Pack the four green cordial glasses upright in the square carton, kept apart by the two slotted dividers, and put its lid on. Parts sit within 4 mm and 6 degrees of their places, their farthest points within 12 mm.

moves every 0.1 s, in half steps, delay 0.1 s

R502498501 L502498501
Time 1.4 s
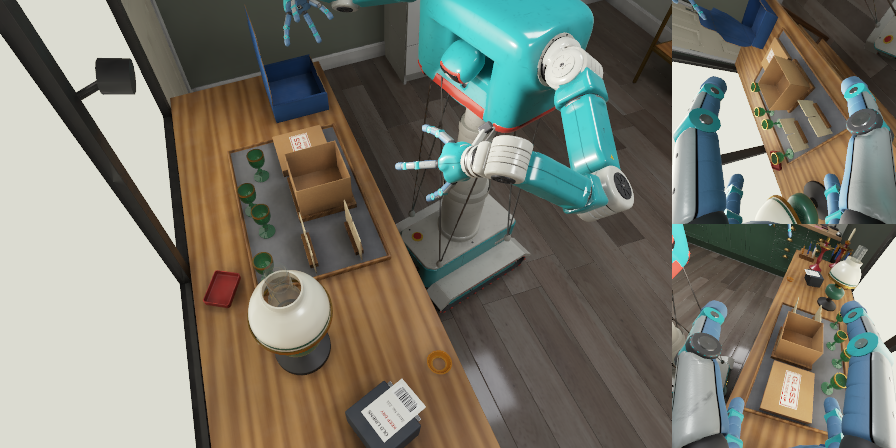C553 R466684564531545416410543489126t500427623i572500623m500572623r428500623e493703646 L534684426449561560586535537126t500573623i573500623m500427623r427500623e619692405

B505500500
B517500500
B532500499
B544500499
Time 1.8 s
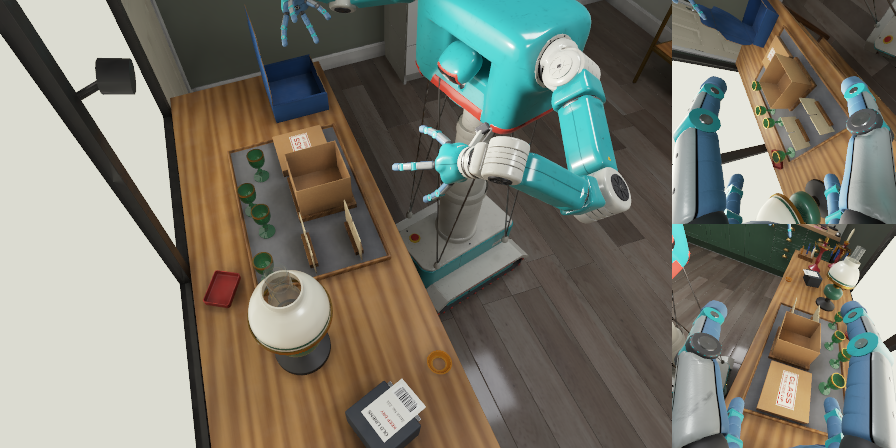C553 R462683562531545416410542489126t500427623i572500623m500572623r428500623e490703644 L531683424449561560586536537126t500573623i573500623m500427623r427500623e616692404

B550500498
B549500498
B542500498
B531500498
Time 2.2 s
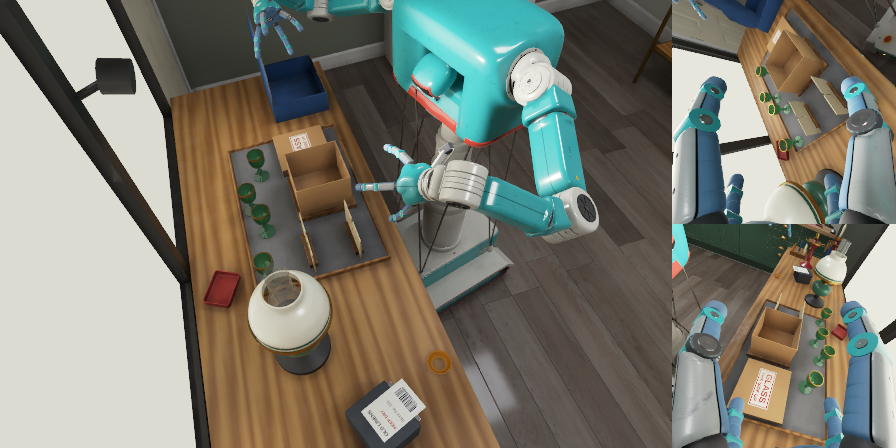C553 R443684550531545416410543489126t500427623i572500623m500572623r428500623e473703634 L511684412449561560586535537126t500573623i573500623m500427623r427500623e599692394

B516500499
hold
hold
hold
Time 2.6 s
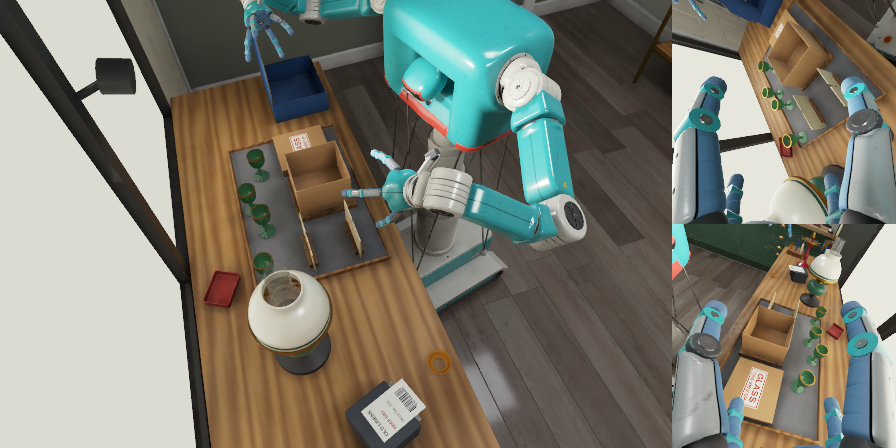C553 R439684548531545416410543489126t500427623i572500623m500572623r428500623e466703630 L507683410449561561586535536126t500573623i573500623m500427623r427500623e591692389

hold
hold
hold
hold
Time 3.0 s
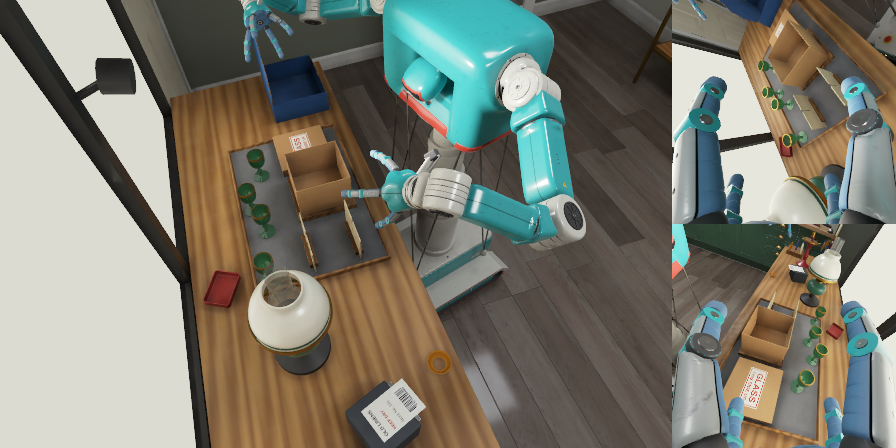C553 R438684548531545416410543490126t500427623i572500623m500572623r428500623e466703630 L506684410449561561586535537126t500573623i573500623m500427623r427500623e591692389

hold
R505504491501498503500t500503500i497500500m500497500r503500500 L497502501502496496500t500497500i496500500m500504500r504500500
R513510480503494506500t500512500i489500500m500489500r511500500 L494508503504490493500t500488500i488500500m500512500r512500500
R521518461508488511500i488500500m500488500r512500500 L489516503504480488500t500488500i488500500m500512500r512500500
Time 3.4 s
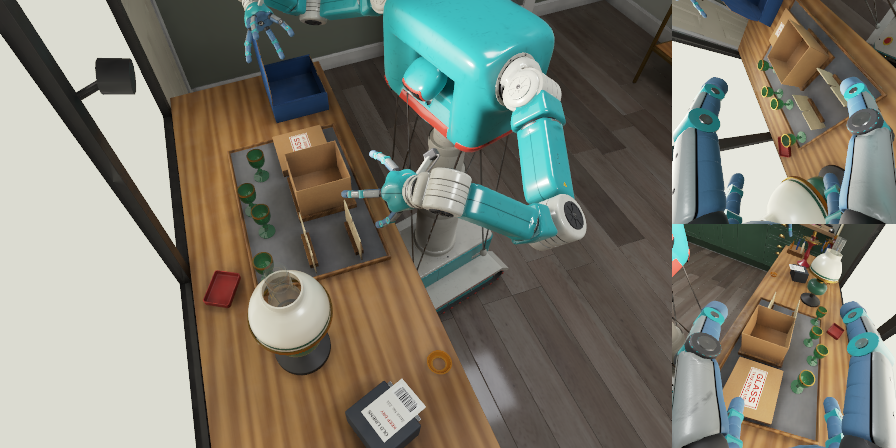C553 R439685547531546417410542489126t500429623i571500624m500571624r429500624e466703630 L506684410449561560586533539126t500571623i570500623m500430623r430500623e591692389

R526526446509484516500t500510499i489500499m500489499r511500499 L482524504507472483500t500490500i489500500m500511500r511500500
R533534434510480519500t500507499i490500499m500490499r510500499 L475530505509466478500t500493500i489500500m500511500r511500500
R537540425513478523500t500506500i489500500m500489500r511500500 L472534506511460474500t500494500i489500500m500511500r511500500
R540542419514476525500t500505500i488500500m500488500r512500500 L472534506511458474500t500495500i489500500m500511500r511500500
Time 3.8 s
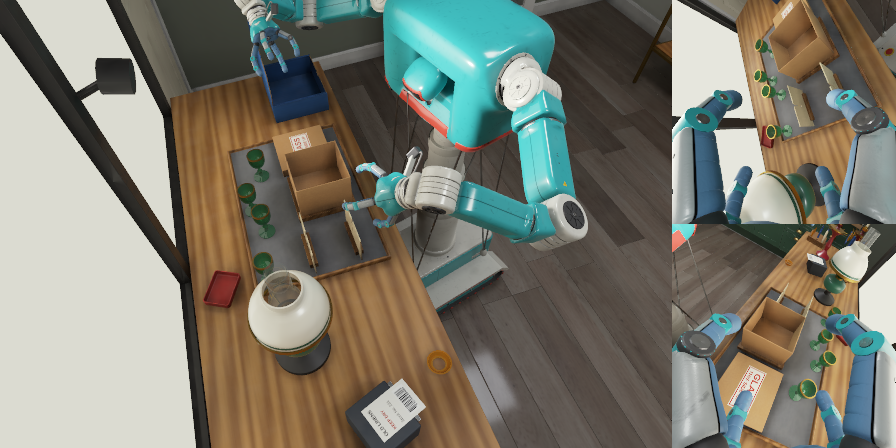C553 R445692535536556425407532479100t500443623i556500623m500556623r444500623e462704623 L501691411446566552579519559099t500557624i556500624m500444624r444500624e591693389

R541540418512476524500t500505500i488500500m500488500r512500500 L472536506511458474500t500495500i489500500m500511500r511500500
R540540419513476523500t500507500i489500500m500489500r511500500 L471536507510460473500t500493500i489500500m500511500r511500500
R539542421515478524500t500508500i495500500m500495500r505500500 L471536507510460473500t500492500i495500500m500505500r505500500
R540542419515478524500t500509500i496500500m500496500r504500500 L471536507511458474500t500491500i495500500m500505500r505500500
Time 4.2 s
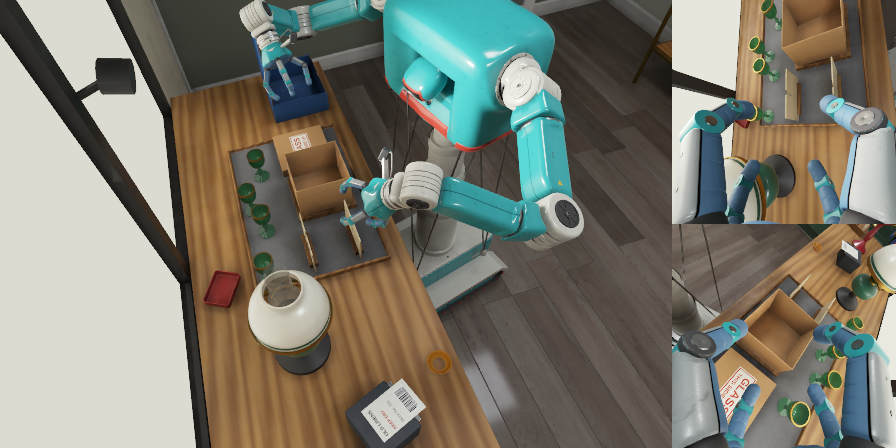C553 R454702517537569438408518465080t500450623i543500623m500543623r457500623e456704609 L495699412446573541559499581080t500550624i543500624m500457624r457500624e589692389

R543542419513476523500t500509500 L471534507511458474500t500491500
R540542419513476523500t500501500i492500499m500492499r508500499 L471534507511458474500t500499500i492500499m500508499r508500499
R540542419512476524500t500510499i480500496m500480496r520500496 L471536507511458474500t500490498i481500495m500519495r520500495
R542540420512476524500t500504500i495500500m500495500r505500500 L471536507511458474500t500496499i495500499m500505499r505500499
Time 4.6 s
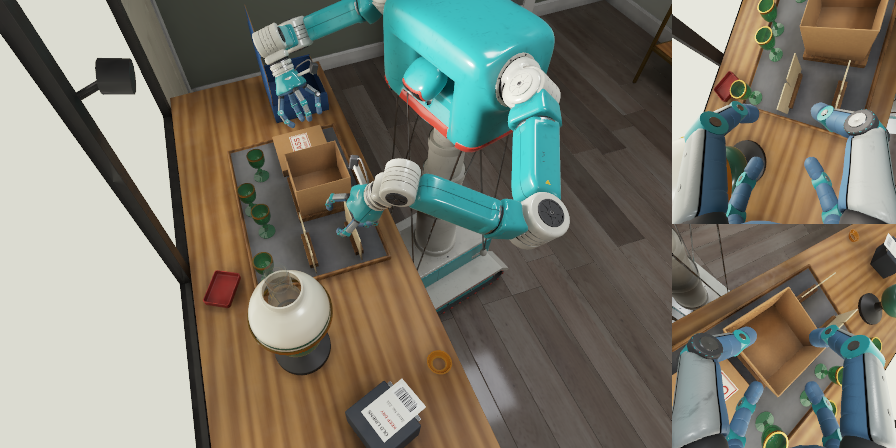C553 R463712500534581452414506449067t500457623i538500623m500538623r462500623e452702591 L488708413450581531529482594067t500543624i538500623m500462623r462500623e583691390

R543540419515478524500t500502500i505500501m500505501r495500501 L471536507510458472500t500498500i505500501m500495501r495500501
R540542419515478524500e512492400 L471536507510460472500r489500502
R540542419512476524500 L469536507511458474500
R542542420512476524500 L469536507511458474500
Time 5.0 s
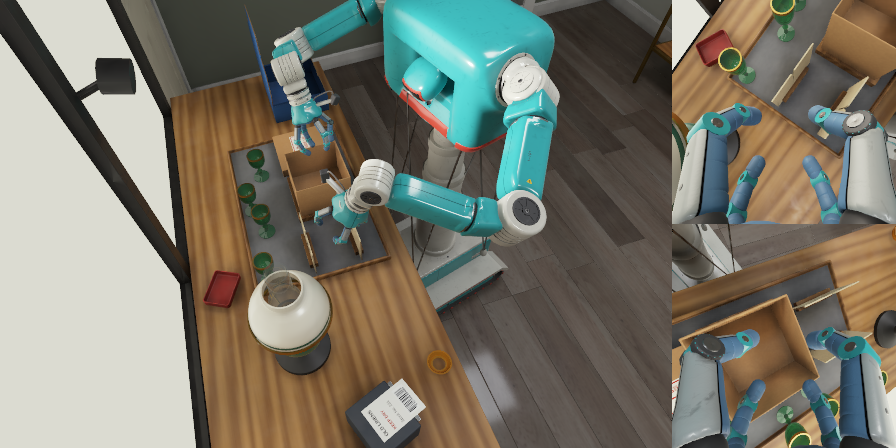C553 R472722482526591467424498435063t500461623i537500623m500538623r462500623e452700570 L482717414459588523494472596063t500539623i538500623m500462623r463500623e573691392

R543540419512478524500 L471534507511460474500
R543540419513478523500 L471534507511460474500
R542540420513476523500 L472536506510458473500
R537536429511478522500 L471536507510458473500
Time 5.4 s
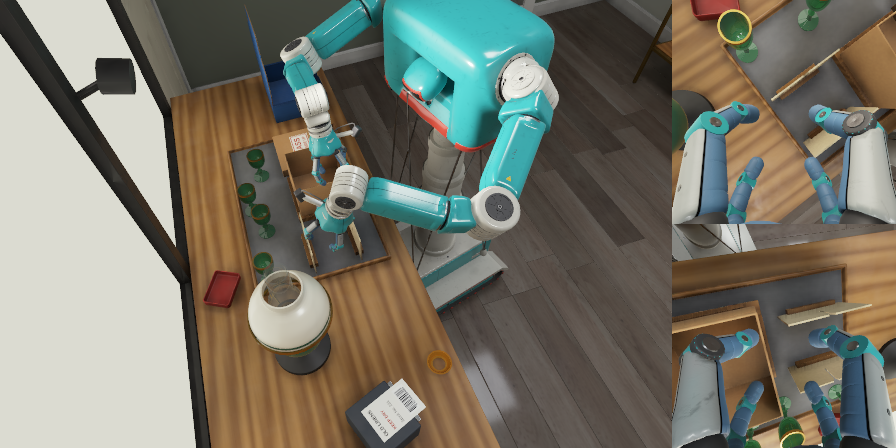C553 R480732465514597480438492422065t500460623i539500623m500539623r461500623e459695548 L475725415471593521460469586065t500540623i539500623m500461623r461500623e562692397

R533530441509482518500 L471536507510458473500
R524522458507488513500 L471536507511460474500
R516512474504492509500 L471536507510460476500
R508504489 L474532507509464478500
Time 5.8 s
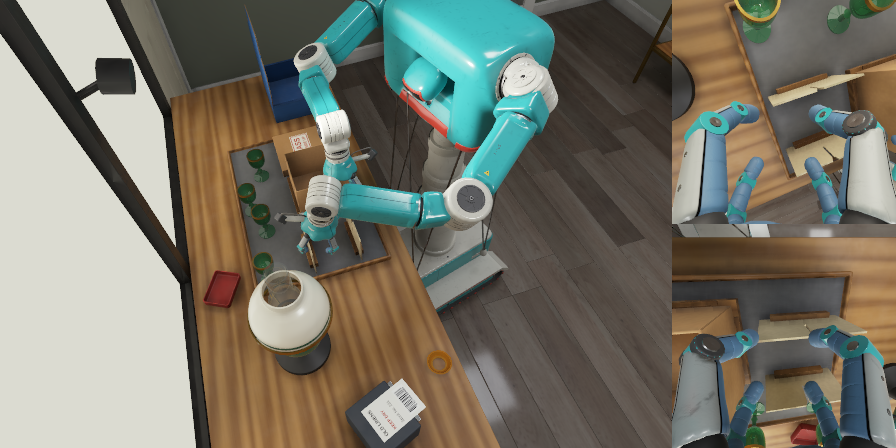C553 R486739453504599487449491414065t500460623i539500623m500539623r461500623e470691532 L469734416484596521430474566065t500540623i539500623m500461623r461500623e550692404

L478526504508470481500
L485518503505478487500
L492510503503486490500
L496502503
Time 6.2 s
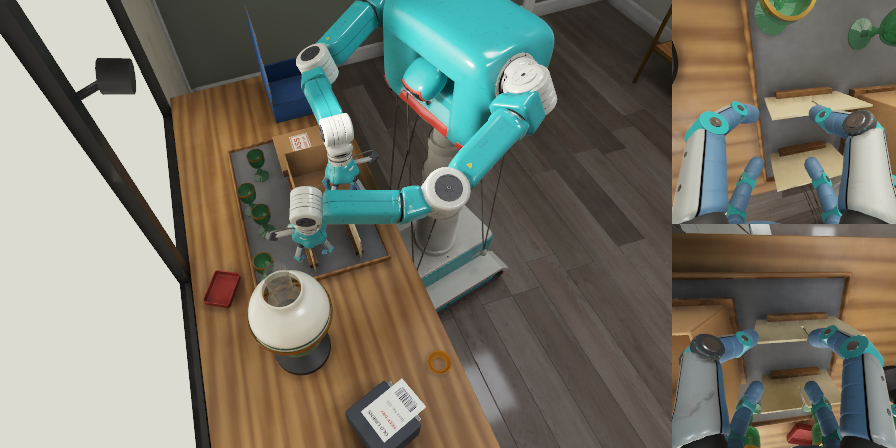C553 R487739452503599487450491414065t500460623i539500623m500539623r461500623e472691530 L464740416492597524415481549065t500540623i539500623m500461623r461500623e541692411

L501498503
L502498501500500500500
hold
L502496501
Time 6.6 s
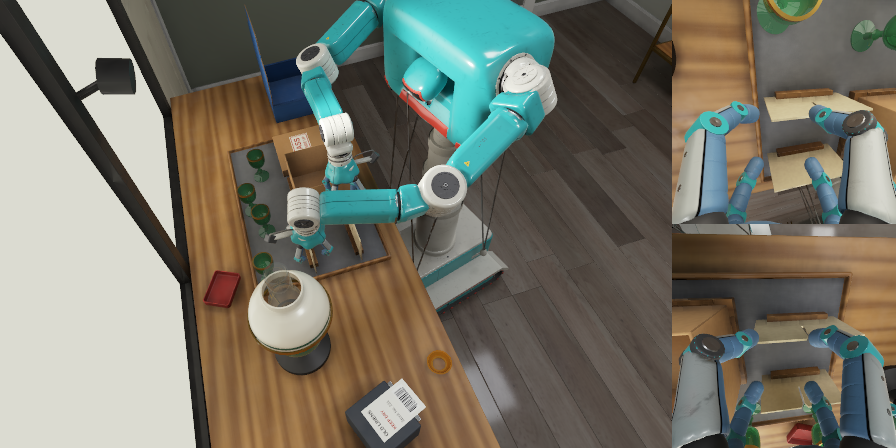C553 R487739452503599487450491414065t500460623i539500623m500539623r461500623e472691530 L464741416493597524414482547065t500540623i539500623m500461623r461500623e539691413

hold
hold
R502496501 L502494501
R502494501
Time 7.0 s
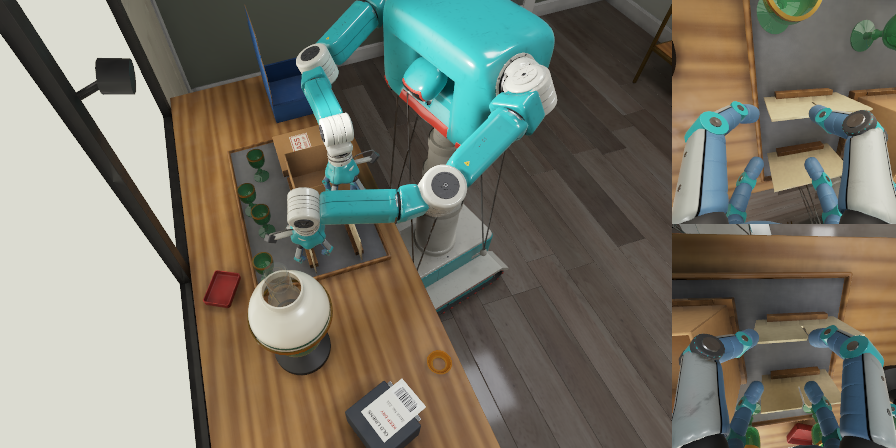C553 R487739452503599487450491414065t500460623i539500623m500539623r461500623e472691530 L464740416493597524414482547065t500540623i539500623m500461623r461500623e539691413

hold
hold
hold
R501504498t500508500i492500500m500492500r508500500 L501502503t500491500i491500500m500509500r508500500
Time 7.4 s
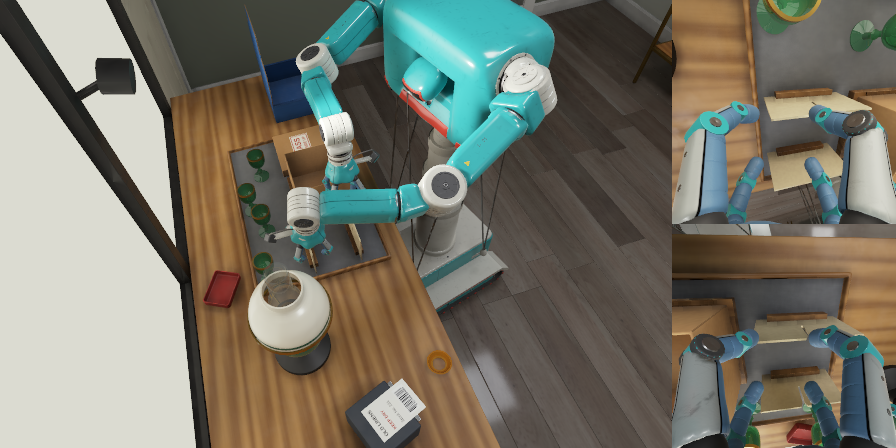C553 R487739452503599487450491414065t500460623i539500623m500539623r461500623e472691530 L464740416493597524414482547065t500540623i539500623m500461623r461500623e539691413

R501512498t500512500i488500500m500488500r512500500 L500510504t500488500i488500500m500512500r512500500
R504522497t500512500i488500500m500488500r512500500e508516497 L499522506t500488500i488500500m500512500r512500500
R504528497500498500500t500512500i488500500m500488500r512500500e511522497 L499530506t500487500i487500500m500513500r512500500
R505534496t500503500i495500499m500495499r505500499 L498534508t500497499i495500499m500505499r503500499
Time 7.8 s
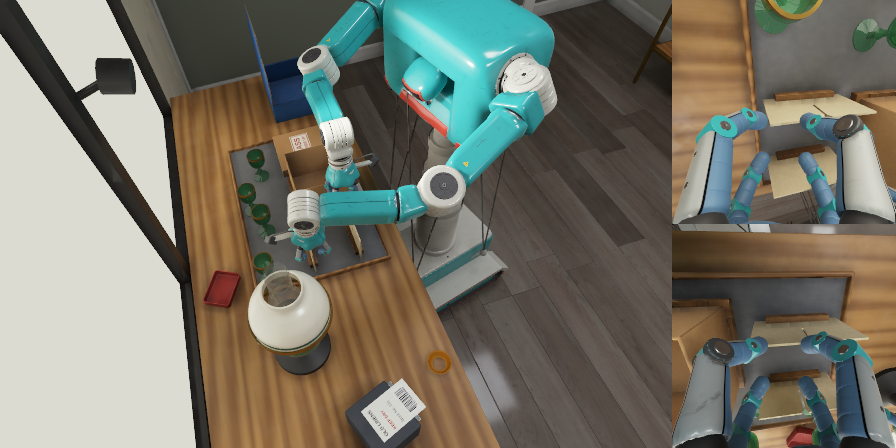C553 R487743452503599487450491414043t500472623i529500623m500529623r471500623e473692530 L464744417493597524414482547043t500528623i528500624m500472624r471500623e539692413

R505536496t500511496i483500494m500483494r517500494 L497534510t500488495i483500493m500517493r516500494
R504532497t500504500i495500500m500495500r505500500 L497530510t500497500i496500500m500504500r505500500
R503524499t500509496i488500495m500488495r512500495 L501524507r502500501
R503514499t500498502i503500503m500503503r497500503 L502516505t500503502i503500502m500497502r497500502
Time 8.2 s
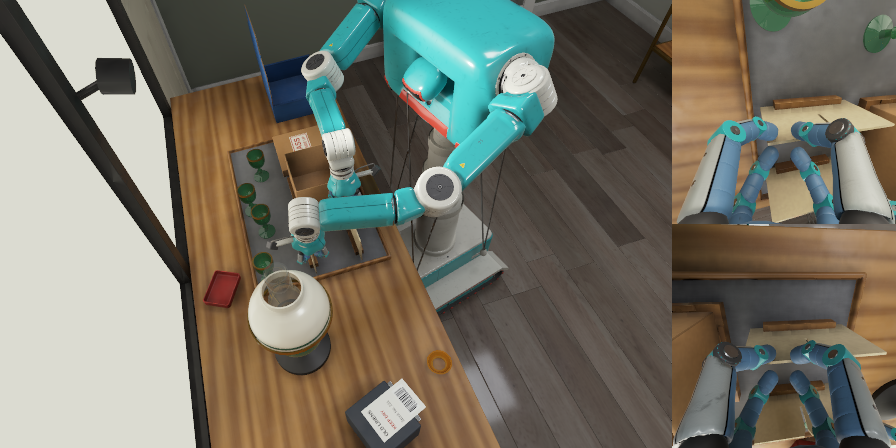C553 R487750451504599487451491413023t500481622i518500621m500518621r482500621e475696529 L463751419493597524414482547023t500519622i517500621m500483621r481500621e538696416

R503508499t500503499i494500498m500494498r506500498 L500510504t500491496i486500494m500514494r513500494
Rt500510496i485500493m500485493r515500493 Lt500499500i501500500m500499500r501500501
R500500500t500500501i499500500m500499500r501500500 Lt500501501
Rt500496503i508500504m500508504r492500504 Li507500503m500493503
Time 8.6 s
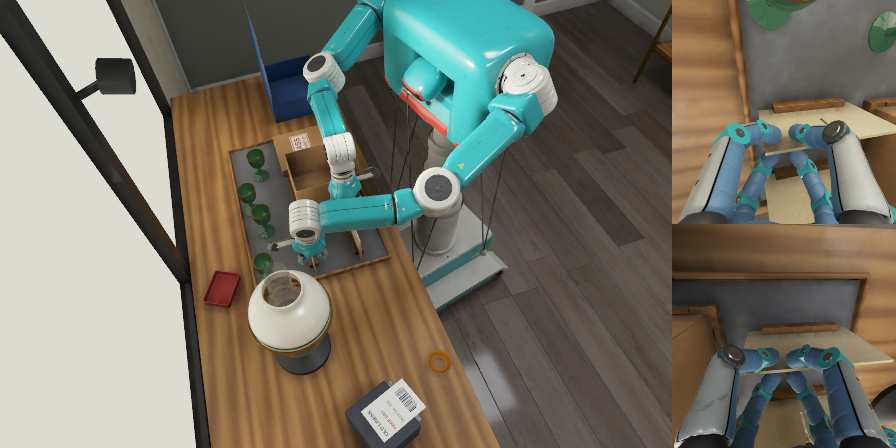C553 R488752450503599487451491413009t500487619i510500618m500509618r491500618e476697529 L463754420493597524414482547017t500516621i514500621m500486621r485500621e538697417

Ri512500505m500513505r487500505
Rm500509503r491500503
Ri503500501m500503501r497500501 Lr499500500
Rt500499500
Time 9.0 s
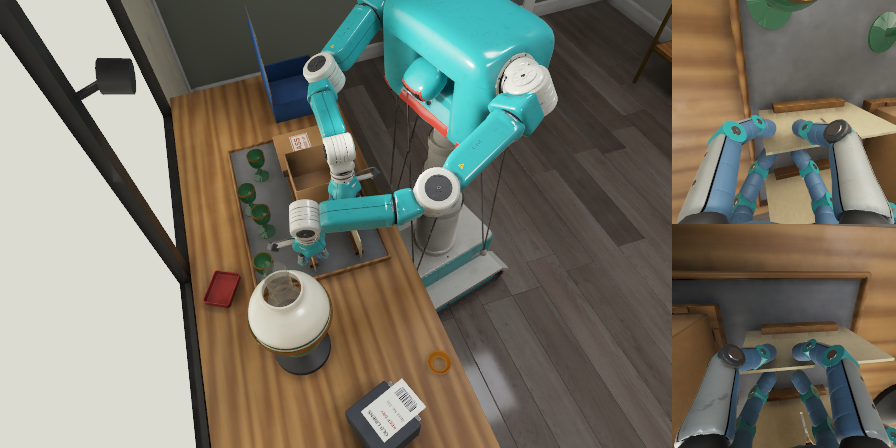C553 R488753450503599487451491413026t500481623i520500623m500520623r480500623e476697529 L463754419493597524414482547026t500520623i519500623m500481623r481500623e538697417

Rt500506500i494500500m500495500r505500500 Lt500495500i496500500m500504500r505500500
R502498501 L502498501
R504500502i494500500m500494500r506500500 L502500501t500495500i495500500m500505500r505500500
R504500500t500506500i494500500m500494500r506500500 L502502501t500495500i495500500m500505500r506500500
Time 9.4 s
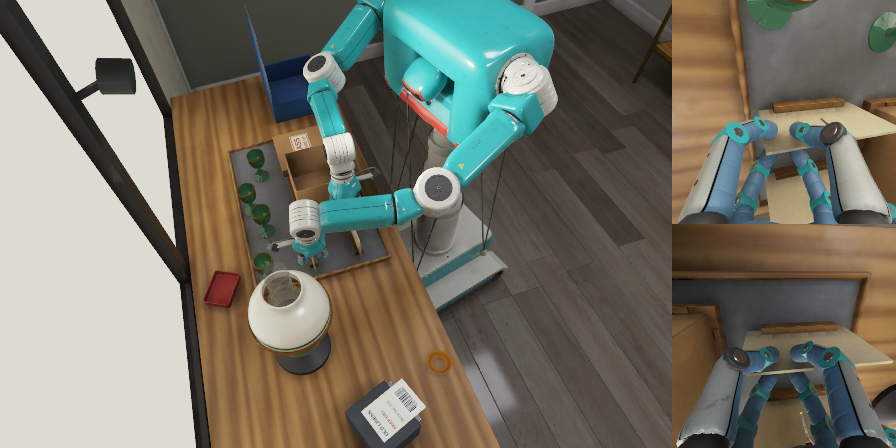C553 R488753450503599487451491413018t500485624i516500624m500517623r483500623e476697529 L463754419493597524414482547019t500516623i517500623m500483623r484500623e538697417

R503500499t500506500i494500500m500494500r506500500 Lt500495500i495500500m500505500r506500500
Rt500506500i494500500m500494500r506500500 L504498502t500495500i495500500m500505500r506500500
Rt500506499i493500499m500494499r506500499 L504498502t500495500i495500500m500505500r506500500
Rt500501499i493500499 L502498501498500499500t500495500i495500500m500505500r506500500
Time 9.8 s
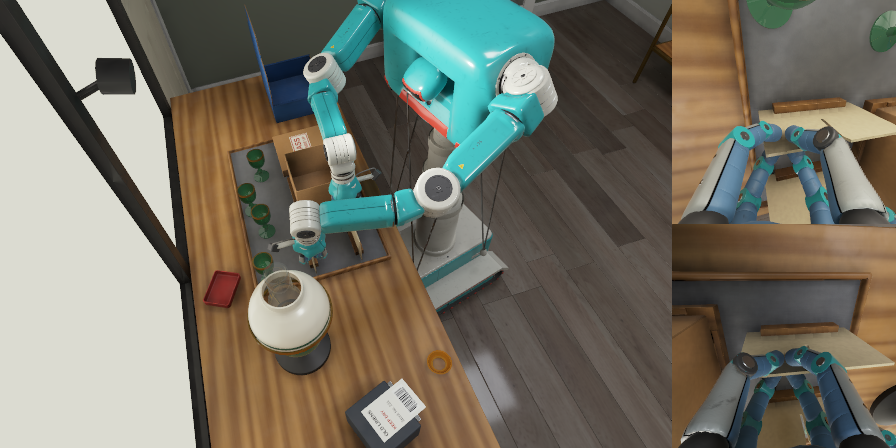C553 R488753450503599487451491413007t500491624i510500624m500511624r489500624e476697529 L463754420493597524414482547008t500510623i512500623m500488623r490500624e538697417

R502498501i495500499m500499499r501500499 Lt500500499i494500500m500505500r501500499
Rt500509495i488500493m500487493r513500493 Lt500493496i490500495m500510495r512500494
Rt500519488i475500481m500474482r526500482 Lt500483489i477500484m500523484r525500482
Rt500526481i466500469m500465470r535500470 Lt500475482i468500471m500532471r535500470
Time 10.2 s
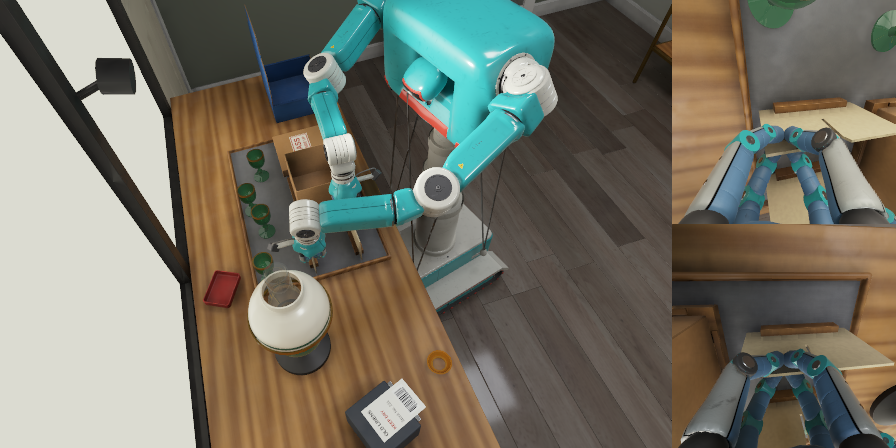C553 R488753450503599487451491413004t500492623i507500624m500510623r490500623e476697529 L463754419494597524414483547004t500509623i509500624m500491624r491500624e538697417

Rt500525481i467500469r534500470 Lt500475481i467500470m500532470r535500468
Rr533500471 Li468500471r534500469
hold
Lt500477482
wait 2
R502490501 L502490501
R502482501 L502480501
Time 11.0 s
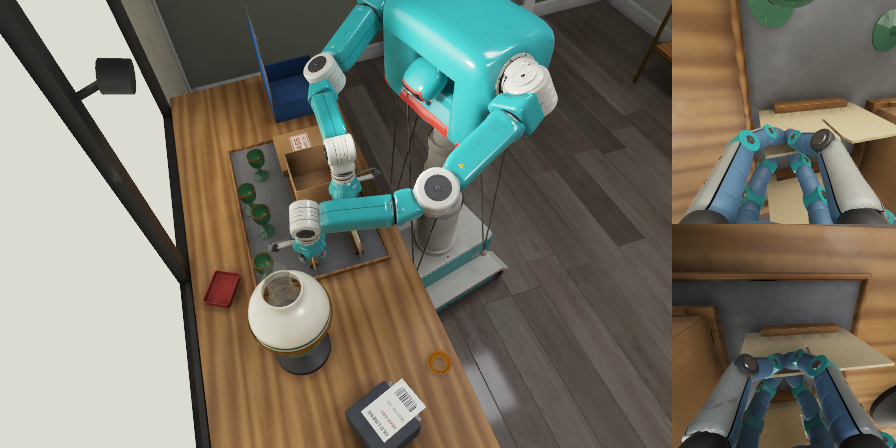C553 R488753450503599487451491413001t500494622i507500623m500508623r492500623e476698529 L463755420494597524414483547001t500507622i507500623m500493622r493500623e538697417

R502464501 L503462499
R501446503 L502446501
R501424503 L502426501
R504410502 L502410501e498468490
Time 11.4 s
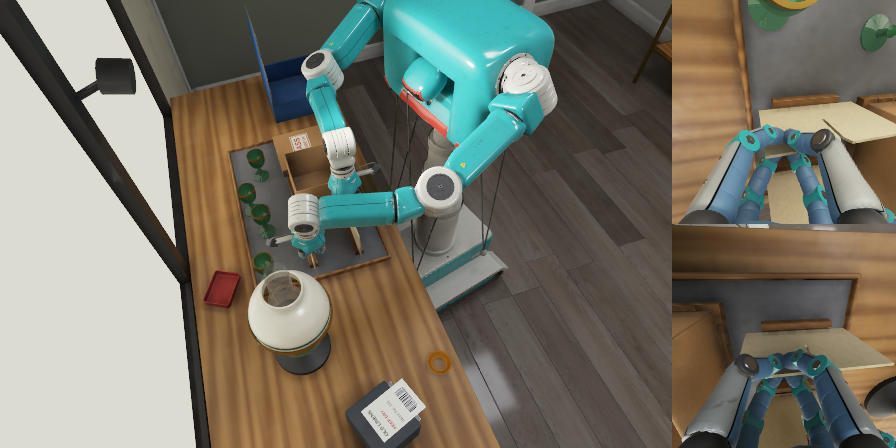C553 R488746450503599487451491413001t500494622i507500623m500508623r492500623e475694529 L463748419494597524414483547001t500507622i507500623m500493622r493500623e538694415

R508404506498500499500e488464501 L506398505505496496500
R516406513496500498500 L510398512509492491500
R522416527493502496500 L515400524515486485500
R526430541489504494500 L520406535523480478500
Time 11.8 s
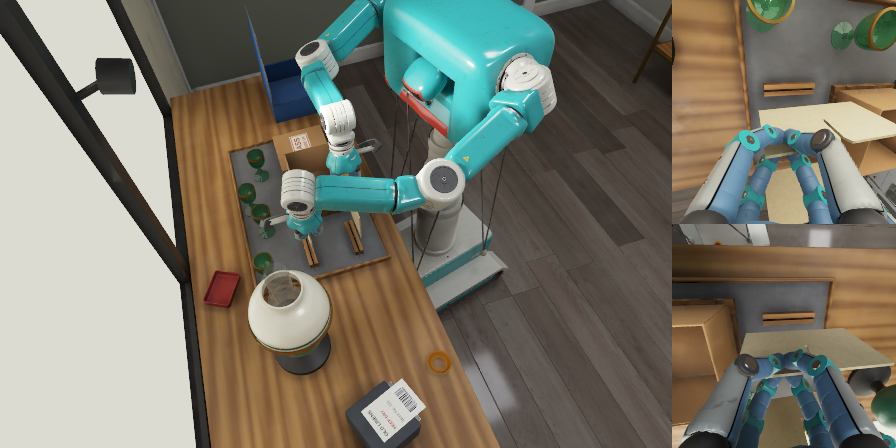C553 R489727451504599486451490414001t500494622i507500623m500508623r492500623e472686529 L464727421496596527412484544001t500507622i507500623m500493622r493500623e537686413

R525446552487506491500 L521414545529474470500e485446512
R519458562485506490500 L520418556534470466500e485442512
R506468566483508489500 L518420559535468464500e488452514
R494474567481508488500 L515424562535466464500e489464512
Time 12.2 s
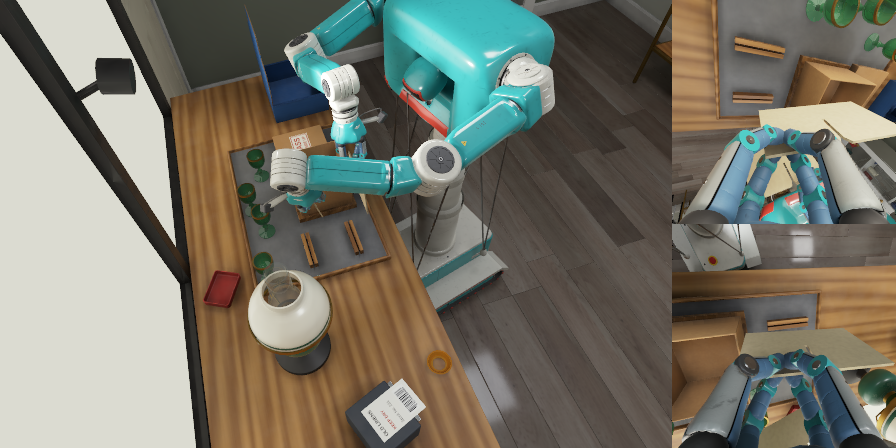C553 R494715462509597476447484417001t500494622i507500623m500508623r492500623e464686538 L468708430508588546403496525001t500507622i507500623m500493622r493500623e534674415

R484480564478508486500i467499469r533499472 L510428566537466465500e490484511
R475486561478508486500e470548586 L508430567537466463500t500478483i468500470
R467490557475508487500 L507434569537466463500
R464496551476510485500 L507438572536468462500
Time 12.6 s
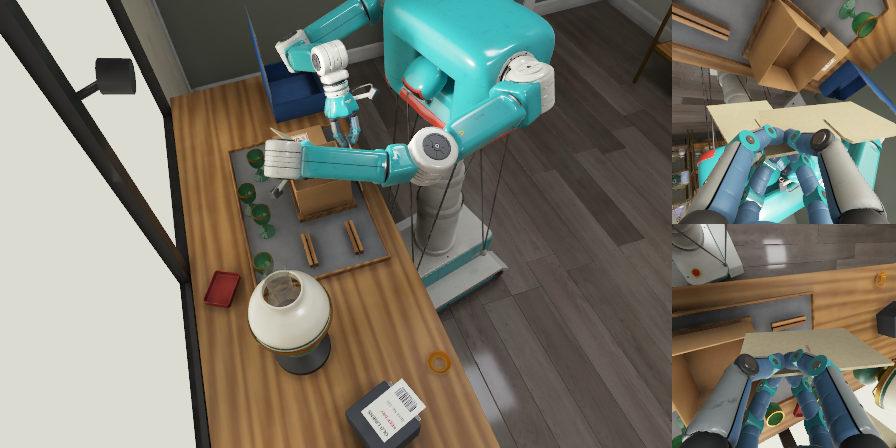C553 R490710475516590460439477424001t500494622i507500623m500508623r492500623e455694555 L470692445515569571402519502001t500507622i507500623m500493622r493500623e532670418

R461494545474510484500 L507440573535466464500
R461498540473510483500 L508448574537466465500
R462500534473510483500 L509454573537466463500
R465502529471512482500i467499468r532499472 L511460574537466463500
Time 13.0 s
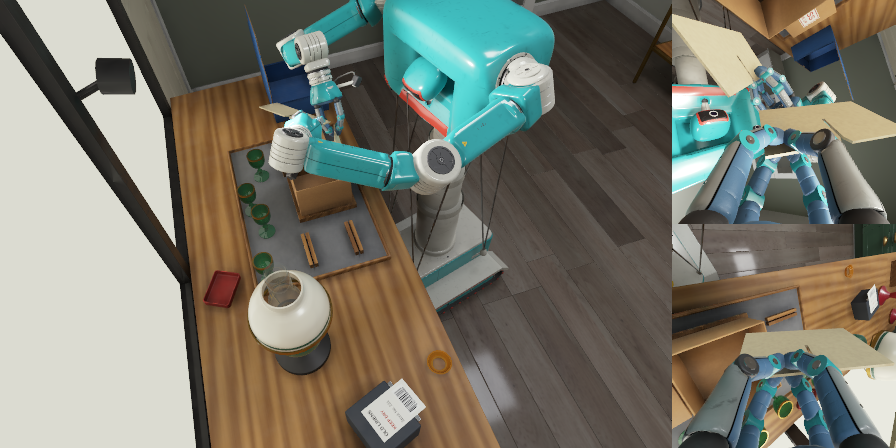C553 R482710485522578442431471434001t500494622i507500623m500508623r492500623e453705575 L471679461510544589412546487001t500507622i507500623m500493622r493500623e535677415

R468500526468512483500 L510466575537466463500e535548473
R470498523468512483500 L513476575535466464500e535550476
R475494521467512481500 L513486575535466464500e534554482
R478492520466514480500 L510496575537466463500
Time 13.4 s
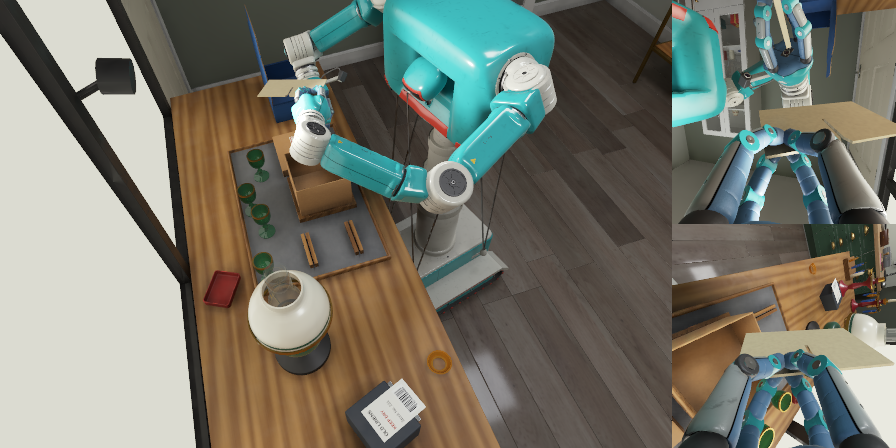C553 R474710490526560424421467448001t500494622i507500623m500508623r492500623e459716591 L473672477494517598433572484001t500507622i507500623m500493622r493500623e541687409

R483484523464514479500 L507508576537466465500
R489478526464514479500e556558539 L507518573536466467500
R492474528467514481500e556552532 L505522564532470469500
R495474527472512485500 L503526554527474474500
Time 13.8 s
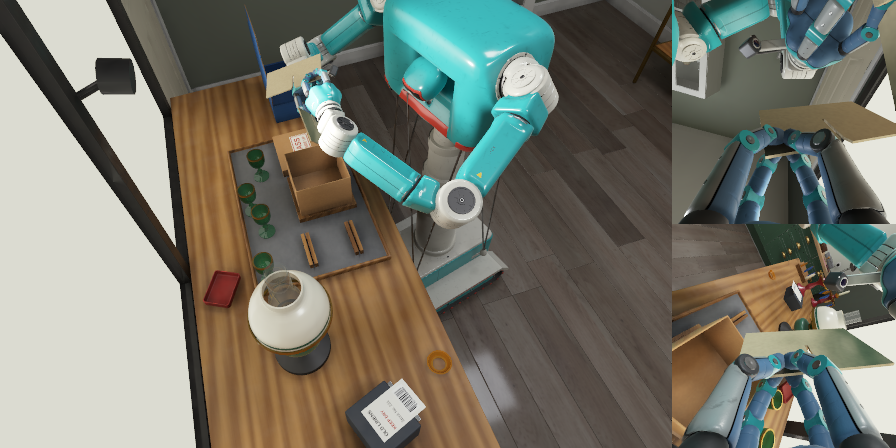C553 R470706494525533409411470465001t500494622i507500623m500508623r492500623e469728601 L474673493471495596458591492001t500507622i507500623m500493622r493500623e548699408

R498478521479508489500t500524482i466499468m500468472r532499472 L499520540519482481500
R499484515486506493500i466499468r532499472 L500514525514488487500
R500492509493502496500i466499468r532499472 L501506512
R501496503496500498500i466499468r532499472 Lt500478484i468501469m499532470r534501470
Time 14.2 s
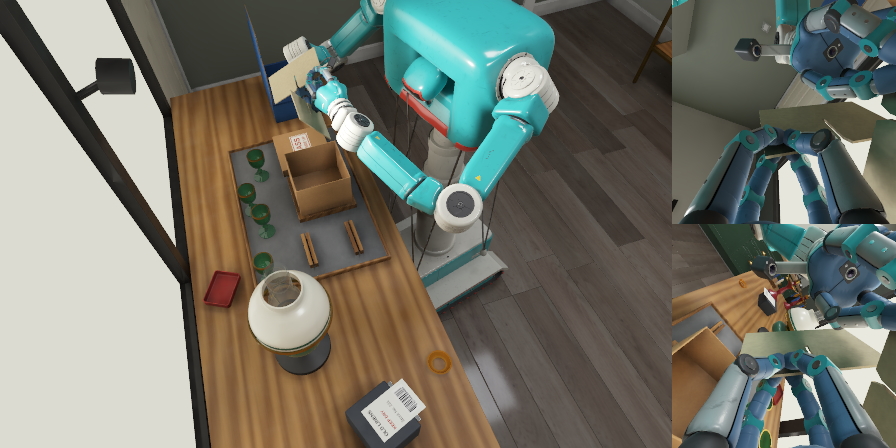C553 R469701499520516403407473476001t500494622i507500623m500508623r492500623e477735606 L473678502456486589474597502001t500507622i507500623m500493622r493500623e549702409

Ri466499468r532499472
Ri466499468r532499472
Ri466499468r532499472 L502498501
Ri466499467r532499472 L502502501
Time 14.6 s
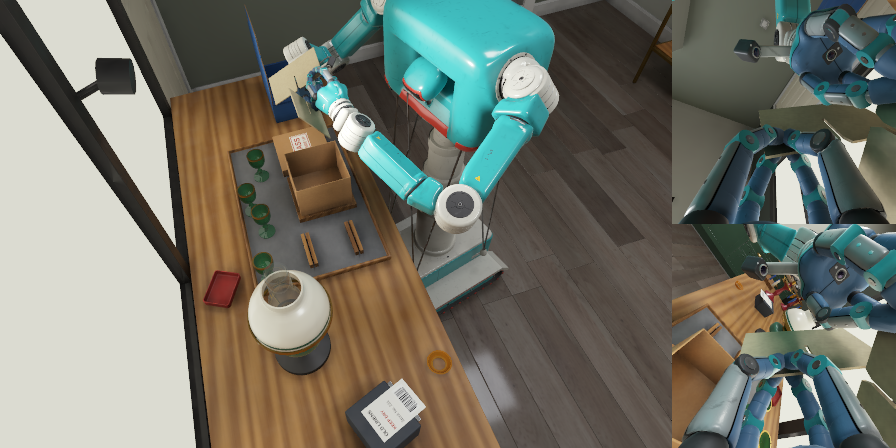C553 R469701499520514403406474477001t500494622i507500623m500508623r492500623e478735606 L473679502455486588474597503001t500507622i507500623m500493622r493500623e549703409

Ri466499467r532499472 L504506502500498500500
Ri466499467r532499472 L505512503500496500500
Ri466499467r532498472 L506516501503496499500
R503496504i466499467r532498472 L509518500503496499500
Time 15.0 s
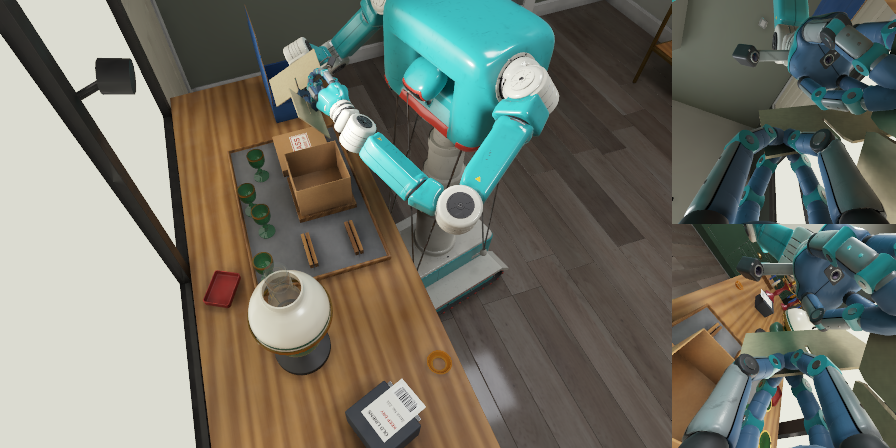C553 R469701499520514403406474477001t500494622i507500623m500508623r492500623e478735606 L474680503454486588474597502001t500507622i507500623m500493622r493500623e550703408

R501496507i466499467r532498472 L509516500500496500500
R499496511i466499467r532498472 L508512497498494499500
R498494512i466498467r532498472 L507510495496492495500
R499494511496502500500i466498467r532498472 L509508496492486494500
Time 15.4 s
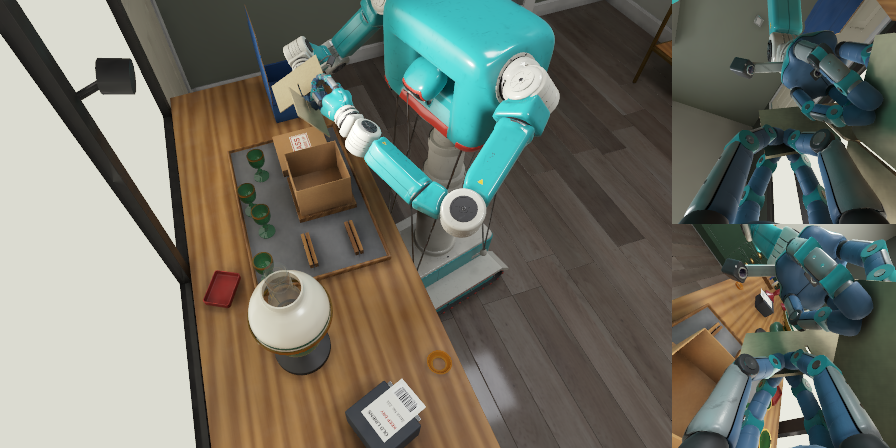C553 R468701500520514403406474477001t500494622i507500623m500508623r492500623e478735607 L475684502451485586475597502001t500507622i507500623m500493622r493500623e552705408

R501496512494504499500i466498467r532498472 L511506497490482493500
R500494513i466498467r532498472 L511506492494488495500
R497492514496502500500i466498467r532498472 L508506489497494496500
R496492512496502500500i466498467r532498472 L507508488499496497500
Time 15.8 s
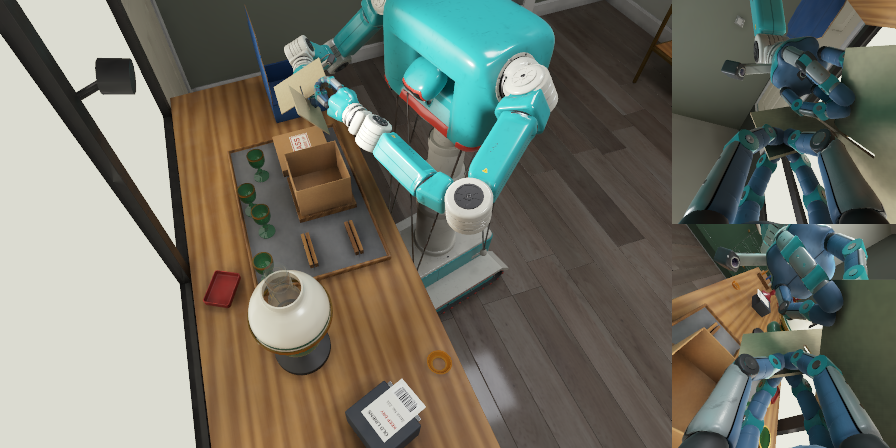C553 R468701503519512402406474479001t500494622i507500623m500508623r492500622e480736609 L477686501442492581479598495001t500507622i508500622m500493622r493500623e553692402

R495494513496502500500i466498467r532498472 L507504488496496498500
R496494516496504500500i466498467r532498472 L507502488496496498500
R498492517494504499500i466498467r532498472 L505502487496496498500i467501469m499532470r534501470
R496492516i466498467r532498472 L504502484497494496500i467501469m499532470r534501470
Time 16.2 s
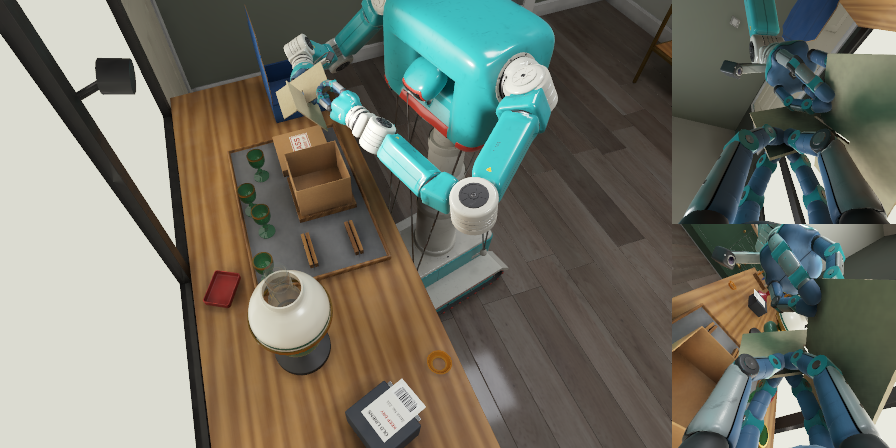C553 R467700505517509402405473481001t500494622i507500623m500508623r492500622e482736611 L478688499440494580481598493001t500507622i508500622m500493622r493500623e555690400

R496494516496502500500i466498467r532498472 L505502482497494496500i467501469m499532470r534501470
R497494519496502500500i466498467r532498472 L505502482496494498500t499478484i467501469m499532470r533501470
R497492519496502500500i466498467r532498472 L508502481496494498500t499478484i467501469m499532470r533501470
R496492516i466498466r532498472 L507502483t499478484i467501469m499532470r533501470
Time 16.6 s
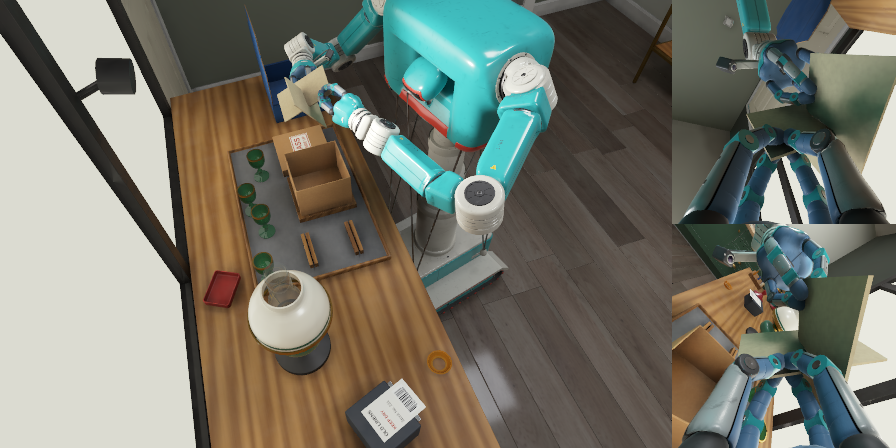C553 R466699508516506401405473483001t500494622i507500623m500508623r492500622e484737613 L478689496437496578483598491001t500507622i508500622m500493622r493500623e557686398

R495492513i466498466r532498472 L505500487498496499500t499478484i467501469m499532470r533501470
R495494513i466498466r532498472 L504500488t499478483i467501469m499532470r533501470
Ri466498466r532498472 L504500488t499477483i467501469m499532470r533501470
R494498511498502499500i466498466r532498472 Lt499477483i467501469m499532470r533501470
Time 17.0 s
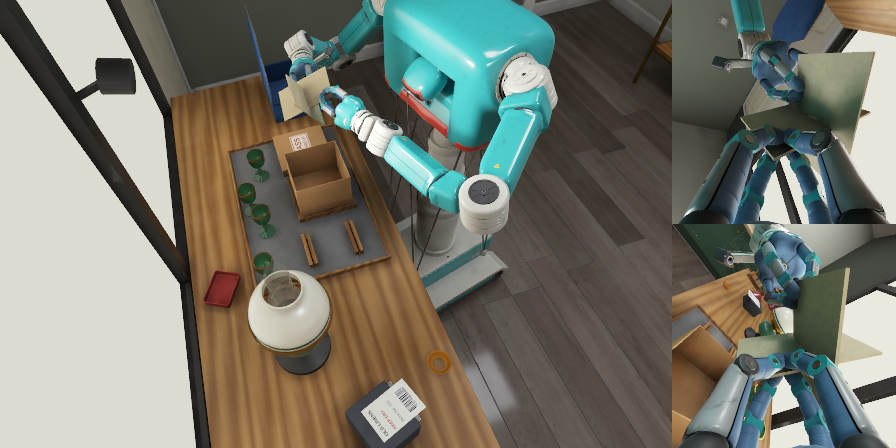C553 R466698510516506401405473483001t500494623i507500623m500508623r492500623e484737614 L479689494436497577484598490001t500508623i507500622m500493622r493500623e558685397

Ri465498466m500468473r532498472 Lt499477483i467501469m499532470r533502470
Ri465498466r532498472 Lt499477483i467501469m499532470r533502470
Ri465498466r532498472 Lt499477483i467502469m499532470r533502470
R495496509i465498466r533498472 Lt499477483i467502469m499532470r533502470
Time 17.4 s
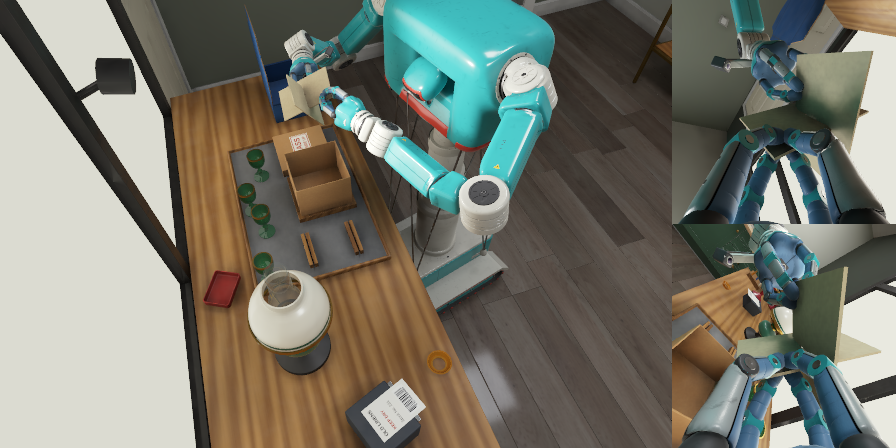C553 R466698510515505401405473484001t500493623i507500623m500507623r492500623e485737615 L479689494436497577484598490001t500508623i507500622m500493622r493500623e558685397

R496496507i465498466r533498472 L502498492t499477483i467502469m499532470r533502470
R497496505i465498466r533497472 L501498494t499477483i467502469m499532470r533502470
R499496502i465498466r532497472 L501498498t499477483i467502469m499532470r533502470
R503496499i465498466r532497472 L500498500t499477483i467502469m499532470r533502470
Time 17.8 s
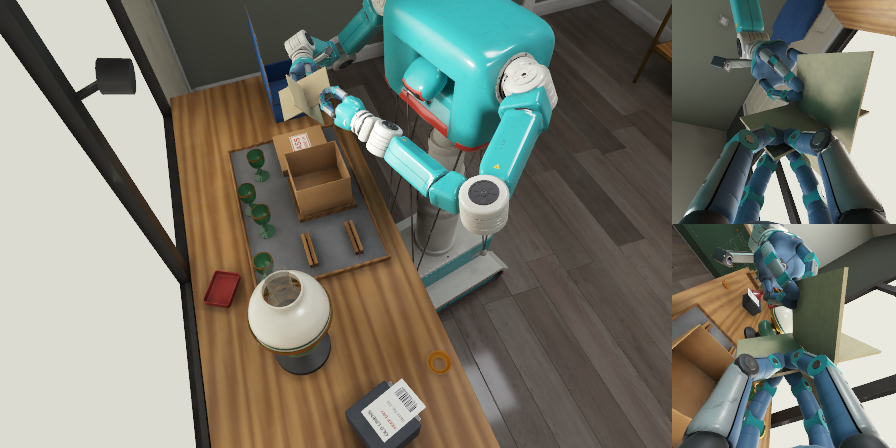C553 R466698510515506401405473484001t500494623i507500623m500508623r492500623e484737615 L479689494436497577483598490001t500508623i507500622m500493622r493500623e558685397

R504496497i465498466r532497472 L499500502i467502469m499532470r533502470
R504496497i465498466m500468472r532497472 L498500504t499478483i467502469m499532470r533502470
Ri465498465r532497472 Lt499478483i467502469m499532470r533502470
Ri465498465r532497472 Lt499478483i467502469m499532470r533502470
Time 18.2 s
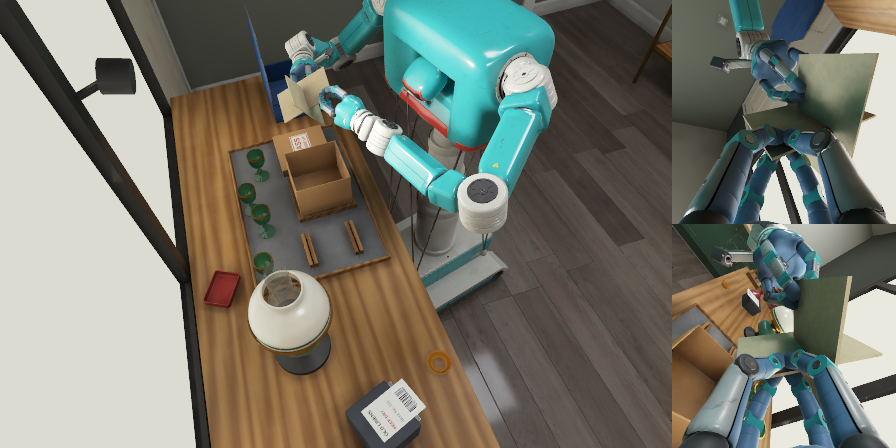C553 R466698509514505401405473485001t500494623i507500623m500508623r492500623e484737614 L478689495435497576483598489001t500507623i507500622m500493622r493500623e557684397

Ri465498466r532497473 L500500500i467502469m499532470r533502470
Ri465497466r532497473 Li467502469m499532470r533502470
Ri465497466r532497473 Li467502469m499532470r533502470
Ri465497466r532497473 Li467502469m499532470r533502470
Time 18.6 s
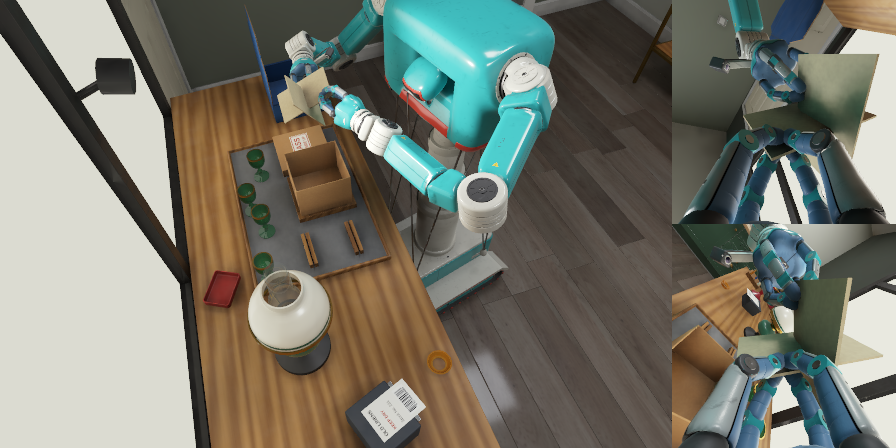C553 R466698509514505401405474485001t500494623i507500623m500508623r492500623e484737614 L478689495435498576483598489001t500507623i507500622m500493622r493500623e557684397

Ri465497466r532497473 Li467502469m499532470r533502470
Ri465497466r532497473 Li467502469m499532470r533502470
R502498501i465497466r532497473 L502498501i467502469m499532470r533502470
Ri465497465r532497473 Li467502469m499532470r533502470
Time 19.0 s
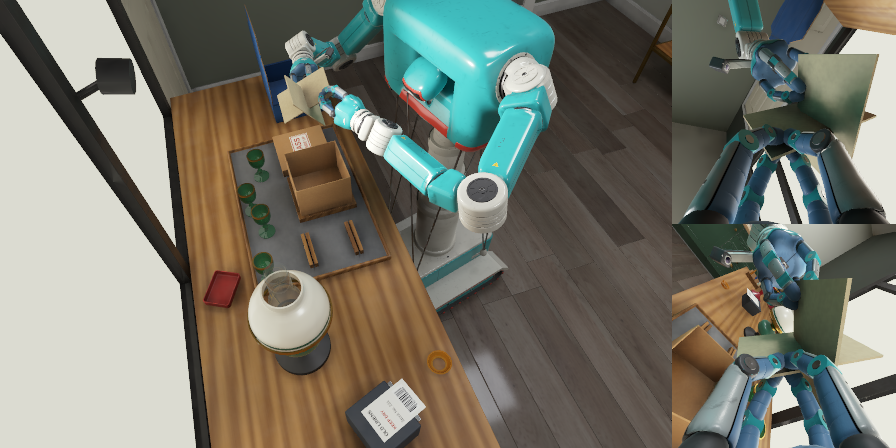C553 R466698509514505401405474485001t500494623i507500623m500508623r492500623e484737614 L478689495435498576483598489001t500507623i508500622m500493622r493500623e557684397

Ri465497465r532497473 Li467502469m499532470r533502470
R500498500i465497465r532497473 Li467502469m499532470r533502470
Ri465497465m500469473r532497473 Li467502469m499532470r533502470
Ri465497465r532497473 Li467502469m499532470r533502470
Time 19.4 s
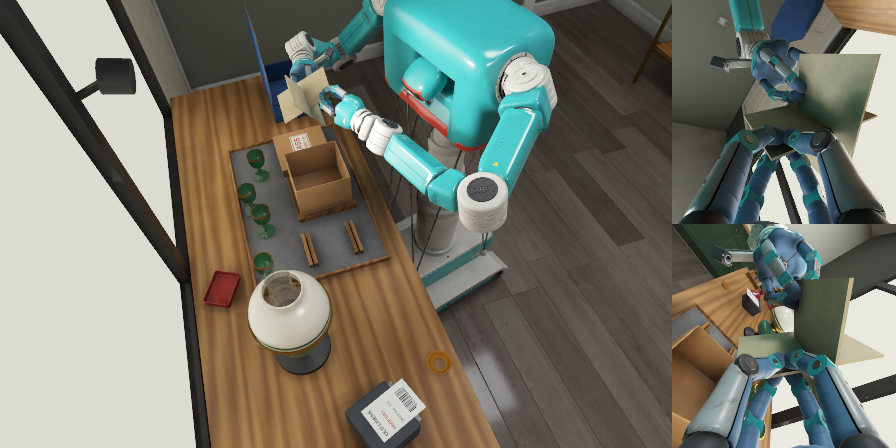C553 R466699509515505401405473485001t500494623i507500623m500508623r492500623e485737614 L478689495435498576483598489001t500507622i507500622m500493622r493500623e557684397

Ri465497465r532497473 Li467502469m499532470r533502470
Ri465497465r532497473 Li467502469m499532470r533502470
Ri465497465r532497473 L501496503i467502469m499532470r533502470
Ri465497465r532497473 Li467502469m499532470r533502470
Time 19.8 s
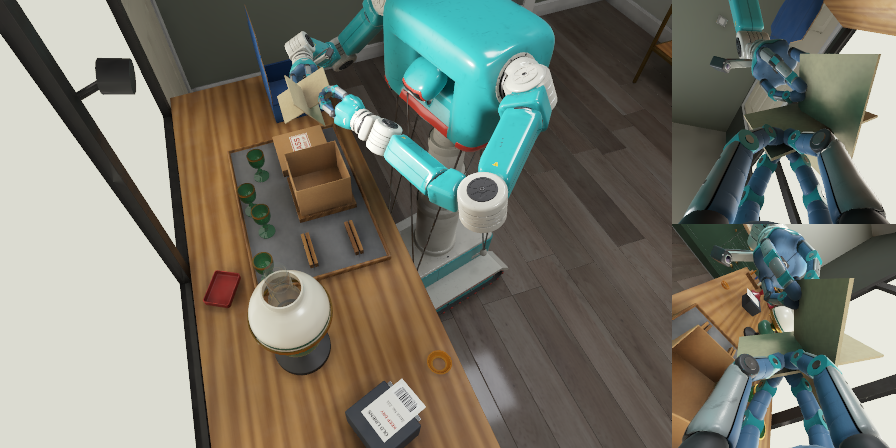C553 R466699509515505401405473484001t500494623i507500623m500508623r492500623e485737614 L478689495435498576484598489001t500507622i507500622m500493622r493500623e557684397

R502498501i465497465r532497473 Lt499478484i467502469m499532471r533502470
Ri465497465r532497473 Lt499478484i467502469m499532470r533502470
Ri465497465r532497473 Lt499478484i467502469m499532470r533502470
Ri465497465r532497473 Lt499478484i467502469m499532470r533502470
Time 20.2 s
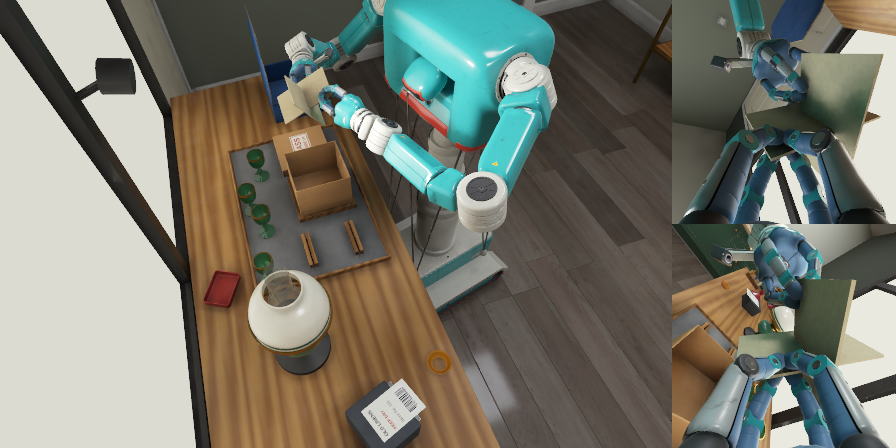C553 R466699509515505401405473484001t500494623i507500623m500508623r492500623e485737614 L478689495435498576484598489001t500507622i507500622m500493622r493500623e557683397

Ri465497465r532497473 Lt499478484i467502469m499532470r533502470
Ri465497465r532497473 Lt499478484i467502469m499532470r533502470
R502498501497500501500i465497464r532497473 L502496501498498499500t499478484i467502469m499532470r533502470
R504498502491504500500i465497464r532497473 L503494504492486494500t499478484i467502469m499532470r533502470
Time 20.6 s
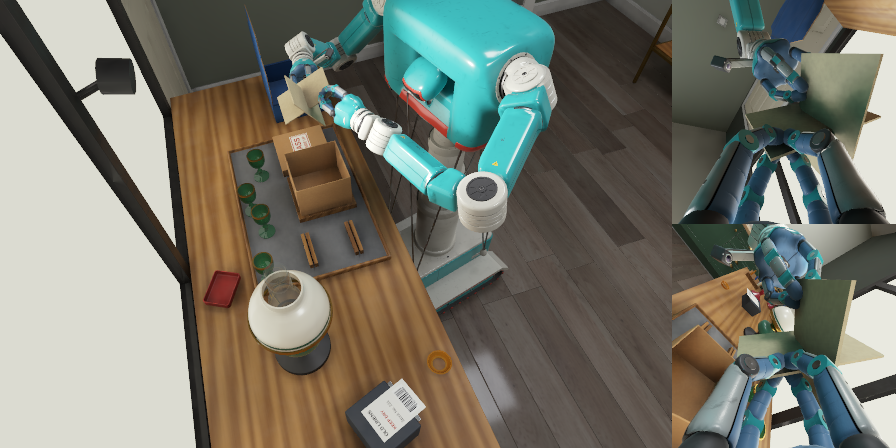C553 R466699509515505401405473484001t500494623i507500623m500508623r492500623e485737614 L478689495435498576484598489001t500507622i507500622m500493622r493500623e557683397

R504498502485508499500i465497464r532497473e521512500 L504492505487472486500t499478484i467502469m499532470r533502470e474378511
R503498504485508499500i465497464r532496473e538526493 L504496500484470487500t499478484i467502469m499532471r533502470e480402517
R501498507491506500500i465497464r531496473 L503502495490482493500t499478483i467502469m499532470r533502470
R499494506i465497464r531496473 L502502488497494496500t499478483i467502469m499532470r533502470
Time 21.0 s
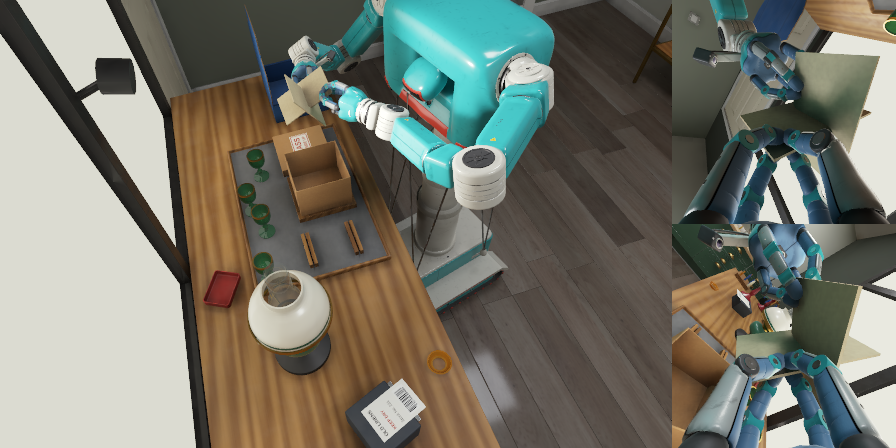C553 R466699509511497401404473490001t500494623i507500623m500508623r492500622e490741613 L479688495425509565493598479001t500507623i508500622m500493622r493500623e553665399

R497494510497502501500i465497464r531496473 L502502488499496497500t499478483i467502469m499532471r533503470
R498494512i465497464r531496473 L503500490t499478483i467502469m499532471r533503470
R500494513i465497464r531496474 L503500490t499478483i467502469m499532471r533503470
R500494509i465497464r531496474 L503500490498498499500t499478483i467502469m499532471r533503470
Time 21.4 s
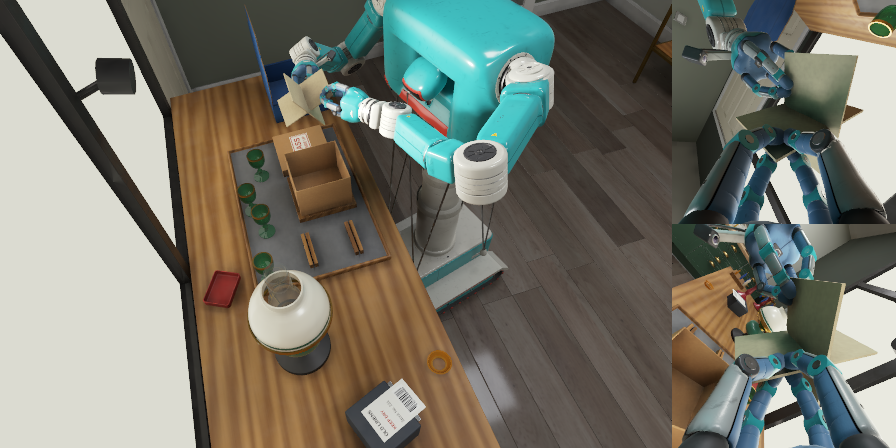C553 R466699510509495401404473492001t500494623i507500623m500508623r492500622e492742614 L479689494423511563495597477001t500507623i508500622m500493622r493500623e554663399

R499494506498500499500i465497464r531496474 L501500494t499478483i467502469m499532471r533503470
Ri465497464r531496474 L502500496i467502469m499532471r533503470
Ri465497464r531496474 Lt499478483i467503469m499532471r533503470
Ri465497464r531496474 L502500496501498498500i467503469m499532471r533503470
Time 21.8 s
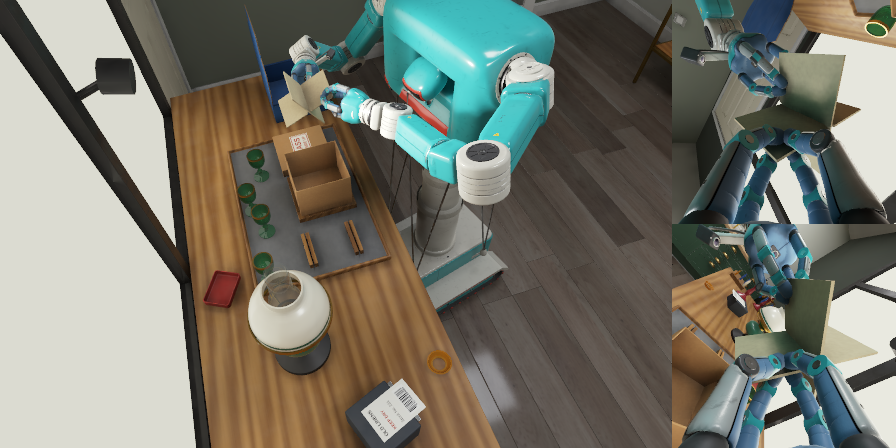C553 R466698511510495401404474492001t500494623i507500623m500508623r492500622e492742614 L479689493423511563495597476001t500507623i508500622m500493622r493500623e555663399

Ri465497464r531496474 Li467503469m499532471r533503470
Ri465497464r531496474 Li467503469m499532471r533503470
R502498501500500500500i465497464r531496474 Lt499478483i467503469m499532471r533503470
Ri465497464r531496474 Lt499478483i467503469m499532471r533503470
Ri465497464r531496474 Li467503469m499532471r533503470
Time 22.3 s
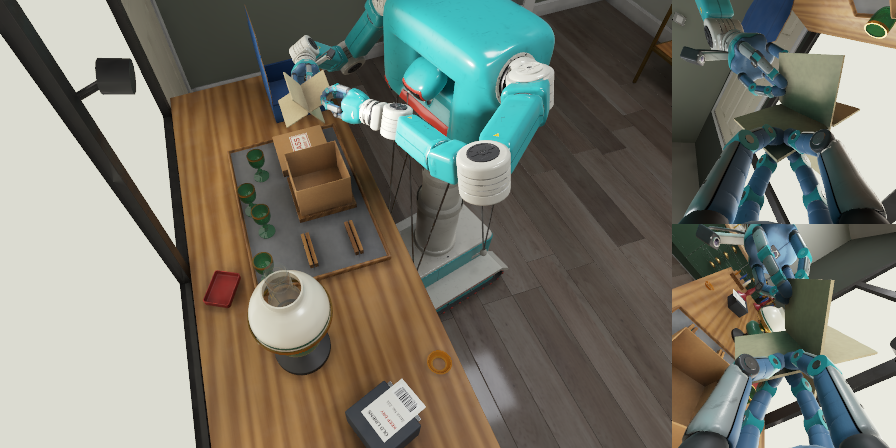C553 R466698511510496401404474492001t500494623i507500623m500508623r492500622e491741614 L479689492423512563496597477001t500507623i508500622m500493622r493500623e555663399

Ri465497464r531496474 Lt499478484i467503469m499532471r533503470
Rt500522484i467498468m500471476r529498477 Lt499478484i467503469m499532471r533503470
R500494504t500510494i482498488m500485491r514498491 Lt499478484i467503469m499532471r533503470
R499494506497502501500t500499500i501500500m500501500r499500500 Li467503469m499532471r533503470
Rt500498500i502500500m500502500r498500500 Li467503469m499532471r533503470
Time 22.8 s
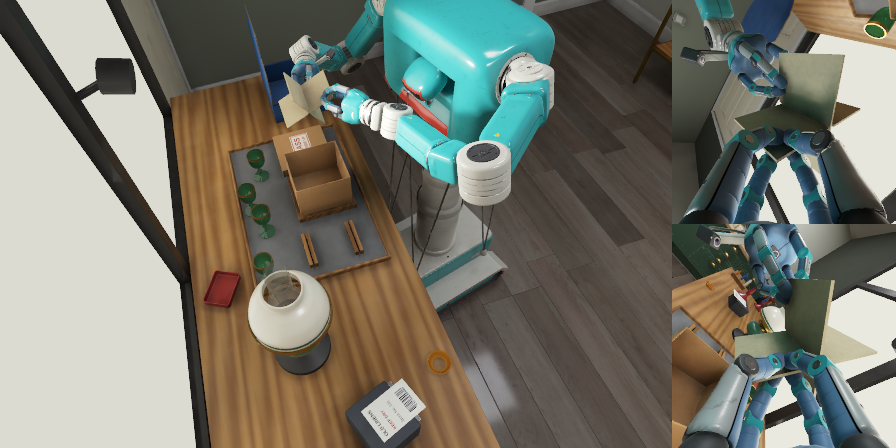C553 R466698511510496401404474492002t500493623i507500623m500508623r492500623e491741614 L479689492423512563496597477001t500507623i507500622m500493622r493500623e555663399

R502496505t500497500i503500500m500503500r497500500 L501498498i467503469m499532471r533503470
R502496505497500501500t500497499i503500499m500503499r497500499 Li467503469m499532471r533503470
Rt500494499i507500499m500505499r494500499 Li468503469m499532471r533503470
Rt500494499i506500500m500505499r495500500 Li468503469m499532471r533503470
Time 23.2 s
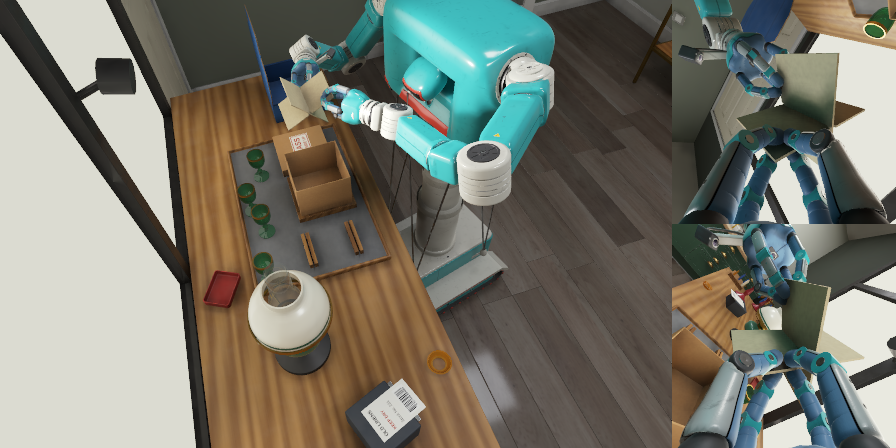C553 R465698512509494401404473493011t500489623i510500623m500513624r488500622e492742615 L479690492423512563496597477001t500507623i507500622m500493622r493500623e555663398

Rt500494500m500504499r497500501 Li468503469m499532471r533503470
Rt500498500 Li468503470m499532471r533503470
Lt499478484i468503470m499532471r533503470
Rm500499500 Lt499478484i468503470m499532471r533503470
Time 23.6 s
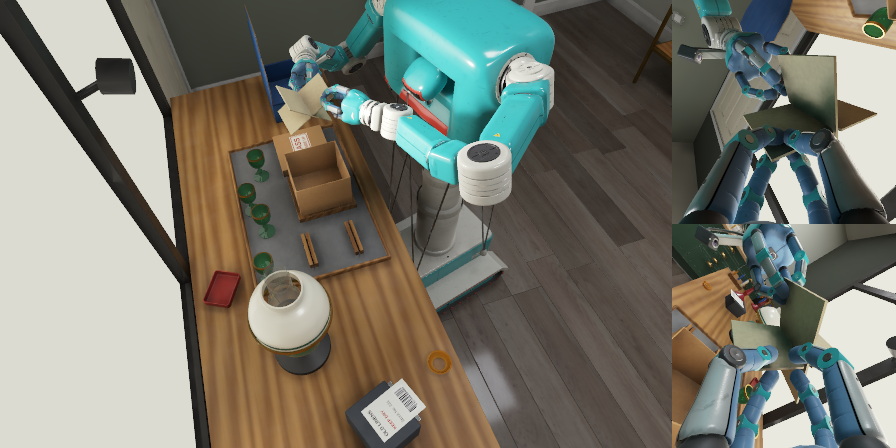C553 R465698512509494401404473493021t500483623i515500623m500518623r484500623e493742615 L479690492423512562496597477001t500507623i507500622m500493622r493500623e555663398

R501498503 Li468503470m499532471r533503470
R500498504 Li468503470m499532471r533503470
R501498507 Li468503470m499532471r533503470
Rm500499500 Li468503470m499532471r533503470
R501498503t500501501 Li468503470m499532471r533503470
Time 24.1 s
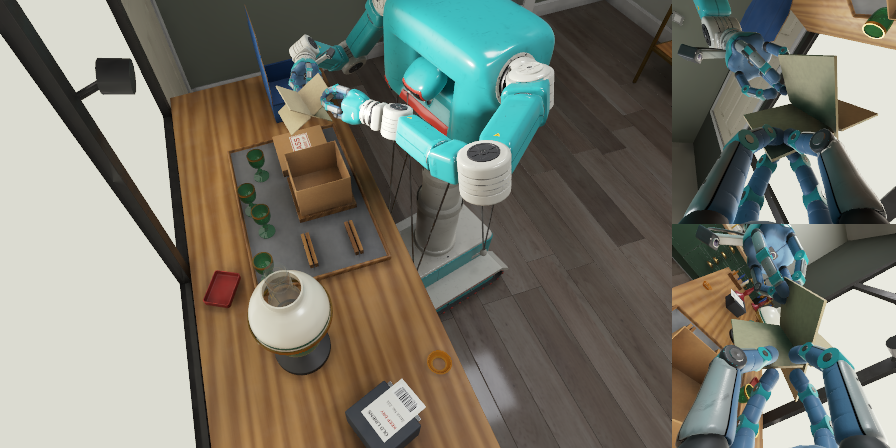C553 R465698513509494401404473493020t500483623i515500623m500517623r484500623e493742615 L479690492423512562496597477001t500507623i507500622m500493622r493500623e555663398

R501498503 Li468503470m499532471r533503470
Li468503470m499532471r533503470
Li468503470m499532471r533503470
Li468503470m499532471r533503470
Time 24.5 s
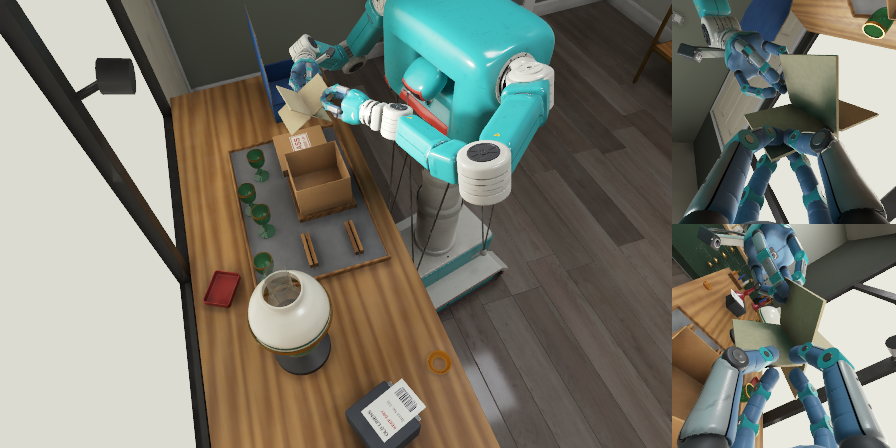C553 R465698513509494401404473493018t500484624i515500623m500516623r484500623e493742616 L479690492423512562496597477001t500507623i507500622m500493622r493500623e555663398

Li468503470m499532471r533503470
Li468503470m499532471r533503470
Li468503470m499532471r533503470
Li468503470m499532471r533503470
Li468503470m499532471r533503470
Li468503470m499532471r533503470
Li468503470m499532471r533503470
Li468503470m499531471r533503470
Li468503470m499531471r533503470
Li468503470m499531471r533503470
Li468503470m499532471r533503470
Li468503470m499532471r533503470
Li468503470m499532471r533503470
Li468503470m499532471r533503470
Li468503470m499532471r533503470
Li468503470m499532471r533503470
Li468503470m499532471r533503470
Li468503470m499531471r533503470
Li468503470m499531471r533503470
Li468503470m499531471r533503470
Li468503470m499531471r533503470
Li468503470m499531471r533503470
Li468503470m499531471r533503470
Li468503470m499531471r533503470
Li468503470m499531471r533503470
Li468503470m499531471r533503470
Li468503470m499531471r533503470
Li468503470m499531471r533503470
Li468503470m499531471r533503470
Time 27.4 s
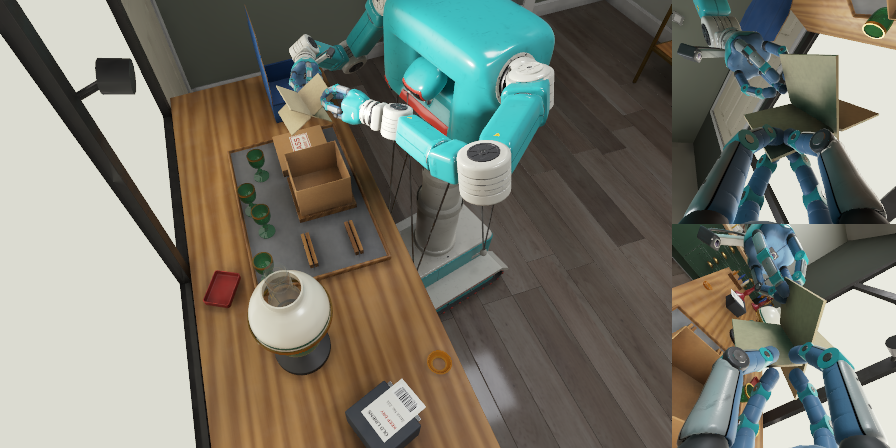C553 R465698513509494401404473493018t500484624i515500623m500516623r484500623e493742616 L479690492423512562496597477001t500507623i507500622m500493622r493500623e555663398

Li468503470m499531471r533503470
Lt499478483i468503470m499531471r533503470
Lt499478483i468503470m499531471r533503470
Li468503470m499531471r533503470
Li468503470m499531471r533503470
Li468503470m499531471r533503470
Lt499478484i468503470m499531471r533503470
Lt499478484i468503470m499531471r533503470
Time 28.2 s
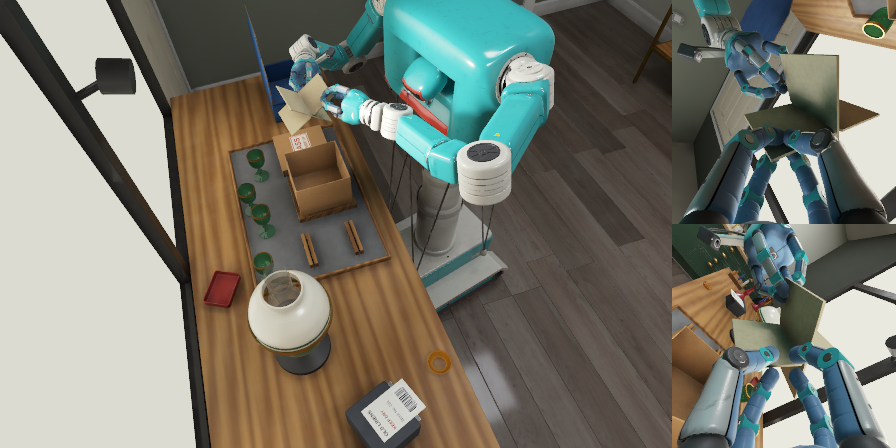C553 R465698513509494401404473493018t500484624i515500623m500516623r484500623e493742616 L479690492423512562496597477001t500507622i507500622m500493622r493500623e555663398

Li468503470m499531471r533503470
Li468503470m499531471r533503470
Li468503470m499531471r533503470
Li468503470m499531471r533503470
Li468503470m499531471r533503470
Li468503470m499531471r533503470
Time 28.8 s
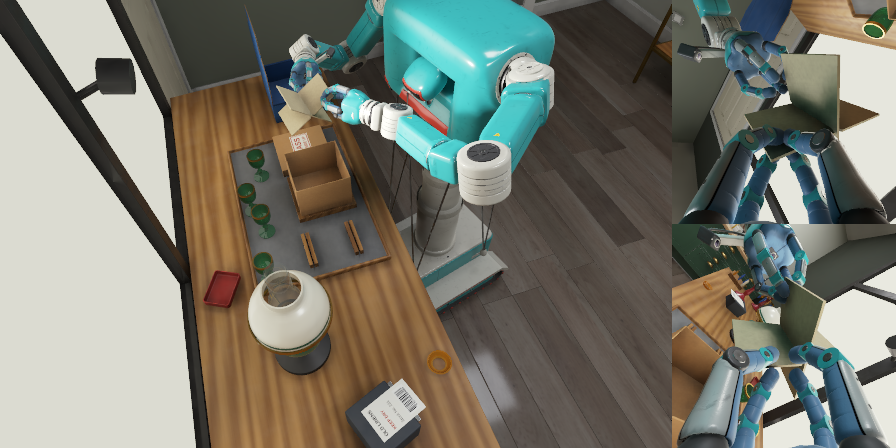C553 R465698513509494401404473493018t500484624i515500623m500516623r484500623e493742616 L479690492423512562496597477001t500507622i507500622m500493622r493500623e555663398

Li468503470m499531471r533503470
Li468503470m499531471r533503470
Li468503470m499531471r533504470
Li468503470m499531471r533504470
Lt499478484i468503470m499531471r533504470
Lt499478484i468503470m499531471r533504470
Lt499478484i468503470m499531471r533504470
Lt499478484i468503470m499531471r533504470
Lt499478484i468503470m499531471r533504470
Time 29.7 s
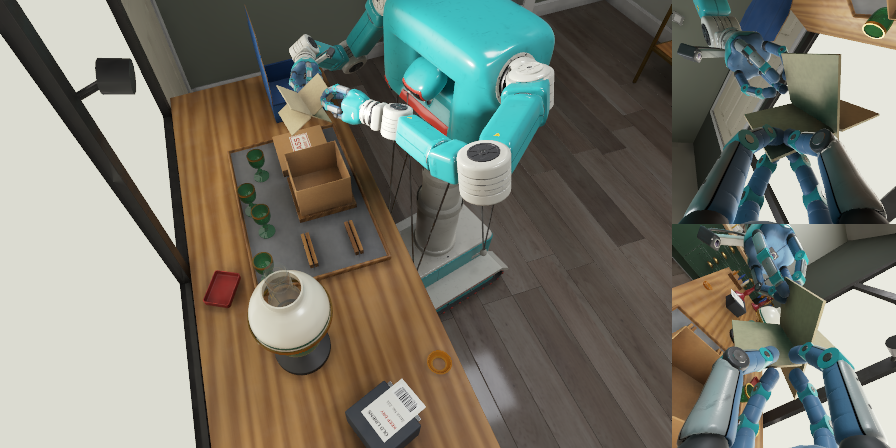C553 R465698513509494401404473493018t500484624i515500623m500516623r484500623e493742616 L479690492423512562496597477001t500507622i507500622m500493622r493500623e555663398

Lt499478484i468503470m499531471r533504470
Lt499478484i468503470m499531471r533504470
Lt499478484i468503470m499531471r533504470
Lt499478484i468503471m499531471r533504470
Lt499478484i468503471m499531471r533504470
Lt499478484i468503470m499531471r533504470
Lt499478484i468504470m499531471r533504470
Lt499478484i468504470m499531471r533504470
Lt499478484i468504471m499531471r533504470
Lt499478484i468504471m499531471r533504470
Lt499478484i468504471m499531471r533504470
Lt499478484i468504470m499531471r533504470
Lt499478484i468504470m499531471r533504470
Lt499478484i468504471m499531471r533504470
Lt499478484i468504471m499531471r533504470
Lt499478484i468504471m499531471r533504470
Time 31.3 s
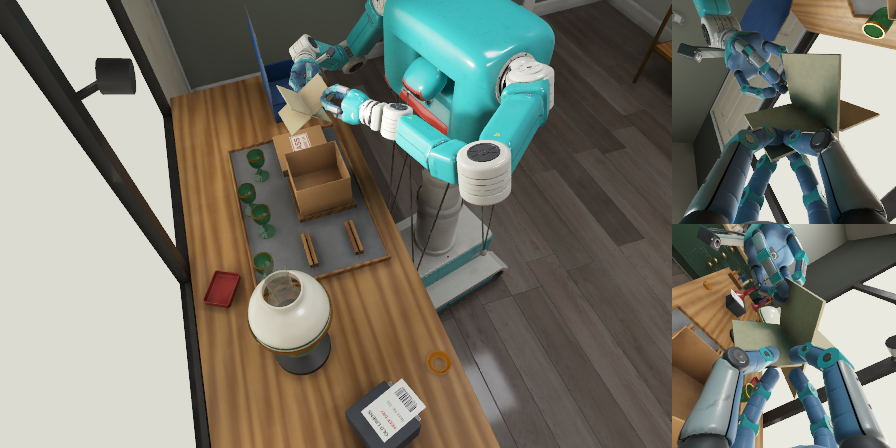C553 R465698513509494401404473493018t500484624i515500623m500516623r484500623e493742616 L479690492423512562496597477001t500507622i507500622m500493622r493500623e555663398

Lt499478484i468504471m499531471r533504470
Lt499478484i468504471m499531471r533504470
Lt499478484i468504471m499531471r533504470
Lt499478484i468504471m499531471r533504470
Lt499478484i468504471m499531471r533504470
Lt499478484i468504471m498531471r533504470
Lt499478484i468504471m498531471r533504470
Lt499478484i468504471m498531471r533504470
Lt499478484i468504471m498531471r533504470
Lt499478484i468504471m498531471r533504470
Lt499478484i468504471m498531471r533504470
Lt499478484i468504471m498531471r533504470
Lt499478484i468504471m498531471r533504470
Lt499478484i468504471m498531471r533504470
Lt499478484i468504471m498531471r533504470
Lt499478484i468504471m498531471r533504470
Lt499478484i468504471m498531471r533504470
Lt499478484i468504471m498531471r533504470
Lt499478484i468504471m498531471r533504470
Lt499478484i468504471m498531471r533504470
Lt499478484i468504471m498531471r533504470
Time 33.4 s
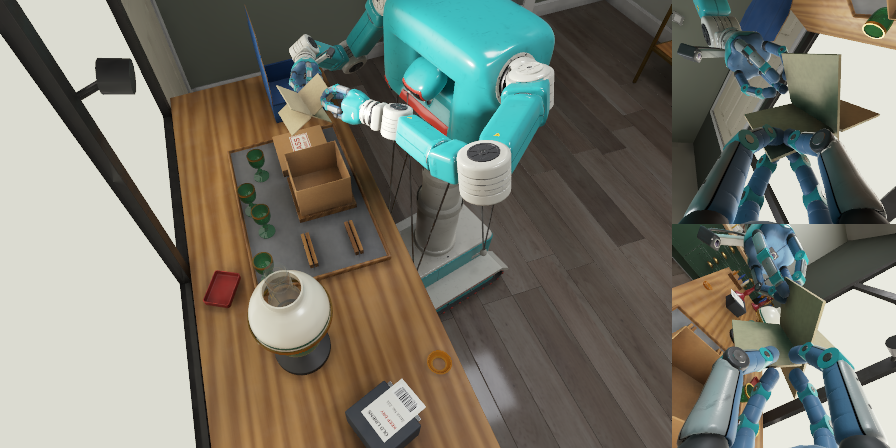C553 R465698513509494401404473493018t500484624i515500623m500516623r484500623e493742616 L479690492423512562496597477001t500507622i507500622m500493622r493500623e555663398

Lt499478484i468504471m498531471r533504470
Lt499478484i468504471m498531471r533504470
Lt499478484i468504471m498531471r533504470
Lt499479484i468504471m498531471r533504470
Lt499479484i468504471m498531471r533504470
Lt499479484i468504471m498531471r533504470
Lt499478484i468504471m498531471r533504470
Lt499479484i468504471m498531471r533504470
Lt499479484i468504471m498531471r533504470
Lt499479484i468504471m498531471r533504470
Lt499479484i468504471m498531471r533504470
Lt499479484i468504471m498531471r533504470
Lt499479484i468504471m498531471r533504470
Lt499479484i468504471m498531471r533504470
Li468504471m498531472r533504470
Li468504471m498531472r533504470
Lt499479485i468504471m498531472r533504470
Lt499479485i468504471m498531472r533504470
Lt499479485i468504471m498531472r533504470
Lt499479484i468504471m498531471r533504470
Lt499479484i468504471m498531471r533504470
Li468504471m498531472r533504470
Lt499479485i468504471m498531472r533504470
Lt499479485i468504471m498531472r533504470
Lt499479485i468504471m498531472r533504470
Lt499479485i468504471m498531472r533504470
Lt499479485i468504471m498531472r533504470
Lt499479485i468504471m498531472r533504470
Lt499479485i468504471m498531472r533504470
Lt499479485i468504471m498531472r533504470
Lt499479485i468504471m498531472r533504470
Lt499479485i468504471m498531472r533504470
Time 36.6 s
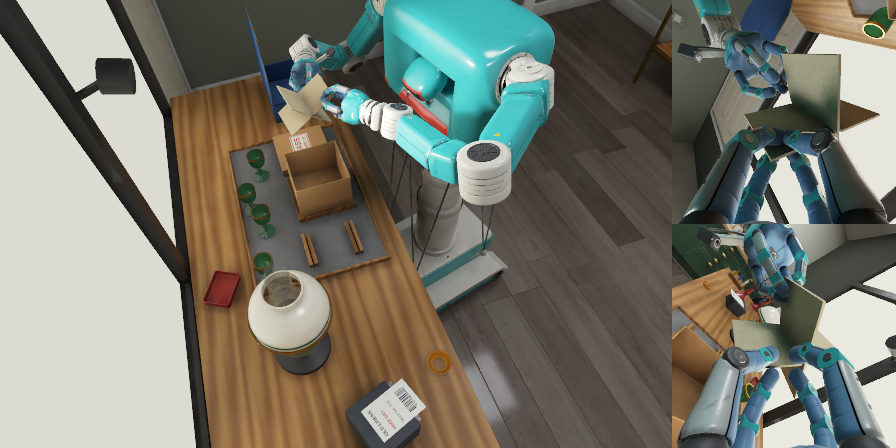C553 R465698513509494401404473493018t500484624i515500623m500516623r484500623e493742616 L479690492423512562496597477001t500507622i507500622m500493622r493500623e555663398

Lt499479485i468504471m498531472r533504470
Lt499479485i468504471m498531472r533504470
Lt499479485i468504471m498531472r533504470
Lt499479485i468504471m498531472r533504470
Lt499479485i468504471m498531472r533504470
Lt499479485i468504471m498531472r533504470
Lt499479485i468504471m498531472r533504470
Lt499479485i468504471m498531472r533504470
Lt499479485i468504471m498531472r533504470
Lt499479485i468504471m498531472r533504470
Lt499479485i468504471m498531472r533504470
Lt499479485i468504471m498531471r533504470
Lt499479485i468504471m498531471r533504470
Lt499479485i468504471m498531472r533504470
Lt499479485i468504471m498531472r533504470
Lt499479485i468504471m498531472r533504470
Lt499479485i468504471m498531471r533504470
Lt499479485i468504471m498531471r533504470
Li468504471m498531471r533504469
Lt499479485i468504471m498531472r533504470
Lt499479485i468504471m498531472r533504470
Lt499479485i468504471m498531472r533504470
Lt499479485i468504471m498531471r533504470
Lt499479485i468504471m498531471r533504470
Lt499479485i468504471m498531471r533504470
Lt499479485i468504471m498531472r533504470
Lt499479485i468504471m498531472r533504470
Lt499479485i468504471m498531472r533504470
Lt499479485i468504471m498531471r533504470
Lt499479485i468504471m498531471r533504470
Lt499479485i468504471m498531472r533504470
Lt499479485i468504471m498531472r533504470
Lt499479485i468504471m498531472r533504470
Lt499479485i468504471m498531471r533504470
R501498498501498498500 Lt499479485i468504471m498531471r533504470
R501498498502496496500 Lt499479485i468504471m498531472r533504470
R500498496505494494500 Lt499479485i468504471m498531472r533504470
R499500493507492490500 Lt499479485i468504471m498531472r533504470
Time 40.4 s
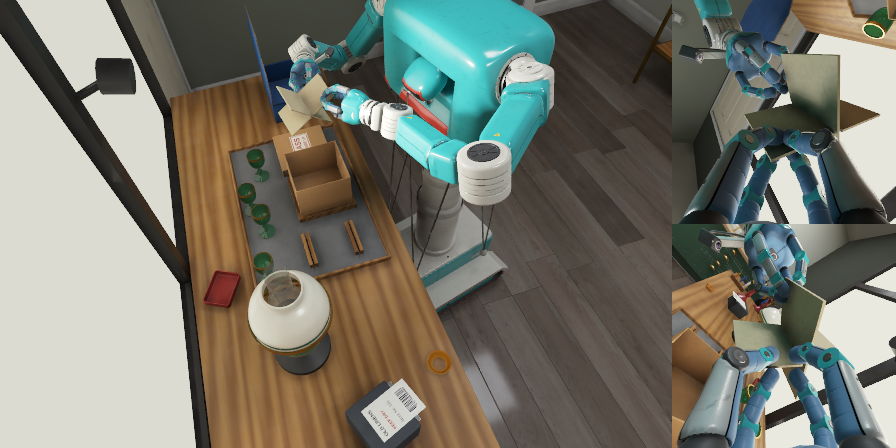C553 R465698513511495401404475491018t500484624i515500623m500516623r484500623e492741615 L479690492423512562496597477001t500507622i507500622m500493622r493500623e555663398

R500500491507488486500 Lt499479485i468504471m498531472r533504470
R500500491508484484500 Lt499479485i468504471m498531472r533504470
R498502490510482485500 Lt499479485i468504471m498531472r533504470
R499502488510484485500 Lt499479485i468504471m498531471r533504470
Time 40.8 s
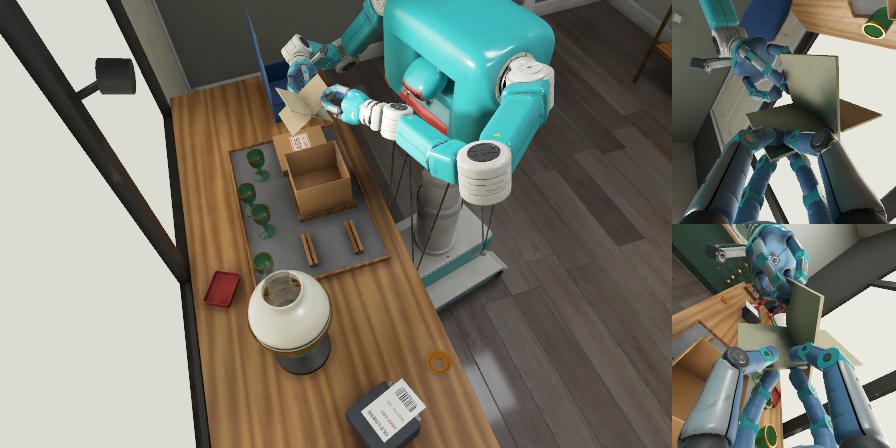C553 R465699511521500402403486480018t500484624i515500623m500516623r484500623e487739614 L479690492423512562496597477001t500507622i507500622m500493622r493500623e555663398

R499500488510484485500m500500501 Lt499479485i468504471m498531471r533504470
R501500489509486487500 Lt499479485i468504471m498531471r533504470
R503500490507490488500 Lt499479485i468504471m498531471r533504470
R504498493504492493500r501500499 Lt499479485i468504471m498531471r533504470
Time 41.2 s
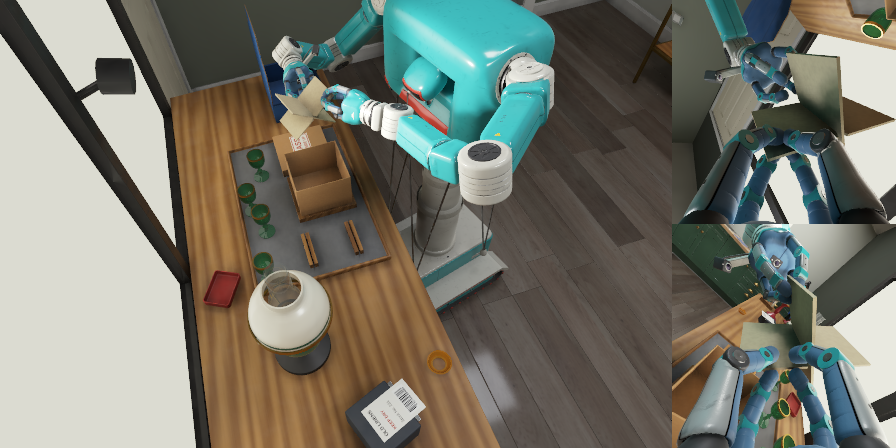C553 R464700509531504405405498469018t500484624i515500623m500516623r483500624e481736611 L479690491422512562497597477001t500507622i507500622m500493622r493500623e555662398

R505498496502494496500 Lt499479485i468504471m498531471r533504470
Lt499479485i468504471m498531471r533504470
R506496497r502500499 Lt499479485i468504471m498531471r533504470
Rm500501501r502500499 Lt499479485i468504471m498531471r533504470
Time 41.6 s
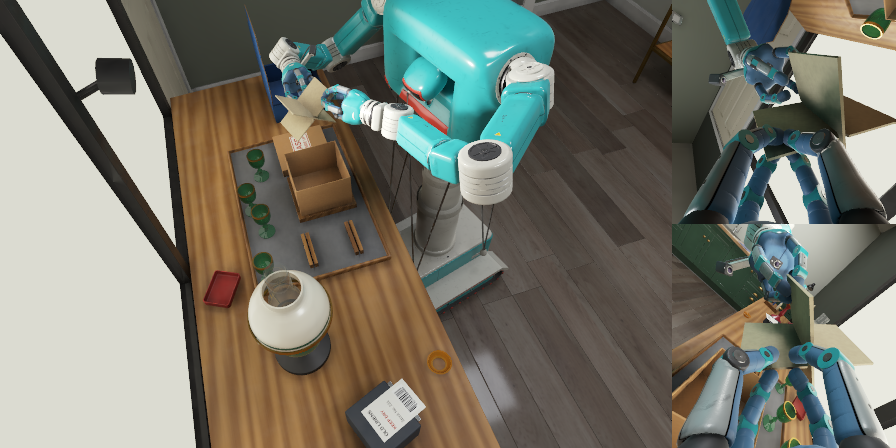C553 R464700508534505406406501467018t500484624i515500623m500515623r483500623e480735610 L479690491422512562497597476001t500507622i507500622m500493622r493500623e555662398

Rt500502499 Lt499479485i468504471m498531471r533504470
Rt500506499i495500500m500496500r501500499 Lt499479485i468504471m498531471r533504470
Rt500506500r501500500 Lt499479485i468504471m498531471r533504470
Ri495500500m500496500 Lt499479485i468504471m498531471r533504470
Rt500504500i495500500m500496500r501500500 Lt499479485i468504471m498531471r533504470
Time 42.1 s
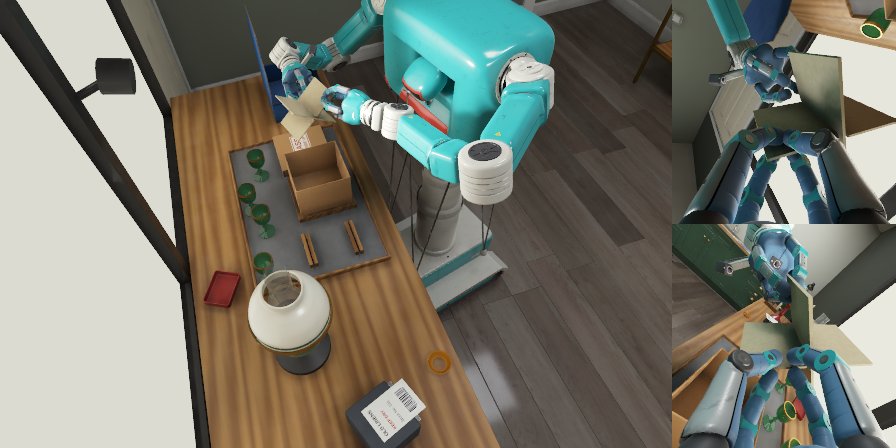C553 R464700508533505406406501467011t500489623i512500623m500514623r483500623e480735610 L480690491422512562497597476001t500507622i507500622m500493622r493500623e555662398

Rt500505500i495500500m500495500r500500499 Lt499479485i468504471m498531471r533504470
Rt500505500i495500500m500495500r500500499 Lt499479485i468504471m498531471r533504470
Rt500505500i494500500m500494500r499500500 Lt499480485i468504471m498531471r533504470
R506496497i494500499m500494499 Lt499480485i468504471m498531471r533504470
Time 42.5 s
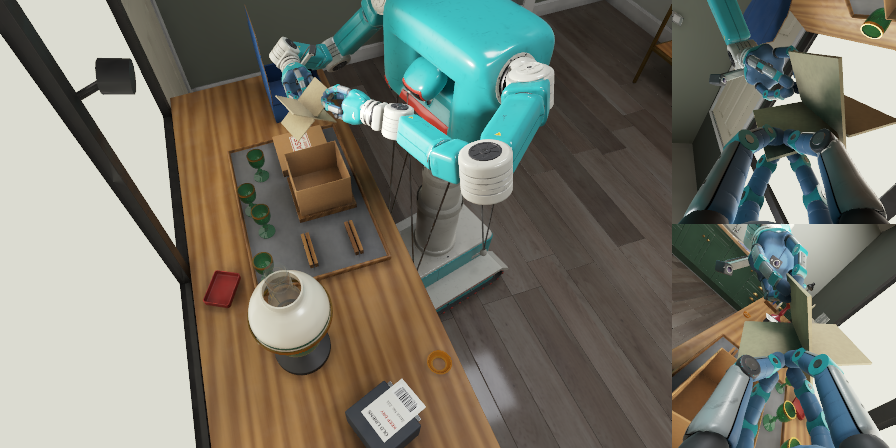C553 R464700508533505406406501467005t500493624i509500624m500512624r483500623e480735610 L480689491422512562497597476001t500507622i507500622m500493622r493500623e555662398

Rm500493499 Lt499480486i468504471m498531471r533504470
Rm500493499 Lt499480486i468504471m498532471r533504470
Rm500494499 Lt499480486i468504471m498532471r533504470
Rt500506497i491500495m500495497r505500498 Lt499480486i468504471m498532471r533504470
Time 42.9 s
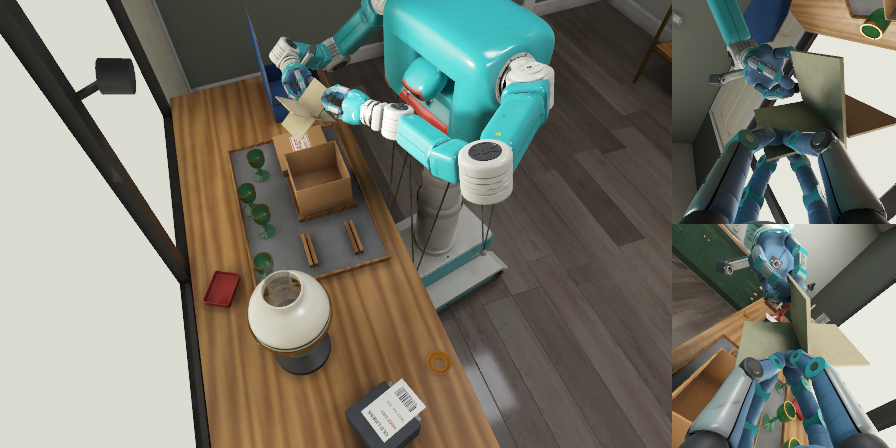C553 R464700508533505406406501467000t500494625i508500625m500508624r483500623e479735610 L480690491422513562497597476001t500506622i507500622m500492622r493500623e555662398

Rt500507496i490500495m500495496 Lt499480486i468504471m498532471r533504470
Rr505500498 Lt499480486i468504471m498532471r533504470
Lt499481487i469503472m498531473r532503472
Rt500505497 Lt500490495i483502489m499517489r517502489
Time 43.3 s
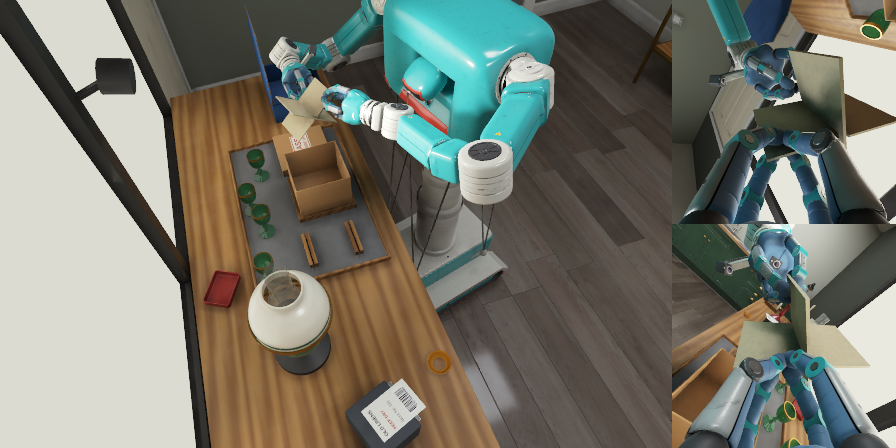C553 R464700508534505406406501466000t500495624i508500625m500507622r484500622e479735610 L480690491423513562497597476001t500507622i507500622m500492622r493500623e555662398

Ri491500495 L501496503t500501500i500500501m500500501r501500500
L508496497t500502500i502500500m500499500r499500500
L517496489t500503500i503500500m500498500r498500500
R504496497500502500500t500505497i492500496 L527498474t500503499i504500499m500497499r497500499
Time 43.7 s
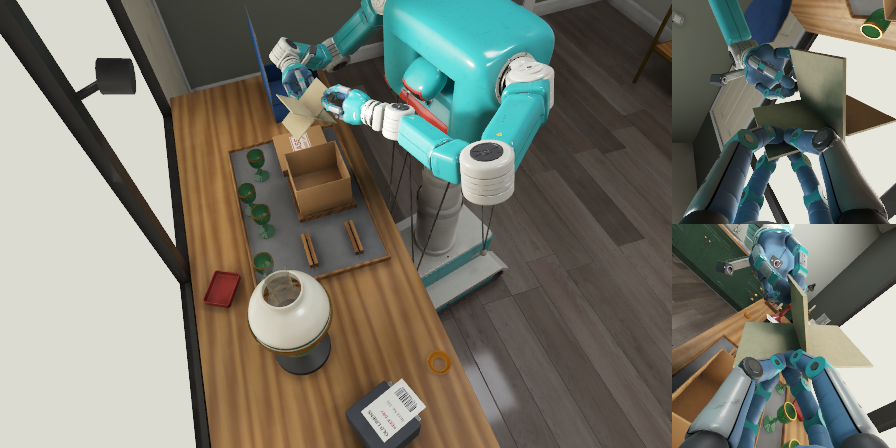C553 R465700508534504406406501466000t500495624i508500625m500506622r486500622e479735610 L481689491423512562497597477005t500509623i509500623m500491623r491500624e556662398

R503498499504504497500 L538500459t500509500i509500500m500491499r490500499
R502500496507508495500 L544504446t500515500i516500500m500485499r484500499
R504500493512514490500t500504497 L546512434t500516500i513500500m500484499
R505502487519522485500 L546520425t500509500i508500501m500488500r492500500
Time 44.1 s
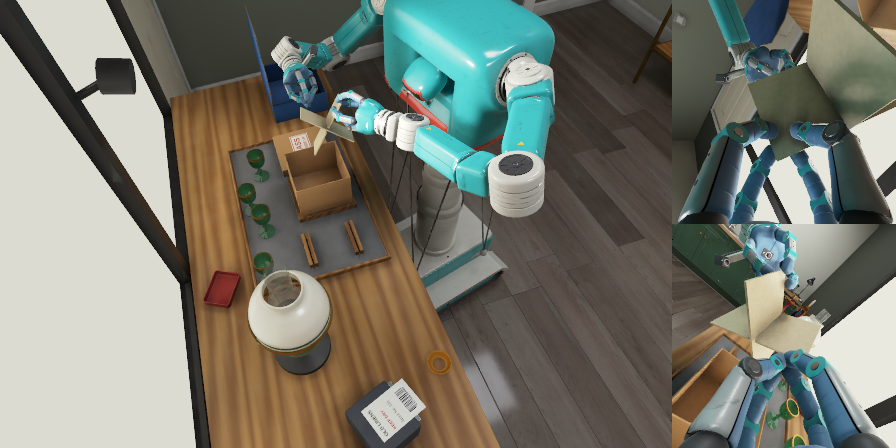C553 R465701507530507405405505471000t500495624i508500625m500506622r488500621e479734611 L489690481423512562496597477026t500520623i519500622m500481622r481500623e568665392

R507504483525530482500i493500496 L544524421t500501501i502500501m500497501r498500501
R505502482525532482500 L537524425m500502501
R504500484524528481500 L534522432i499500500r501500500
R503502486524528481500e482494475 L532522435t500498500
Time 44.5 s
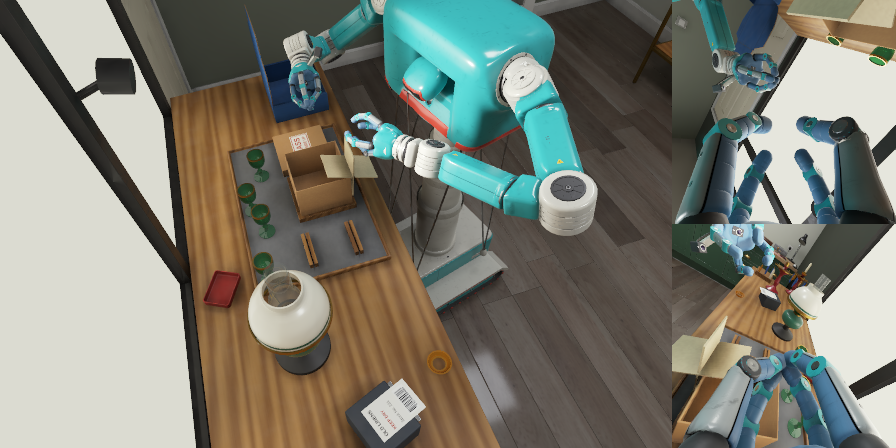C553 R465702503511522403402521493000t500495623i508500625m500506622r488500621e475730614 L498696465423512562496597477036t500524623i524500623m500475623r476500623e592675387

R504504484524530481500t500500499i498500499m500499501r499500502 L533524434t500499500
R505502482525530479500m500497501r501500502 L536524428
R504502480527532478500 L538524423
R502504479529534479500r504500501 L539524421
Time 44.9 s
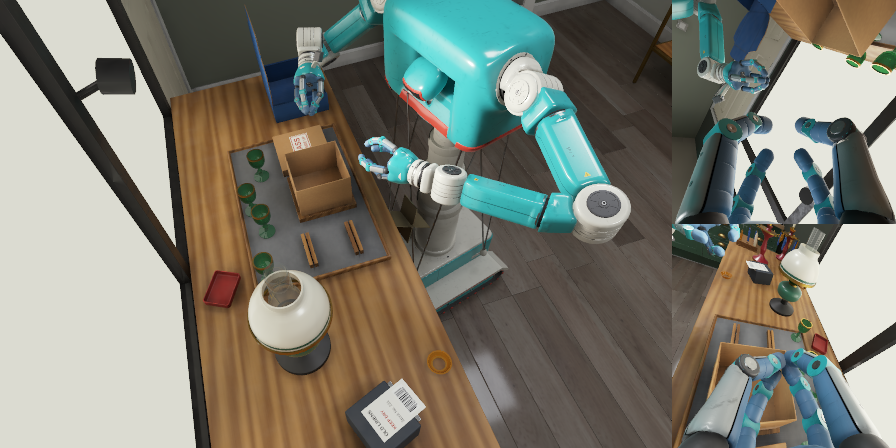C553 R466704500495539408408534519000t500493623i509500625m500506624r487500623e470728606 L505701450423512563496597477033t500523623i524500623m500477623r477500623e611688390

R502504479530536477500r505500500 L537522425
R504502480528538476500m500497499r505500500 L533520434e547528522
R504502480530536477500t500498500i499500499r506500500 L523516451
R502504479530536477500r507500499 L517510468
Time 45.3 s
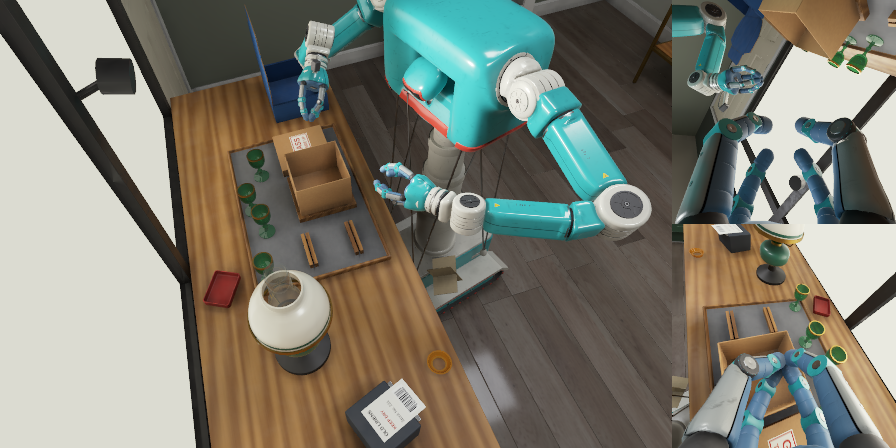C553 R466705495480560423423540551000t500493623i509500625m500506624r490500624e463723590 L513706435423511563496597477033t500523623i524500623m500477623r477500623e625695395

R503504477530536477500t500501499i495500497m500494497r506500497e468440429 L508502484
R505506478530534477500t500512492i480500486m500479486r520500486e464424440 L505498496
R502506479530534477500t500520485i469500474m500468473r531500474e471422444 L502498501
R502506479530536477500i471500475m500470474r529500475e480426444
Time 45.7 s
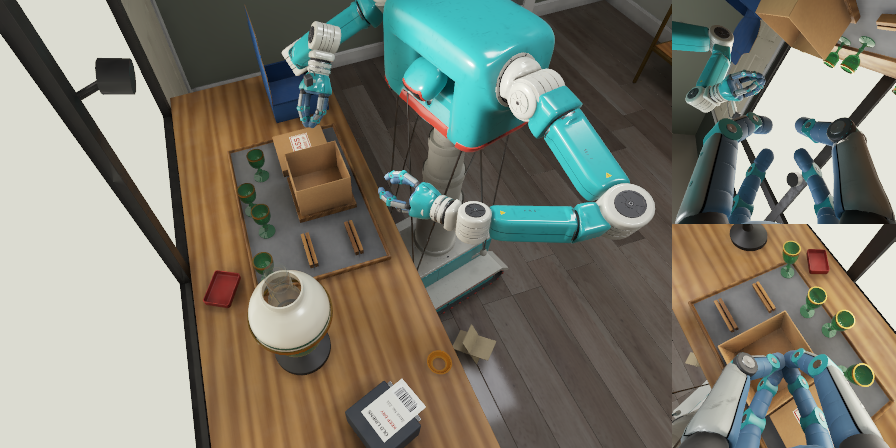C553 R466708491474580445446535577000t500494621i507500623m500504623r493500624e456710573 L514707432423511563495597477033t500523623i524500623m500477623r477500623e627697397

R503504477530536477500t500511493i480500486m500478484r520500485e486426445
R503504477528536476500t500503498i490500494m500488492r510500493e491430448
R500506478528536476500t500499500i498500498m500495497r503500497e497432451
R500506478530534477500t500499500i497500498m500496497r503500497e503436452
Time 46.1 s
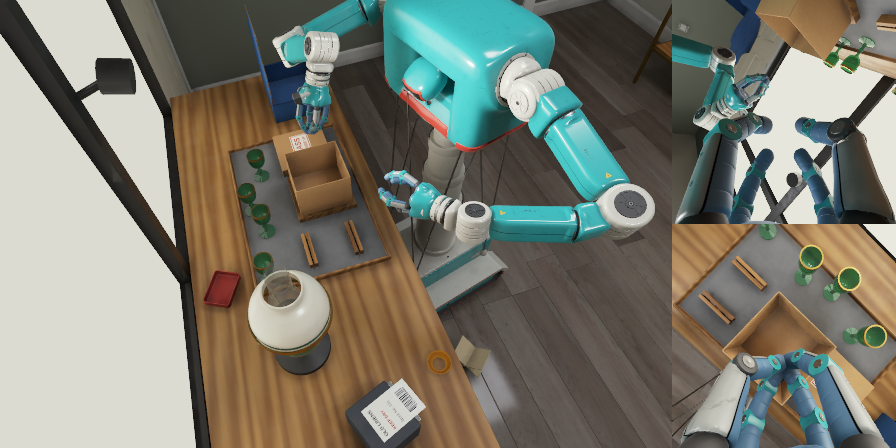C553 R466710486478593472475522594000t500494621i508500623m500504623r492500623e453694561 L514707432423511563496597477033t500523623i524500623m500477623r477500623e627697397

R502504479530534477500e508436450
R502506479530534477500i496500498e513444455
R500506478528536476500r504500498e517448455
R500506478527536478500e523450449
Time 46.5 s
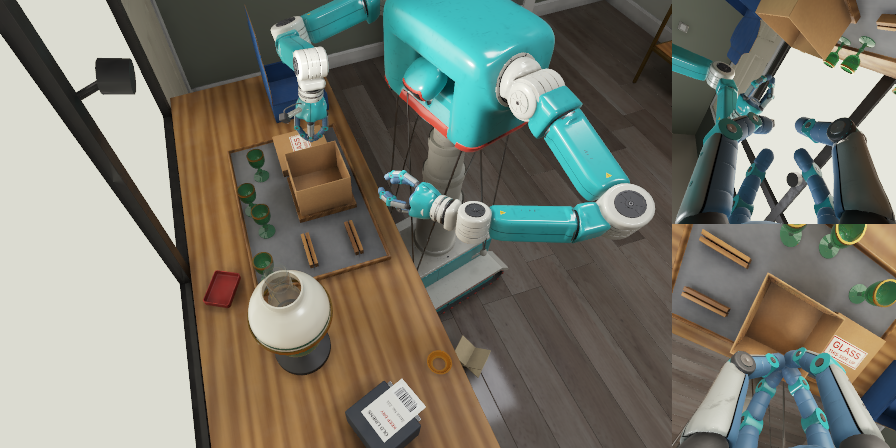C553 R467712482491600499503501600000t500493621i509500623m500505623r491500623e455681551 L514707432423511563495597477033t500523623i524500623m500477623r477500623e627697397

R500506479526532480500e525454452
R500504482523528483500e526462459
R500502487518522487500t500501500e524474467
R500502491511514492500e518486475
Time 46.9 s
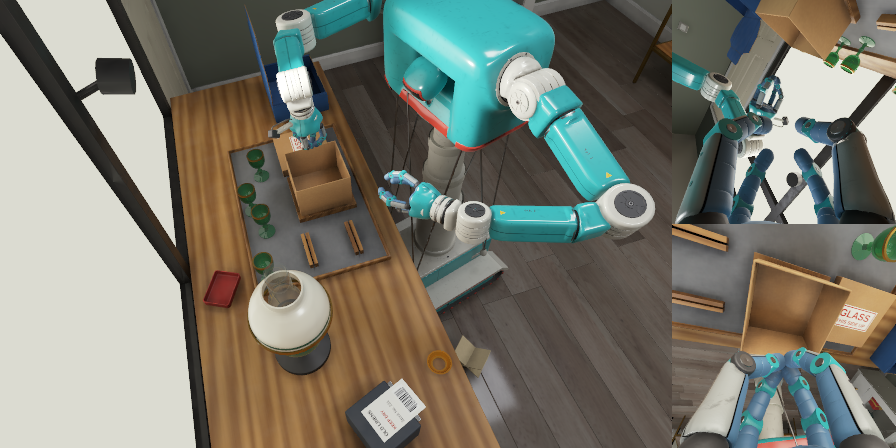C553 R467713478507598519525480595000t500493621i509500623m500505623r491500623e460671541 L514707432423511563495597477033t500523623i524500623m500477623r477500623e627696397

R500500496505506496500t500502500e508494489
R500496500501502498500
hold
hold
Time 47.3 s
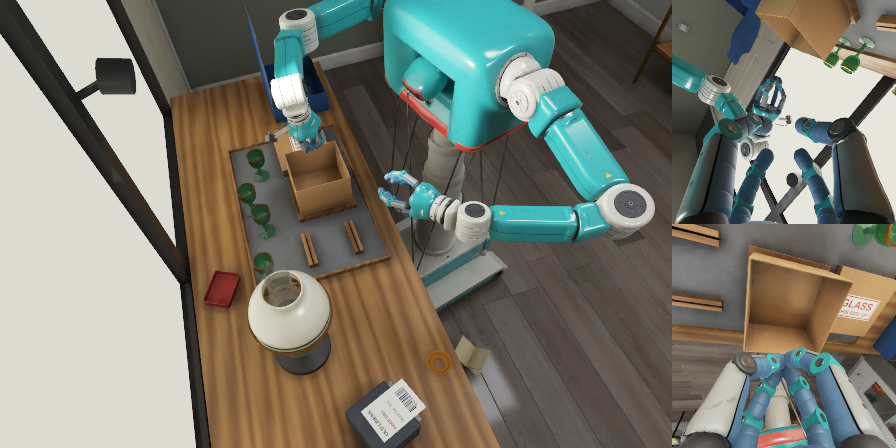C553 R467714477511597522529476593000t500493622i509500623m500505623r491500623e462668537 L514707432423511563496597477033t500523623i524500623m500477623r477500623e627697397

R502498501
B495500497
Rt500502499 B484500490
B471501481
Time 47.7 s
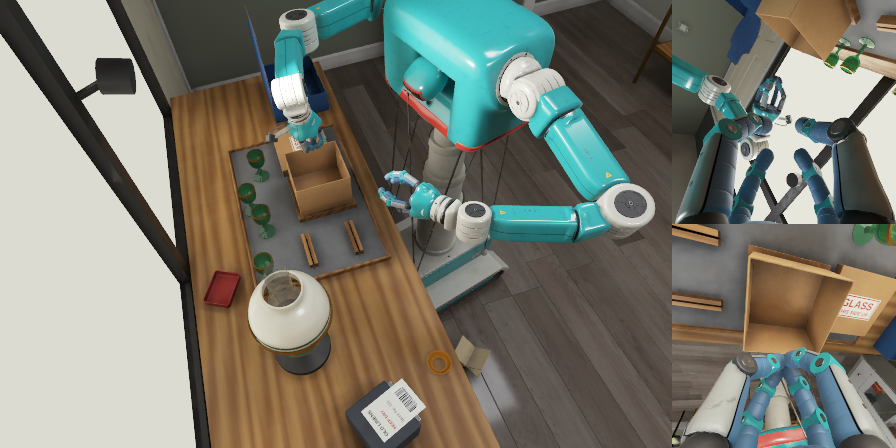C553 R467714478511597522529475593000t500493622i509500623m500505623r491500623e463668538 L515708432423511563496597477033t500523623i524500623m500477623r477500623e628697397

B459501471
L504496505 B449501465
R504496502 B442500459
B439500456
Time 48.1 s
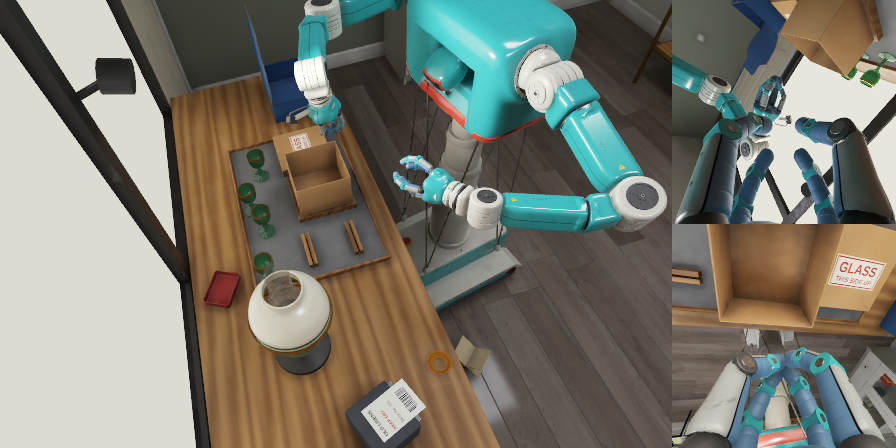C553 R482714494512597521535476590000t500493622i509500623m500505623r491500623e479668552 L526707445428511568494597478033t500523623i524500623m500477623r477500623e635697401

R504496502 B441499453
R499498502 B445499452
Rt500503499 B453499453
B465498458
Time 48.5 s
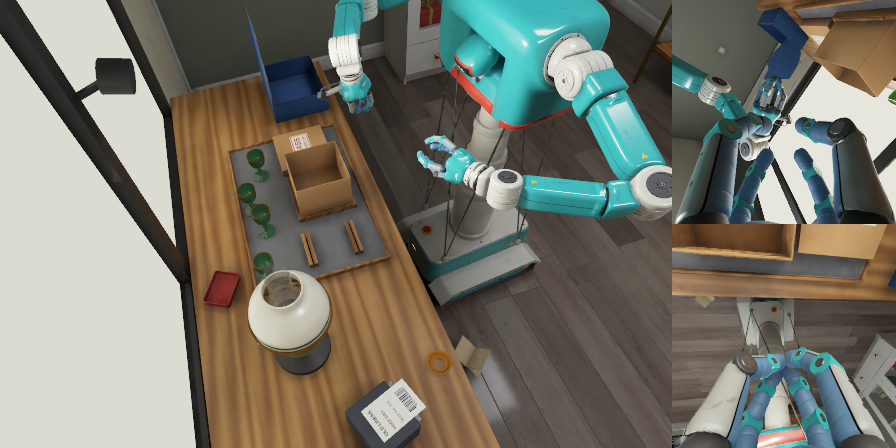C553 R502713512514597520542476587000t500493622i509500623m500505623r491500623e503669570 L541707460434511574492597478033t500523623i524500623m500477623r477500623e647697407

Ri496500498 B478498467
R497500496
hold
R497500496t500502499 L498498499
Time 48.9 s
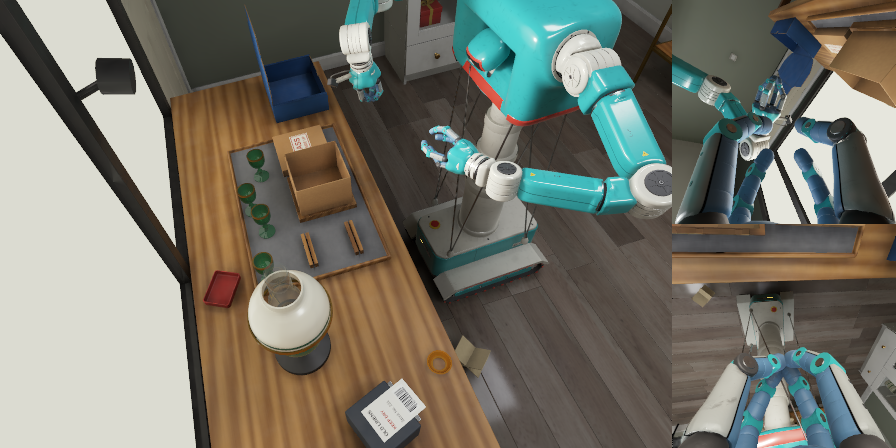C553 R506713522515597519548476585000t500494622i509500623m500505623r491500623e515669581 L543707467438511578491597479033t500523623i524500623m500477623r477500623e646697408

hold
Rr505500498
hold
hold
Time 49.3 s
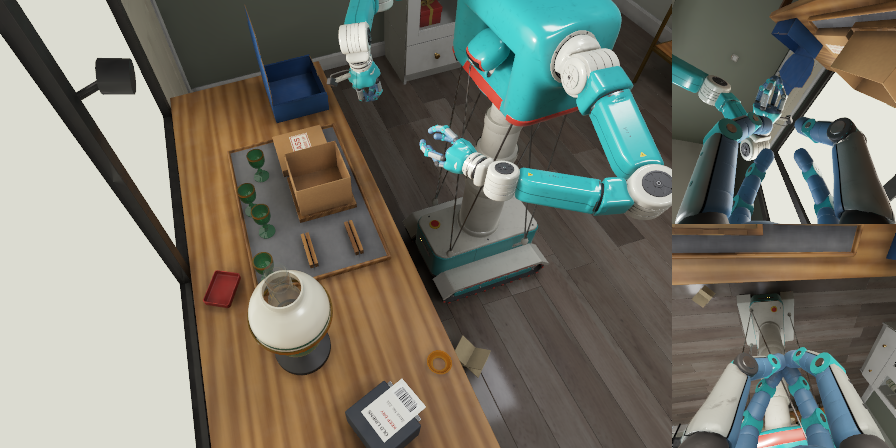C553 R507713522515597519548476584000t500494622i509500623m500505623r491500623e515668582 L543707467439511578490597479033t500523623i524500623m500477623r477500623e645697408

hold
R504496502
hold
R501498503t500501500i498500499m500496498r504500498 L503500499498500499500t500506500i506500500m500494500r494500500 B500500500
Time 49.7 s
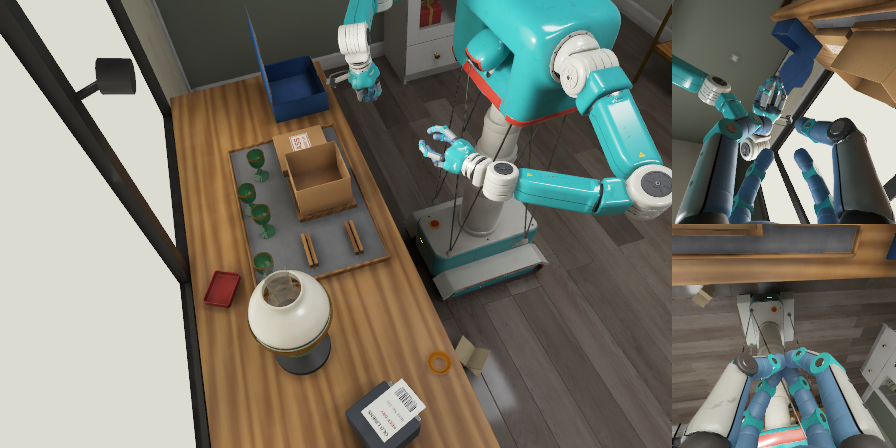C553 R506714522515597519548476584000t500494622i509500623m500505623r491500623e515669582 L542707467439511578491597479033t500523623i524500623m500477623r477500623e645697408

R505504507497500501500t500491502i509500501m500508501r493500500 L506506497495502497500t500514500i514500500m500486500r486500500
R511508517t500478502i526500502m500526502r477500501e489502530 L511516492489504492500t500515500i515500500m500484500r484500500
R516514529495500502500t500471501i534500501m500530500r469500500e483508545 L517528489481504485500m500488500
R522522539492502503500i528500500m500530500e479518561 L523540483474506480500i506500500
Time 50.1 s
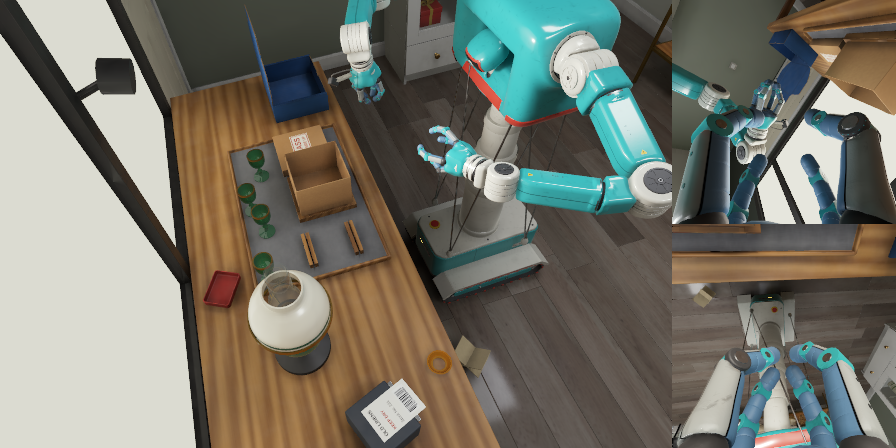C553 R508715524515597518548477585023t500480624i522500625m500517624r480500624e514669585 L544710466441519578494596473059t500536624i535500623m500464623r465500623e645694407

R528528549491502504500t500485499i515500498e479524570 L529552479467508476500
R531534557489500503500m500510499e481526578 L531558476464510474500t500501500
R533534558489500503500i501500499r498500500e487530577 L531560476463510471500
R533532558489502503500i499500500e492530575 L531560476461510471500
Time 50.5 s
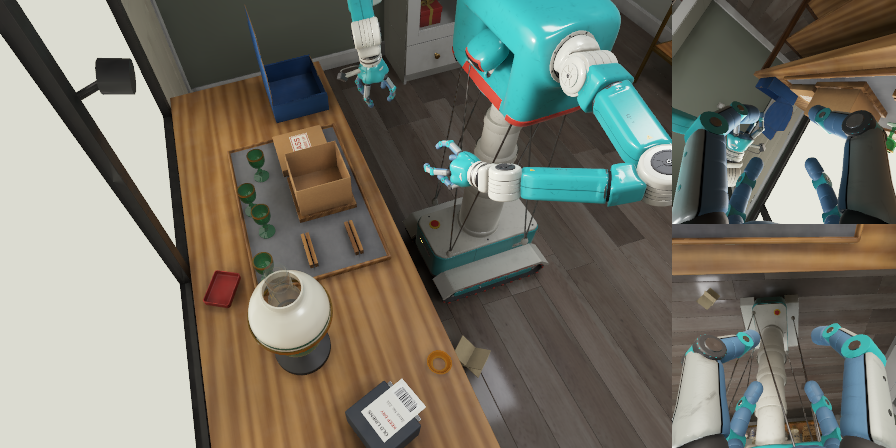C553 R513722535512599510549485586065t500461623i542500623m500540624r460500623e509673600 L550723461452547574509587451065t500539623i539500623m500460623r460500623e644680405

R534532556489502503500e496524577 L534560475461510471500
R532534555489500503500e500526572 L534562475463510471500
R529538552489500503500i499500500m500499500e505530568 L531562476463510471500
R527542548487500502500 L531560476460510472500
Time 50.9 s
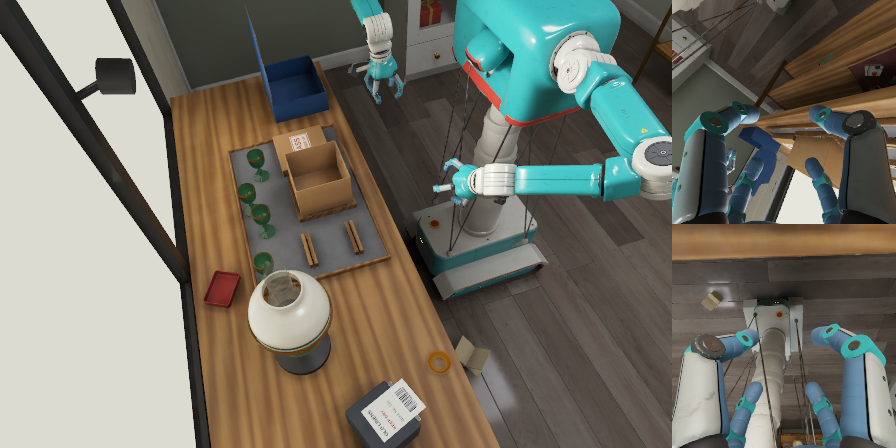C553 R520730547509600502550494586067t500460623i541500623m500541623r460500623e508679616 L558738455471574560521566428066t500540623i539500623m500460623r460500623e640674404

R523548546487502502500i499500500 L531562476460510472500
R521554542487502502500r501500500 L533562477462510473500
R518558539486500504500i499500500 L531562476463510471500
R515560535486500504500 L530562477461510471500
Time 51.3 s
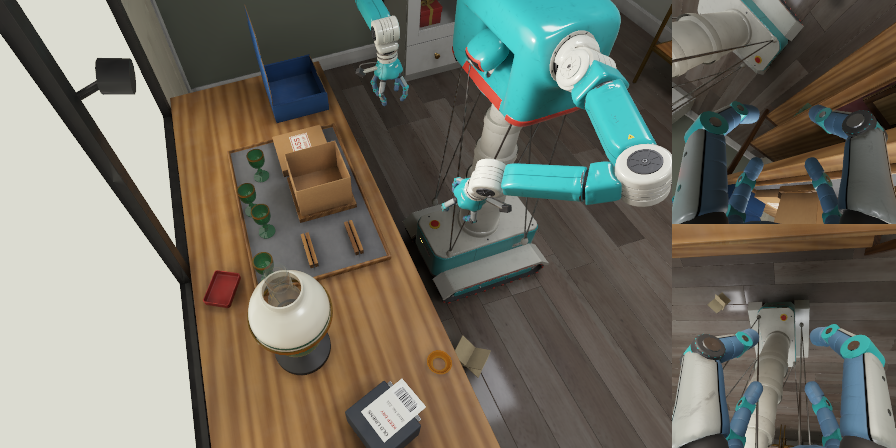C553 R525742556507599492551504586066t500460623i541500623m500540623r460500623e511687631 L565752450493592538526539411066t500540623i539500623m500460623r460500623e633678404

R514560534486502504500 L530564477460510472500
R514560537486502506500 L530564477462510473500
R514560537486502506500 L530562477462510473500
R514562537486502504500 L533562477460510472500
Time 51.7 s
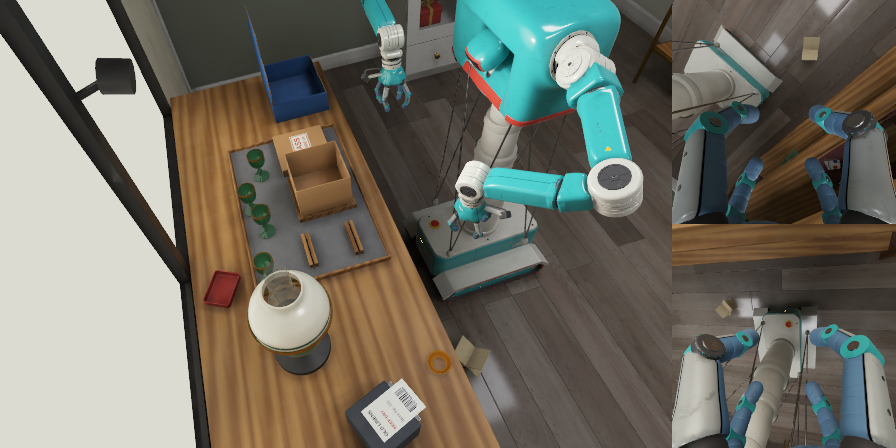C553 R528755564503598481552515584066t500460623i540500623m500540623r460500623e517695644 L572767444515598511523507403066t500540623i539500623m500460623r460500623e624687405

R515562535486500504500 L533564477461510471500
R515560535486500506500 L532566478463508471500
R515560535486502506500 L530564477462510473500
R514558534486502504500e542518545 L530564477462510473500
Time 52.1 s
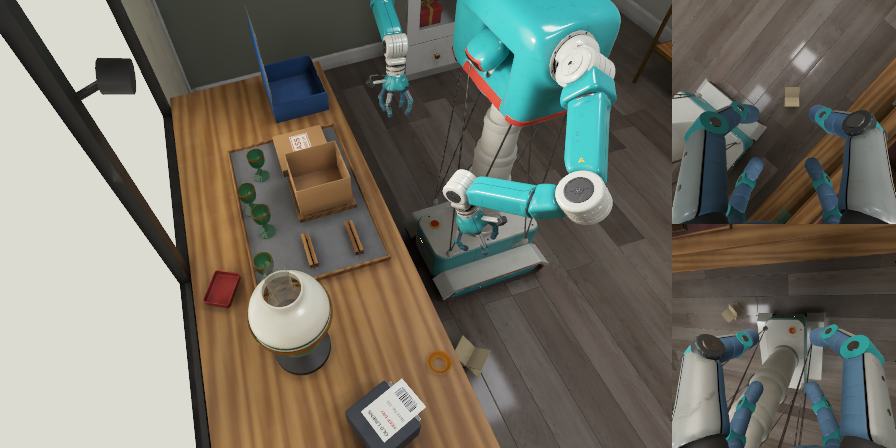C553 R531769571500596471552525582066t500460623i540500623m500540623r460500623e525702656 L580781438536591481514475404066t500540623i539500623m500460623r460500623e614699409

R511552531489500503500e535512537 L532566478463510471500
R509542525491500504500e532512530 L532564478463510471500
R509530518492502503500e525510522 L529558479466508475500
R505518512 L525548484472508481500
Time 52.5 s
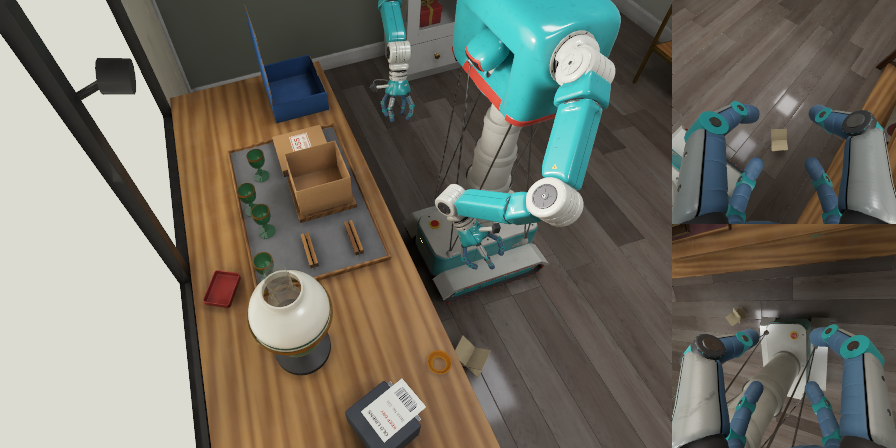C553 R533780577497593463552533579066t500460623i540500623m500540623r460500623e534705664 L587795432551573455498448414066t500540623i539500623m500460623r460500623e605712417

R502506505499500502500 L517534489481506485500
L511520492489504492500
L506508497
L503500499498500499500
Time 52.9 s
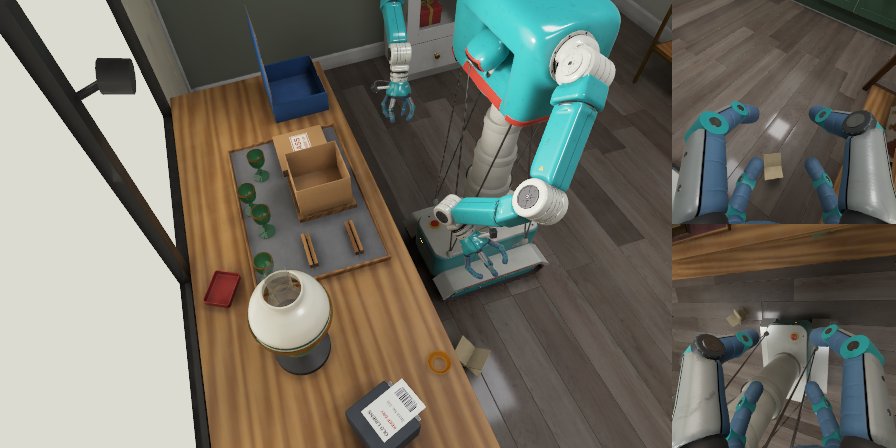C553 R533781578496592462552535578066t500460623i540500623m500540623r460500623e535706666 L590802430556561444489438422066t500540623i539500623m500460623r460500623e601720424

L500498500
hold
hold
R503502499 L502502501
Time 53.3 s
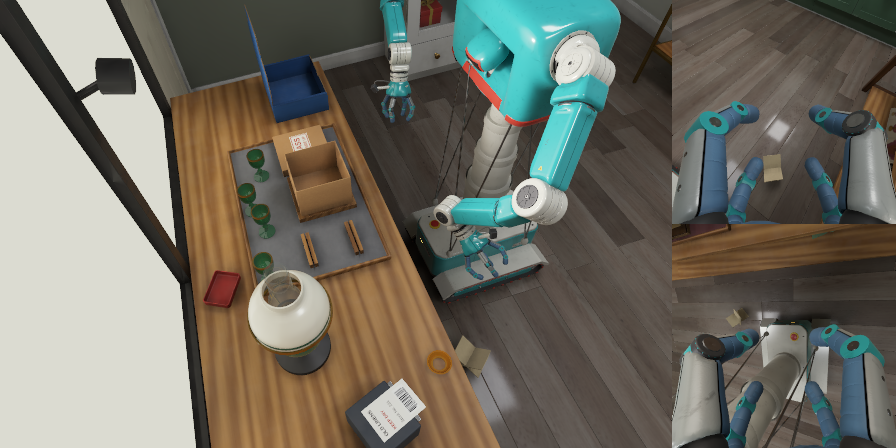C553 R533781578496592462552535578066t500460623i540500623m500540623r460500623e535706666 L590802429556561444489438422066t500540623i539500623m500460623r460500623e601721425

R502510501e510522503 L502508501e500510500
R502516501e515536506 L502516501e501520498
R502522501e513540505 L500522500e502528496
R500526500e510542503 L500526500e503532499
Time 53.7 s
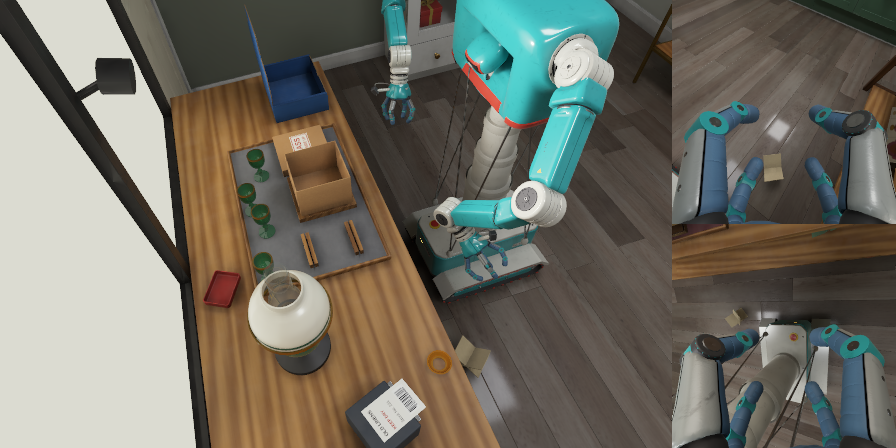C553 R533785578496592462552534578066t500460623i540500623m500540623r460500623e537710667 L590805430556561444489438422066t500540623i539500623m500460623r460500623e601723425

R501534498e510548503 L502532501e503538499
R500540500e510552503 L502540501e500542500
R502546501e512556504 L503546499e499546502
R500546500e512556502 L500548500e501548503
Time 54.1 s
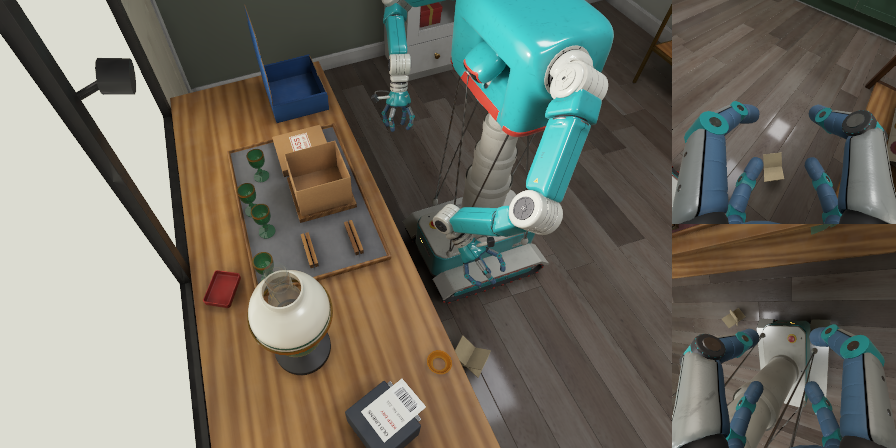C553 R533793578496592462552535578066t500460623i540500623m500540623r460500623e539720667 L590814430556561444489438422066t500540623i539500623m500460623r460500623e601731425

R502544501e510554503 L502544501e501546503
R502538501500500500500e505548503 L502538501e501542498
R502536501e504546502 L500534500e500540496
R500536500e504548502 L500536500e499542497
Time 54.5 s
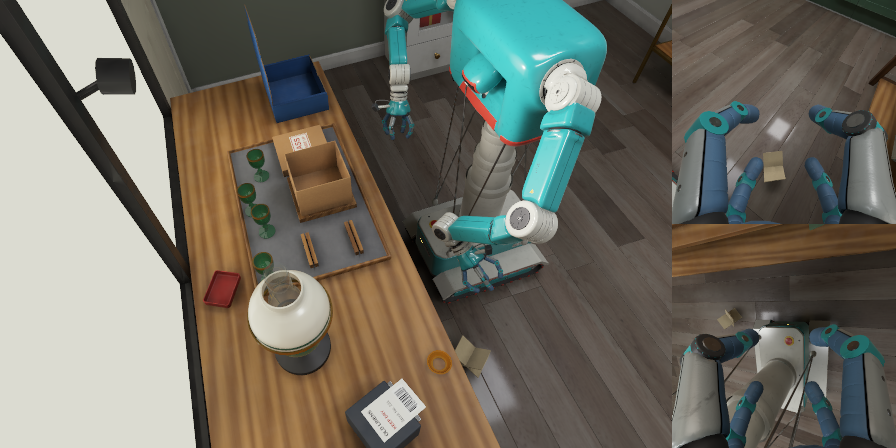C553 R534803578497592462552534578066t500460623i540500623m500540623r460500623e541732668 L591823430556561444489438422066t500540623i539500623m500460623r460500623e601741425

R500538500e504548502 L500538500e499542497
R503540499e504548502 L502540501e499544497
R503540499e504550502 L502542501e499546497
R502540501e505550503 L503542499e499546497
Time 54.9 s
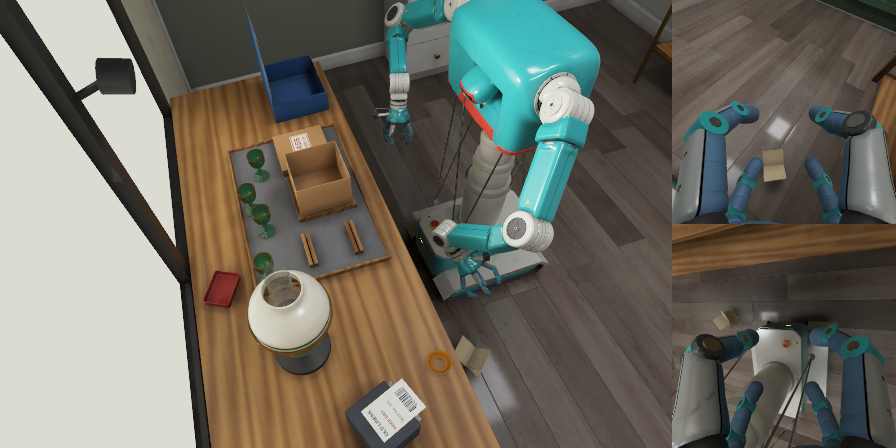C553 R534812578497592462552534578066t500460623i540500623m500540623r460500623e542742668 L591833430556561444489438422066t500540623i539500623m500460623r460500623e601750424

R502544501e506552501 L501542498e499546497
R500540500e504548502 L500538500e499544497
R500536500e502546501 L502536501e499542497
R500536500501500498500e502544501 L502536501e499542497
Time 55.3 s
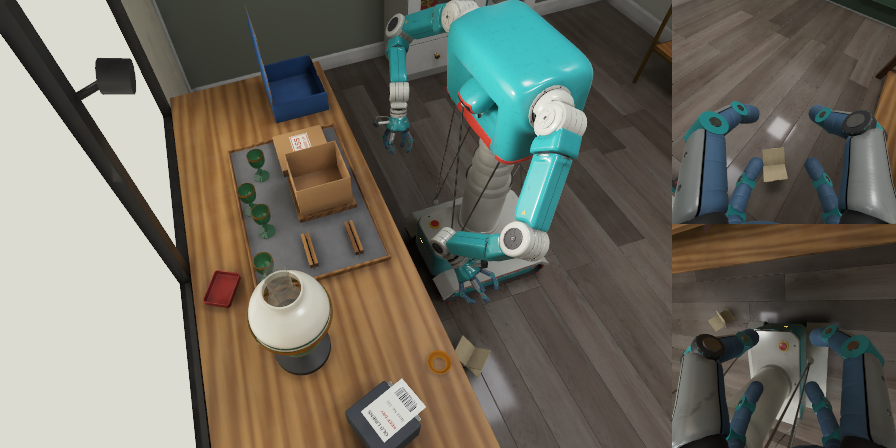C553 R534821578497592462552534578066t500460623i540500623m500540623r460500623e543753668 L591842430556561444489438422066t500540623i539500623m500460623r460500623e601760424

R502538501e502544501 L500538500e499542497
R502538501e504544502 L500538500501500498500e497542496
R502536501e504546502 L500536500e497542496
R500536500e504546502 L502536501e500542496
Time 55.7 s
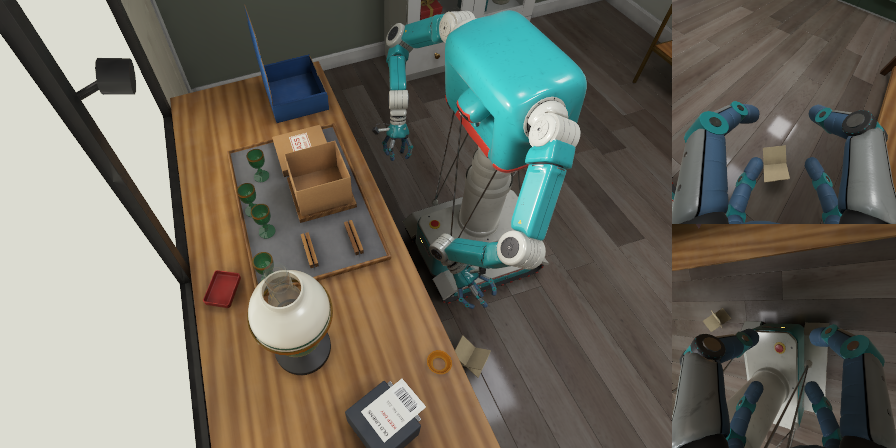C553 R534830578498592462552534578066t500460623i540500623m500540623r460500623e543763668 L591851430557561444489439422066t500540623i539500623m500460623r460500623e601769423

R500538500e502544501 L502538501e500542496
R502538501e502544501 L500538500e497542496
R500536500e502546501 L500536500e498542495
R500540500e504548502 L502538501e500544496
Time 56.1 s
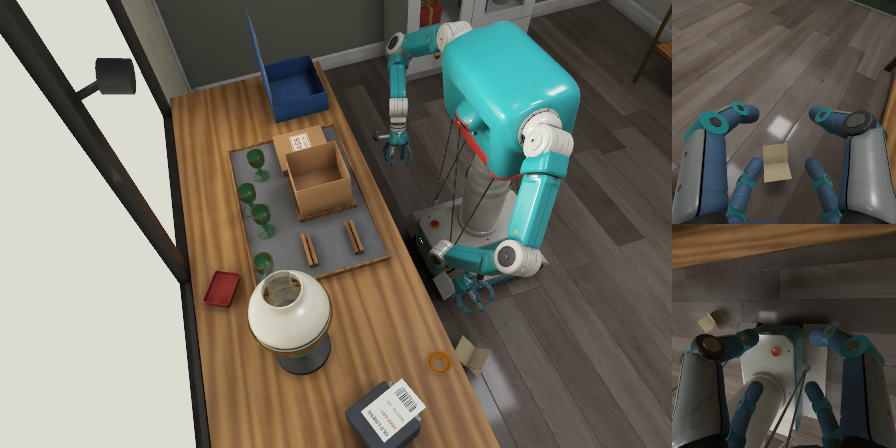C553 R534839578498592462552534578066t500460623i540500623m500540623r460500623e544773669 L591859430557561444489439422066t500540623i539500623m500460623r460500623e600778422

R503540499e504548502 L502540501e499544497
R502536501e502544501 L502538501e497544496
R500538500e502546501 L500538500e497544496
R500538500e502546501 L500538500e498544495
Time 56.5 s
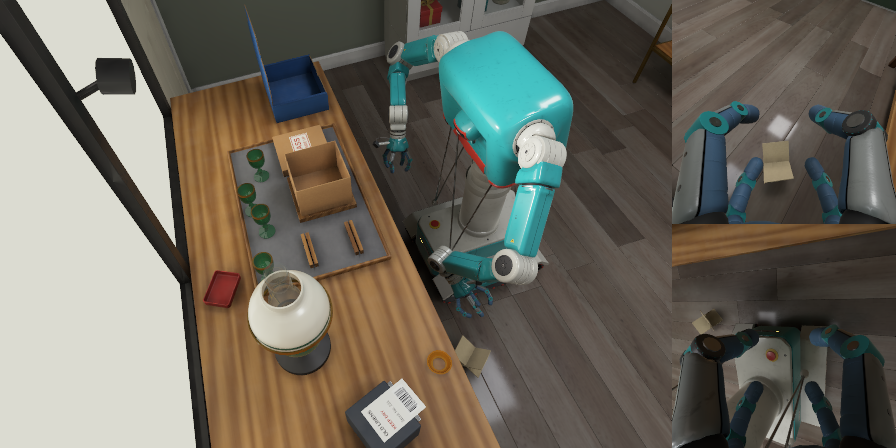C553 R534848578497592462552534578066t500460623i540500623m500540623r460500623e544783669 L591868430557561444489439422066t500540623i539500623m500460623r460500623e600788421

R500538500e504546502 L500538500e498544495
R502536501e504544502 L501536498e498542495
R503538499e504546502 L503536499e498542495
R500538500e502546501 L502538501e498544495
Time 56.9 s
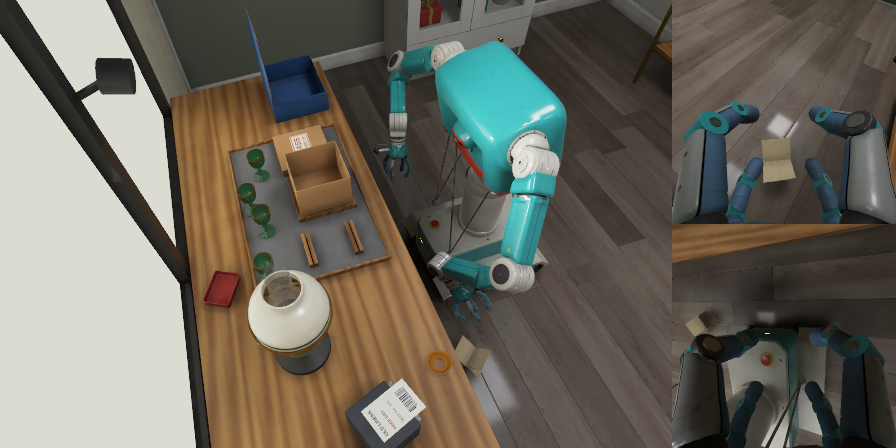C553 R534856578497592462552534578066t500460623i540500623m500540623r460500623e544793669 L591877430557561444489439422066t500540623i539500623m500460623r460500623e600797420

R500540500e504548502 L500540500e497546496
R502538501e504546502 L500538500e498544495
R502536501e504546502 L500536500e498544495
R500538500e504548500 L500538500e498546495
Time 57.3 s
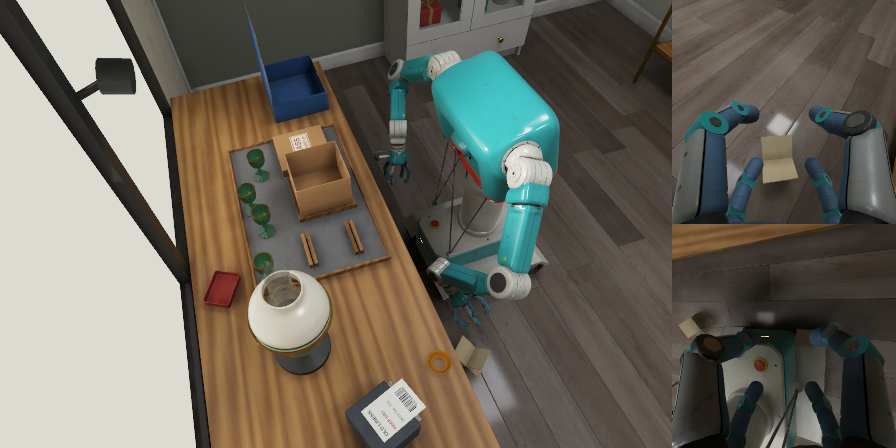C553 R534865578497592462552534578066t500460623i540500623m500540623r460500623e545803669 L591886430557561444489439422066t500540623i539500623m500460623r460500623e600807419

R501538498e504548500 L500540500e498546495
R500538500e506548501 L500538500e500546496
R500538500e506548501 L500538500e500546496
R500534500e506548501 L500534500e498544495
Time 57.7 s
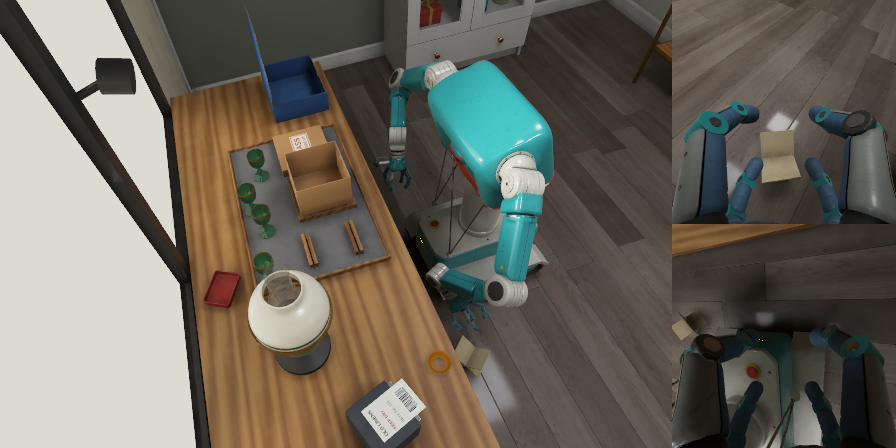C553 R534874578497592462552534578066t500460623i540500623m500540623r460500623e546814669 L591895430557561444489439422066t500540623i539500623m500460623r460500623e599817418

R500528500e506546501 L498530499499500502500e500540491
R500522500499500502500e504540502 L498522499e500536491
R498516499e506530501 L500516500e503526495
R498510499e510520498 L500510500e503516499
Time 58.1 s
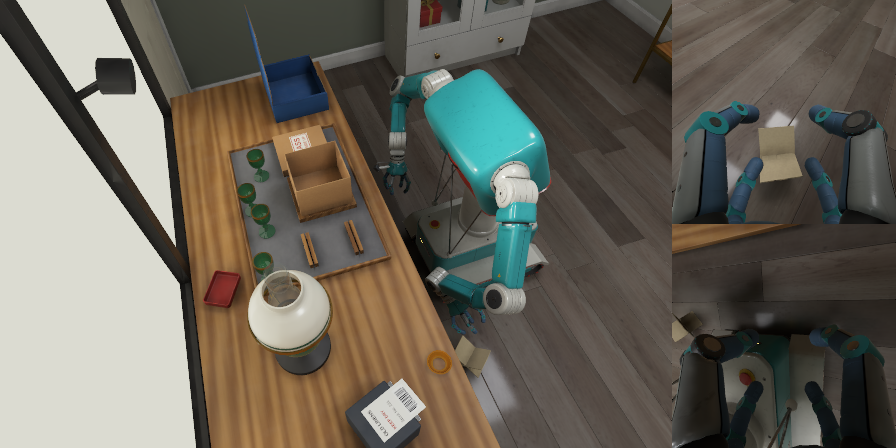C553 R534881578497592462552534578066t500460623i540500623m500540623r460500623e547823670 L591901430556561444489438422066t500540623i539500623m500460623r460500623e599825416

Re510512498 L500502500e502508501
hold
hold
L502500501
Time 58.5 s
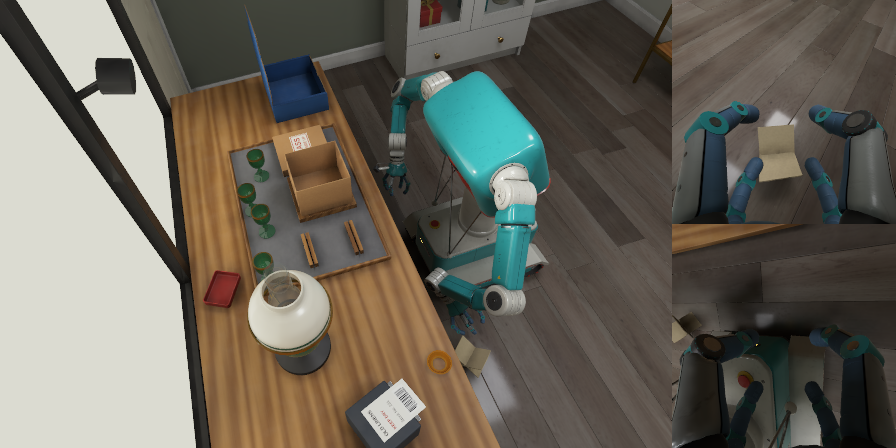C553 R533881578497592462552535578066t500460623i540500623m500540623r460500623e548826669 L590902429556561444489438422066t500540623i539500623m500460623r460500623e600827416

R502508501e517520498 L504510502e507516504
R504524502e535546494 L506526501e514536503
R504540502501500498500e540564492 L506538501e514552503
R502542501e537566490 L502542501e512556502
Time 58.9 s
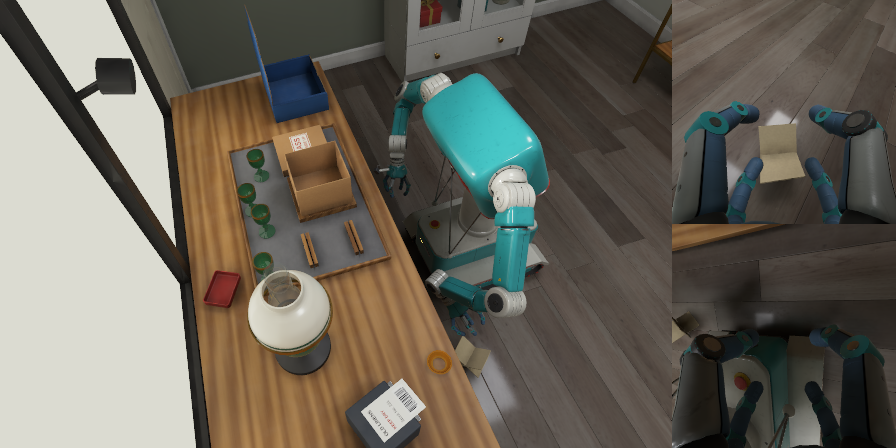C553 R534885578497592462552534578066t500460623i540500623m500540623r460500623e552831669 L591906430556561444489438422066t500540623i539500623m500460623r460500623e601831416

R500536500e531560492 L498536499500500500500e511554501
R498520499499500502500e527544492 L496522500e509536500
R496504498e520522492 L496504498499500502500
hold
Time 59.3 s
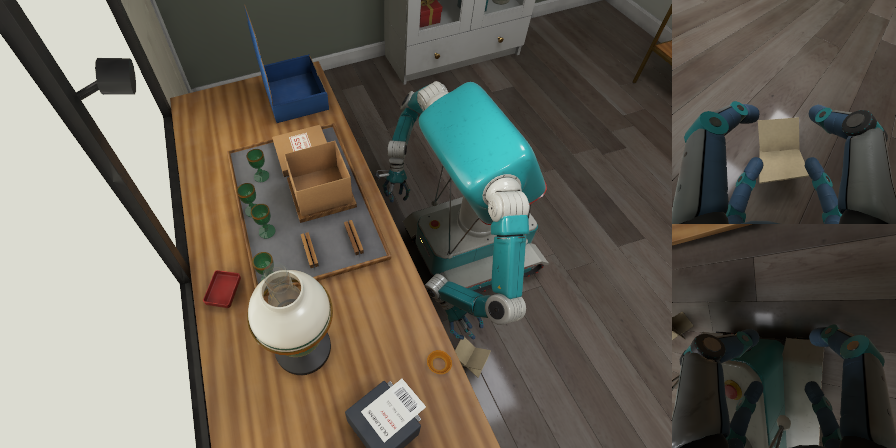C553 R534892578497592461552534578066t500460623i540500623m500540623r460500623e559843667 L590913430556561444489438422066t500540623i539500623m500460623r460500623e604841417

hold
hold
hold
L496508503
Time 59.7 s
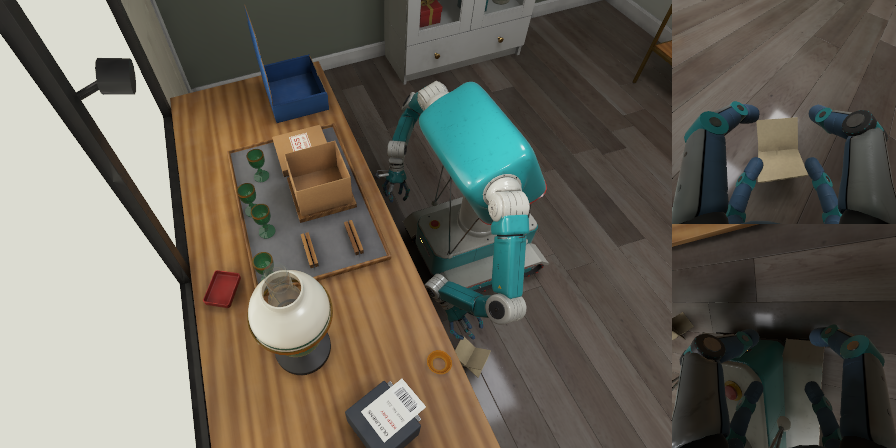C553 R533892578497592461552534578066t500460623i540500623m500540623r460500623e560844666 L590912429556561444490438422066t500540623i539500623m500460623r460500623e604841417

L492518507e480508508
L485534510e461510513
L480548512e449514520
L474562516e442520533
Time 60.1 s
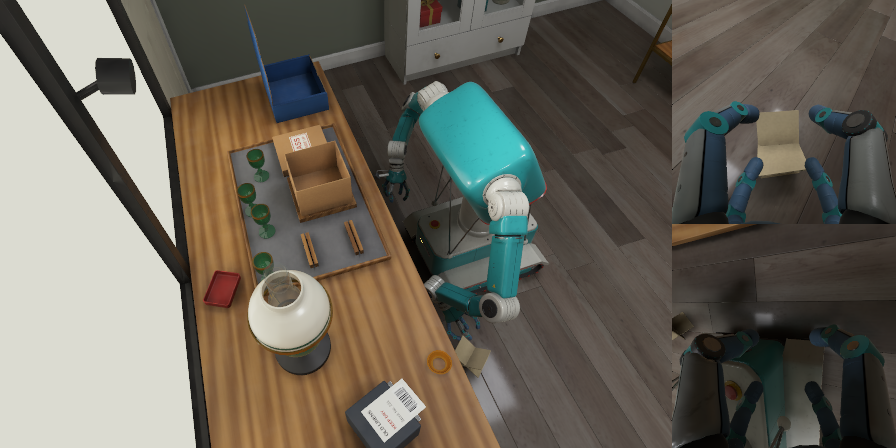C553 R533892578497592461552534578066t500460623i540500623m500540623r460500623e560844666 L588918431556561444489438422066t500540623i539500623m500460623r460500623e600843418

L470570518e446530546
L473570517
L481568515500502500500
L486560509
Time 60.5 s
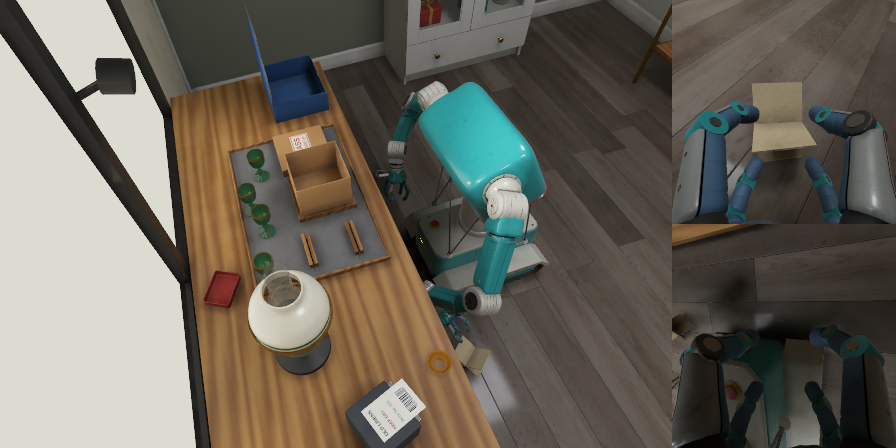C553 R533892578497592461552534578066t500460623i540500623m500540623r460500623e560844666 L582934434556561444489438422066t500540623i539500623m500460623r460500623e589849427

L493548505
L497532501
L500520500
L500508500
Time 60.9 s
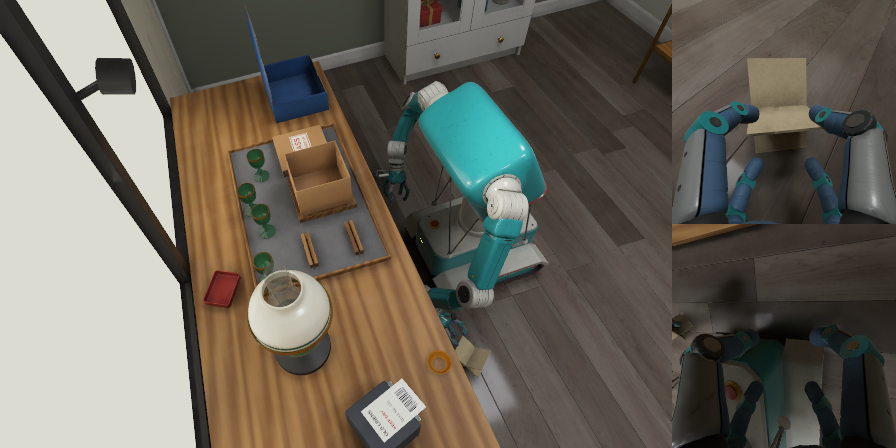C553 R533892578497592461552534578066t500460623i540500623m500540623r460500623e560844666 L581944435556560443489438423066t500540623i539500623m500460623r460500623e586854437

hold
hold
L505502496t500495500i496500500m500504500r504500500
L509506491t500488500i488500500m500512500r512500500
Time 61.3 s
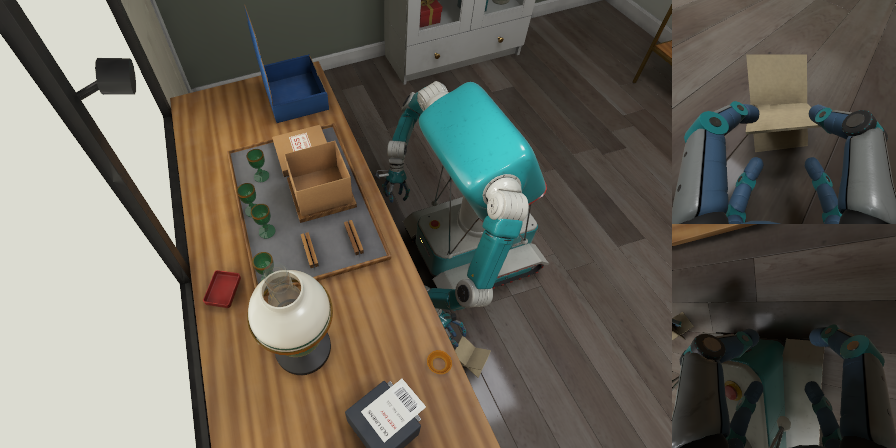C553 R533892578497592461552534578066t500460623i540500623m500540623r460500623e560844666 L581944435556561443489438422066t500539623i539500623m500460623r460500623e585855438

L513508489t500487500i488500500
L515510485t500487500i488500500m500512500r512500500
L516514482501500503500t500494500i489500500m500512500r512500500
L518516482t500494500i494500500m500505500r505500500
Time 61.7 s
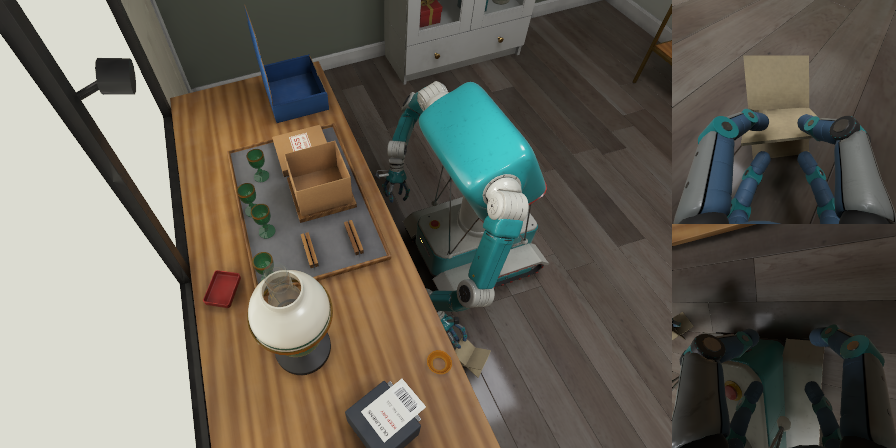C553 R533892578497592461552534578066t500460623i540500623m500540623r460500623e560844666 L584947432556561443489438422039t500525624i527500623m500473623r472500623e587855438

L517514484t500496500i495500500m500505500r505500500
L515512485t500495498i495500498m500504498r504500498
L511510488t500490496i486500494m500513495r513500495
L508506493t500499500i499500500m500502500r502500500
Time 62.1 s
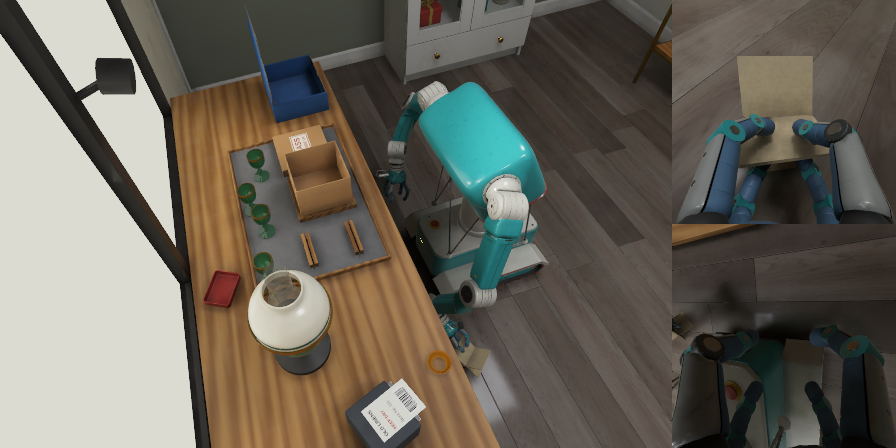C553 R533892578497592461552534578066t500460623i540500623m500540623r460500623e560844666 L587951429555561444490438422026t500519623i520500623m500479622r479500622e589856438

L504502497t500502501
hold
L500498500
hold
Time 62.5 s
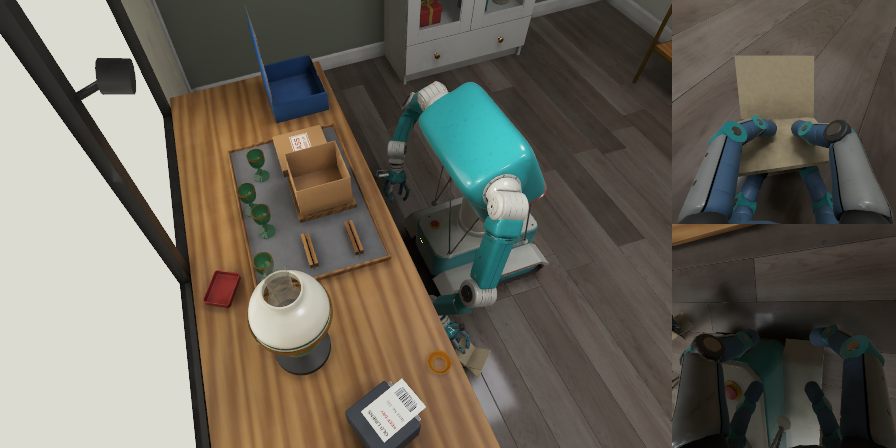C553 R533892578497592461552534578066t500460623i540500623m500540623r460500623e560844666 L588952428555561444490438422025t500519623i519500623m500481623r481500623e589856438

L500498500500498500500t500496500i496500500m500503500r503500500
Li495500500m500504500r504500500
L501498498500500500500t500496500i495500500m500504500r504500500
Lt500496500i495500500m500505500r504500500
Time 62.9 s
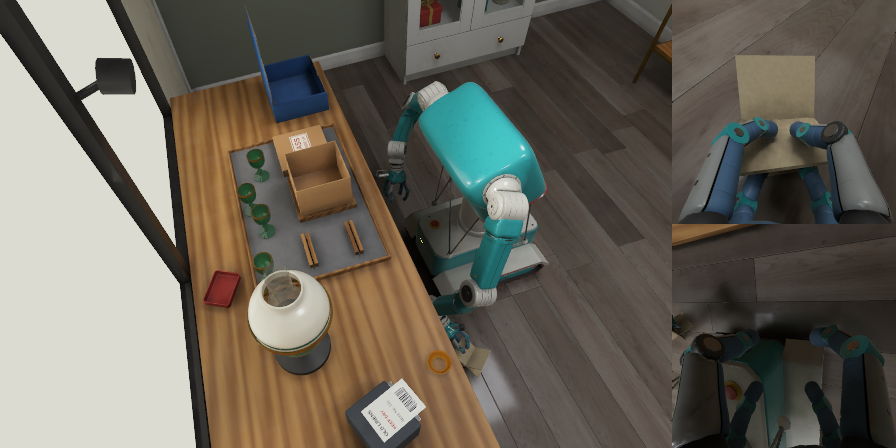C553 R533892578497592461552534578066t500460623i540500623m500540623r460500623e560844666 L588952428556561444490438422020t500516623i516500623m500483623r483500623e589856438

L503500499t500496500i495500500m500505500r504500500
L503500499t500496500i495500500m500505500r504500500
Lt500496500i494500500m500505500r505500500
Lt500496500i494500500m500505500r505500500
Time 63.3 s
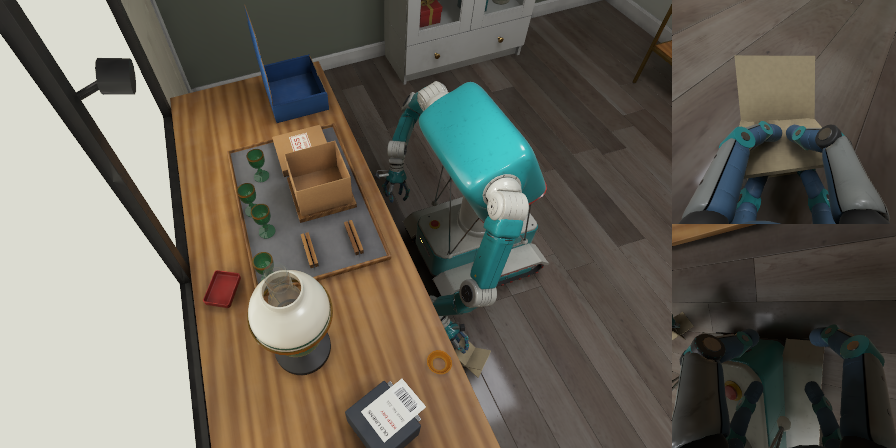C553 R533892578497592461552534578066t500460623i540500623m500540623r460500623e560844666 L588952428555561444490438422010t500512623i511500623m500488623r487500623e589856439

Lt500496500i494500499m500505500r505500500
Lt500495500i499500499m500500499r501500500
Lt500491495i485500491m500515491r514500492
Lt500483487i472500478m500527479r527500480
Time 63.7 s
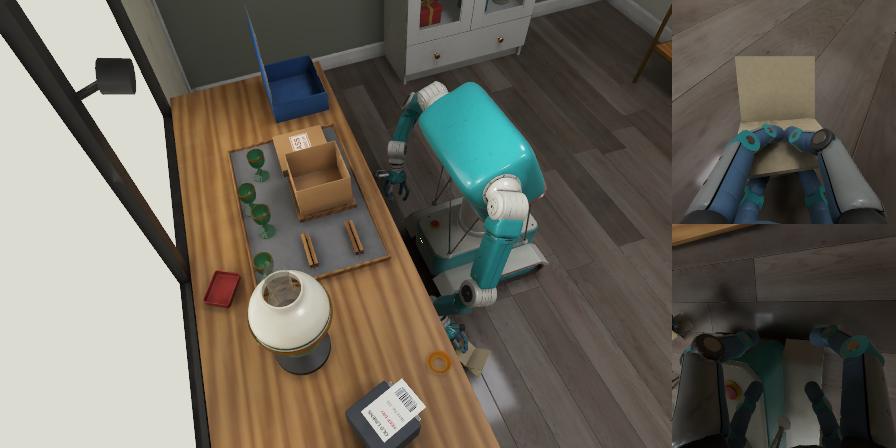C553 R533892578497592461552534578066t500460623i540500623m500540623r460500623e560844666 L588952428555561444490438422006t500509624i509500624m500489624r489500624e589856439

Lt500477480i464500468m500535469r534500469
Lt500478482i466500470m500533471r532500472
hold
Lt500479484
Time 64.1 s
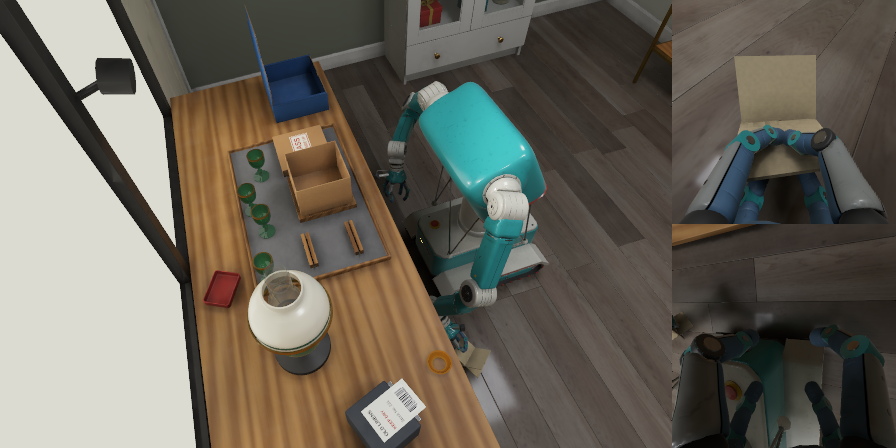C553 R533892578497592461552534578066t500460623i540500623m500540623r460500623e560844666 L588952428555561444490438422001t500506621i507500623m500492622r492500622e589856439

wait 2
L500494500
L501490498497500501500
L501484498495500502500
L503478499494500503500
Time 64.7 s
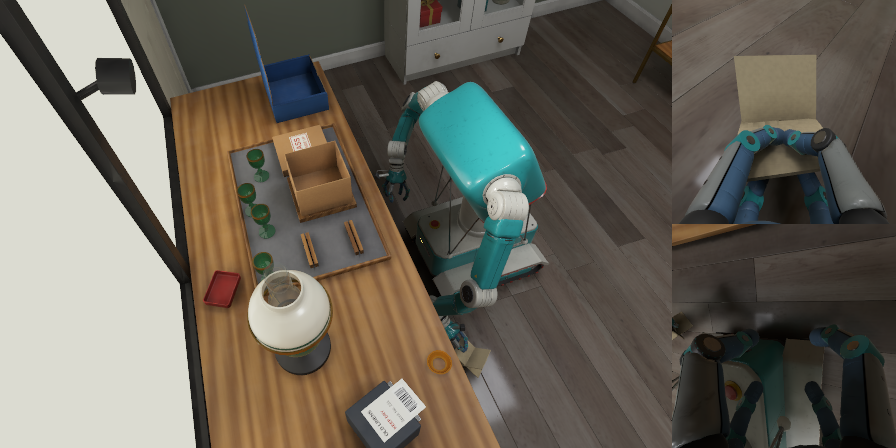C553 R533892578497592461552534578066t500460623i540500623m500540623r460500623e560844666 L588951428555561443490437423001t500507621i507500623m500492622r492500622e589856438

L503470499493500505500
L504464500493500505500
L506458497491500504500
L509454496491500504500
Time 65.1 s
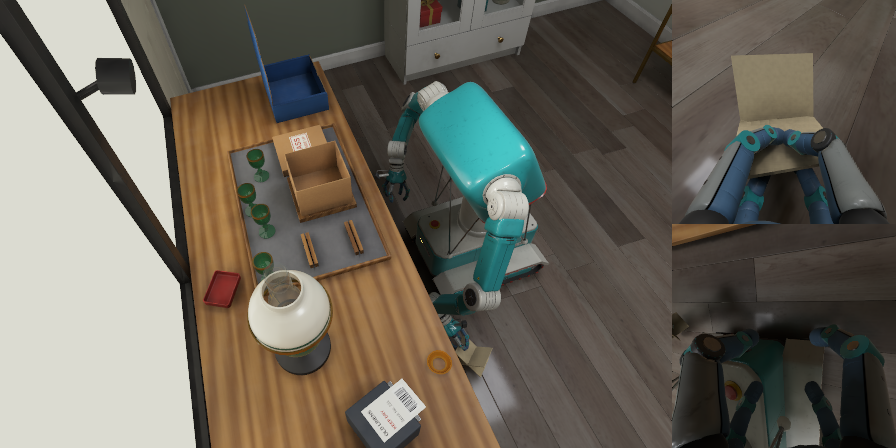C553 R533892578497592461552534578066t500460623i540500623m500540623r460500623e560844666 L589945428553560440492433426001t500506621i507500623m500492622r493500622e591853433

L509456496493500505500
L506462497493500505500
L504472497494498503500
L504480497
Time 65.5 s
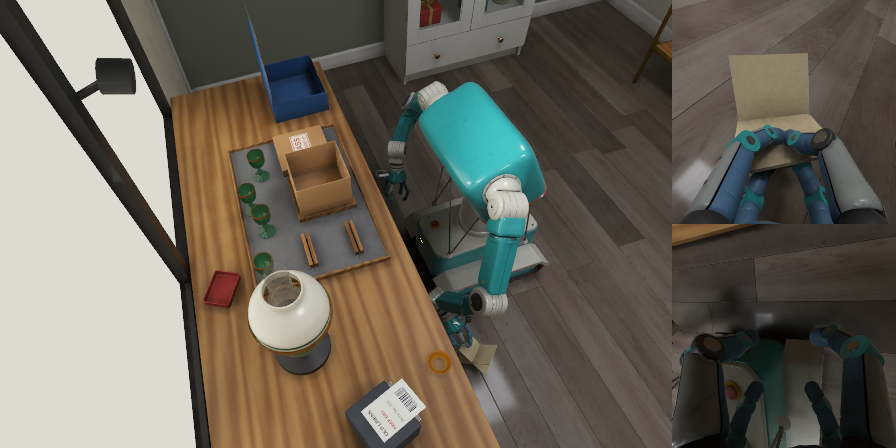C553 R533892578497592461552534578066t500460623i540500623m500540623r460500623e560844666 L590937427551558437494429430001t500506621i507500623m500492622r493500622e594850427

hold
hold
hold
hold
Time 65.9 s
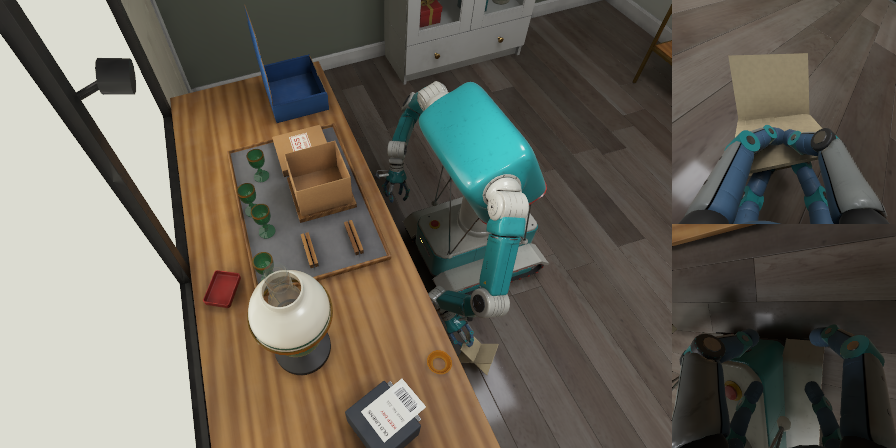C553 R533892578497592461552534578066t500460623i540500623m500540623r460500623e560844666 L591934426552557436495428431001t500506621i507500623m500492622r493500622e595848425

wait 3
R500496500
R500490500499500502500e504494500 L497492501499500502500e499494502
R500482500e507488499 L497484501i466499470m501532472r531499473e503486504
R500476500e506482497 L498476499e504480505
R498472499e504478497 L499472497e506474505
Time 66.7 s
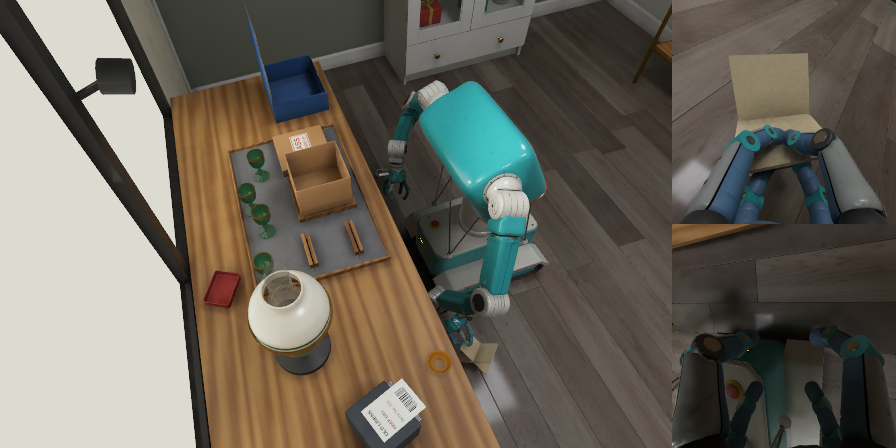C553 R533890578496592461552535578066t500460623i540500623m500540623r460500623e560843666 L590933426551558436496428431001t500506621i507500623m500492622r493500622e595847426

R498466499e504470497 L498466499e505468507
R500460500e505464498 L500460500499500502500e507462508
R502454501e505460498 L500454500e508458506
R500448500501500503500e503458499 L500448500e509454505
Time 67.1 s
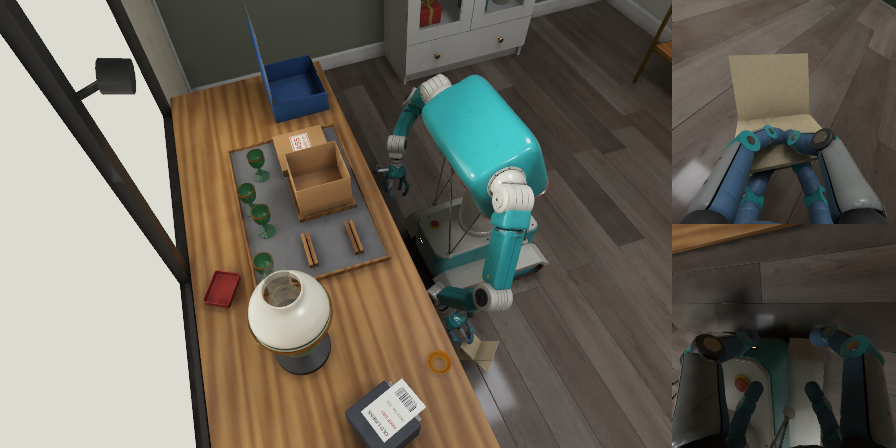C553 R533883578496592461551535578066t500460623i540500623m500540623r460500623e561837666 L590926426551558436496427431001t500506621i507500623m500492622r493500622e596840427

R500444500e500458500 L500442500e508452502
R502448501e502458501 L500446500i466499469m501532472r531499472e508454502
R502456501e503460499 L502456501i466499469m501532472r531499472e505458507
R500458500e503460499 L502460501i466499469m501532472r531499472e504460509
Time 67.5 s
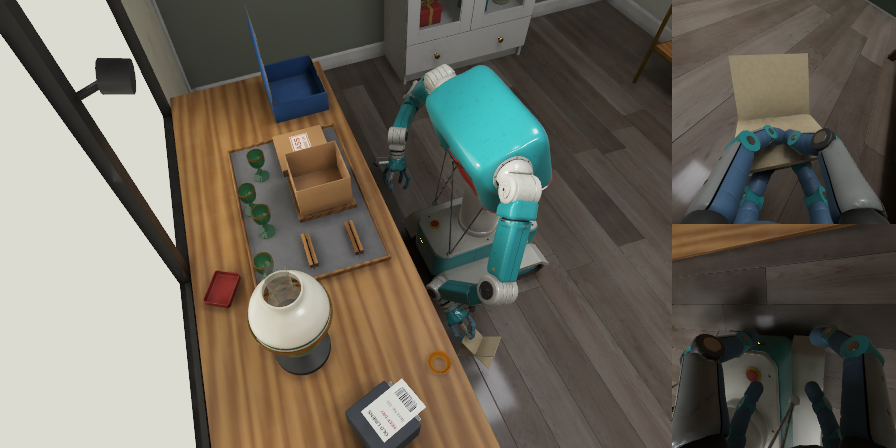C553 R533872578495592461551536578066t500460623i540500623m500540623r460500623e562827666 L589914426550558436496427431001t500506621i507500623m500492622r493500622e598830427

R500458500e503460499 L500458500i466499469m501532472r531499473e504458509
R500456500e503458499 L500456500t501480484i466499469m501532472r531499472e505458507
R500456500e503458499 L500454500i466499469m501532472r531499472e505458507
R500454500e503458499 L502454501i466499469m501532472r531499472e505456507
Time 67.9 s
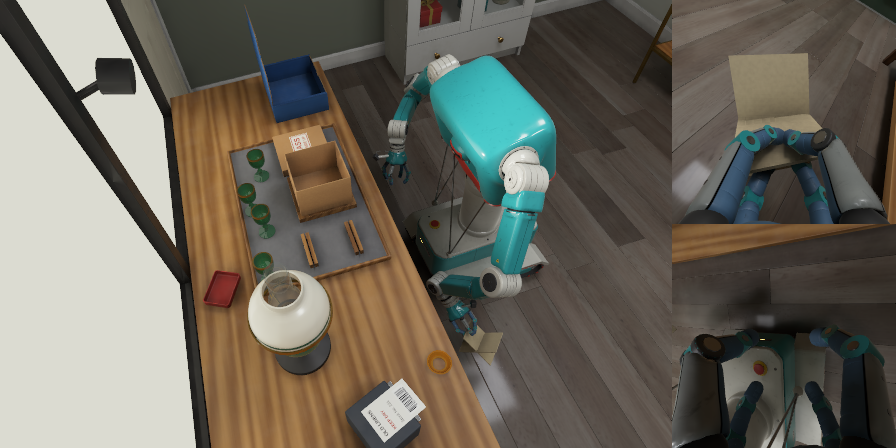C553 R533863578495592461551536578066t500460623i540500623m500540623r460500623e562818665 L589906426550558436496427431001t500506621i507500623m500492622r493500622e599820429

R502452501e503458499 L502454501t501480485i466499469m502532472r531499473e503456506
R502456501e503458499 L500456500t501480485i466499469m502532472r531499473e503458506
R502460501e503460499 L500458500t501480485i466499469m502532472r531499473e504460509
R500460500e503460499 L500458500t501480485i466499469m502532472r531499473e504460509
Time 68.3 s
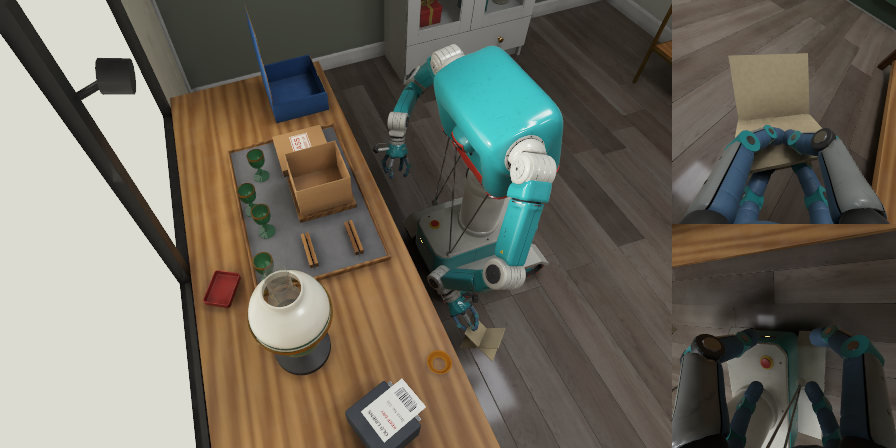C553 R533854578495592461551536578066t500460623i540500623m500540623r460500623e562809665 L590896426551558436496427431001t500506621i507500623m500492622r493500622e600811430

R500456500e501458498 L502456501t501480485i466499469m502532472r531499473e503458506
R500454500e501458498 L502456501t501480485i466499469m502532472r531498473e503458506
R502456501e503458499 L502458501t501480485i466499469m502532472r531498473e503458506
R502458501e503460499 L500458500t501480485i466498469m502532472r531498473e503460508
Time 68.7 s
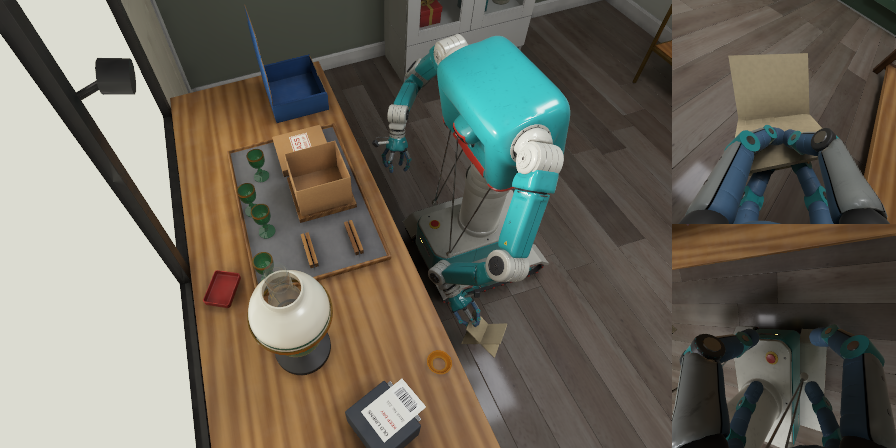C553 R533845578495592461551536578066t500460623i540500623m500540623r460500623e563800665 L590887426551558436496427431001t500506621i507500623m500492622r493500622e601802432

R500460500e503460499 L500458500t501480485i466498469m502532472r531498473e503460506
R500460500e501460498 L500458500t501480485i466498469m502532472r531498473e503460506
R503458499e503460499 L502458501t501480485i466498469m502532472r531498473e503460506
R503456499e500458500 L502456501t501480485i466498469m502532472r531498473e503458506
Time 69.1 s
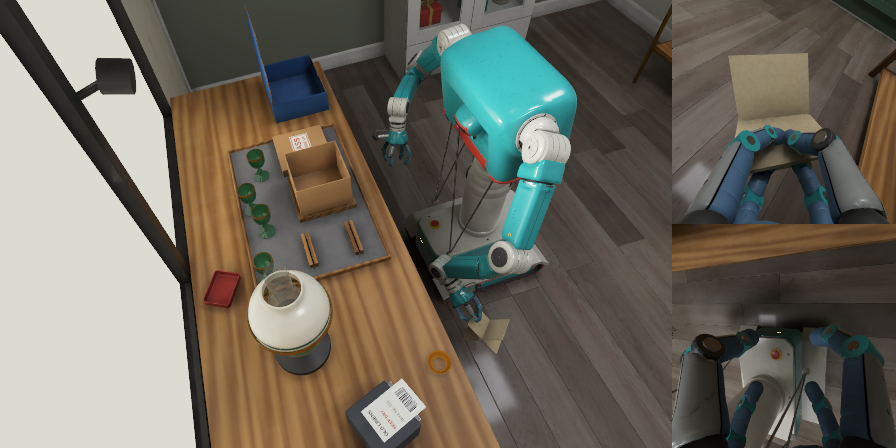C553 R533836578495592461551536578066t500460623i540500623m500540623r460500623e563791665 L590879426550558436496427431001t500506621i507500623m500492622r493500622e601793433

R502456501e500458500 L502456501t501480485i466498469m502532472r531498473e503458506
R499458502e502458501 L502458501t501480485i466498469m502532472r531498473e501460507
R500458500e503460499 L503458499t501480485i466498469m502532472r531498473e502460505
R500458500e501460498 L501458498501500498500t501480485i466498469m502532472r531498473e502460505
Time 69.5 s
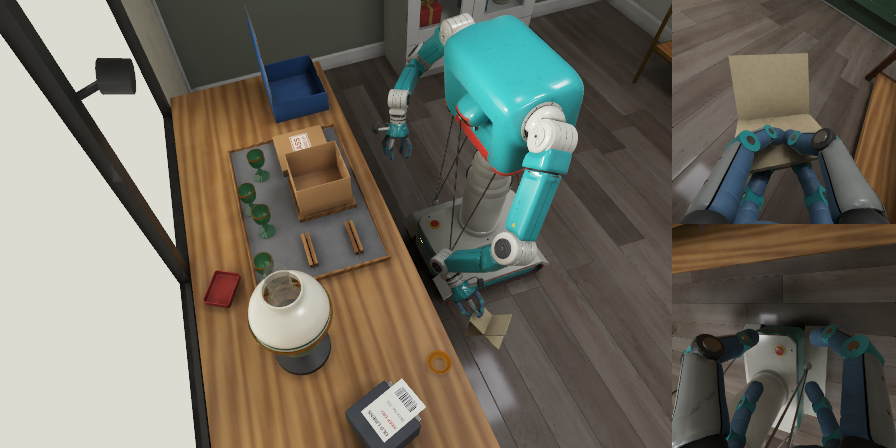C553 R533827578495592461551536578066t500460623i540500623m500540623r460500623e563782665 L590870426550558436496427431001t500506621i507500623m500492622r493500622e602784434

R502458501501500498500e500458500 L502456501t501480485i466498469m502532472r531498473e502460505
R502456501e500458500 L501456503t501480485i466498469m502532472r531498473e502460505
R502458501e502458501 L502460501t501480485i466498469m502532472r531498473e503460508
R502458501e502458501 L503458499t501480485i466498469m502532472r531498473e502460505
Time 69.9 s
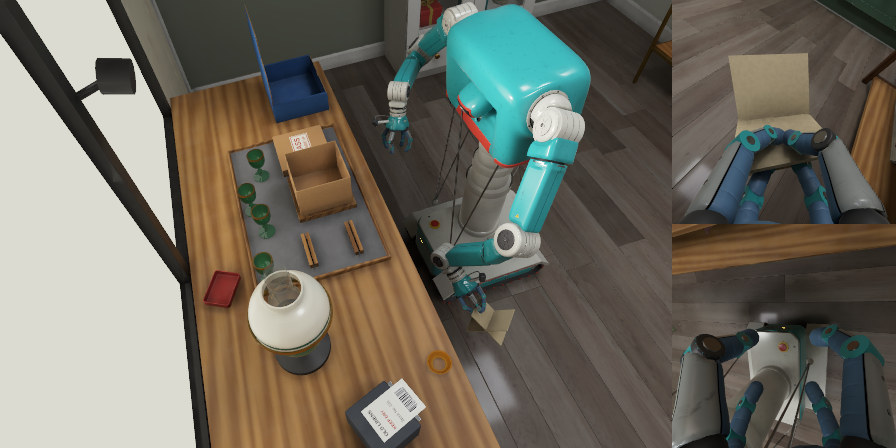C553 R533818578496592462551535578066t500460623i540500623m500540623r460500623e563773665 L590861426551558436496428431001t500506621i507500623m500492622r493500622e602775435

R502458501e502458501 L502456501t501480485i466498468m502532472r531498473e502458505
R500458500e502458501 L500456500t501480485i466498468m502532472r531498473e502458505
R500458500e502458501 L500458500t501480485i466498468m502532472r531498473e502460505
R500458500e502458501 L500458500t501480485i466498468m502532472r531498473e502460505
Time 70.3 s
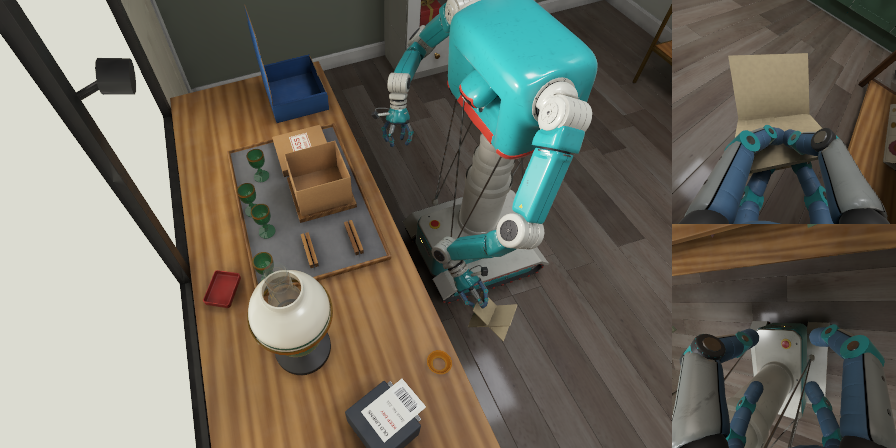C553 R533810578496592462551535578066t500460623i540500623m500540623r460500623e564764665 L590852426551558436496428431001t500506621i507500623m500492622r493500622e603766436

R502456501e502456501 L502456501t501480485i466498468m502532472r531498473e500458504
R502454501e500456500 L502456501t501480485i466498468m502532472r531498473e500458504
R502456501e500456500 L502456501t501480485i466498468m502532472r531498473e502460505
R500462500e500458500 L502460501t501480485i466498468m502532472r531498473e501460507
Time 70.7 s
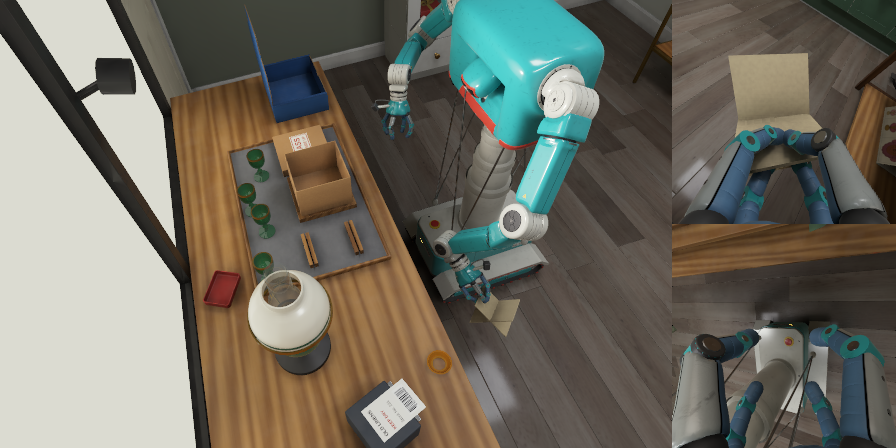C553 R533800578496592462551535578066t500460623i540500623m500540623r460500623e564754665 L590843426551558436496428431001t500506621i507500623m500492622r493500622e603756437

R500466500e503460499 L502466501t501480485i466498468m502532472r531498473e498464512
R502472501e503466499 L502472501t501480485i466498468m502532472r531498473e498470512
R503478499498500499500e502476501 L503478499t501481485i466498468m502532472r531498473e499478506
R500486500e499486502 L500486500t501481485i466498468m502532472r531498473e499488502
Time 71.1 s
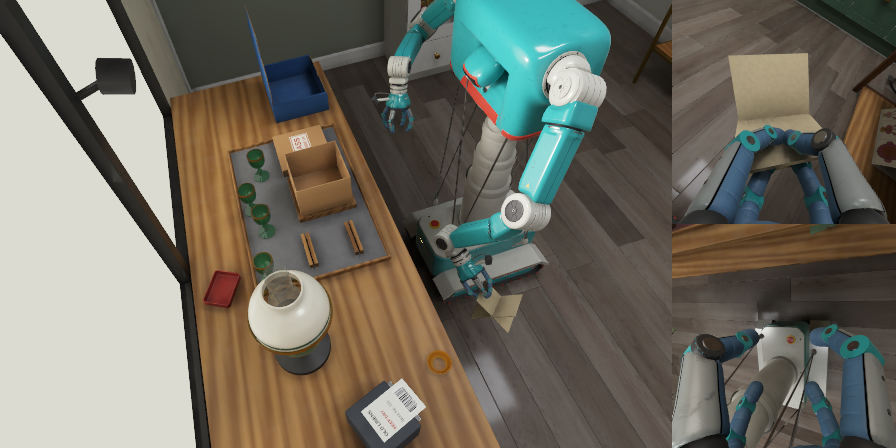C553 R533794578496592462551535578066t500460623i540500623m500540623r460500623e564746665 L591836426551558436496428431001t500506621i507500623m500492622r493500622e603748439

R500492500e497494501 L500492500t501481486i466498468m502532472r531498473e499496502
L500494500t501481486i466498468m502532472r530498473
Lt501481486i466498468m503532472r530498473
Lt501481486i466498468m503532472r530498473
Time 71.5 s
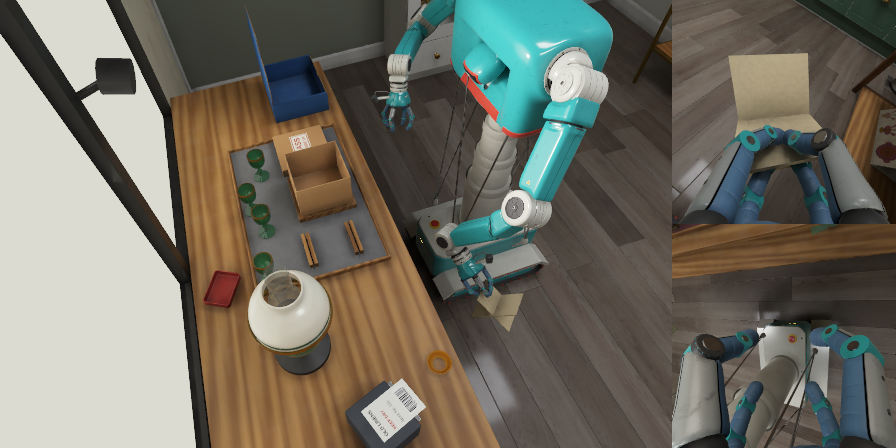C553 R533792578497592461552535578066t500460623i540500623m500540623r460500623e564744665 L591835426551558436496428431001t500507621i507500623m500492622r493500622e603747440

Lt501481486i466498468m503532472r530498473
Lt501481486i466498468m503532472r530498473
R498492499500498500500 L494488499t501481486i466498468m503532472r530498473
R496486498500496500500 L487478495502500501500t501481486i466498468m503532472r530498473
R492480498499492502500 L475464491504498505500t501481486i466498468m503532472r530498473
R490476497498488504500 L465448489505498507500t501481486i466498468m503532472r530498473
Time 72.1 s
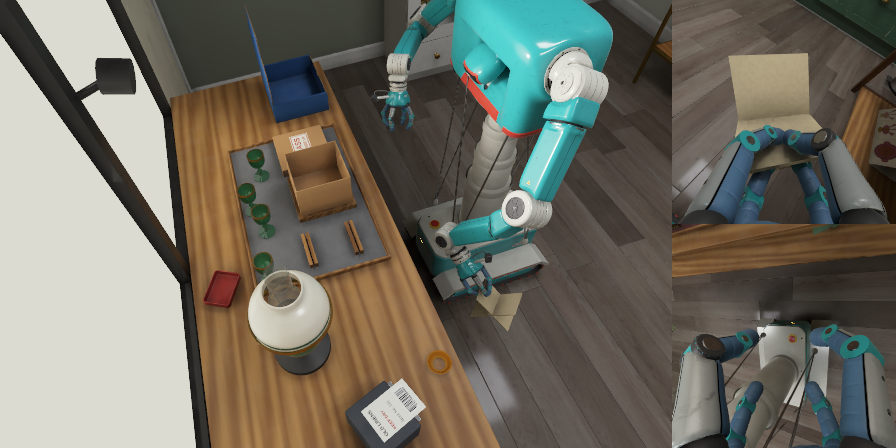C553 R533791578497592461550535579066t500460623i540500623m500540623r460500623e563743665 L589833426551558437496428431001t500507621i507500623m500492622r493500622e603746438

R488470493498486504500 L455430487508498511500t501481486i466498468m503532472r530498473
R486464493500484504500 L450418487509498514500t501481486i466498468m503532472r530498474
R481456492500480504500 L452412488509500514500t501481486i466498467m503532472r530498473
R479452493497476505500 L456408493508502511500t501481486i466498467m503532472r530498473
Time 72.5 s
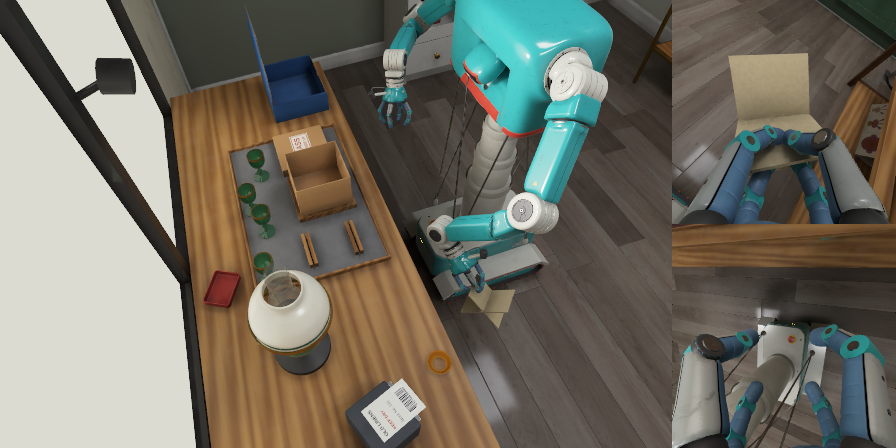C553 R530785576499592460541537583066t500460623i540500623m500540623r460500623e558741665 L580819423547566441503432427001t500507621i507500623m500492622r493500622e602737428

R477448492497476505500 L461404497508502511500t501481486i466498467m503532472r530498473e492434455
R474446493500476504500 L466402500510504512500t501481486i466498467m503532472r530498473e491428457
R473444495501476503500 L471400503511506510500t501481486i466498467m503532472r530498473
R471444494501476503500 L476398508509508509500t501481486i466498467m503532472r530498473
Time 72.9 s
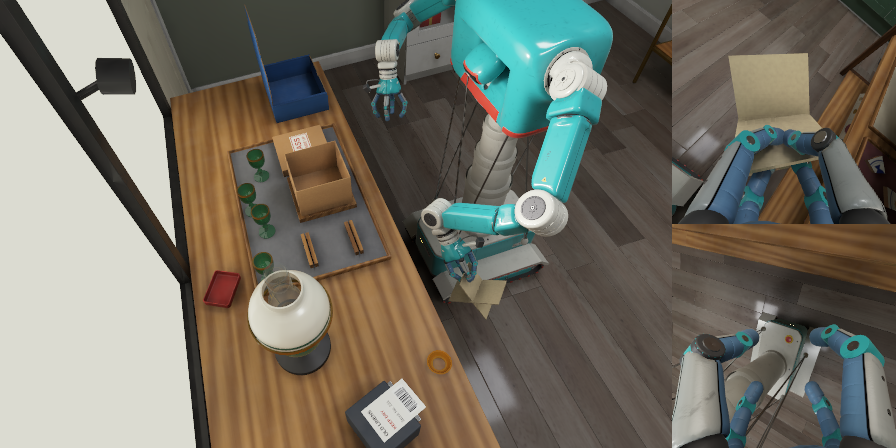C553 R525775575503591459524539589066t500460623i540500623m500540623r460500623e548735664 L571799422539573444507437422001t500507621i507500623m500492622r493500622e602723418

R469444495501478503500 L479396514508510511500t501481486i466498467m503532472r530498473e505436469
R466444496500480500500 L482396518510512512500t501481486i466498467m503532472r530498473e500424470
R466444496500482500500 L484396521511516510500t501481486i466498467m503532472r530498473e501426476
R464444495501484498500 L484396526511520510500t501481486i465498467m503532472r530498474e501424480
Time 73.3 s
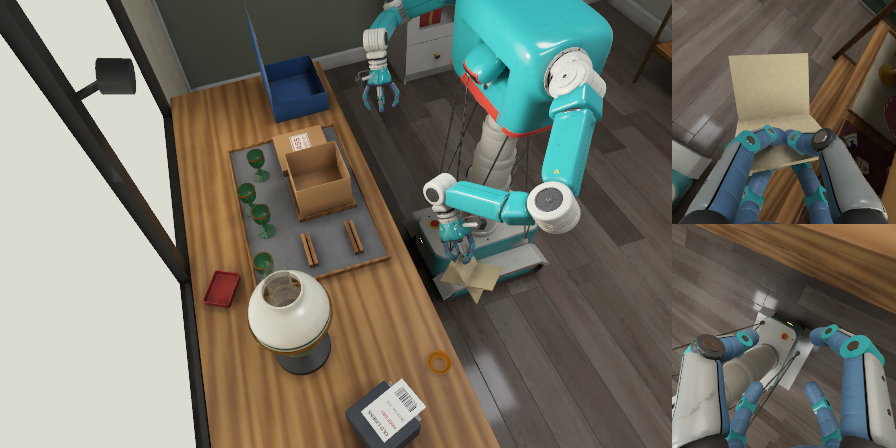C553 R518763574508591460508539592066t500460623i540500623m500540623r460500623e539728661 L565778425528580447506444418001t500507621i507500623m500492622r493500622e603708411

R462446496501486498500 L485398533510524512500t501481486i465498467m503532472r530498474e499424486
R460448495500488496500 L484402539510528512500t501481486i465498467m503532472r530498474
R461448493498490495500 L479410543510532512500t501481486i465498467m503532472r530498474e495440497
R462448491498492495500 L477418549510534512500t501481486i465498467m503532472r530498474e492440498
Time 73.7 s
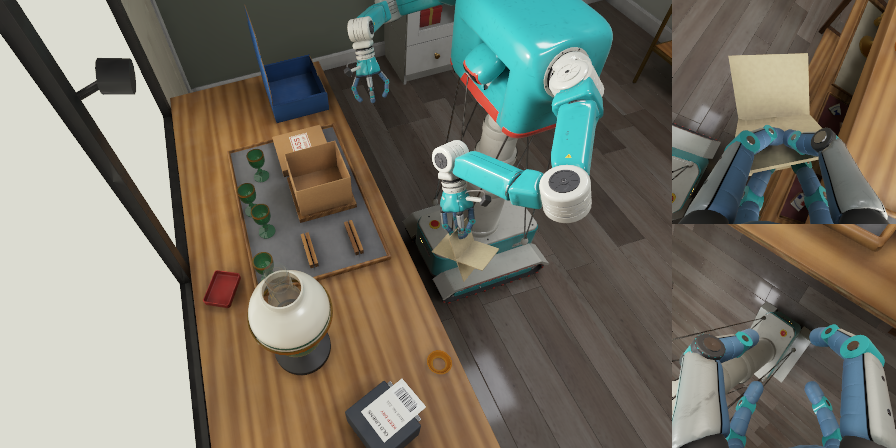C553 R510752573514591462499539592066t500460623i540500623m500540623r460500623e530722656 L561756432512586450495450413001t500507621i507500623m500492622r493500622e603693408

R462448491497494492500 L471428555509538514500t501481487i465498467m503532472r530498474
R462448491497494492500 L466438557507540513500t501481487i465498467m503532472r530498474
R463448489496494491500 L459448557507540513500t501481486i465498467m503532472r530498474
R464446488493496492500 L454456562509540514500t501481486i465498467m503532472r530498474
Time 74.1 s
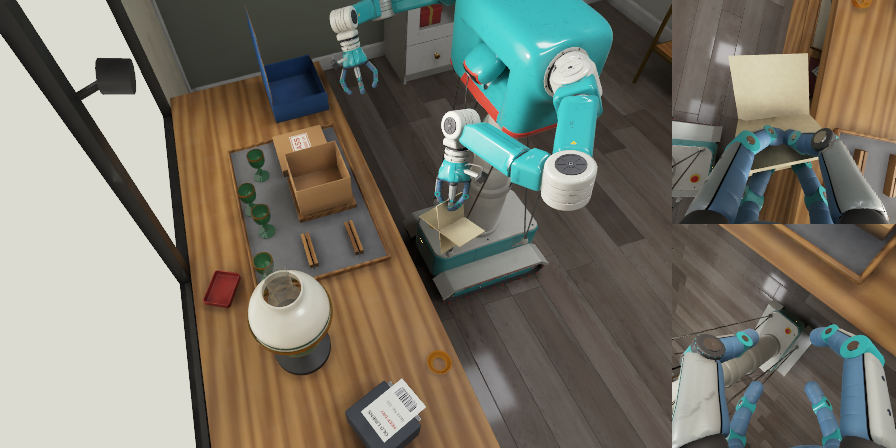C553 R501741570522590461496540591066t500460623i540500623m500540623r460500623e523716650 L554741443490589455475454415001t500507621i507500623m500492622r493500622e601683408

R465446489493496492500 L450464564509540514500t501481486i465498467m503532472r530498474
R467444489492496489500 L447468567509542514500t501481486i465498467m503532472r530498474
R470444489490496488500e477466474 L446470569508542515500t501481486i465498467m503532472r530498474
R471442487489496490500e477458479 L446472573508540515500t501481486i465498467m503532472r530498474
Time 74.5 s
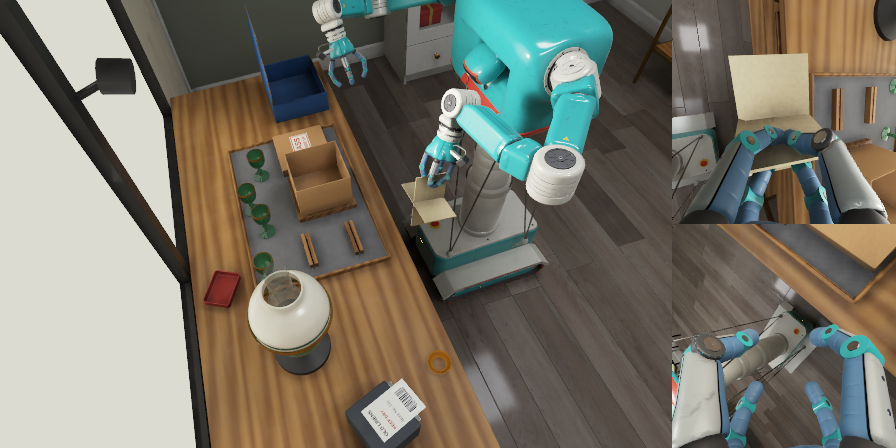C553 R493730568530586458496545589066t500460623i540500623m500540623r460500623e518711644 L542733457468589468454456423001t500507621i507500623m500492622r493500622e594682411

R473442488489496490500 L447474579508540515500t501481486i465498467m503532472r530498474
R474442489489496490500e482464475 L448474581508540515500t501481486i465498467m503532472r530498474
R477442488489496492500e483458480 L449472584507540517500t501481486i465498467m503532472r530497474
R480442487487496491500e486462479 L453472586508540520500t501481486i465498467m503532472r530497474
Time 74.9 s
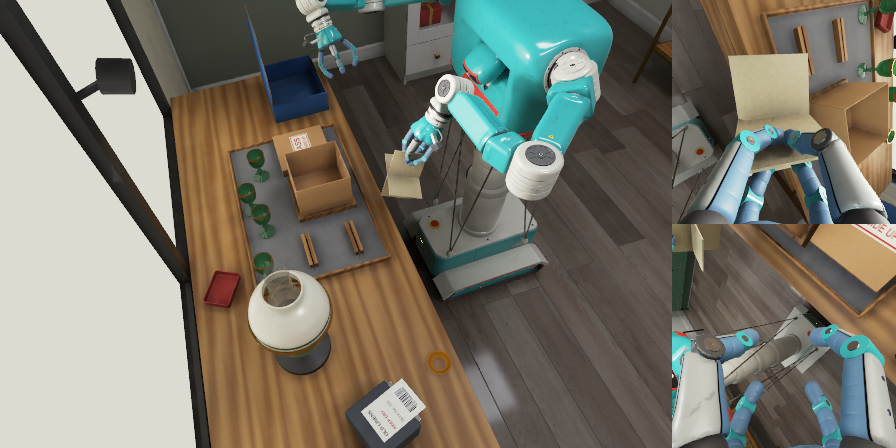C553 R487718565538579452498552585066t500460623i540500623m500540623r460500623e513702638 L530728474451586485438454437001t500507621i507500623m500492622r493500622e585683416

R481446488487496491500 L458472589508538520500t501481486i465498467m503532472r530497474
R485452490489496492500 L461470590508536520500t501481486i465498467m503532472r530497474
R488460493492498494500e493470487 L464470594509536521500t501481486i465498467m503532472r530497474
R491466495493498496500e495470493 L466468595509536521500t501481486i465498467m503532472r530497474
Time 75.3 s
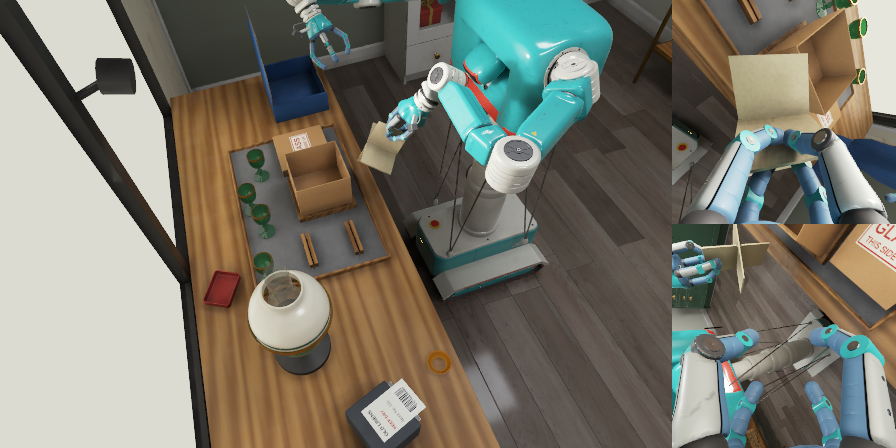C553 R482706562545572447499560580066t500460623i540500623m500540623r460500623e510695633 L519722494438578506429447453001t500507621i507500623m500492622r493500622e576685423

R495472497495498497500 L471464593508536523500t501481486i465498466m503532472r530497474
R497480496495498497500 L475462595508534523500t501481486i465498466m503532472r530497474
R499488497496500498500 L477462594510532523500t501481486i465498466m503532472r530497474
L480458594509530525500t501481486i465498466m503532472r530497474e469510542
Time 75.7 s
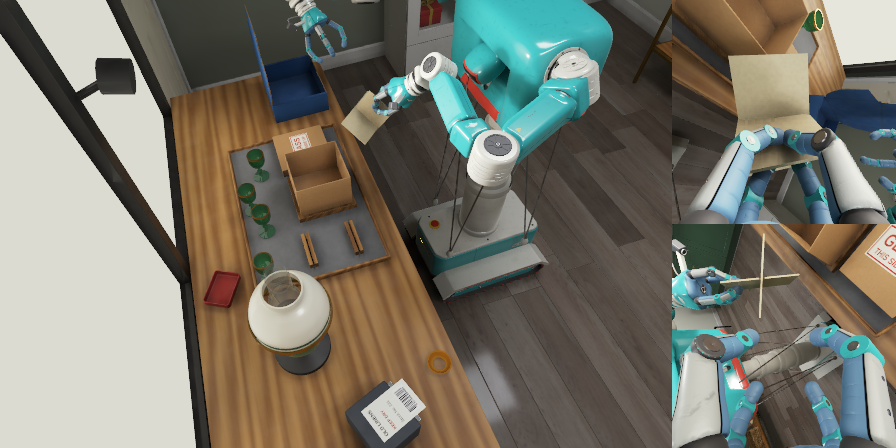C553 R481701561548568444500564577066t500460623i540500623m500540623r460500623e509690631 L512715515431566529428438469001t500507621i507500623m500492622r493500622e568687431

R502496501 L485460585509526525500t501481486i465498466m503532472r530497474e472506540
L489464573509522521500t501481486i465498466m503532472r530497474
L492474554506518514500t501481486i465498466m504532472r530497474
L495480536503512511500t501482486i465498466m504532472r529497474
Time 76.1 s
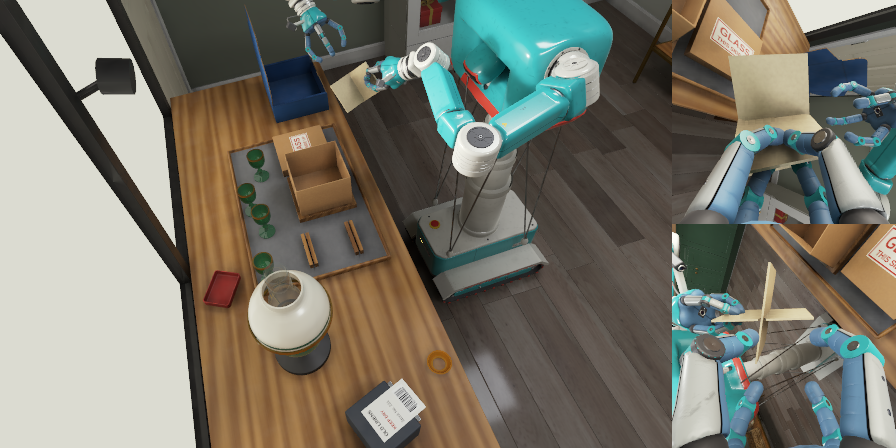C553 R480700561548567444500564577066t500460623i540500623m500540623r460500623e509690631 L507707534428551547434428478001t500507621i507500623m500492622r493500622e562689439

L500488518t501482486i465498466m504532472r529497474
L502494505501502503500t501482487i465498467m504532472r529497475
Lt501482487i465498467m504532472r529497475
Lt502482487i465498467m504532472r529497475
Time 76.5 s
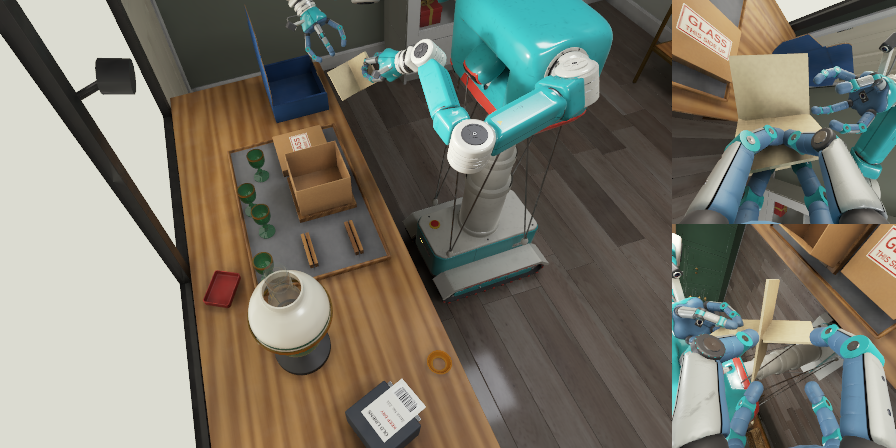C553 R480700561548567444500564577066t500460623i540500623m500540623r460500623e509690631 L506704539428547552437425480001t500507621i507500623m500492622r493500622e560689442

Lt502482487i465498466m504532472r529497475
Lt502482487i465498466m504532472r529497475
Lt502482487i465498466m504532472r529497475
L504496500t502482487i465498466m504532472r529497475
Lt502482487i465498466m504532472r529497475
Lt502482487i465498466m504532472r529497475
Lt502482487i465498466m504532472r529497475
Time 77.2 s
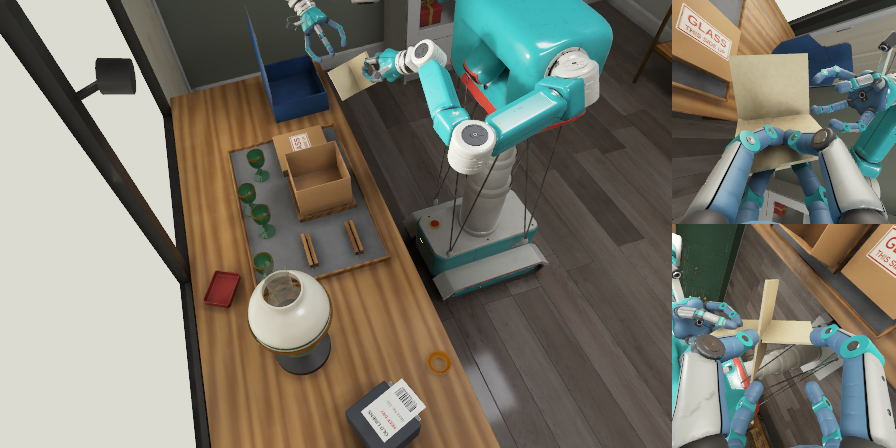C553 R480700561548567444500564577066t500460623i540500623m500540623r460500623e509690631 L507704539428547552437425480001t500507621i507500623m500492622r493500622e560689442

Lt502482487i465498466m504532472r529497475
Lt502482487i465498466m504532472r529497475 B501500502
Lt502482487i465498466m504532472r529497475 B503500508
Lt502482487i465498466m504532472r529497475 B506500519
R501498498 L501498498t502482487i465498466m504532472r529497475 B510501532
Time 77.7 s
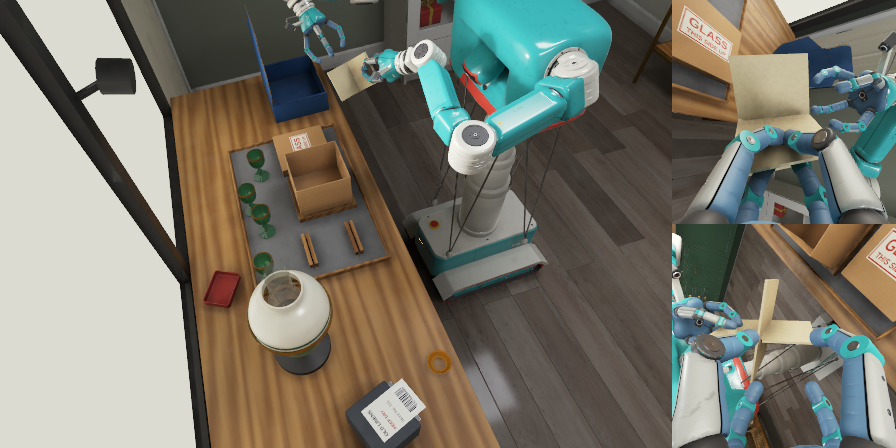C553 R479700559548567444499564577066t500460623i540500623m500540623r460500623e508690630 L506704537428547551437425480001t500507621i507500623m500492622r493500622e560689441

Lt502482487i465498466m504532472r529497475 B514502542
Lt502482487i465498466m504532472r529497475 B517503548
R499500497 Lt502482487i465498466m504532472r529497475 B520505554
Lt502482487i465497466m504532472r529497475 B523507557
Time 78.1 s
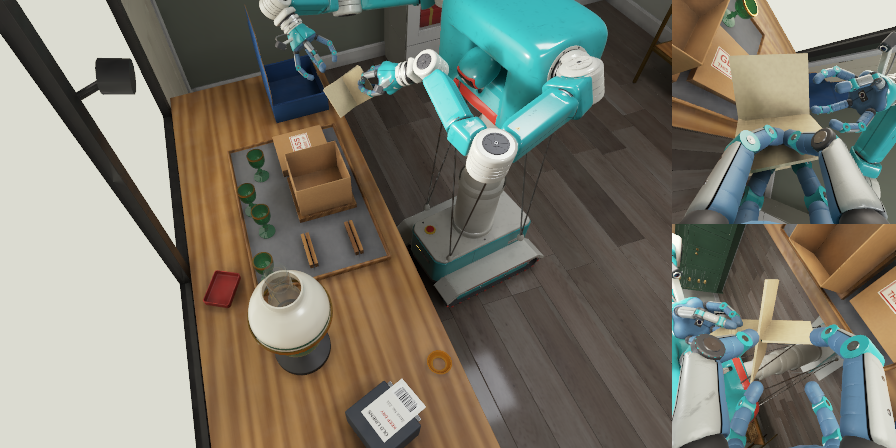C553 R473700537556567452488564576066t500460623i540500623m500540623r460500623e493690614 L503704520421547540441425470001t500507621i507500623m500492622r493500622e569689434

L502498496t502482487i465497466m504532472r529497475 B525509555
Lt502482488i465497466m504532472r529497475 B526512553
Lt502482488i465497466m504532472r529497475 B527514554
R501496498 Lt502482487i465497466m504532472r529497475 B528517554
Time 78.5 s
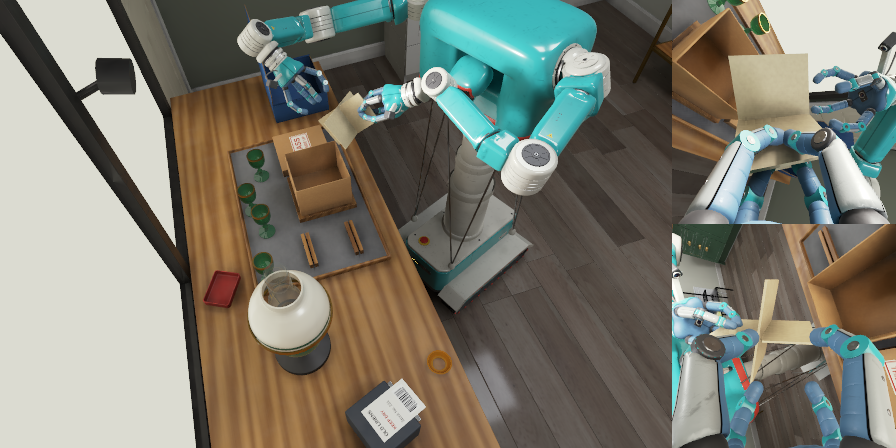C553 R469700502566567466471564571066t500460623i540500623m500540623r460500623e471690582 L502704492414547520449425458001t500507621i507500623m500492622r493500622e587689424

Lt502482487i465497466m504532472r529497475 B529519554
Lt502482487i465497466m504532472r529497475 B529521551
Lt502482487i465497465m504532472r529497475 B528523547
Lt502482487i465497465m504532472r529497475 B526525541
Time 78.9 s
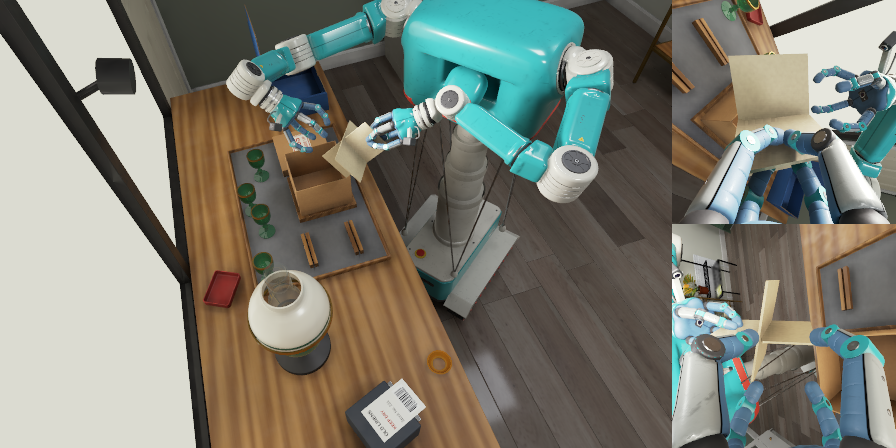C553 R473700467572567482455564563066t500460623i540500623m500540623r460500623e456690545 L507704465412547501460425447001t500507621i507500623m500492622r493500622e605689417

Lt502482487i465497465m504532472r529497475 B524527534
Lt502482487i465497465m504532472r529497475 B520529525
Lt502482487i465497465m504532472r529497475 B516531515
R502496505 Lt502482487i465497465m504532472r529497475 B512532505
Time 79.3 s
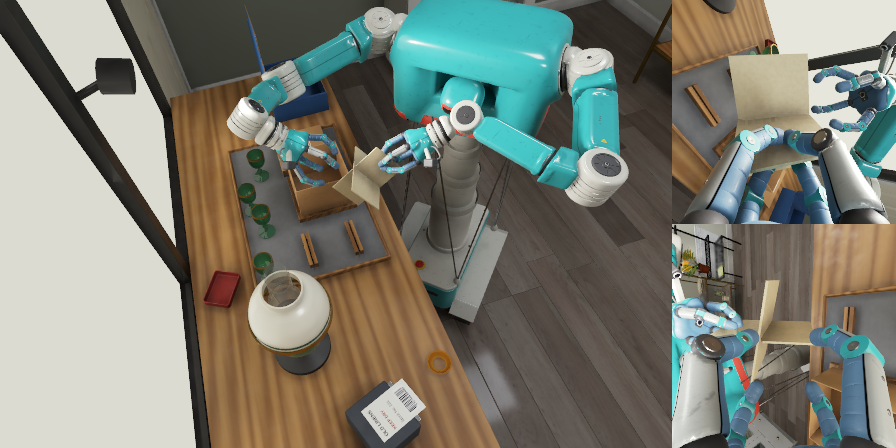C553 R479700442574567494446564555066t500460623i540500623m500540623r460500623e450690514 L513704445413547486469425441001t500507621i507500623m500492622r493500622e618689415

Lt502482487i465497465m504532472r529497475 B508534495
L500496504t502482487i465497465m504532472r529497475
R500496504 Lt502482487i465497465m504532472r529497475
L499496506t502482487i465497465m504532472r529497475
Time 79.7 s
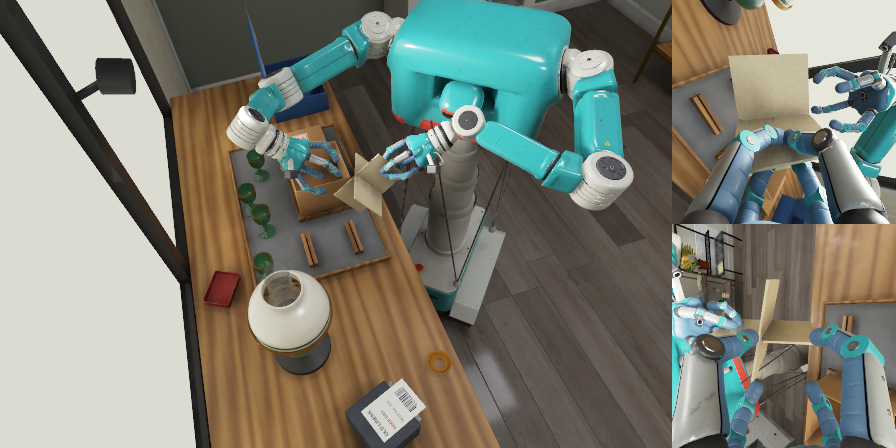C553 R478700439574568494446564554066t500460623i540500623m500540623r460500623e448690507 L511704442413547486469425441001t500507621i507500623m500492622r493500622e620689413

Lt502482487i465497465m504532472r529497476
Lt502482487i465497465m504532472r529497476
Lt502482487i465497465m504532472r529497476
Lt502482487i465497465m504532472r529497476
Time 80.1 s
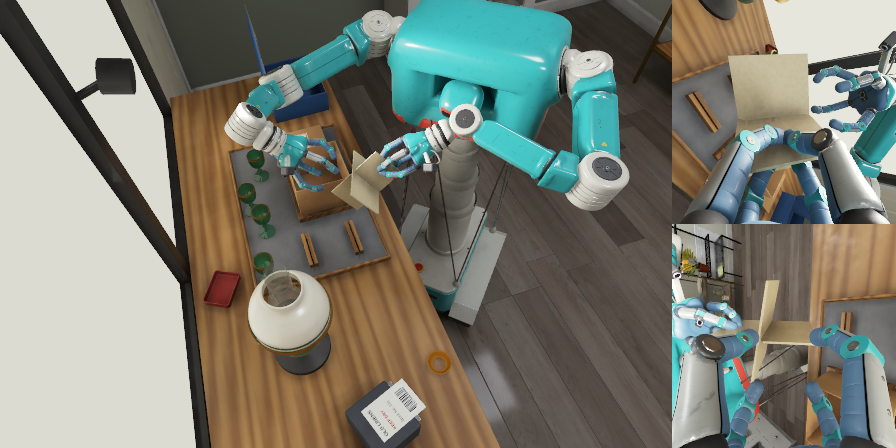C553 R477700440574567494446564555066t500460623i540500623m500540623r460500623e448690510 L511704443413547487469425442001t500507621i507500623m500492622r493500622e617689412

Lt502482487i465497465m504532472r529497476
Lt502482487i465497465m504532472r528497476
Lt502482487i465497465m504532472r528497476
R502498501t500505500i495500500m500495500r505500500 Lt502482487i465497465m504532472r528497476 B500500500
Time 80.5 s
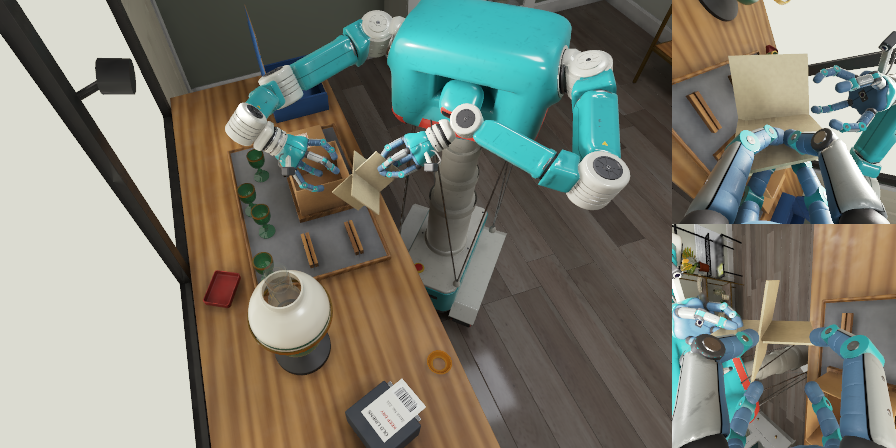C553 R478700440574567494446564554066t500460623i540500623m500540623r460500623e448690510 L511704443413547486469425441001t500507621i507500623m500492622r493500622e618689412

R506502501t500512500i488500500m500488500r512500500 Lt502482487i465497465m504532472r528497476
R511508501t500512500i488500500m500488500r512500500 Lt502482487i465497465m504532472r528497476
R515516501t500512500i487500500m500488500r513500500 Lt502482487i465497465m505532472r528497476
R522520500500498500500t500508500i490500500m500491500r509500500 Lt502482487i465497465m505532472r528497476
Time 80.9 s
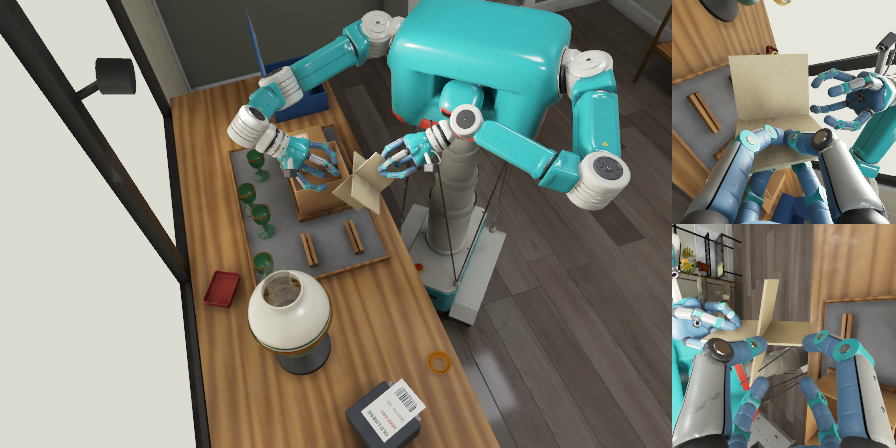C553 R479702439574567494446564554045t500471623i530500624m500530623r470500623e448691509 L511704443413547486469425441001t500507621i507500623m500492622r493500622e618689412

R526522498t500508497i488500496m500488496r512500496 Lt502482487i465497465m505532472r528497476
R526522498t500504500i496500500m500496500r504500500 Lt502482487i465497465m505532472r528497476
R521520502t500506498i491500497m500492497r508500497 Lt502482487i465497465m505532472r528497476
R519514503t500513494i481500491m500482491r518500491 Lt502482487i465497465m505532472r528497476
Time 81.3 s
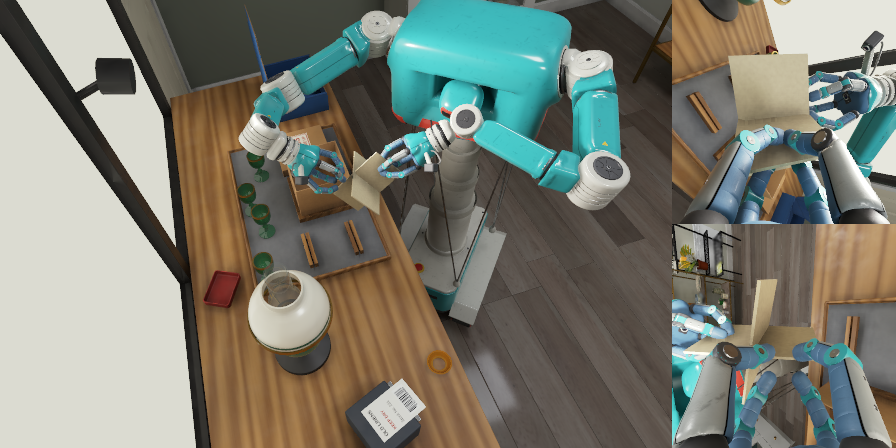C553 R484707439574567495445564554027t500480622i520500622m500520622r480500622e449695510 L511704443413547486469425441001t500507621i507500623m500492622r493500622e618689412

R515510501t500502499i496500499m500496499r504500499 Lt502483487i465497465m505532472r528497476
R513508500501500498500t500507497i489500495m500489495r512500495 Lt502483487i465497465m505532472r528497476
R509506500t500492505i512500506m500510506r489500506 Lt502482487i465497465m505532472r528497476
R506502501i512500506 Lt502483488i465497465m505532472r528497476
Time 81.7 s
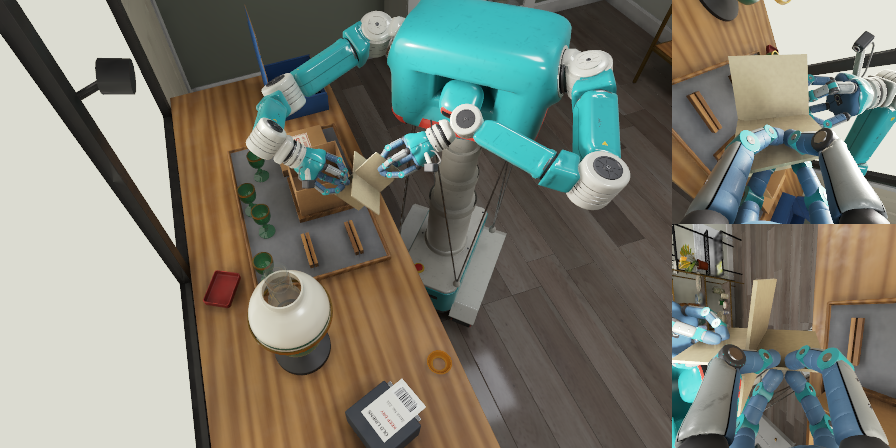C553 R487710439574567495446564554009t500487619i510500619m500510618r491500618e449697510 L512704443413547486469425441001t500507621i507500623m500492622r493500622e618689412

Rt500493503i515500506m500511505r487500505 Lt502483488i465497465m505532472r528497476
Ri506500502m500505502r494500502 Lt502483488i465497465m505532472r528497476
Ri500500499r498500500 Lt502483488i465497465m505532472r528497477
Ri497500499r501500500 Lt502483488i465497465m505532472r528497477
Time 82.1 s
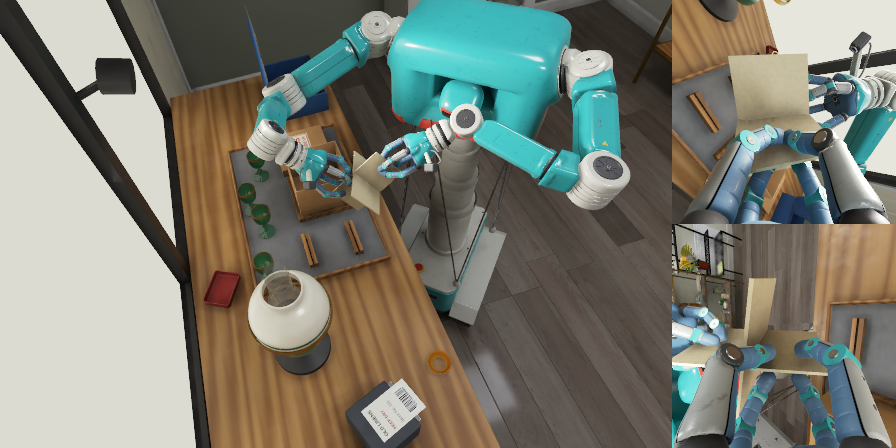C553 R488711439574567495446564554026t500480623i523500624m500520623r479500623e449698510 L511704443413547486469425441001t500507621i507500623m500492622r493500622e618689412

Rt500504500i493500499m500495500r505500500 Lt502483488i465497465m505532472r528497477
R504498502 Lt502483488i465497465m505532472r528497477
R504500500499500502500t500504501i494500500m500495500r505500500 Lt502483488i465497465m505532472r528497477
R504500500t500504501i494500500m500494500r506500500 Lt502483488i465497465m505532472r528497477
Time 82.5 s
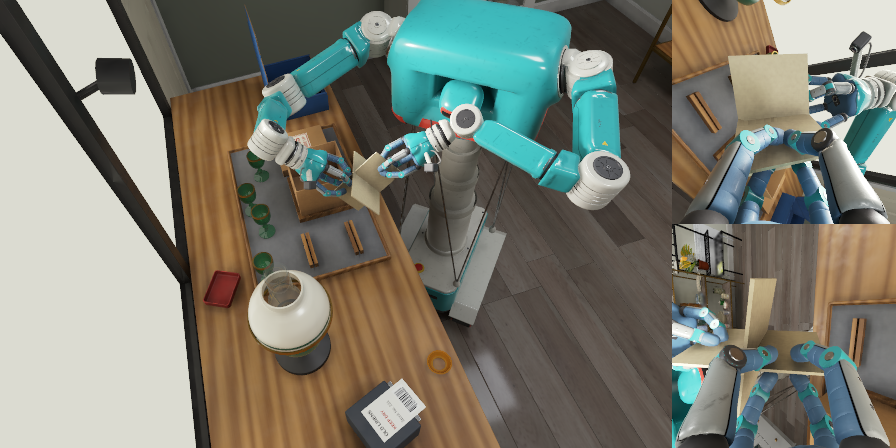C553 R488711439574567495446564554020t500483623i517500623m500516623r483500623e449698510 L511704443413547486469425441001t500507621i507500623m500492622r493500622e618689412

R504498502t500505500i495500500m500495500r506500500 Lt502483488i465497465m505532472r528497477
Rt500506500i494500500m500494500r506500500 Lt502483488i465497465m505532472r528497477
Rt500506500i494500500m500494500r506500500 Lt502483488i465497465m505532472r528497477
R502498501t500506500i494500500m500494500r506500500 Lt502483488i465497465m505532472r528496477
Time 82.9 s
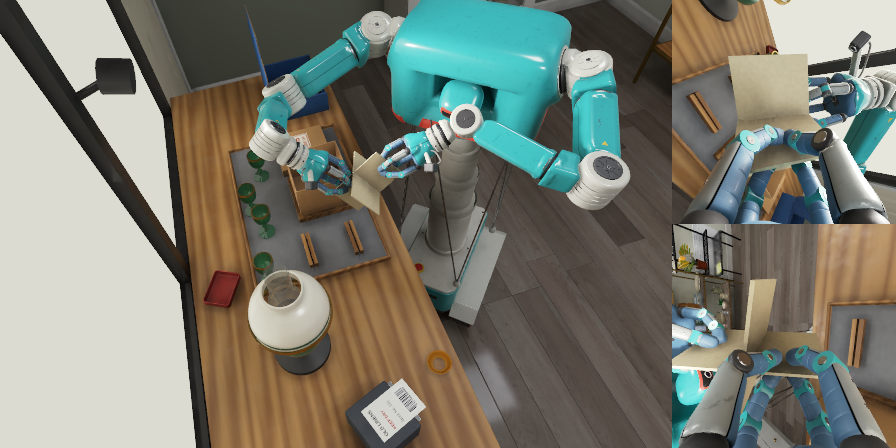C553 R488711439574567495445564554009t500489624i511500624m500511624r489500624e449698510 L511704443413547486469425441001t500507621i507500623m500492622r493500622e618689412

Rt500501499i497500499m500497499r507500499 Lt502483488i465497465m505532472r528496477
Rt500508495i489500493m500489493r511500493 Lt502483488i465497465m505532472r528496477
Rt500517488i475500482m500475482r524500482 Lt502483488i465497465m505532472r528496477
Rt500525481i466500470m500467470r533500469 Lt502483488i465497465m505532472r528496477
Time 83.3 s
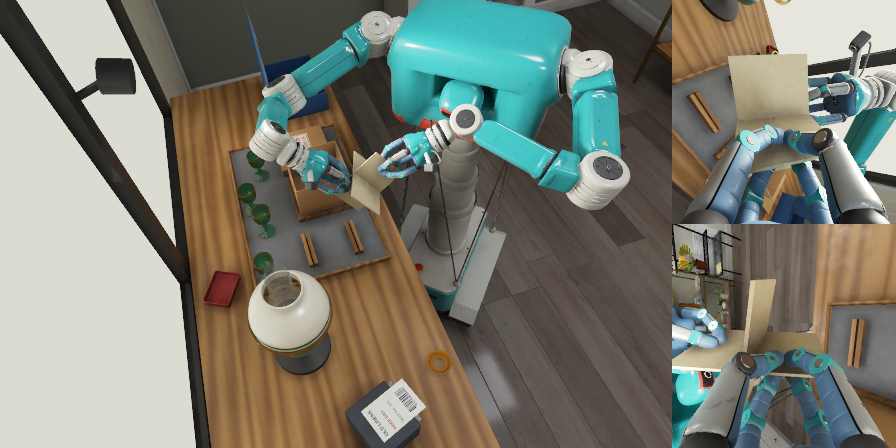C553 R488711439574567495445564554004t500491623i509500623m500508623r492500624e449698510 L511704443413547486469425441001t500507621i507500623m500492622r493500622e618689412

Rt500525481i466500470m500467470r533500470 Lt502483488i465497465m505532472r528496477
Lt502483488i465497465m505532472r528496477
Rt500523482 Lt502484489i465498467m504531473r527498479
Rt500523483 L504496502t501492495i481498487m502517490r514498491
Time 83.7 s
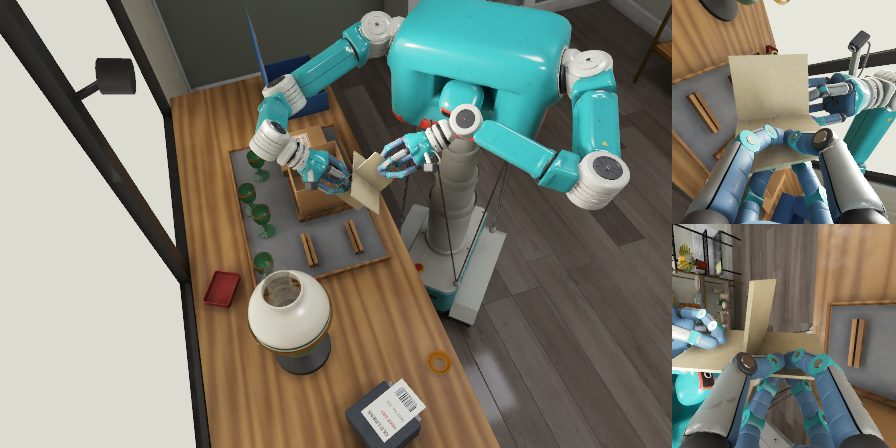C553 R488711439574567495445564554001t500493622i508500623m500507622r493500623e449698510 L511704443413547486469425441001t500507621i507500623m500492622r492500622e618689412

L505494503t500501500i500500501m500500501r500500501
L516490504t500502500i502500500m500498500r498500500
L529484506t500502500i503500500m500497500r497500500
R499498502 L544478507t500503500i503500499m500497499r497500499
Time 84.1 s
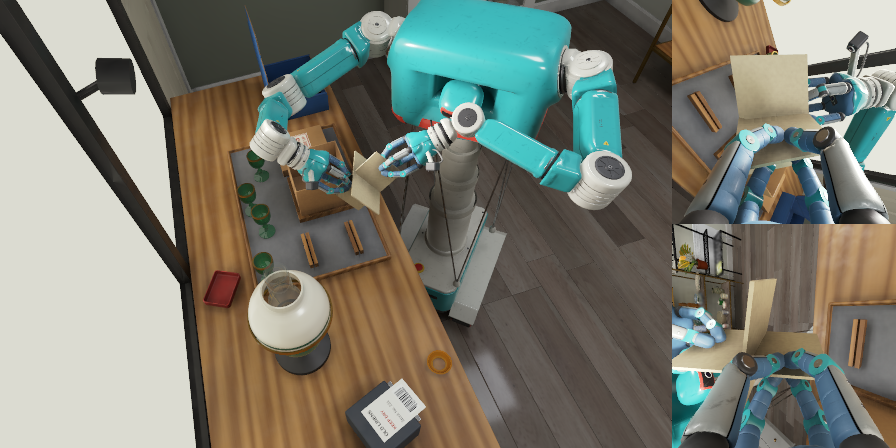C553 R489711439574567495445564554001t500493622i508500623m500507622r493500623e449698510 L513703443413547486469425441006t500510622i510500624m500490623r490500623e619689412

L558474506499498497500t500509500i510500499m500491499r491500499
R499498506499500502500 L567480497498496495500t500516500i517500499m500484499r485500500e556476489
R495498513500500504500 L571490485499494493500t500512501i514500500m500487501r487500501e563474492
R487498525502500510500 L574504471497492489500i508500501m500492501r492500501e573482493
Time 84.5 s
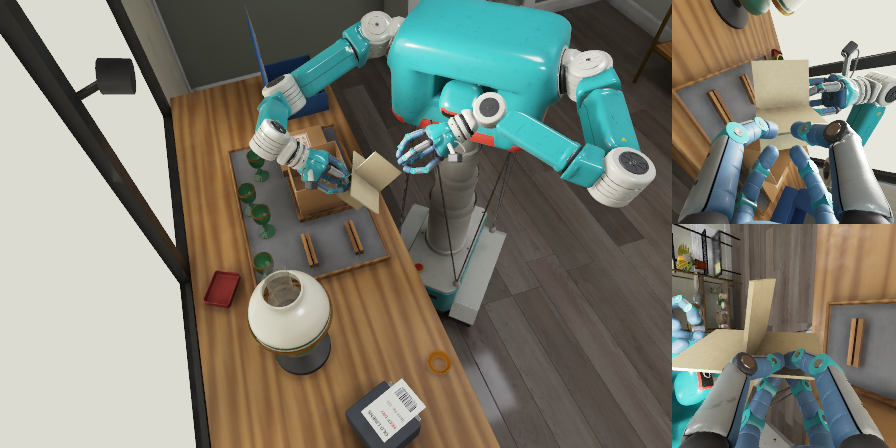C553 R488711439573568495445564554001t500493622i508500623m500507622r493500623e449698510 L526699443414549484469425441027t500521622i520500622m500480622r480500622e628686410

R477502540502500517500 L576516459496490486500e574488501
R468504553503502524500 L576526450495486484500i501500500e577484504
R461504565505502530500 L574530446496486482500
R457506572506500532500 L574530446496486482500
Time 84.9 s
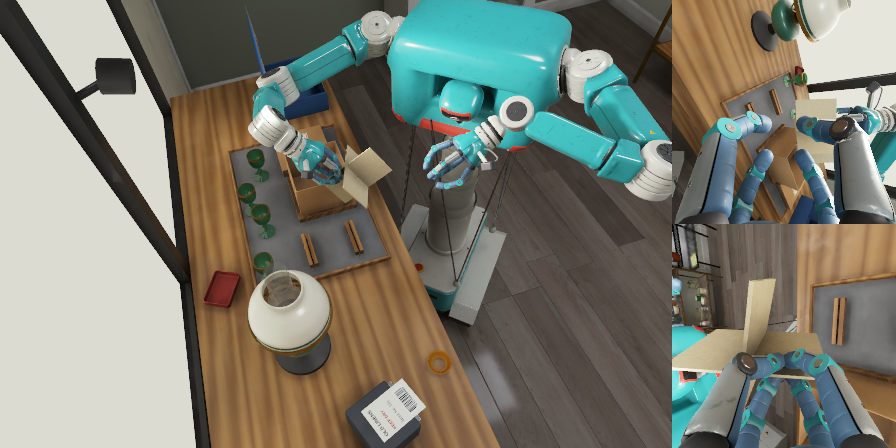C553 R482713448562578495437554555001t500493622i508500623m500507622r493500623e445696517 L542704433422557475466427441036t500525623i525500623m500475623r475500623e644682410

R455508573506500532500 L575530447496486482500
R455506573504500531500 L576530445494486481500
R456508574506500532500e478466568 L574532446494484481500e568484522
R456508574506500532500e482460569 L574530446495484484500
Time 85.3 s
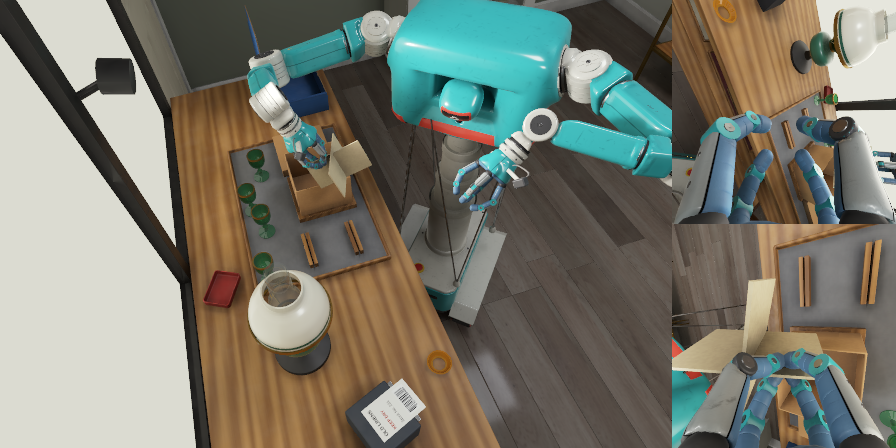C553 R471715464541591498426535557001t500493622i508500623m500507622r493500623e439691531 L559711421433566466462430439036t500525623i525500623m500475623r475500623e660680414

R456506572505500534500e487460568 L574528446495486484500
R460506567504500531500e492472563 L570528449496486482500
R464506560504500527500e496478554 L563526454497488485500
R471504546503500520500 L551520463498490487500
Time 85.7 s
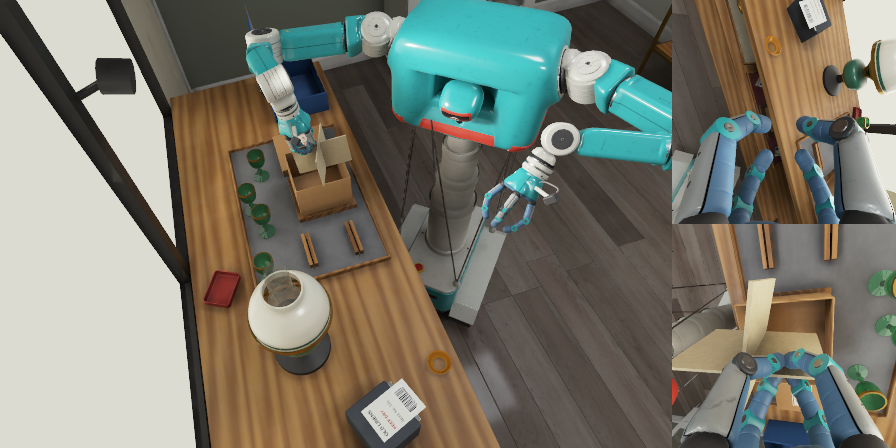C553 R461718479518598501420514558001t500493622i508500623m500507622r493500623e435683545 L575719409446572457460433437036t500525623i525500623m500475623r475500623e673677419

R481500531502500513500 L536512474497492492500
R491500518503500508500 L521508486498496495500
L507500495
hold
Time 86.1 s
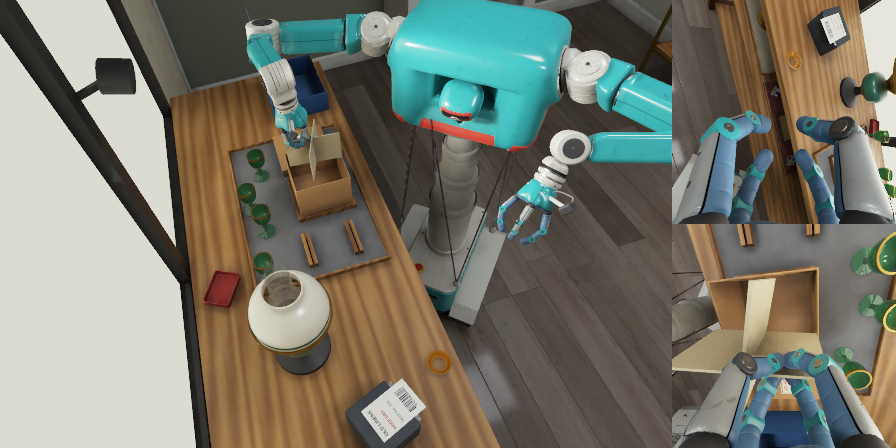C553 R457718485509600503419506558001t500493622i508500623m500507622r493500623e435681552 L582722404452574454459434436036t500525623i525500623m500475623r475500623e679676423

hold
hold
hold
hold
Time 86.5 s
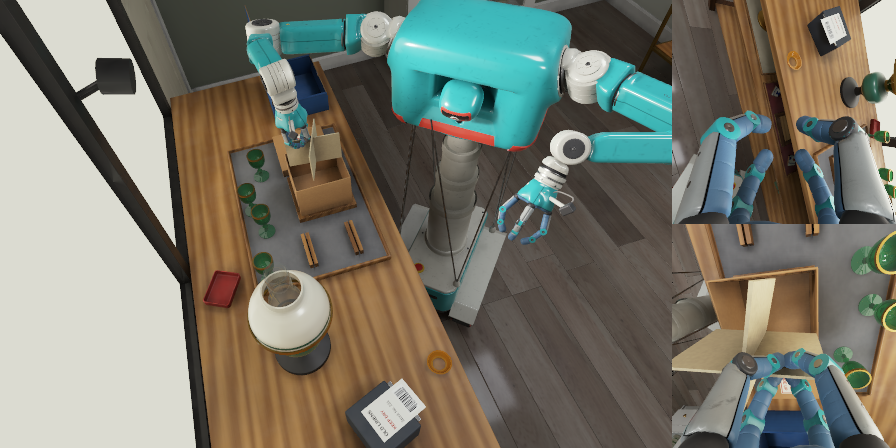C553 R457718485509600503419506558001t500493622i508500623m500507622r493500623e435680552 L582721404452575454459434436036t500525623i525500623m500475623r475500623e679675423

L499498502
hold
hold
hold
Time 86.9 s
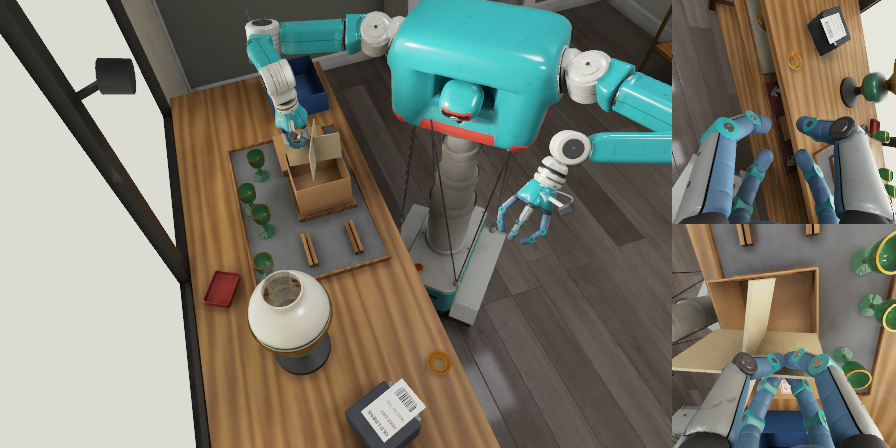C553 R457718485509600503419506558001t500493622i508500623m500507622r493500623e435680552 L581721404452574454459434436036t500525623i525500623m500475623r475500623e679676423

R501500503500502500500
R501502503500504500500
R501504503500506500500m501468471r533500469
R501508503500508500500
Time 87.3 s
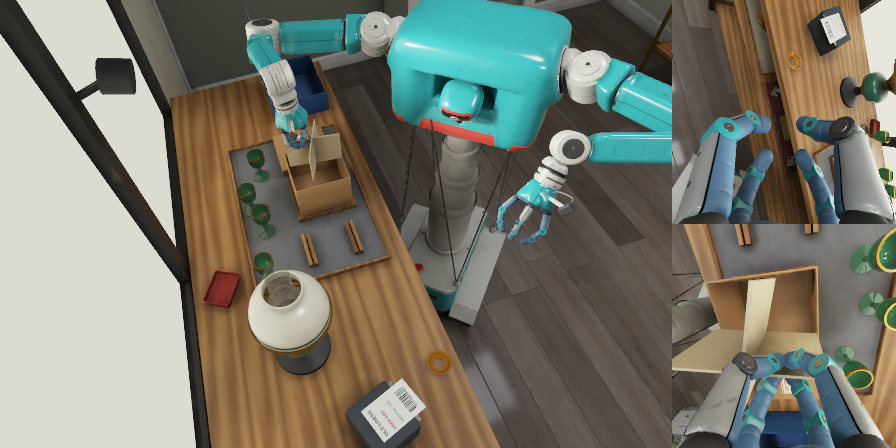C553 R457719485509600503420506560001t500493622i508500623m500507622r493500623e435681552 L581722404452574454459434436036t500525623i525500623m500475623r475500623e679676423

R498516504502508501500
R498524504502508501500
R501536503
R502546501500502500500
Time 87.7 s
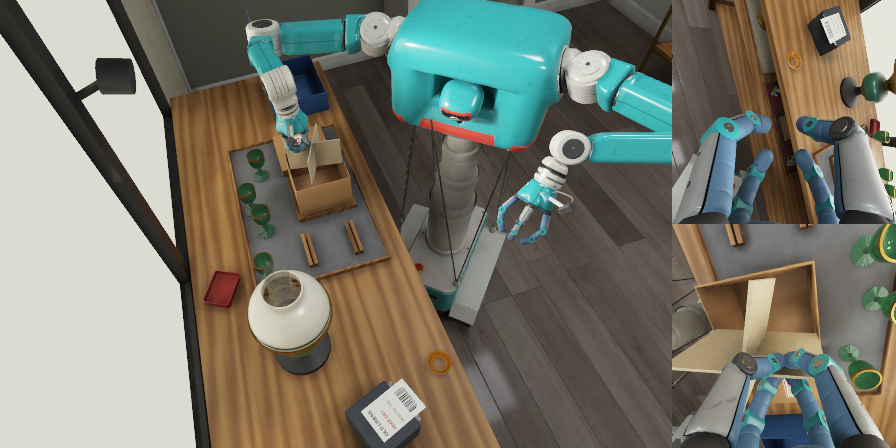C553 R457724486509600503424505564001t500493622i508500623m500507622r493500623e435682553 L581722404452574454459434436036t500525623i525500623m500475623r475500623e679676423

R502554501
R502560501
R501558503
R499550502t500522484i467500470
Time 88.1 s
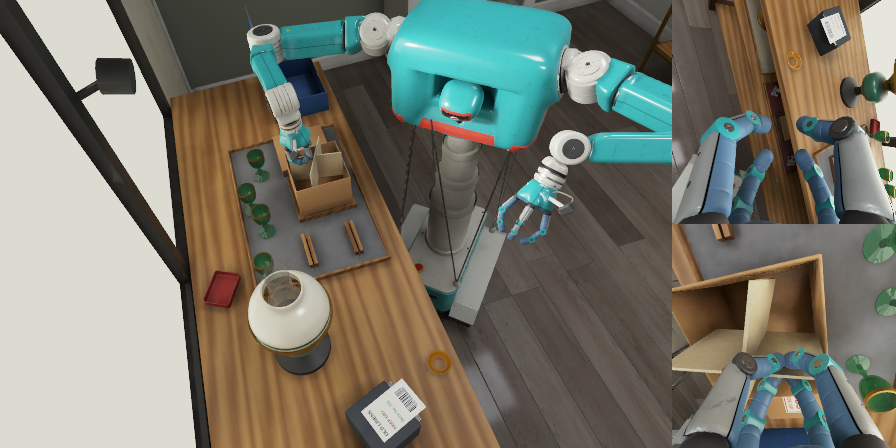C553 R457736486509600503424505565001t500493622i508500623m500507622r493500623e435687554 L581722404452574454459434436036t500525623i525500623m500475623r475500623e679676423

R500534500
R502522501
hold
R502500501
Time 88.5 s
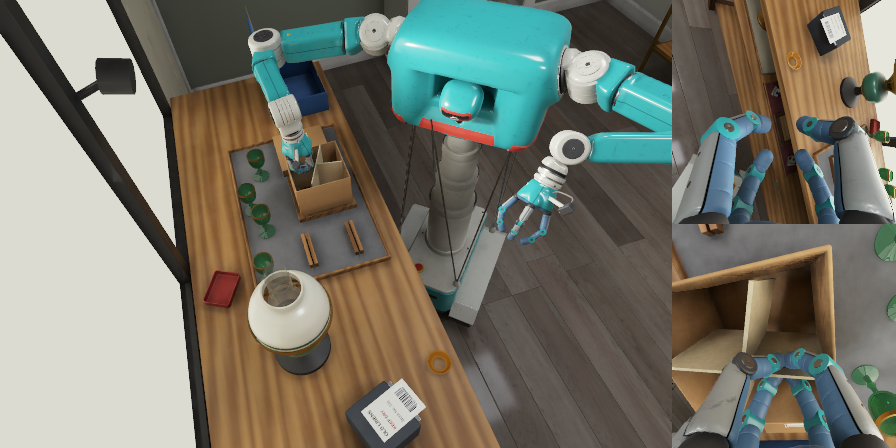C553 R457744486509600503424505565001t500493622i508500623m500507622r493500623e435691554 L581722404452574454459434436036t500525623i525500623m500475623r475500623e679676423

hold
hold
R500498500500498500500
R500500500500494500500
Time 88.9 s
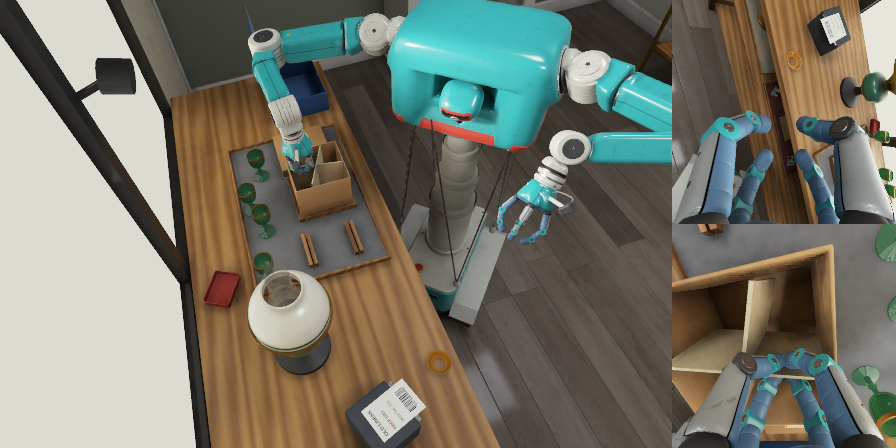C553 R457744486509600503424505565001t500493622i508500623m500507622r493500623e435691554 L581722404452574454459434436036t500525623i525500623m500475623r475500623e679676423

R501504498500490500500
R502506496500486500500
R502506496500482500500
R500506496500480500500
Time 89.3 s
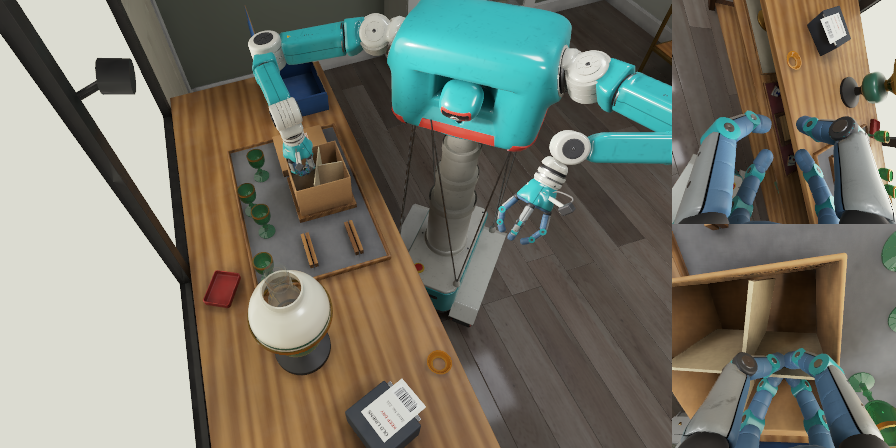C553 R458745485509599504418505558001t500493622i508500623m500507622r493500623e435692553 L581722404452574454459434436036t500525623i525500623m500475623r475500623e679676423

R500504496500480500500
R503504495500478500500
R503502495500478500500
R503502495500480500500
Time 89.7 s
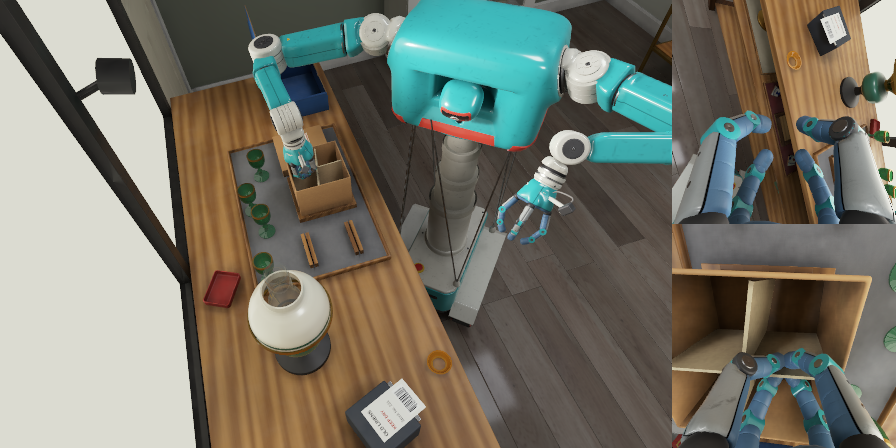C553 R458747484509599506410505544001t500493622i508500623m500507622r493500623e435693551 L581722404452574454459434436036t500525623i525500623m500475623r475500623e679676423

R503502495500482500500
R502504496500484500500
R501504498498490499500
R502504501
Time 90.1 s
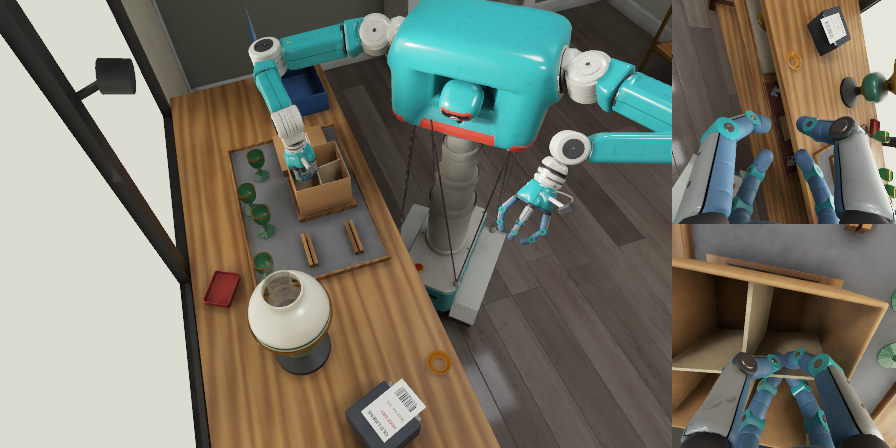C553 R458748482508599507405506532001t500493622i508500623m500507622r493500623e436694549 L581722404452574454459434436036t500525623i525500623m500475623r475500623e679676423

R500502504500504500500
R500500504500512500500
R499500506500516500500
R498500508500518500500
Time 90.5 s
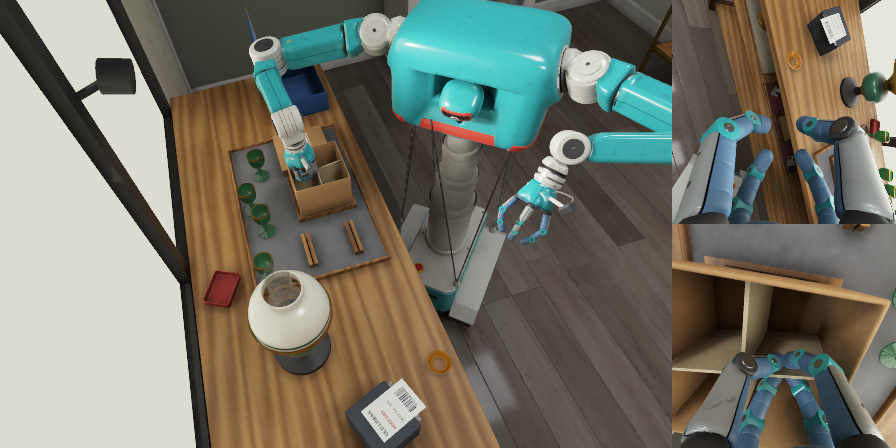C553 R458749483509599505407506536001t500493622i508500623m500507622r493500623e436695550 L581722404452574454459434436036t500525623i525500623m500475623r475500623e679676423

R499500506502516501500
R499500506502514501500
R500500504500510500500
R500500504500506500500
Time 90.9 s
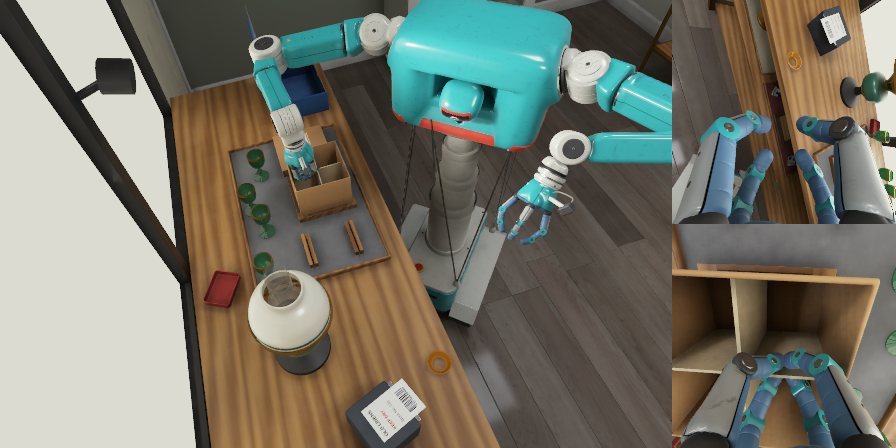C553 R458749484508600505411505546001t500493622i508500623m500507622r493500623e436694551 L581722404452574454459434436036t500525623i525500623m500475623r475500623e679676422

R501500503500504500500
hold
hold
R499500502500498500500
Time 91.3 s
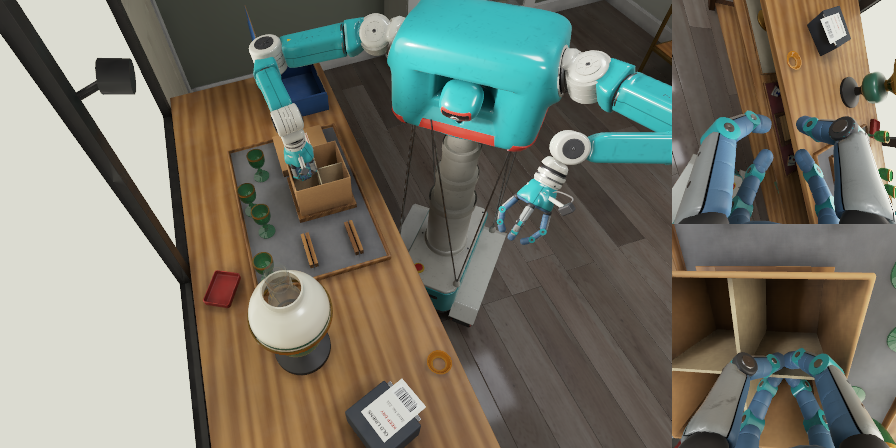C553 R458749484508600504412505548001t500493622i508500623m500507622r493500623e435694552 L581722404452574454459434436036t500525623i525500623m500475623r475500623e679676422

R502500501502496501500
R503498499502492501500
R503498499502488501500m501468471r533501468
R504498497502486501500m501468471
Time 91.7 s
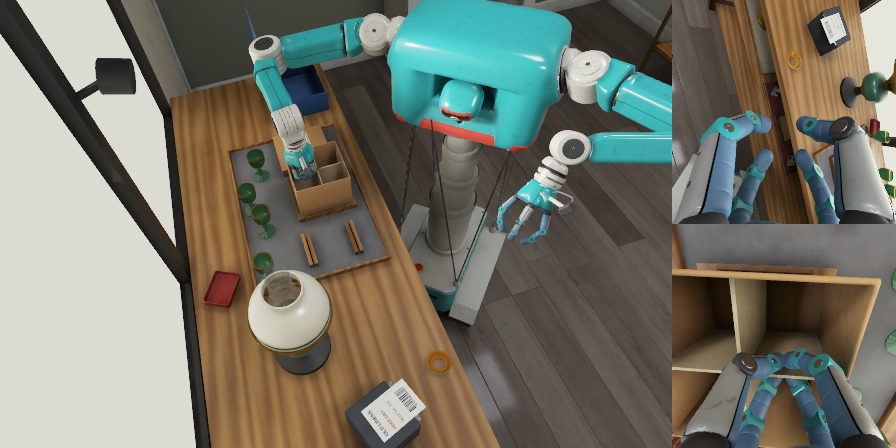C553 R458749484508600505410505544001t500493622i508500623m500507622r493500622e436694551 L581722404452574454459434436036t500525623i525500623m500475623r475500623e679676422

R504498497502488501500m501468471
R503500499m501468471
R501500503499500502500m501468471
R500502504499506502500t501521485m501468472
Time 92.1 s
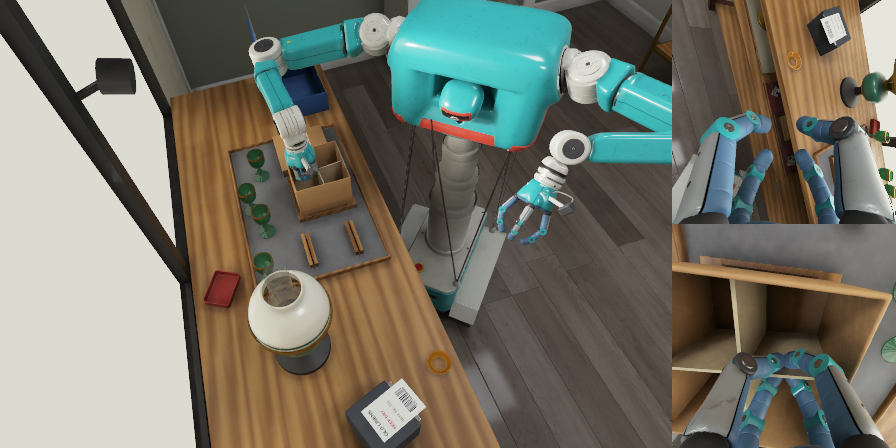C553 R458749483507600507408503538001t500493622i508500623m500507622r493500622e436694549 L581721404452574454459434436036t500525623i525500623m500475623r475500623e679676423

R500502504500512500500m501468472
R500502504500514500500m501468471
R499502506500514500500m501468471
R499502506502510501500m501468471
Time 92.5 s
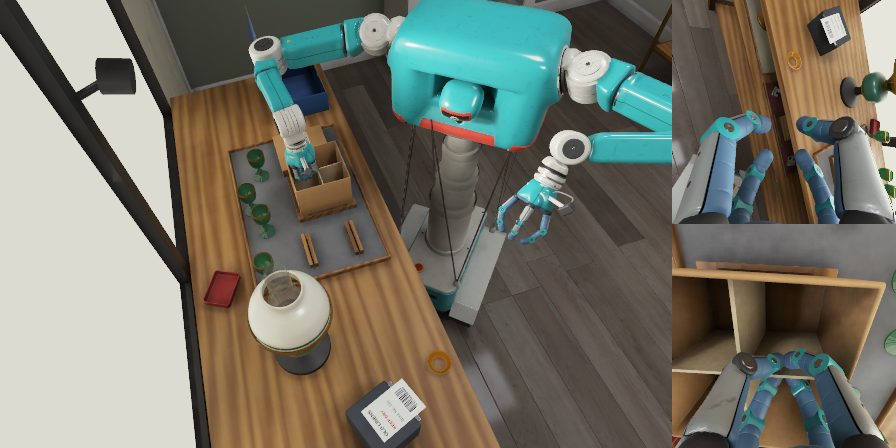C553 R458749484506600506411503545001t500493622i508500623m500507622r493500622e436694550 L581722404452574454459434436036t500525623i525500623m500475623r475500623e679676423

R498502504502508501500t501521485i466501469m501468471
Rt501521485m501468471
Rt501521485m501468471
Rt501521485m501468471
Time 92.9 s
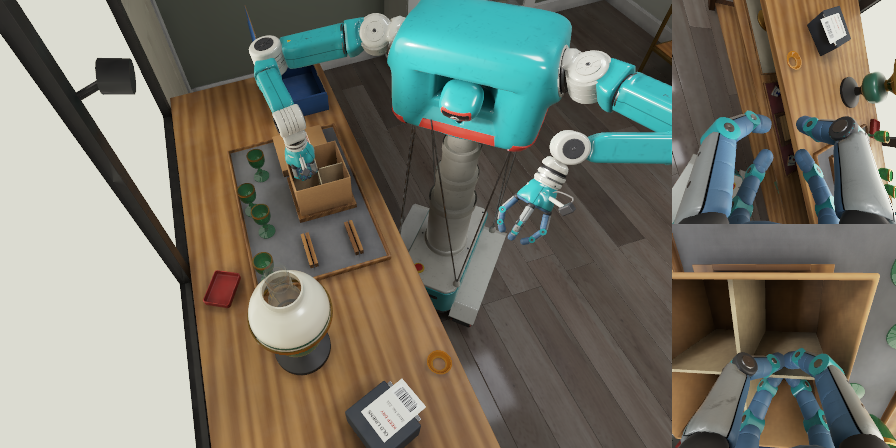C553 R458749484506600506413503549001t500493622i508500623m500507622r493500622e436694550 L582722404452574454459434436036t500525623i525500623m500475623r475500623e679676423

Rt501521485m501468471r533501468
R500498500500500500500t501521485m501468471r533501468
Rt501521485i466501469m501468471r533501468
Rt501521485m501468471r533501468
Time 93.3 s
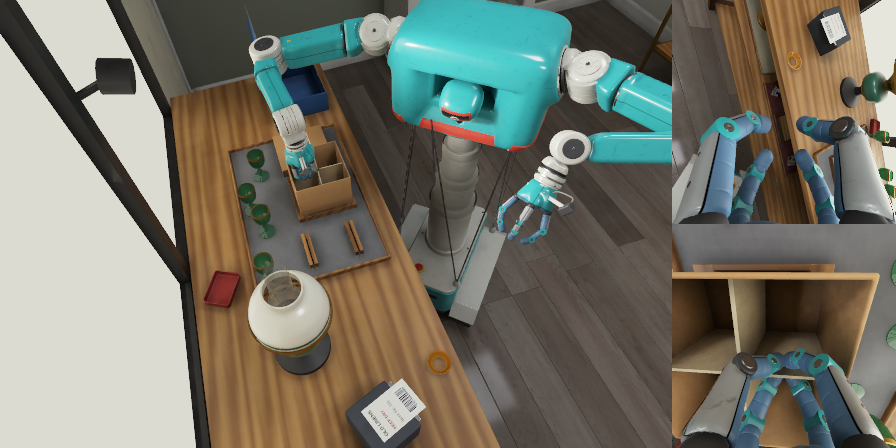C553 R458749484506600506413503549001t500493622i508500623m500507622r493500622e436694550 L581722404452574454459434436036t500525623i525500623m500475623r475500623e679676423

Rt501521485i466501469m502468471r533501468
Rt501518488i470501475m501471477r530501474
Rt500508495i486500491m501486492r514500491
Rt500499500i501500500m500501500r499500500
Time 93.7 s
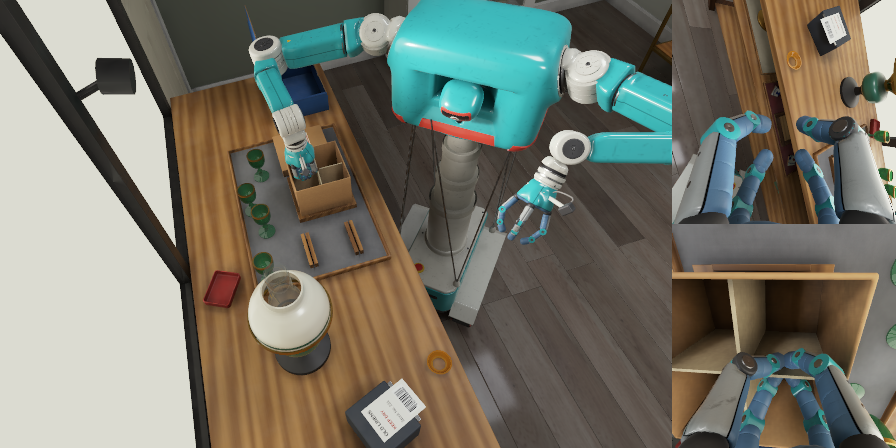C553 R458749484506600506413503549001t500493622i508500623m500507622r493500622e436694550 L581721404452574454459434436036t500525623i525500623m500475623r475500623e679676423

Rt500498500i502500500m500502500r498500500
Rt500497500i503500500m500503500r497500500
Rt500497500i504500500m500503500r497500500
Rt500497500m500503500r497500500
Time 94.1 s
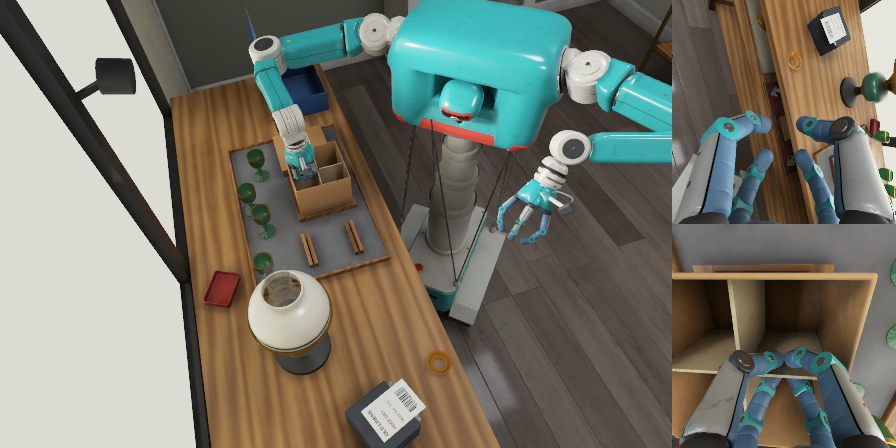C553 R458749484506600506413503549007t500490622i510500623m500510623r490500623e436694550 L581721404452574454459434436036t500525623i525500623m500475623r475500623e679676423

Rt500497500i503500500m500503500
Rt500499500i501500500
Ri501500500m500502500r498500500
Rt500499500i501500500r498500500
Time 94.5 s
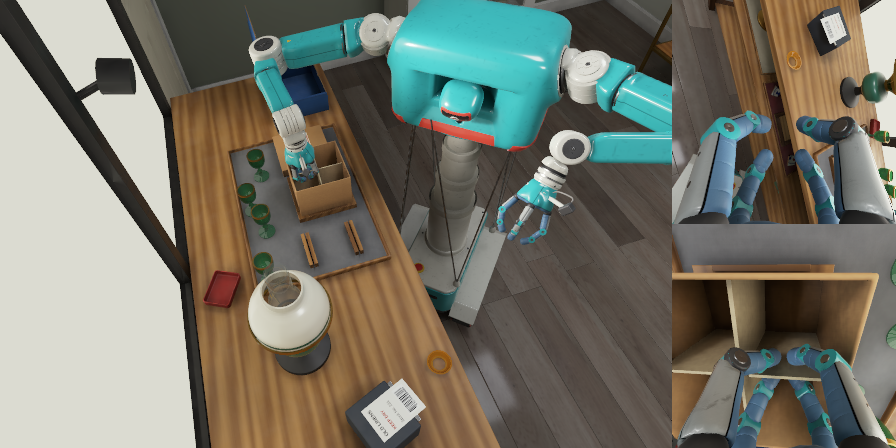C553 R458749484506600506413503549013t500487623i513500623m500513623r488500623e436694550 L581721404452574454459434436036t500525623i525500623m500475623r475500623e679676423

R501496503
R501492503
R501480503
R501468503m500501500
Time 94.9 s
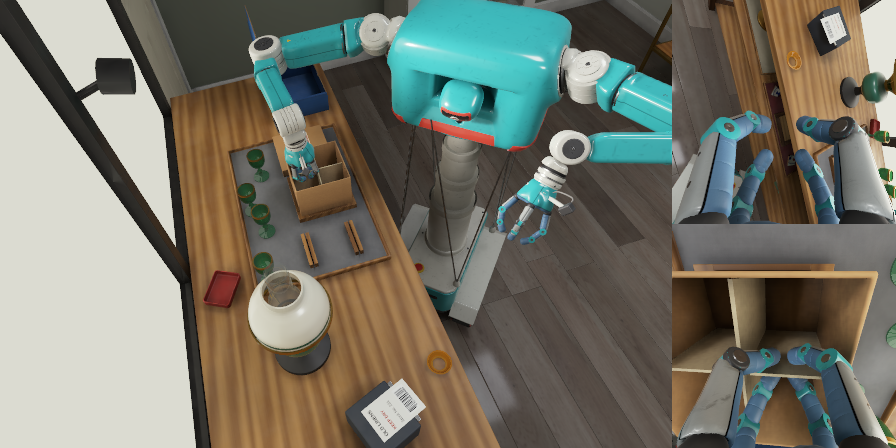C553 R458748484506600506413503549015t500486623i514500623m500514623r486500623e436694551 L581721404452574454459434436036t500525623i525500623m500475623r475500623e679676423

R499454502
R499442502
R500438500
R502442501
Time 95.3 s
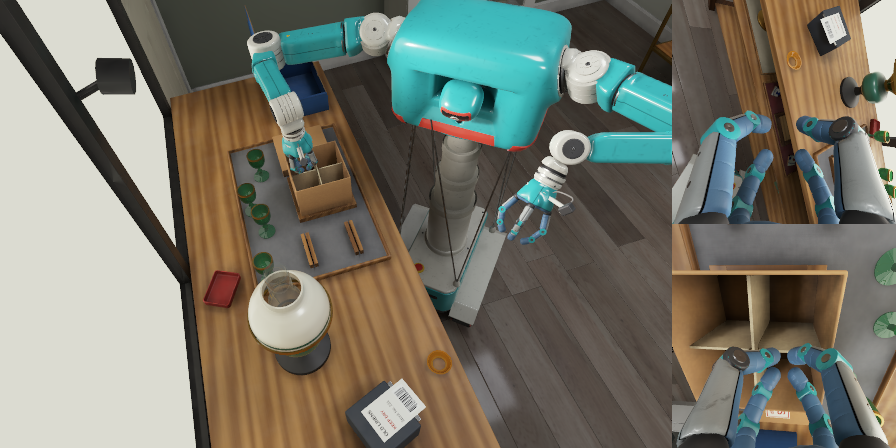C553 R458738484506600506413503549015t500486623i514500623m500515623r486500623e435690551 L581721404452574454459434436036t500525623i525500623m500475623r475500623e679676423

R501456503
R499470502
R500482500
hold
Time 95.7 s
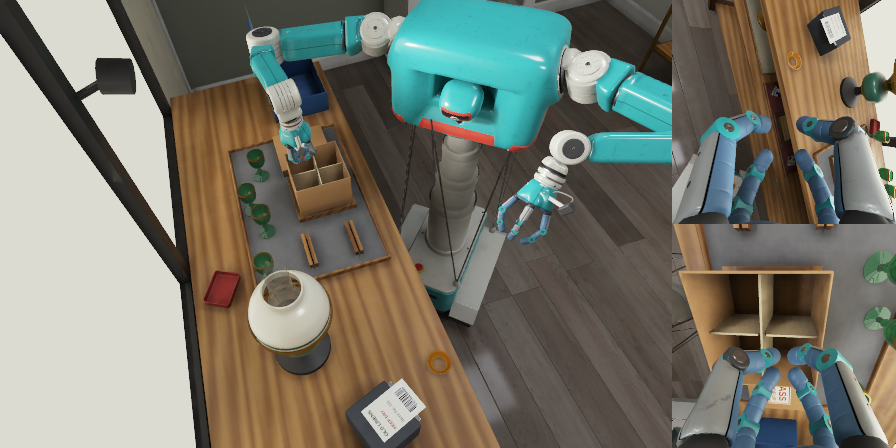C553 R458730484506600506413503549016t500486623i514500623m500515623r486500623e435686550 L581721404452574454459434436036t500525623i525500623m500475623r475500623e679676423

hold
hold
B499500499
B495500497
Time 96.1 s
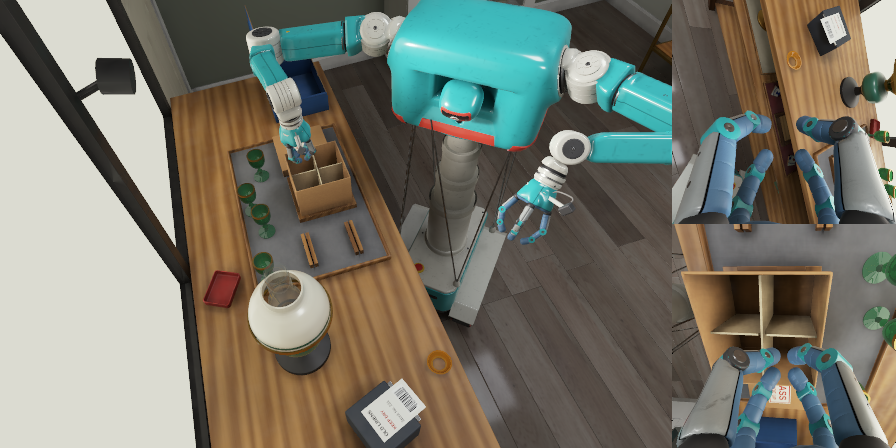C553 R458729484506600506413503549016t500486623i514500623m500515623r486500623e435686550 L581722404452574454459434436036t500525623i525500623m500475623r475500623e679676423

B492500495
hold
hold
hold
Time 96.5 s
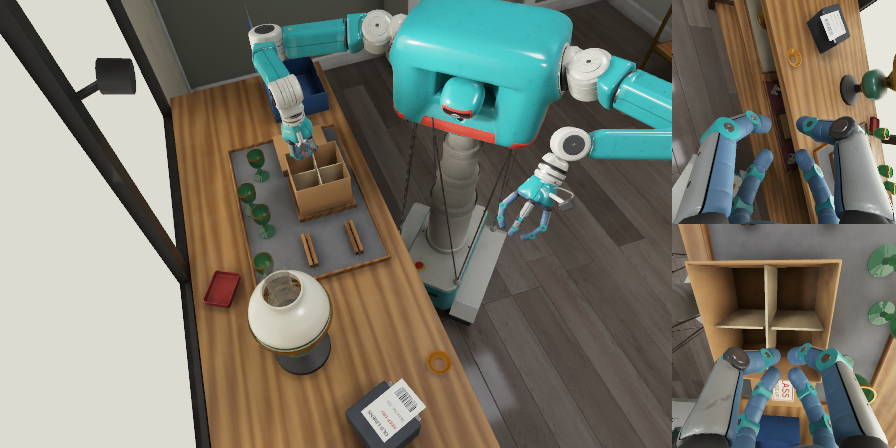C553 R459729487506600506413503549016t500486623i514500623m500515623r486500623e436686552 L582721407452574454459434437036t500525623i525500623m500475623r475500623e679676424

hold
hold
hold
hold
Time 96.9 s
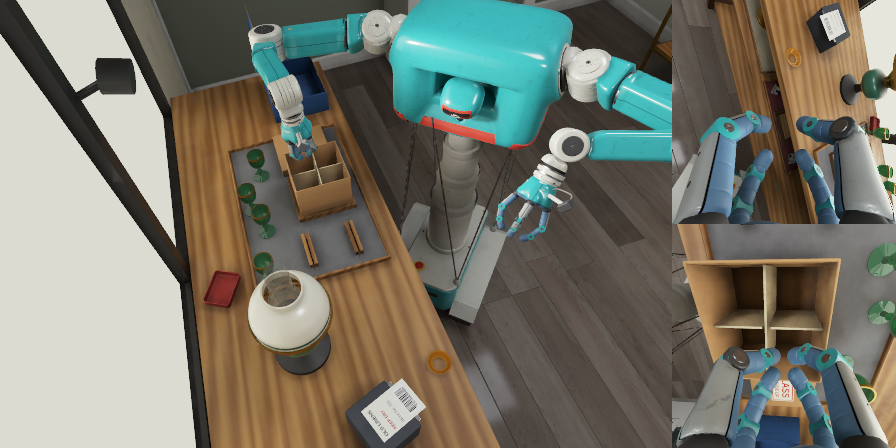C553 R459729487506600506413503550016t500486623i514500623m500515623r486500623e436686553 L582721406451574454459434437036t500525623i525500623m500475623r475500623e679676424

hold
hold
R501496503
R500498500
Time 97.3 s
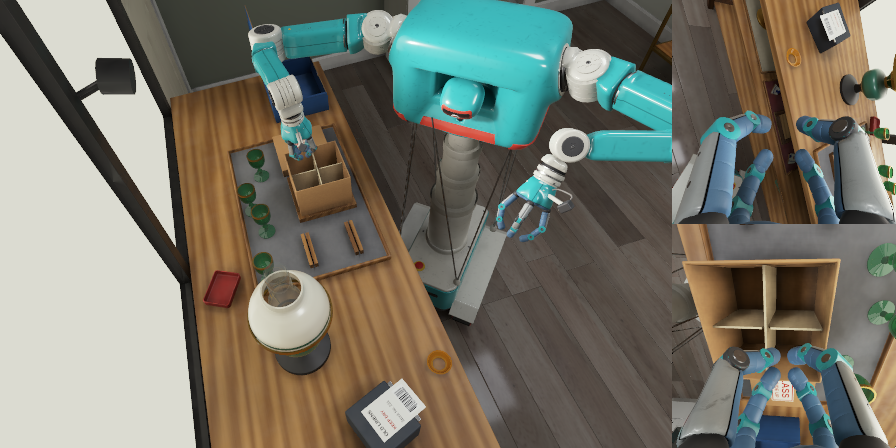C553 R458729487506600506413503550016t500486623i514500623m500515623r486500623e436686553 L582721406451574454459434437036t500525623i525500623m500475623r475500623e679676424

R496500491499500502500
R493502478496500503500
R487504459493500505500
R479506441489500508500
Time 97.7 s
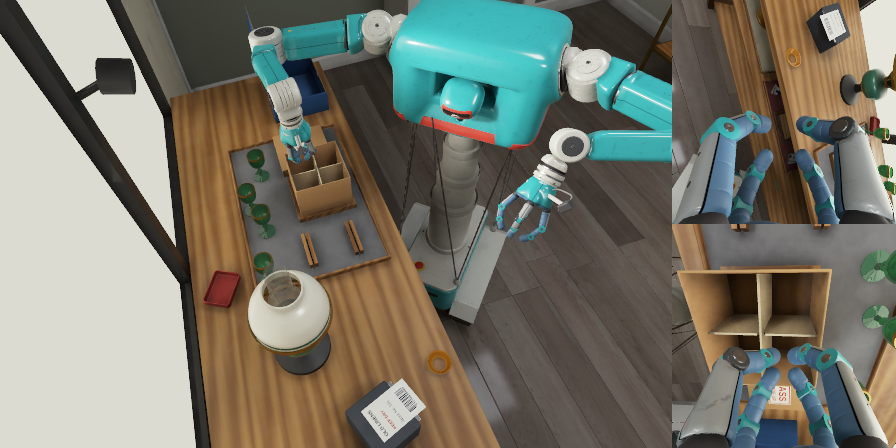C553 R457730483505600504413502550016t500486623i514500623m500515623r486500623e436686551 L581721406451574454459434437036t500525623i525500623m500475623r475500623e679676424

R472510424486500509500
R470512412484500509500
R467512408483500511500
R465512407483500511500
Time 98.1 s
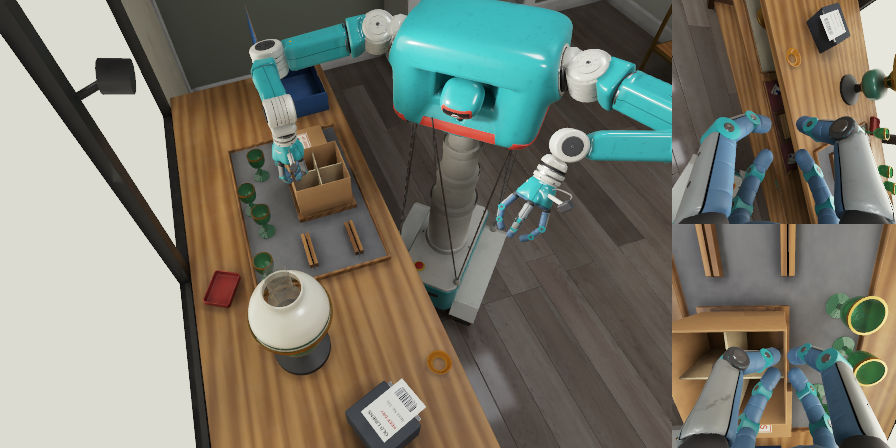C553 R451733466499600494413502549016t500486623i514500623m500515623r486500623e438690541 L581722406451574454459434437036t500525623i525500623m500475623r475500623e679676424

R466512405483500511500
R468512406483500511500
R468512406483500511500
R467512408483500511500
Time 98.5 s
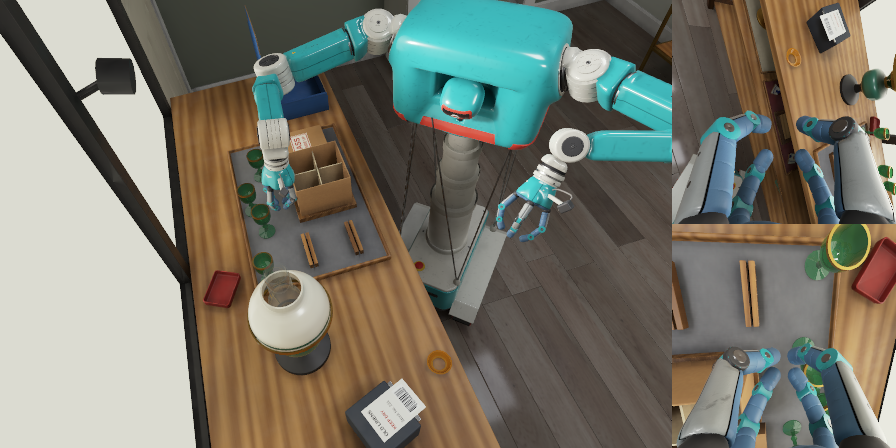C553 R443736444491598482413501549016t500486623i514500623m500515623r486500623e442693527 L581722406451574454459434437036t500525623i525500623m500475623r475500623e679676424

R465510407483502511500
R467512408483502511500
R471510417485500512500
R474508430487500511500
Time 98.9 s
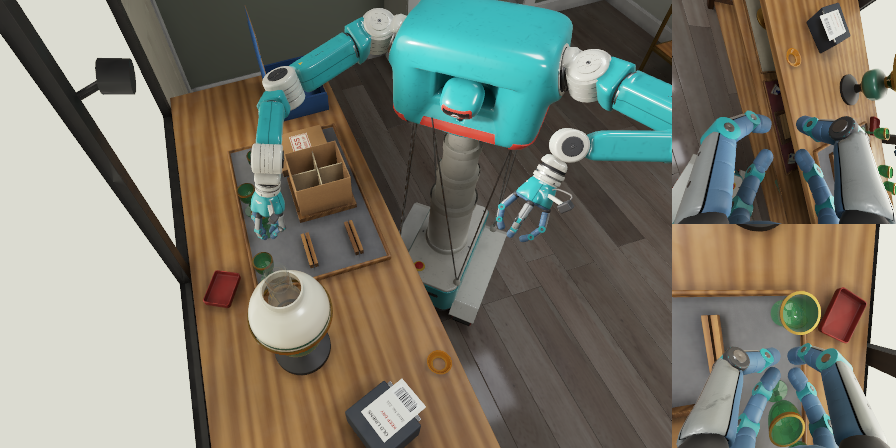C553 R436740424483594471413500550016t500486623i514500623m500515623r486500623e449694513 L581722406451574454459434437036t500525623i525500623m500475623r475500623e679676424

R481504450489500508500
R488502467
R494500486496500503500
R500498496497500501500
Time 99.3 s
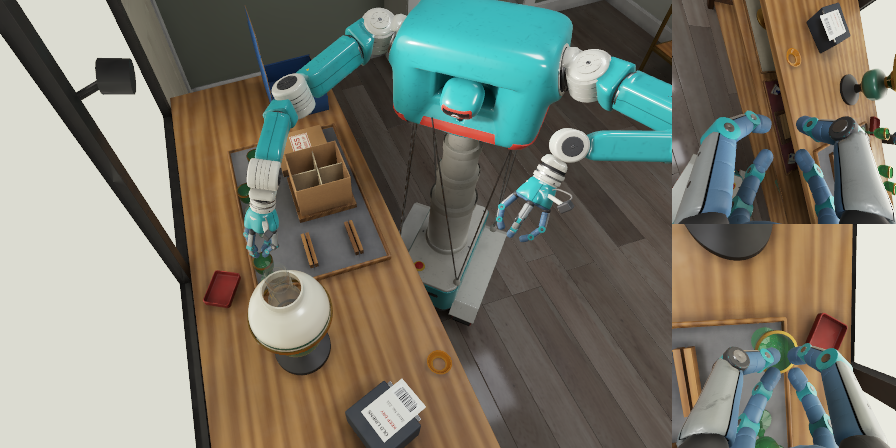C553 R432741413479592465413499550016t500486623i514500623m500515623r486500623e456694504 L581722406451574454459434437036t500525623i525500623m500475623r475500623e679676424

hold
hold
Rt500499501i501500500r499500500
Rt500493503i511500504m500507503r489500504
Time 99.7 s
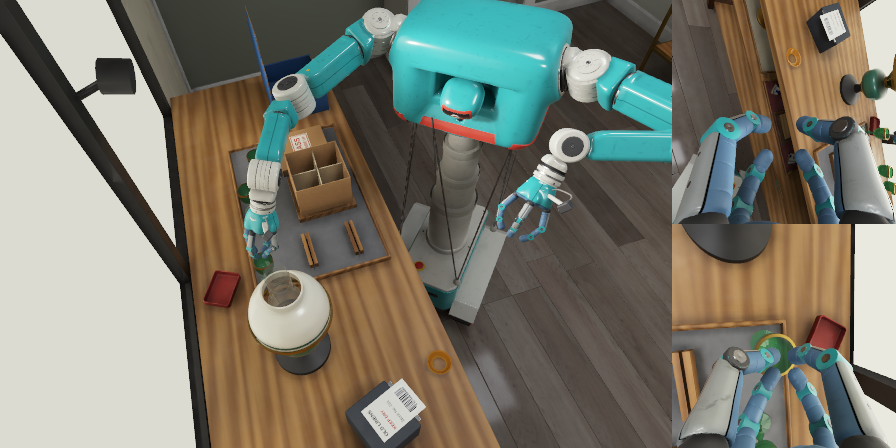C553 R432741413479591465413499550016t500486623i514500623m500515623r486500623e457694503 L581722406451574454459434437036t500525623i525500623m500475623r475500623e679676424

Rt500475506i533500506m500525506r467500506
Rt500456504i562500497m500544504r438500497
Rt500453498i563500489m500550498r437500489
Rt500466495i553500480m500538494r447500480
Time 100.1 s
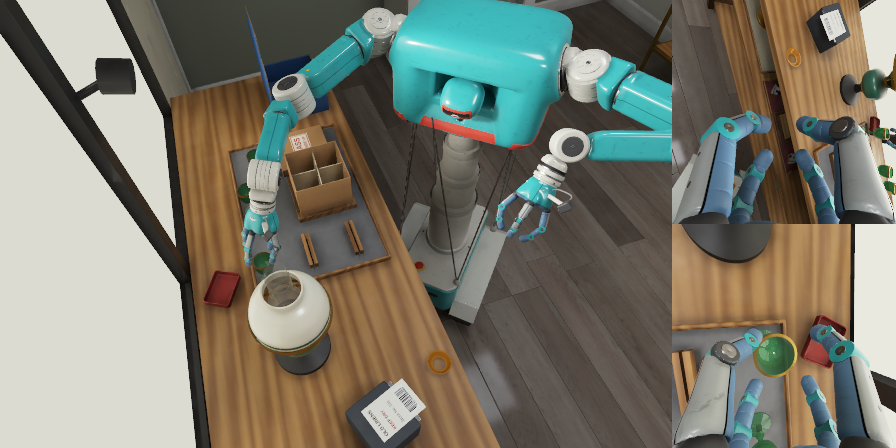C553 R432741413479591465413499550076t500454629i554500628m500543629r446500628e457694503 L581722406451574454459434437036t500525623i525500623m500475623r475500623e679676424

Rt500480494
Rt500491497m500509497r485500489
Ri507500494
Rt500499500i503500497r497500497
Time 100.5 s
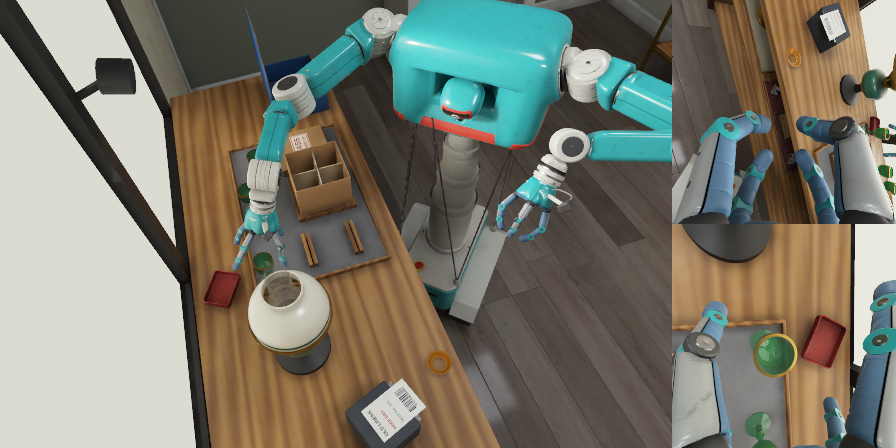C553 R432741413479591465413499550126t500427623i594500610m500572623r406500610e457694503 L581722406451574454459434437036t500525623i525500623m500475623r475500623e679676424

Rt500504500m500497500
R499502502t500513500m500488500
R500510500
R500520500t500511500m500490499
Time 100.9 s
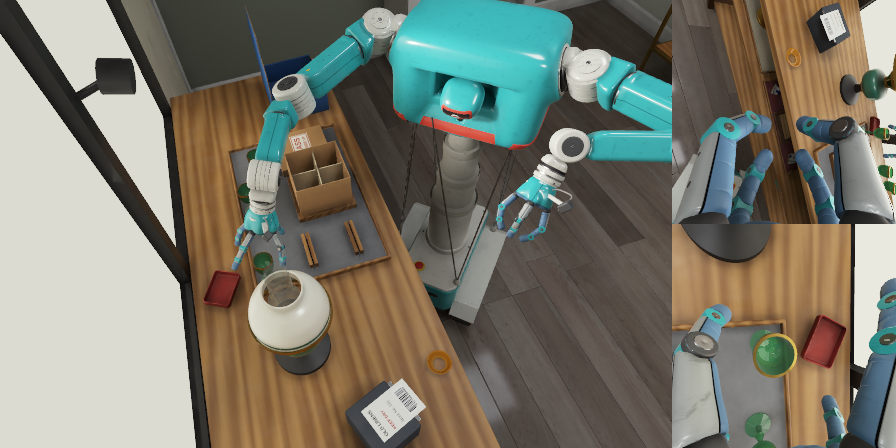C553 R432742413479591465413499550117t500435623i596500608m500566624r404500608e457694503 L581722406451574454459434437036t500525623i525500623m500475623r475500623e679676424

R500528500t500507500m500490499
R500530500497500501500t500506500m500489500
R502528501t500505500m500488500
R502520501t500505500m500488500
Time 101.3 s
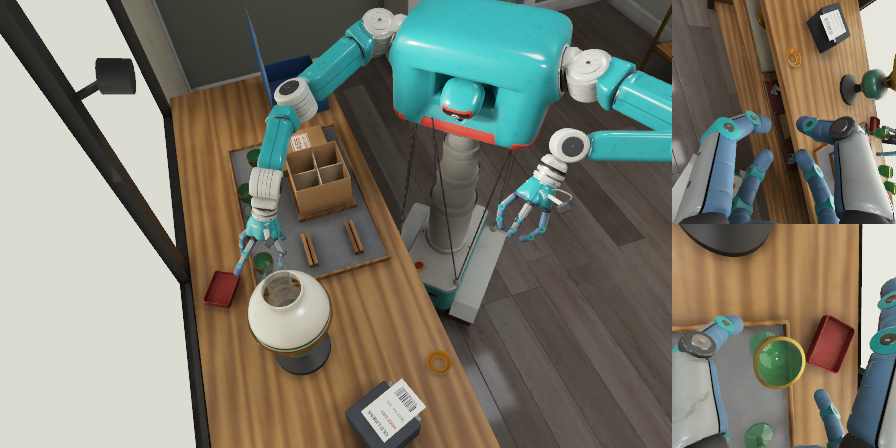C553 R432748413479591464413499550095t500444623i596500608m500553623r404500608e457697503 L581722406451575454459434437036t500525623i525500623m500475623r475500623e679676424

R502512501t500506500m500488500
Rt500508500m500495500
Rt500508500m500495500
Rt500508500
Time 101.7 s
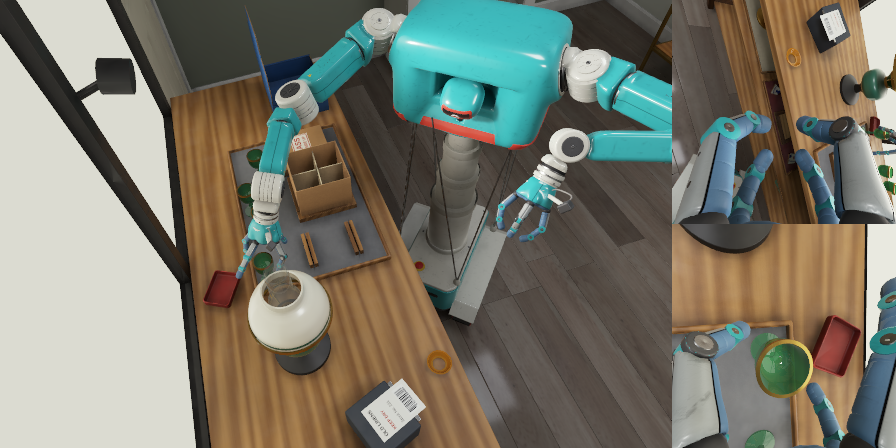C553 R432751413479591464413500550077t500452623i596500608m500542623r404500608e458699503 L581722406451575454459434437036t500525623i525500623m500475623r475500623e679676424

Rt500499500m500499500
Rt500505499i500500501m500488498r501500501
Rt500503500m500497500r499500500
Rt500512500m500490500
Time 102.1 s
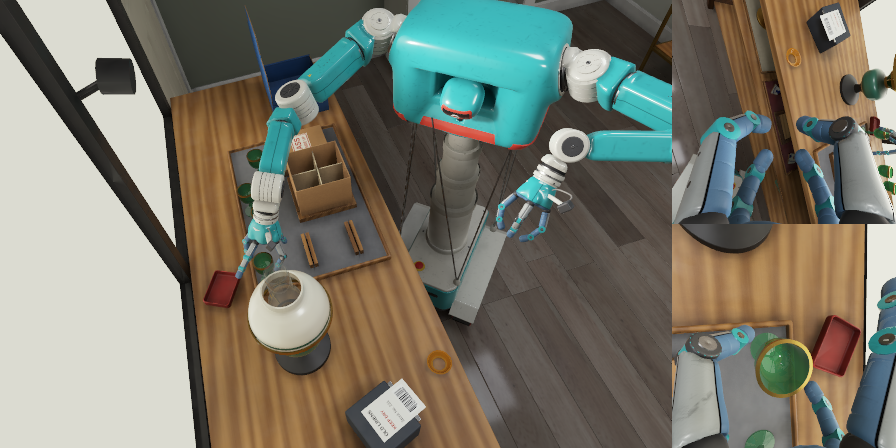C553 R432751413479591464413500550066t500457623i597500608m500536623r404500608e458699503 L581722406451574454459434437036t500525623i525500623m500475623r475500623e679676424

Rt500512500m500489501
Rt500512500
Rt500512500m500489500r501500501
Rt500503499m500495498
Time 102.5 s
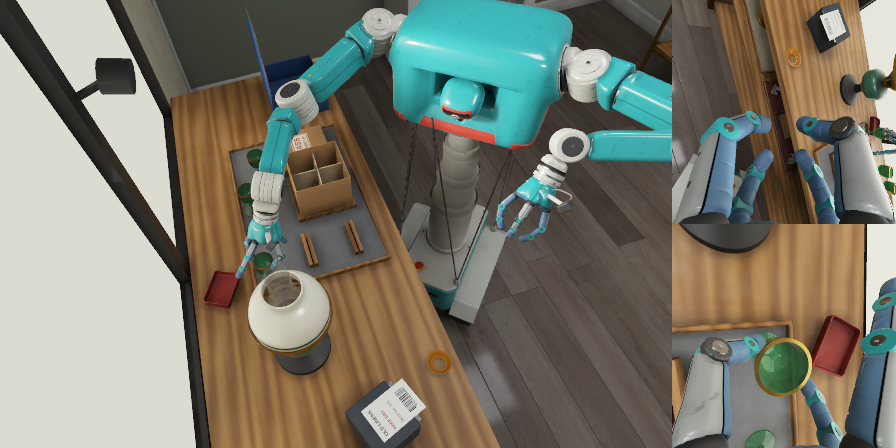C553 R432751413479591464413500550047t500468624i596500609m500529624r403500608e458699503 L581722406451574454459434437036t500525623i525500623m500475623r475500623e679676424

R501498503t500505498i499500501m500489496r503500502
Rt500508496i495500504m500484493r505500505
Ri494500505r505500504
R502494501t500511496m500485494r505500504
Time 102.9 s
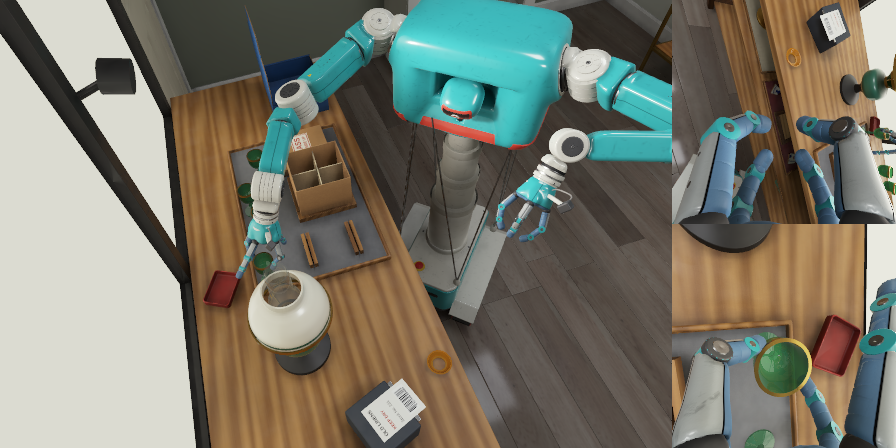C553 R432751413479591464413500550046t500469623i593500611m500528623r407500611e458699503 L581722406451575454459434437036t500525623i525500623m500475623r475500623e679676424

R501490503i495500504m500485495r505500504
R504480509i495500504r505500504
R509470518t500511497i494500504r506500504
R515456535
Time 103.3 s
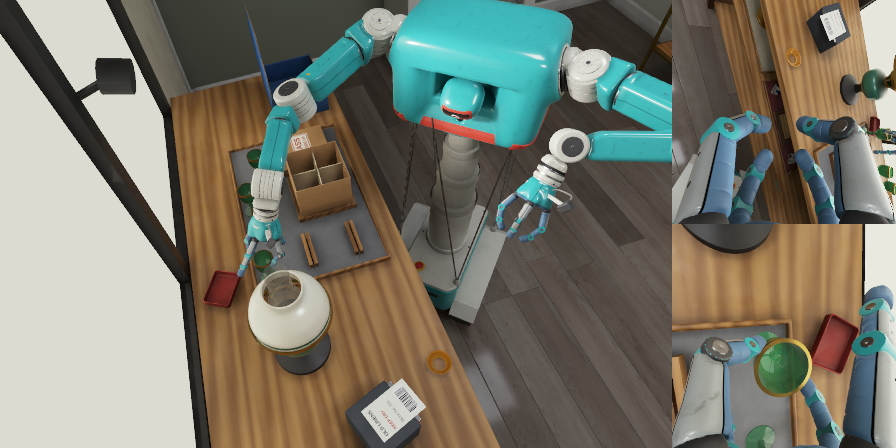C553 R433749414479591464413500550045t500469623i588500616m500528623r412500615e457698504 L581722406451575454459434437036t500525623i525500623m500475623r475500623e679676424

R523444551i498500501r505500503
R531438566i497500502r505500503
R535434575i496500502r505500503e458482566
R536432578e465484567
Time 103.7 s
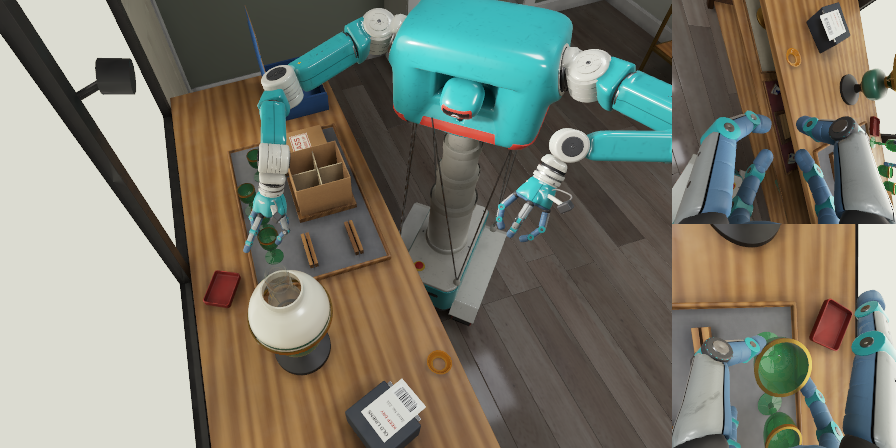C553 R438737426478591464413499550045t500469623i584500618m500528623r418500619e448695515 L581722406451575454459434437036t500525623i525500623m500475623r475500623e679676424

R535432579e469476563
R535432579i497500501r502500501
R538432579
R538434579i497500502
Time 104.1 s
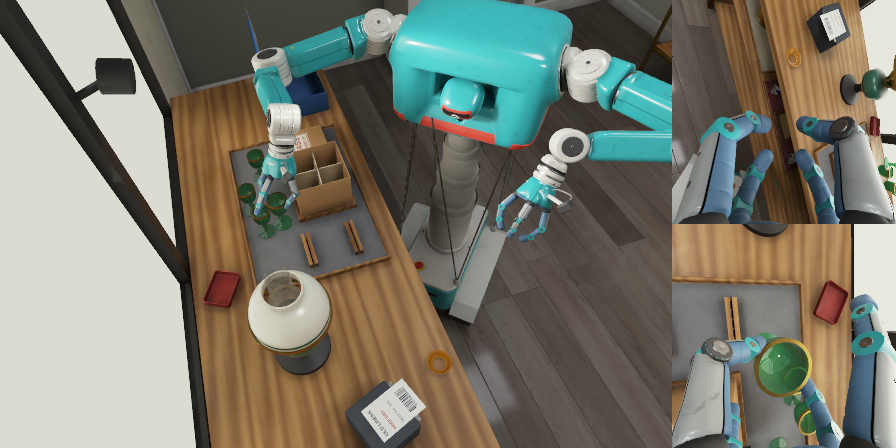C553 R445723443478591463413499550045t500469623i579500620m500528623r421500621e441690530 L581722406451575454459434437036t500525623i525500623m500475623r475500623e679676424

R537440580501498498500i497500501
R538458583
R538478583
R536496578
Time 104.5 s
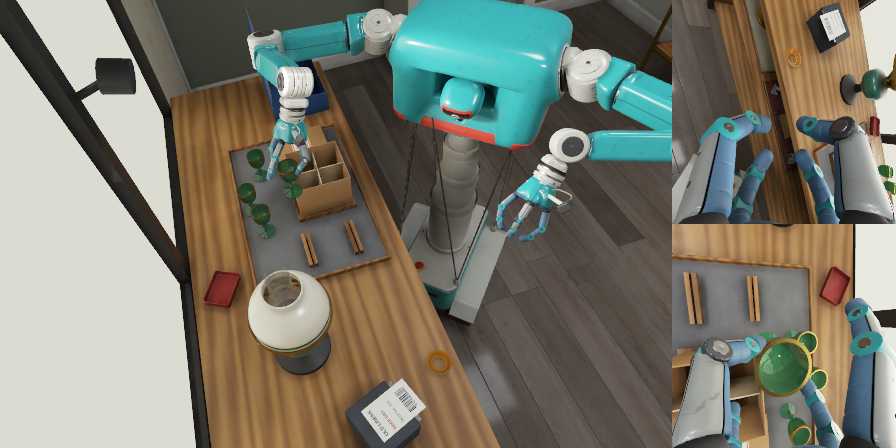C553 R453713460479591463413500549045t500469623i575500622m500528623r422500621e437683542 L581722406451574454459434437036t500525623i525500623m500475623r475500623e679676424

R532508569
R525512552
R516510533
R508504515
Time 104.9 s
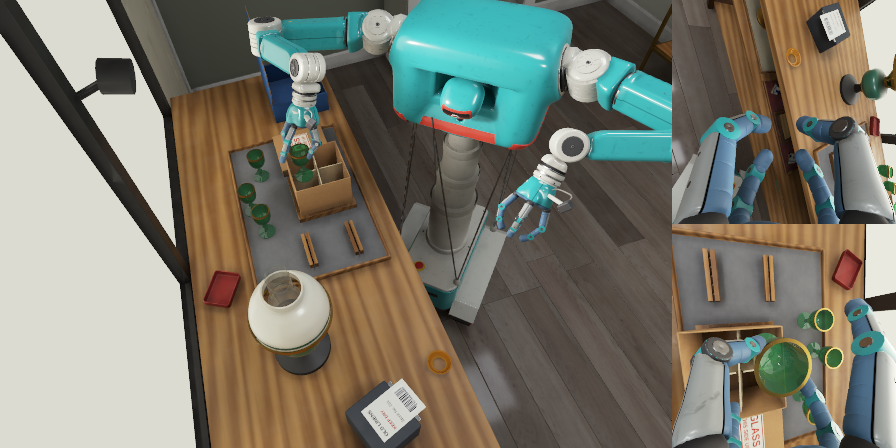C553 R459715473479591463413500549045t500469623i575500622m500528623r422500621e436680555 L581721406451574454459434437036t500525623i525500623m500475623r475500623e679676424

hold
hold
R502504501
R501514503
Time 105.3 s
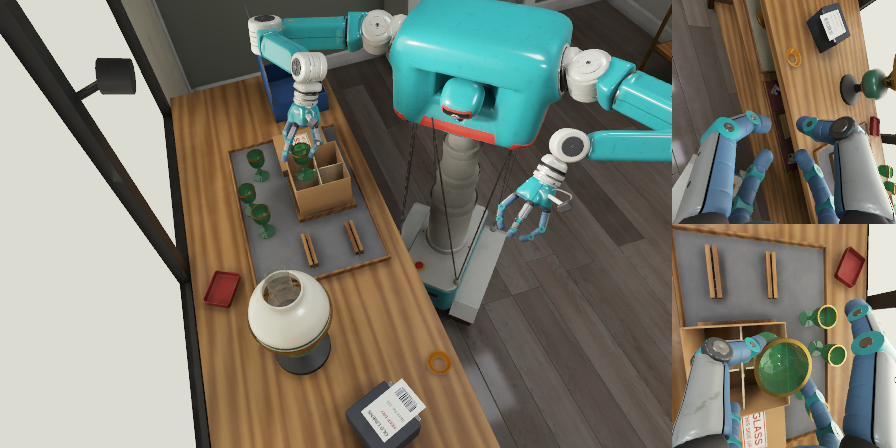C553 R459715474479591464413500549045t500469623i575500622m500528623r422500621e436680556 L581722406451574454459434437036t500525623i525500623m500475623r475500623e679676424

R499528502
R499542502498500499500
R500554500
R501564503
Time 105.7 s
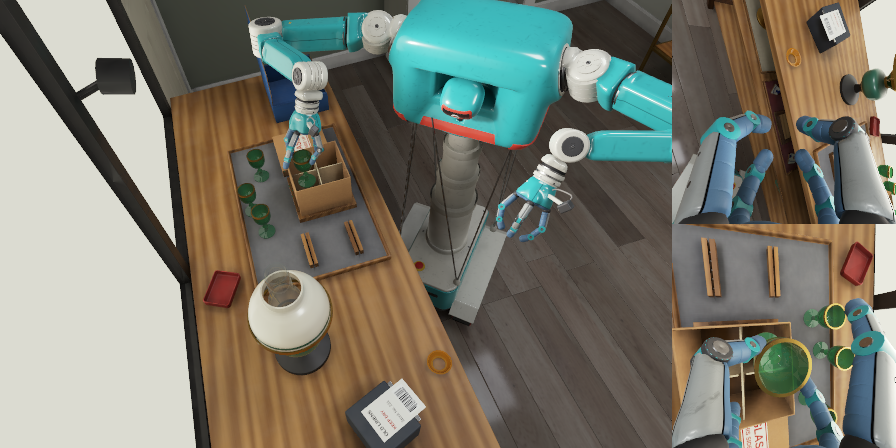C553 R459723475480591463413501549045t500469623i575500622m500528623r422500621e436683557 L581722406451574454459434437036t500525623i525500623m500475623r475500623e679676424

R501568503
R499564502
R500556500
R502546501
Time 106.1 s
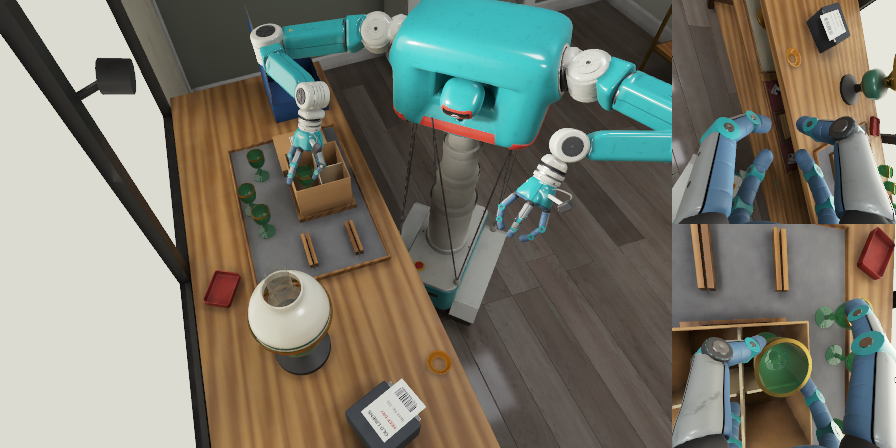C553 R459738475480591463413501549045t500469623i575500622m500528623r422500621e436690559 L581722406451574454459434437036t500525623i525500623m500475623r475500623e679676424

R502532501
R501518503
R501510503
R500504500
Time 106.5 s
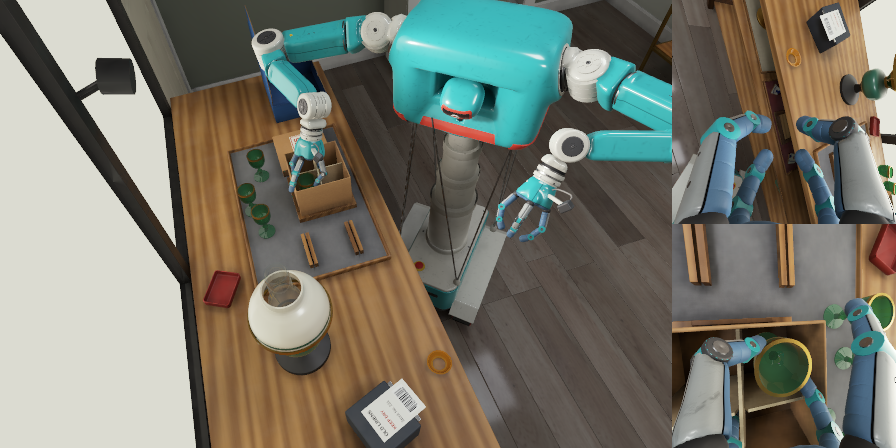C553 R459745475480591463413501549045t500469623i575500622m500528623r422500621e437694559 L581721406451574454459434437036t500525623i525500623m500475623r475500623e679676424

R500500500
hold
hold
Rt500505499m500492498
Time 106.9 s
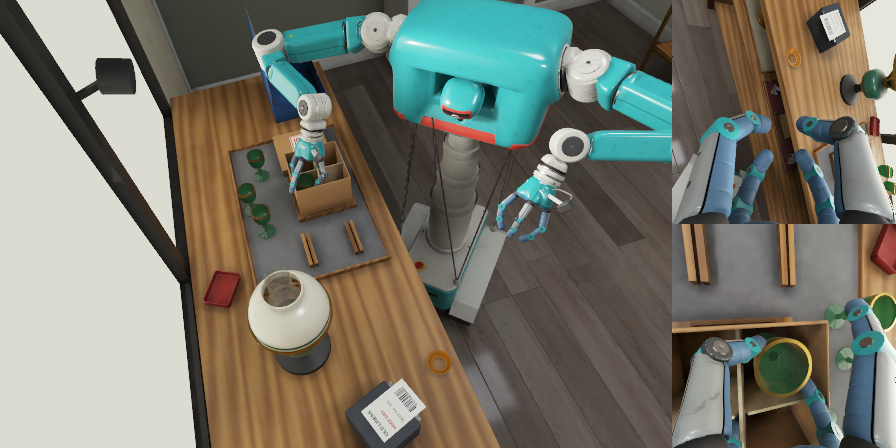C553 R459745475480591463413501549045t500469623i575500622m500528623r422500621e437695559 L581721406451574454459434437036t500525623i525500623m500475623r475500623e679676424

Rt500501500m500499500
Rt500499500m500502500
Rt500497500m500503500
Rt500496500m500504500
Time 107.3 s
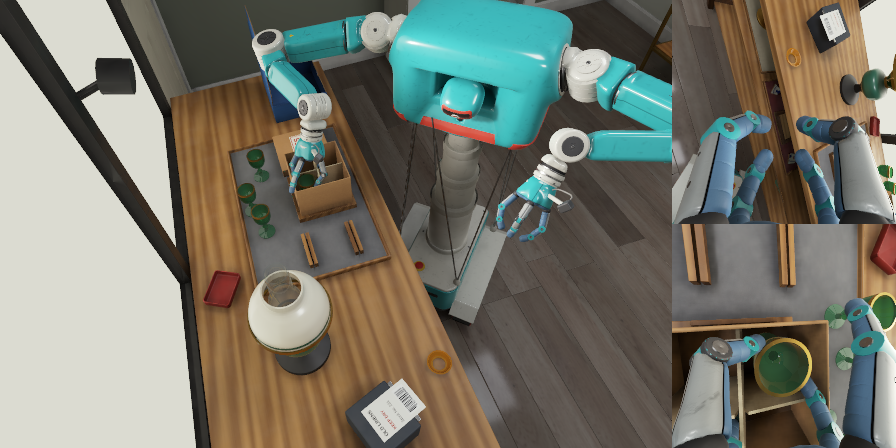C553 R459745475480591463413501549049t500467623i575500622m500529624r422500621e437694559 L581722406451574454459434437036t500525623i525500623m500475623r475500623e679676424

Rt500496500i506500497m500506500r495500497
Rt500498500i511500494r490500494
Rt500501500i515500491r489500493
R502494501t500501500i512500493r489500493
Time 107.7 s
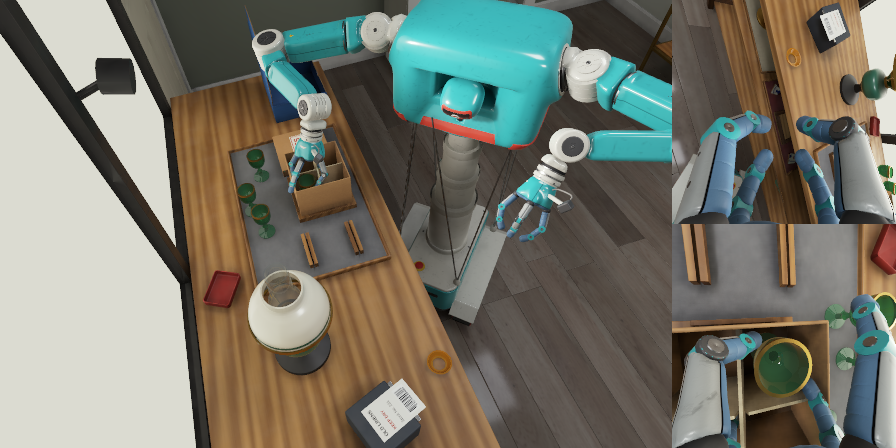C553 R459746475480591463413501549057t500464623i582500618m500534624r416500618e437695559 L581722406451574454459434437036t500525623i525500623m500475623r475500623e679676424

R499490502i508500494r491500493
R499480502i506500495r493500494
R502466501i505500496m500502499
R498452499503500499500i503500498m500501499
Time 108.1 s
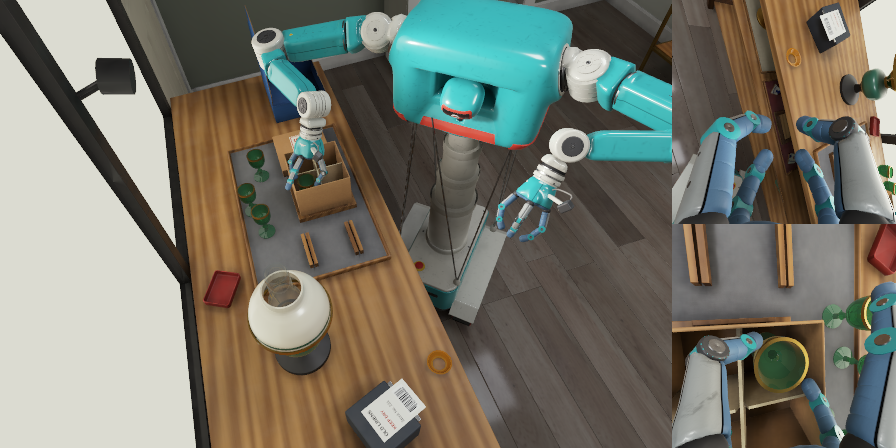C553 R459743475480591463413501549057t500465623i592500611m500535624r406500610e437693559 L581721406451574454459434437036t500525623i525500623m500475623r475500623e679676424

R493444496508500497500i502500499
R481446488513500493500i501500499r499500499
R468460479516500491500
R450482467519500490500m500499501
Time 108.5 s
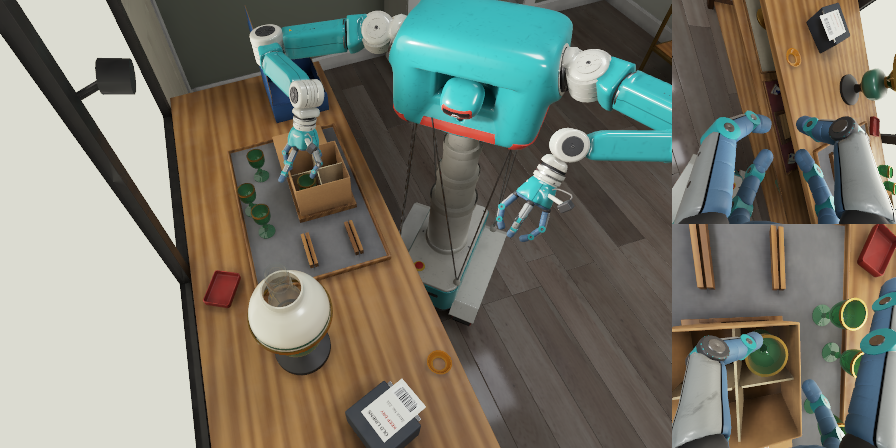C553 R456732473483594469413500549058t500465623i596500609m500536623r404500609e436688556 L581721406451574454459434437036t500525623i525500623m500475623r475500623e679676424

R433504456522498489500
R423520448523498487500i502500498
R418528445524500488500i502500498
R422528450524502488500i502500498
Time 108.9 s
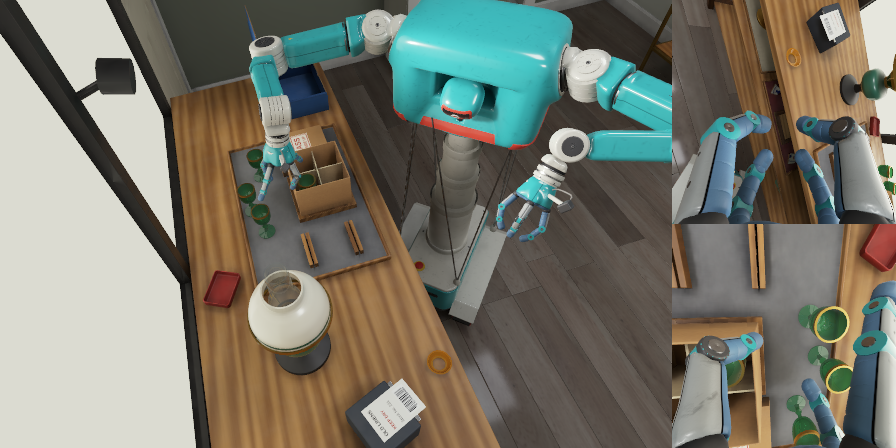C553 R442734463492599486412500548057t500465623i592500612m500535624r404500608e437690544 L581721406451574454459434437036t500525623i525500623m500475623r475500623e679676424

R430524456519500490500i502500498
R445518467514500494500i502500498
R464512479509500496500i502500498
R479506489505500498500
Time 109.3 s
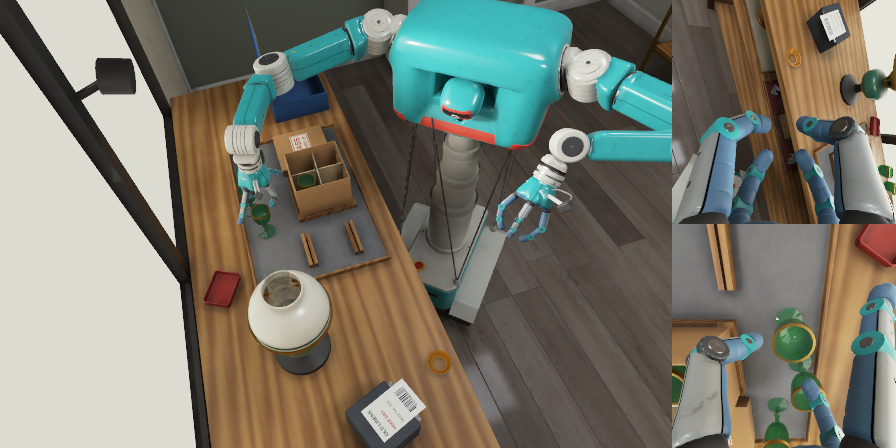C553 R429740454500600500412500548057t500465623i591500613m500535624r404500608e442692527 L581722406451574454459434437036t500525623i525500623m500475623r475500623e679676424

hold
Ri504500497
hold
hold
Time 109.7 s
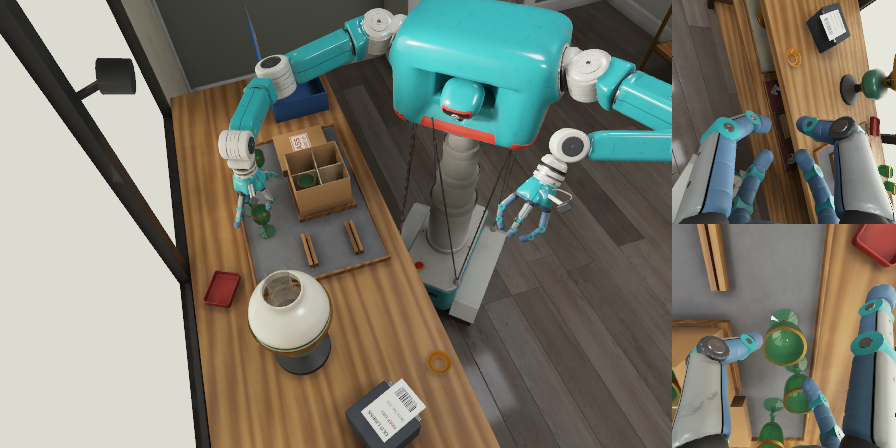C553 R427740453500600501412500548057t500465623i591500613m500535624r404500608e444692523 L581722406451574454459434437036t500525623i525500623m500475623r475500623e679676424

Rt500498500i501500499m500502500r501500501
Rt500489502i495500503m500511502r506500505
Rt500478503i487500509m500525503r515500511
Rt500468500i483500510m500531500r520500513
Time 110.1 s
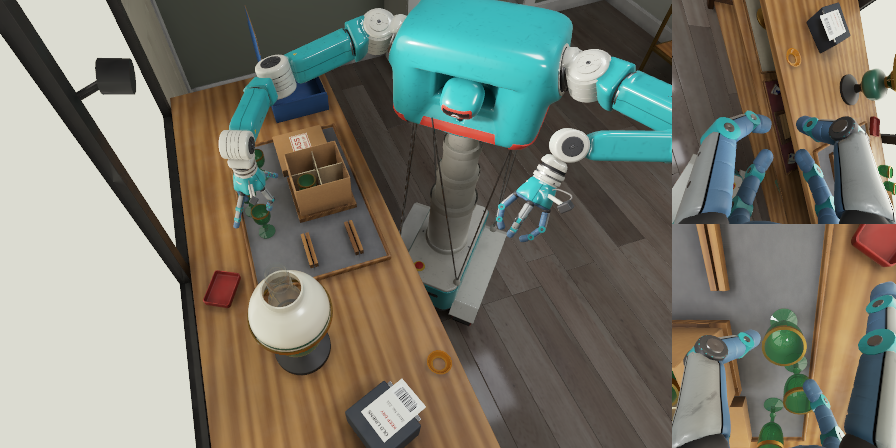C553 R427741453500600501412499548068t500459625i590500613m500540625r407500611e444692523 L581722406451574454459434437036t500525623i525500623m500475623r475500623e679676424

Ri484500508m500528497r518500510
Rr512500506
Rt500492498i495500502
hold
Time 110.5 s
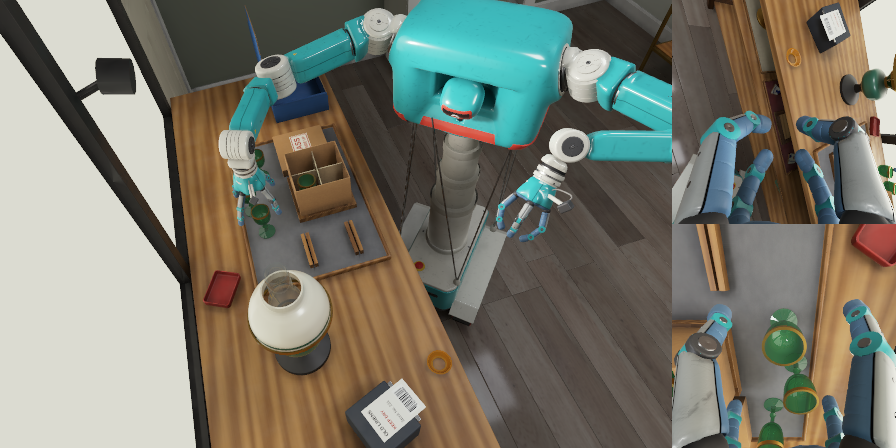C553 R427741453500600501412499548126t500430624i573500622m500571624r426500622e444692523 L581722406451574454459434437036t500525623i525500623m500475623r475500623e679676424

Rt500498499
R501500503t500511500i490500500m500491500r509500500
R501506503t500512500i487500500m500488500r513500500
R500516500500502500500t500511500i488500500m500488500r512500500
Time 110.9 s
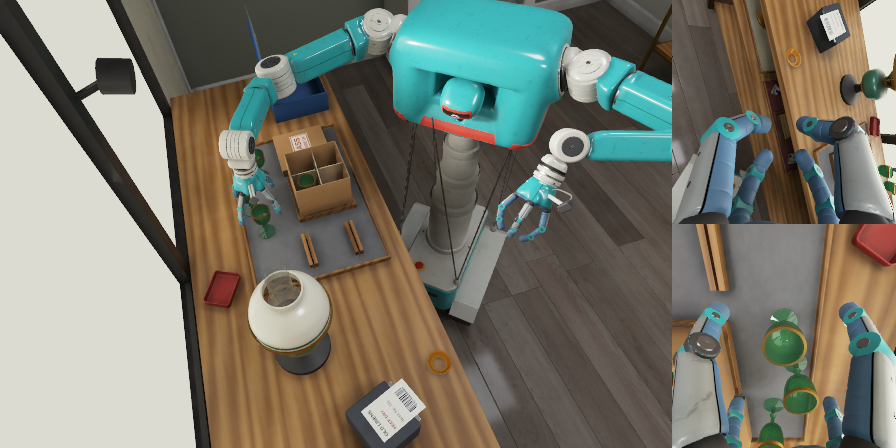C553 R427741453500600501412499548121t500433624i568500624m500567624r432500623e443692523 L581722406451574454459434437036t500525623i525500623m500475623r475500623e679676424

R500526500t500508500i489500500m500489500r511500500
R499530502t500506500i488500500m500489500r512500500
R499528502t500505500i488500500m500489500r512500500
R502522501t500505500i489500500m500489500r512500500
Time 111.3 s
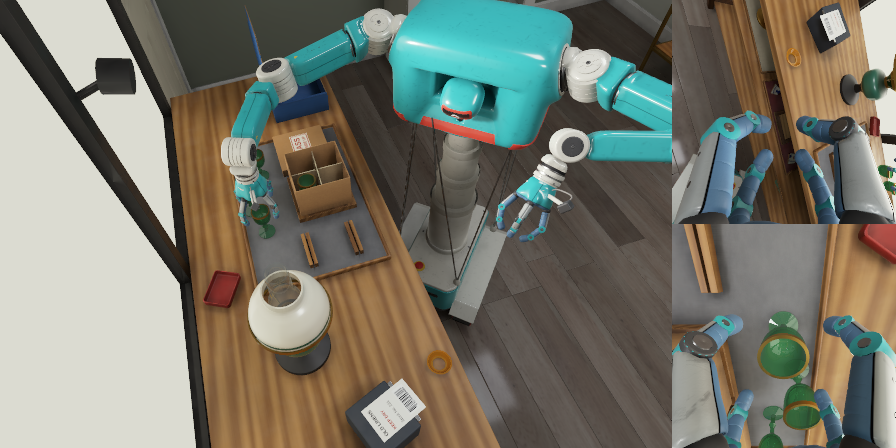C553 R426747453500600501413499549096t500444624i553500623m500553623r446500623e444694523 L581722406451575454459434437036t500525623i525500623m500475623r475500623e679676424

R502514501t500506500i489500500m500489500r512500500
R502506501t500508500i495500500m500495500r505500500
Rt500509500i495500500m500495500r505500500
Rt500509500i497500500m500496500r503500500
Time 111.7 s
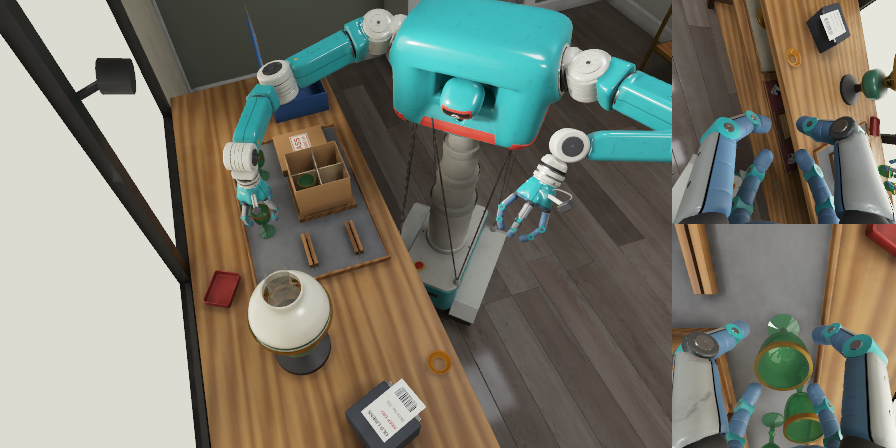C553 R427750453500600501413499549079t500451624i543500623m500543623r457500623e444696523 L581722406451575454459434437036t500525623i525500623m500475623r475500623e679676424

Rt500497500i498500500m500498500r502500500
Rt500502499i491500499m500490499r509500499
Rt500504500i499500500m500499500r501500500
Rt500511500i492500500m500491500r508500500
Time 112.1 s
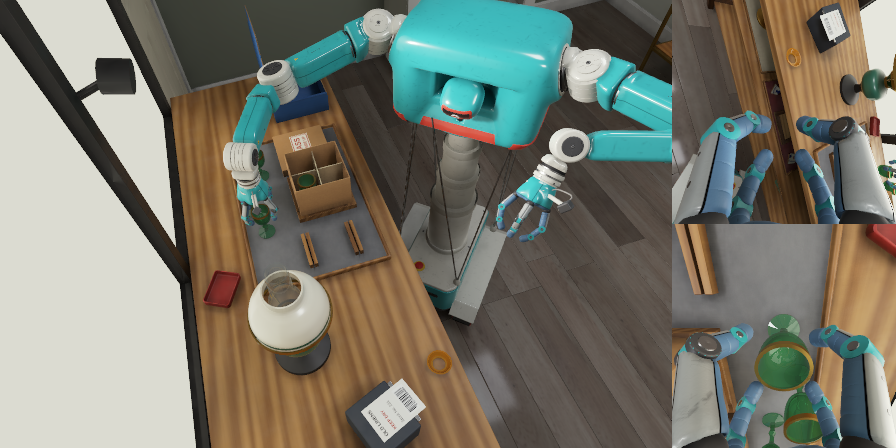C553 R427750453500600501413499549070t500455623i538500623m500538623r462500623e444696523 L581722406451574454459434437036t500525623i525500623m500475623r475500623e679676424

Rt500512500i488500500m500488500r512500500
R499498502t500513500
Rt500513500i488500500m500487500r512500500
Rt500513500i500500499m500500499r500500499
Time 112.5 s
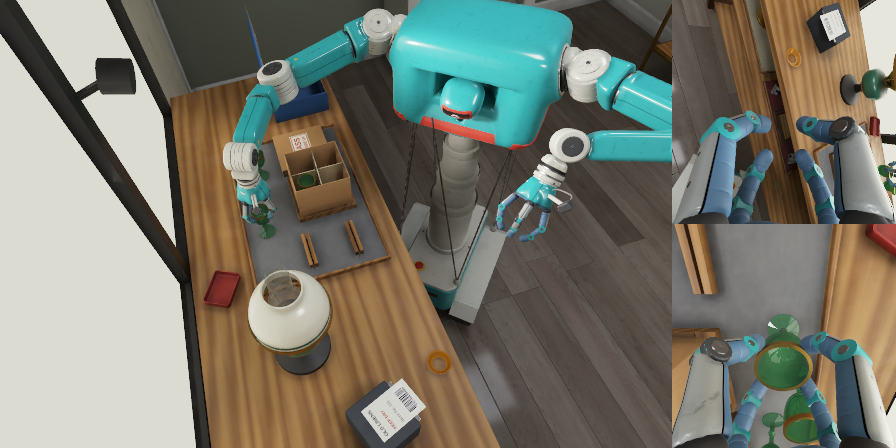C553 R426750453500600501413499549047t500469624i530500624m500529624r470500624e444696523 L581722406451574454459434437036t500525623i525500623m500475623r475500623e679676424

Rt500503498i493500497m500493497r507500497
Rt500506496i487500495m500487495r512500495
Rm500484495r513500496
R502496501m500486496
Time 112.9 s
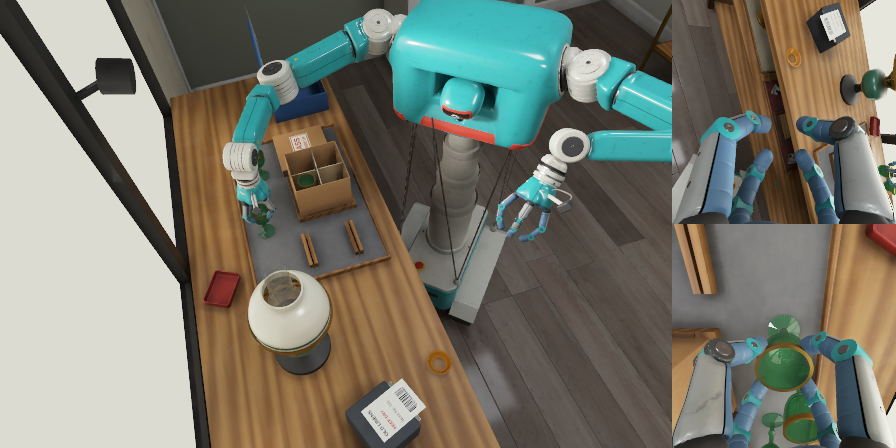C553 R426750453500600501413499549045t500470623i530500623m500529623r471500623e444696523 L581722406451575454459434437036t500525623i525500623m500475623r475500623e679676424

R502492501m500488496r511501497
R503482504i489501497r511501497
R505468507
R510450515
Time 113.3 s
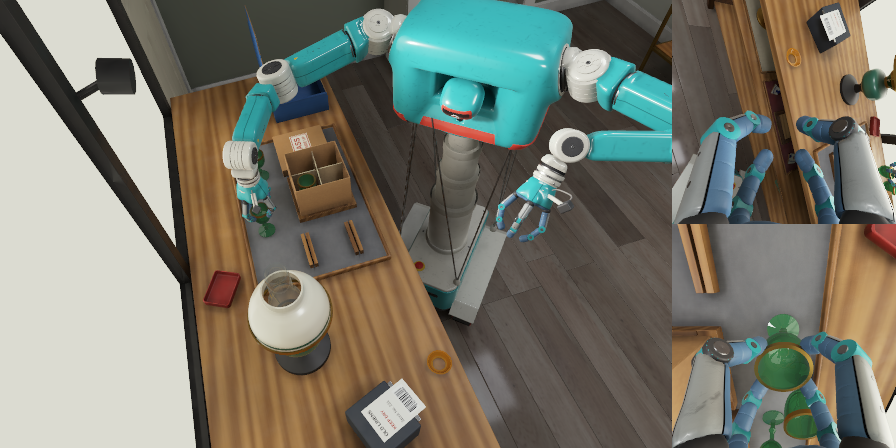C553 R427748454500600501413499549045t500470623i529500623m500529623r471500623e444696523 L581722406451575454459434437036t500525623i525500623m500475623r475500623e679676424

R514430521i488501496r511501497
R519416528
R524408535i488501496r511501497
R530406543i489501497r511501497
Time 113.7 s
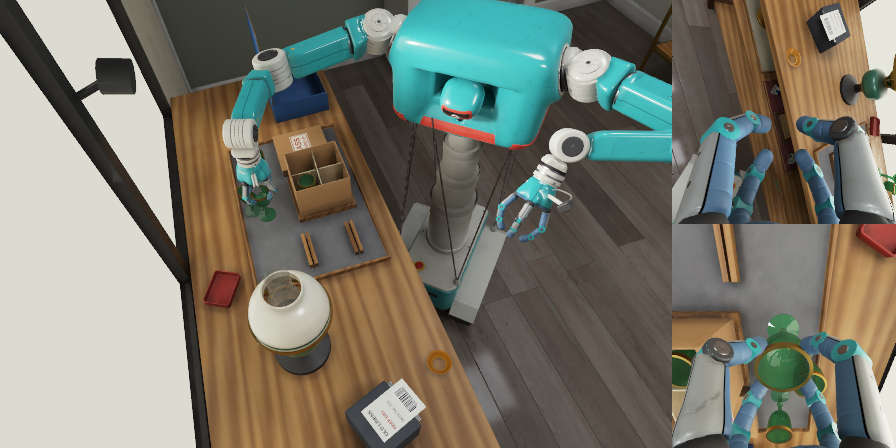C553 R430733458500600501413499549045t500470623i529500623m500529623r471500623e441690528 L581722406451575454459434437036t500525623i525500623m500475623r475500623e679676424

R537414551502500501500i489502497r511502497e487454543
R543426559i489502497r511502497e487452550
R550438569i488502497r511502497e491448565
R553454575i488502497r511502497e493452573
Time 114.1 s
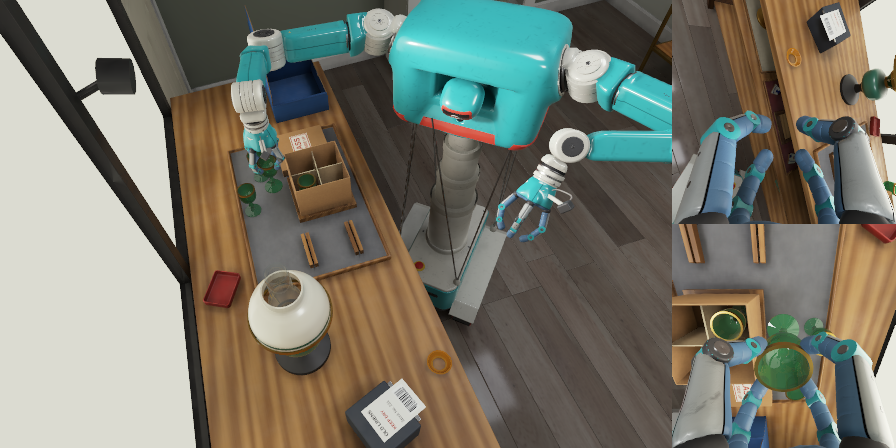C553 R438716470499600501413498549045t500470623i529500623m500529623r471500623e438680538 L581721406451574454459434437036t500525623i525500623m500475623r475500623e679676424

R556474579502500501500i488502496r511502497e497466571
R554488574i488502496r511502497
R547502565i489502496r511502497
R537510551i489502497r511502497
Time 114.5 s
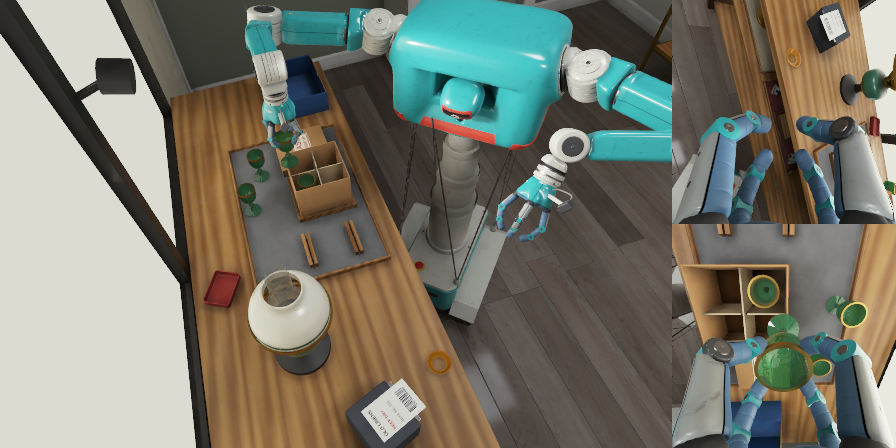C553 R449712486498600502413497549045t500470623i529500623m500529623r471500623e437672553 L581722406451575454459434437036t500525623i525500623m500475623r475500623e679676424

R524512535i489502497r511502497
R515508519i489502497r511502497
R505502507i488502497r512502497
Ri488502497r512502497
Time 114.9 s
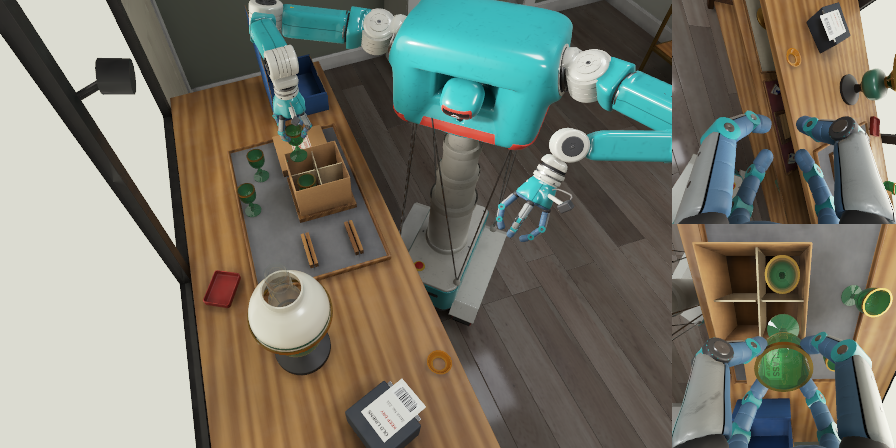C553 R454714493498600502413497549045t500470623i529500623m500529623r471500623e438670561 L581722406451575454459434437036t500525623i525500623m500475623r475500623e679676424

Rt500505498i488502496r511502497
Ri489503497r511503497
R502502501i489503497r511503497
R501508503i489503497r511503497
R501520503t500505499i489503497r511503497
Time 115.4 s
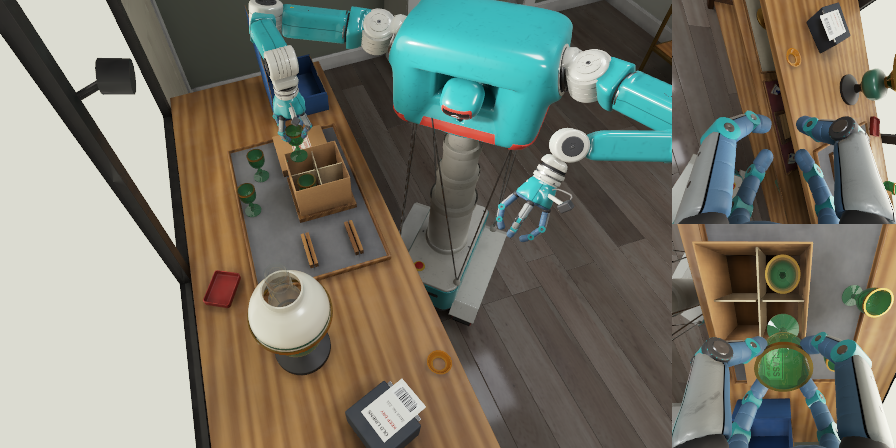C553 R454715493498600502413497549045t500470623i529500623m500529623r471500623e438671561 L581721406451574454459434437036t500525623i525500623m500475623r475500623e679676424

R501534503501500503500i488503497r511503497
R502548501i488503497r511503497
R502560501i488503496r511503497
R499566502i488503496r511503497
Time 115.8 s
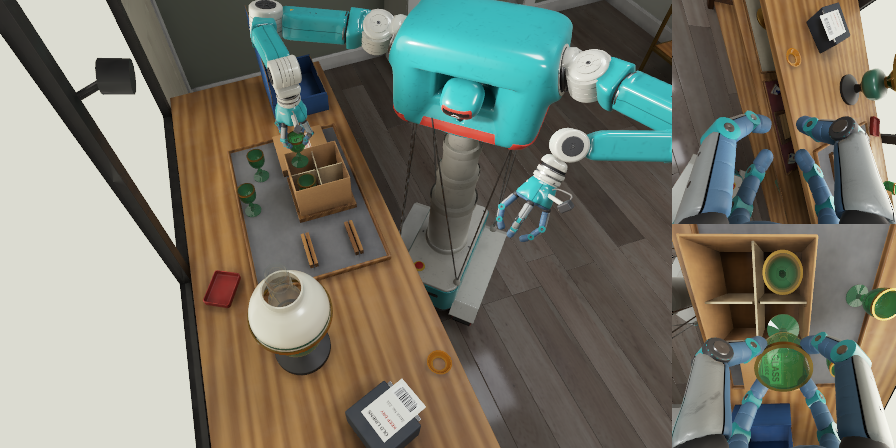C553 R454722493497600503413496549046t500470623i529500623m500529623r471500623e437673561 L581721406451574454459434437036t500525623i525500623m500475623r475500623e679676424

R499568502i488503496r511503497
R501562503i489503497r511503497
R502552501i489503497r511503497
R502538501i489503497r511503497
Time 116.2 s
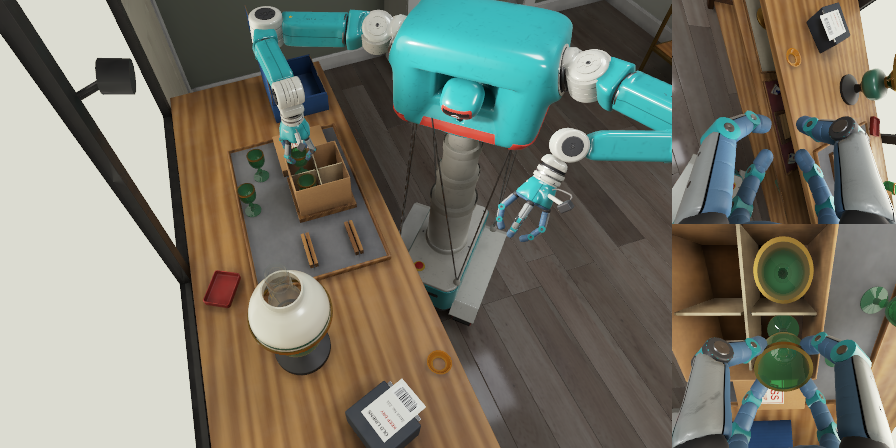C553 R454737493497600503413496549046t500470623i529500623m500529623r471500623e437679561 L581722406451574454459434437036t500525623i525500623m500475623r475500623e679676424

R499526502i489503496r511503497
R499514502i488503496r511503497
R502508501i488503496r511503497
Ri489503497r511503497
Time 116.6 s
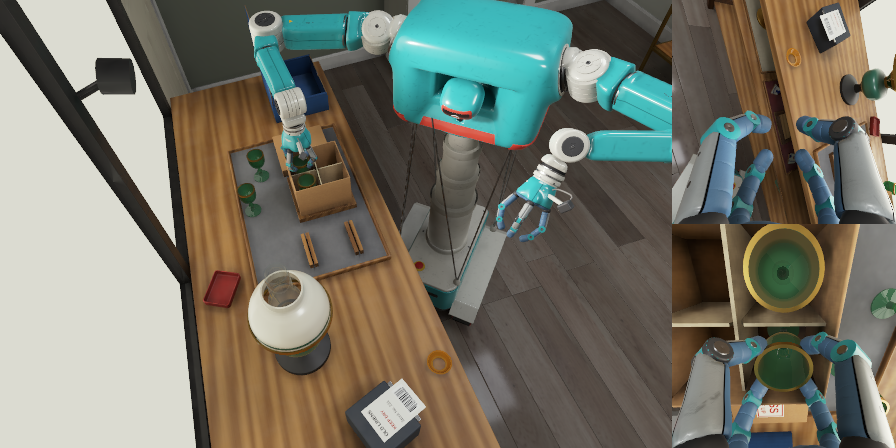C553 R454744493497600503413496549046t500470623i529500623m500529623r471500623e436682561 L581721406451574454459434437036t500525623i525500623m500475623r475500623e679676424

Ri489503497r511503497
Ri489503497r511503497
Ri489503497r511503497
Rt500504499i489503497r511503497
R501500503t500502499i494502498m500494498r506502498
Rt500501500i499500500m500499500r501500500
Rt500498500i501500500m500501500r498500500
Rt500497500i503500500m500503500r497500500
Rt500497500r497500500
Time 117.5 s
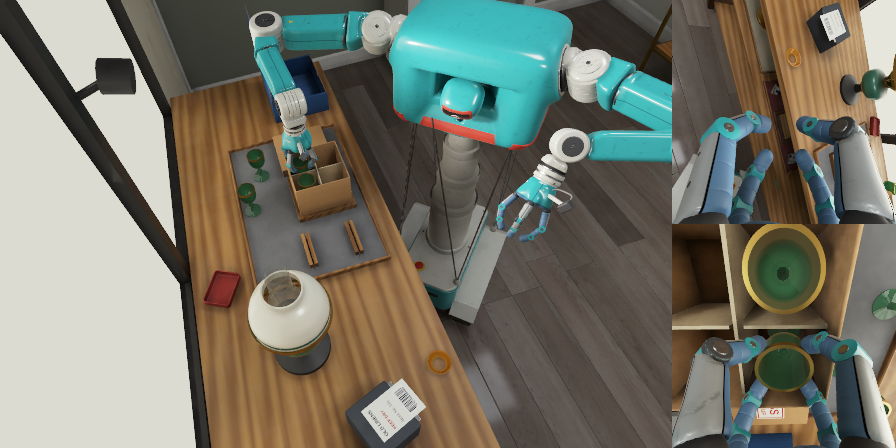C553 R454745493497600503413496549048t500469623i531500623m500530624r470500623e436682561 L581722406451574454459434437036t500525623i525500623m500475623r475500623e679676424

Rt500499500r497500500
Ri502500500m500502500r497500500
Ri502500500r496500500
R499496502m500502500
R499490502i502500500r495500501
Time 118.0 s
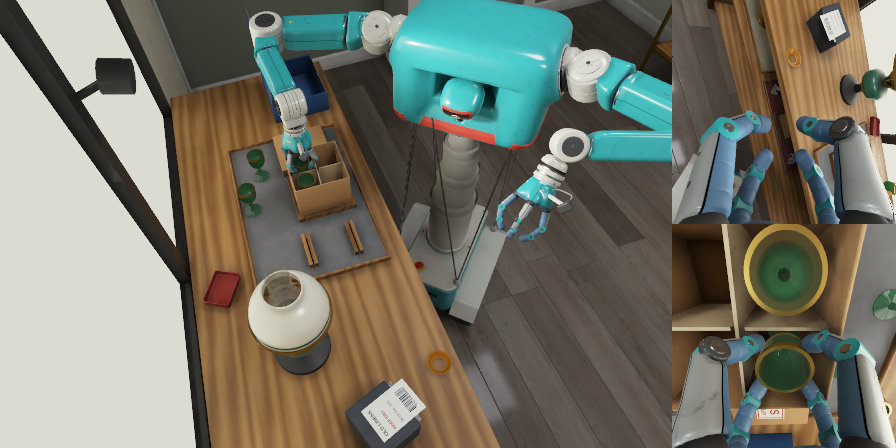C553 R454745493497600503413496549051t500467623i532500623m500532623r469500623e436682561 L581722406451574454459434437036t500525623i525500623m500475623r475500623e679676424

R496480503i503500500
R491472504
R479468509i501500500r499500500
R461468518r501500500
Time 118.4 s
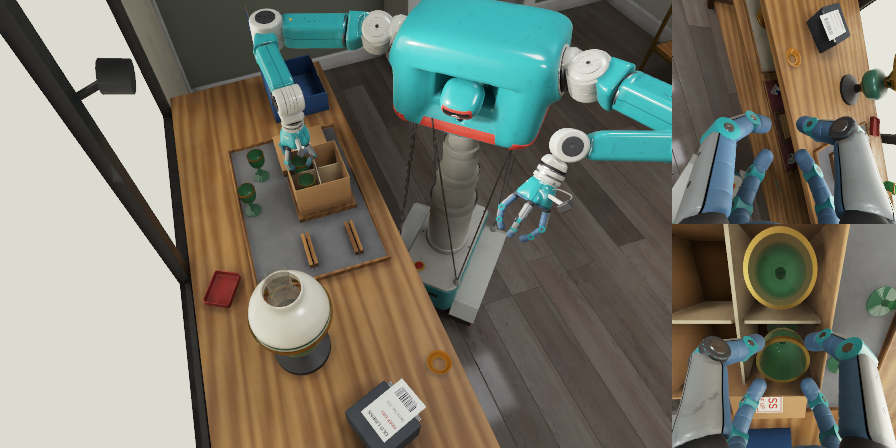C553 R453741494497600503413496549053t500467623i534500623m500533623r465500624e437680562 L581721406451574454459434437036t500525623i525500623m500475623r475500623e679676424

R440472527i499500500
R422480536499498497500
R411488539
R409496540498500499500t500499500
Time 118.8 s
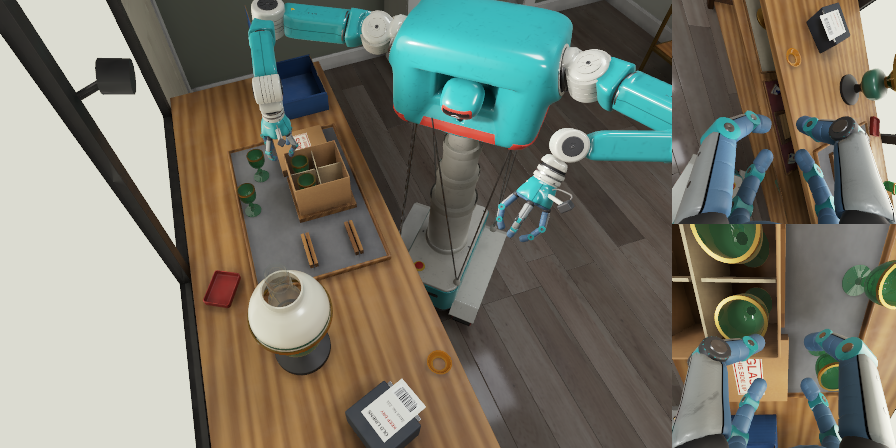C553 R438736500499600502412498548053t500467623i534500623m500533623r466500624e438675569 L581721406451574454459434437036t500525623i525500623m500475623r475500623e679676424

R416506539499500497500
R428514534
R446518526
R464516517
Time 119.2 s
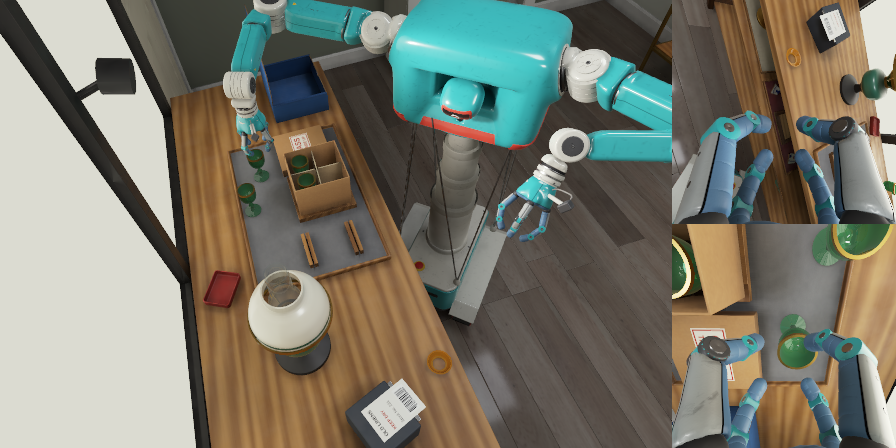C553 R421738507500600502412499548054t500466623i534500623m500533623r466500624e440673575 L581721406451574454459434437036t500525623i525500623m500475623r475500623e679676424

R479510509
hold
hold
R502498501498500499500
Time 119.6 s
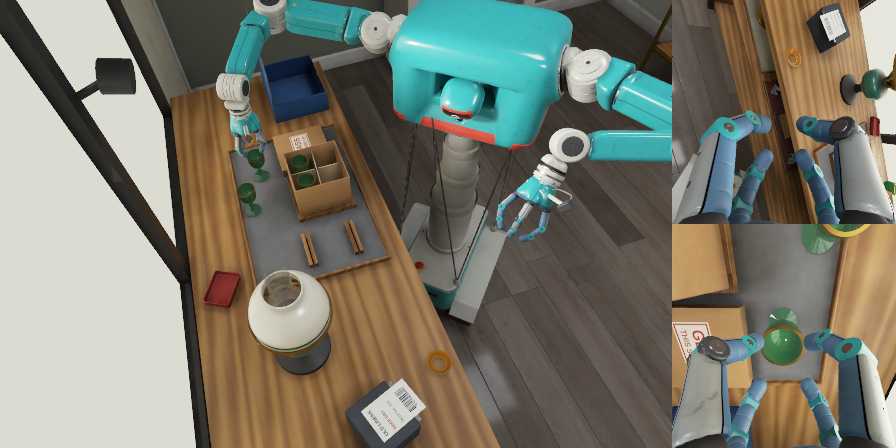C553 R417741509500600502412499548054t500466623i534500623m500533623r466500624e440674575 L581721406451574454459434437036t500525623i525500623m500475623r475500623e679676424

hold
hold
R502502501t500494500i506500500m500506500r494500500
R502510501
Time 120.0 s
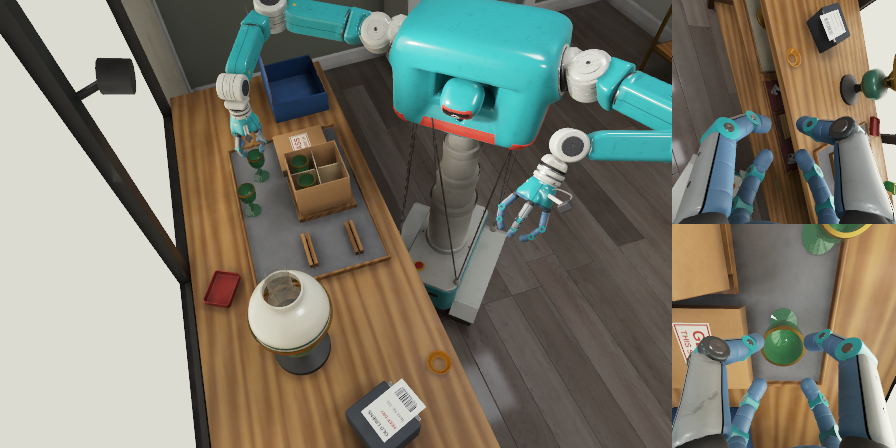C553 R417741509501600501412500548054t500466623i534500623m500534623r466500624e440674576 L581721406451574454459434437036t500525623i525500623m500475623r475500623e679676424

R502522501
R502528501500502500500e498502495
R502530501e498502495
R500526500e497510496
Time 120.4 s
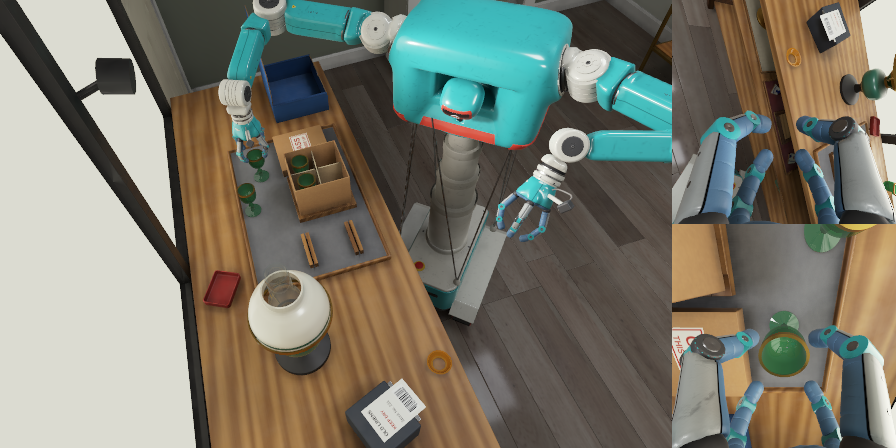C553 R418746509501600501413500549065t500461623i539500623m500539623r460500624e439675575 L581722406451575454459434437036t500525623i525500623m500475623r475500623e679676424

R499520502
R499510502
R502504501
hold
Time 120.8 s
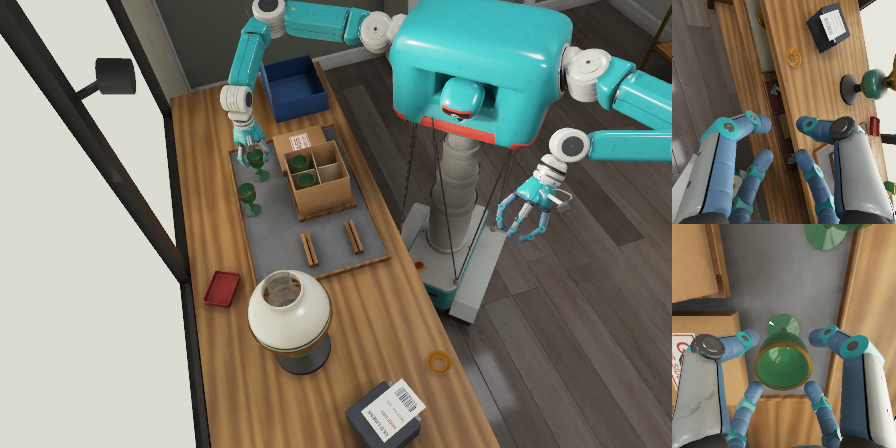C553 R418750509501600501413500549065t500460623i539500623m500539623r460500624e439676574 L581721406451574454459434437036t500525623i525500623m500475623r475500623e679675424

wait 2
Rt500508500i492500500m500491500r509500500
Rt500512500i488500500m500488500r513500500
Rt500512500i488500500m500488500r513500500
Rt500512500i488500500m500487500r514500500
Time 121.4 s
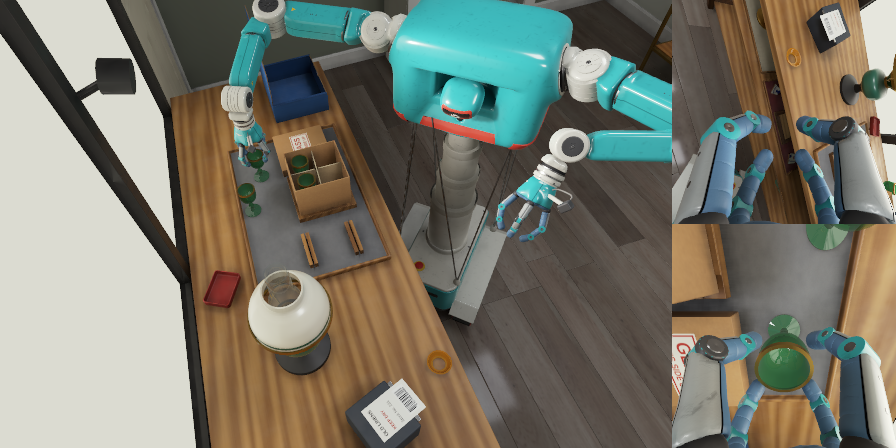C553 R418750509501600501413500549053t500467623i534500623m500533623r466500624e439676574 L581722406451574454459434437036t500525623i525500623m500475623r475500623e679676424

Rt500501499i498500499m500497499r503500498
Rt500504498i492500497m500492497r508500496
Rt500507497i489500496m500489495r511500495
hold
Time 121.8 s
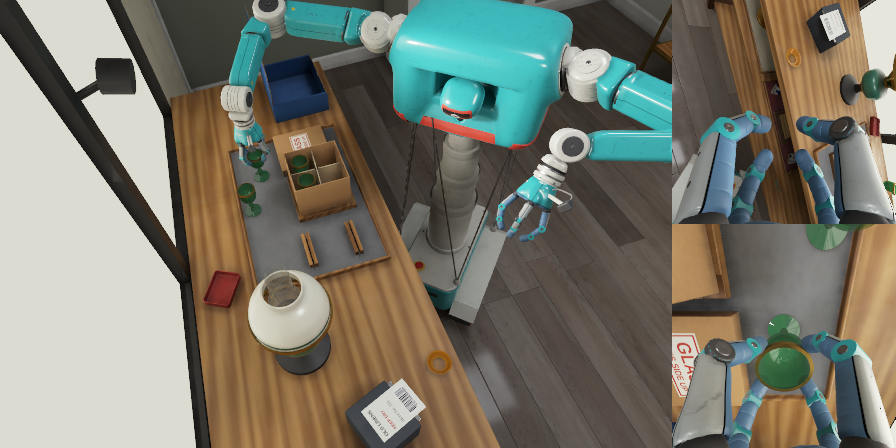C553 R418750509501600501413500549046t500470623i531500624m500530624r470500624e439676574 L581722406451574454459434437036t500525623i525500623m500475623r475500623e679676424

R499496502i490500497
R499492502m500490497
R504482502
R507468499
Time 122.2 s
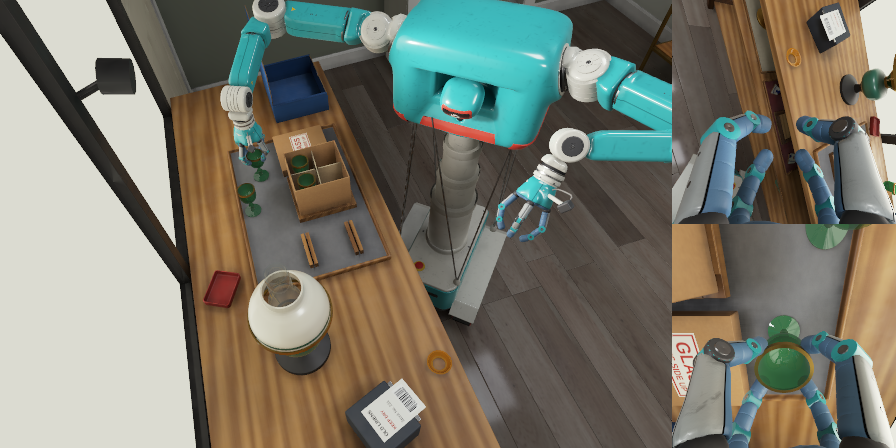C553 R417750509501600501413500549045t500471623i530500623m500529623r471500623e439676574 L581721406451574454459434437036t500525623i525500623m500475623r475500623e679676424

R514450499
R522430496
R528414494
R535404494
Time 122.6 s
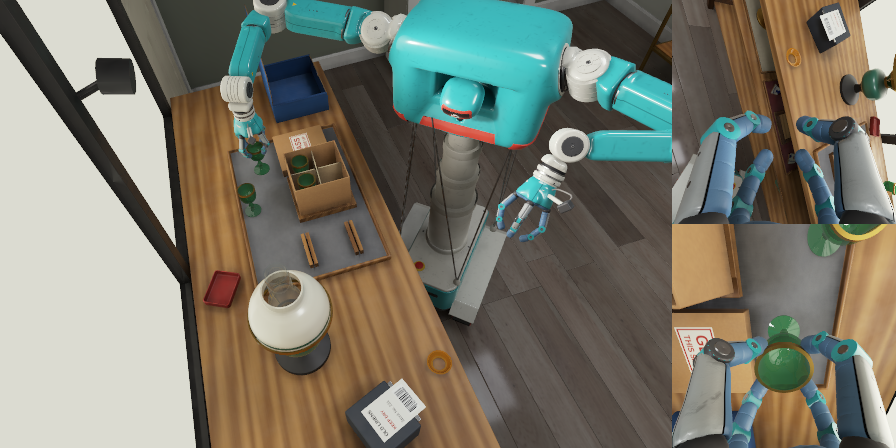C553 R420740508500600501413500549045t500471623i530500623m500529623r471500623e440672576 L581721406451575454459434437036t500525623i525500623m500475623r475500623e679676424

R539400494
R542404493501500498500
R549420492
R563440488
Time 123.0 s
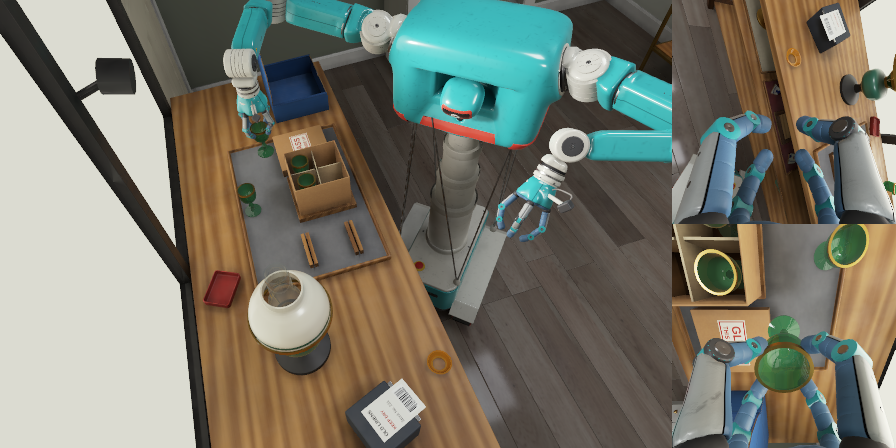C553 R428720507501600501413500549045t500471623i530500623m500529623r471500623e441666577 L581721406451574454459434437036t500525623i525500623m500475623r475500623e679676424

R577464486503500499500
R591486482
R599502480
R603508480
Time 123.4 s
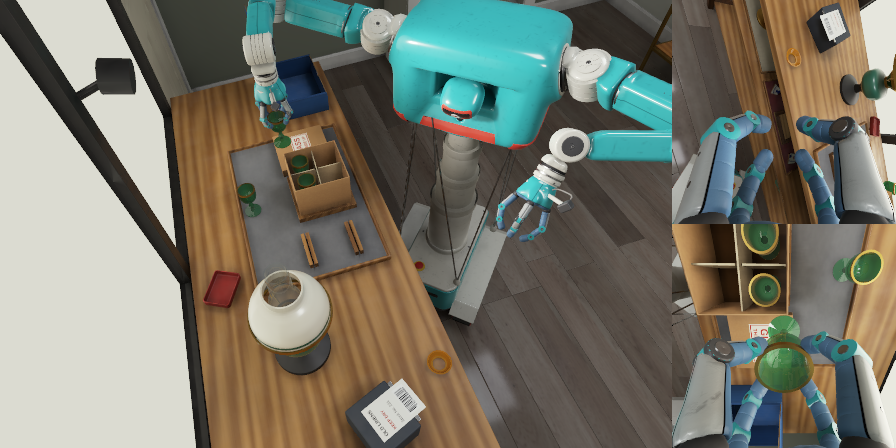C553 R444712503501600503413499549045t500471623i530500623m500529623r471500623e441666574 L581721406451574454459434437036t500525623i525500623m500475623r475500623e679676424

R598508481501500498500e488510458
R585508484
R567506488
R547504493
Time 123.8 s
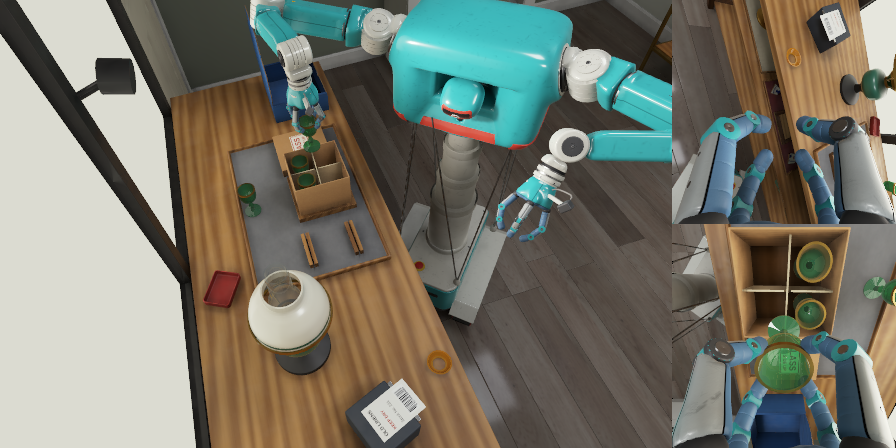C553 R465714499501600503413499549045t500471623i530500623m500529623r471500623e438668565 L581722406451574454459434437036t500525623i525500623m500475623r475500623e679676424

R527500496
hold
hold
hold
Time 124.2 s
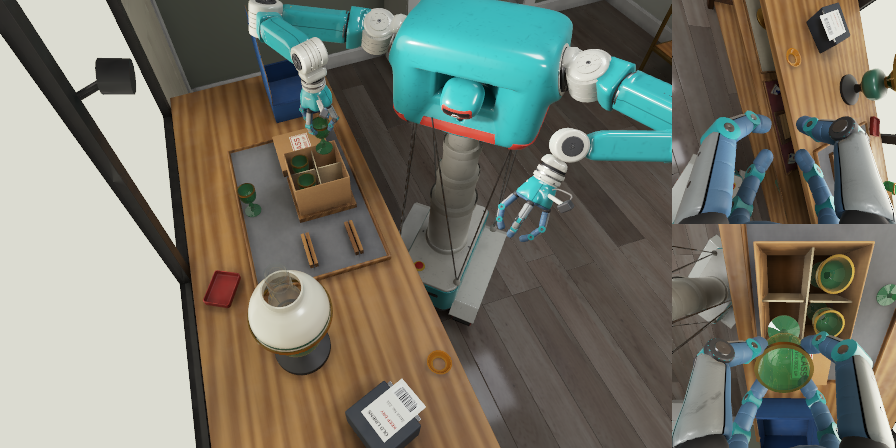C553 R472715498501600503413499549045t500471623i530500623m500529623r471500623e438670560 L581721406451574454459434437036t500525623i525500623m500475623r475500623e679676424

R502504501
R502514501498500499500
R501528503
R499542502498500499500t500507497i490499496r510499497
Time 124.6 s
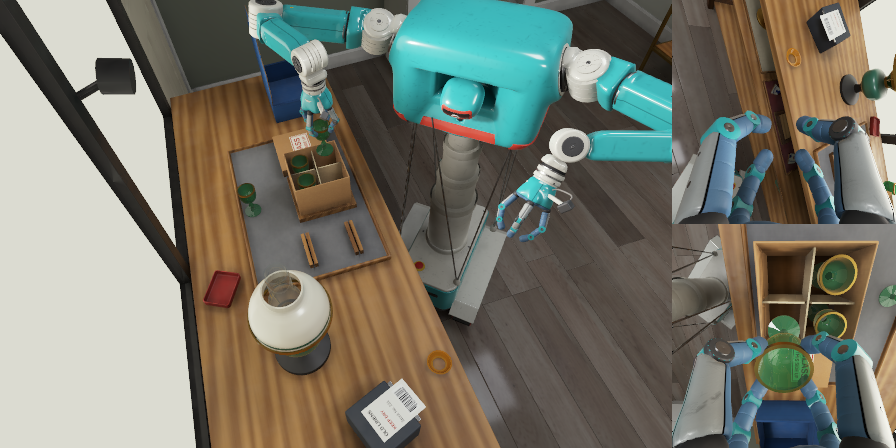C553 R472717498502600503413500549045t500471623i530500623m500529623r471500623e438670560 L581722406451574454459434437036t500525623i525500623m500475623r475500623e679676424

R501556503
R501564503498500499500
R501566503
R501564503
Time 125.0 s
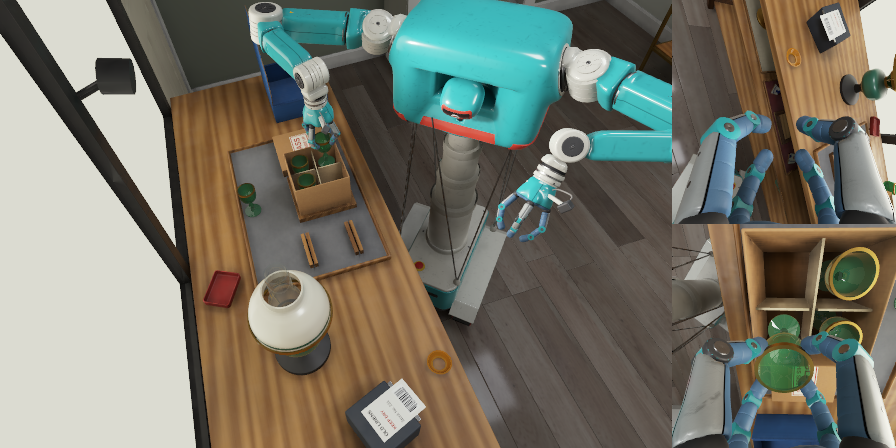C553 R472730498502600502413501549045t500471623i530500623m500529623r471500623e437675562 L581722406451575454459434437036t500525623i525500623m500475623r475500623e679676424

R502556501
R502546501
R502534501
R502520501
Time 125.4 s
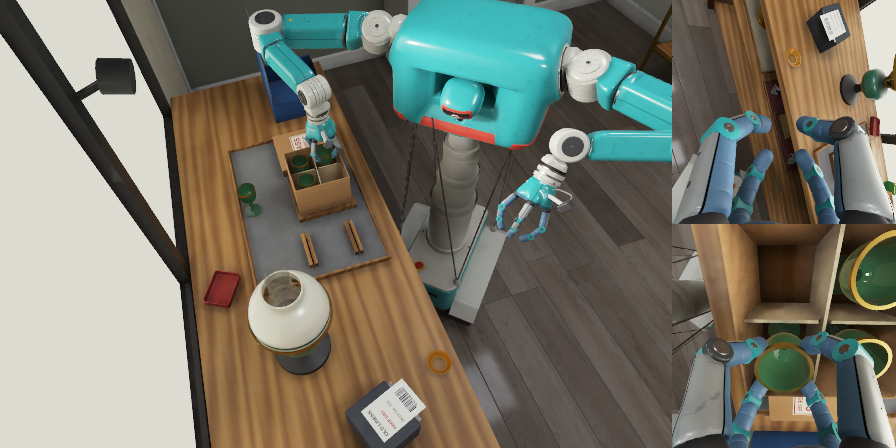C553 R472742499503600502413501549045t500471623i530500623m500529623r471500623e437681561 L581722406451575454459434437036t500525623i525500623m500475623r475500623e679676424

R500510500
R499504502
hold
R501498503
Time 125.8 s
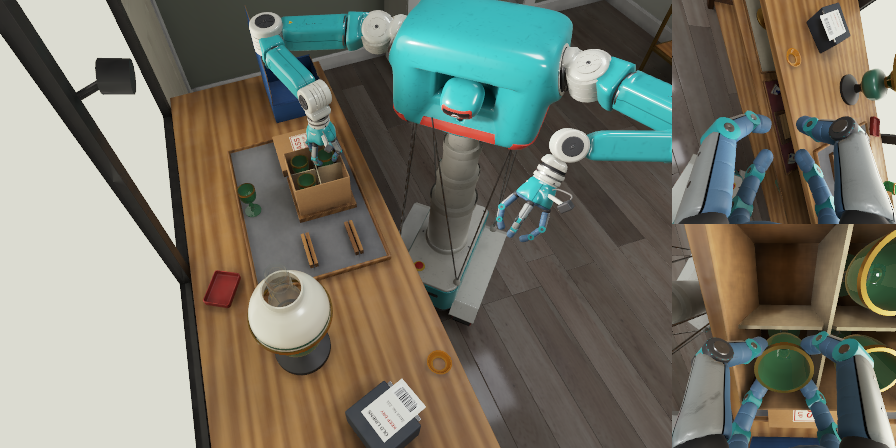C553 R472745499502600501413501549045t500471623i530500622m500529623r471500623e436683561 L581722406451574454459434437036t500525623i525500623m500475623r475500623e679676424

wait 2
Rt500503499i495500499m500495499r505500499
Rt500499500i499500500m500499500r501500500
Rt500499500i501500500m500502500r498500500
Rt500498500i503500500m500503500r497500500
Ri502500500
hold
R501496503i499500500
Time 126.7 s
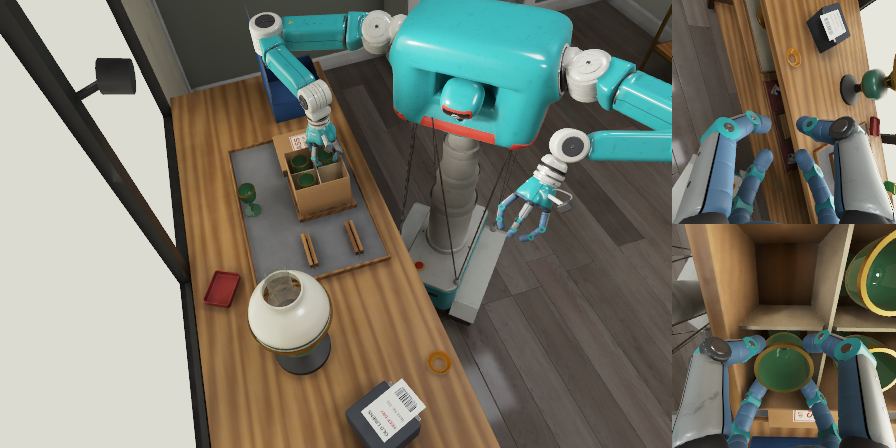C553 R472745499502600502413501549049t500468623i532500623m500530623r469500623e436683561 L581722406451574454459434437036t500525623i525500623m500475623r475500623e679676424

R501490503i499500500m500503500
R497482501r497500500
R492472498
R479464493
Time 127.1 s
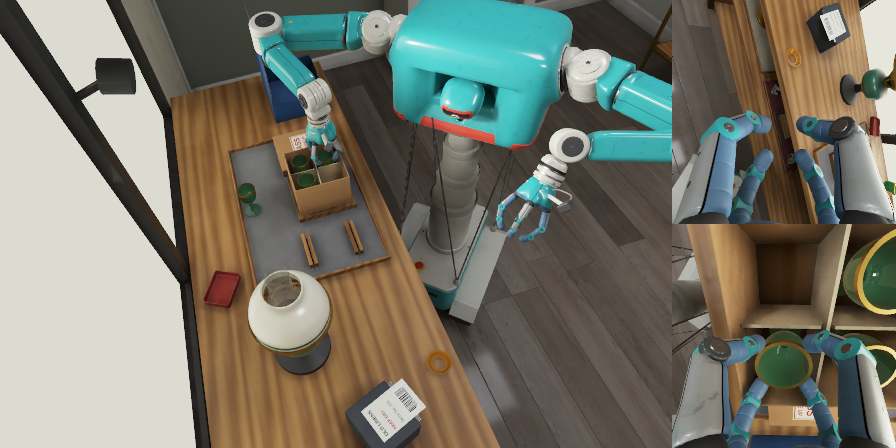C553 R472743499503600502413501549050t500468623i532500623m500531623r468500623e436682561 L581722406451575454459434437036t500525623i525500623m500475623r475500623e679676424

R463460485
R445466476i501500500
R425474470t500499500
R412486465
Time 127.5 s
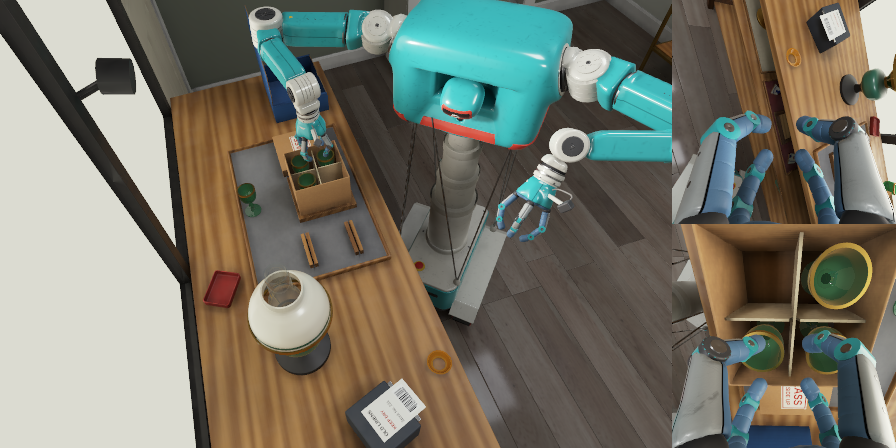C553 R464736495503600502413501549052t500468623i532500623m500533623r466500623e437679562 L581721406451574454459434437036t500525623i525500623m500475623r475500623e679676424

R409498463501500503500i501500500
R407506462e498510474
R406510460e501512469
R405512461
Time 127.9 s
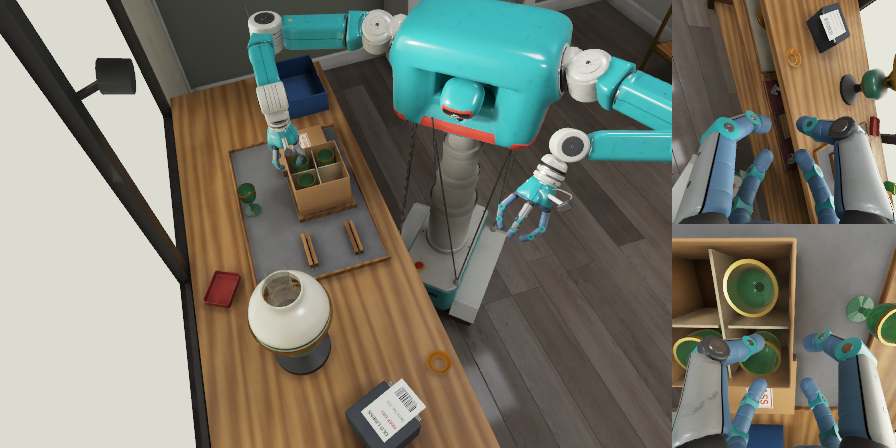C553 R444736487502600502413501549053t500467623i533500623m500533623r466500623e436680558 L581721406451574454459434437036t500525623i525500623m500475623r475500623e679675424

R407514462499500502500
R412512465
R424512469
R440508477
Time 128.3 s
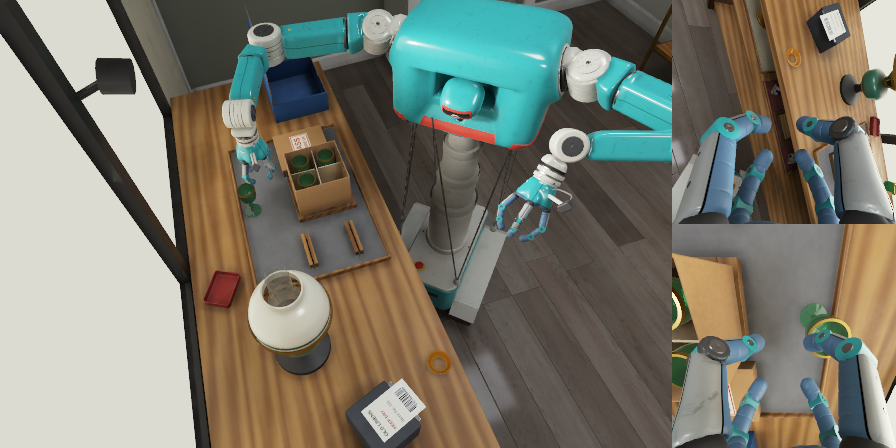C553 R424739478502600502413501549053t500467623i533500623m500533623r466500623e437684548 L581722406451574454459434437036t500525623i525500623m500475623r475500623e679676424

R458504485
R477500492
R492498498
R500498500499500502500
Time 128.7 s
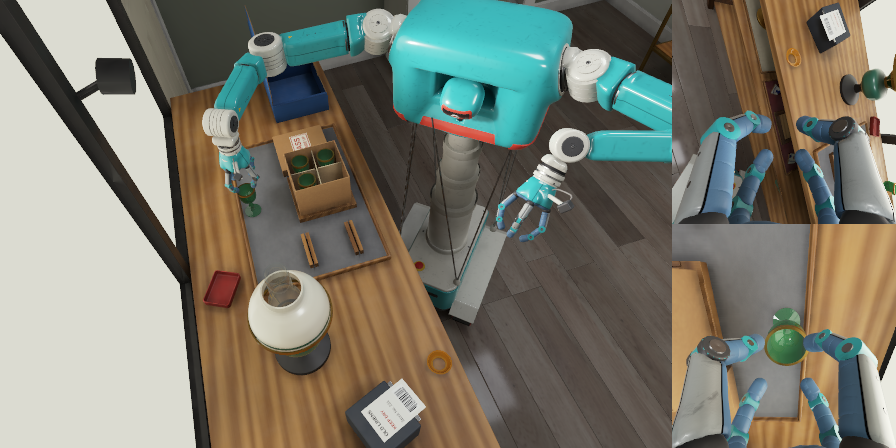C553 R414741474502600502413501549053t500467623i533500623m500533623r466500623e437686542 L581722406451574454459434437036t500525623i525500623m500475623r475500623e679676424

hold
hold
R499504502t500493500i507500500m500506500r494500500
R500512500499500502500
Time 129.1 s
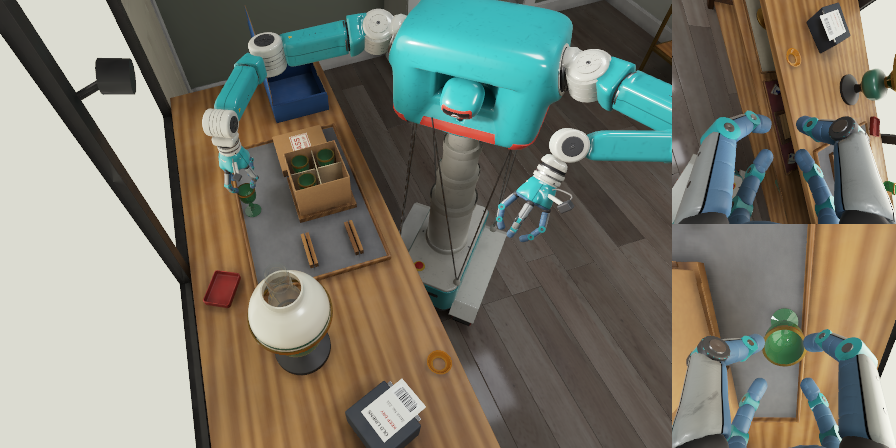C553 R414741474501600501413500549053t500467623i533500623m500533623r466500623e437686542 L581722406451574454459434437036t500525623i525500623m500475623r475500623e679676424

R500520500m500506500
R502526501m500503500
R502530501
R500528500
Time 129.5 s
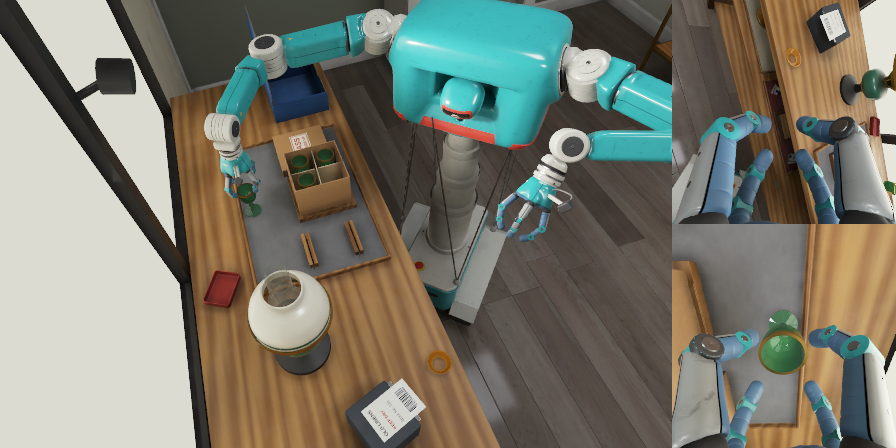C553 R414745474500600501413500549065t500460623i539500623m500539623r461500623e438688542 L581722406451574454459434437036t500525623i525500623m500475623r475500623e679676424

R499518502
R499508502
R501502503
hold
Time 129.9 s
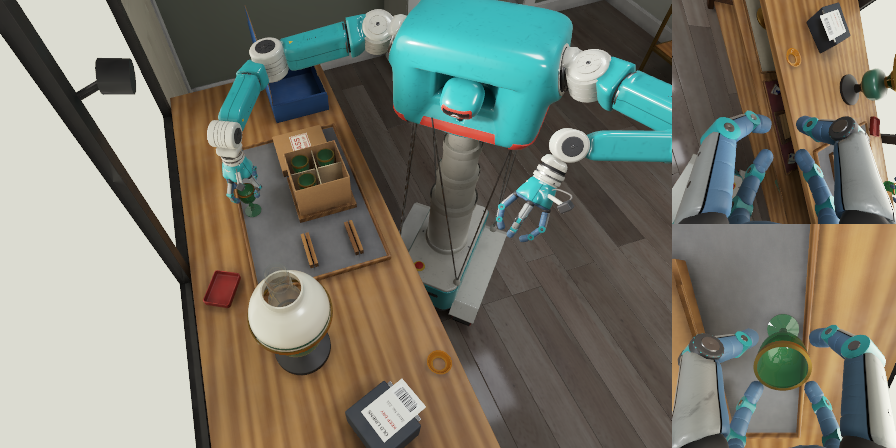C553 R414750474500600501413500549066t500460623i540500623m500539623r461500623e438690541 L581722406451574454459434437036t500525623i525500623m500475623r475500623e679676424

hold
hold
Rt500508500i492500500m500492500r509500500
Rt500511500i488500500m500488500r512500500
Rt500511500i488500500m500488500r512500500
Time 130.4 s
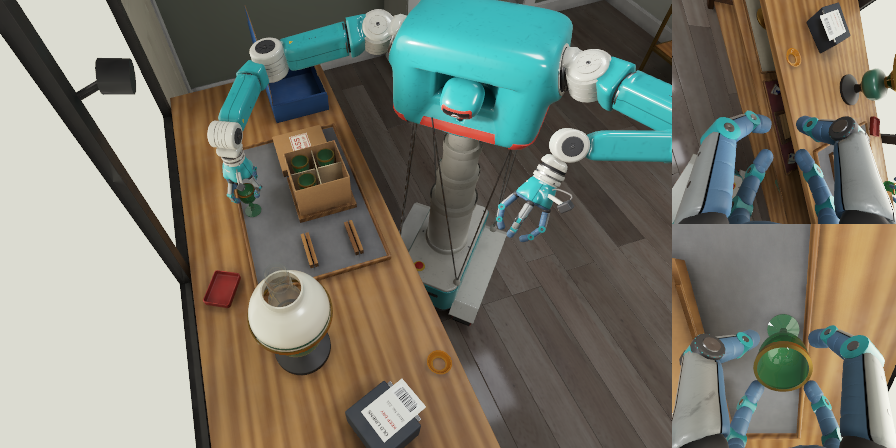C553 R414750474500600501413500549059t500464623i537500623m500536623r464500623e438690541 L581722406451574454459434437036t500525623i525500623m500475623r475500623e679676424

Rt500511500i488500500m500488500r513500500
Rt500502500i499500500m500496500r503500499
Rt500503499i494500498m500495498r508500497
Rt500506497i489500496m500490496r512500495
Rm500491496
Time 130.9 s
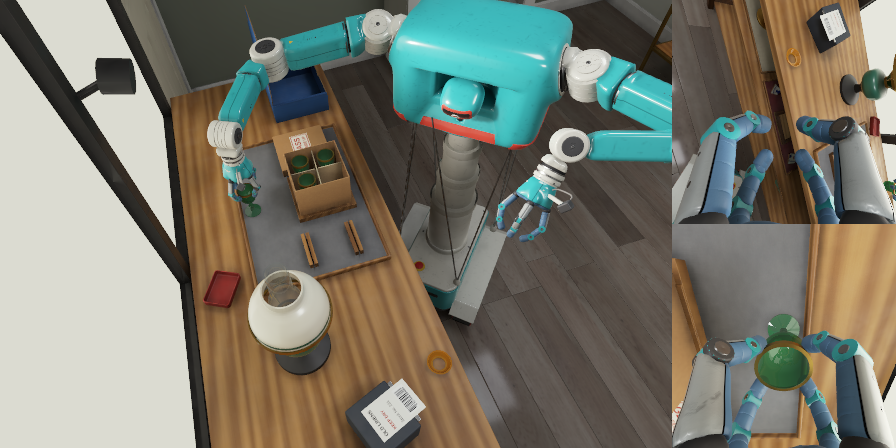C553 R414750474500600501413500549046t500470623i531500623m500529624r470500624e438690541 L581722406451574454459434437036t500525623i525500623m500475623r475500623e679676424

hold
R502494501i490500497r511500497
R504486500
R508472502
R516456504
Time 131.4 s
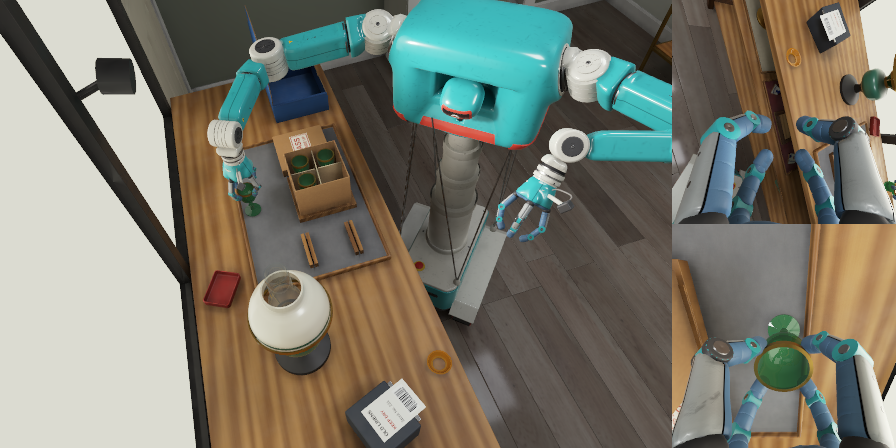C553 R415749474500600501413500549045t500470623i530500623m500528623r470500623e438690541 L581722406451575454459434437036t500525623i525500623m500475623r475500623e679676424

R526440502
R537426503
R546414506
R554412506
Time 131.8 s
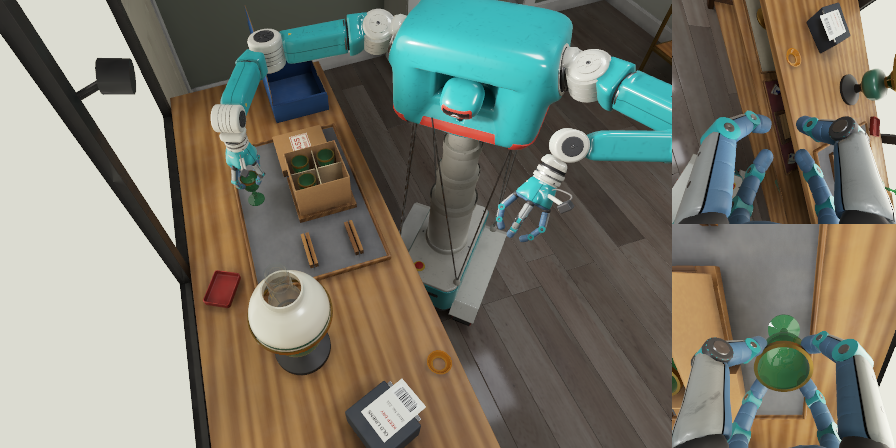C553 R421736474500600501413500549045t500470623i530500623m500528623r470500623e437685544 L581722406451575454459434437036t500525623i525500623m500475623r475500623e679676424

R560416507
R566422508
R574432510499500497500
R581438509
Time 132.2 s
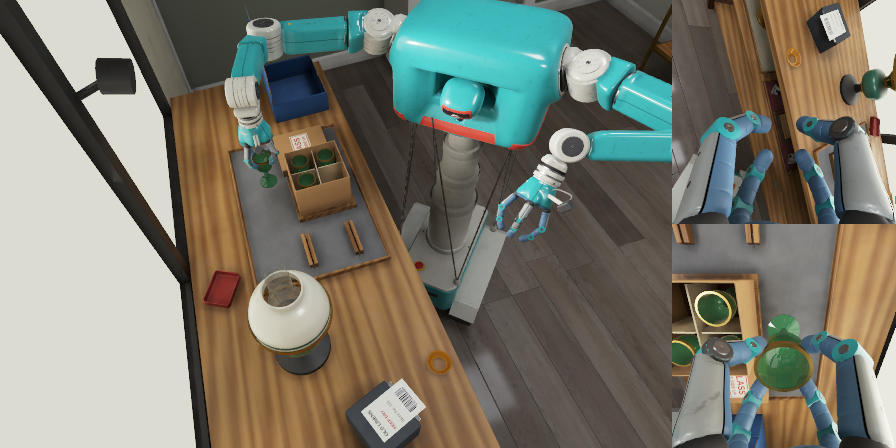C553 R434719476500600501413500549045t500470623i530500623m500528623r470500623e437677546 L581722406451575454459434437036t500525623i525500623m500475623r475500623e679676424

R586444509
R588452508
R588462508499500497500i490499497m500492498r511499496
R587480510
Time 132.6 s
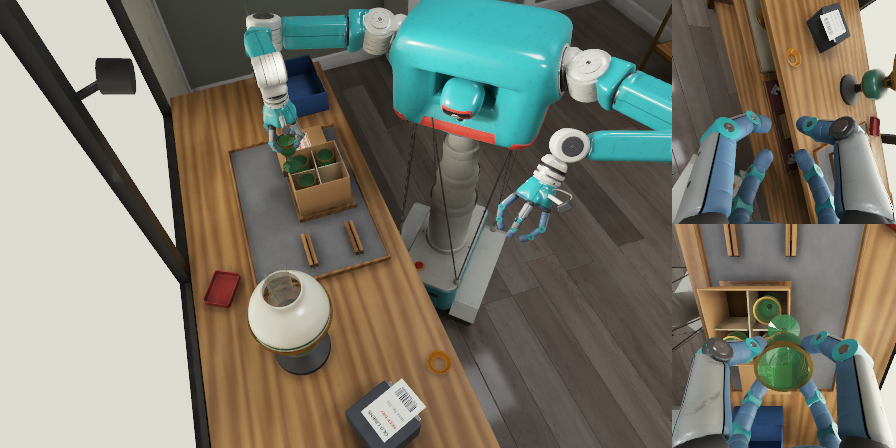C553 R453708477501600500413500549045t500470623i530500623m500528623r470500623e438673546 L581722406451575454459434437036t500525623i525500623m500475623r475500623e679676424

R585502511i490499497r511499496
R577520509i490499496r511499496e501504485
R567534506i490499497r511499497e499508488
R554534506i490499497r511499497
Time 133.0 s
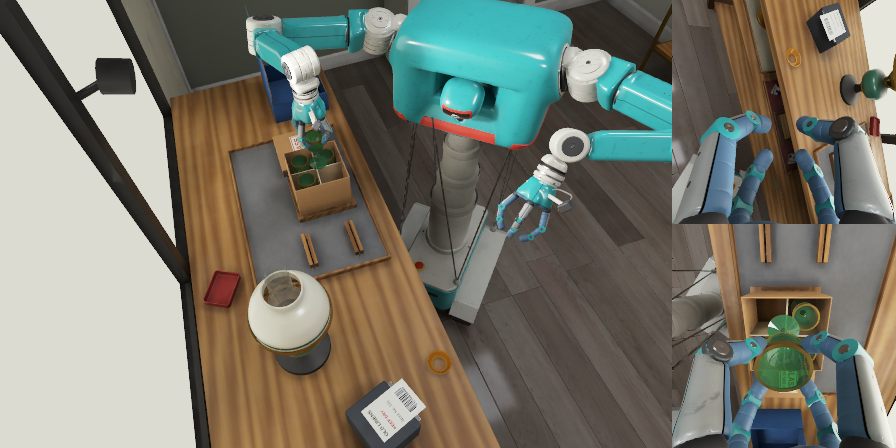C553 R470710479501600500413501549045t500470623i530500623m500528623r470500623e438672543 L581721406451574454459434437036t500525623i525500623m500475623r475500623e679676424

R536524505i490499497r511499497
R519512503498500499500i490498497r511498497
R508504502i490498497r511498497
Ri490498497r511498497
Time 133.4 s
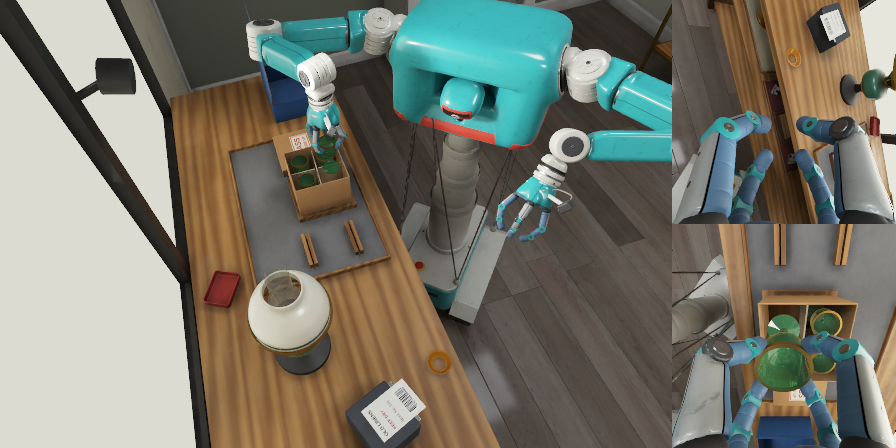C553 R477715480502600499413502549045t500470623i530500623m500528623r470500623e438674540 L581722406451574454459434437036t500525623i525500623m500475623r475500623e679676424

Ri490498497r511498497
Ri490498497r511498497
R499500502i490498497r511498497
R499508502i490498497r511498497
R501522503501500498500i490498497r511498497
R500536504499500497500i490498497r511498497
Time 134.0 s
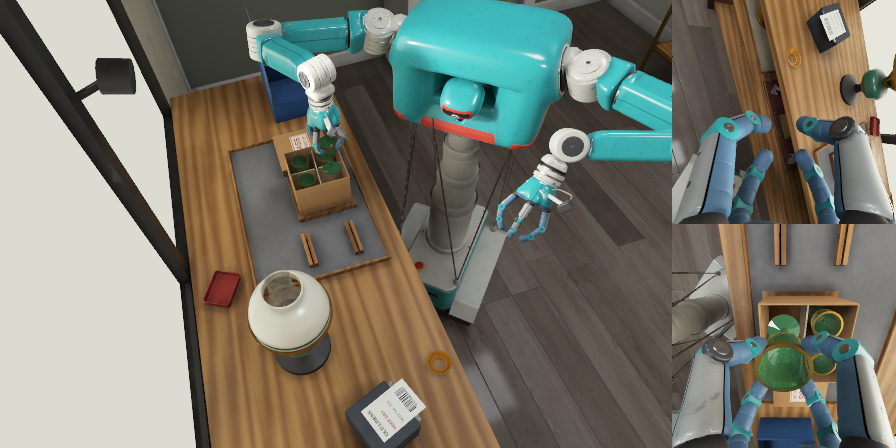C553 R477716480502600499413502549045t500470623i530500623m500528623r470500623e438675541 L581721406451574454459434437036t500525623i525500623m500475623r475500623e679676424

R500548504i490498497r511498497
R500558504i490498497r511498497
R501566503i490498497r511498497
R500566500i490498497r511498497
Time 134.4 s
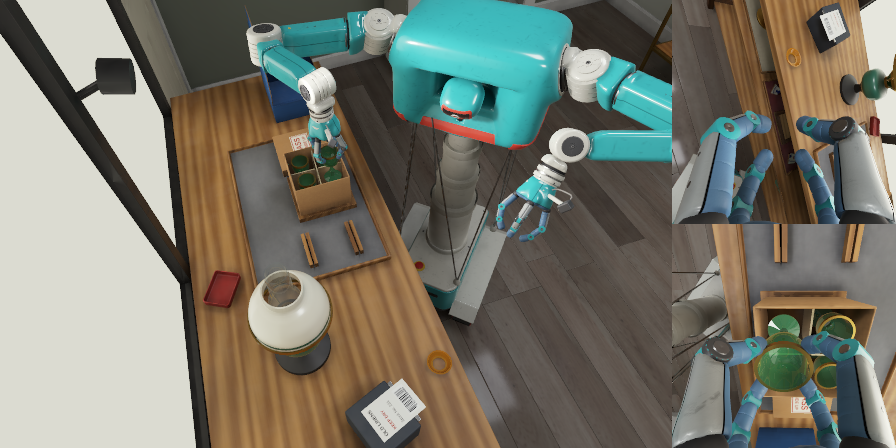C553 R477727481503600499413503549045t500470623i530500623m500528623r470500623e437680542 L581721406451574454459434437036t500525623i525500623m500475623r475500623e679676424

R500560500i490498497r511498497
R501550503i490498497r511498497
R501538503i490498497r511498497
R502526501i490498497m500493498r511498497
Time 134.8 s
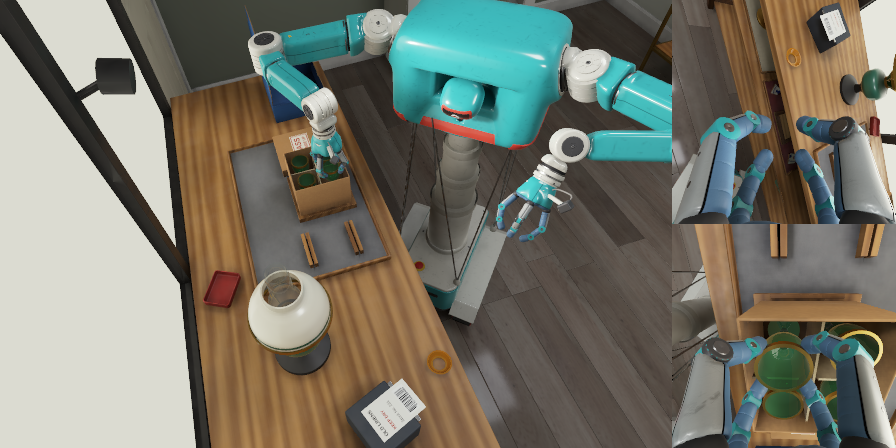C553 R477740481503600499413503549045t500470623i530500623m500528623r470500623e437687543 L581722406451575454459434437036t500525623i525500623m500475623r475500623e679676424

R502516501i490498497r511498497
R499506502i490498497r511498497
R499500502i490498497r511498497
Ri490498497r511498497
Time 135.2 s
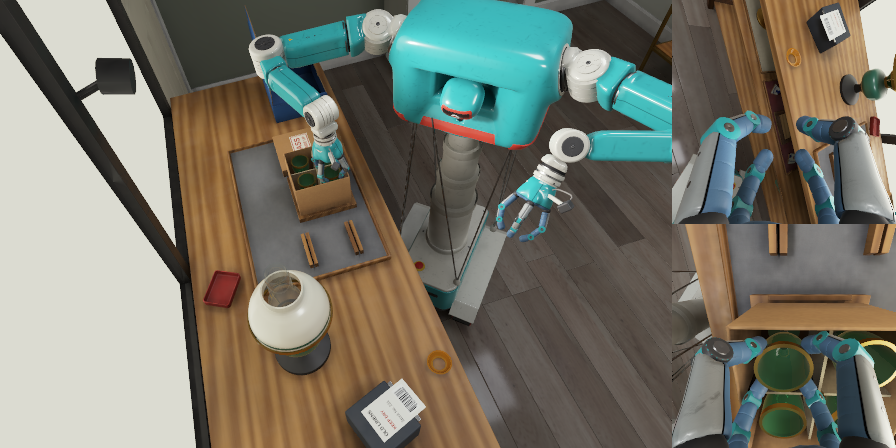C553 R477745481503600499413503549045t500470623i530500623m500528623r470500623e437689543 L581721406451574454459434437036t500525623i525500623m500475623r475500623e679676424

Ri490498497r511498497
Ri490498497r511498497
Ri490498497r511498497
R502500501t500503499i495499499m500496499r505499499
Rt500499500i499500500m500499500r501500500
Rt500499500i502500500m500502500r499500500
Rt500498500i503500500m500503500r497500500
Ri502500500r498500500
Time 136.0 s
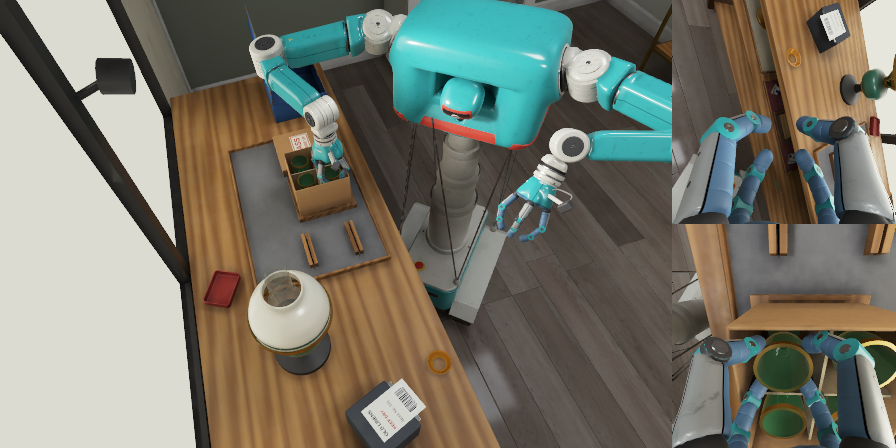C553 R477745481503600499413503549047t500468623i531500623m500529623r469500624e437689543 L581722406451574454459434437036t500525623i525500623m500475623r475500623e679676424

hold
R501494503i499500500
R501490503
R500482500
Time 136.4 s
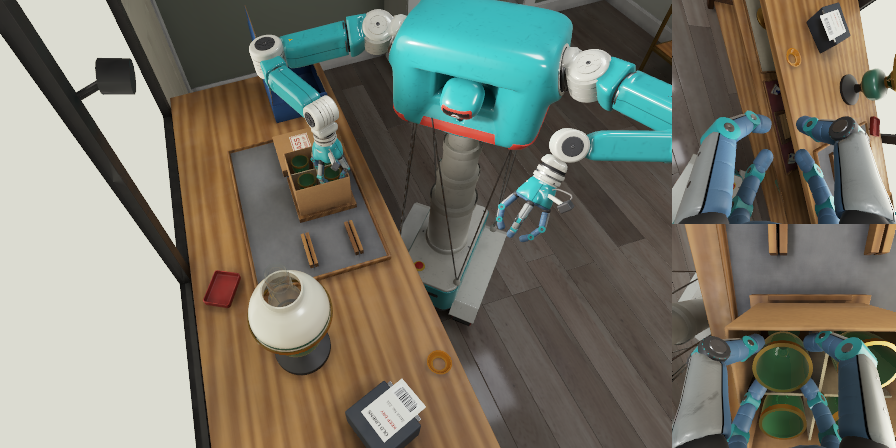C553 R477745481503600499413503549051t500467623i533500623m500531623r468500623e437689543 L581722406451575454459434437036t500525623i525500623m500475623r475500623e679676424

R500472500
R500460500
R501446503i501500500m500502500r499500500
R501438503
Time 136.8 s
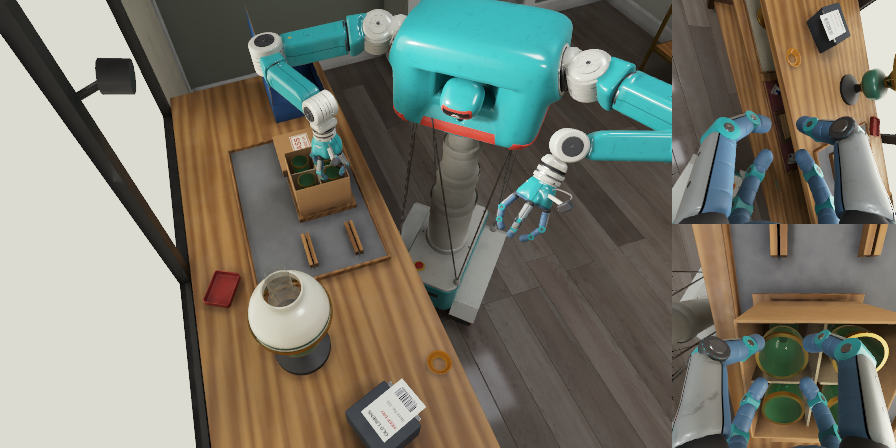C553 R477740481503600499413503549051t500467623i532500623m500531623r467500623e437686543 L581722406451574454459434437036t500525623i525500623m500475623r475500623e679676424

R502440501
R500450500
R499464502
R499476502
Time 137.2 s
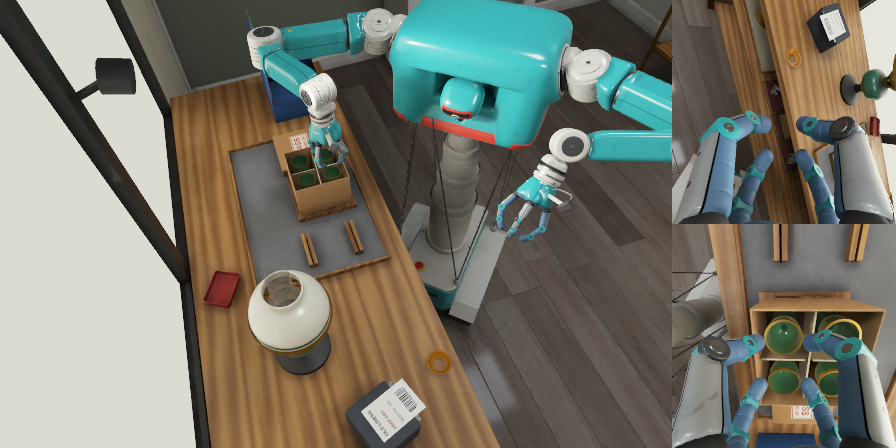C553 R477728481503600499413503549053t500467623i533500623m500533623r467500623e437681543 L581722406451574454459434437036t500525623i525500623m500475623r475500623e679676424

hold
R502496501
hold
hold
hold
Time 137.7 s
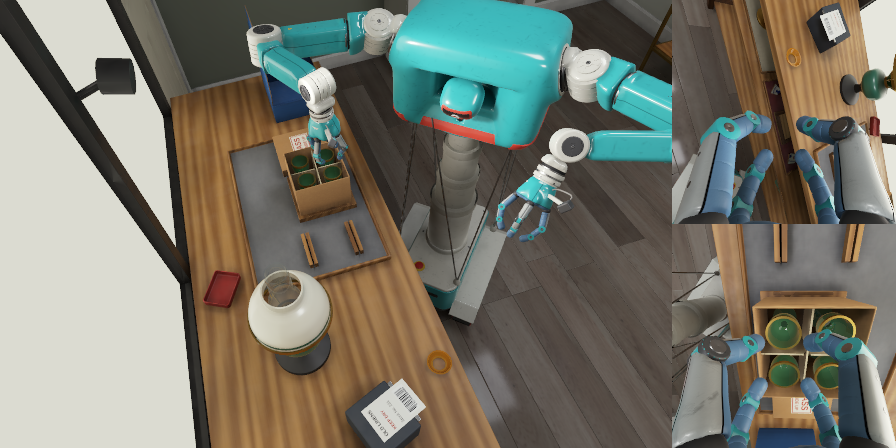C553 R477725481503600499413503549053t500467623i533500623m500533623r467500623e437680543 L581722406451574454459434437036t500525623i525500623m500475623r475500623e679676424

B500500499
B500500492
B500500479
B500500462
R500498504 L498496504 B500499449
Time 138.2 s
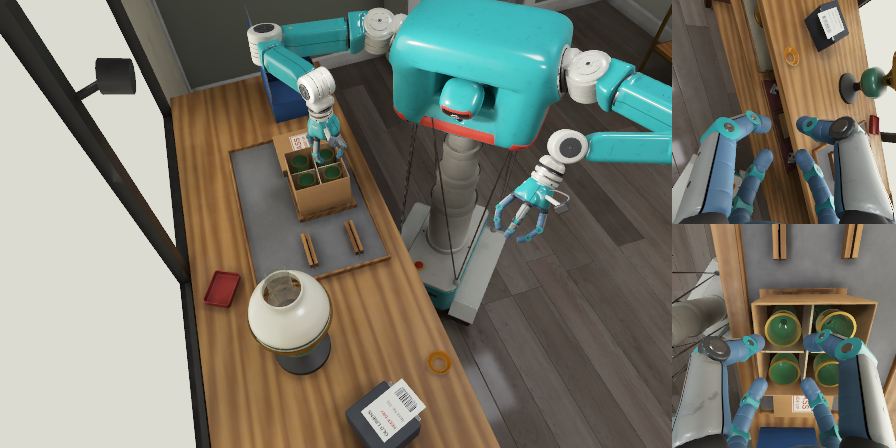C553 R476725483503600499414503551053t500467623i533500623m500533623r467500623e438680546 L579722406450575456457434438036t500525623i525500623m500475623r475500623e677676421

R498498504 B500497439
B500496432
B500494430
L500498500 B500492433
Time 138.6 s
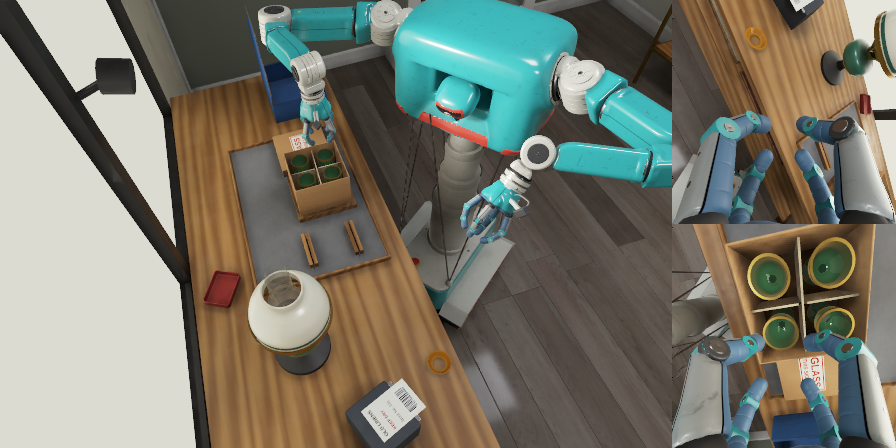C553 R470725502503600499424503565053t500467623i533500623m500533623r467500623e444680570 L558721407443574465447434446036t500525623i525500623m500475623r475500623e657676405

B499489438
B499487446
B499485456
B499483471
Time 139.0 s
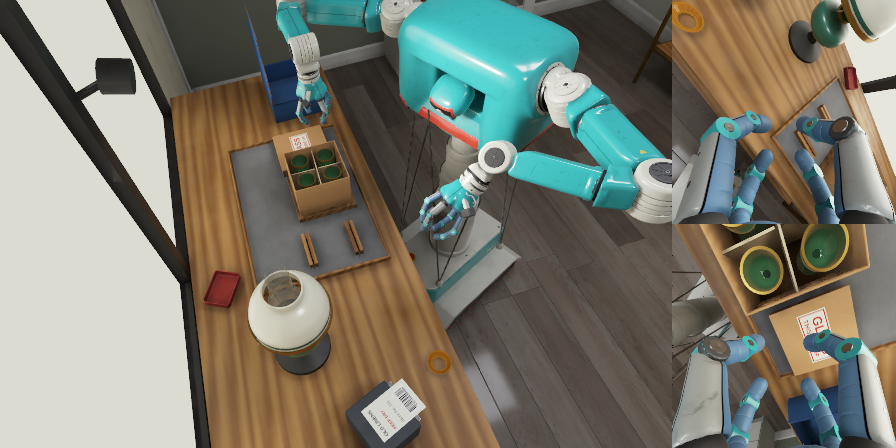C553 R467725522503600498438503579053t500467623i533500623m500533623r467500623e455680594 L535721412438574476438434458036t500525623i525500623m500475623r475500623e631676391

L503498499 B498482487
R501498498 B498481493
B502481483
B507480467
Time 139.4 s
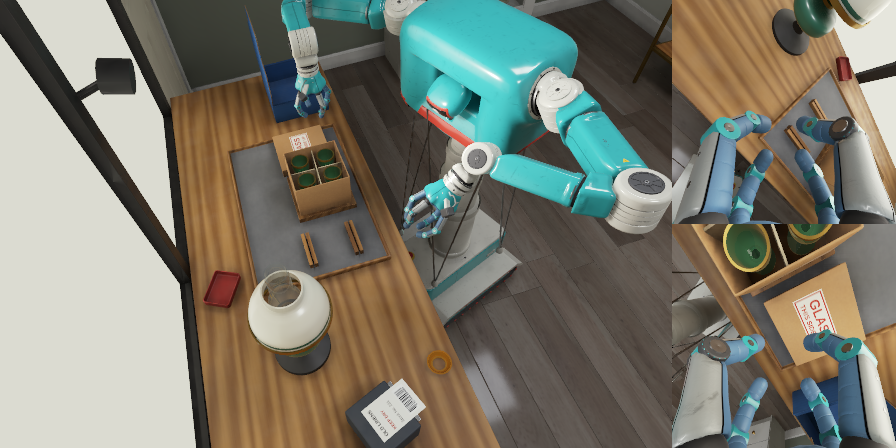C553 R466725527503600498443503582053t500467623i533500623m500533623r467500623e458680600 L528722414436575480435434461036t500525623i525500623m500475623r475500623e623676387

R494500503 B512479462
L496500500 B515479459
R503496499 B517477455
B518475455
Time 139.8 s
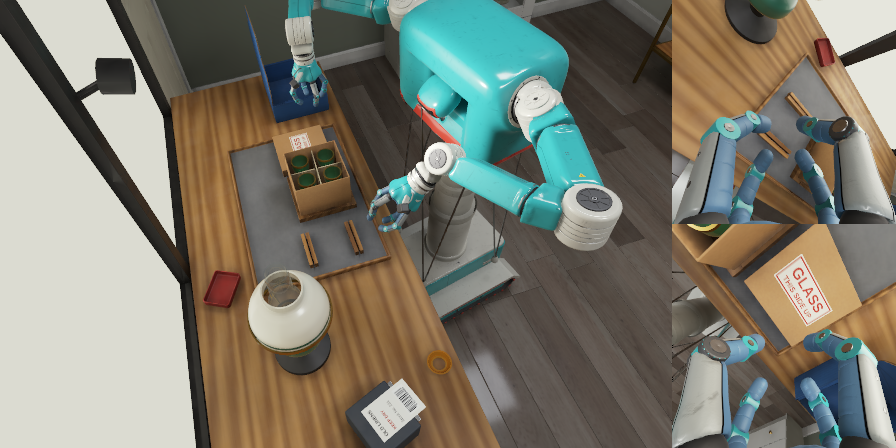C553 R463725543502600498458503590053t500467623i533500623m500533623r467500623e467680616 L505721421434574491430434473036t500525623i525500623m500475623r475500623e594676378

B516474458
B513472467
B510470481
B505469497
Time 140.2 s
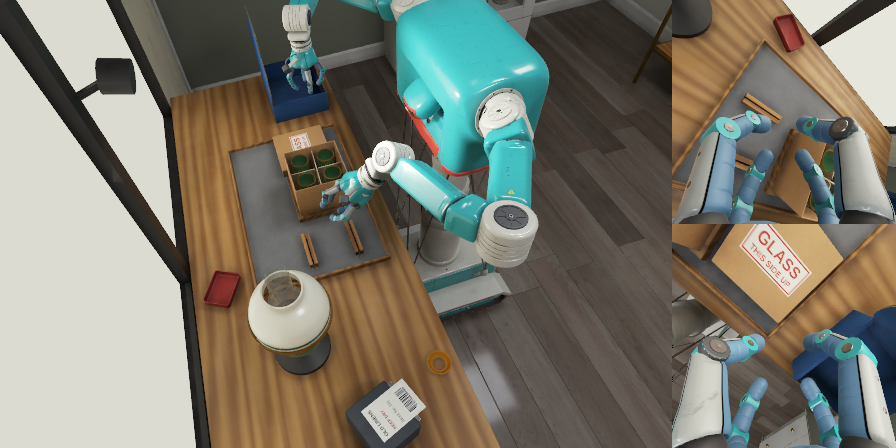C553 R460725558502600497475503597053t500467623i533500623m500533623r467500623e478680629 L479722431433575503426434486036t500525623i525500623m500475623r475500623e558676372

L503496499
R505494498
hold
hold
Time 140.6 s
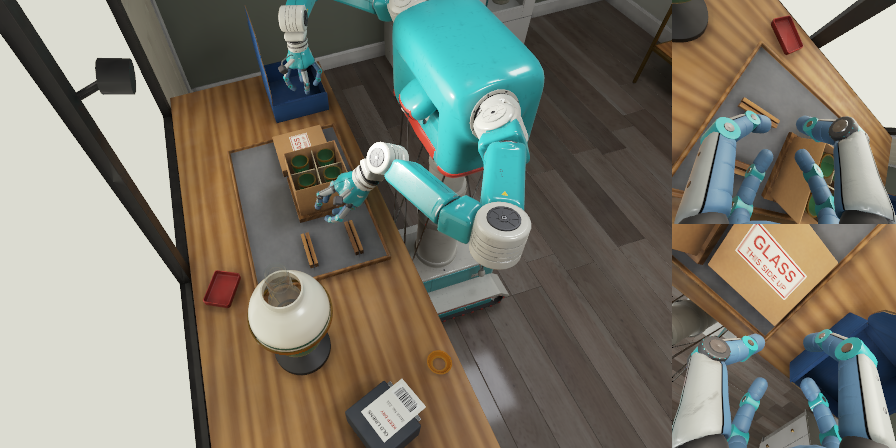C553 R458725556502600497474503596053t500467623i533500623m500533623r467500623e475680628 L478721429433574503426434485036t500525623i525500623m500475623r475500623e559676372

hold
hold
hold
hold
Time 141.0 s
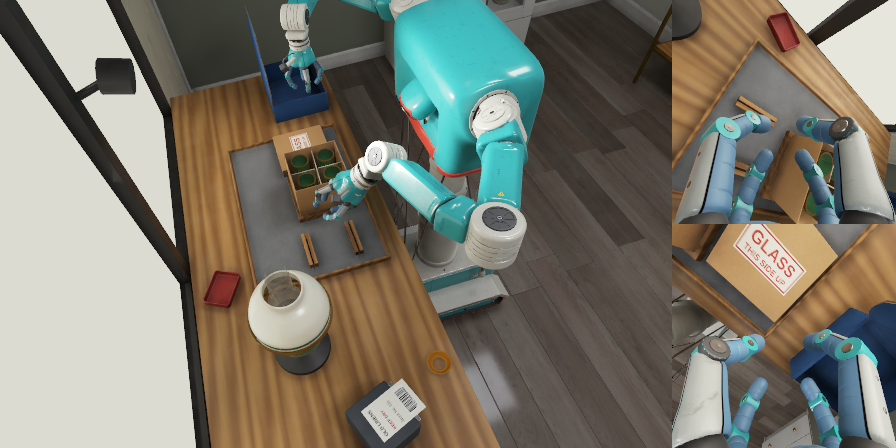C553 R459725559502600497476503597053t500467623i533500623m500533623r467500623e477680629 L477721431433575504426434486036t500525623i525500623m500475623r475500623e557676372

hold
hold
R497506494501506498500t500494500i506500500m500506500r494500500 L502496513500502500500t500506500i506500500m500494500r494500500 B500500500
R489516483502512496500t500485500i515500500m500514500r486500500 L501496528499506502500t500508500i508500500m500492500r491500500
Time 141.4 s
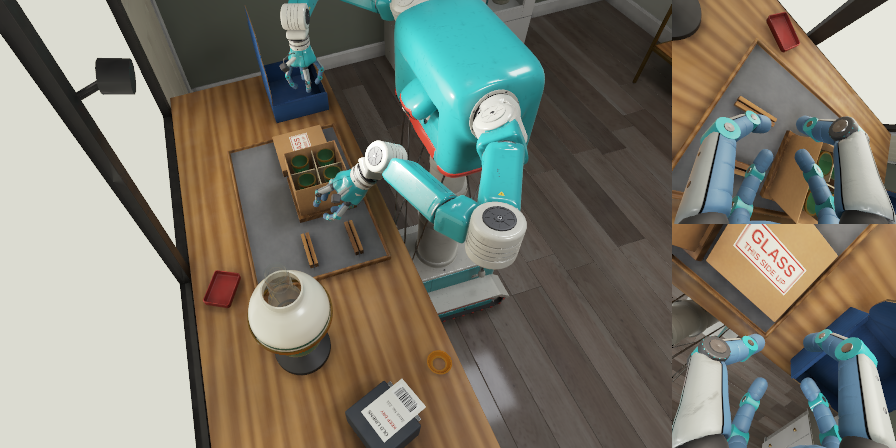C553 R459725559502600497476503597053t500467623i533500623m500533623r467500623e477680629 L477721431433575504426434486036t500525623i525500623m500475623r475500623e557676372

R478530468505522496500t500478500i522500500m500522500r478500500 L499496549499512502500
R468542454507532495500t500475500i527500500m500527500r473500499 L497498566499516502500
R460554443508540493500t500481500i523500499m500523499r477500499 L497496587498520504500r498500500
R455562436507546490500i515500499 L497496600498524504500m500499500e419520539
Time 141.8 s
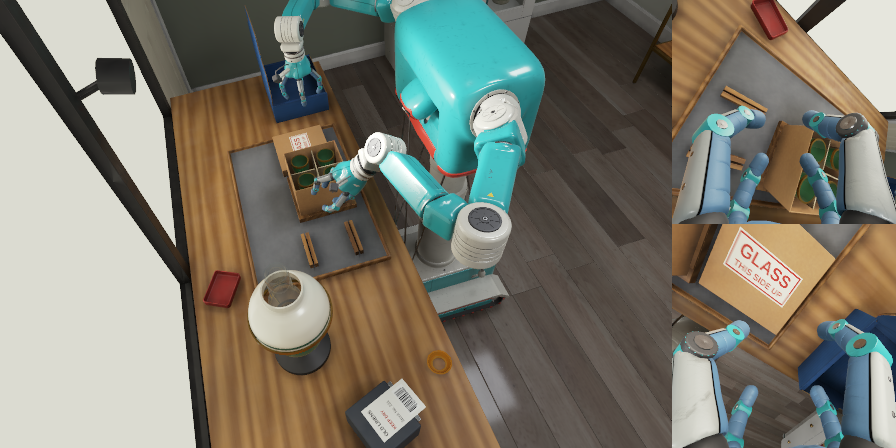C553 R455732552505600500491500600093t500446623i553500624m500553624r447500624e472684621 L476721441433574509426433493051t500532623i533500623m500468623r467500623e549678374

R452564432509548491500t500492500 L497496605498524504500e416516544
R454564433509548491500i502500500m500502500e472538411 L498496603498524504500e419514550
R458558437508544493500t500497500 L498496603498524504500e422514558
R464548447505538494500t500501500 L497492605497524505500e425510560
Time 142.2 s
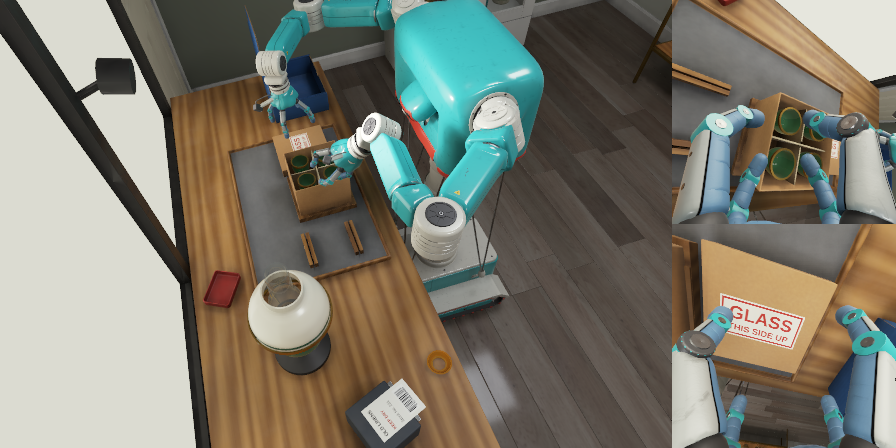C553 R445746538513599505526492596121t500432623i567500623m500567623r433500623e464694603 L475721463434573520427432507052t500533623i533500623m500467623r467500623e531682383

R475540462505528496500t500501500 L500498606498524504500e430512565
R482524475504520497500 L498496603498524504500e438508567
R491508486 L498494603498526504500e444506572
R499500497 L500496604500526504500e450504573
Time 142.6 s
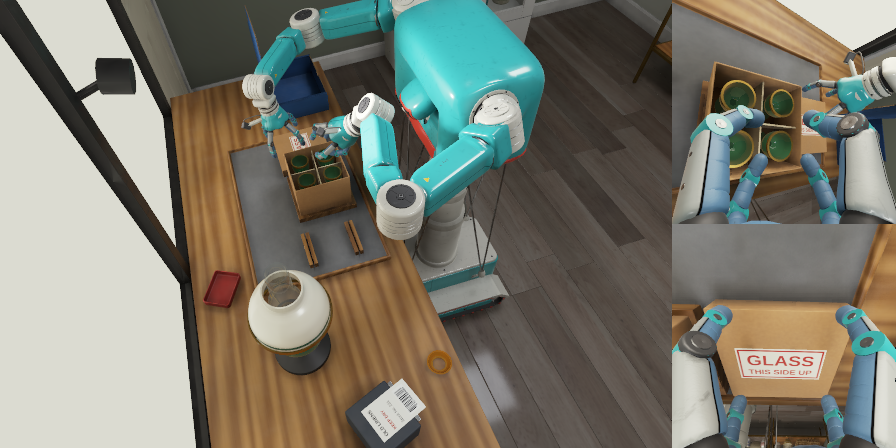C553 R438755529519598505547486587121t500432623i567500623m500567623r433500623e463698590 L474720486436571530432430521052t500533623i533500623m500467623r467500623e515684398

L498502603500524504500
L498508598498522504500
L498522589498522504500
L499540583498522504500
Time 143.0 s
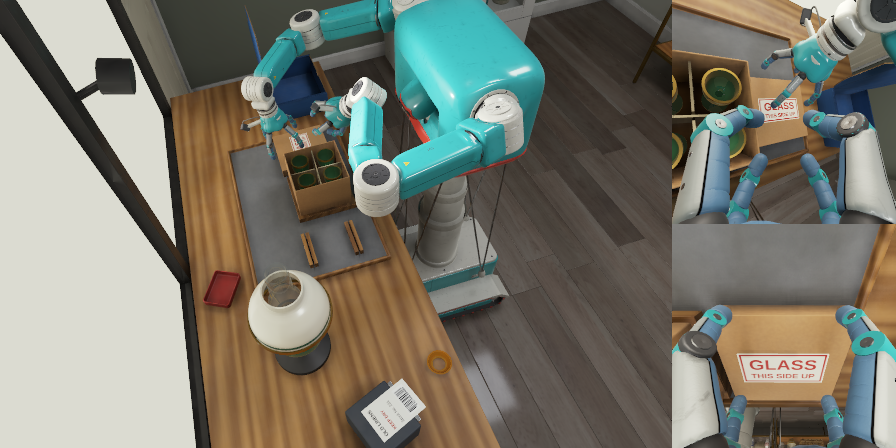C553 R438756528518598505548486587121t500432623i567500623m500567623r433500623e463698589 L473721508441570541439428534052t500533623i533500623m500467623r467500623e505686414

L498556576500520504500e484534557
L498568572500520504500e489542551
L499574567499520502500e494548549
L500576565499520502500e497546548
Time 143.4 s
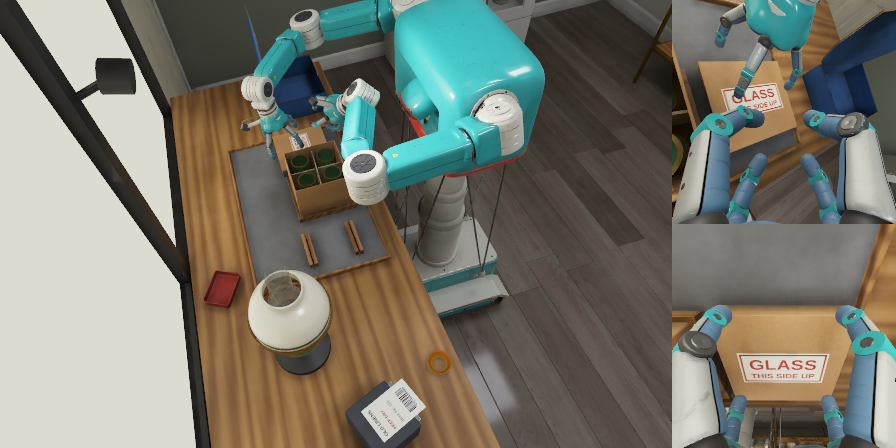C553 R438756528518598505547487587121t500432623i567500623m500567623r433500623e463698589 L472733525446568549447427543052t500533623i533500623m500467623r467500623e501693427

L501568559498518504500
L501556550498514504500
L499538536501510503500
L502524522502506501500
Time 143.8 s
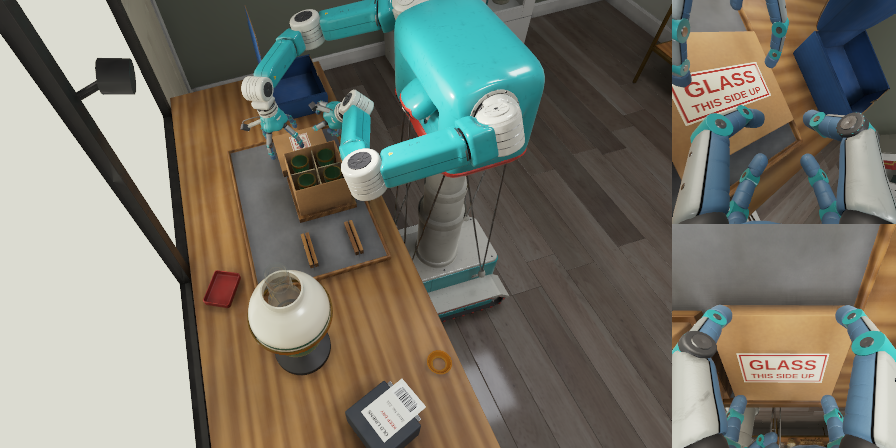C553 R438756528518598505547487587121t500432623i567500623m500567623r433500623e463698589 L472748538452568555454427551052t500533623i533500623m500467623r467500623e500702438

L502510510
hold
hold
hold
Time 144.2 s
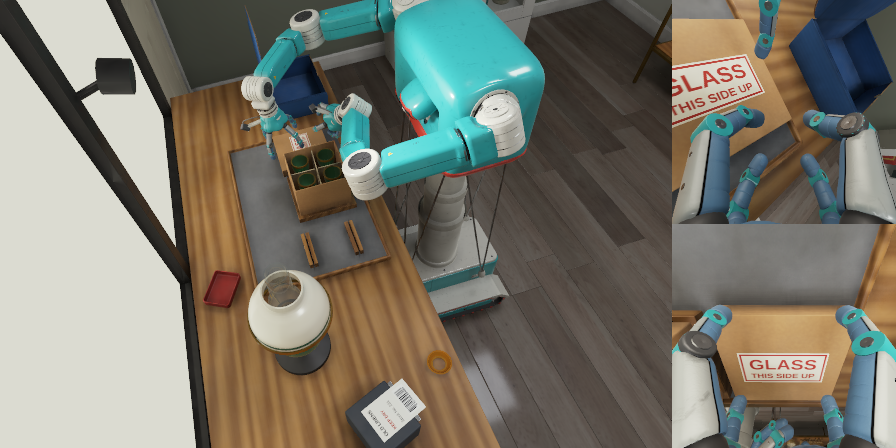C553 R438755528518598505547487587121t500432623i567500623m500567623r433500623e463698589 L472752541453567557456426551052t500533623i533500623m500467623r467500623e501705440

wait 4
R503504499 L503504499
R503510499 L501512498
R504518500 L500520500498502499500
R504524500500502500500 L500526500
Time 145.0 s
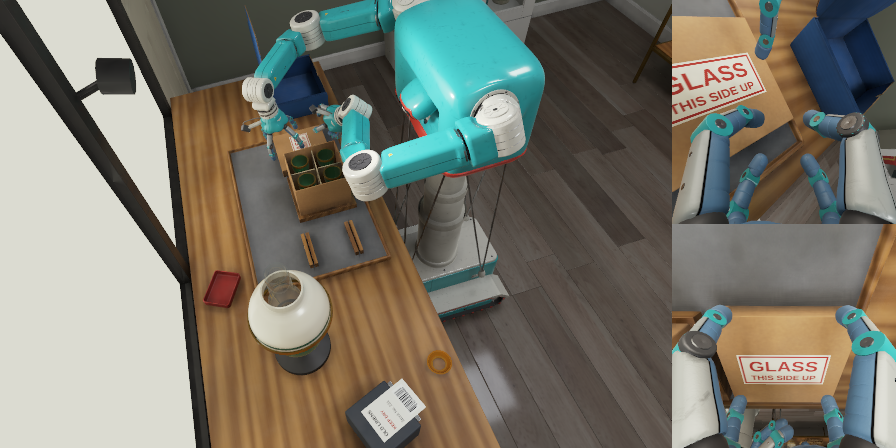C553 R438757528518598505547487587121t500432623i567500623m500567623r433500623e463699589 L472753541453567557456426551052t500533623i533500623m500467623r467500623e501706440

R505528503 L498528499
R506524501 L496526498
R509518500 L495518497
R510512503 L495510497
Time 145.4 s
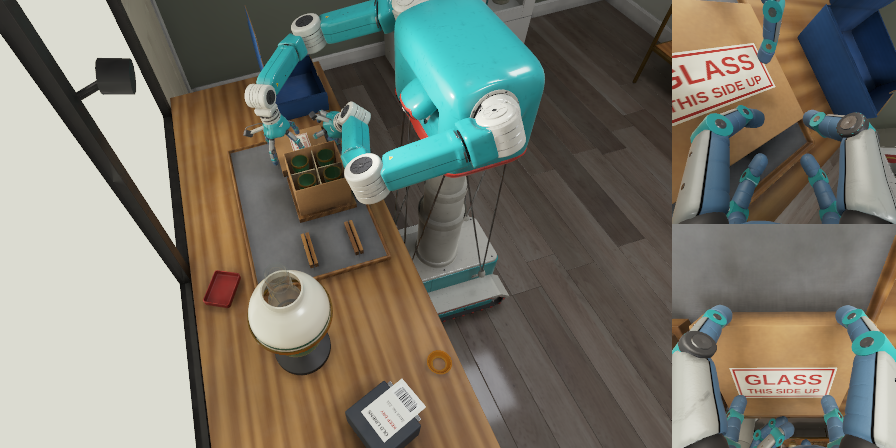C553 R439763528518598505548486587121t500432623i567500623m500567623r433500623e463702589 L471760541454568557456427552052t500533623i533500623m500467623r467500623e502709440

R510504503 L492502498
R508498502 L492498498
R506498501 L494496499
R506498501 L495498497
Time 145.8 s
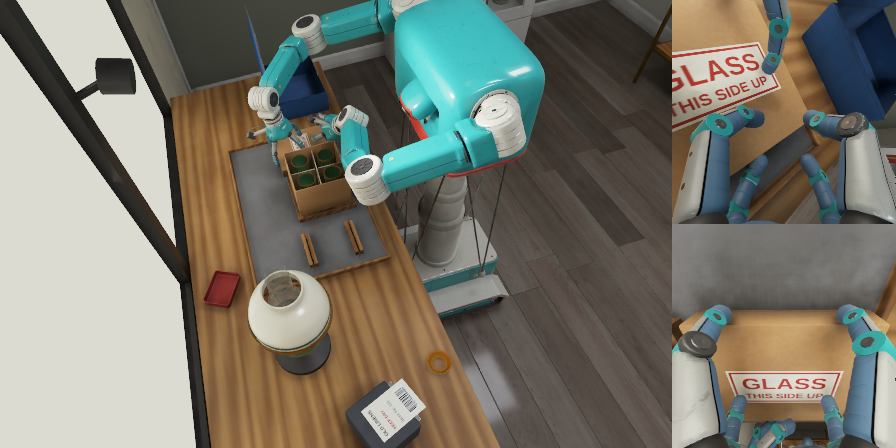C553 R441765528518598505548487587122t500432623i568500623m500567623r433500623e464703590 L470761541454568557456427552052t500533623i533500623m500467623r467500623e503710440

Rt500501500 L495498497e498494499
Ri498500501 Le498494499
Rt500502500i497500501
R506498501
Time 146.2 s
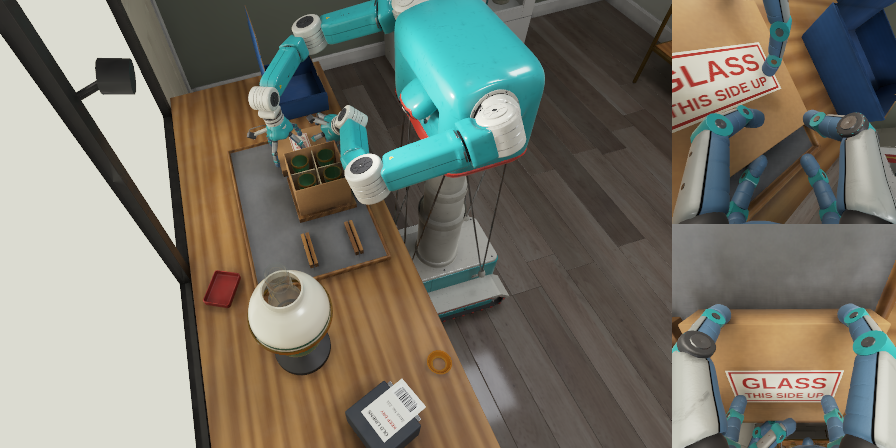C553 R441765528518598505548487587122t500431623i569500622m500567623r433500623e464703590 L470761541454568557456427552053t500533623i533500623m500466623r467500623e502709440

hold
Ri496500501
Rt500503501 Lm500501501
R506494501 L495494497
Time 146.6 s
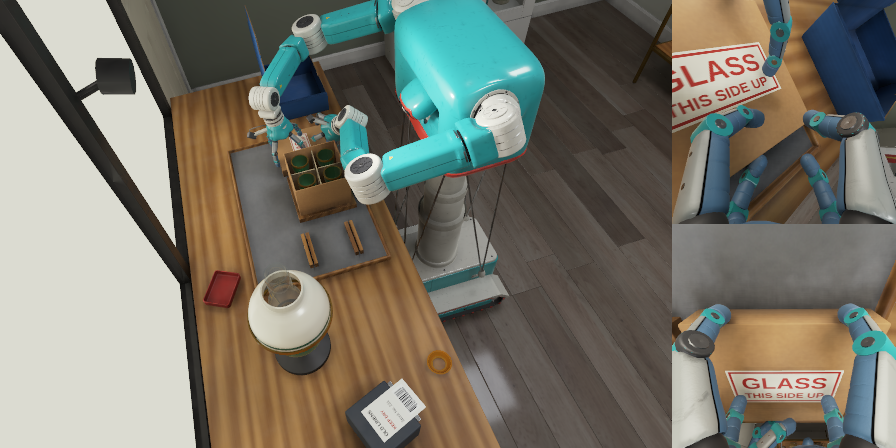C553 R441765529518598505548487587122t500431623i569500623m500567623r433500623e464703590 L470761541454568557456427552053t500533623i533500623m500466623r467500623e502709440

R506486501i495500502 L495486497
R505474503 L495474497
R505456503t500503501 L495454497
R506436501i495500501 L496436498m500504499e488454493
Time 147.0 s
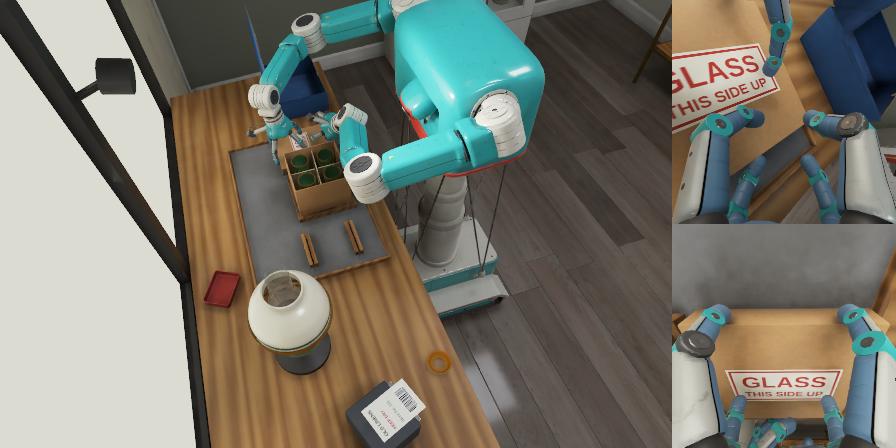C553 R441762529518598505548487587122t500432623i569500623m500567623r433500623e463702590 L469759541455568557456427552055t500533623i533500623m500464624r467500623e502707440

R506420501t500504501i495500501 L496418498500500504500m500505499
R504408502 L496406498
R504402500 L496400498m500506498
R505404498t500504501 L499402497e491430495
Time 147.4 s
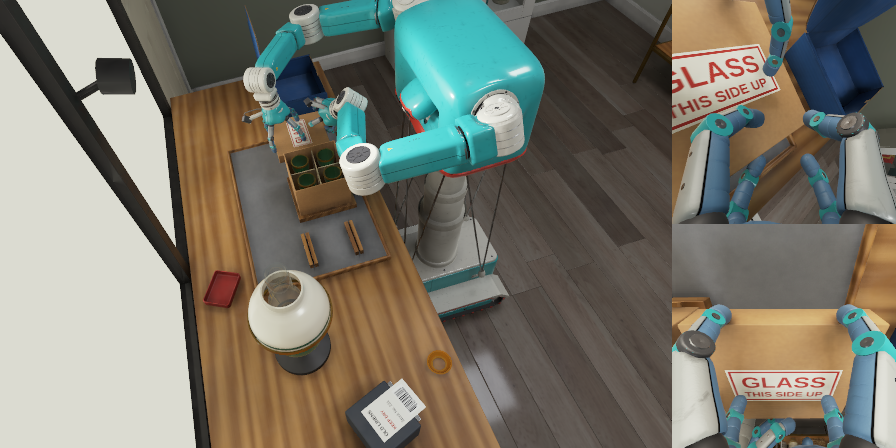C553 R440747529518598505549487587122t500432623i568500623m500567623r433500623e462694592 L469743541454568557456426552055t500533623i533500623m500465624r467500623e499697439

R509414491i494500502e497444494 L502412488m500506498
R513428480t500504502e495446479 L506426476m500505499
R519450460e497466467 L511450458
R524472442 L515470442
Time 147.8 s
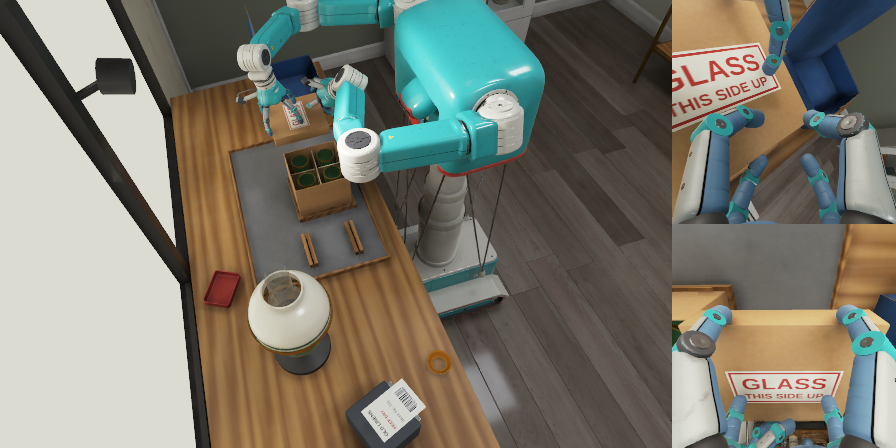C553 R441729526518598505549487586121t500433623i568500623m500567623r433500623e461682590 L470726538454568557456426552052t500533623i533500623m500467623r467500623e498684436

R527488428 L519486426
R532502422 L523500417
R532504417t500503500 L524504416
R532504417 L524504416m500503500
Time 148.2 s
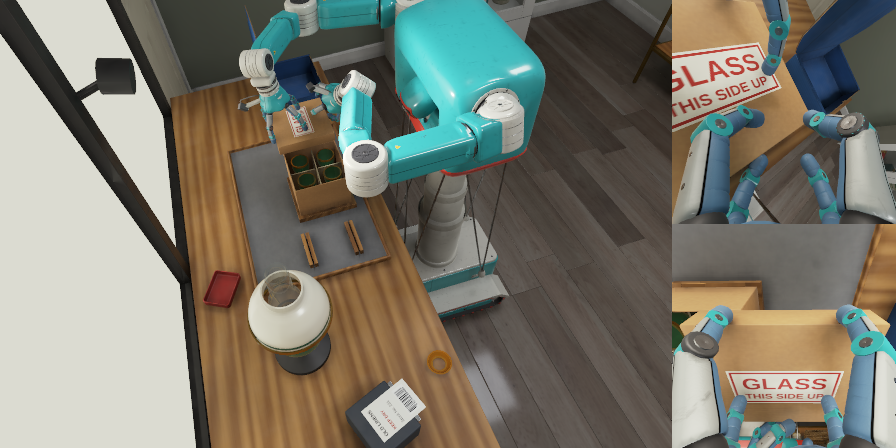C553 R446726512518598505548487587121t500433624i568500623m500567623r433500623e461681577 L475723524454568557456426552052t500533623i533500623m500468623r467500623e502683422

R535506417 L524504416e540496419
R534506418i494500501 L526504416
R530504425 L521504425
R526500437 L517502437
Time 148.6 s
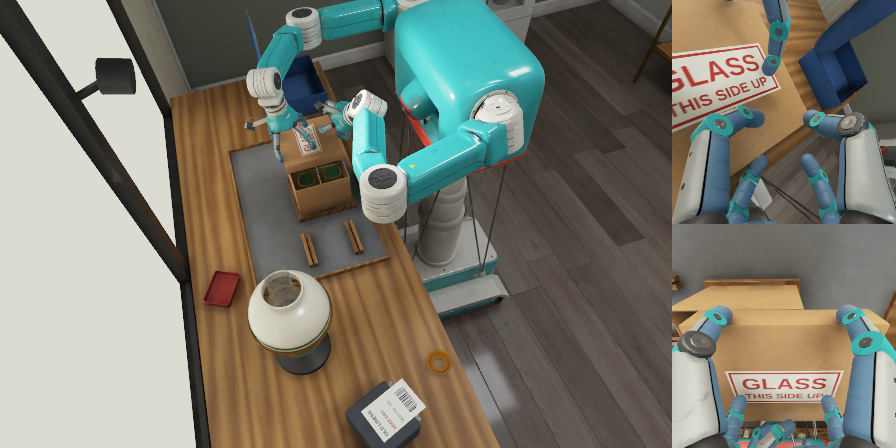C553 R452728495518598505548487586121t500433623i568500623m500567623r433500623e463682561 L481725507454568557456426552052t500533623i533500623m500467623r467500623e511683404

R522502455 L513500455
R517500473 L507498470
R511498488 L501498485
R507498495i493500502
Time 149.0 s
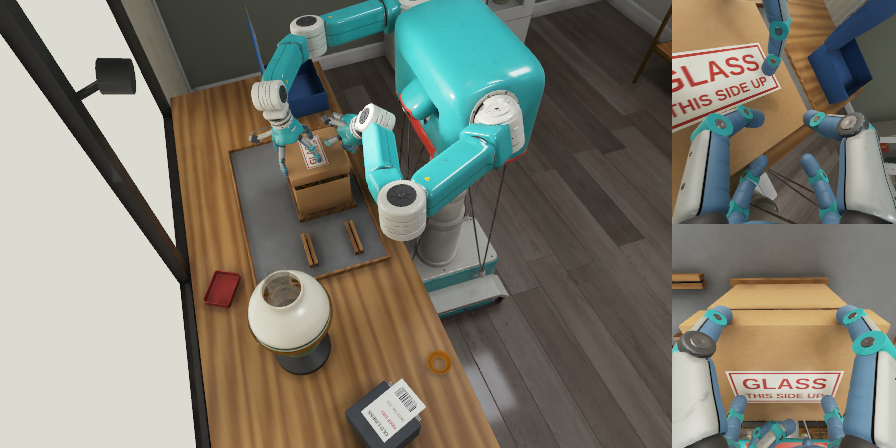C553 R455729484518598505548487586121t500433623i568500623m500567623r433500623e467681551 L485725497454568557456426552052t500533623i533500623m500467623r467500623e518683395

hold
hold
hold
R507500499501498498500 L497498496
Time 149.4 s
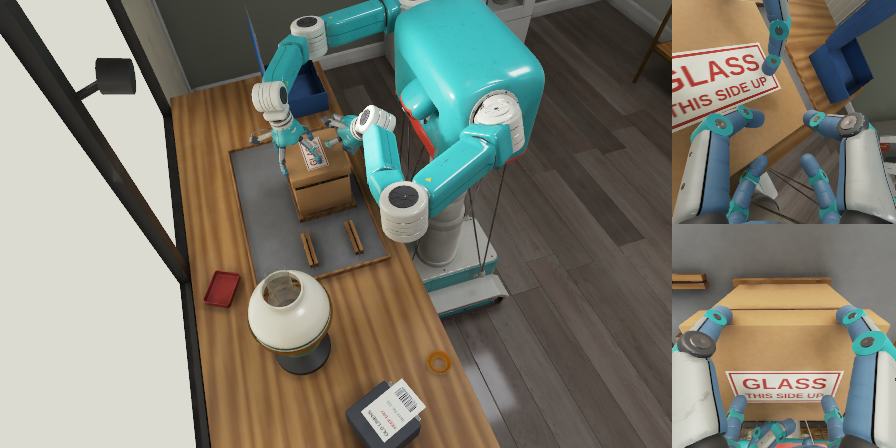C553 R455729484518598505548487586121t500433623i568500623m500567623r433500623e467681550 L485726496454568557456426552052t500533623i533500623m500467623r467500623e519683394

R507504499t500503501 L496502495
R508506497501500498500 L496506495
R507508499 L496506495e503502495
R507510499501500498500 L495506497e502502496
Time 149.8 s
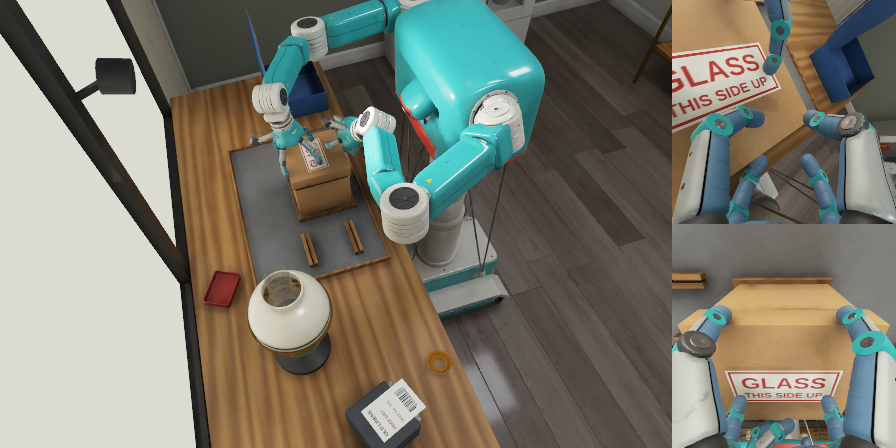C553 R456730484518598506548486587122t500432623i568500623m500567623r433500623e467682550 L485727496454568557456427552053t500533623i533500623m500467623r467500623e519684394

R507510499 L495506497e502504496
R507508499 L495508497499500502500
R509510500 L496510498
R509510500 L496508500
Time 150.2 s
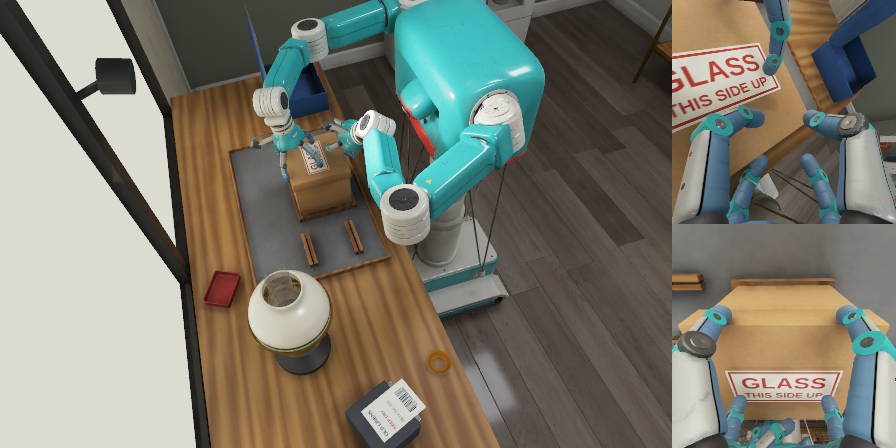C553 R456732483518598506548486587122t500432623i568500623m500567623r433500623e468683549 L485729495455568558456427552053t500533623i533500623m500467623r467500623e519685394

R507510499 L496508498
R507510499i493500503 L495508497
R507510499t500504501 L495508497
R508510502 L496508500
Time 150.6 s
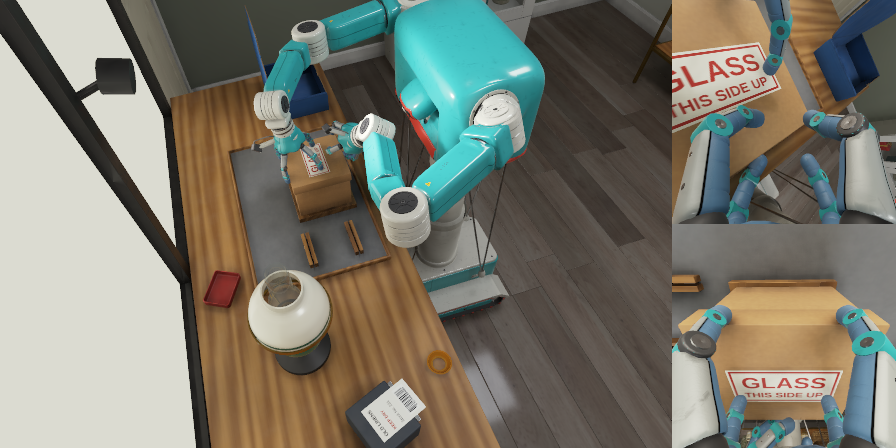C553 R456735483518598506548486587122t500432623i568500623m500567623r433500623e468684549 L485732495455568558456427551053t500533623i533500623m500466623r467500623e519687394

R508510502i492500502 L496508500
R508510502 L496508498m500505499
R507510499 L495508497
R507510499 L495508497
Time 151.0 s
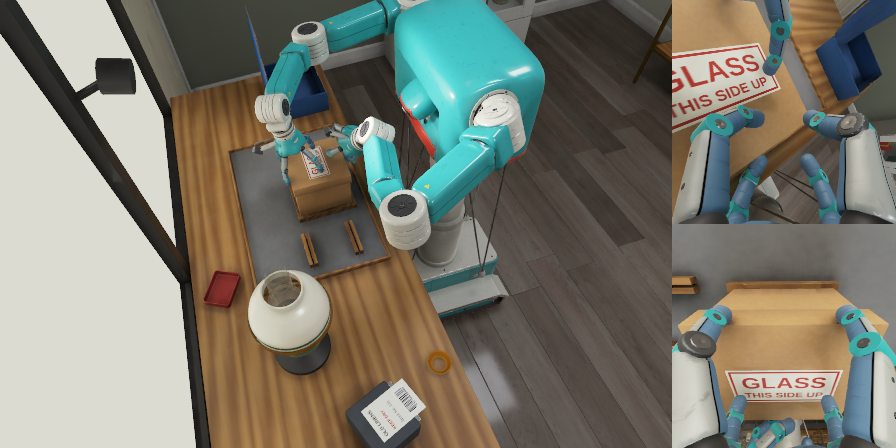C553 R456738483518598506548486587121t500432623i568500624m500567623r433500623e467686550 L485734495455568558456427551053t500533623i533500623m500466623r467500623e519690394

R509508500 L495506497
Ri492500501
hold
hold
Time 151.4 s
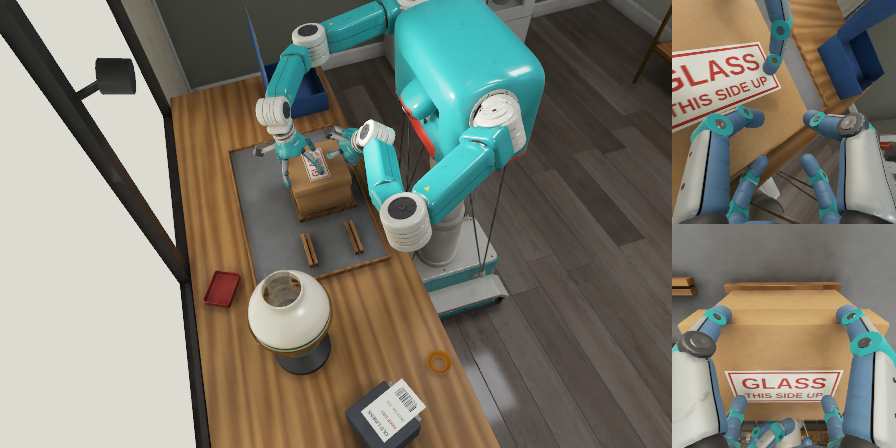C553 R456739483518598506548486587122t500432623i568500623m500567623r433500623e468687549 L485736495455568558456427551052t500533623i533500623m500467623r467500623e520691394

R504500500t500505501 L496496500
R501498498 L500496500
R496492498 L506492501
R490482497 L511484501501500503500
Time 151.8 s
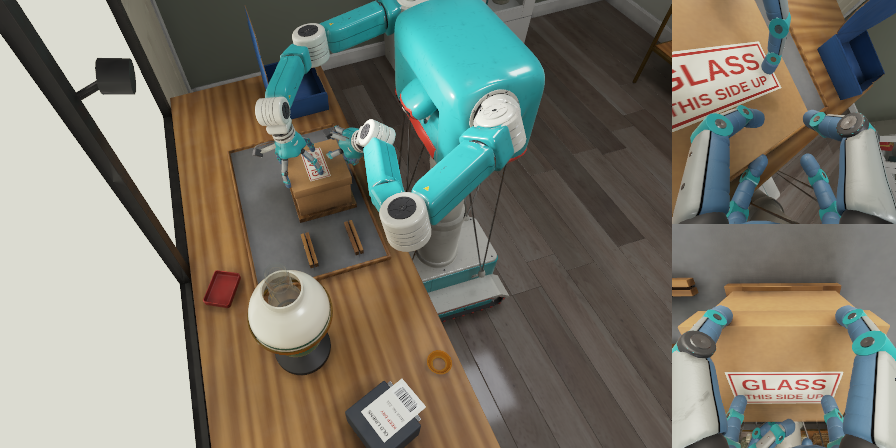C553 R455739483518598506548486587120t500433623i567500623m500567623r433500623e468687549 L485736495454568558456427552052t500533623i533500623m500468623r467500623e520691394

R487466500t500500501 L513470500m500502500
R487454507t500497499i503500500 L515458497m500498500e501464498
R490440519t500496499i506500499 L515444490m500497501
R493432530i506500499 L511434483m500497501
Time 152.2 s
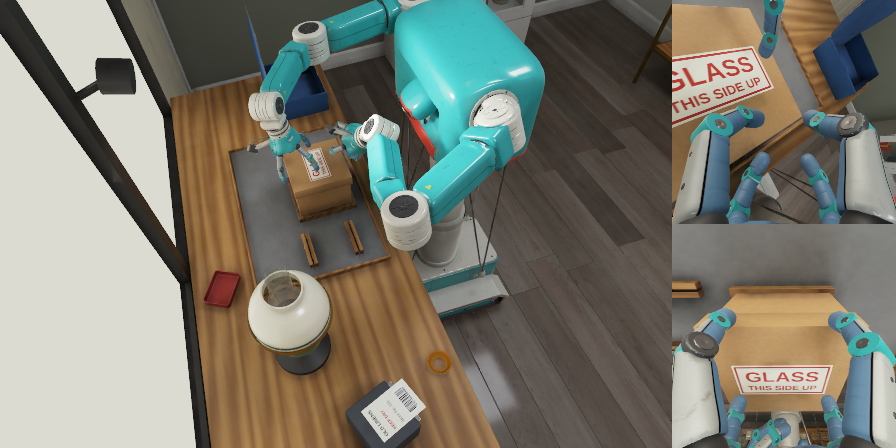C553 R453734483519598506548486587118t500435624i561500624m500567623r433500623e468683548 L487730495454567558456426551049t500533623i533500623m500470623r467500623e520688393

R497434535i504500499 L509438478
R500444534 L506446476
R500458525 L506458480m500499500e525458484
R501472516e497480514 L504472488e514476494
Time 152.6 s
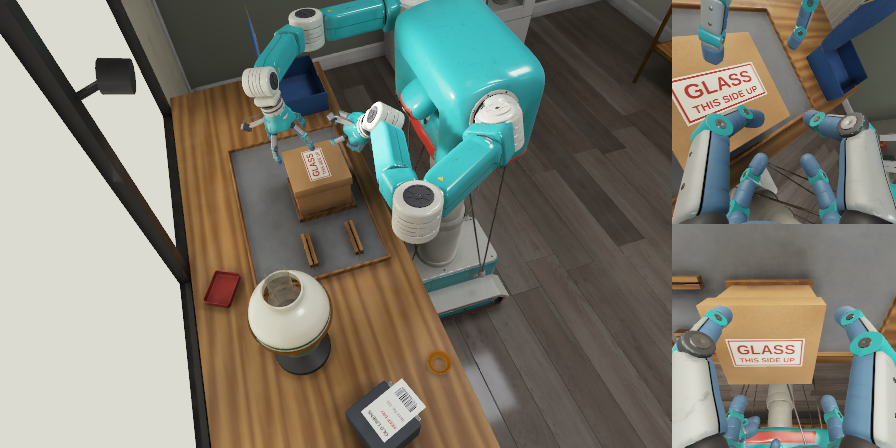C553 R451721490519598506548486587121t500433623i567500624m500567623r433500623e466677555 L489718491454567558456426551051t500533623i533500623m500468623r467500623e525677389

R503486508e500488509 L503486495e507490495
R501494503e499494502 Le503494499
hold
hold
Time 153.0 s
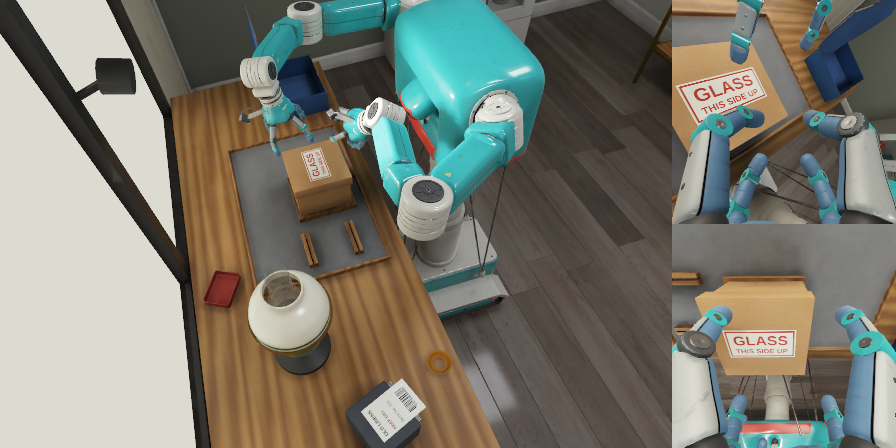C553 R451717492519598506548486587121t500433623i567500623m500567623r433500623e465674557 L489714489454567558457426551052t500533623i533500623m500467623r467500623e527672387

hold
hold
hold
hold
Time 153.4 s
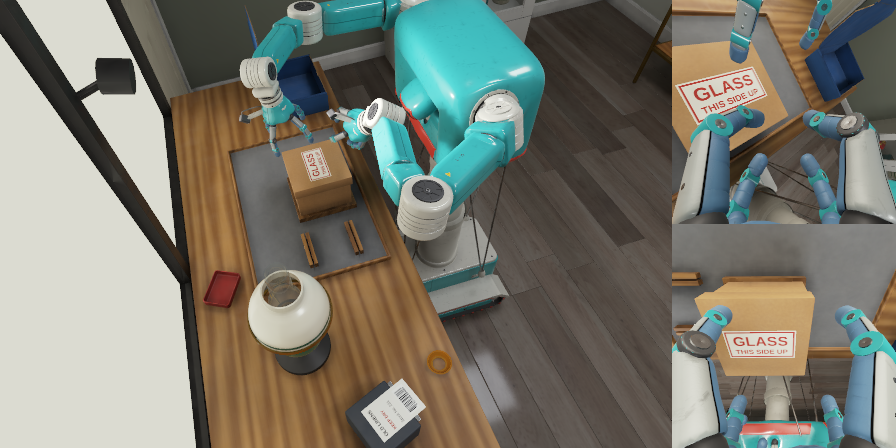C553 R451717492519598506548485587121t500433623i567500623m500567623r433500623e465674557 L489715489454567558456426551052t500533623i533500623m500467623r467500623e527672387

hold
hold
hold
hold
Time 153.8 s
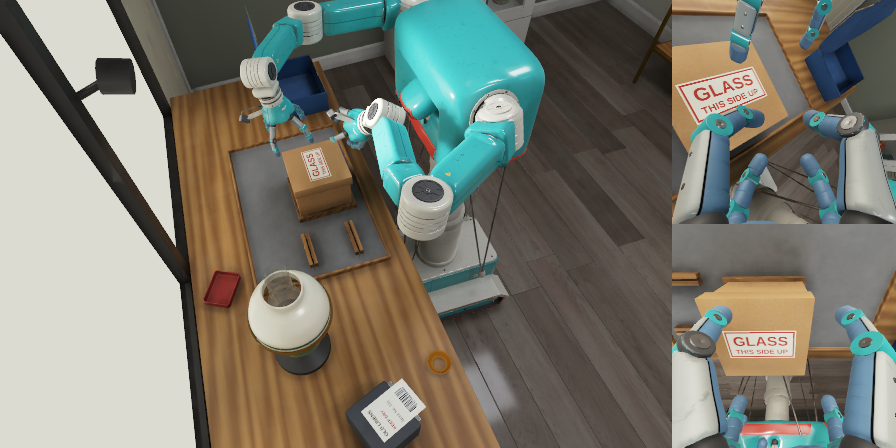C553 R451717492519598506548485587121t500433623i567500623m500567623r433500623e465674557 L489715489454567558456426551052t500533623i533500623m500467623r467500623e527673387

hold
hold
hold
hold
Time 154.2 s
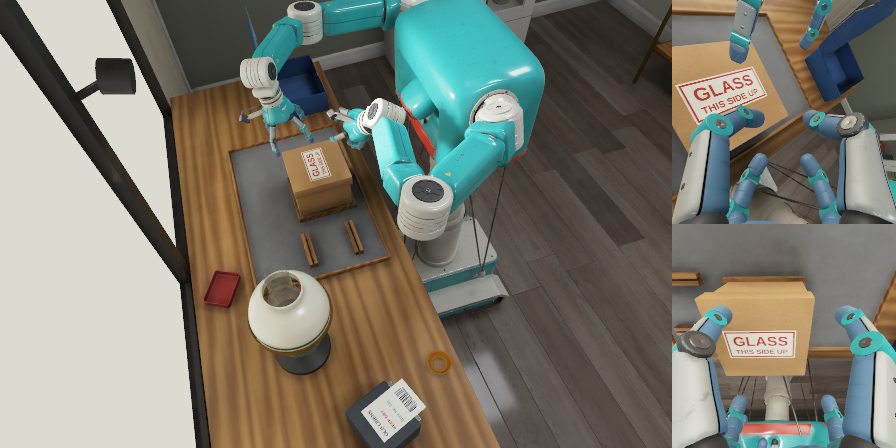C553 R451717492519598506548485587121t500433623i567500623m500567623r433500623e465674557 L489715489454567558456426551052t500533623i533500623m500467623r467500623e527673387

hold
hold
hold
hold
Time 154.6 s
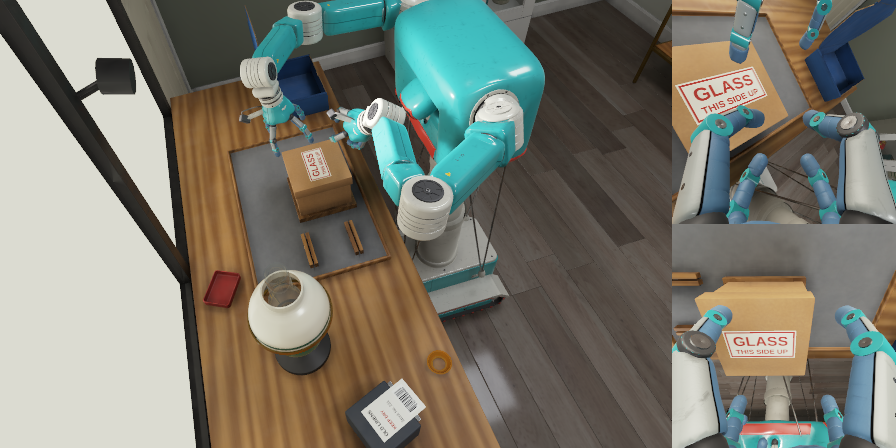C553 R451717492519598506548485587121t500433623i567500623m500567623r433500623e465674557 L489715489454567558456426551052t500533623i533500623m500467623r467500623e527673387

done
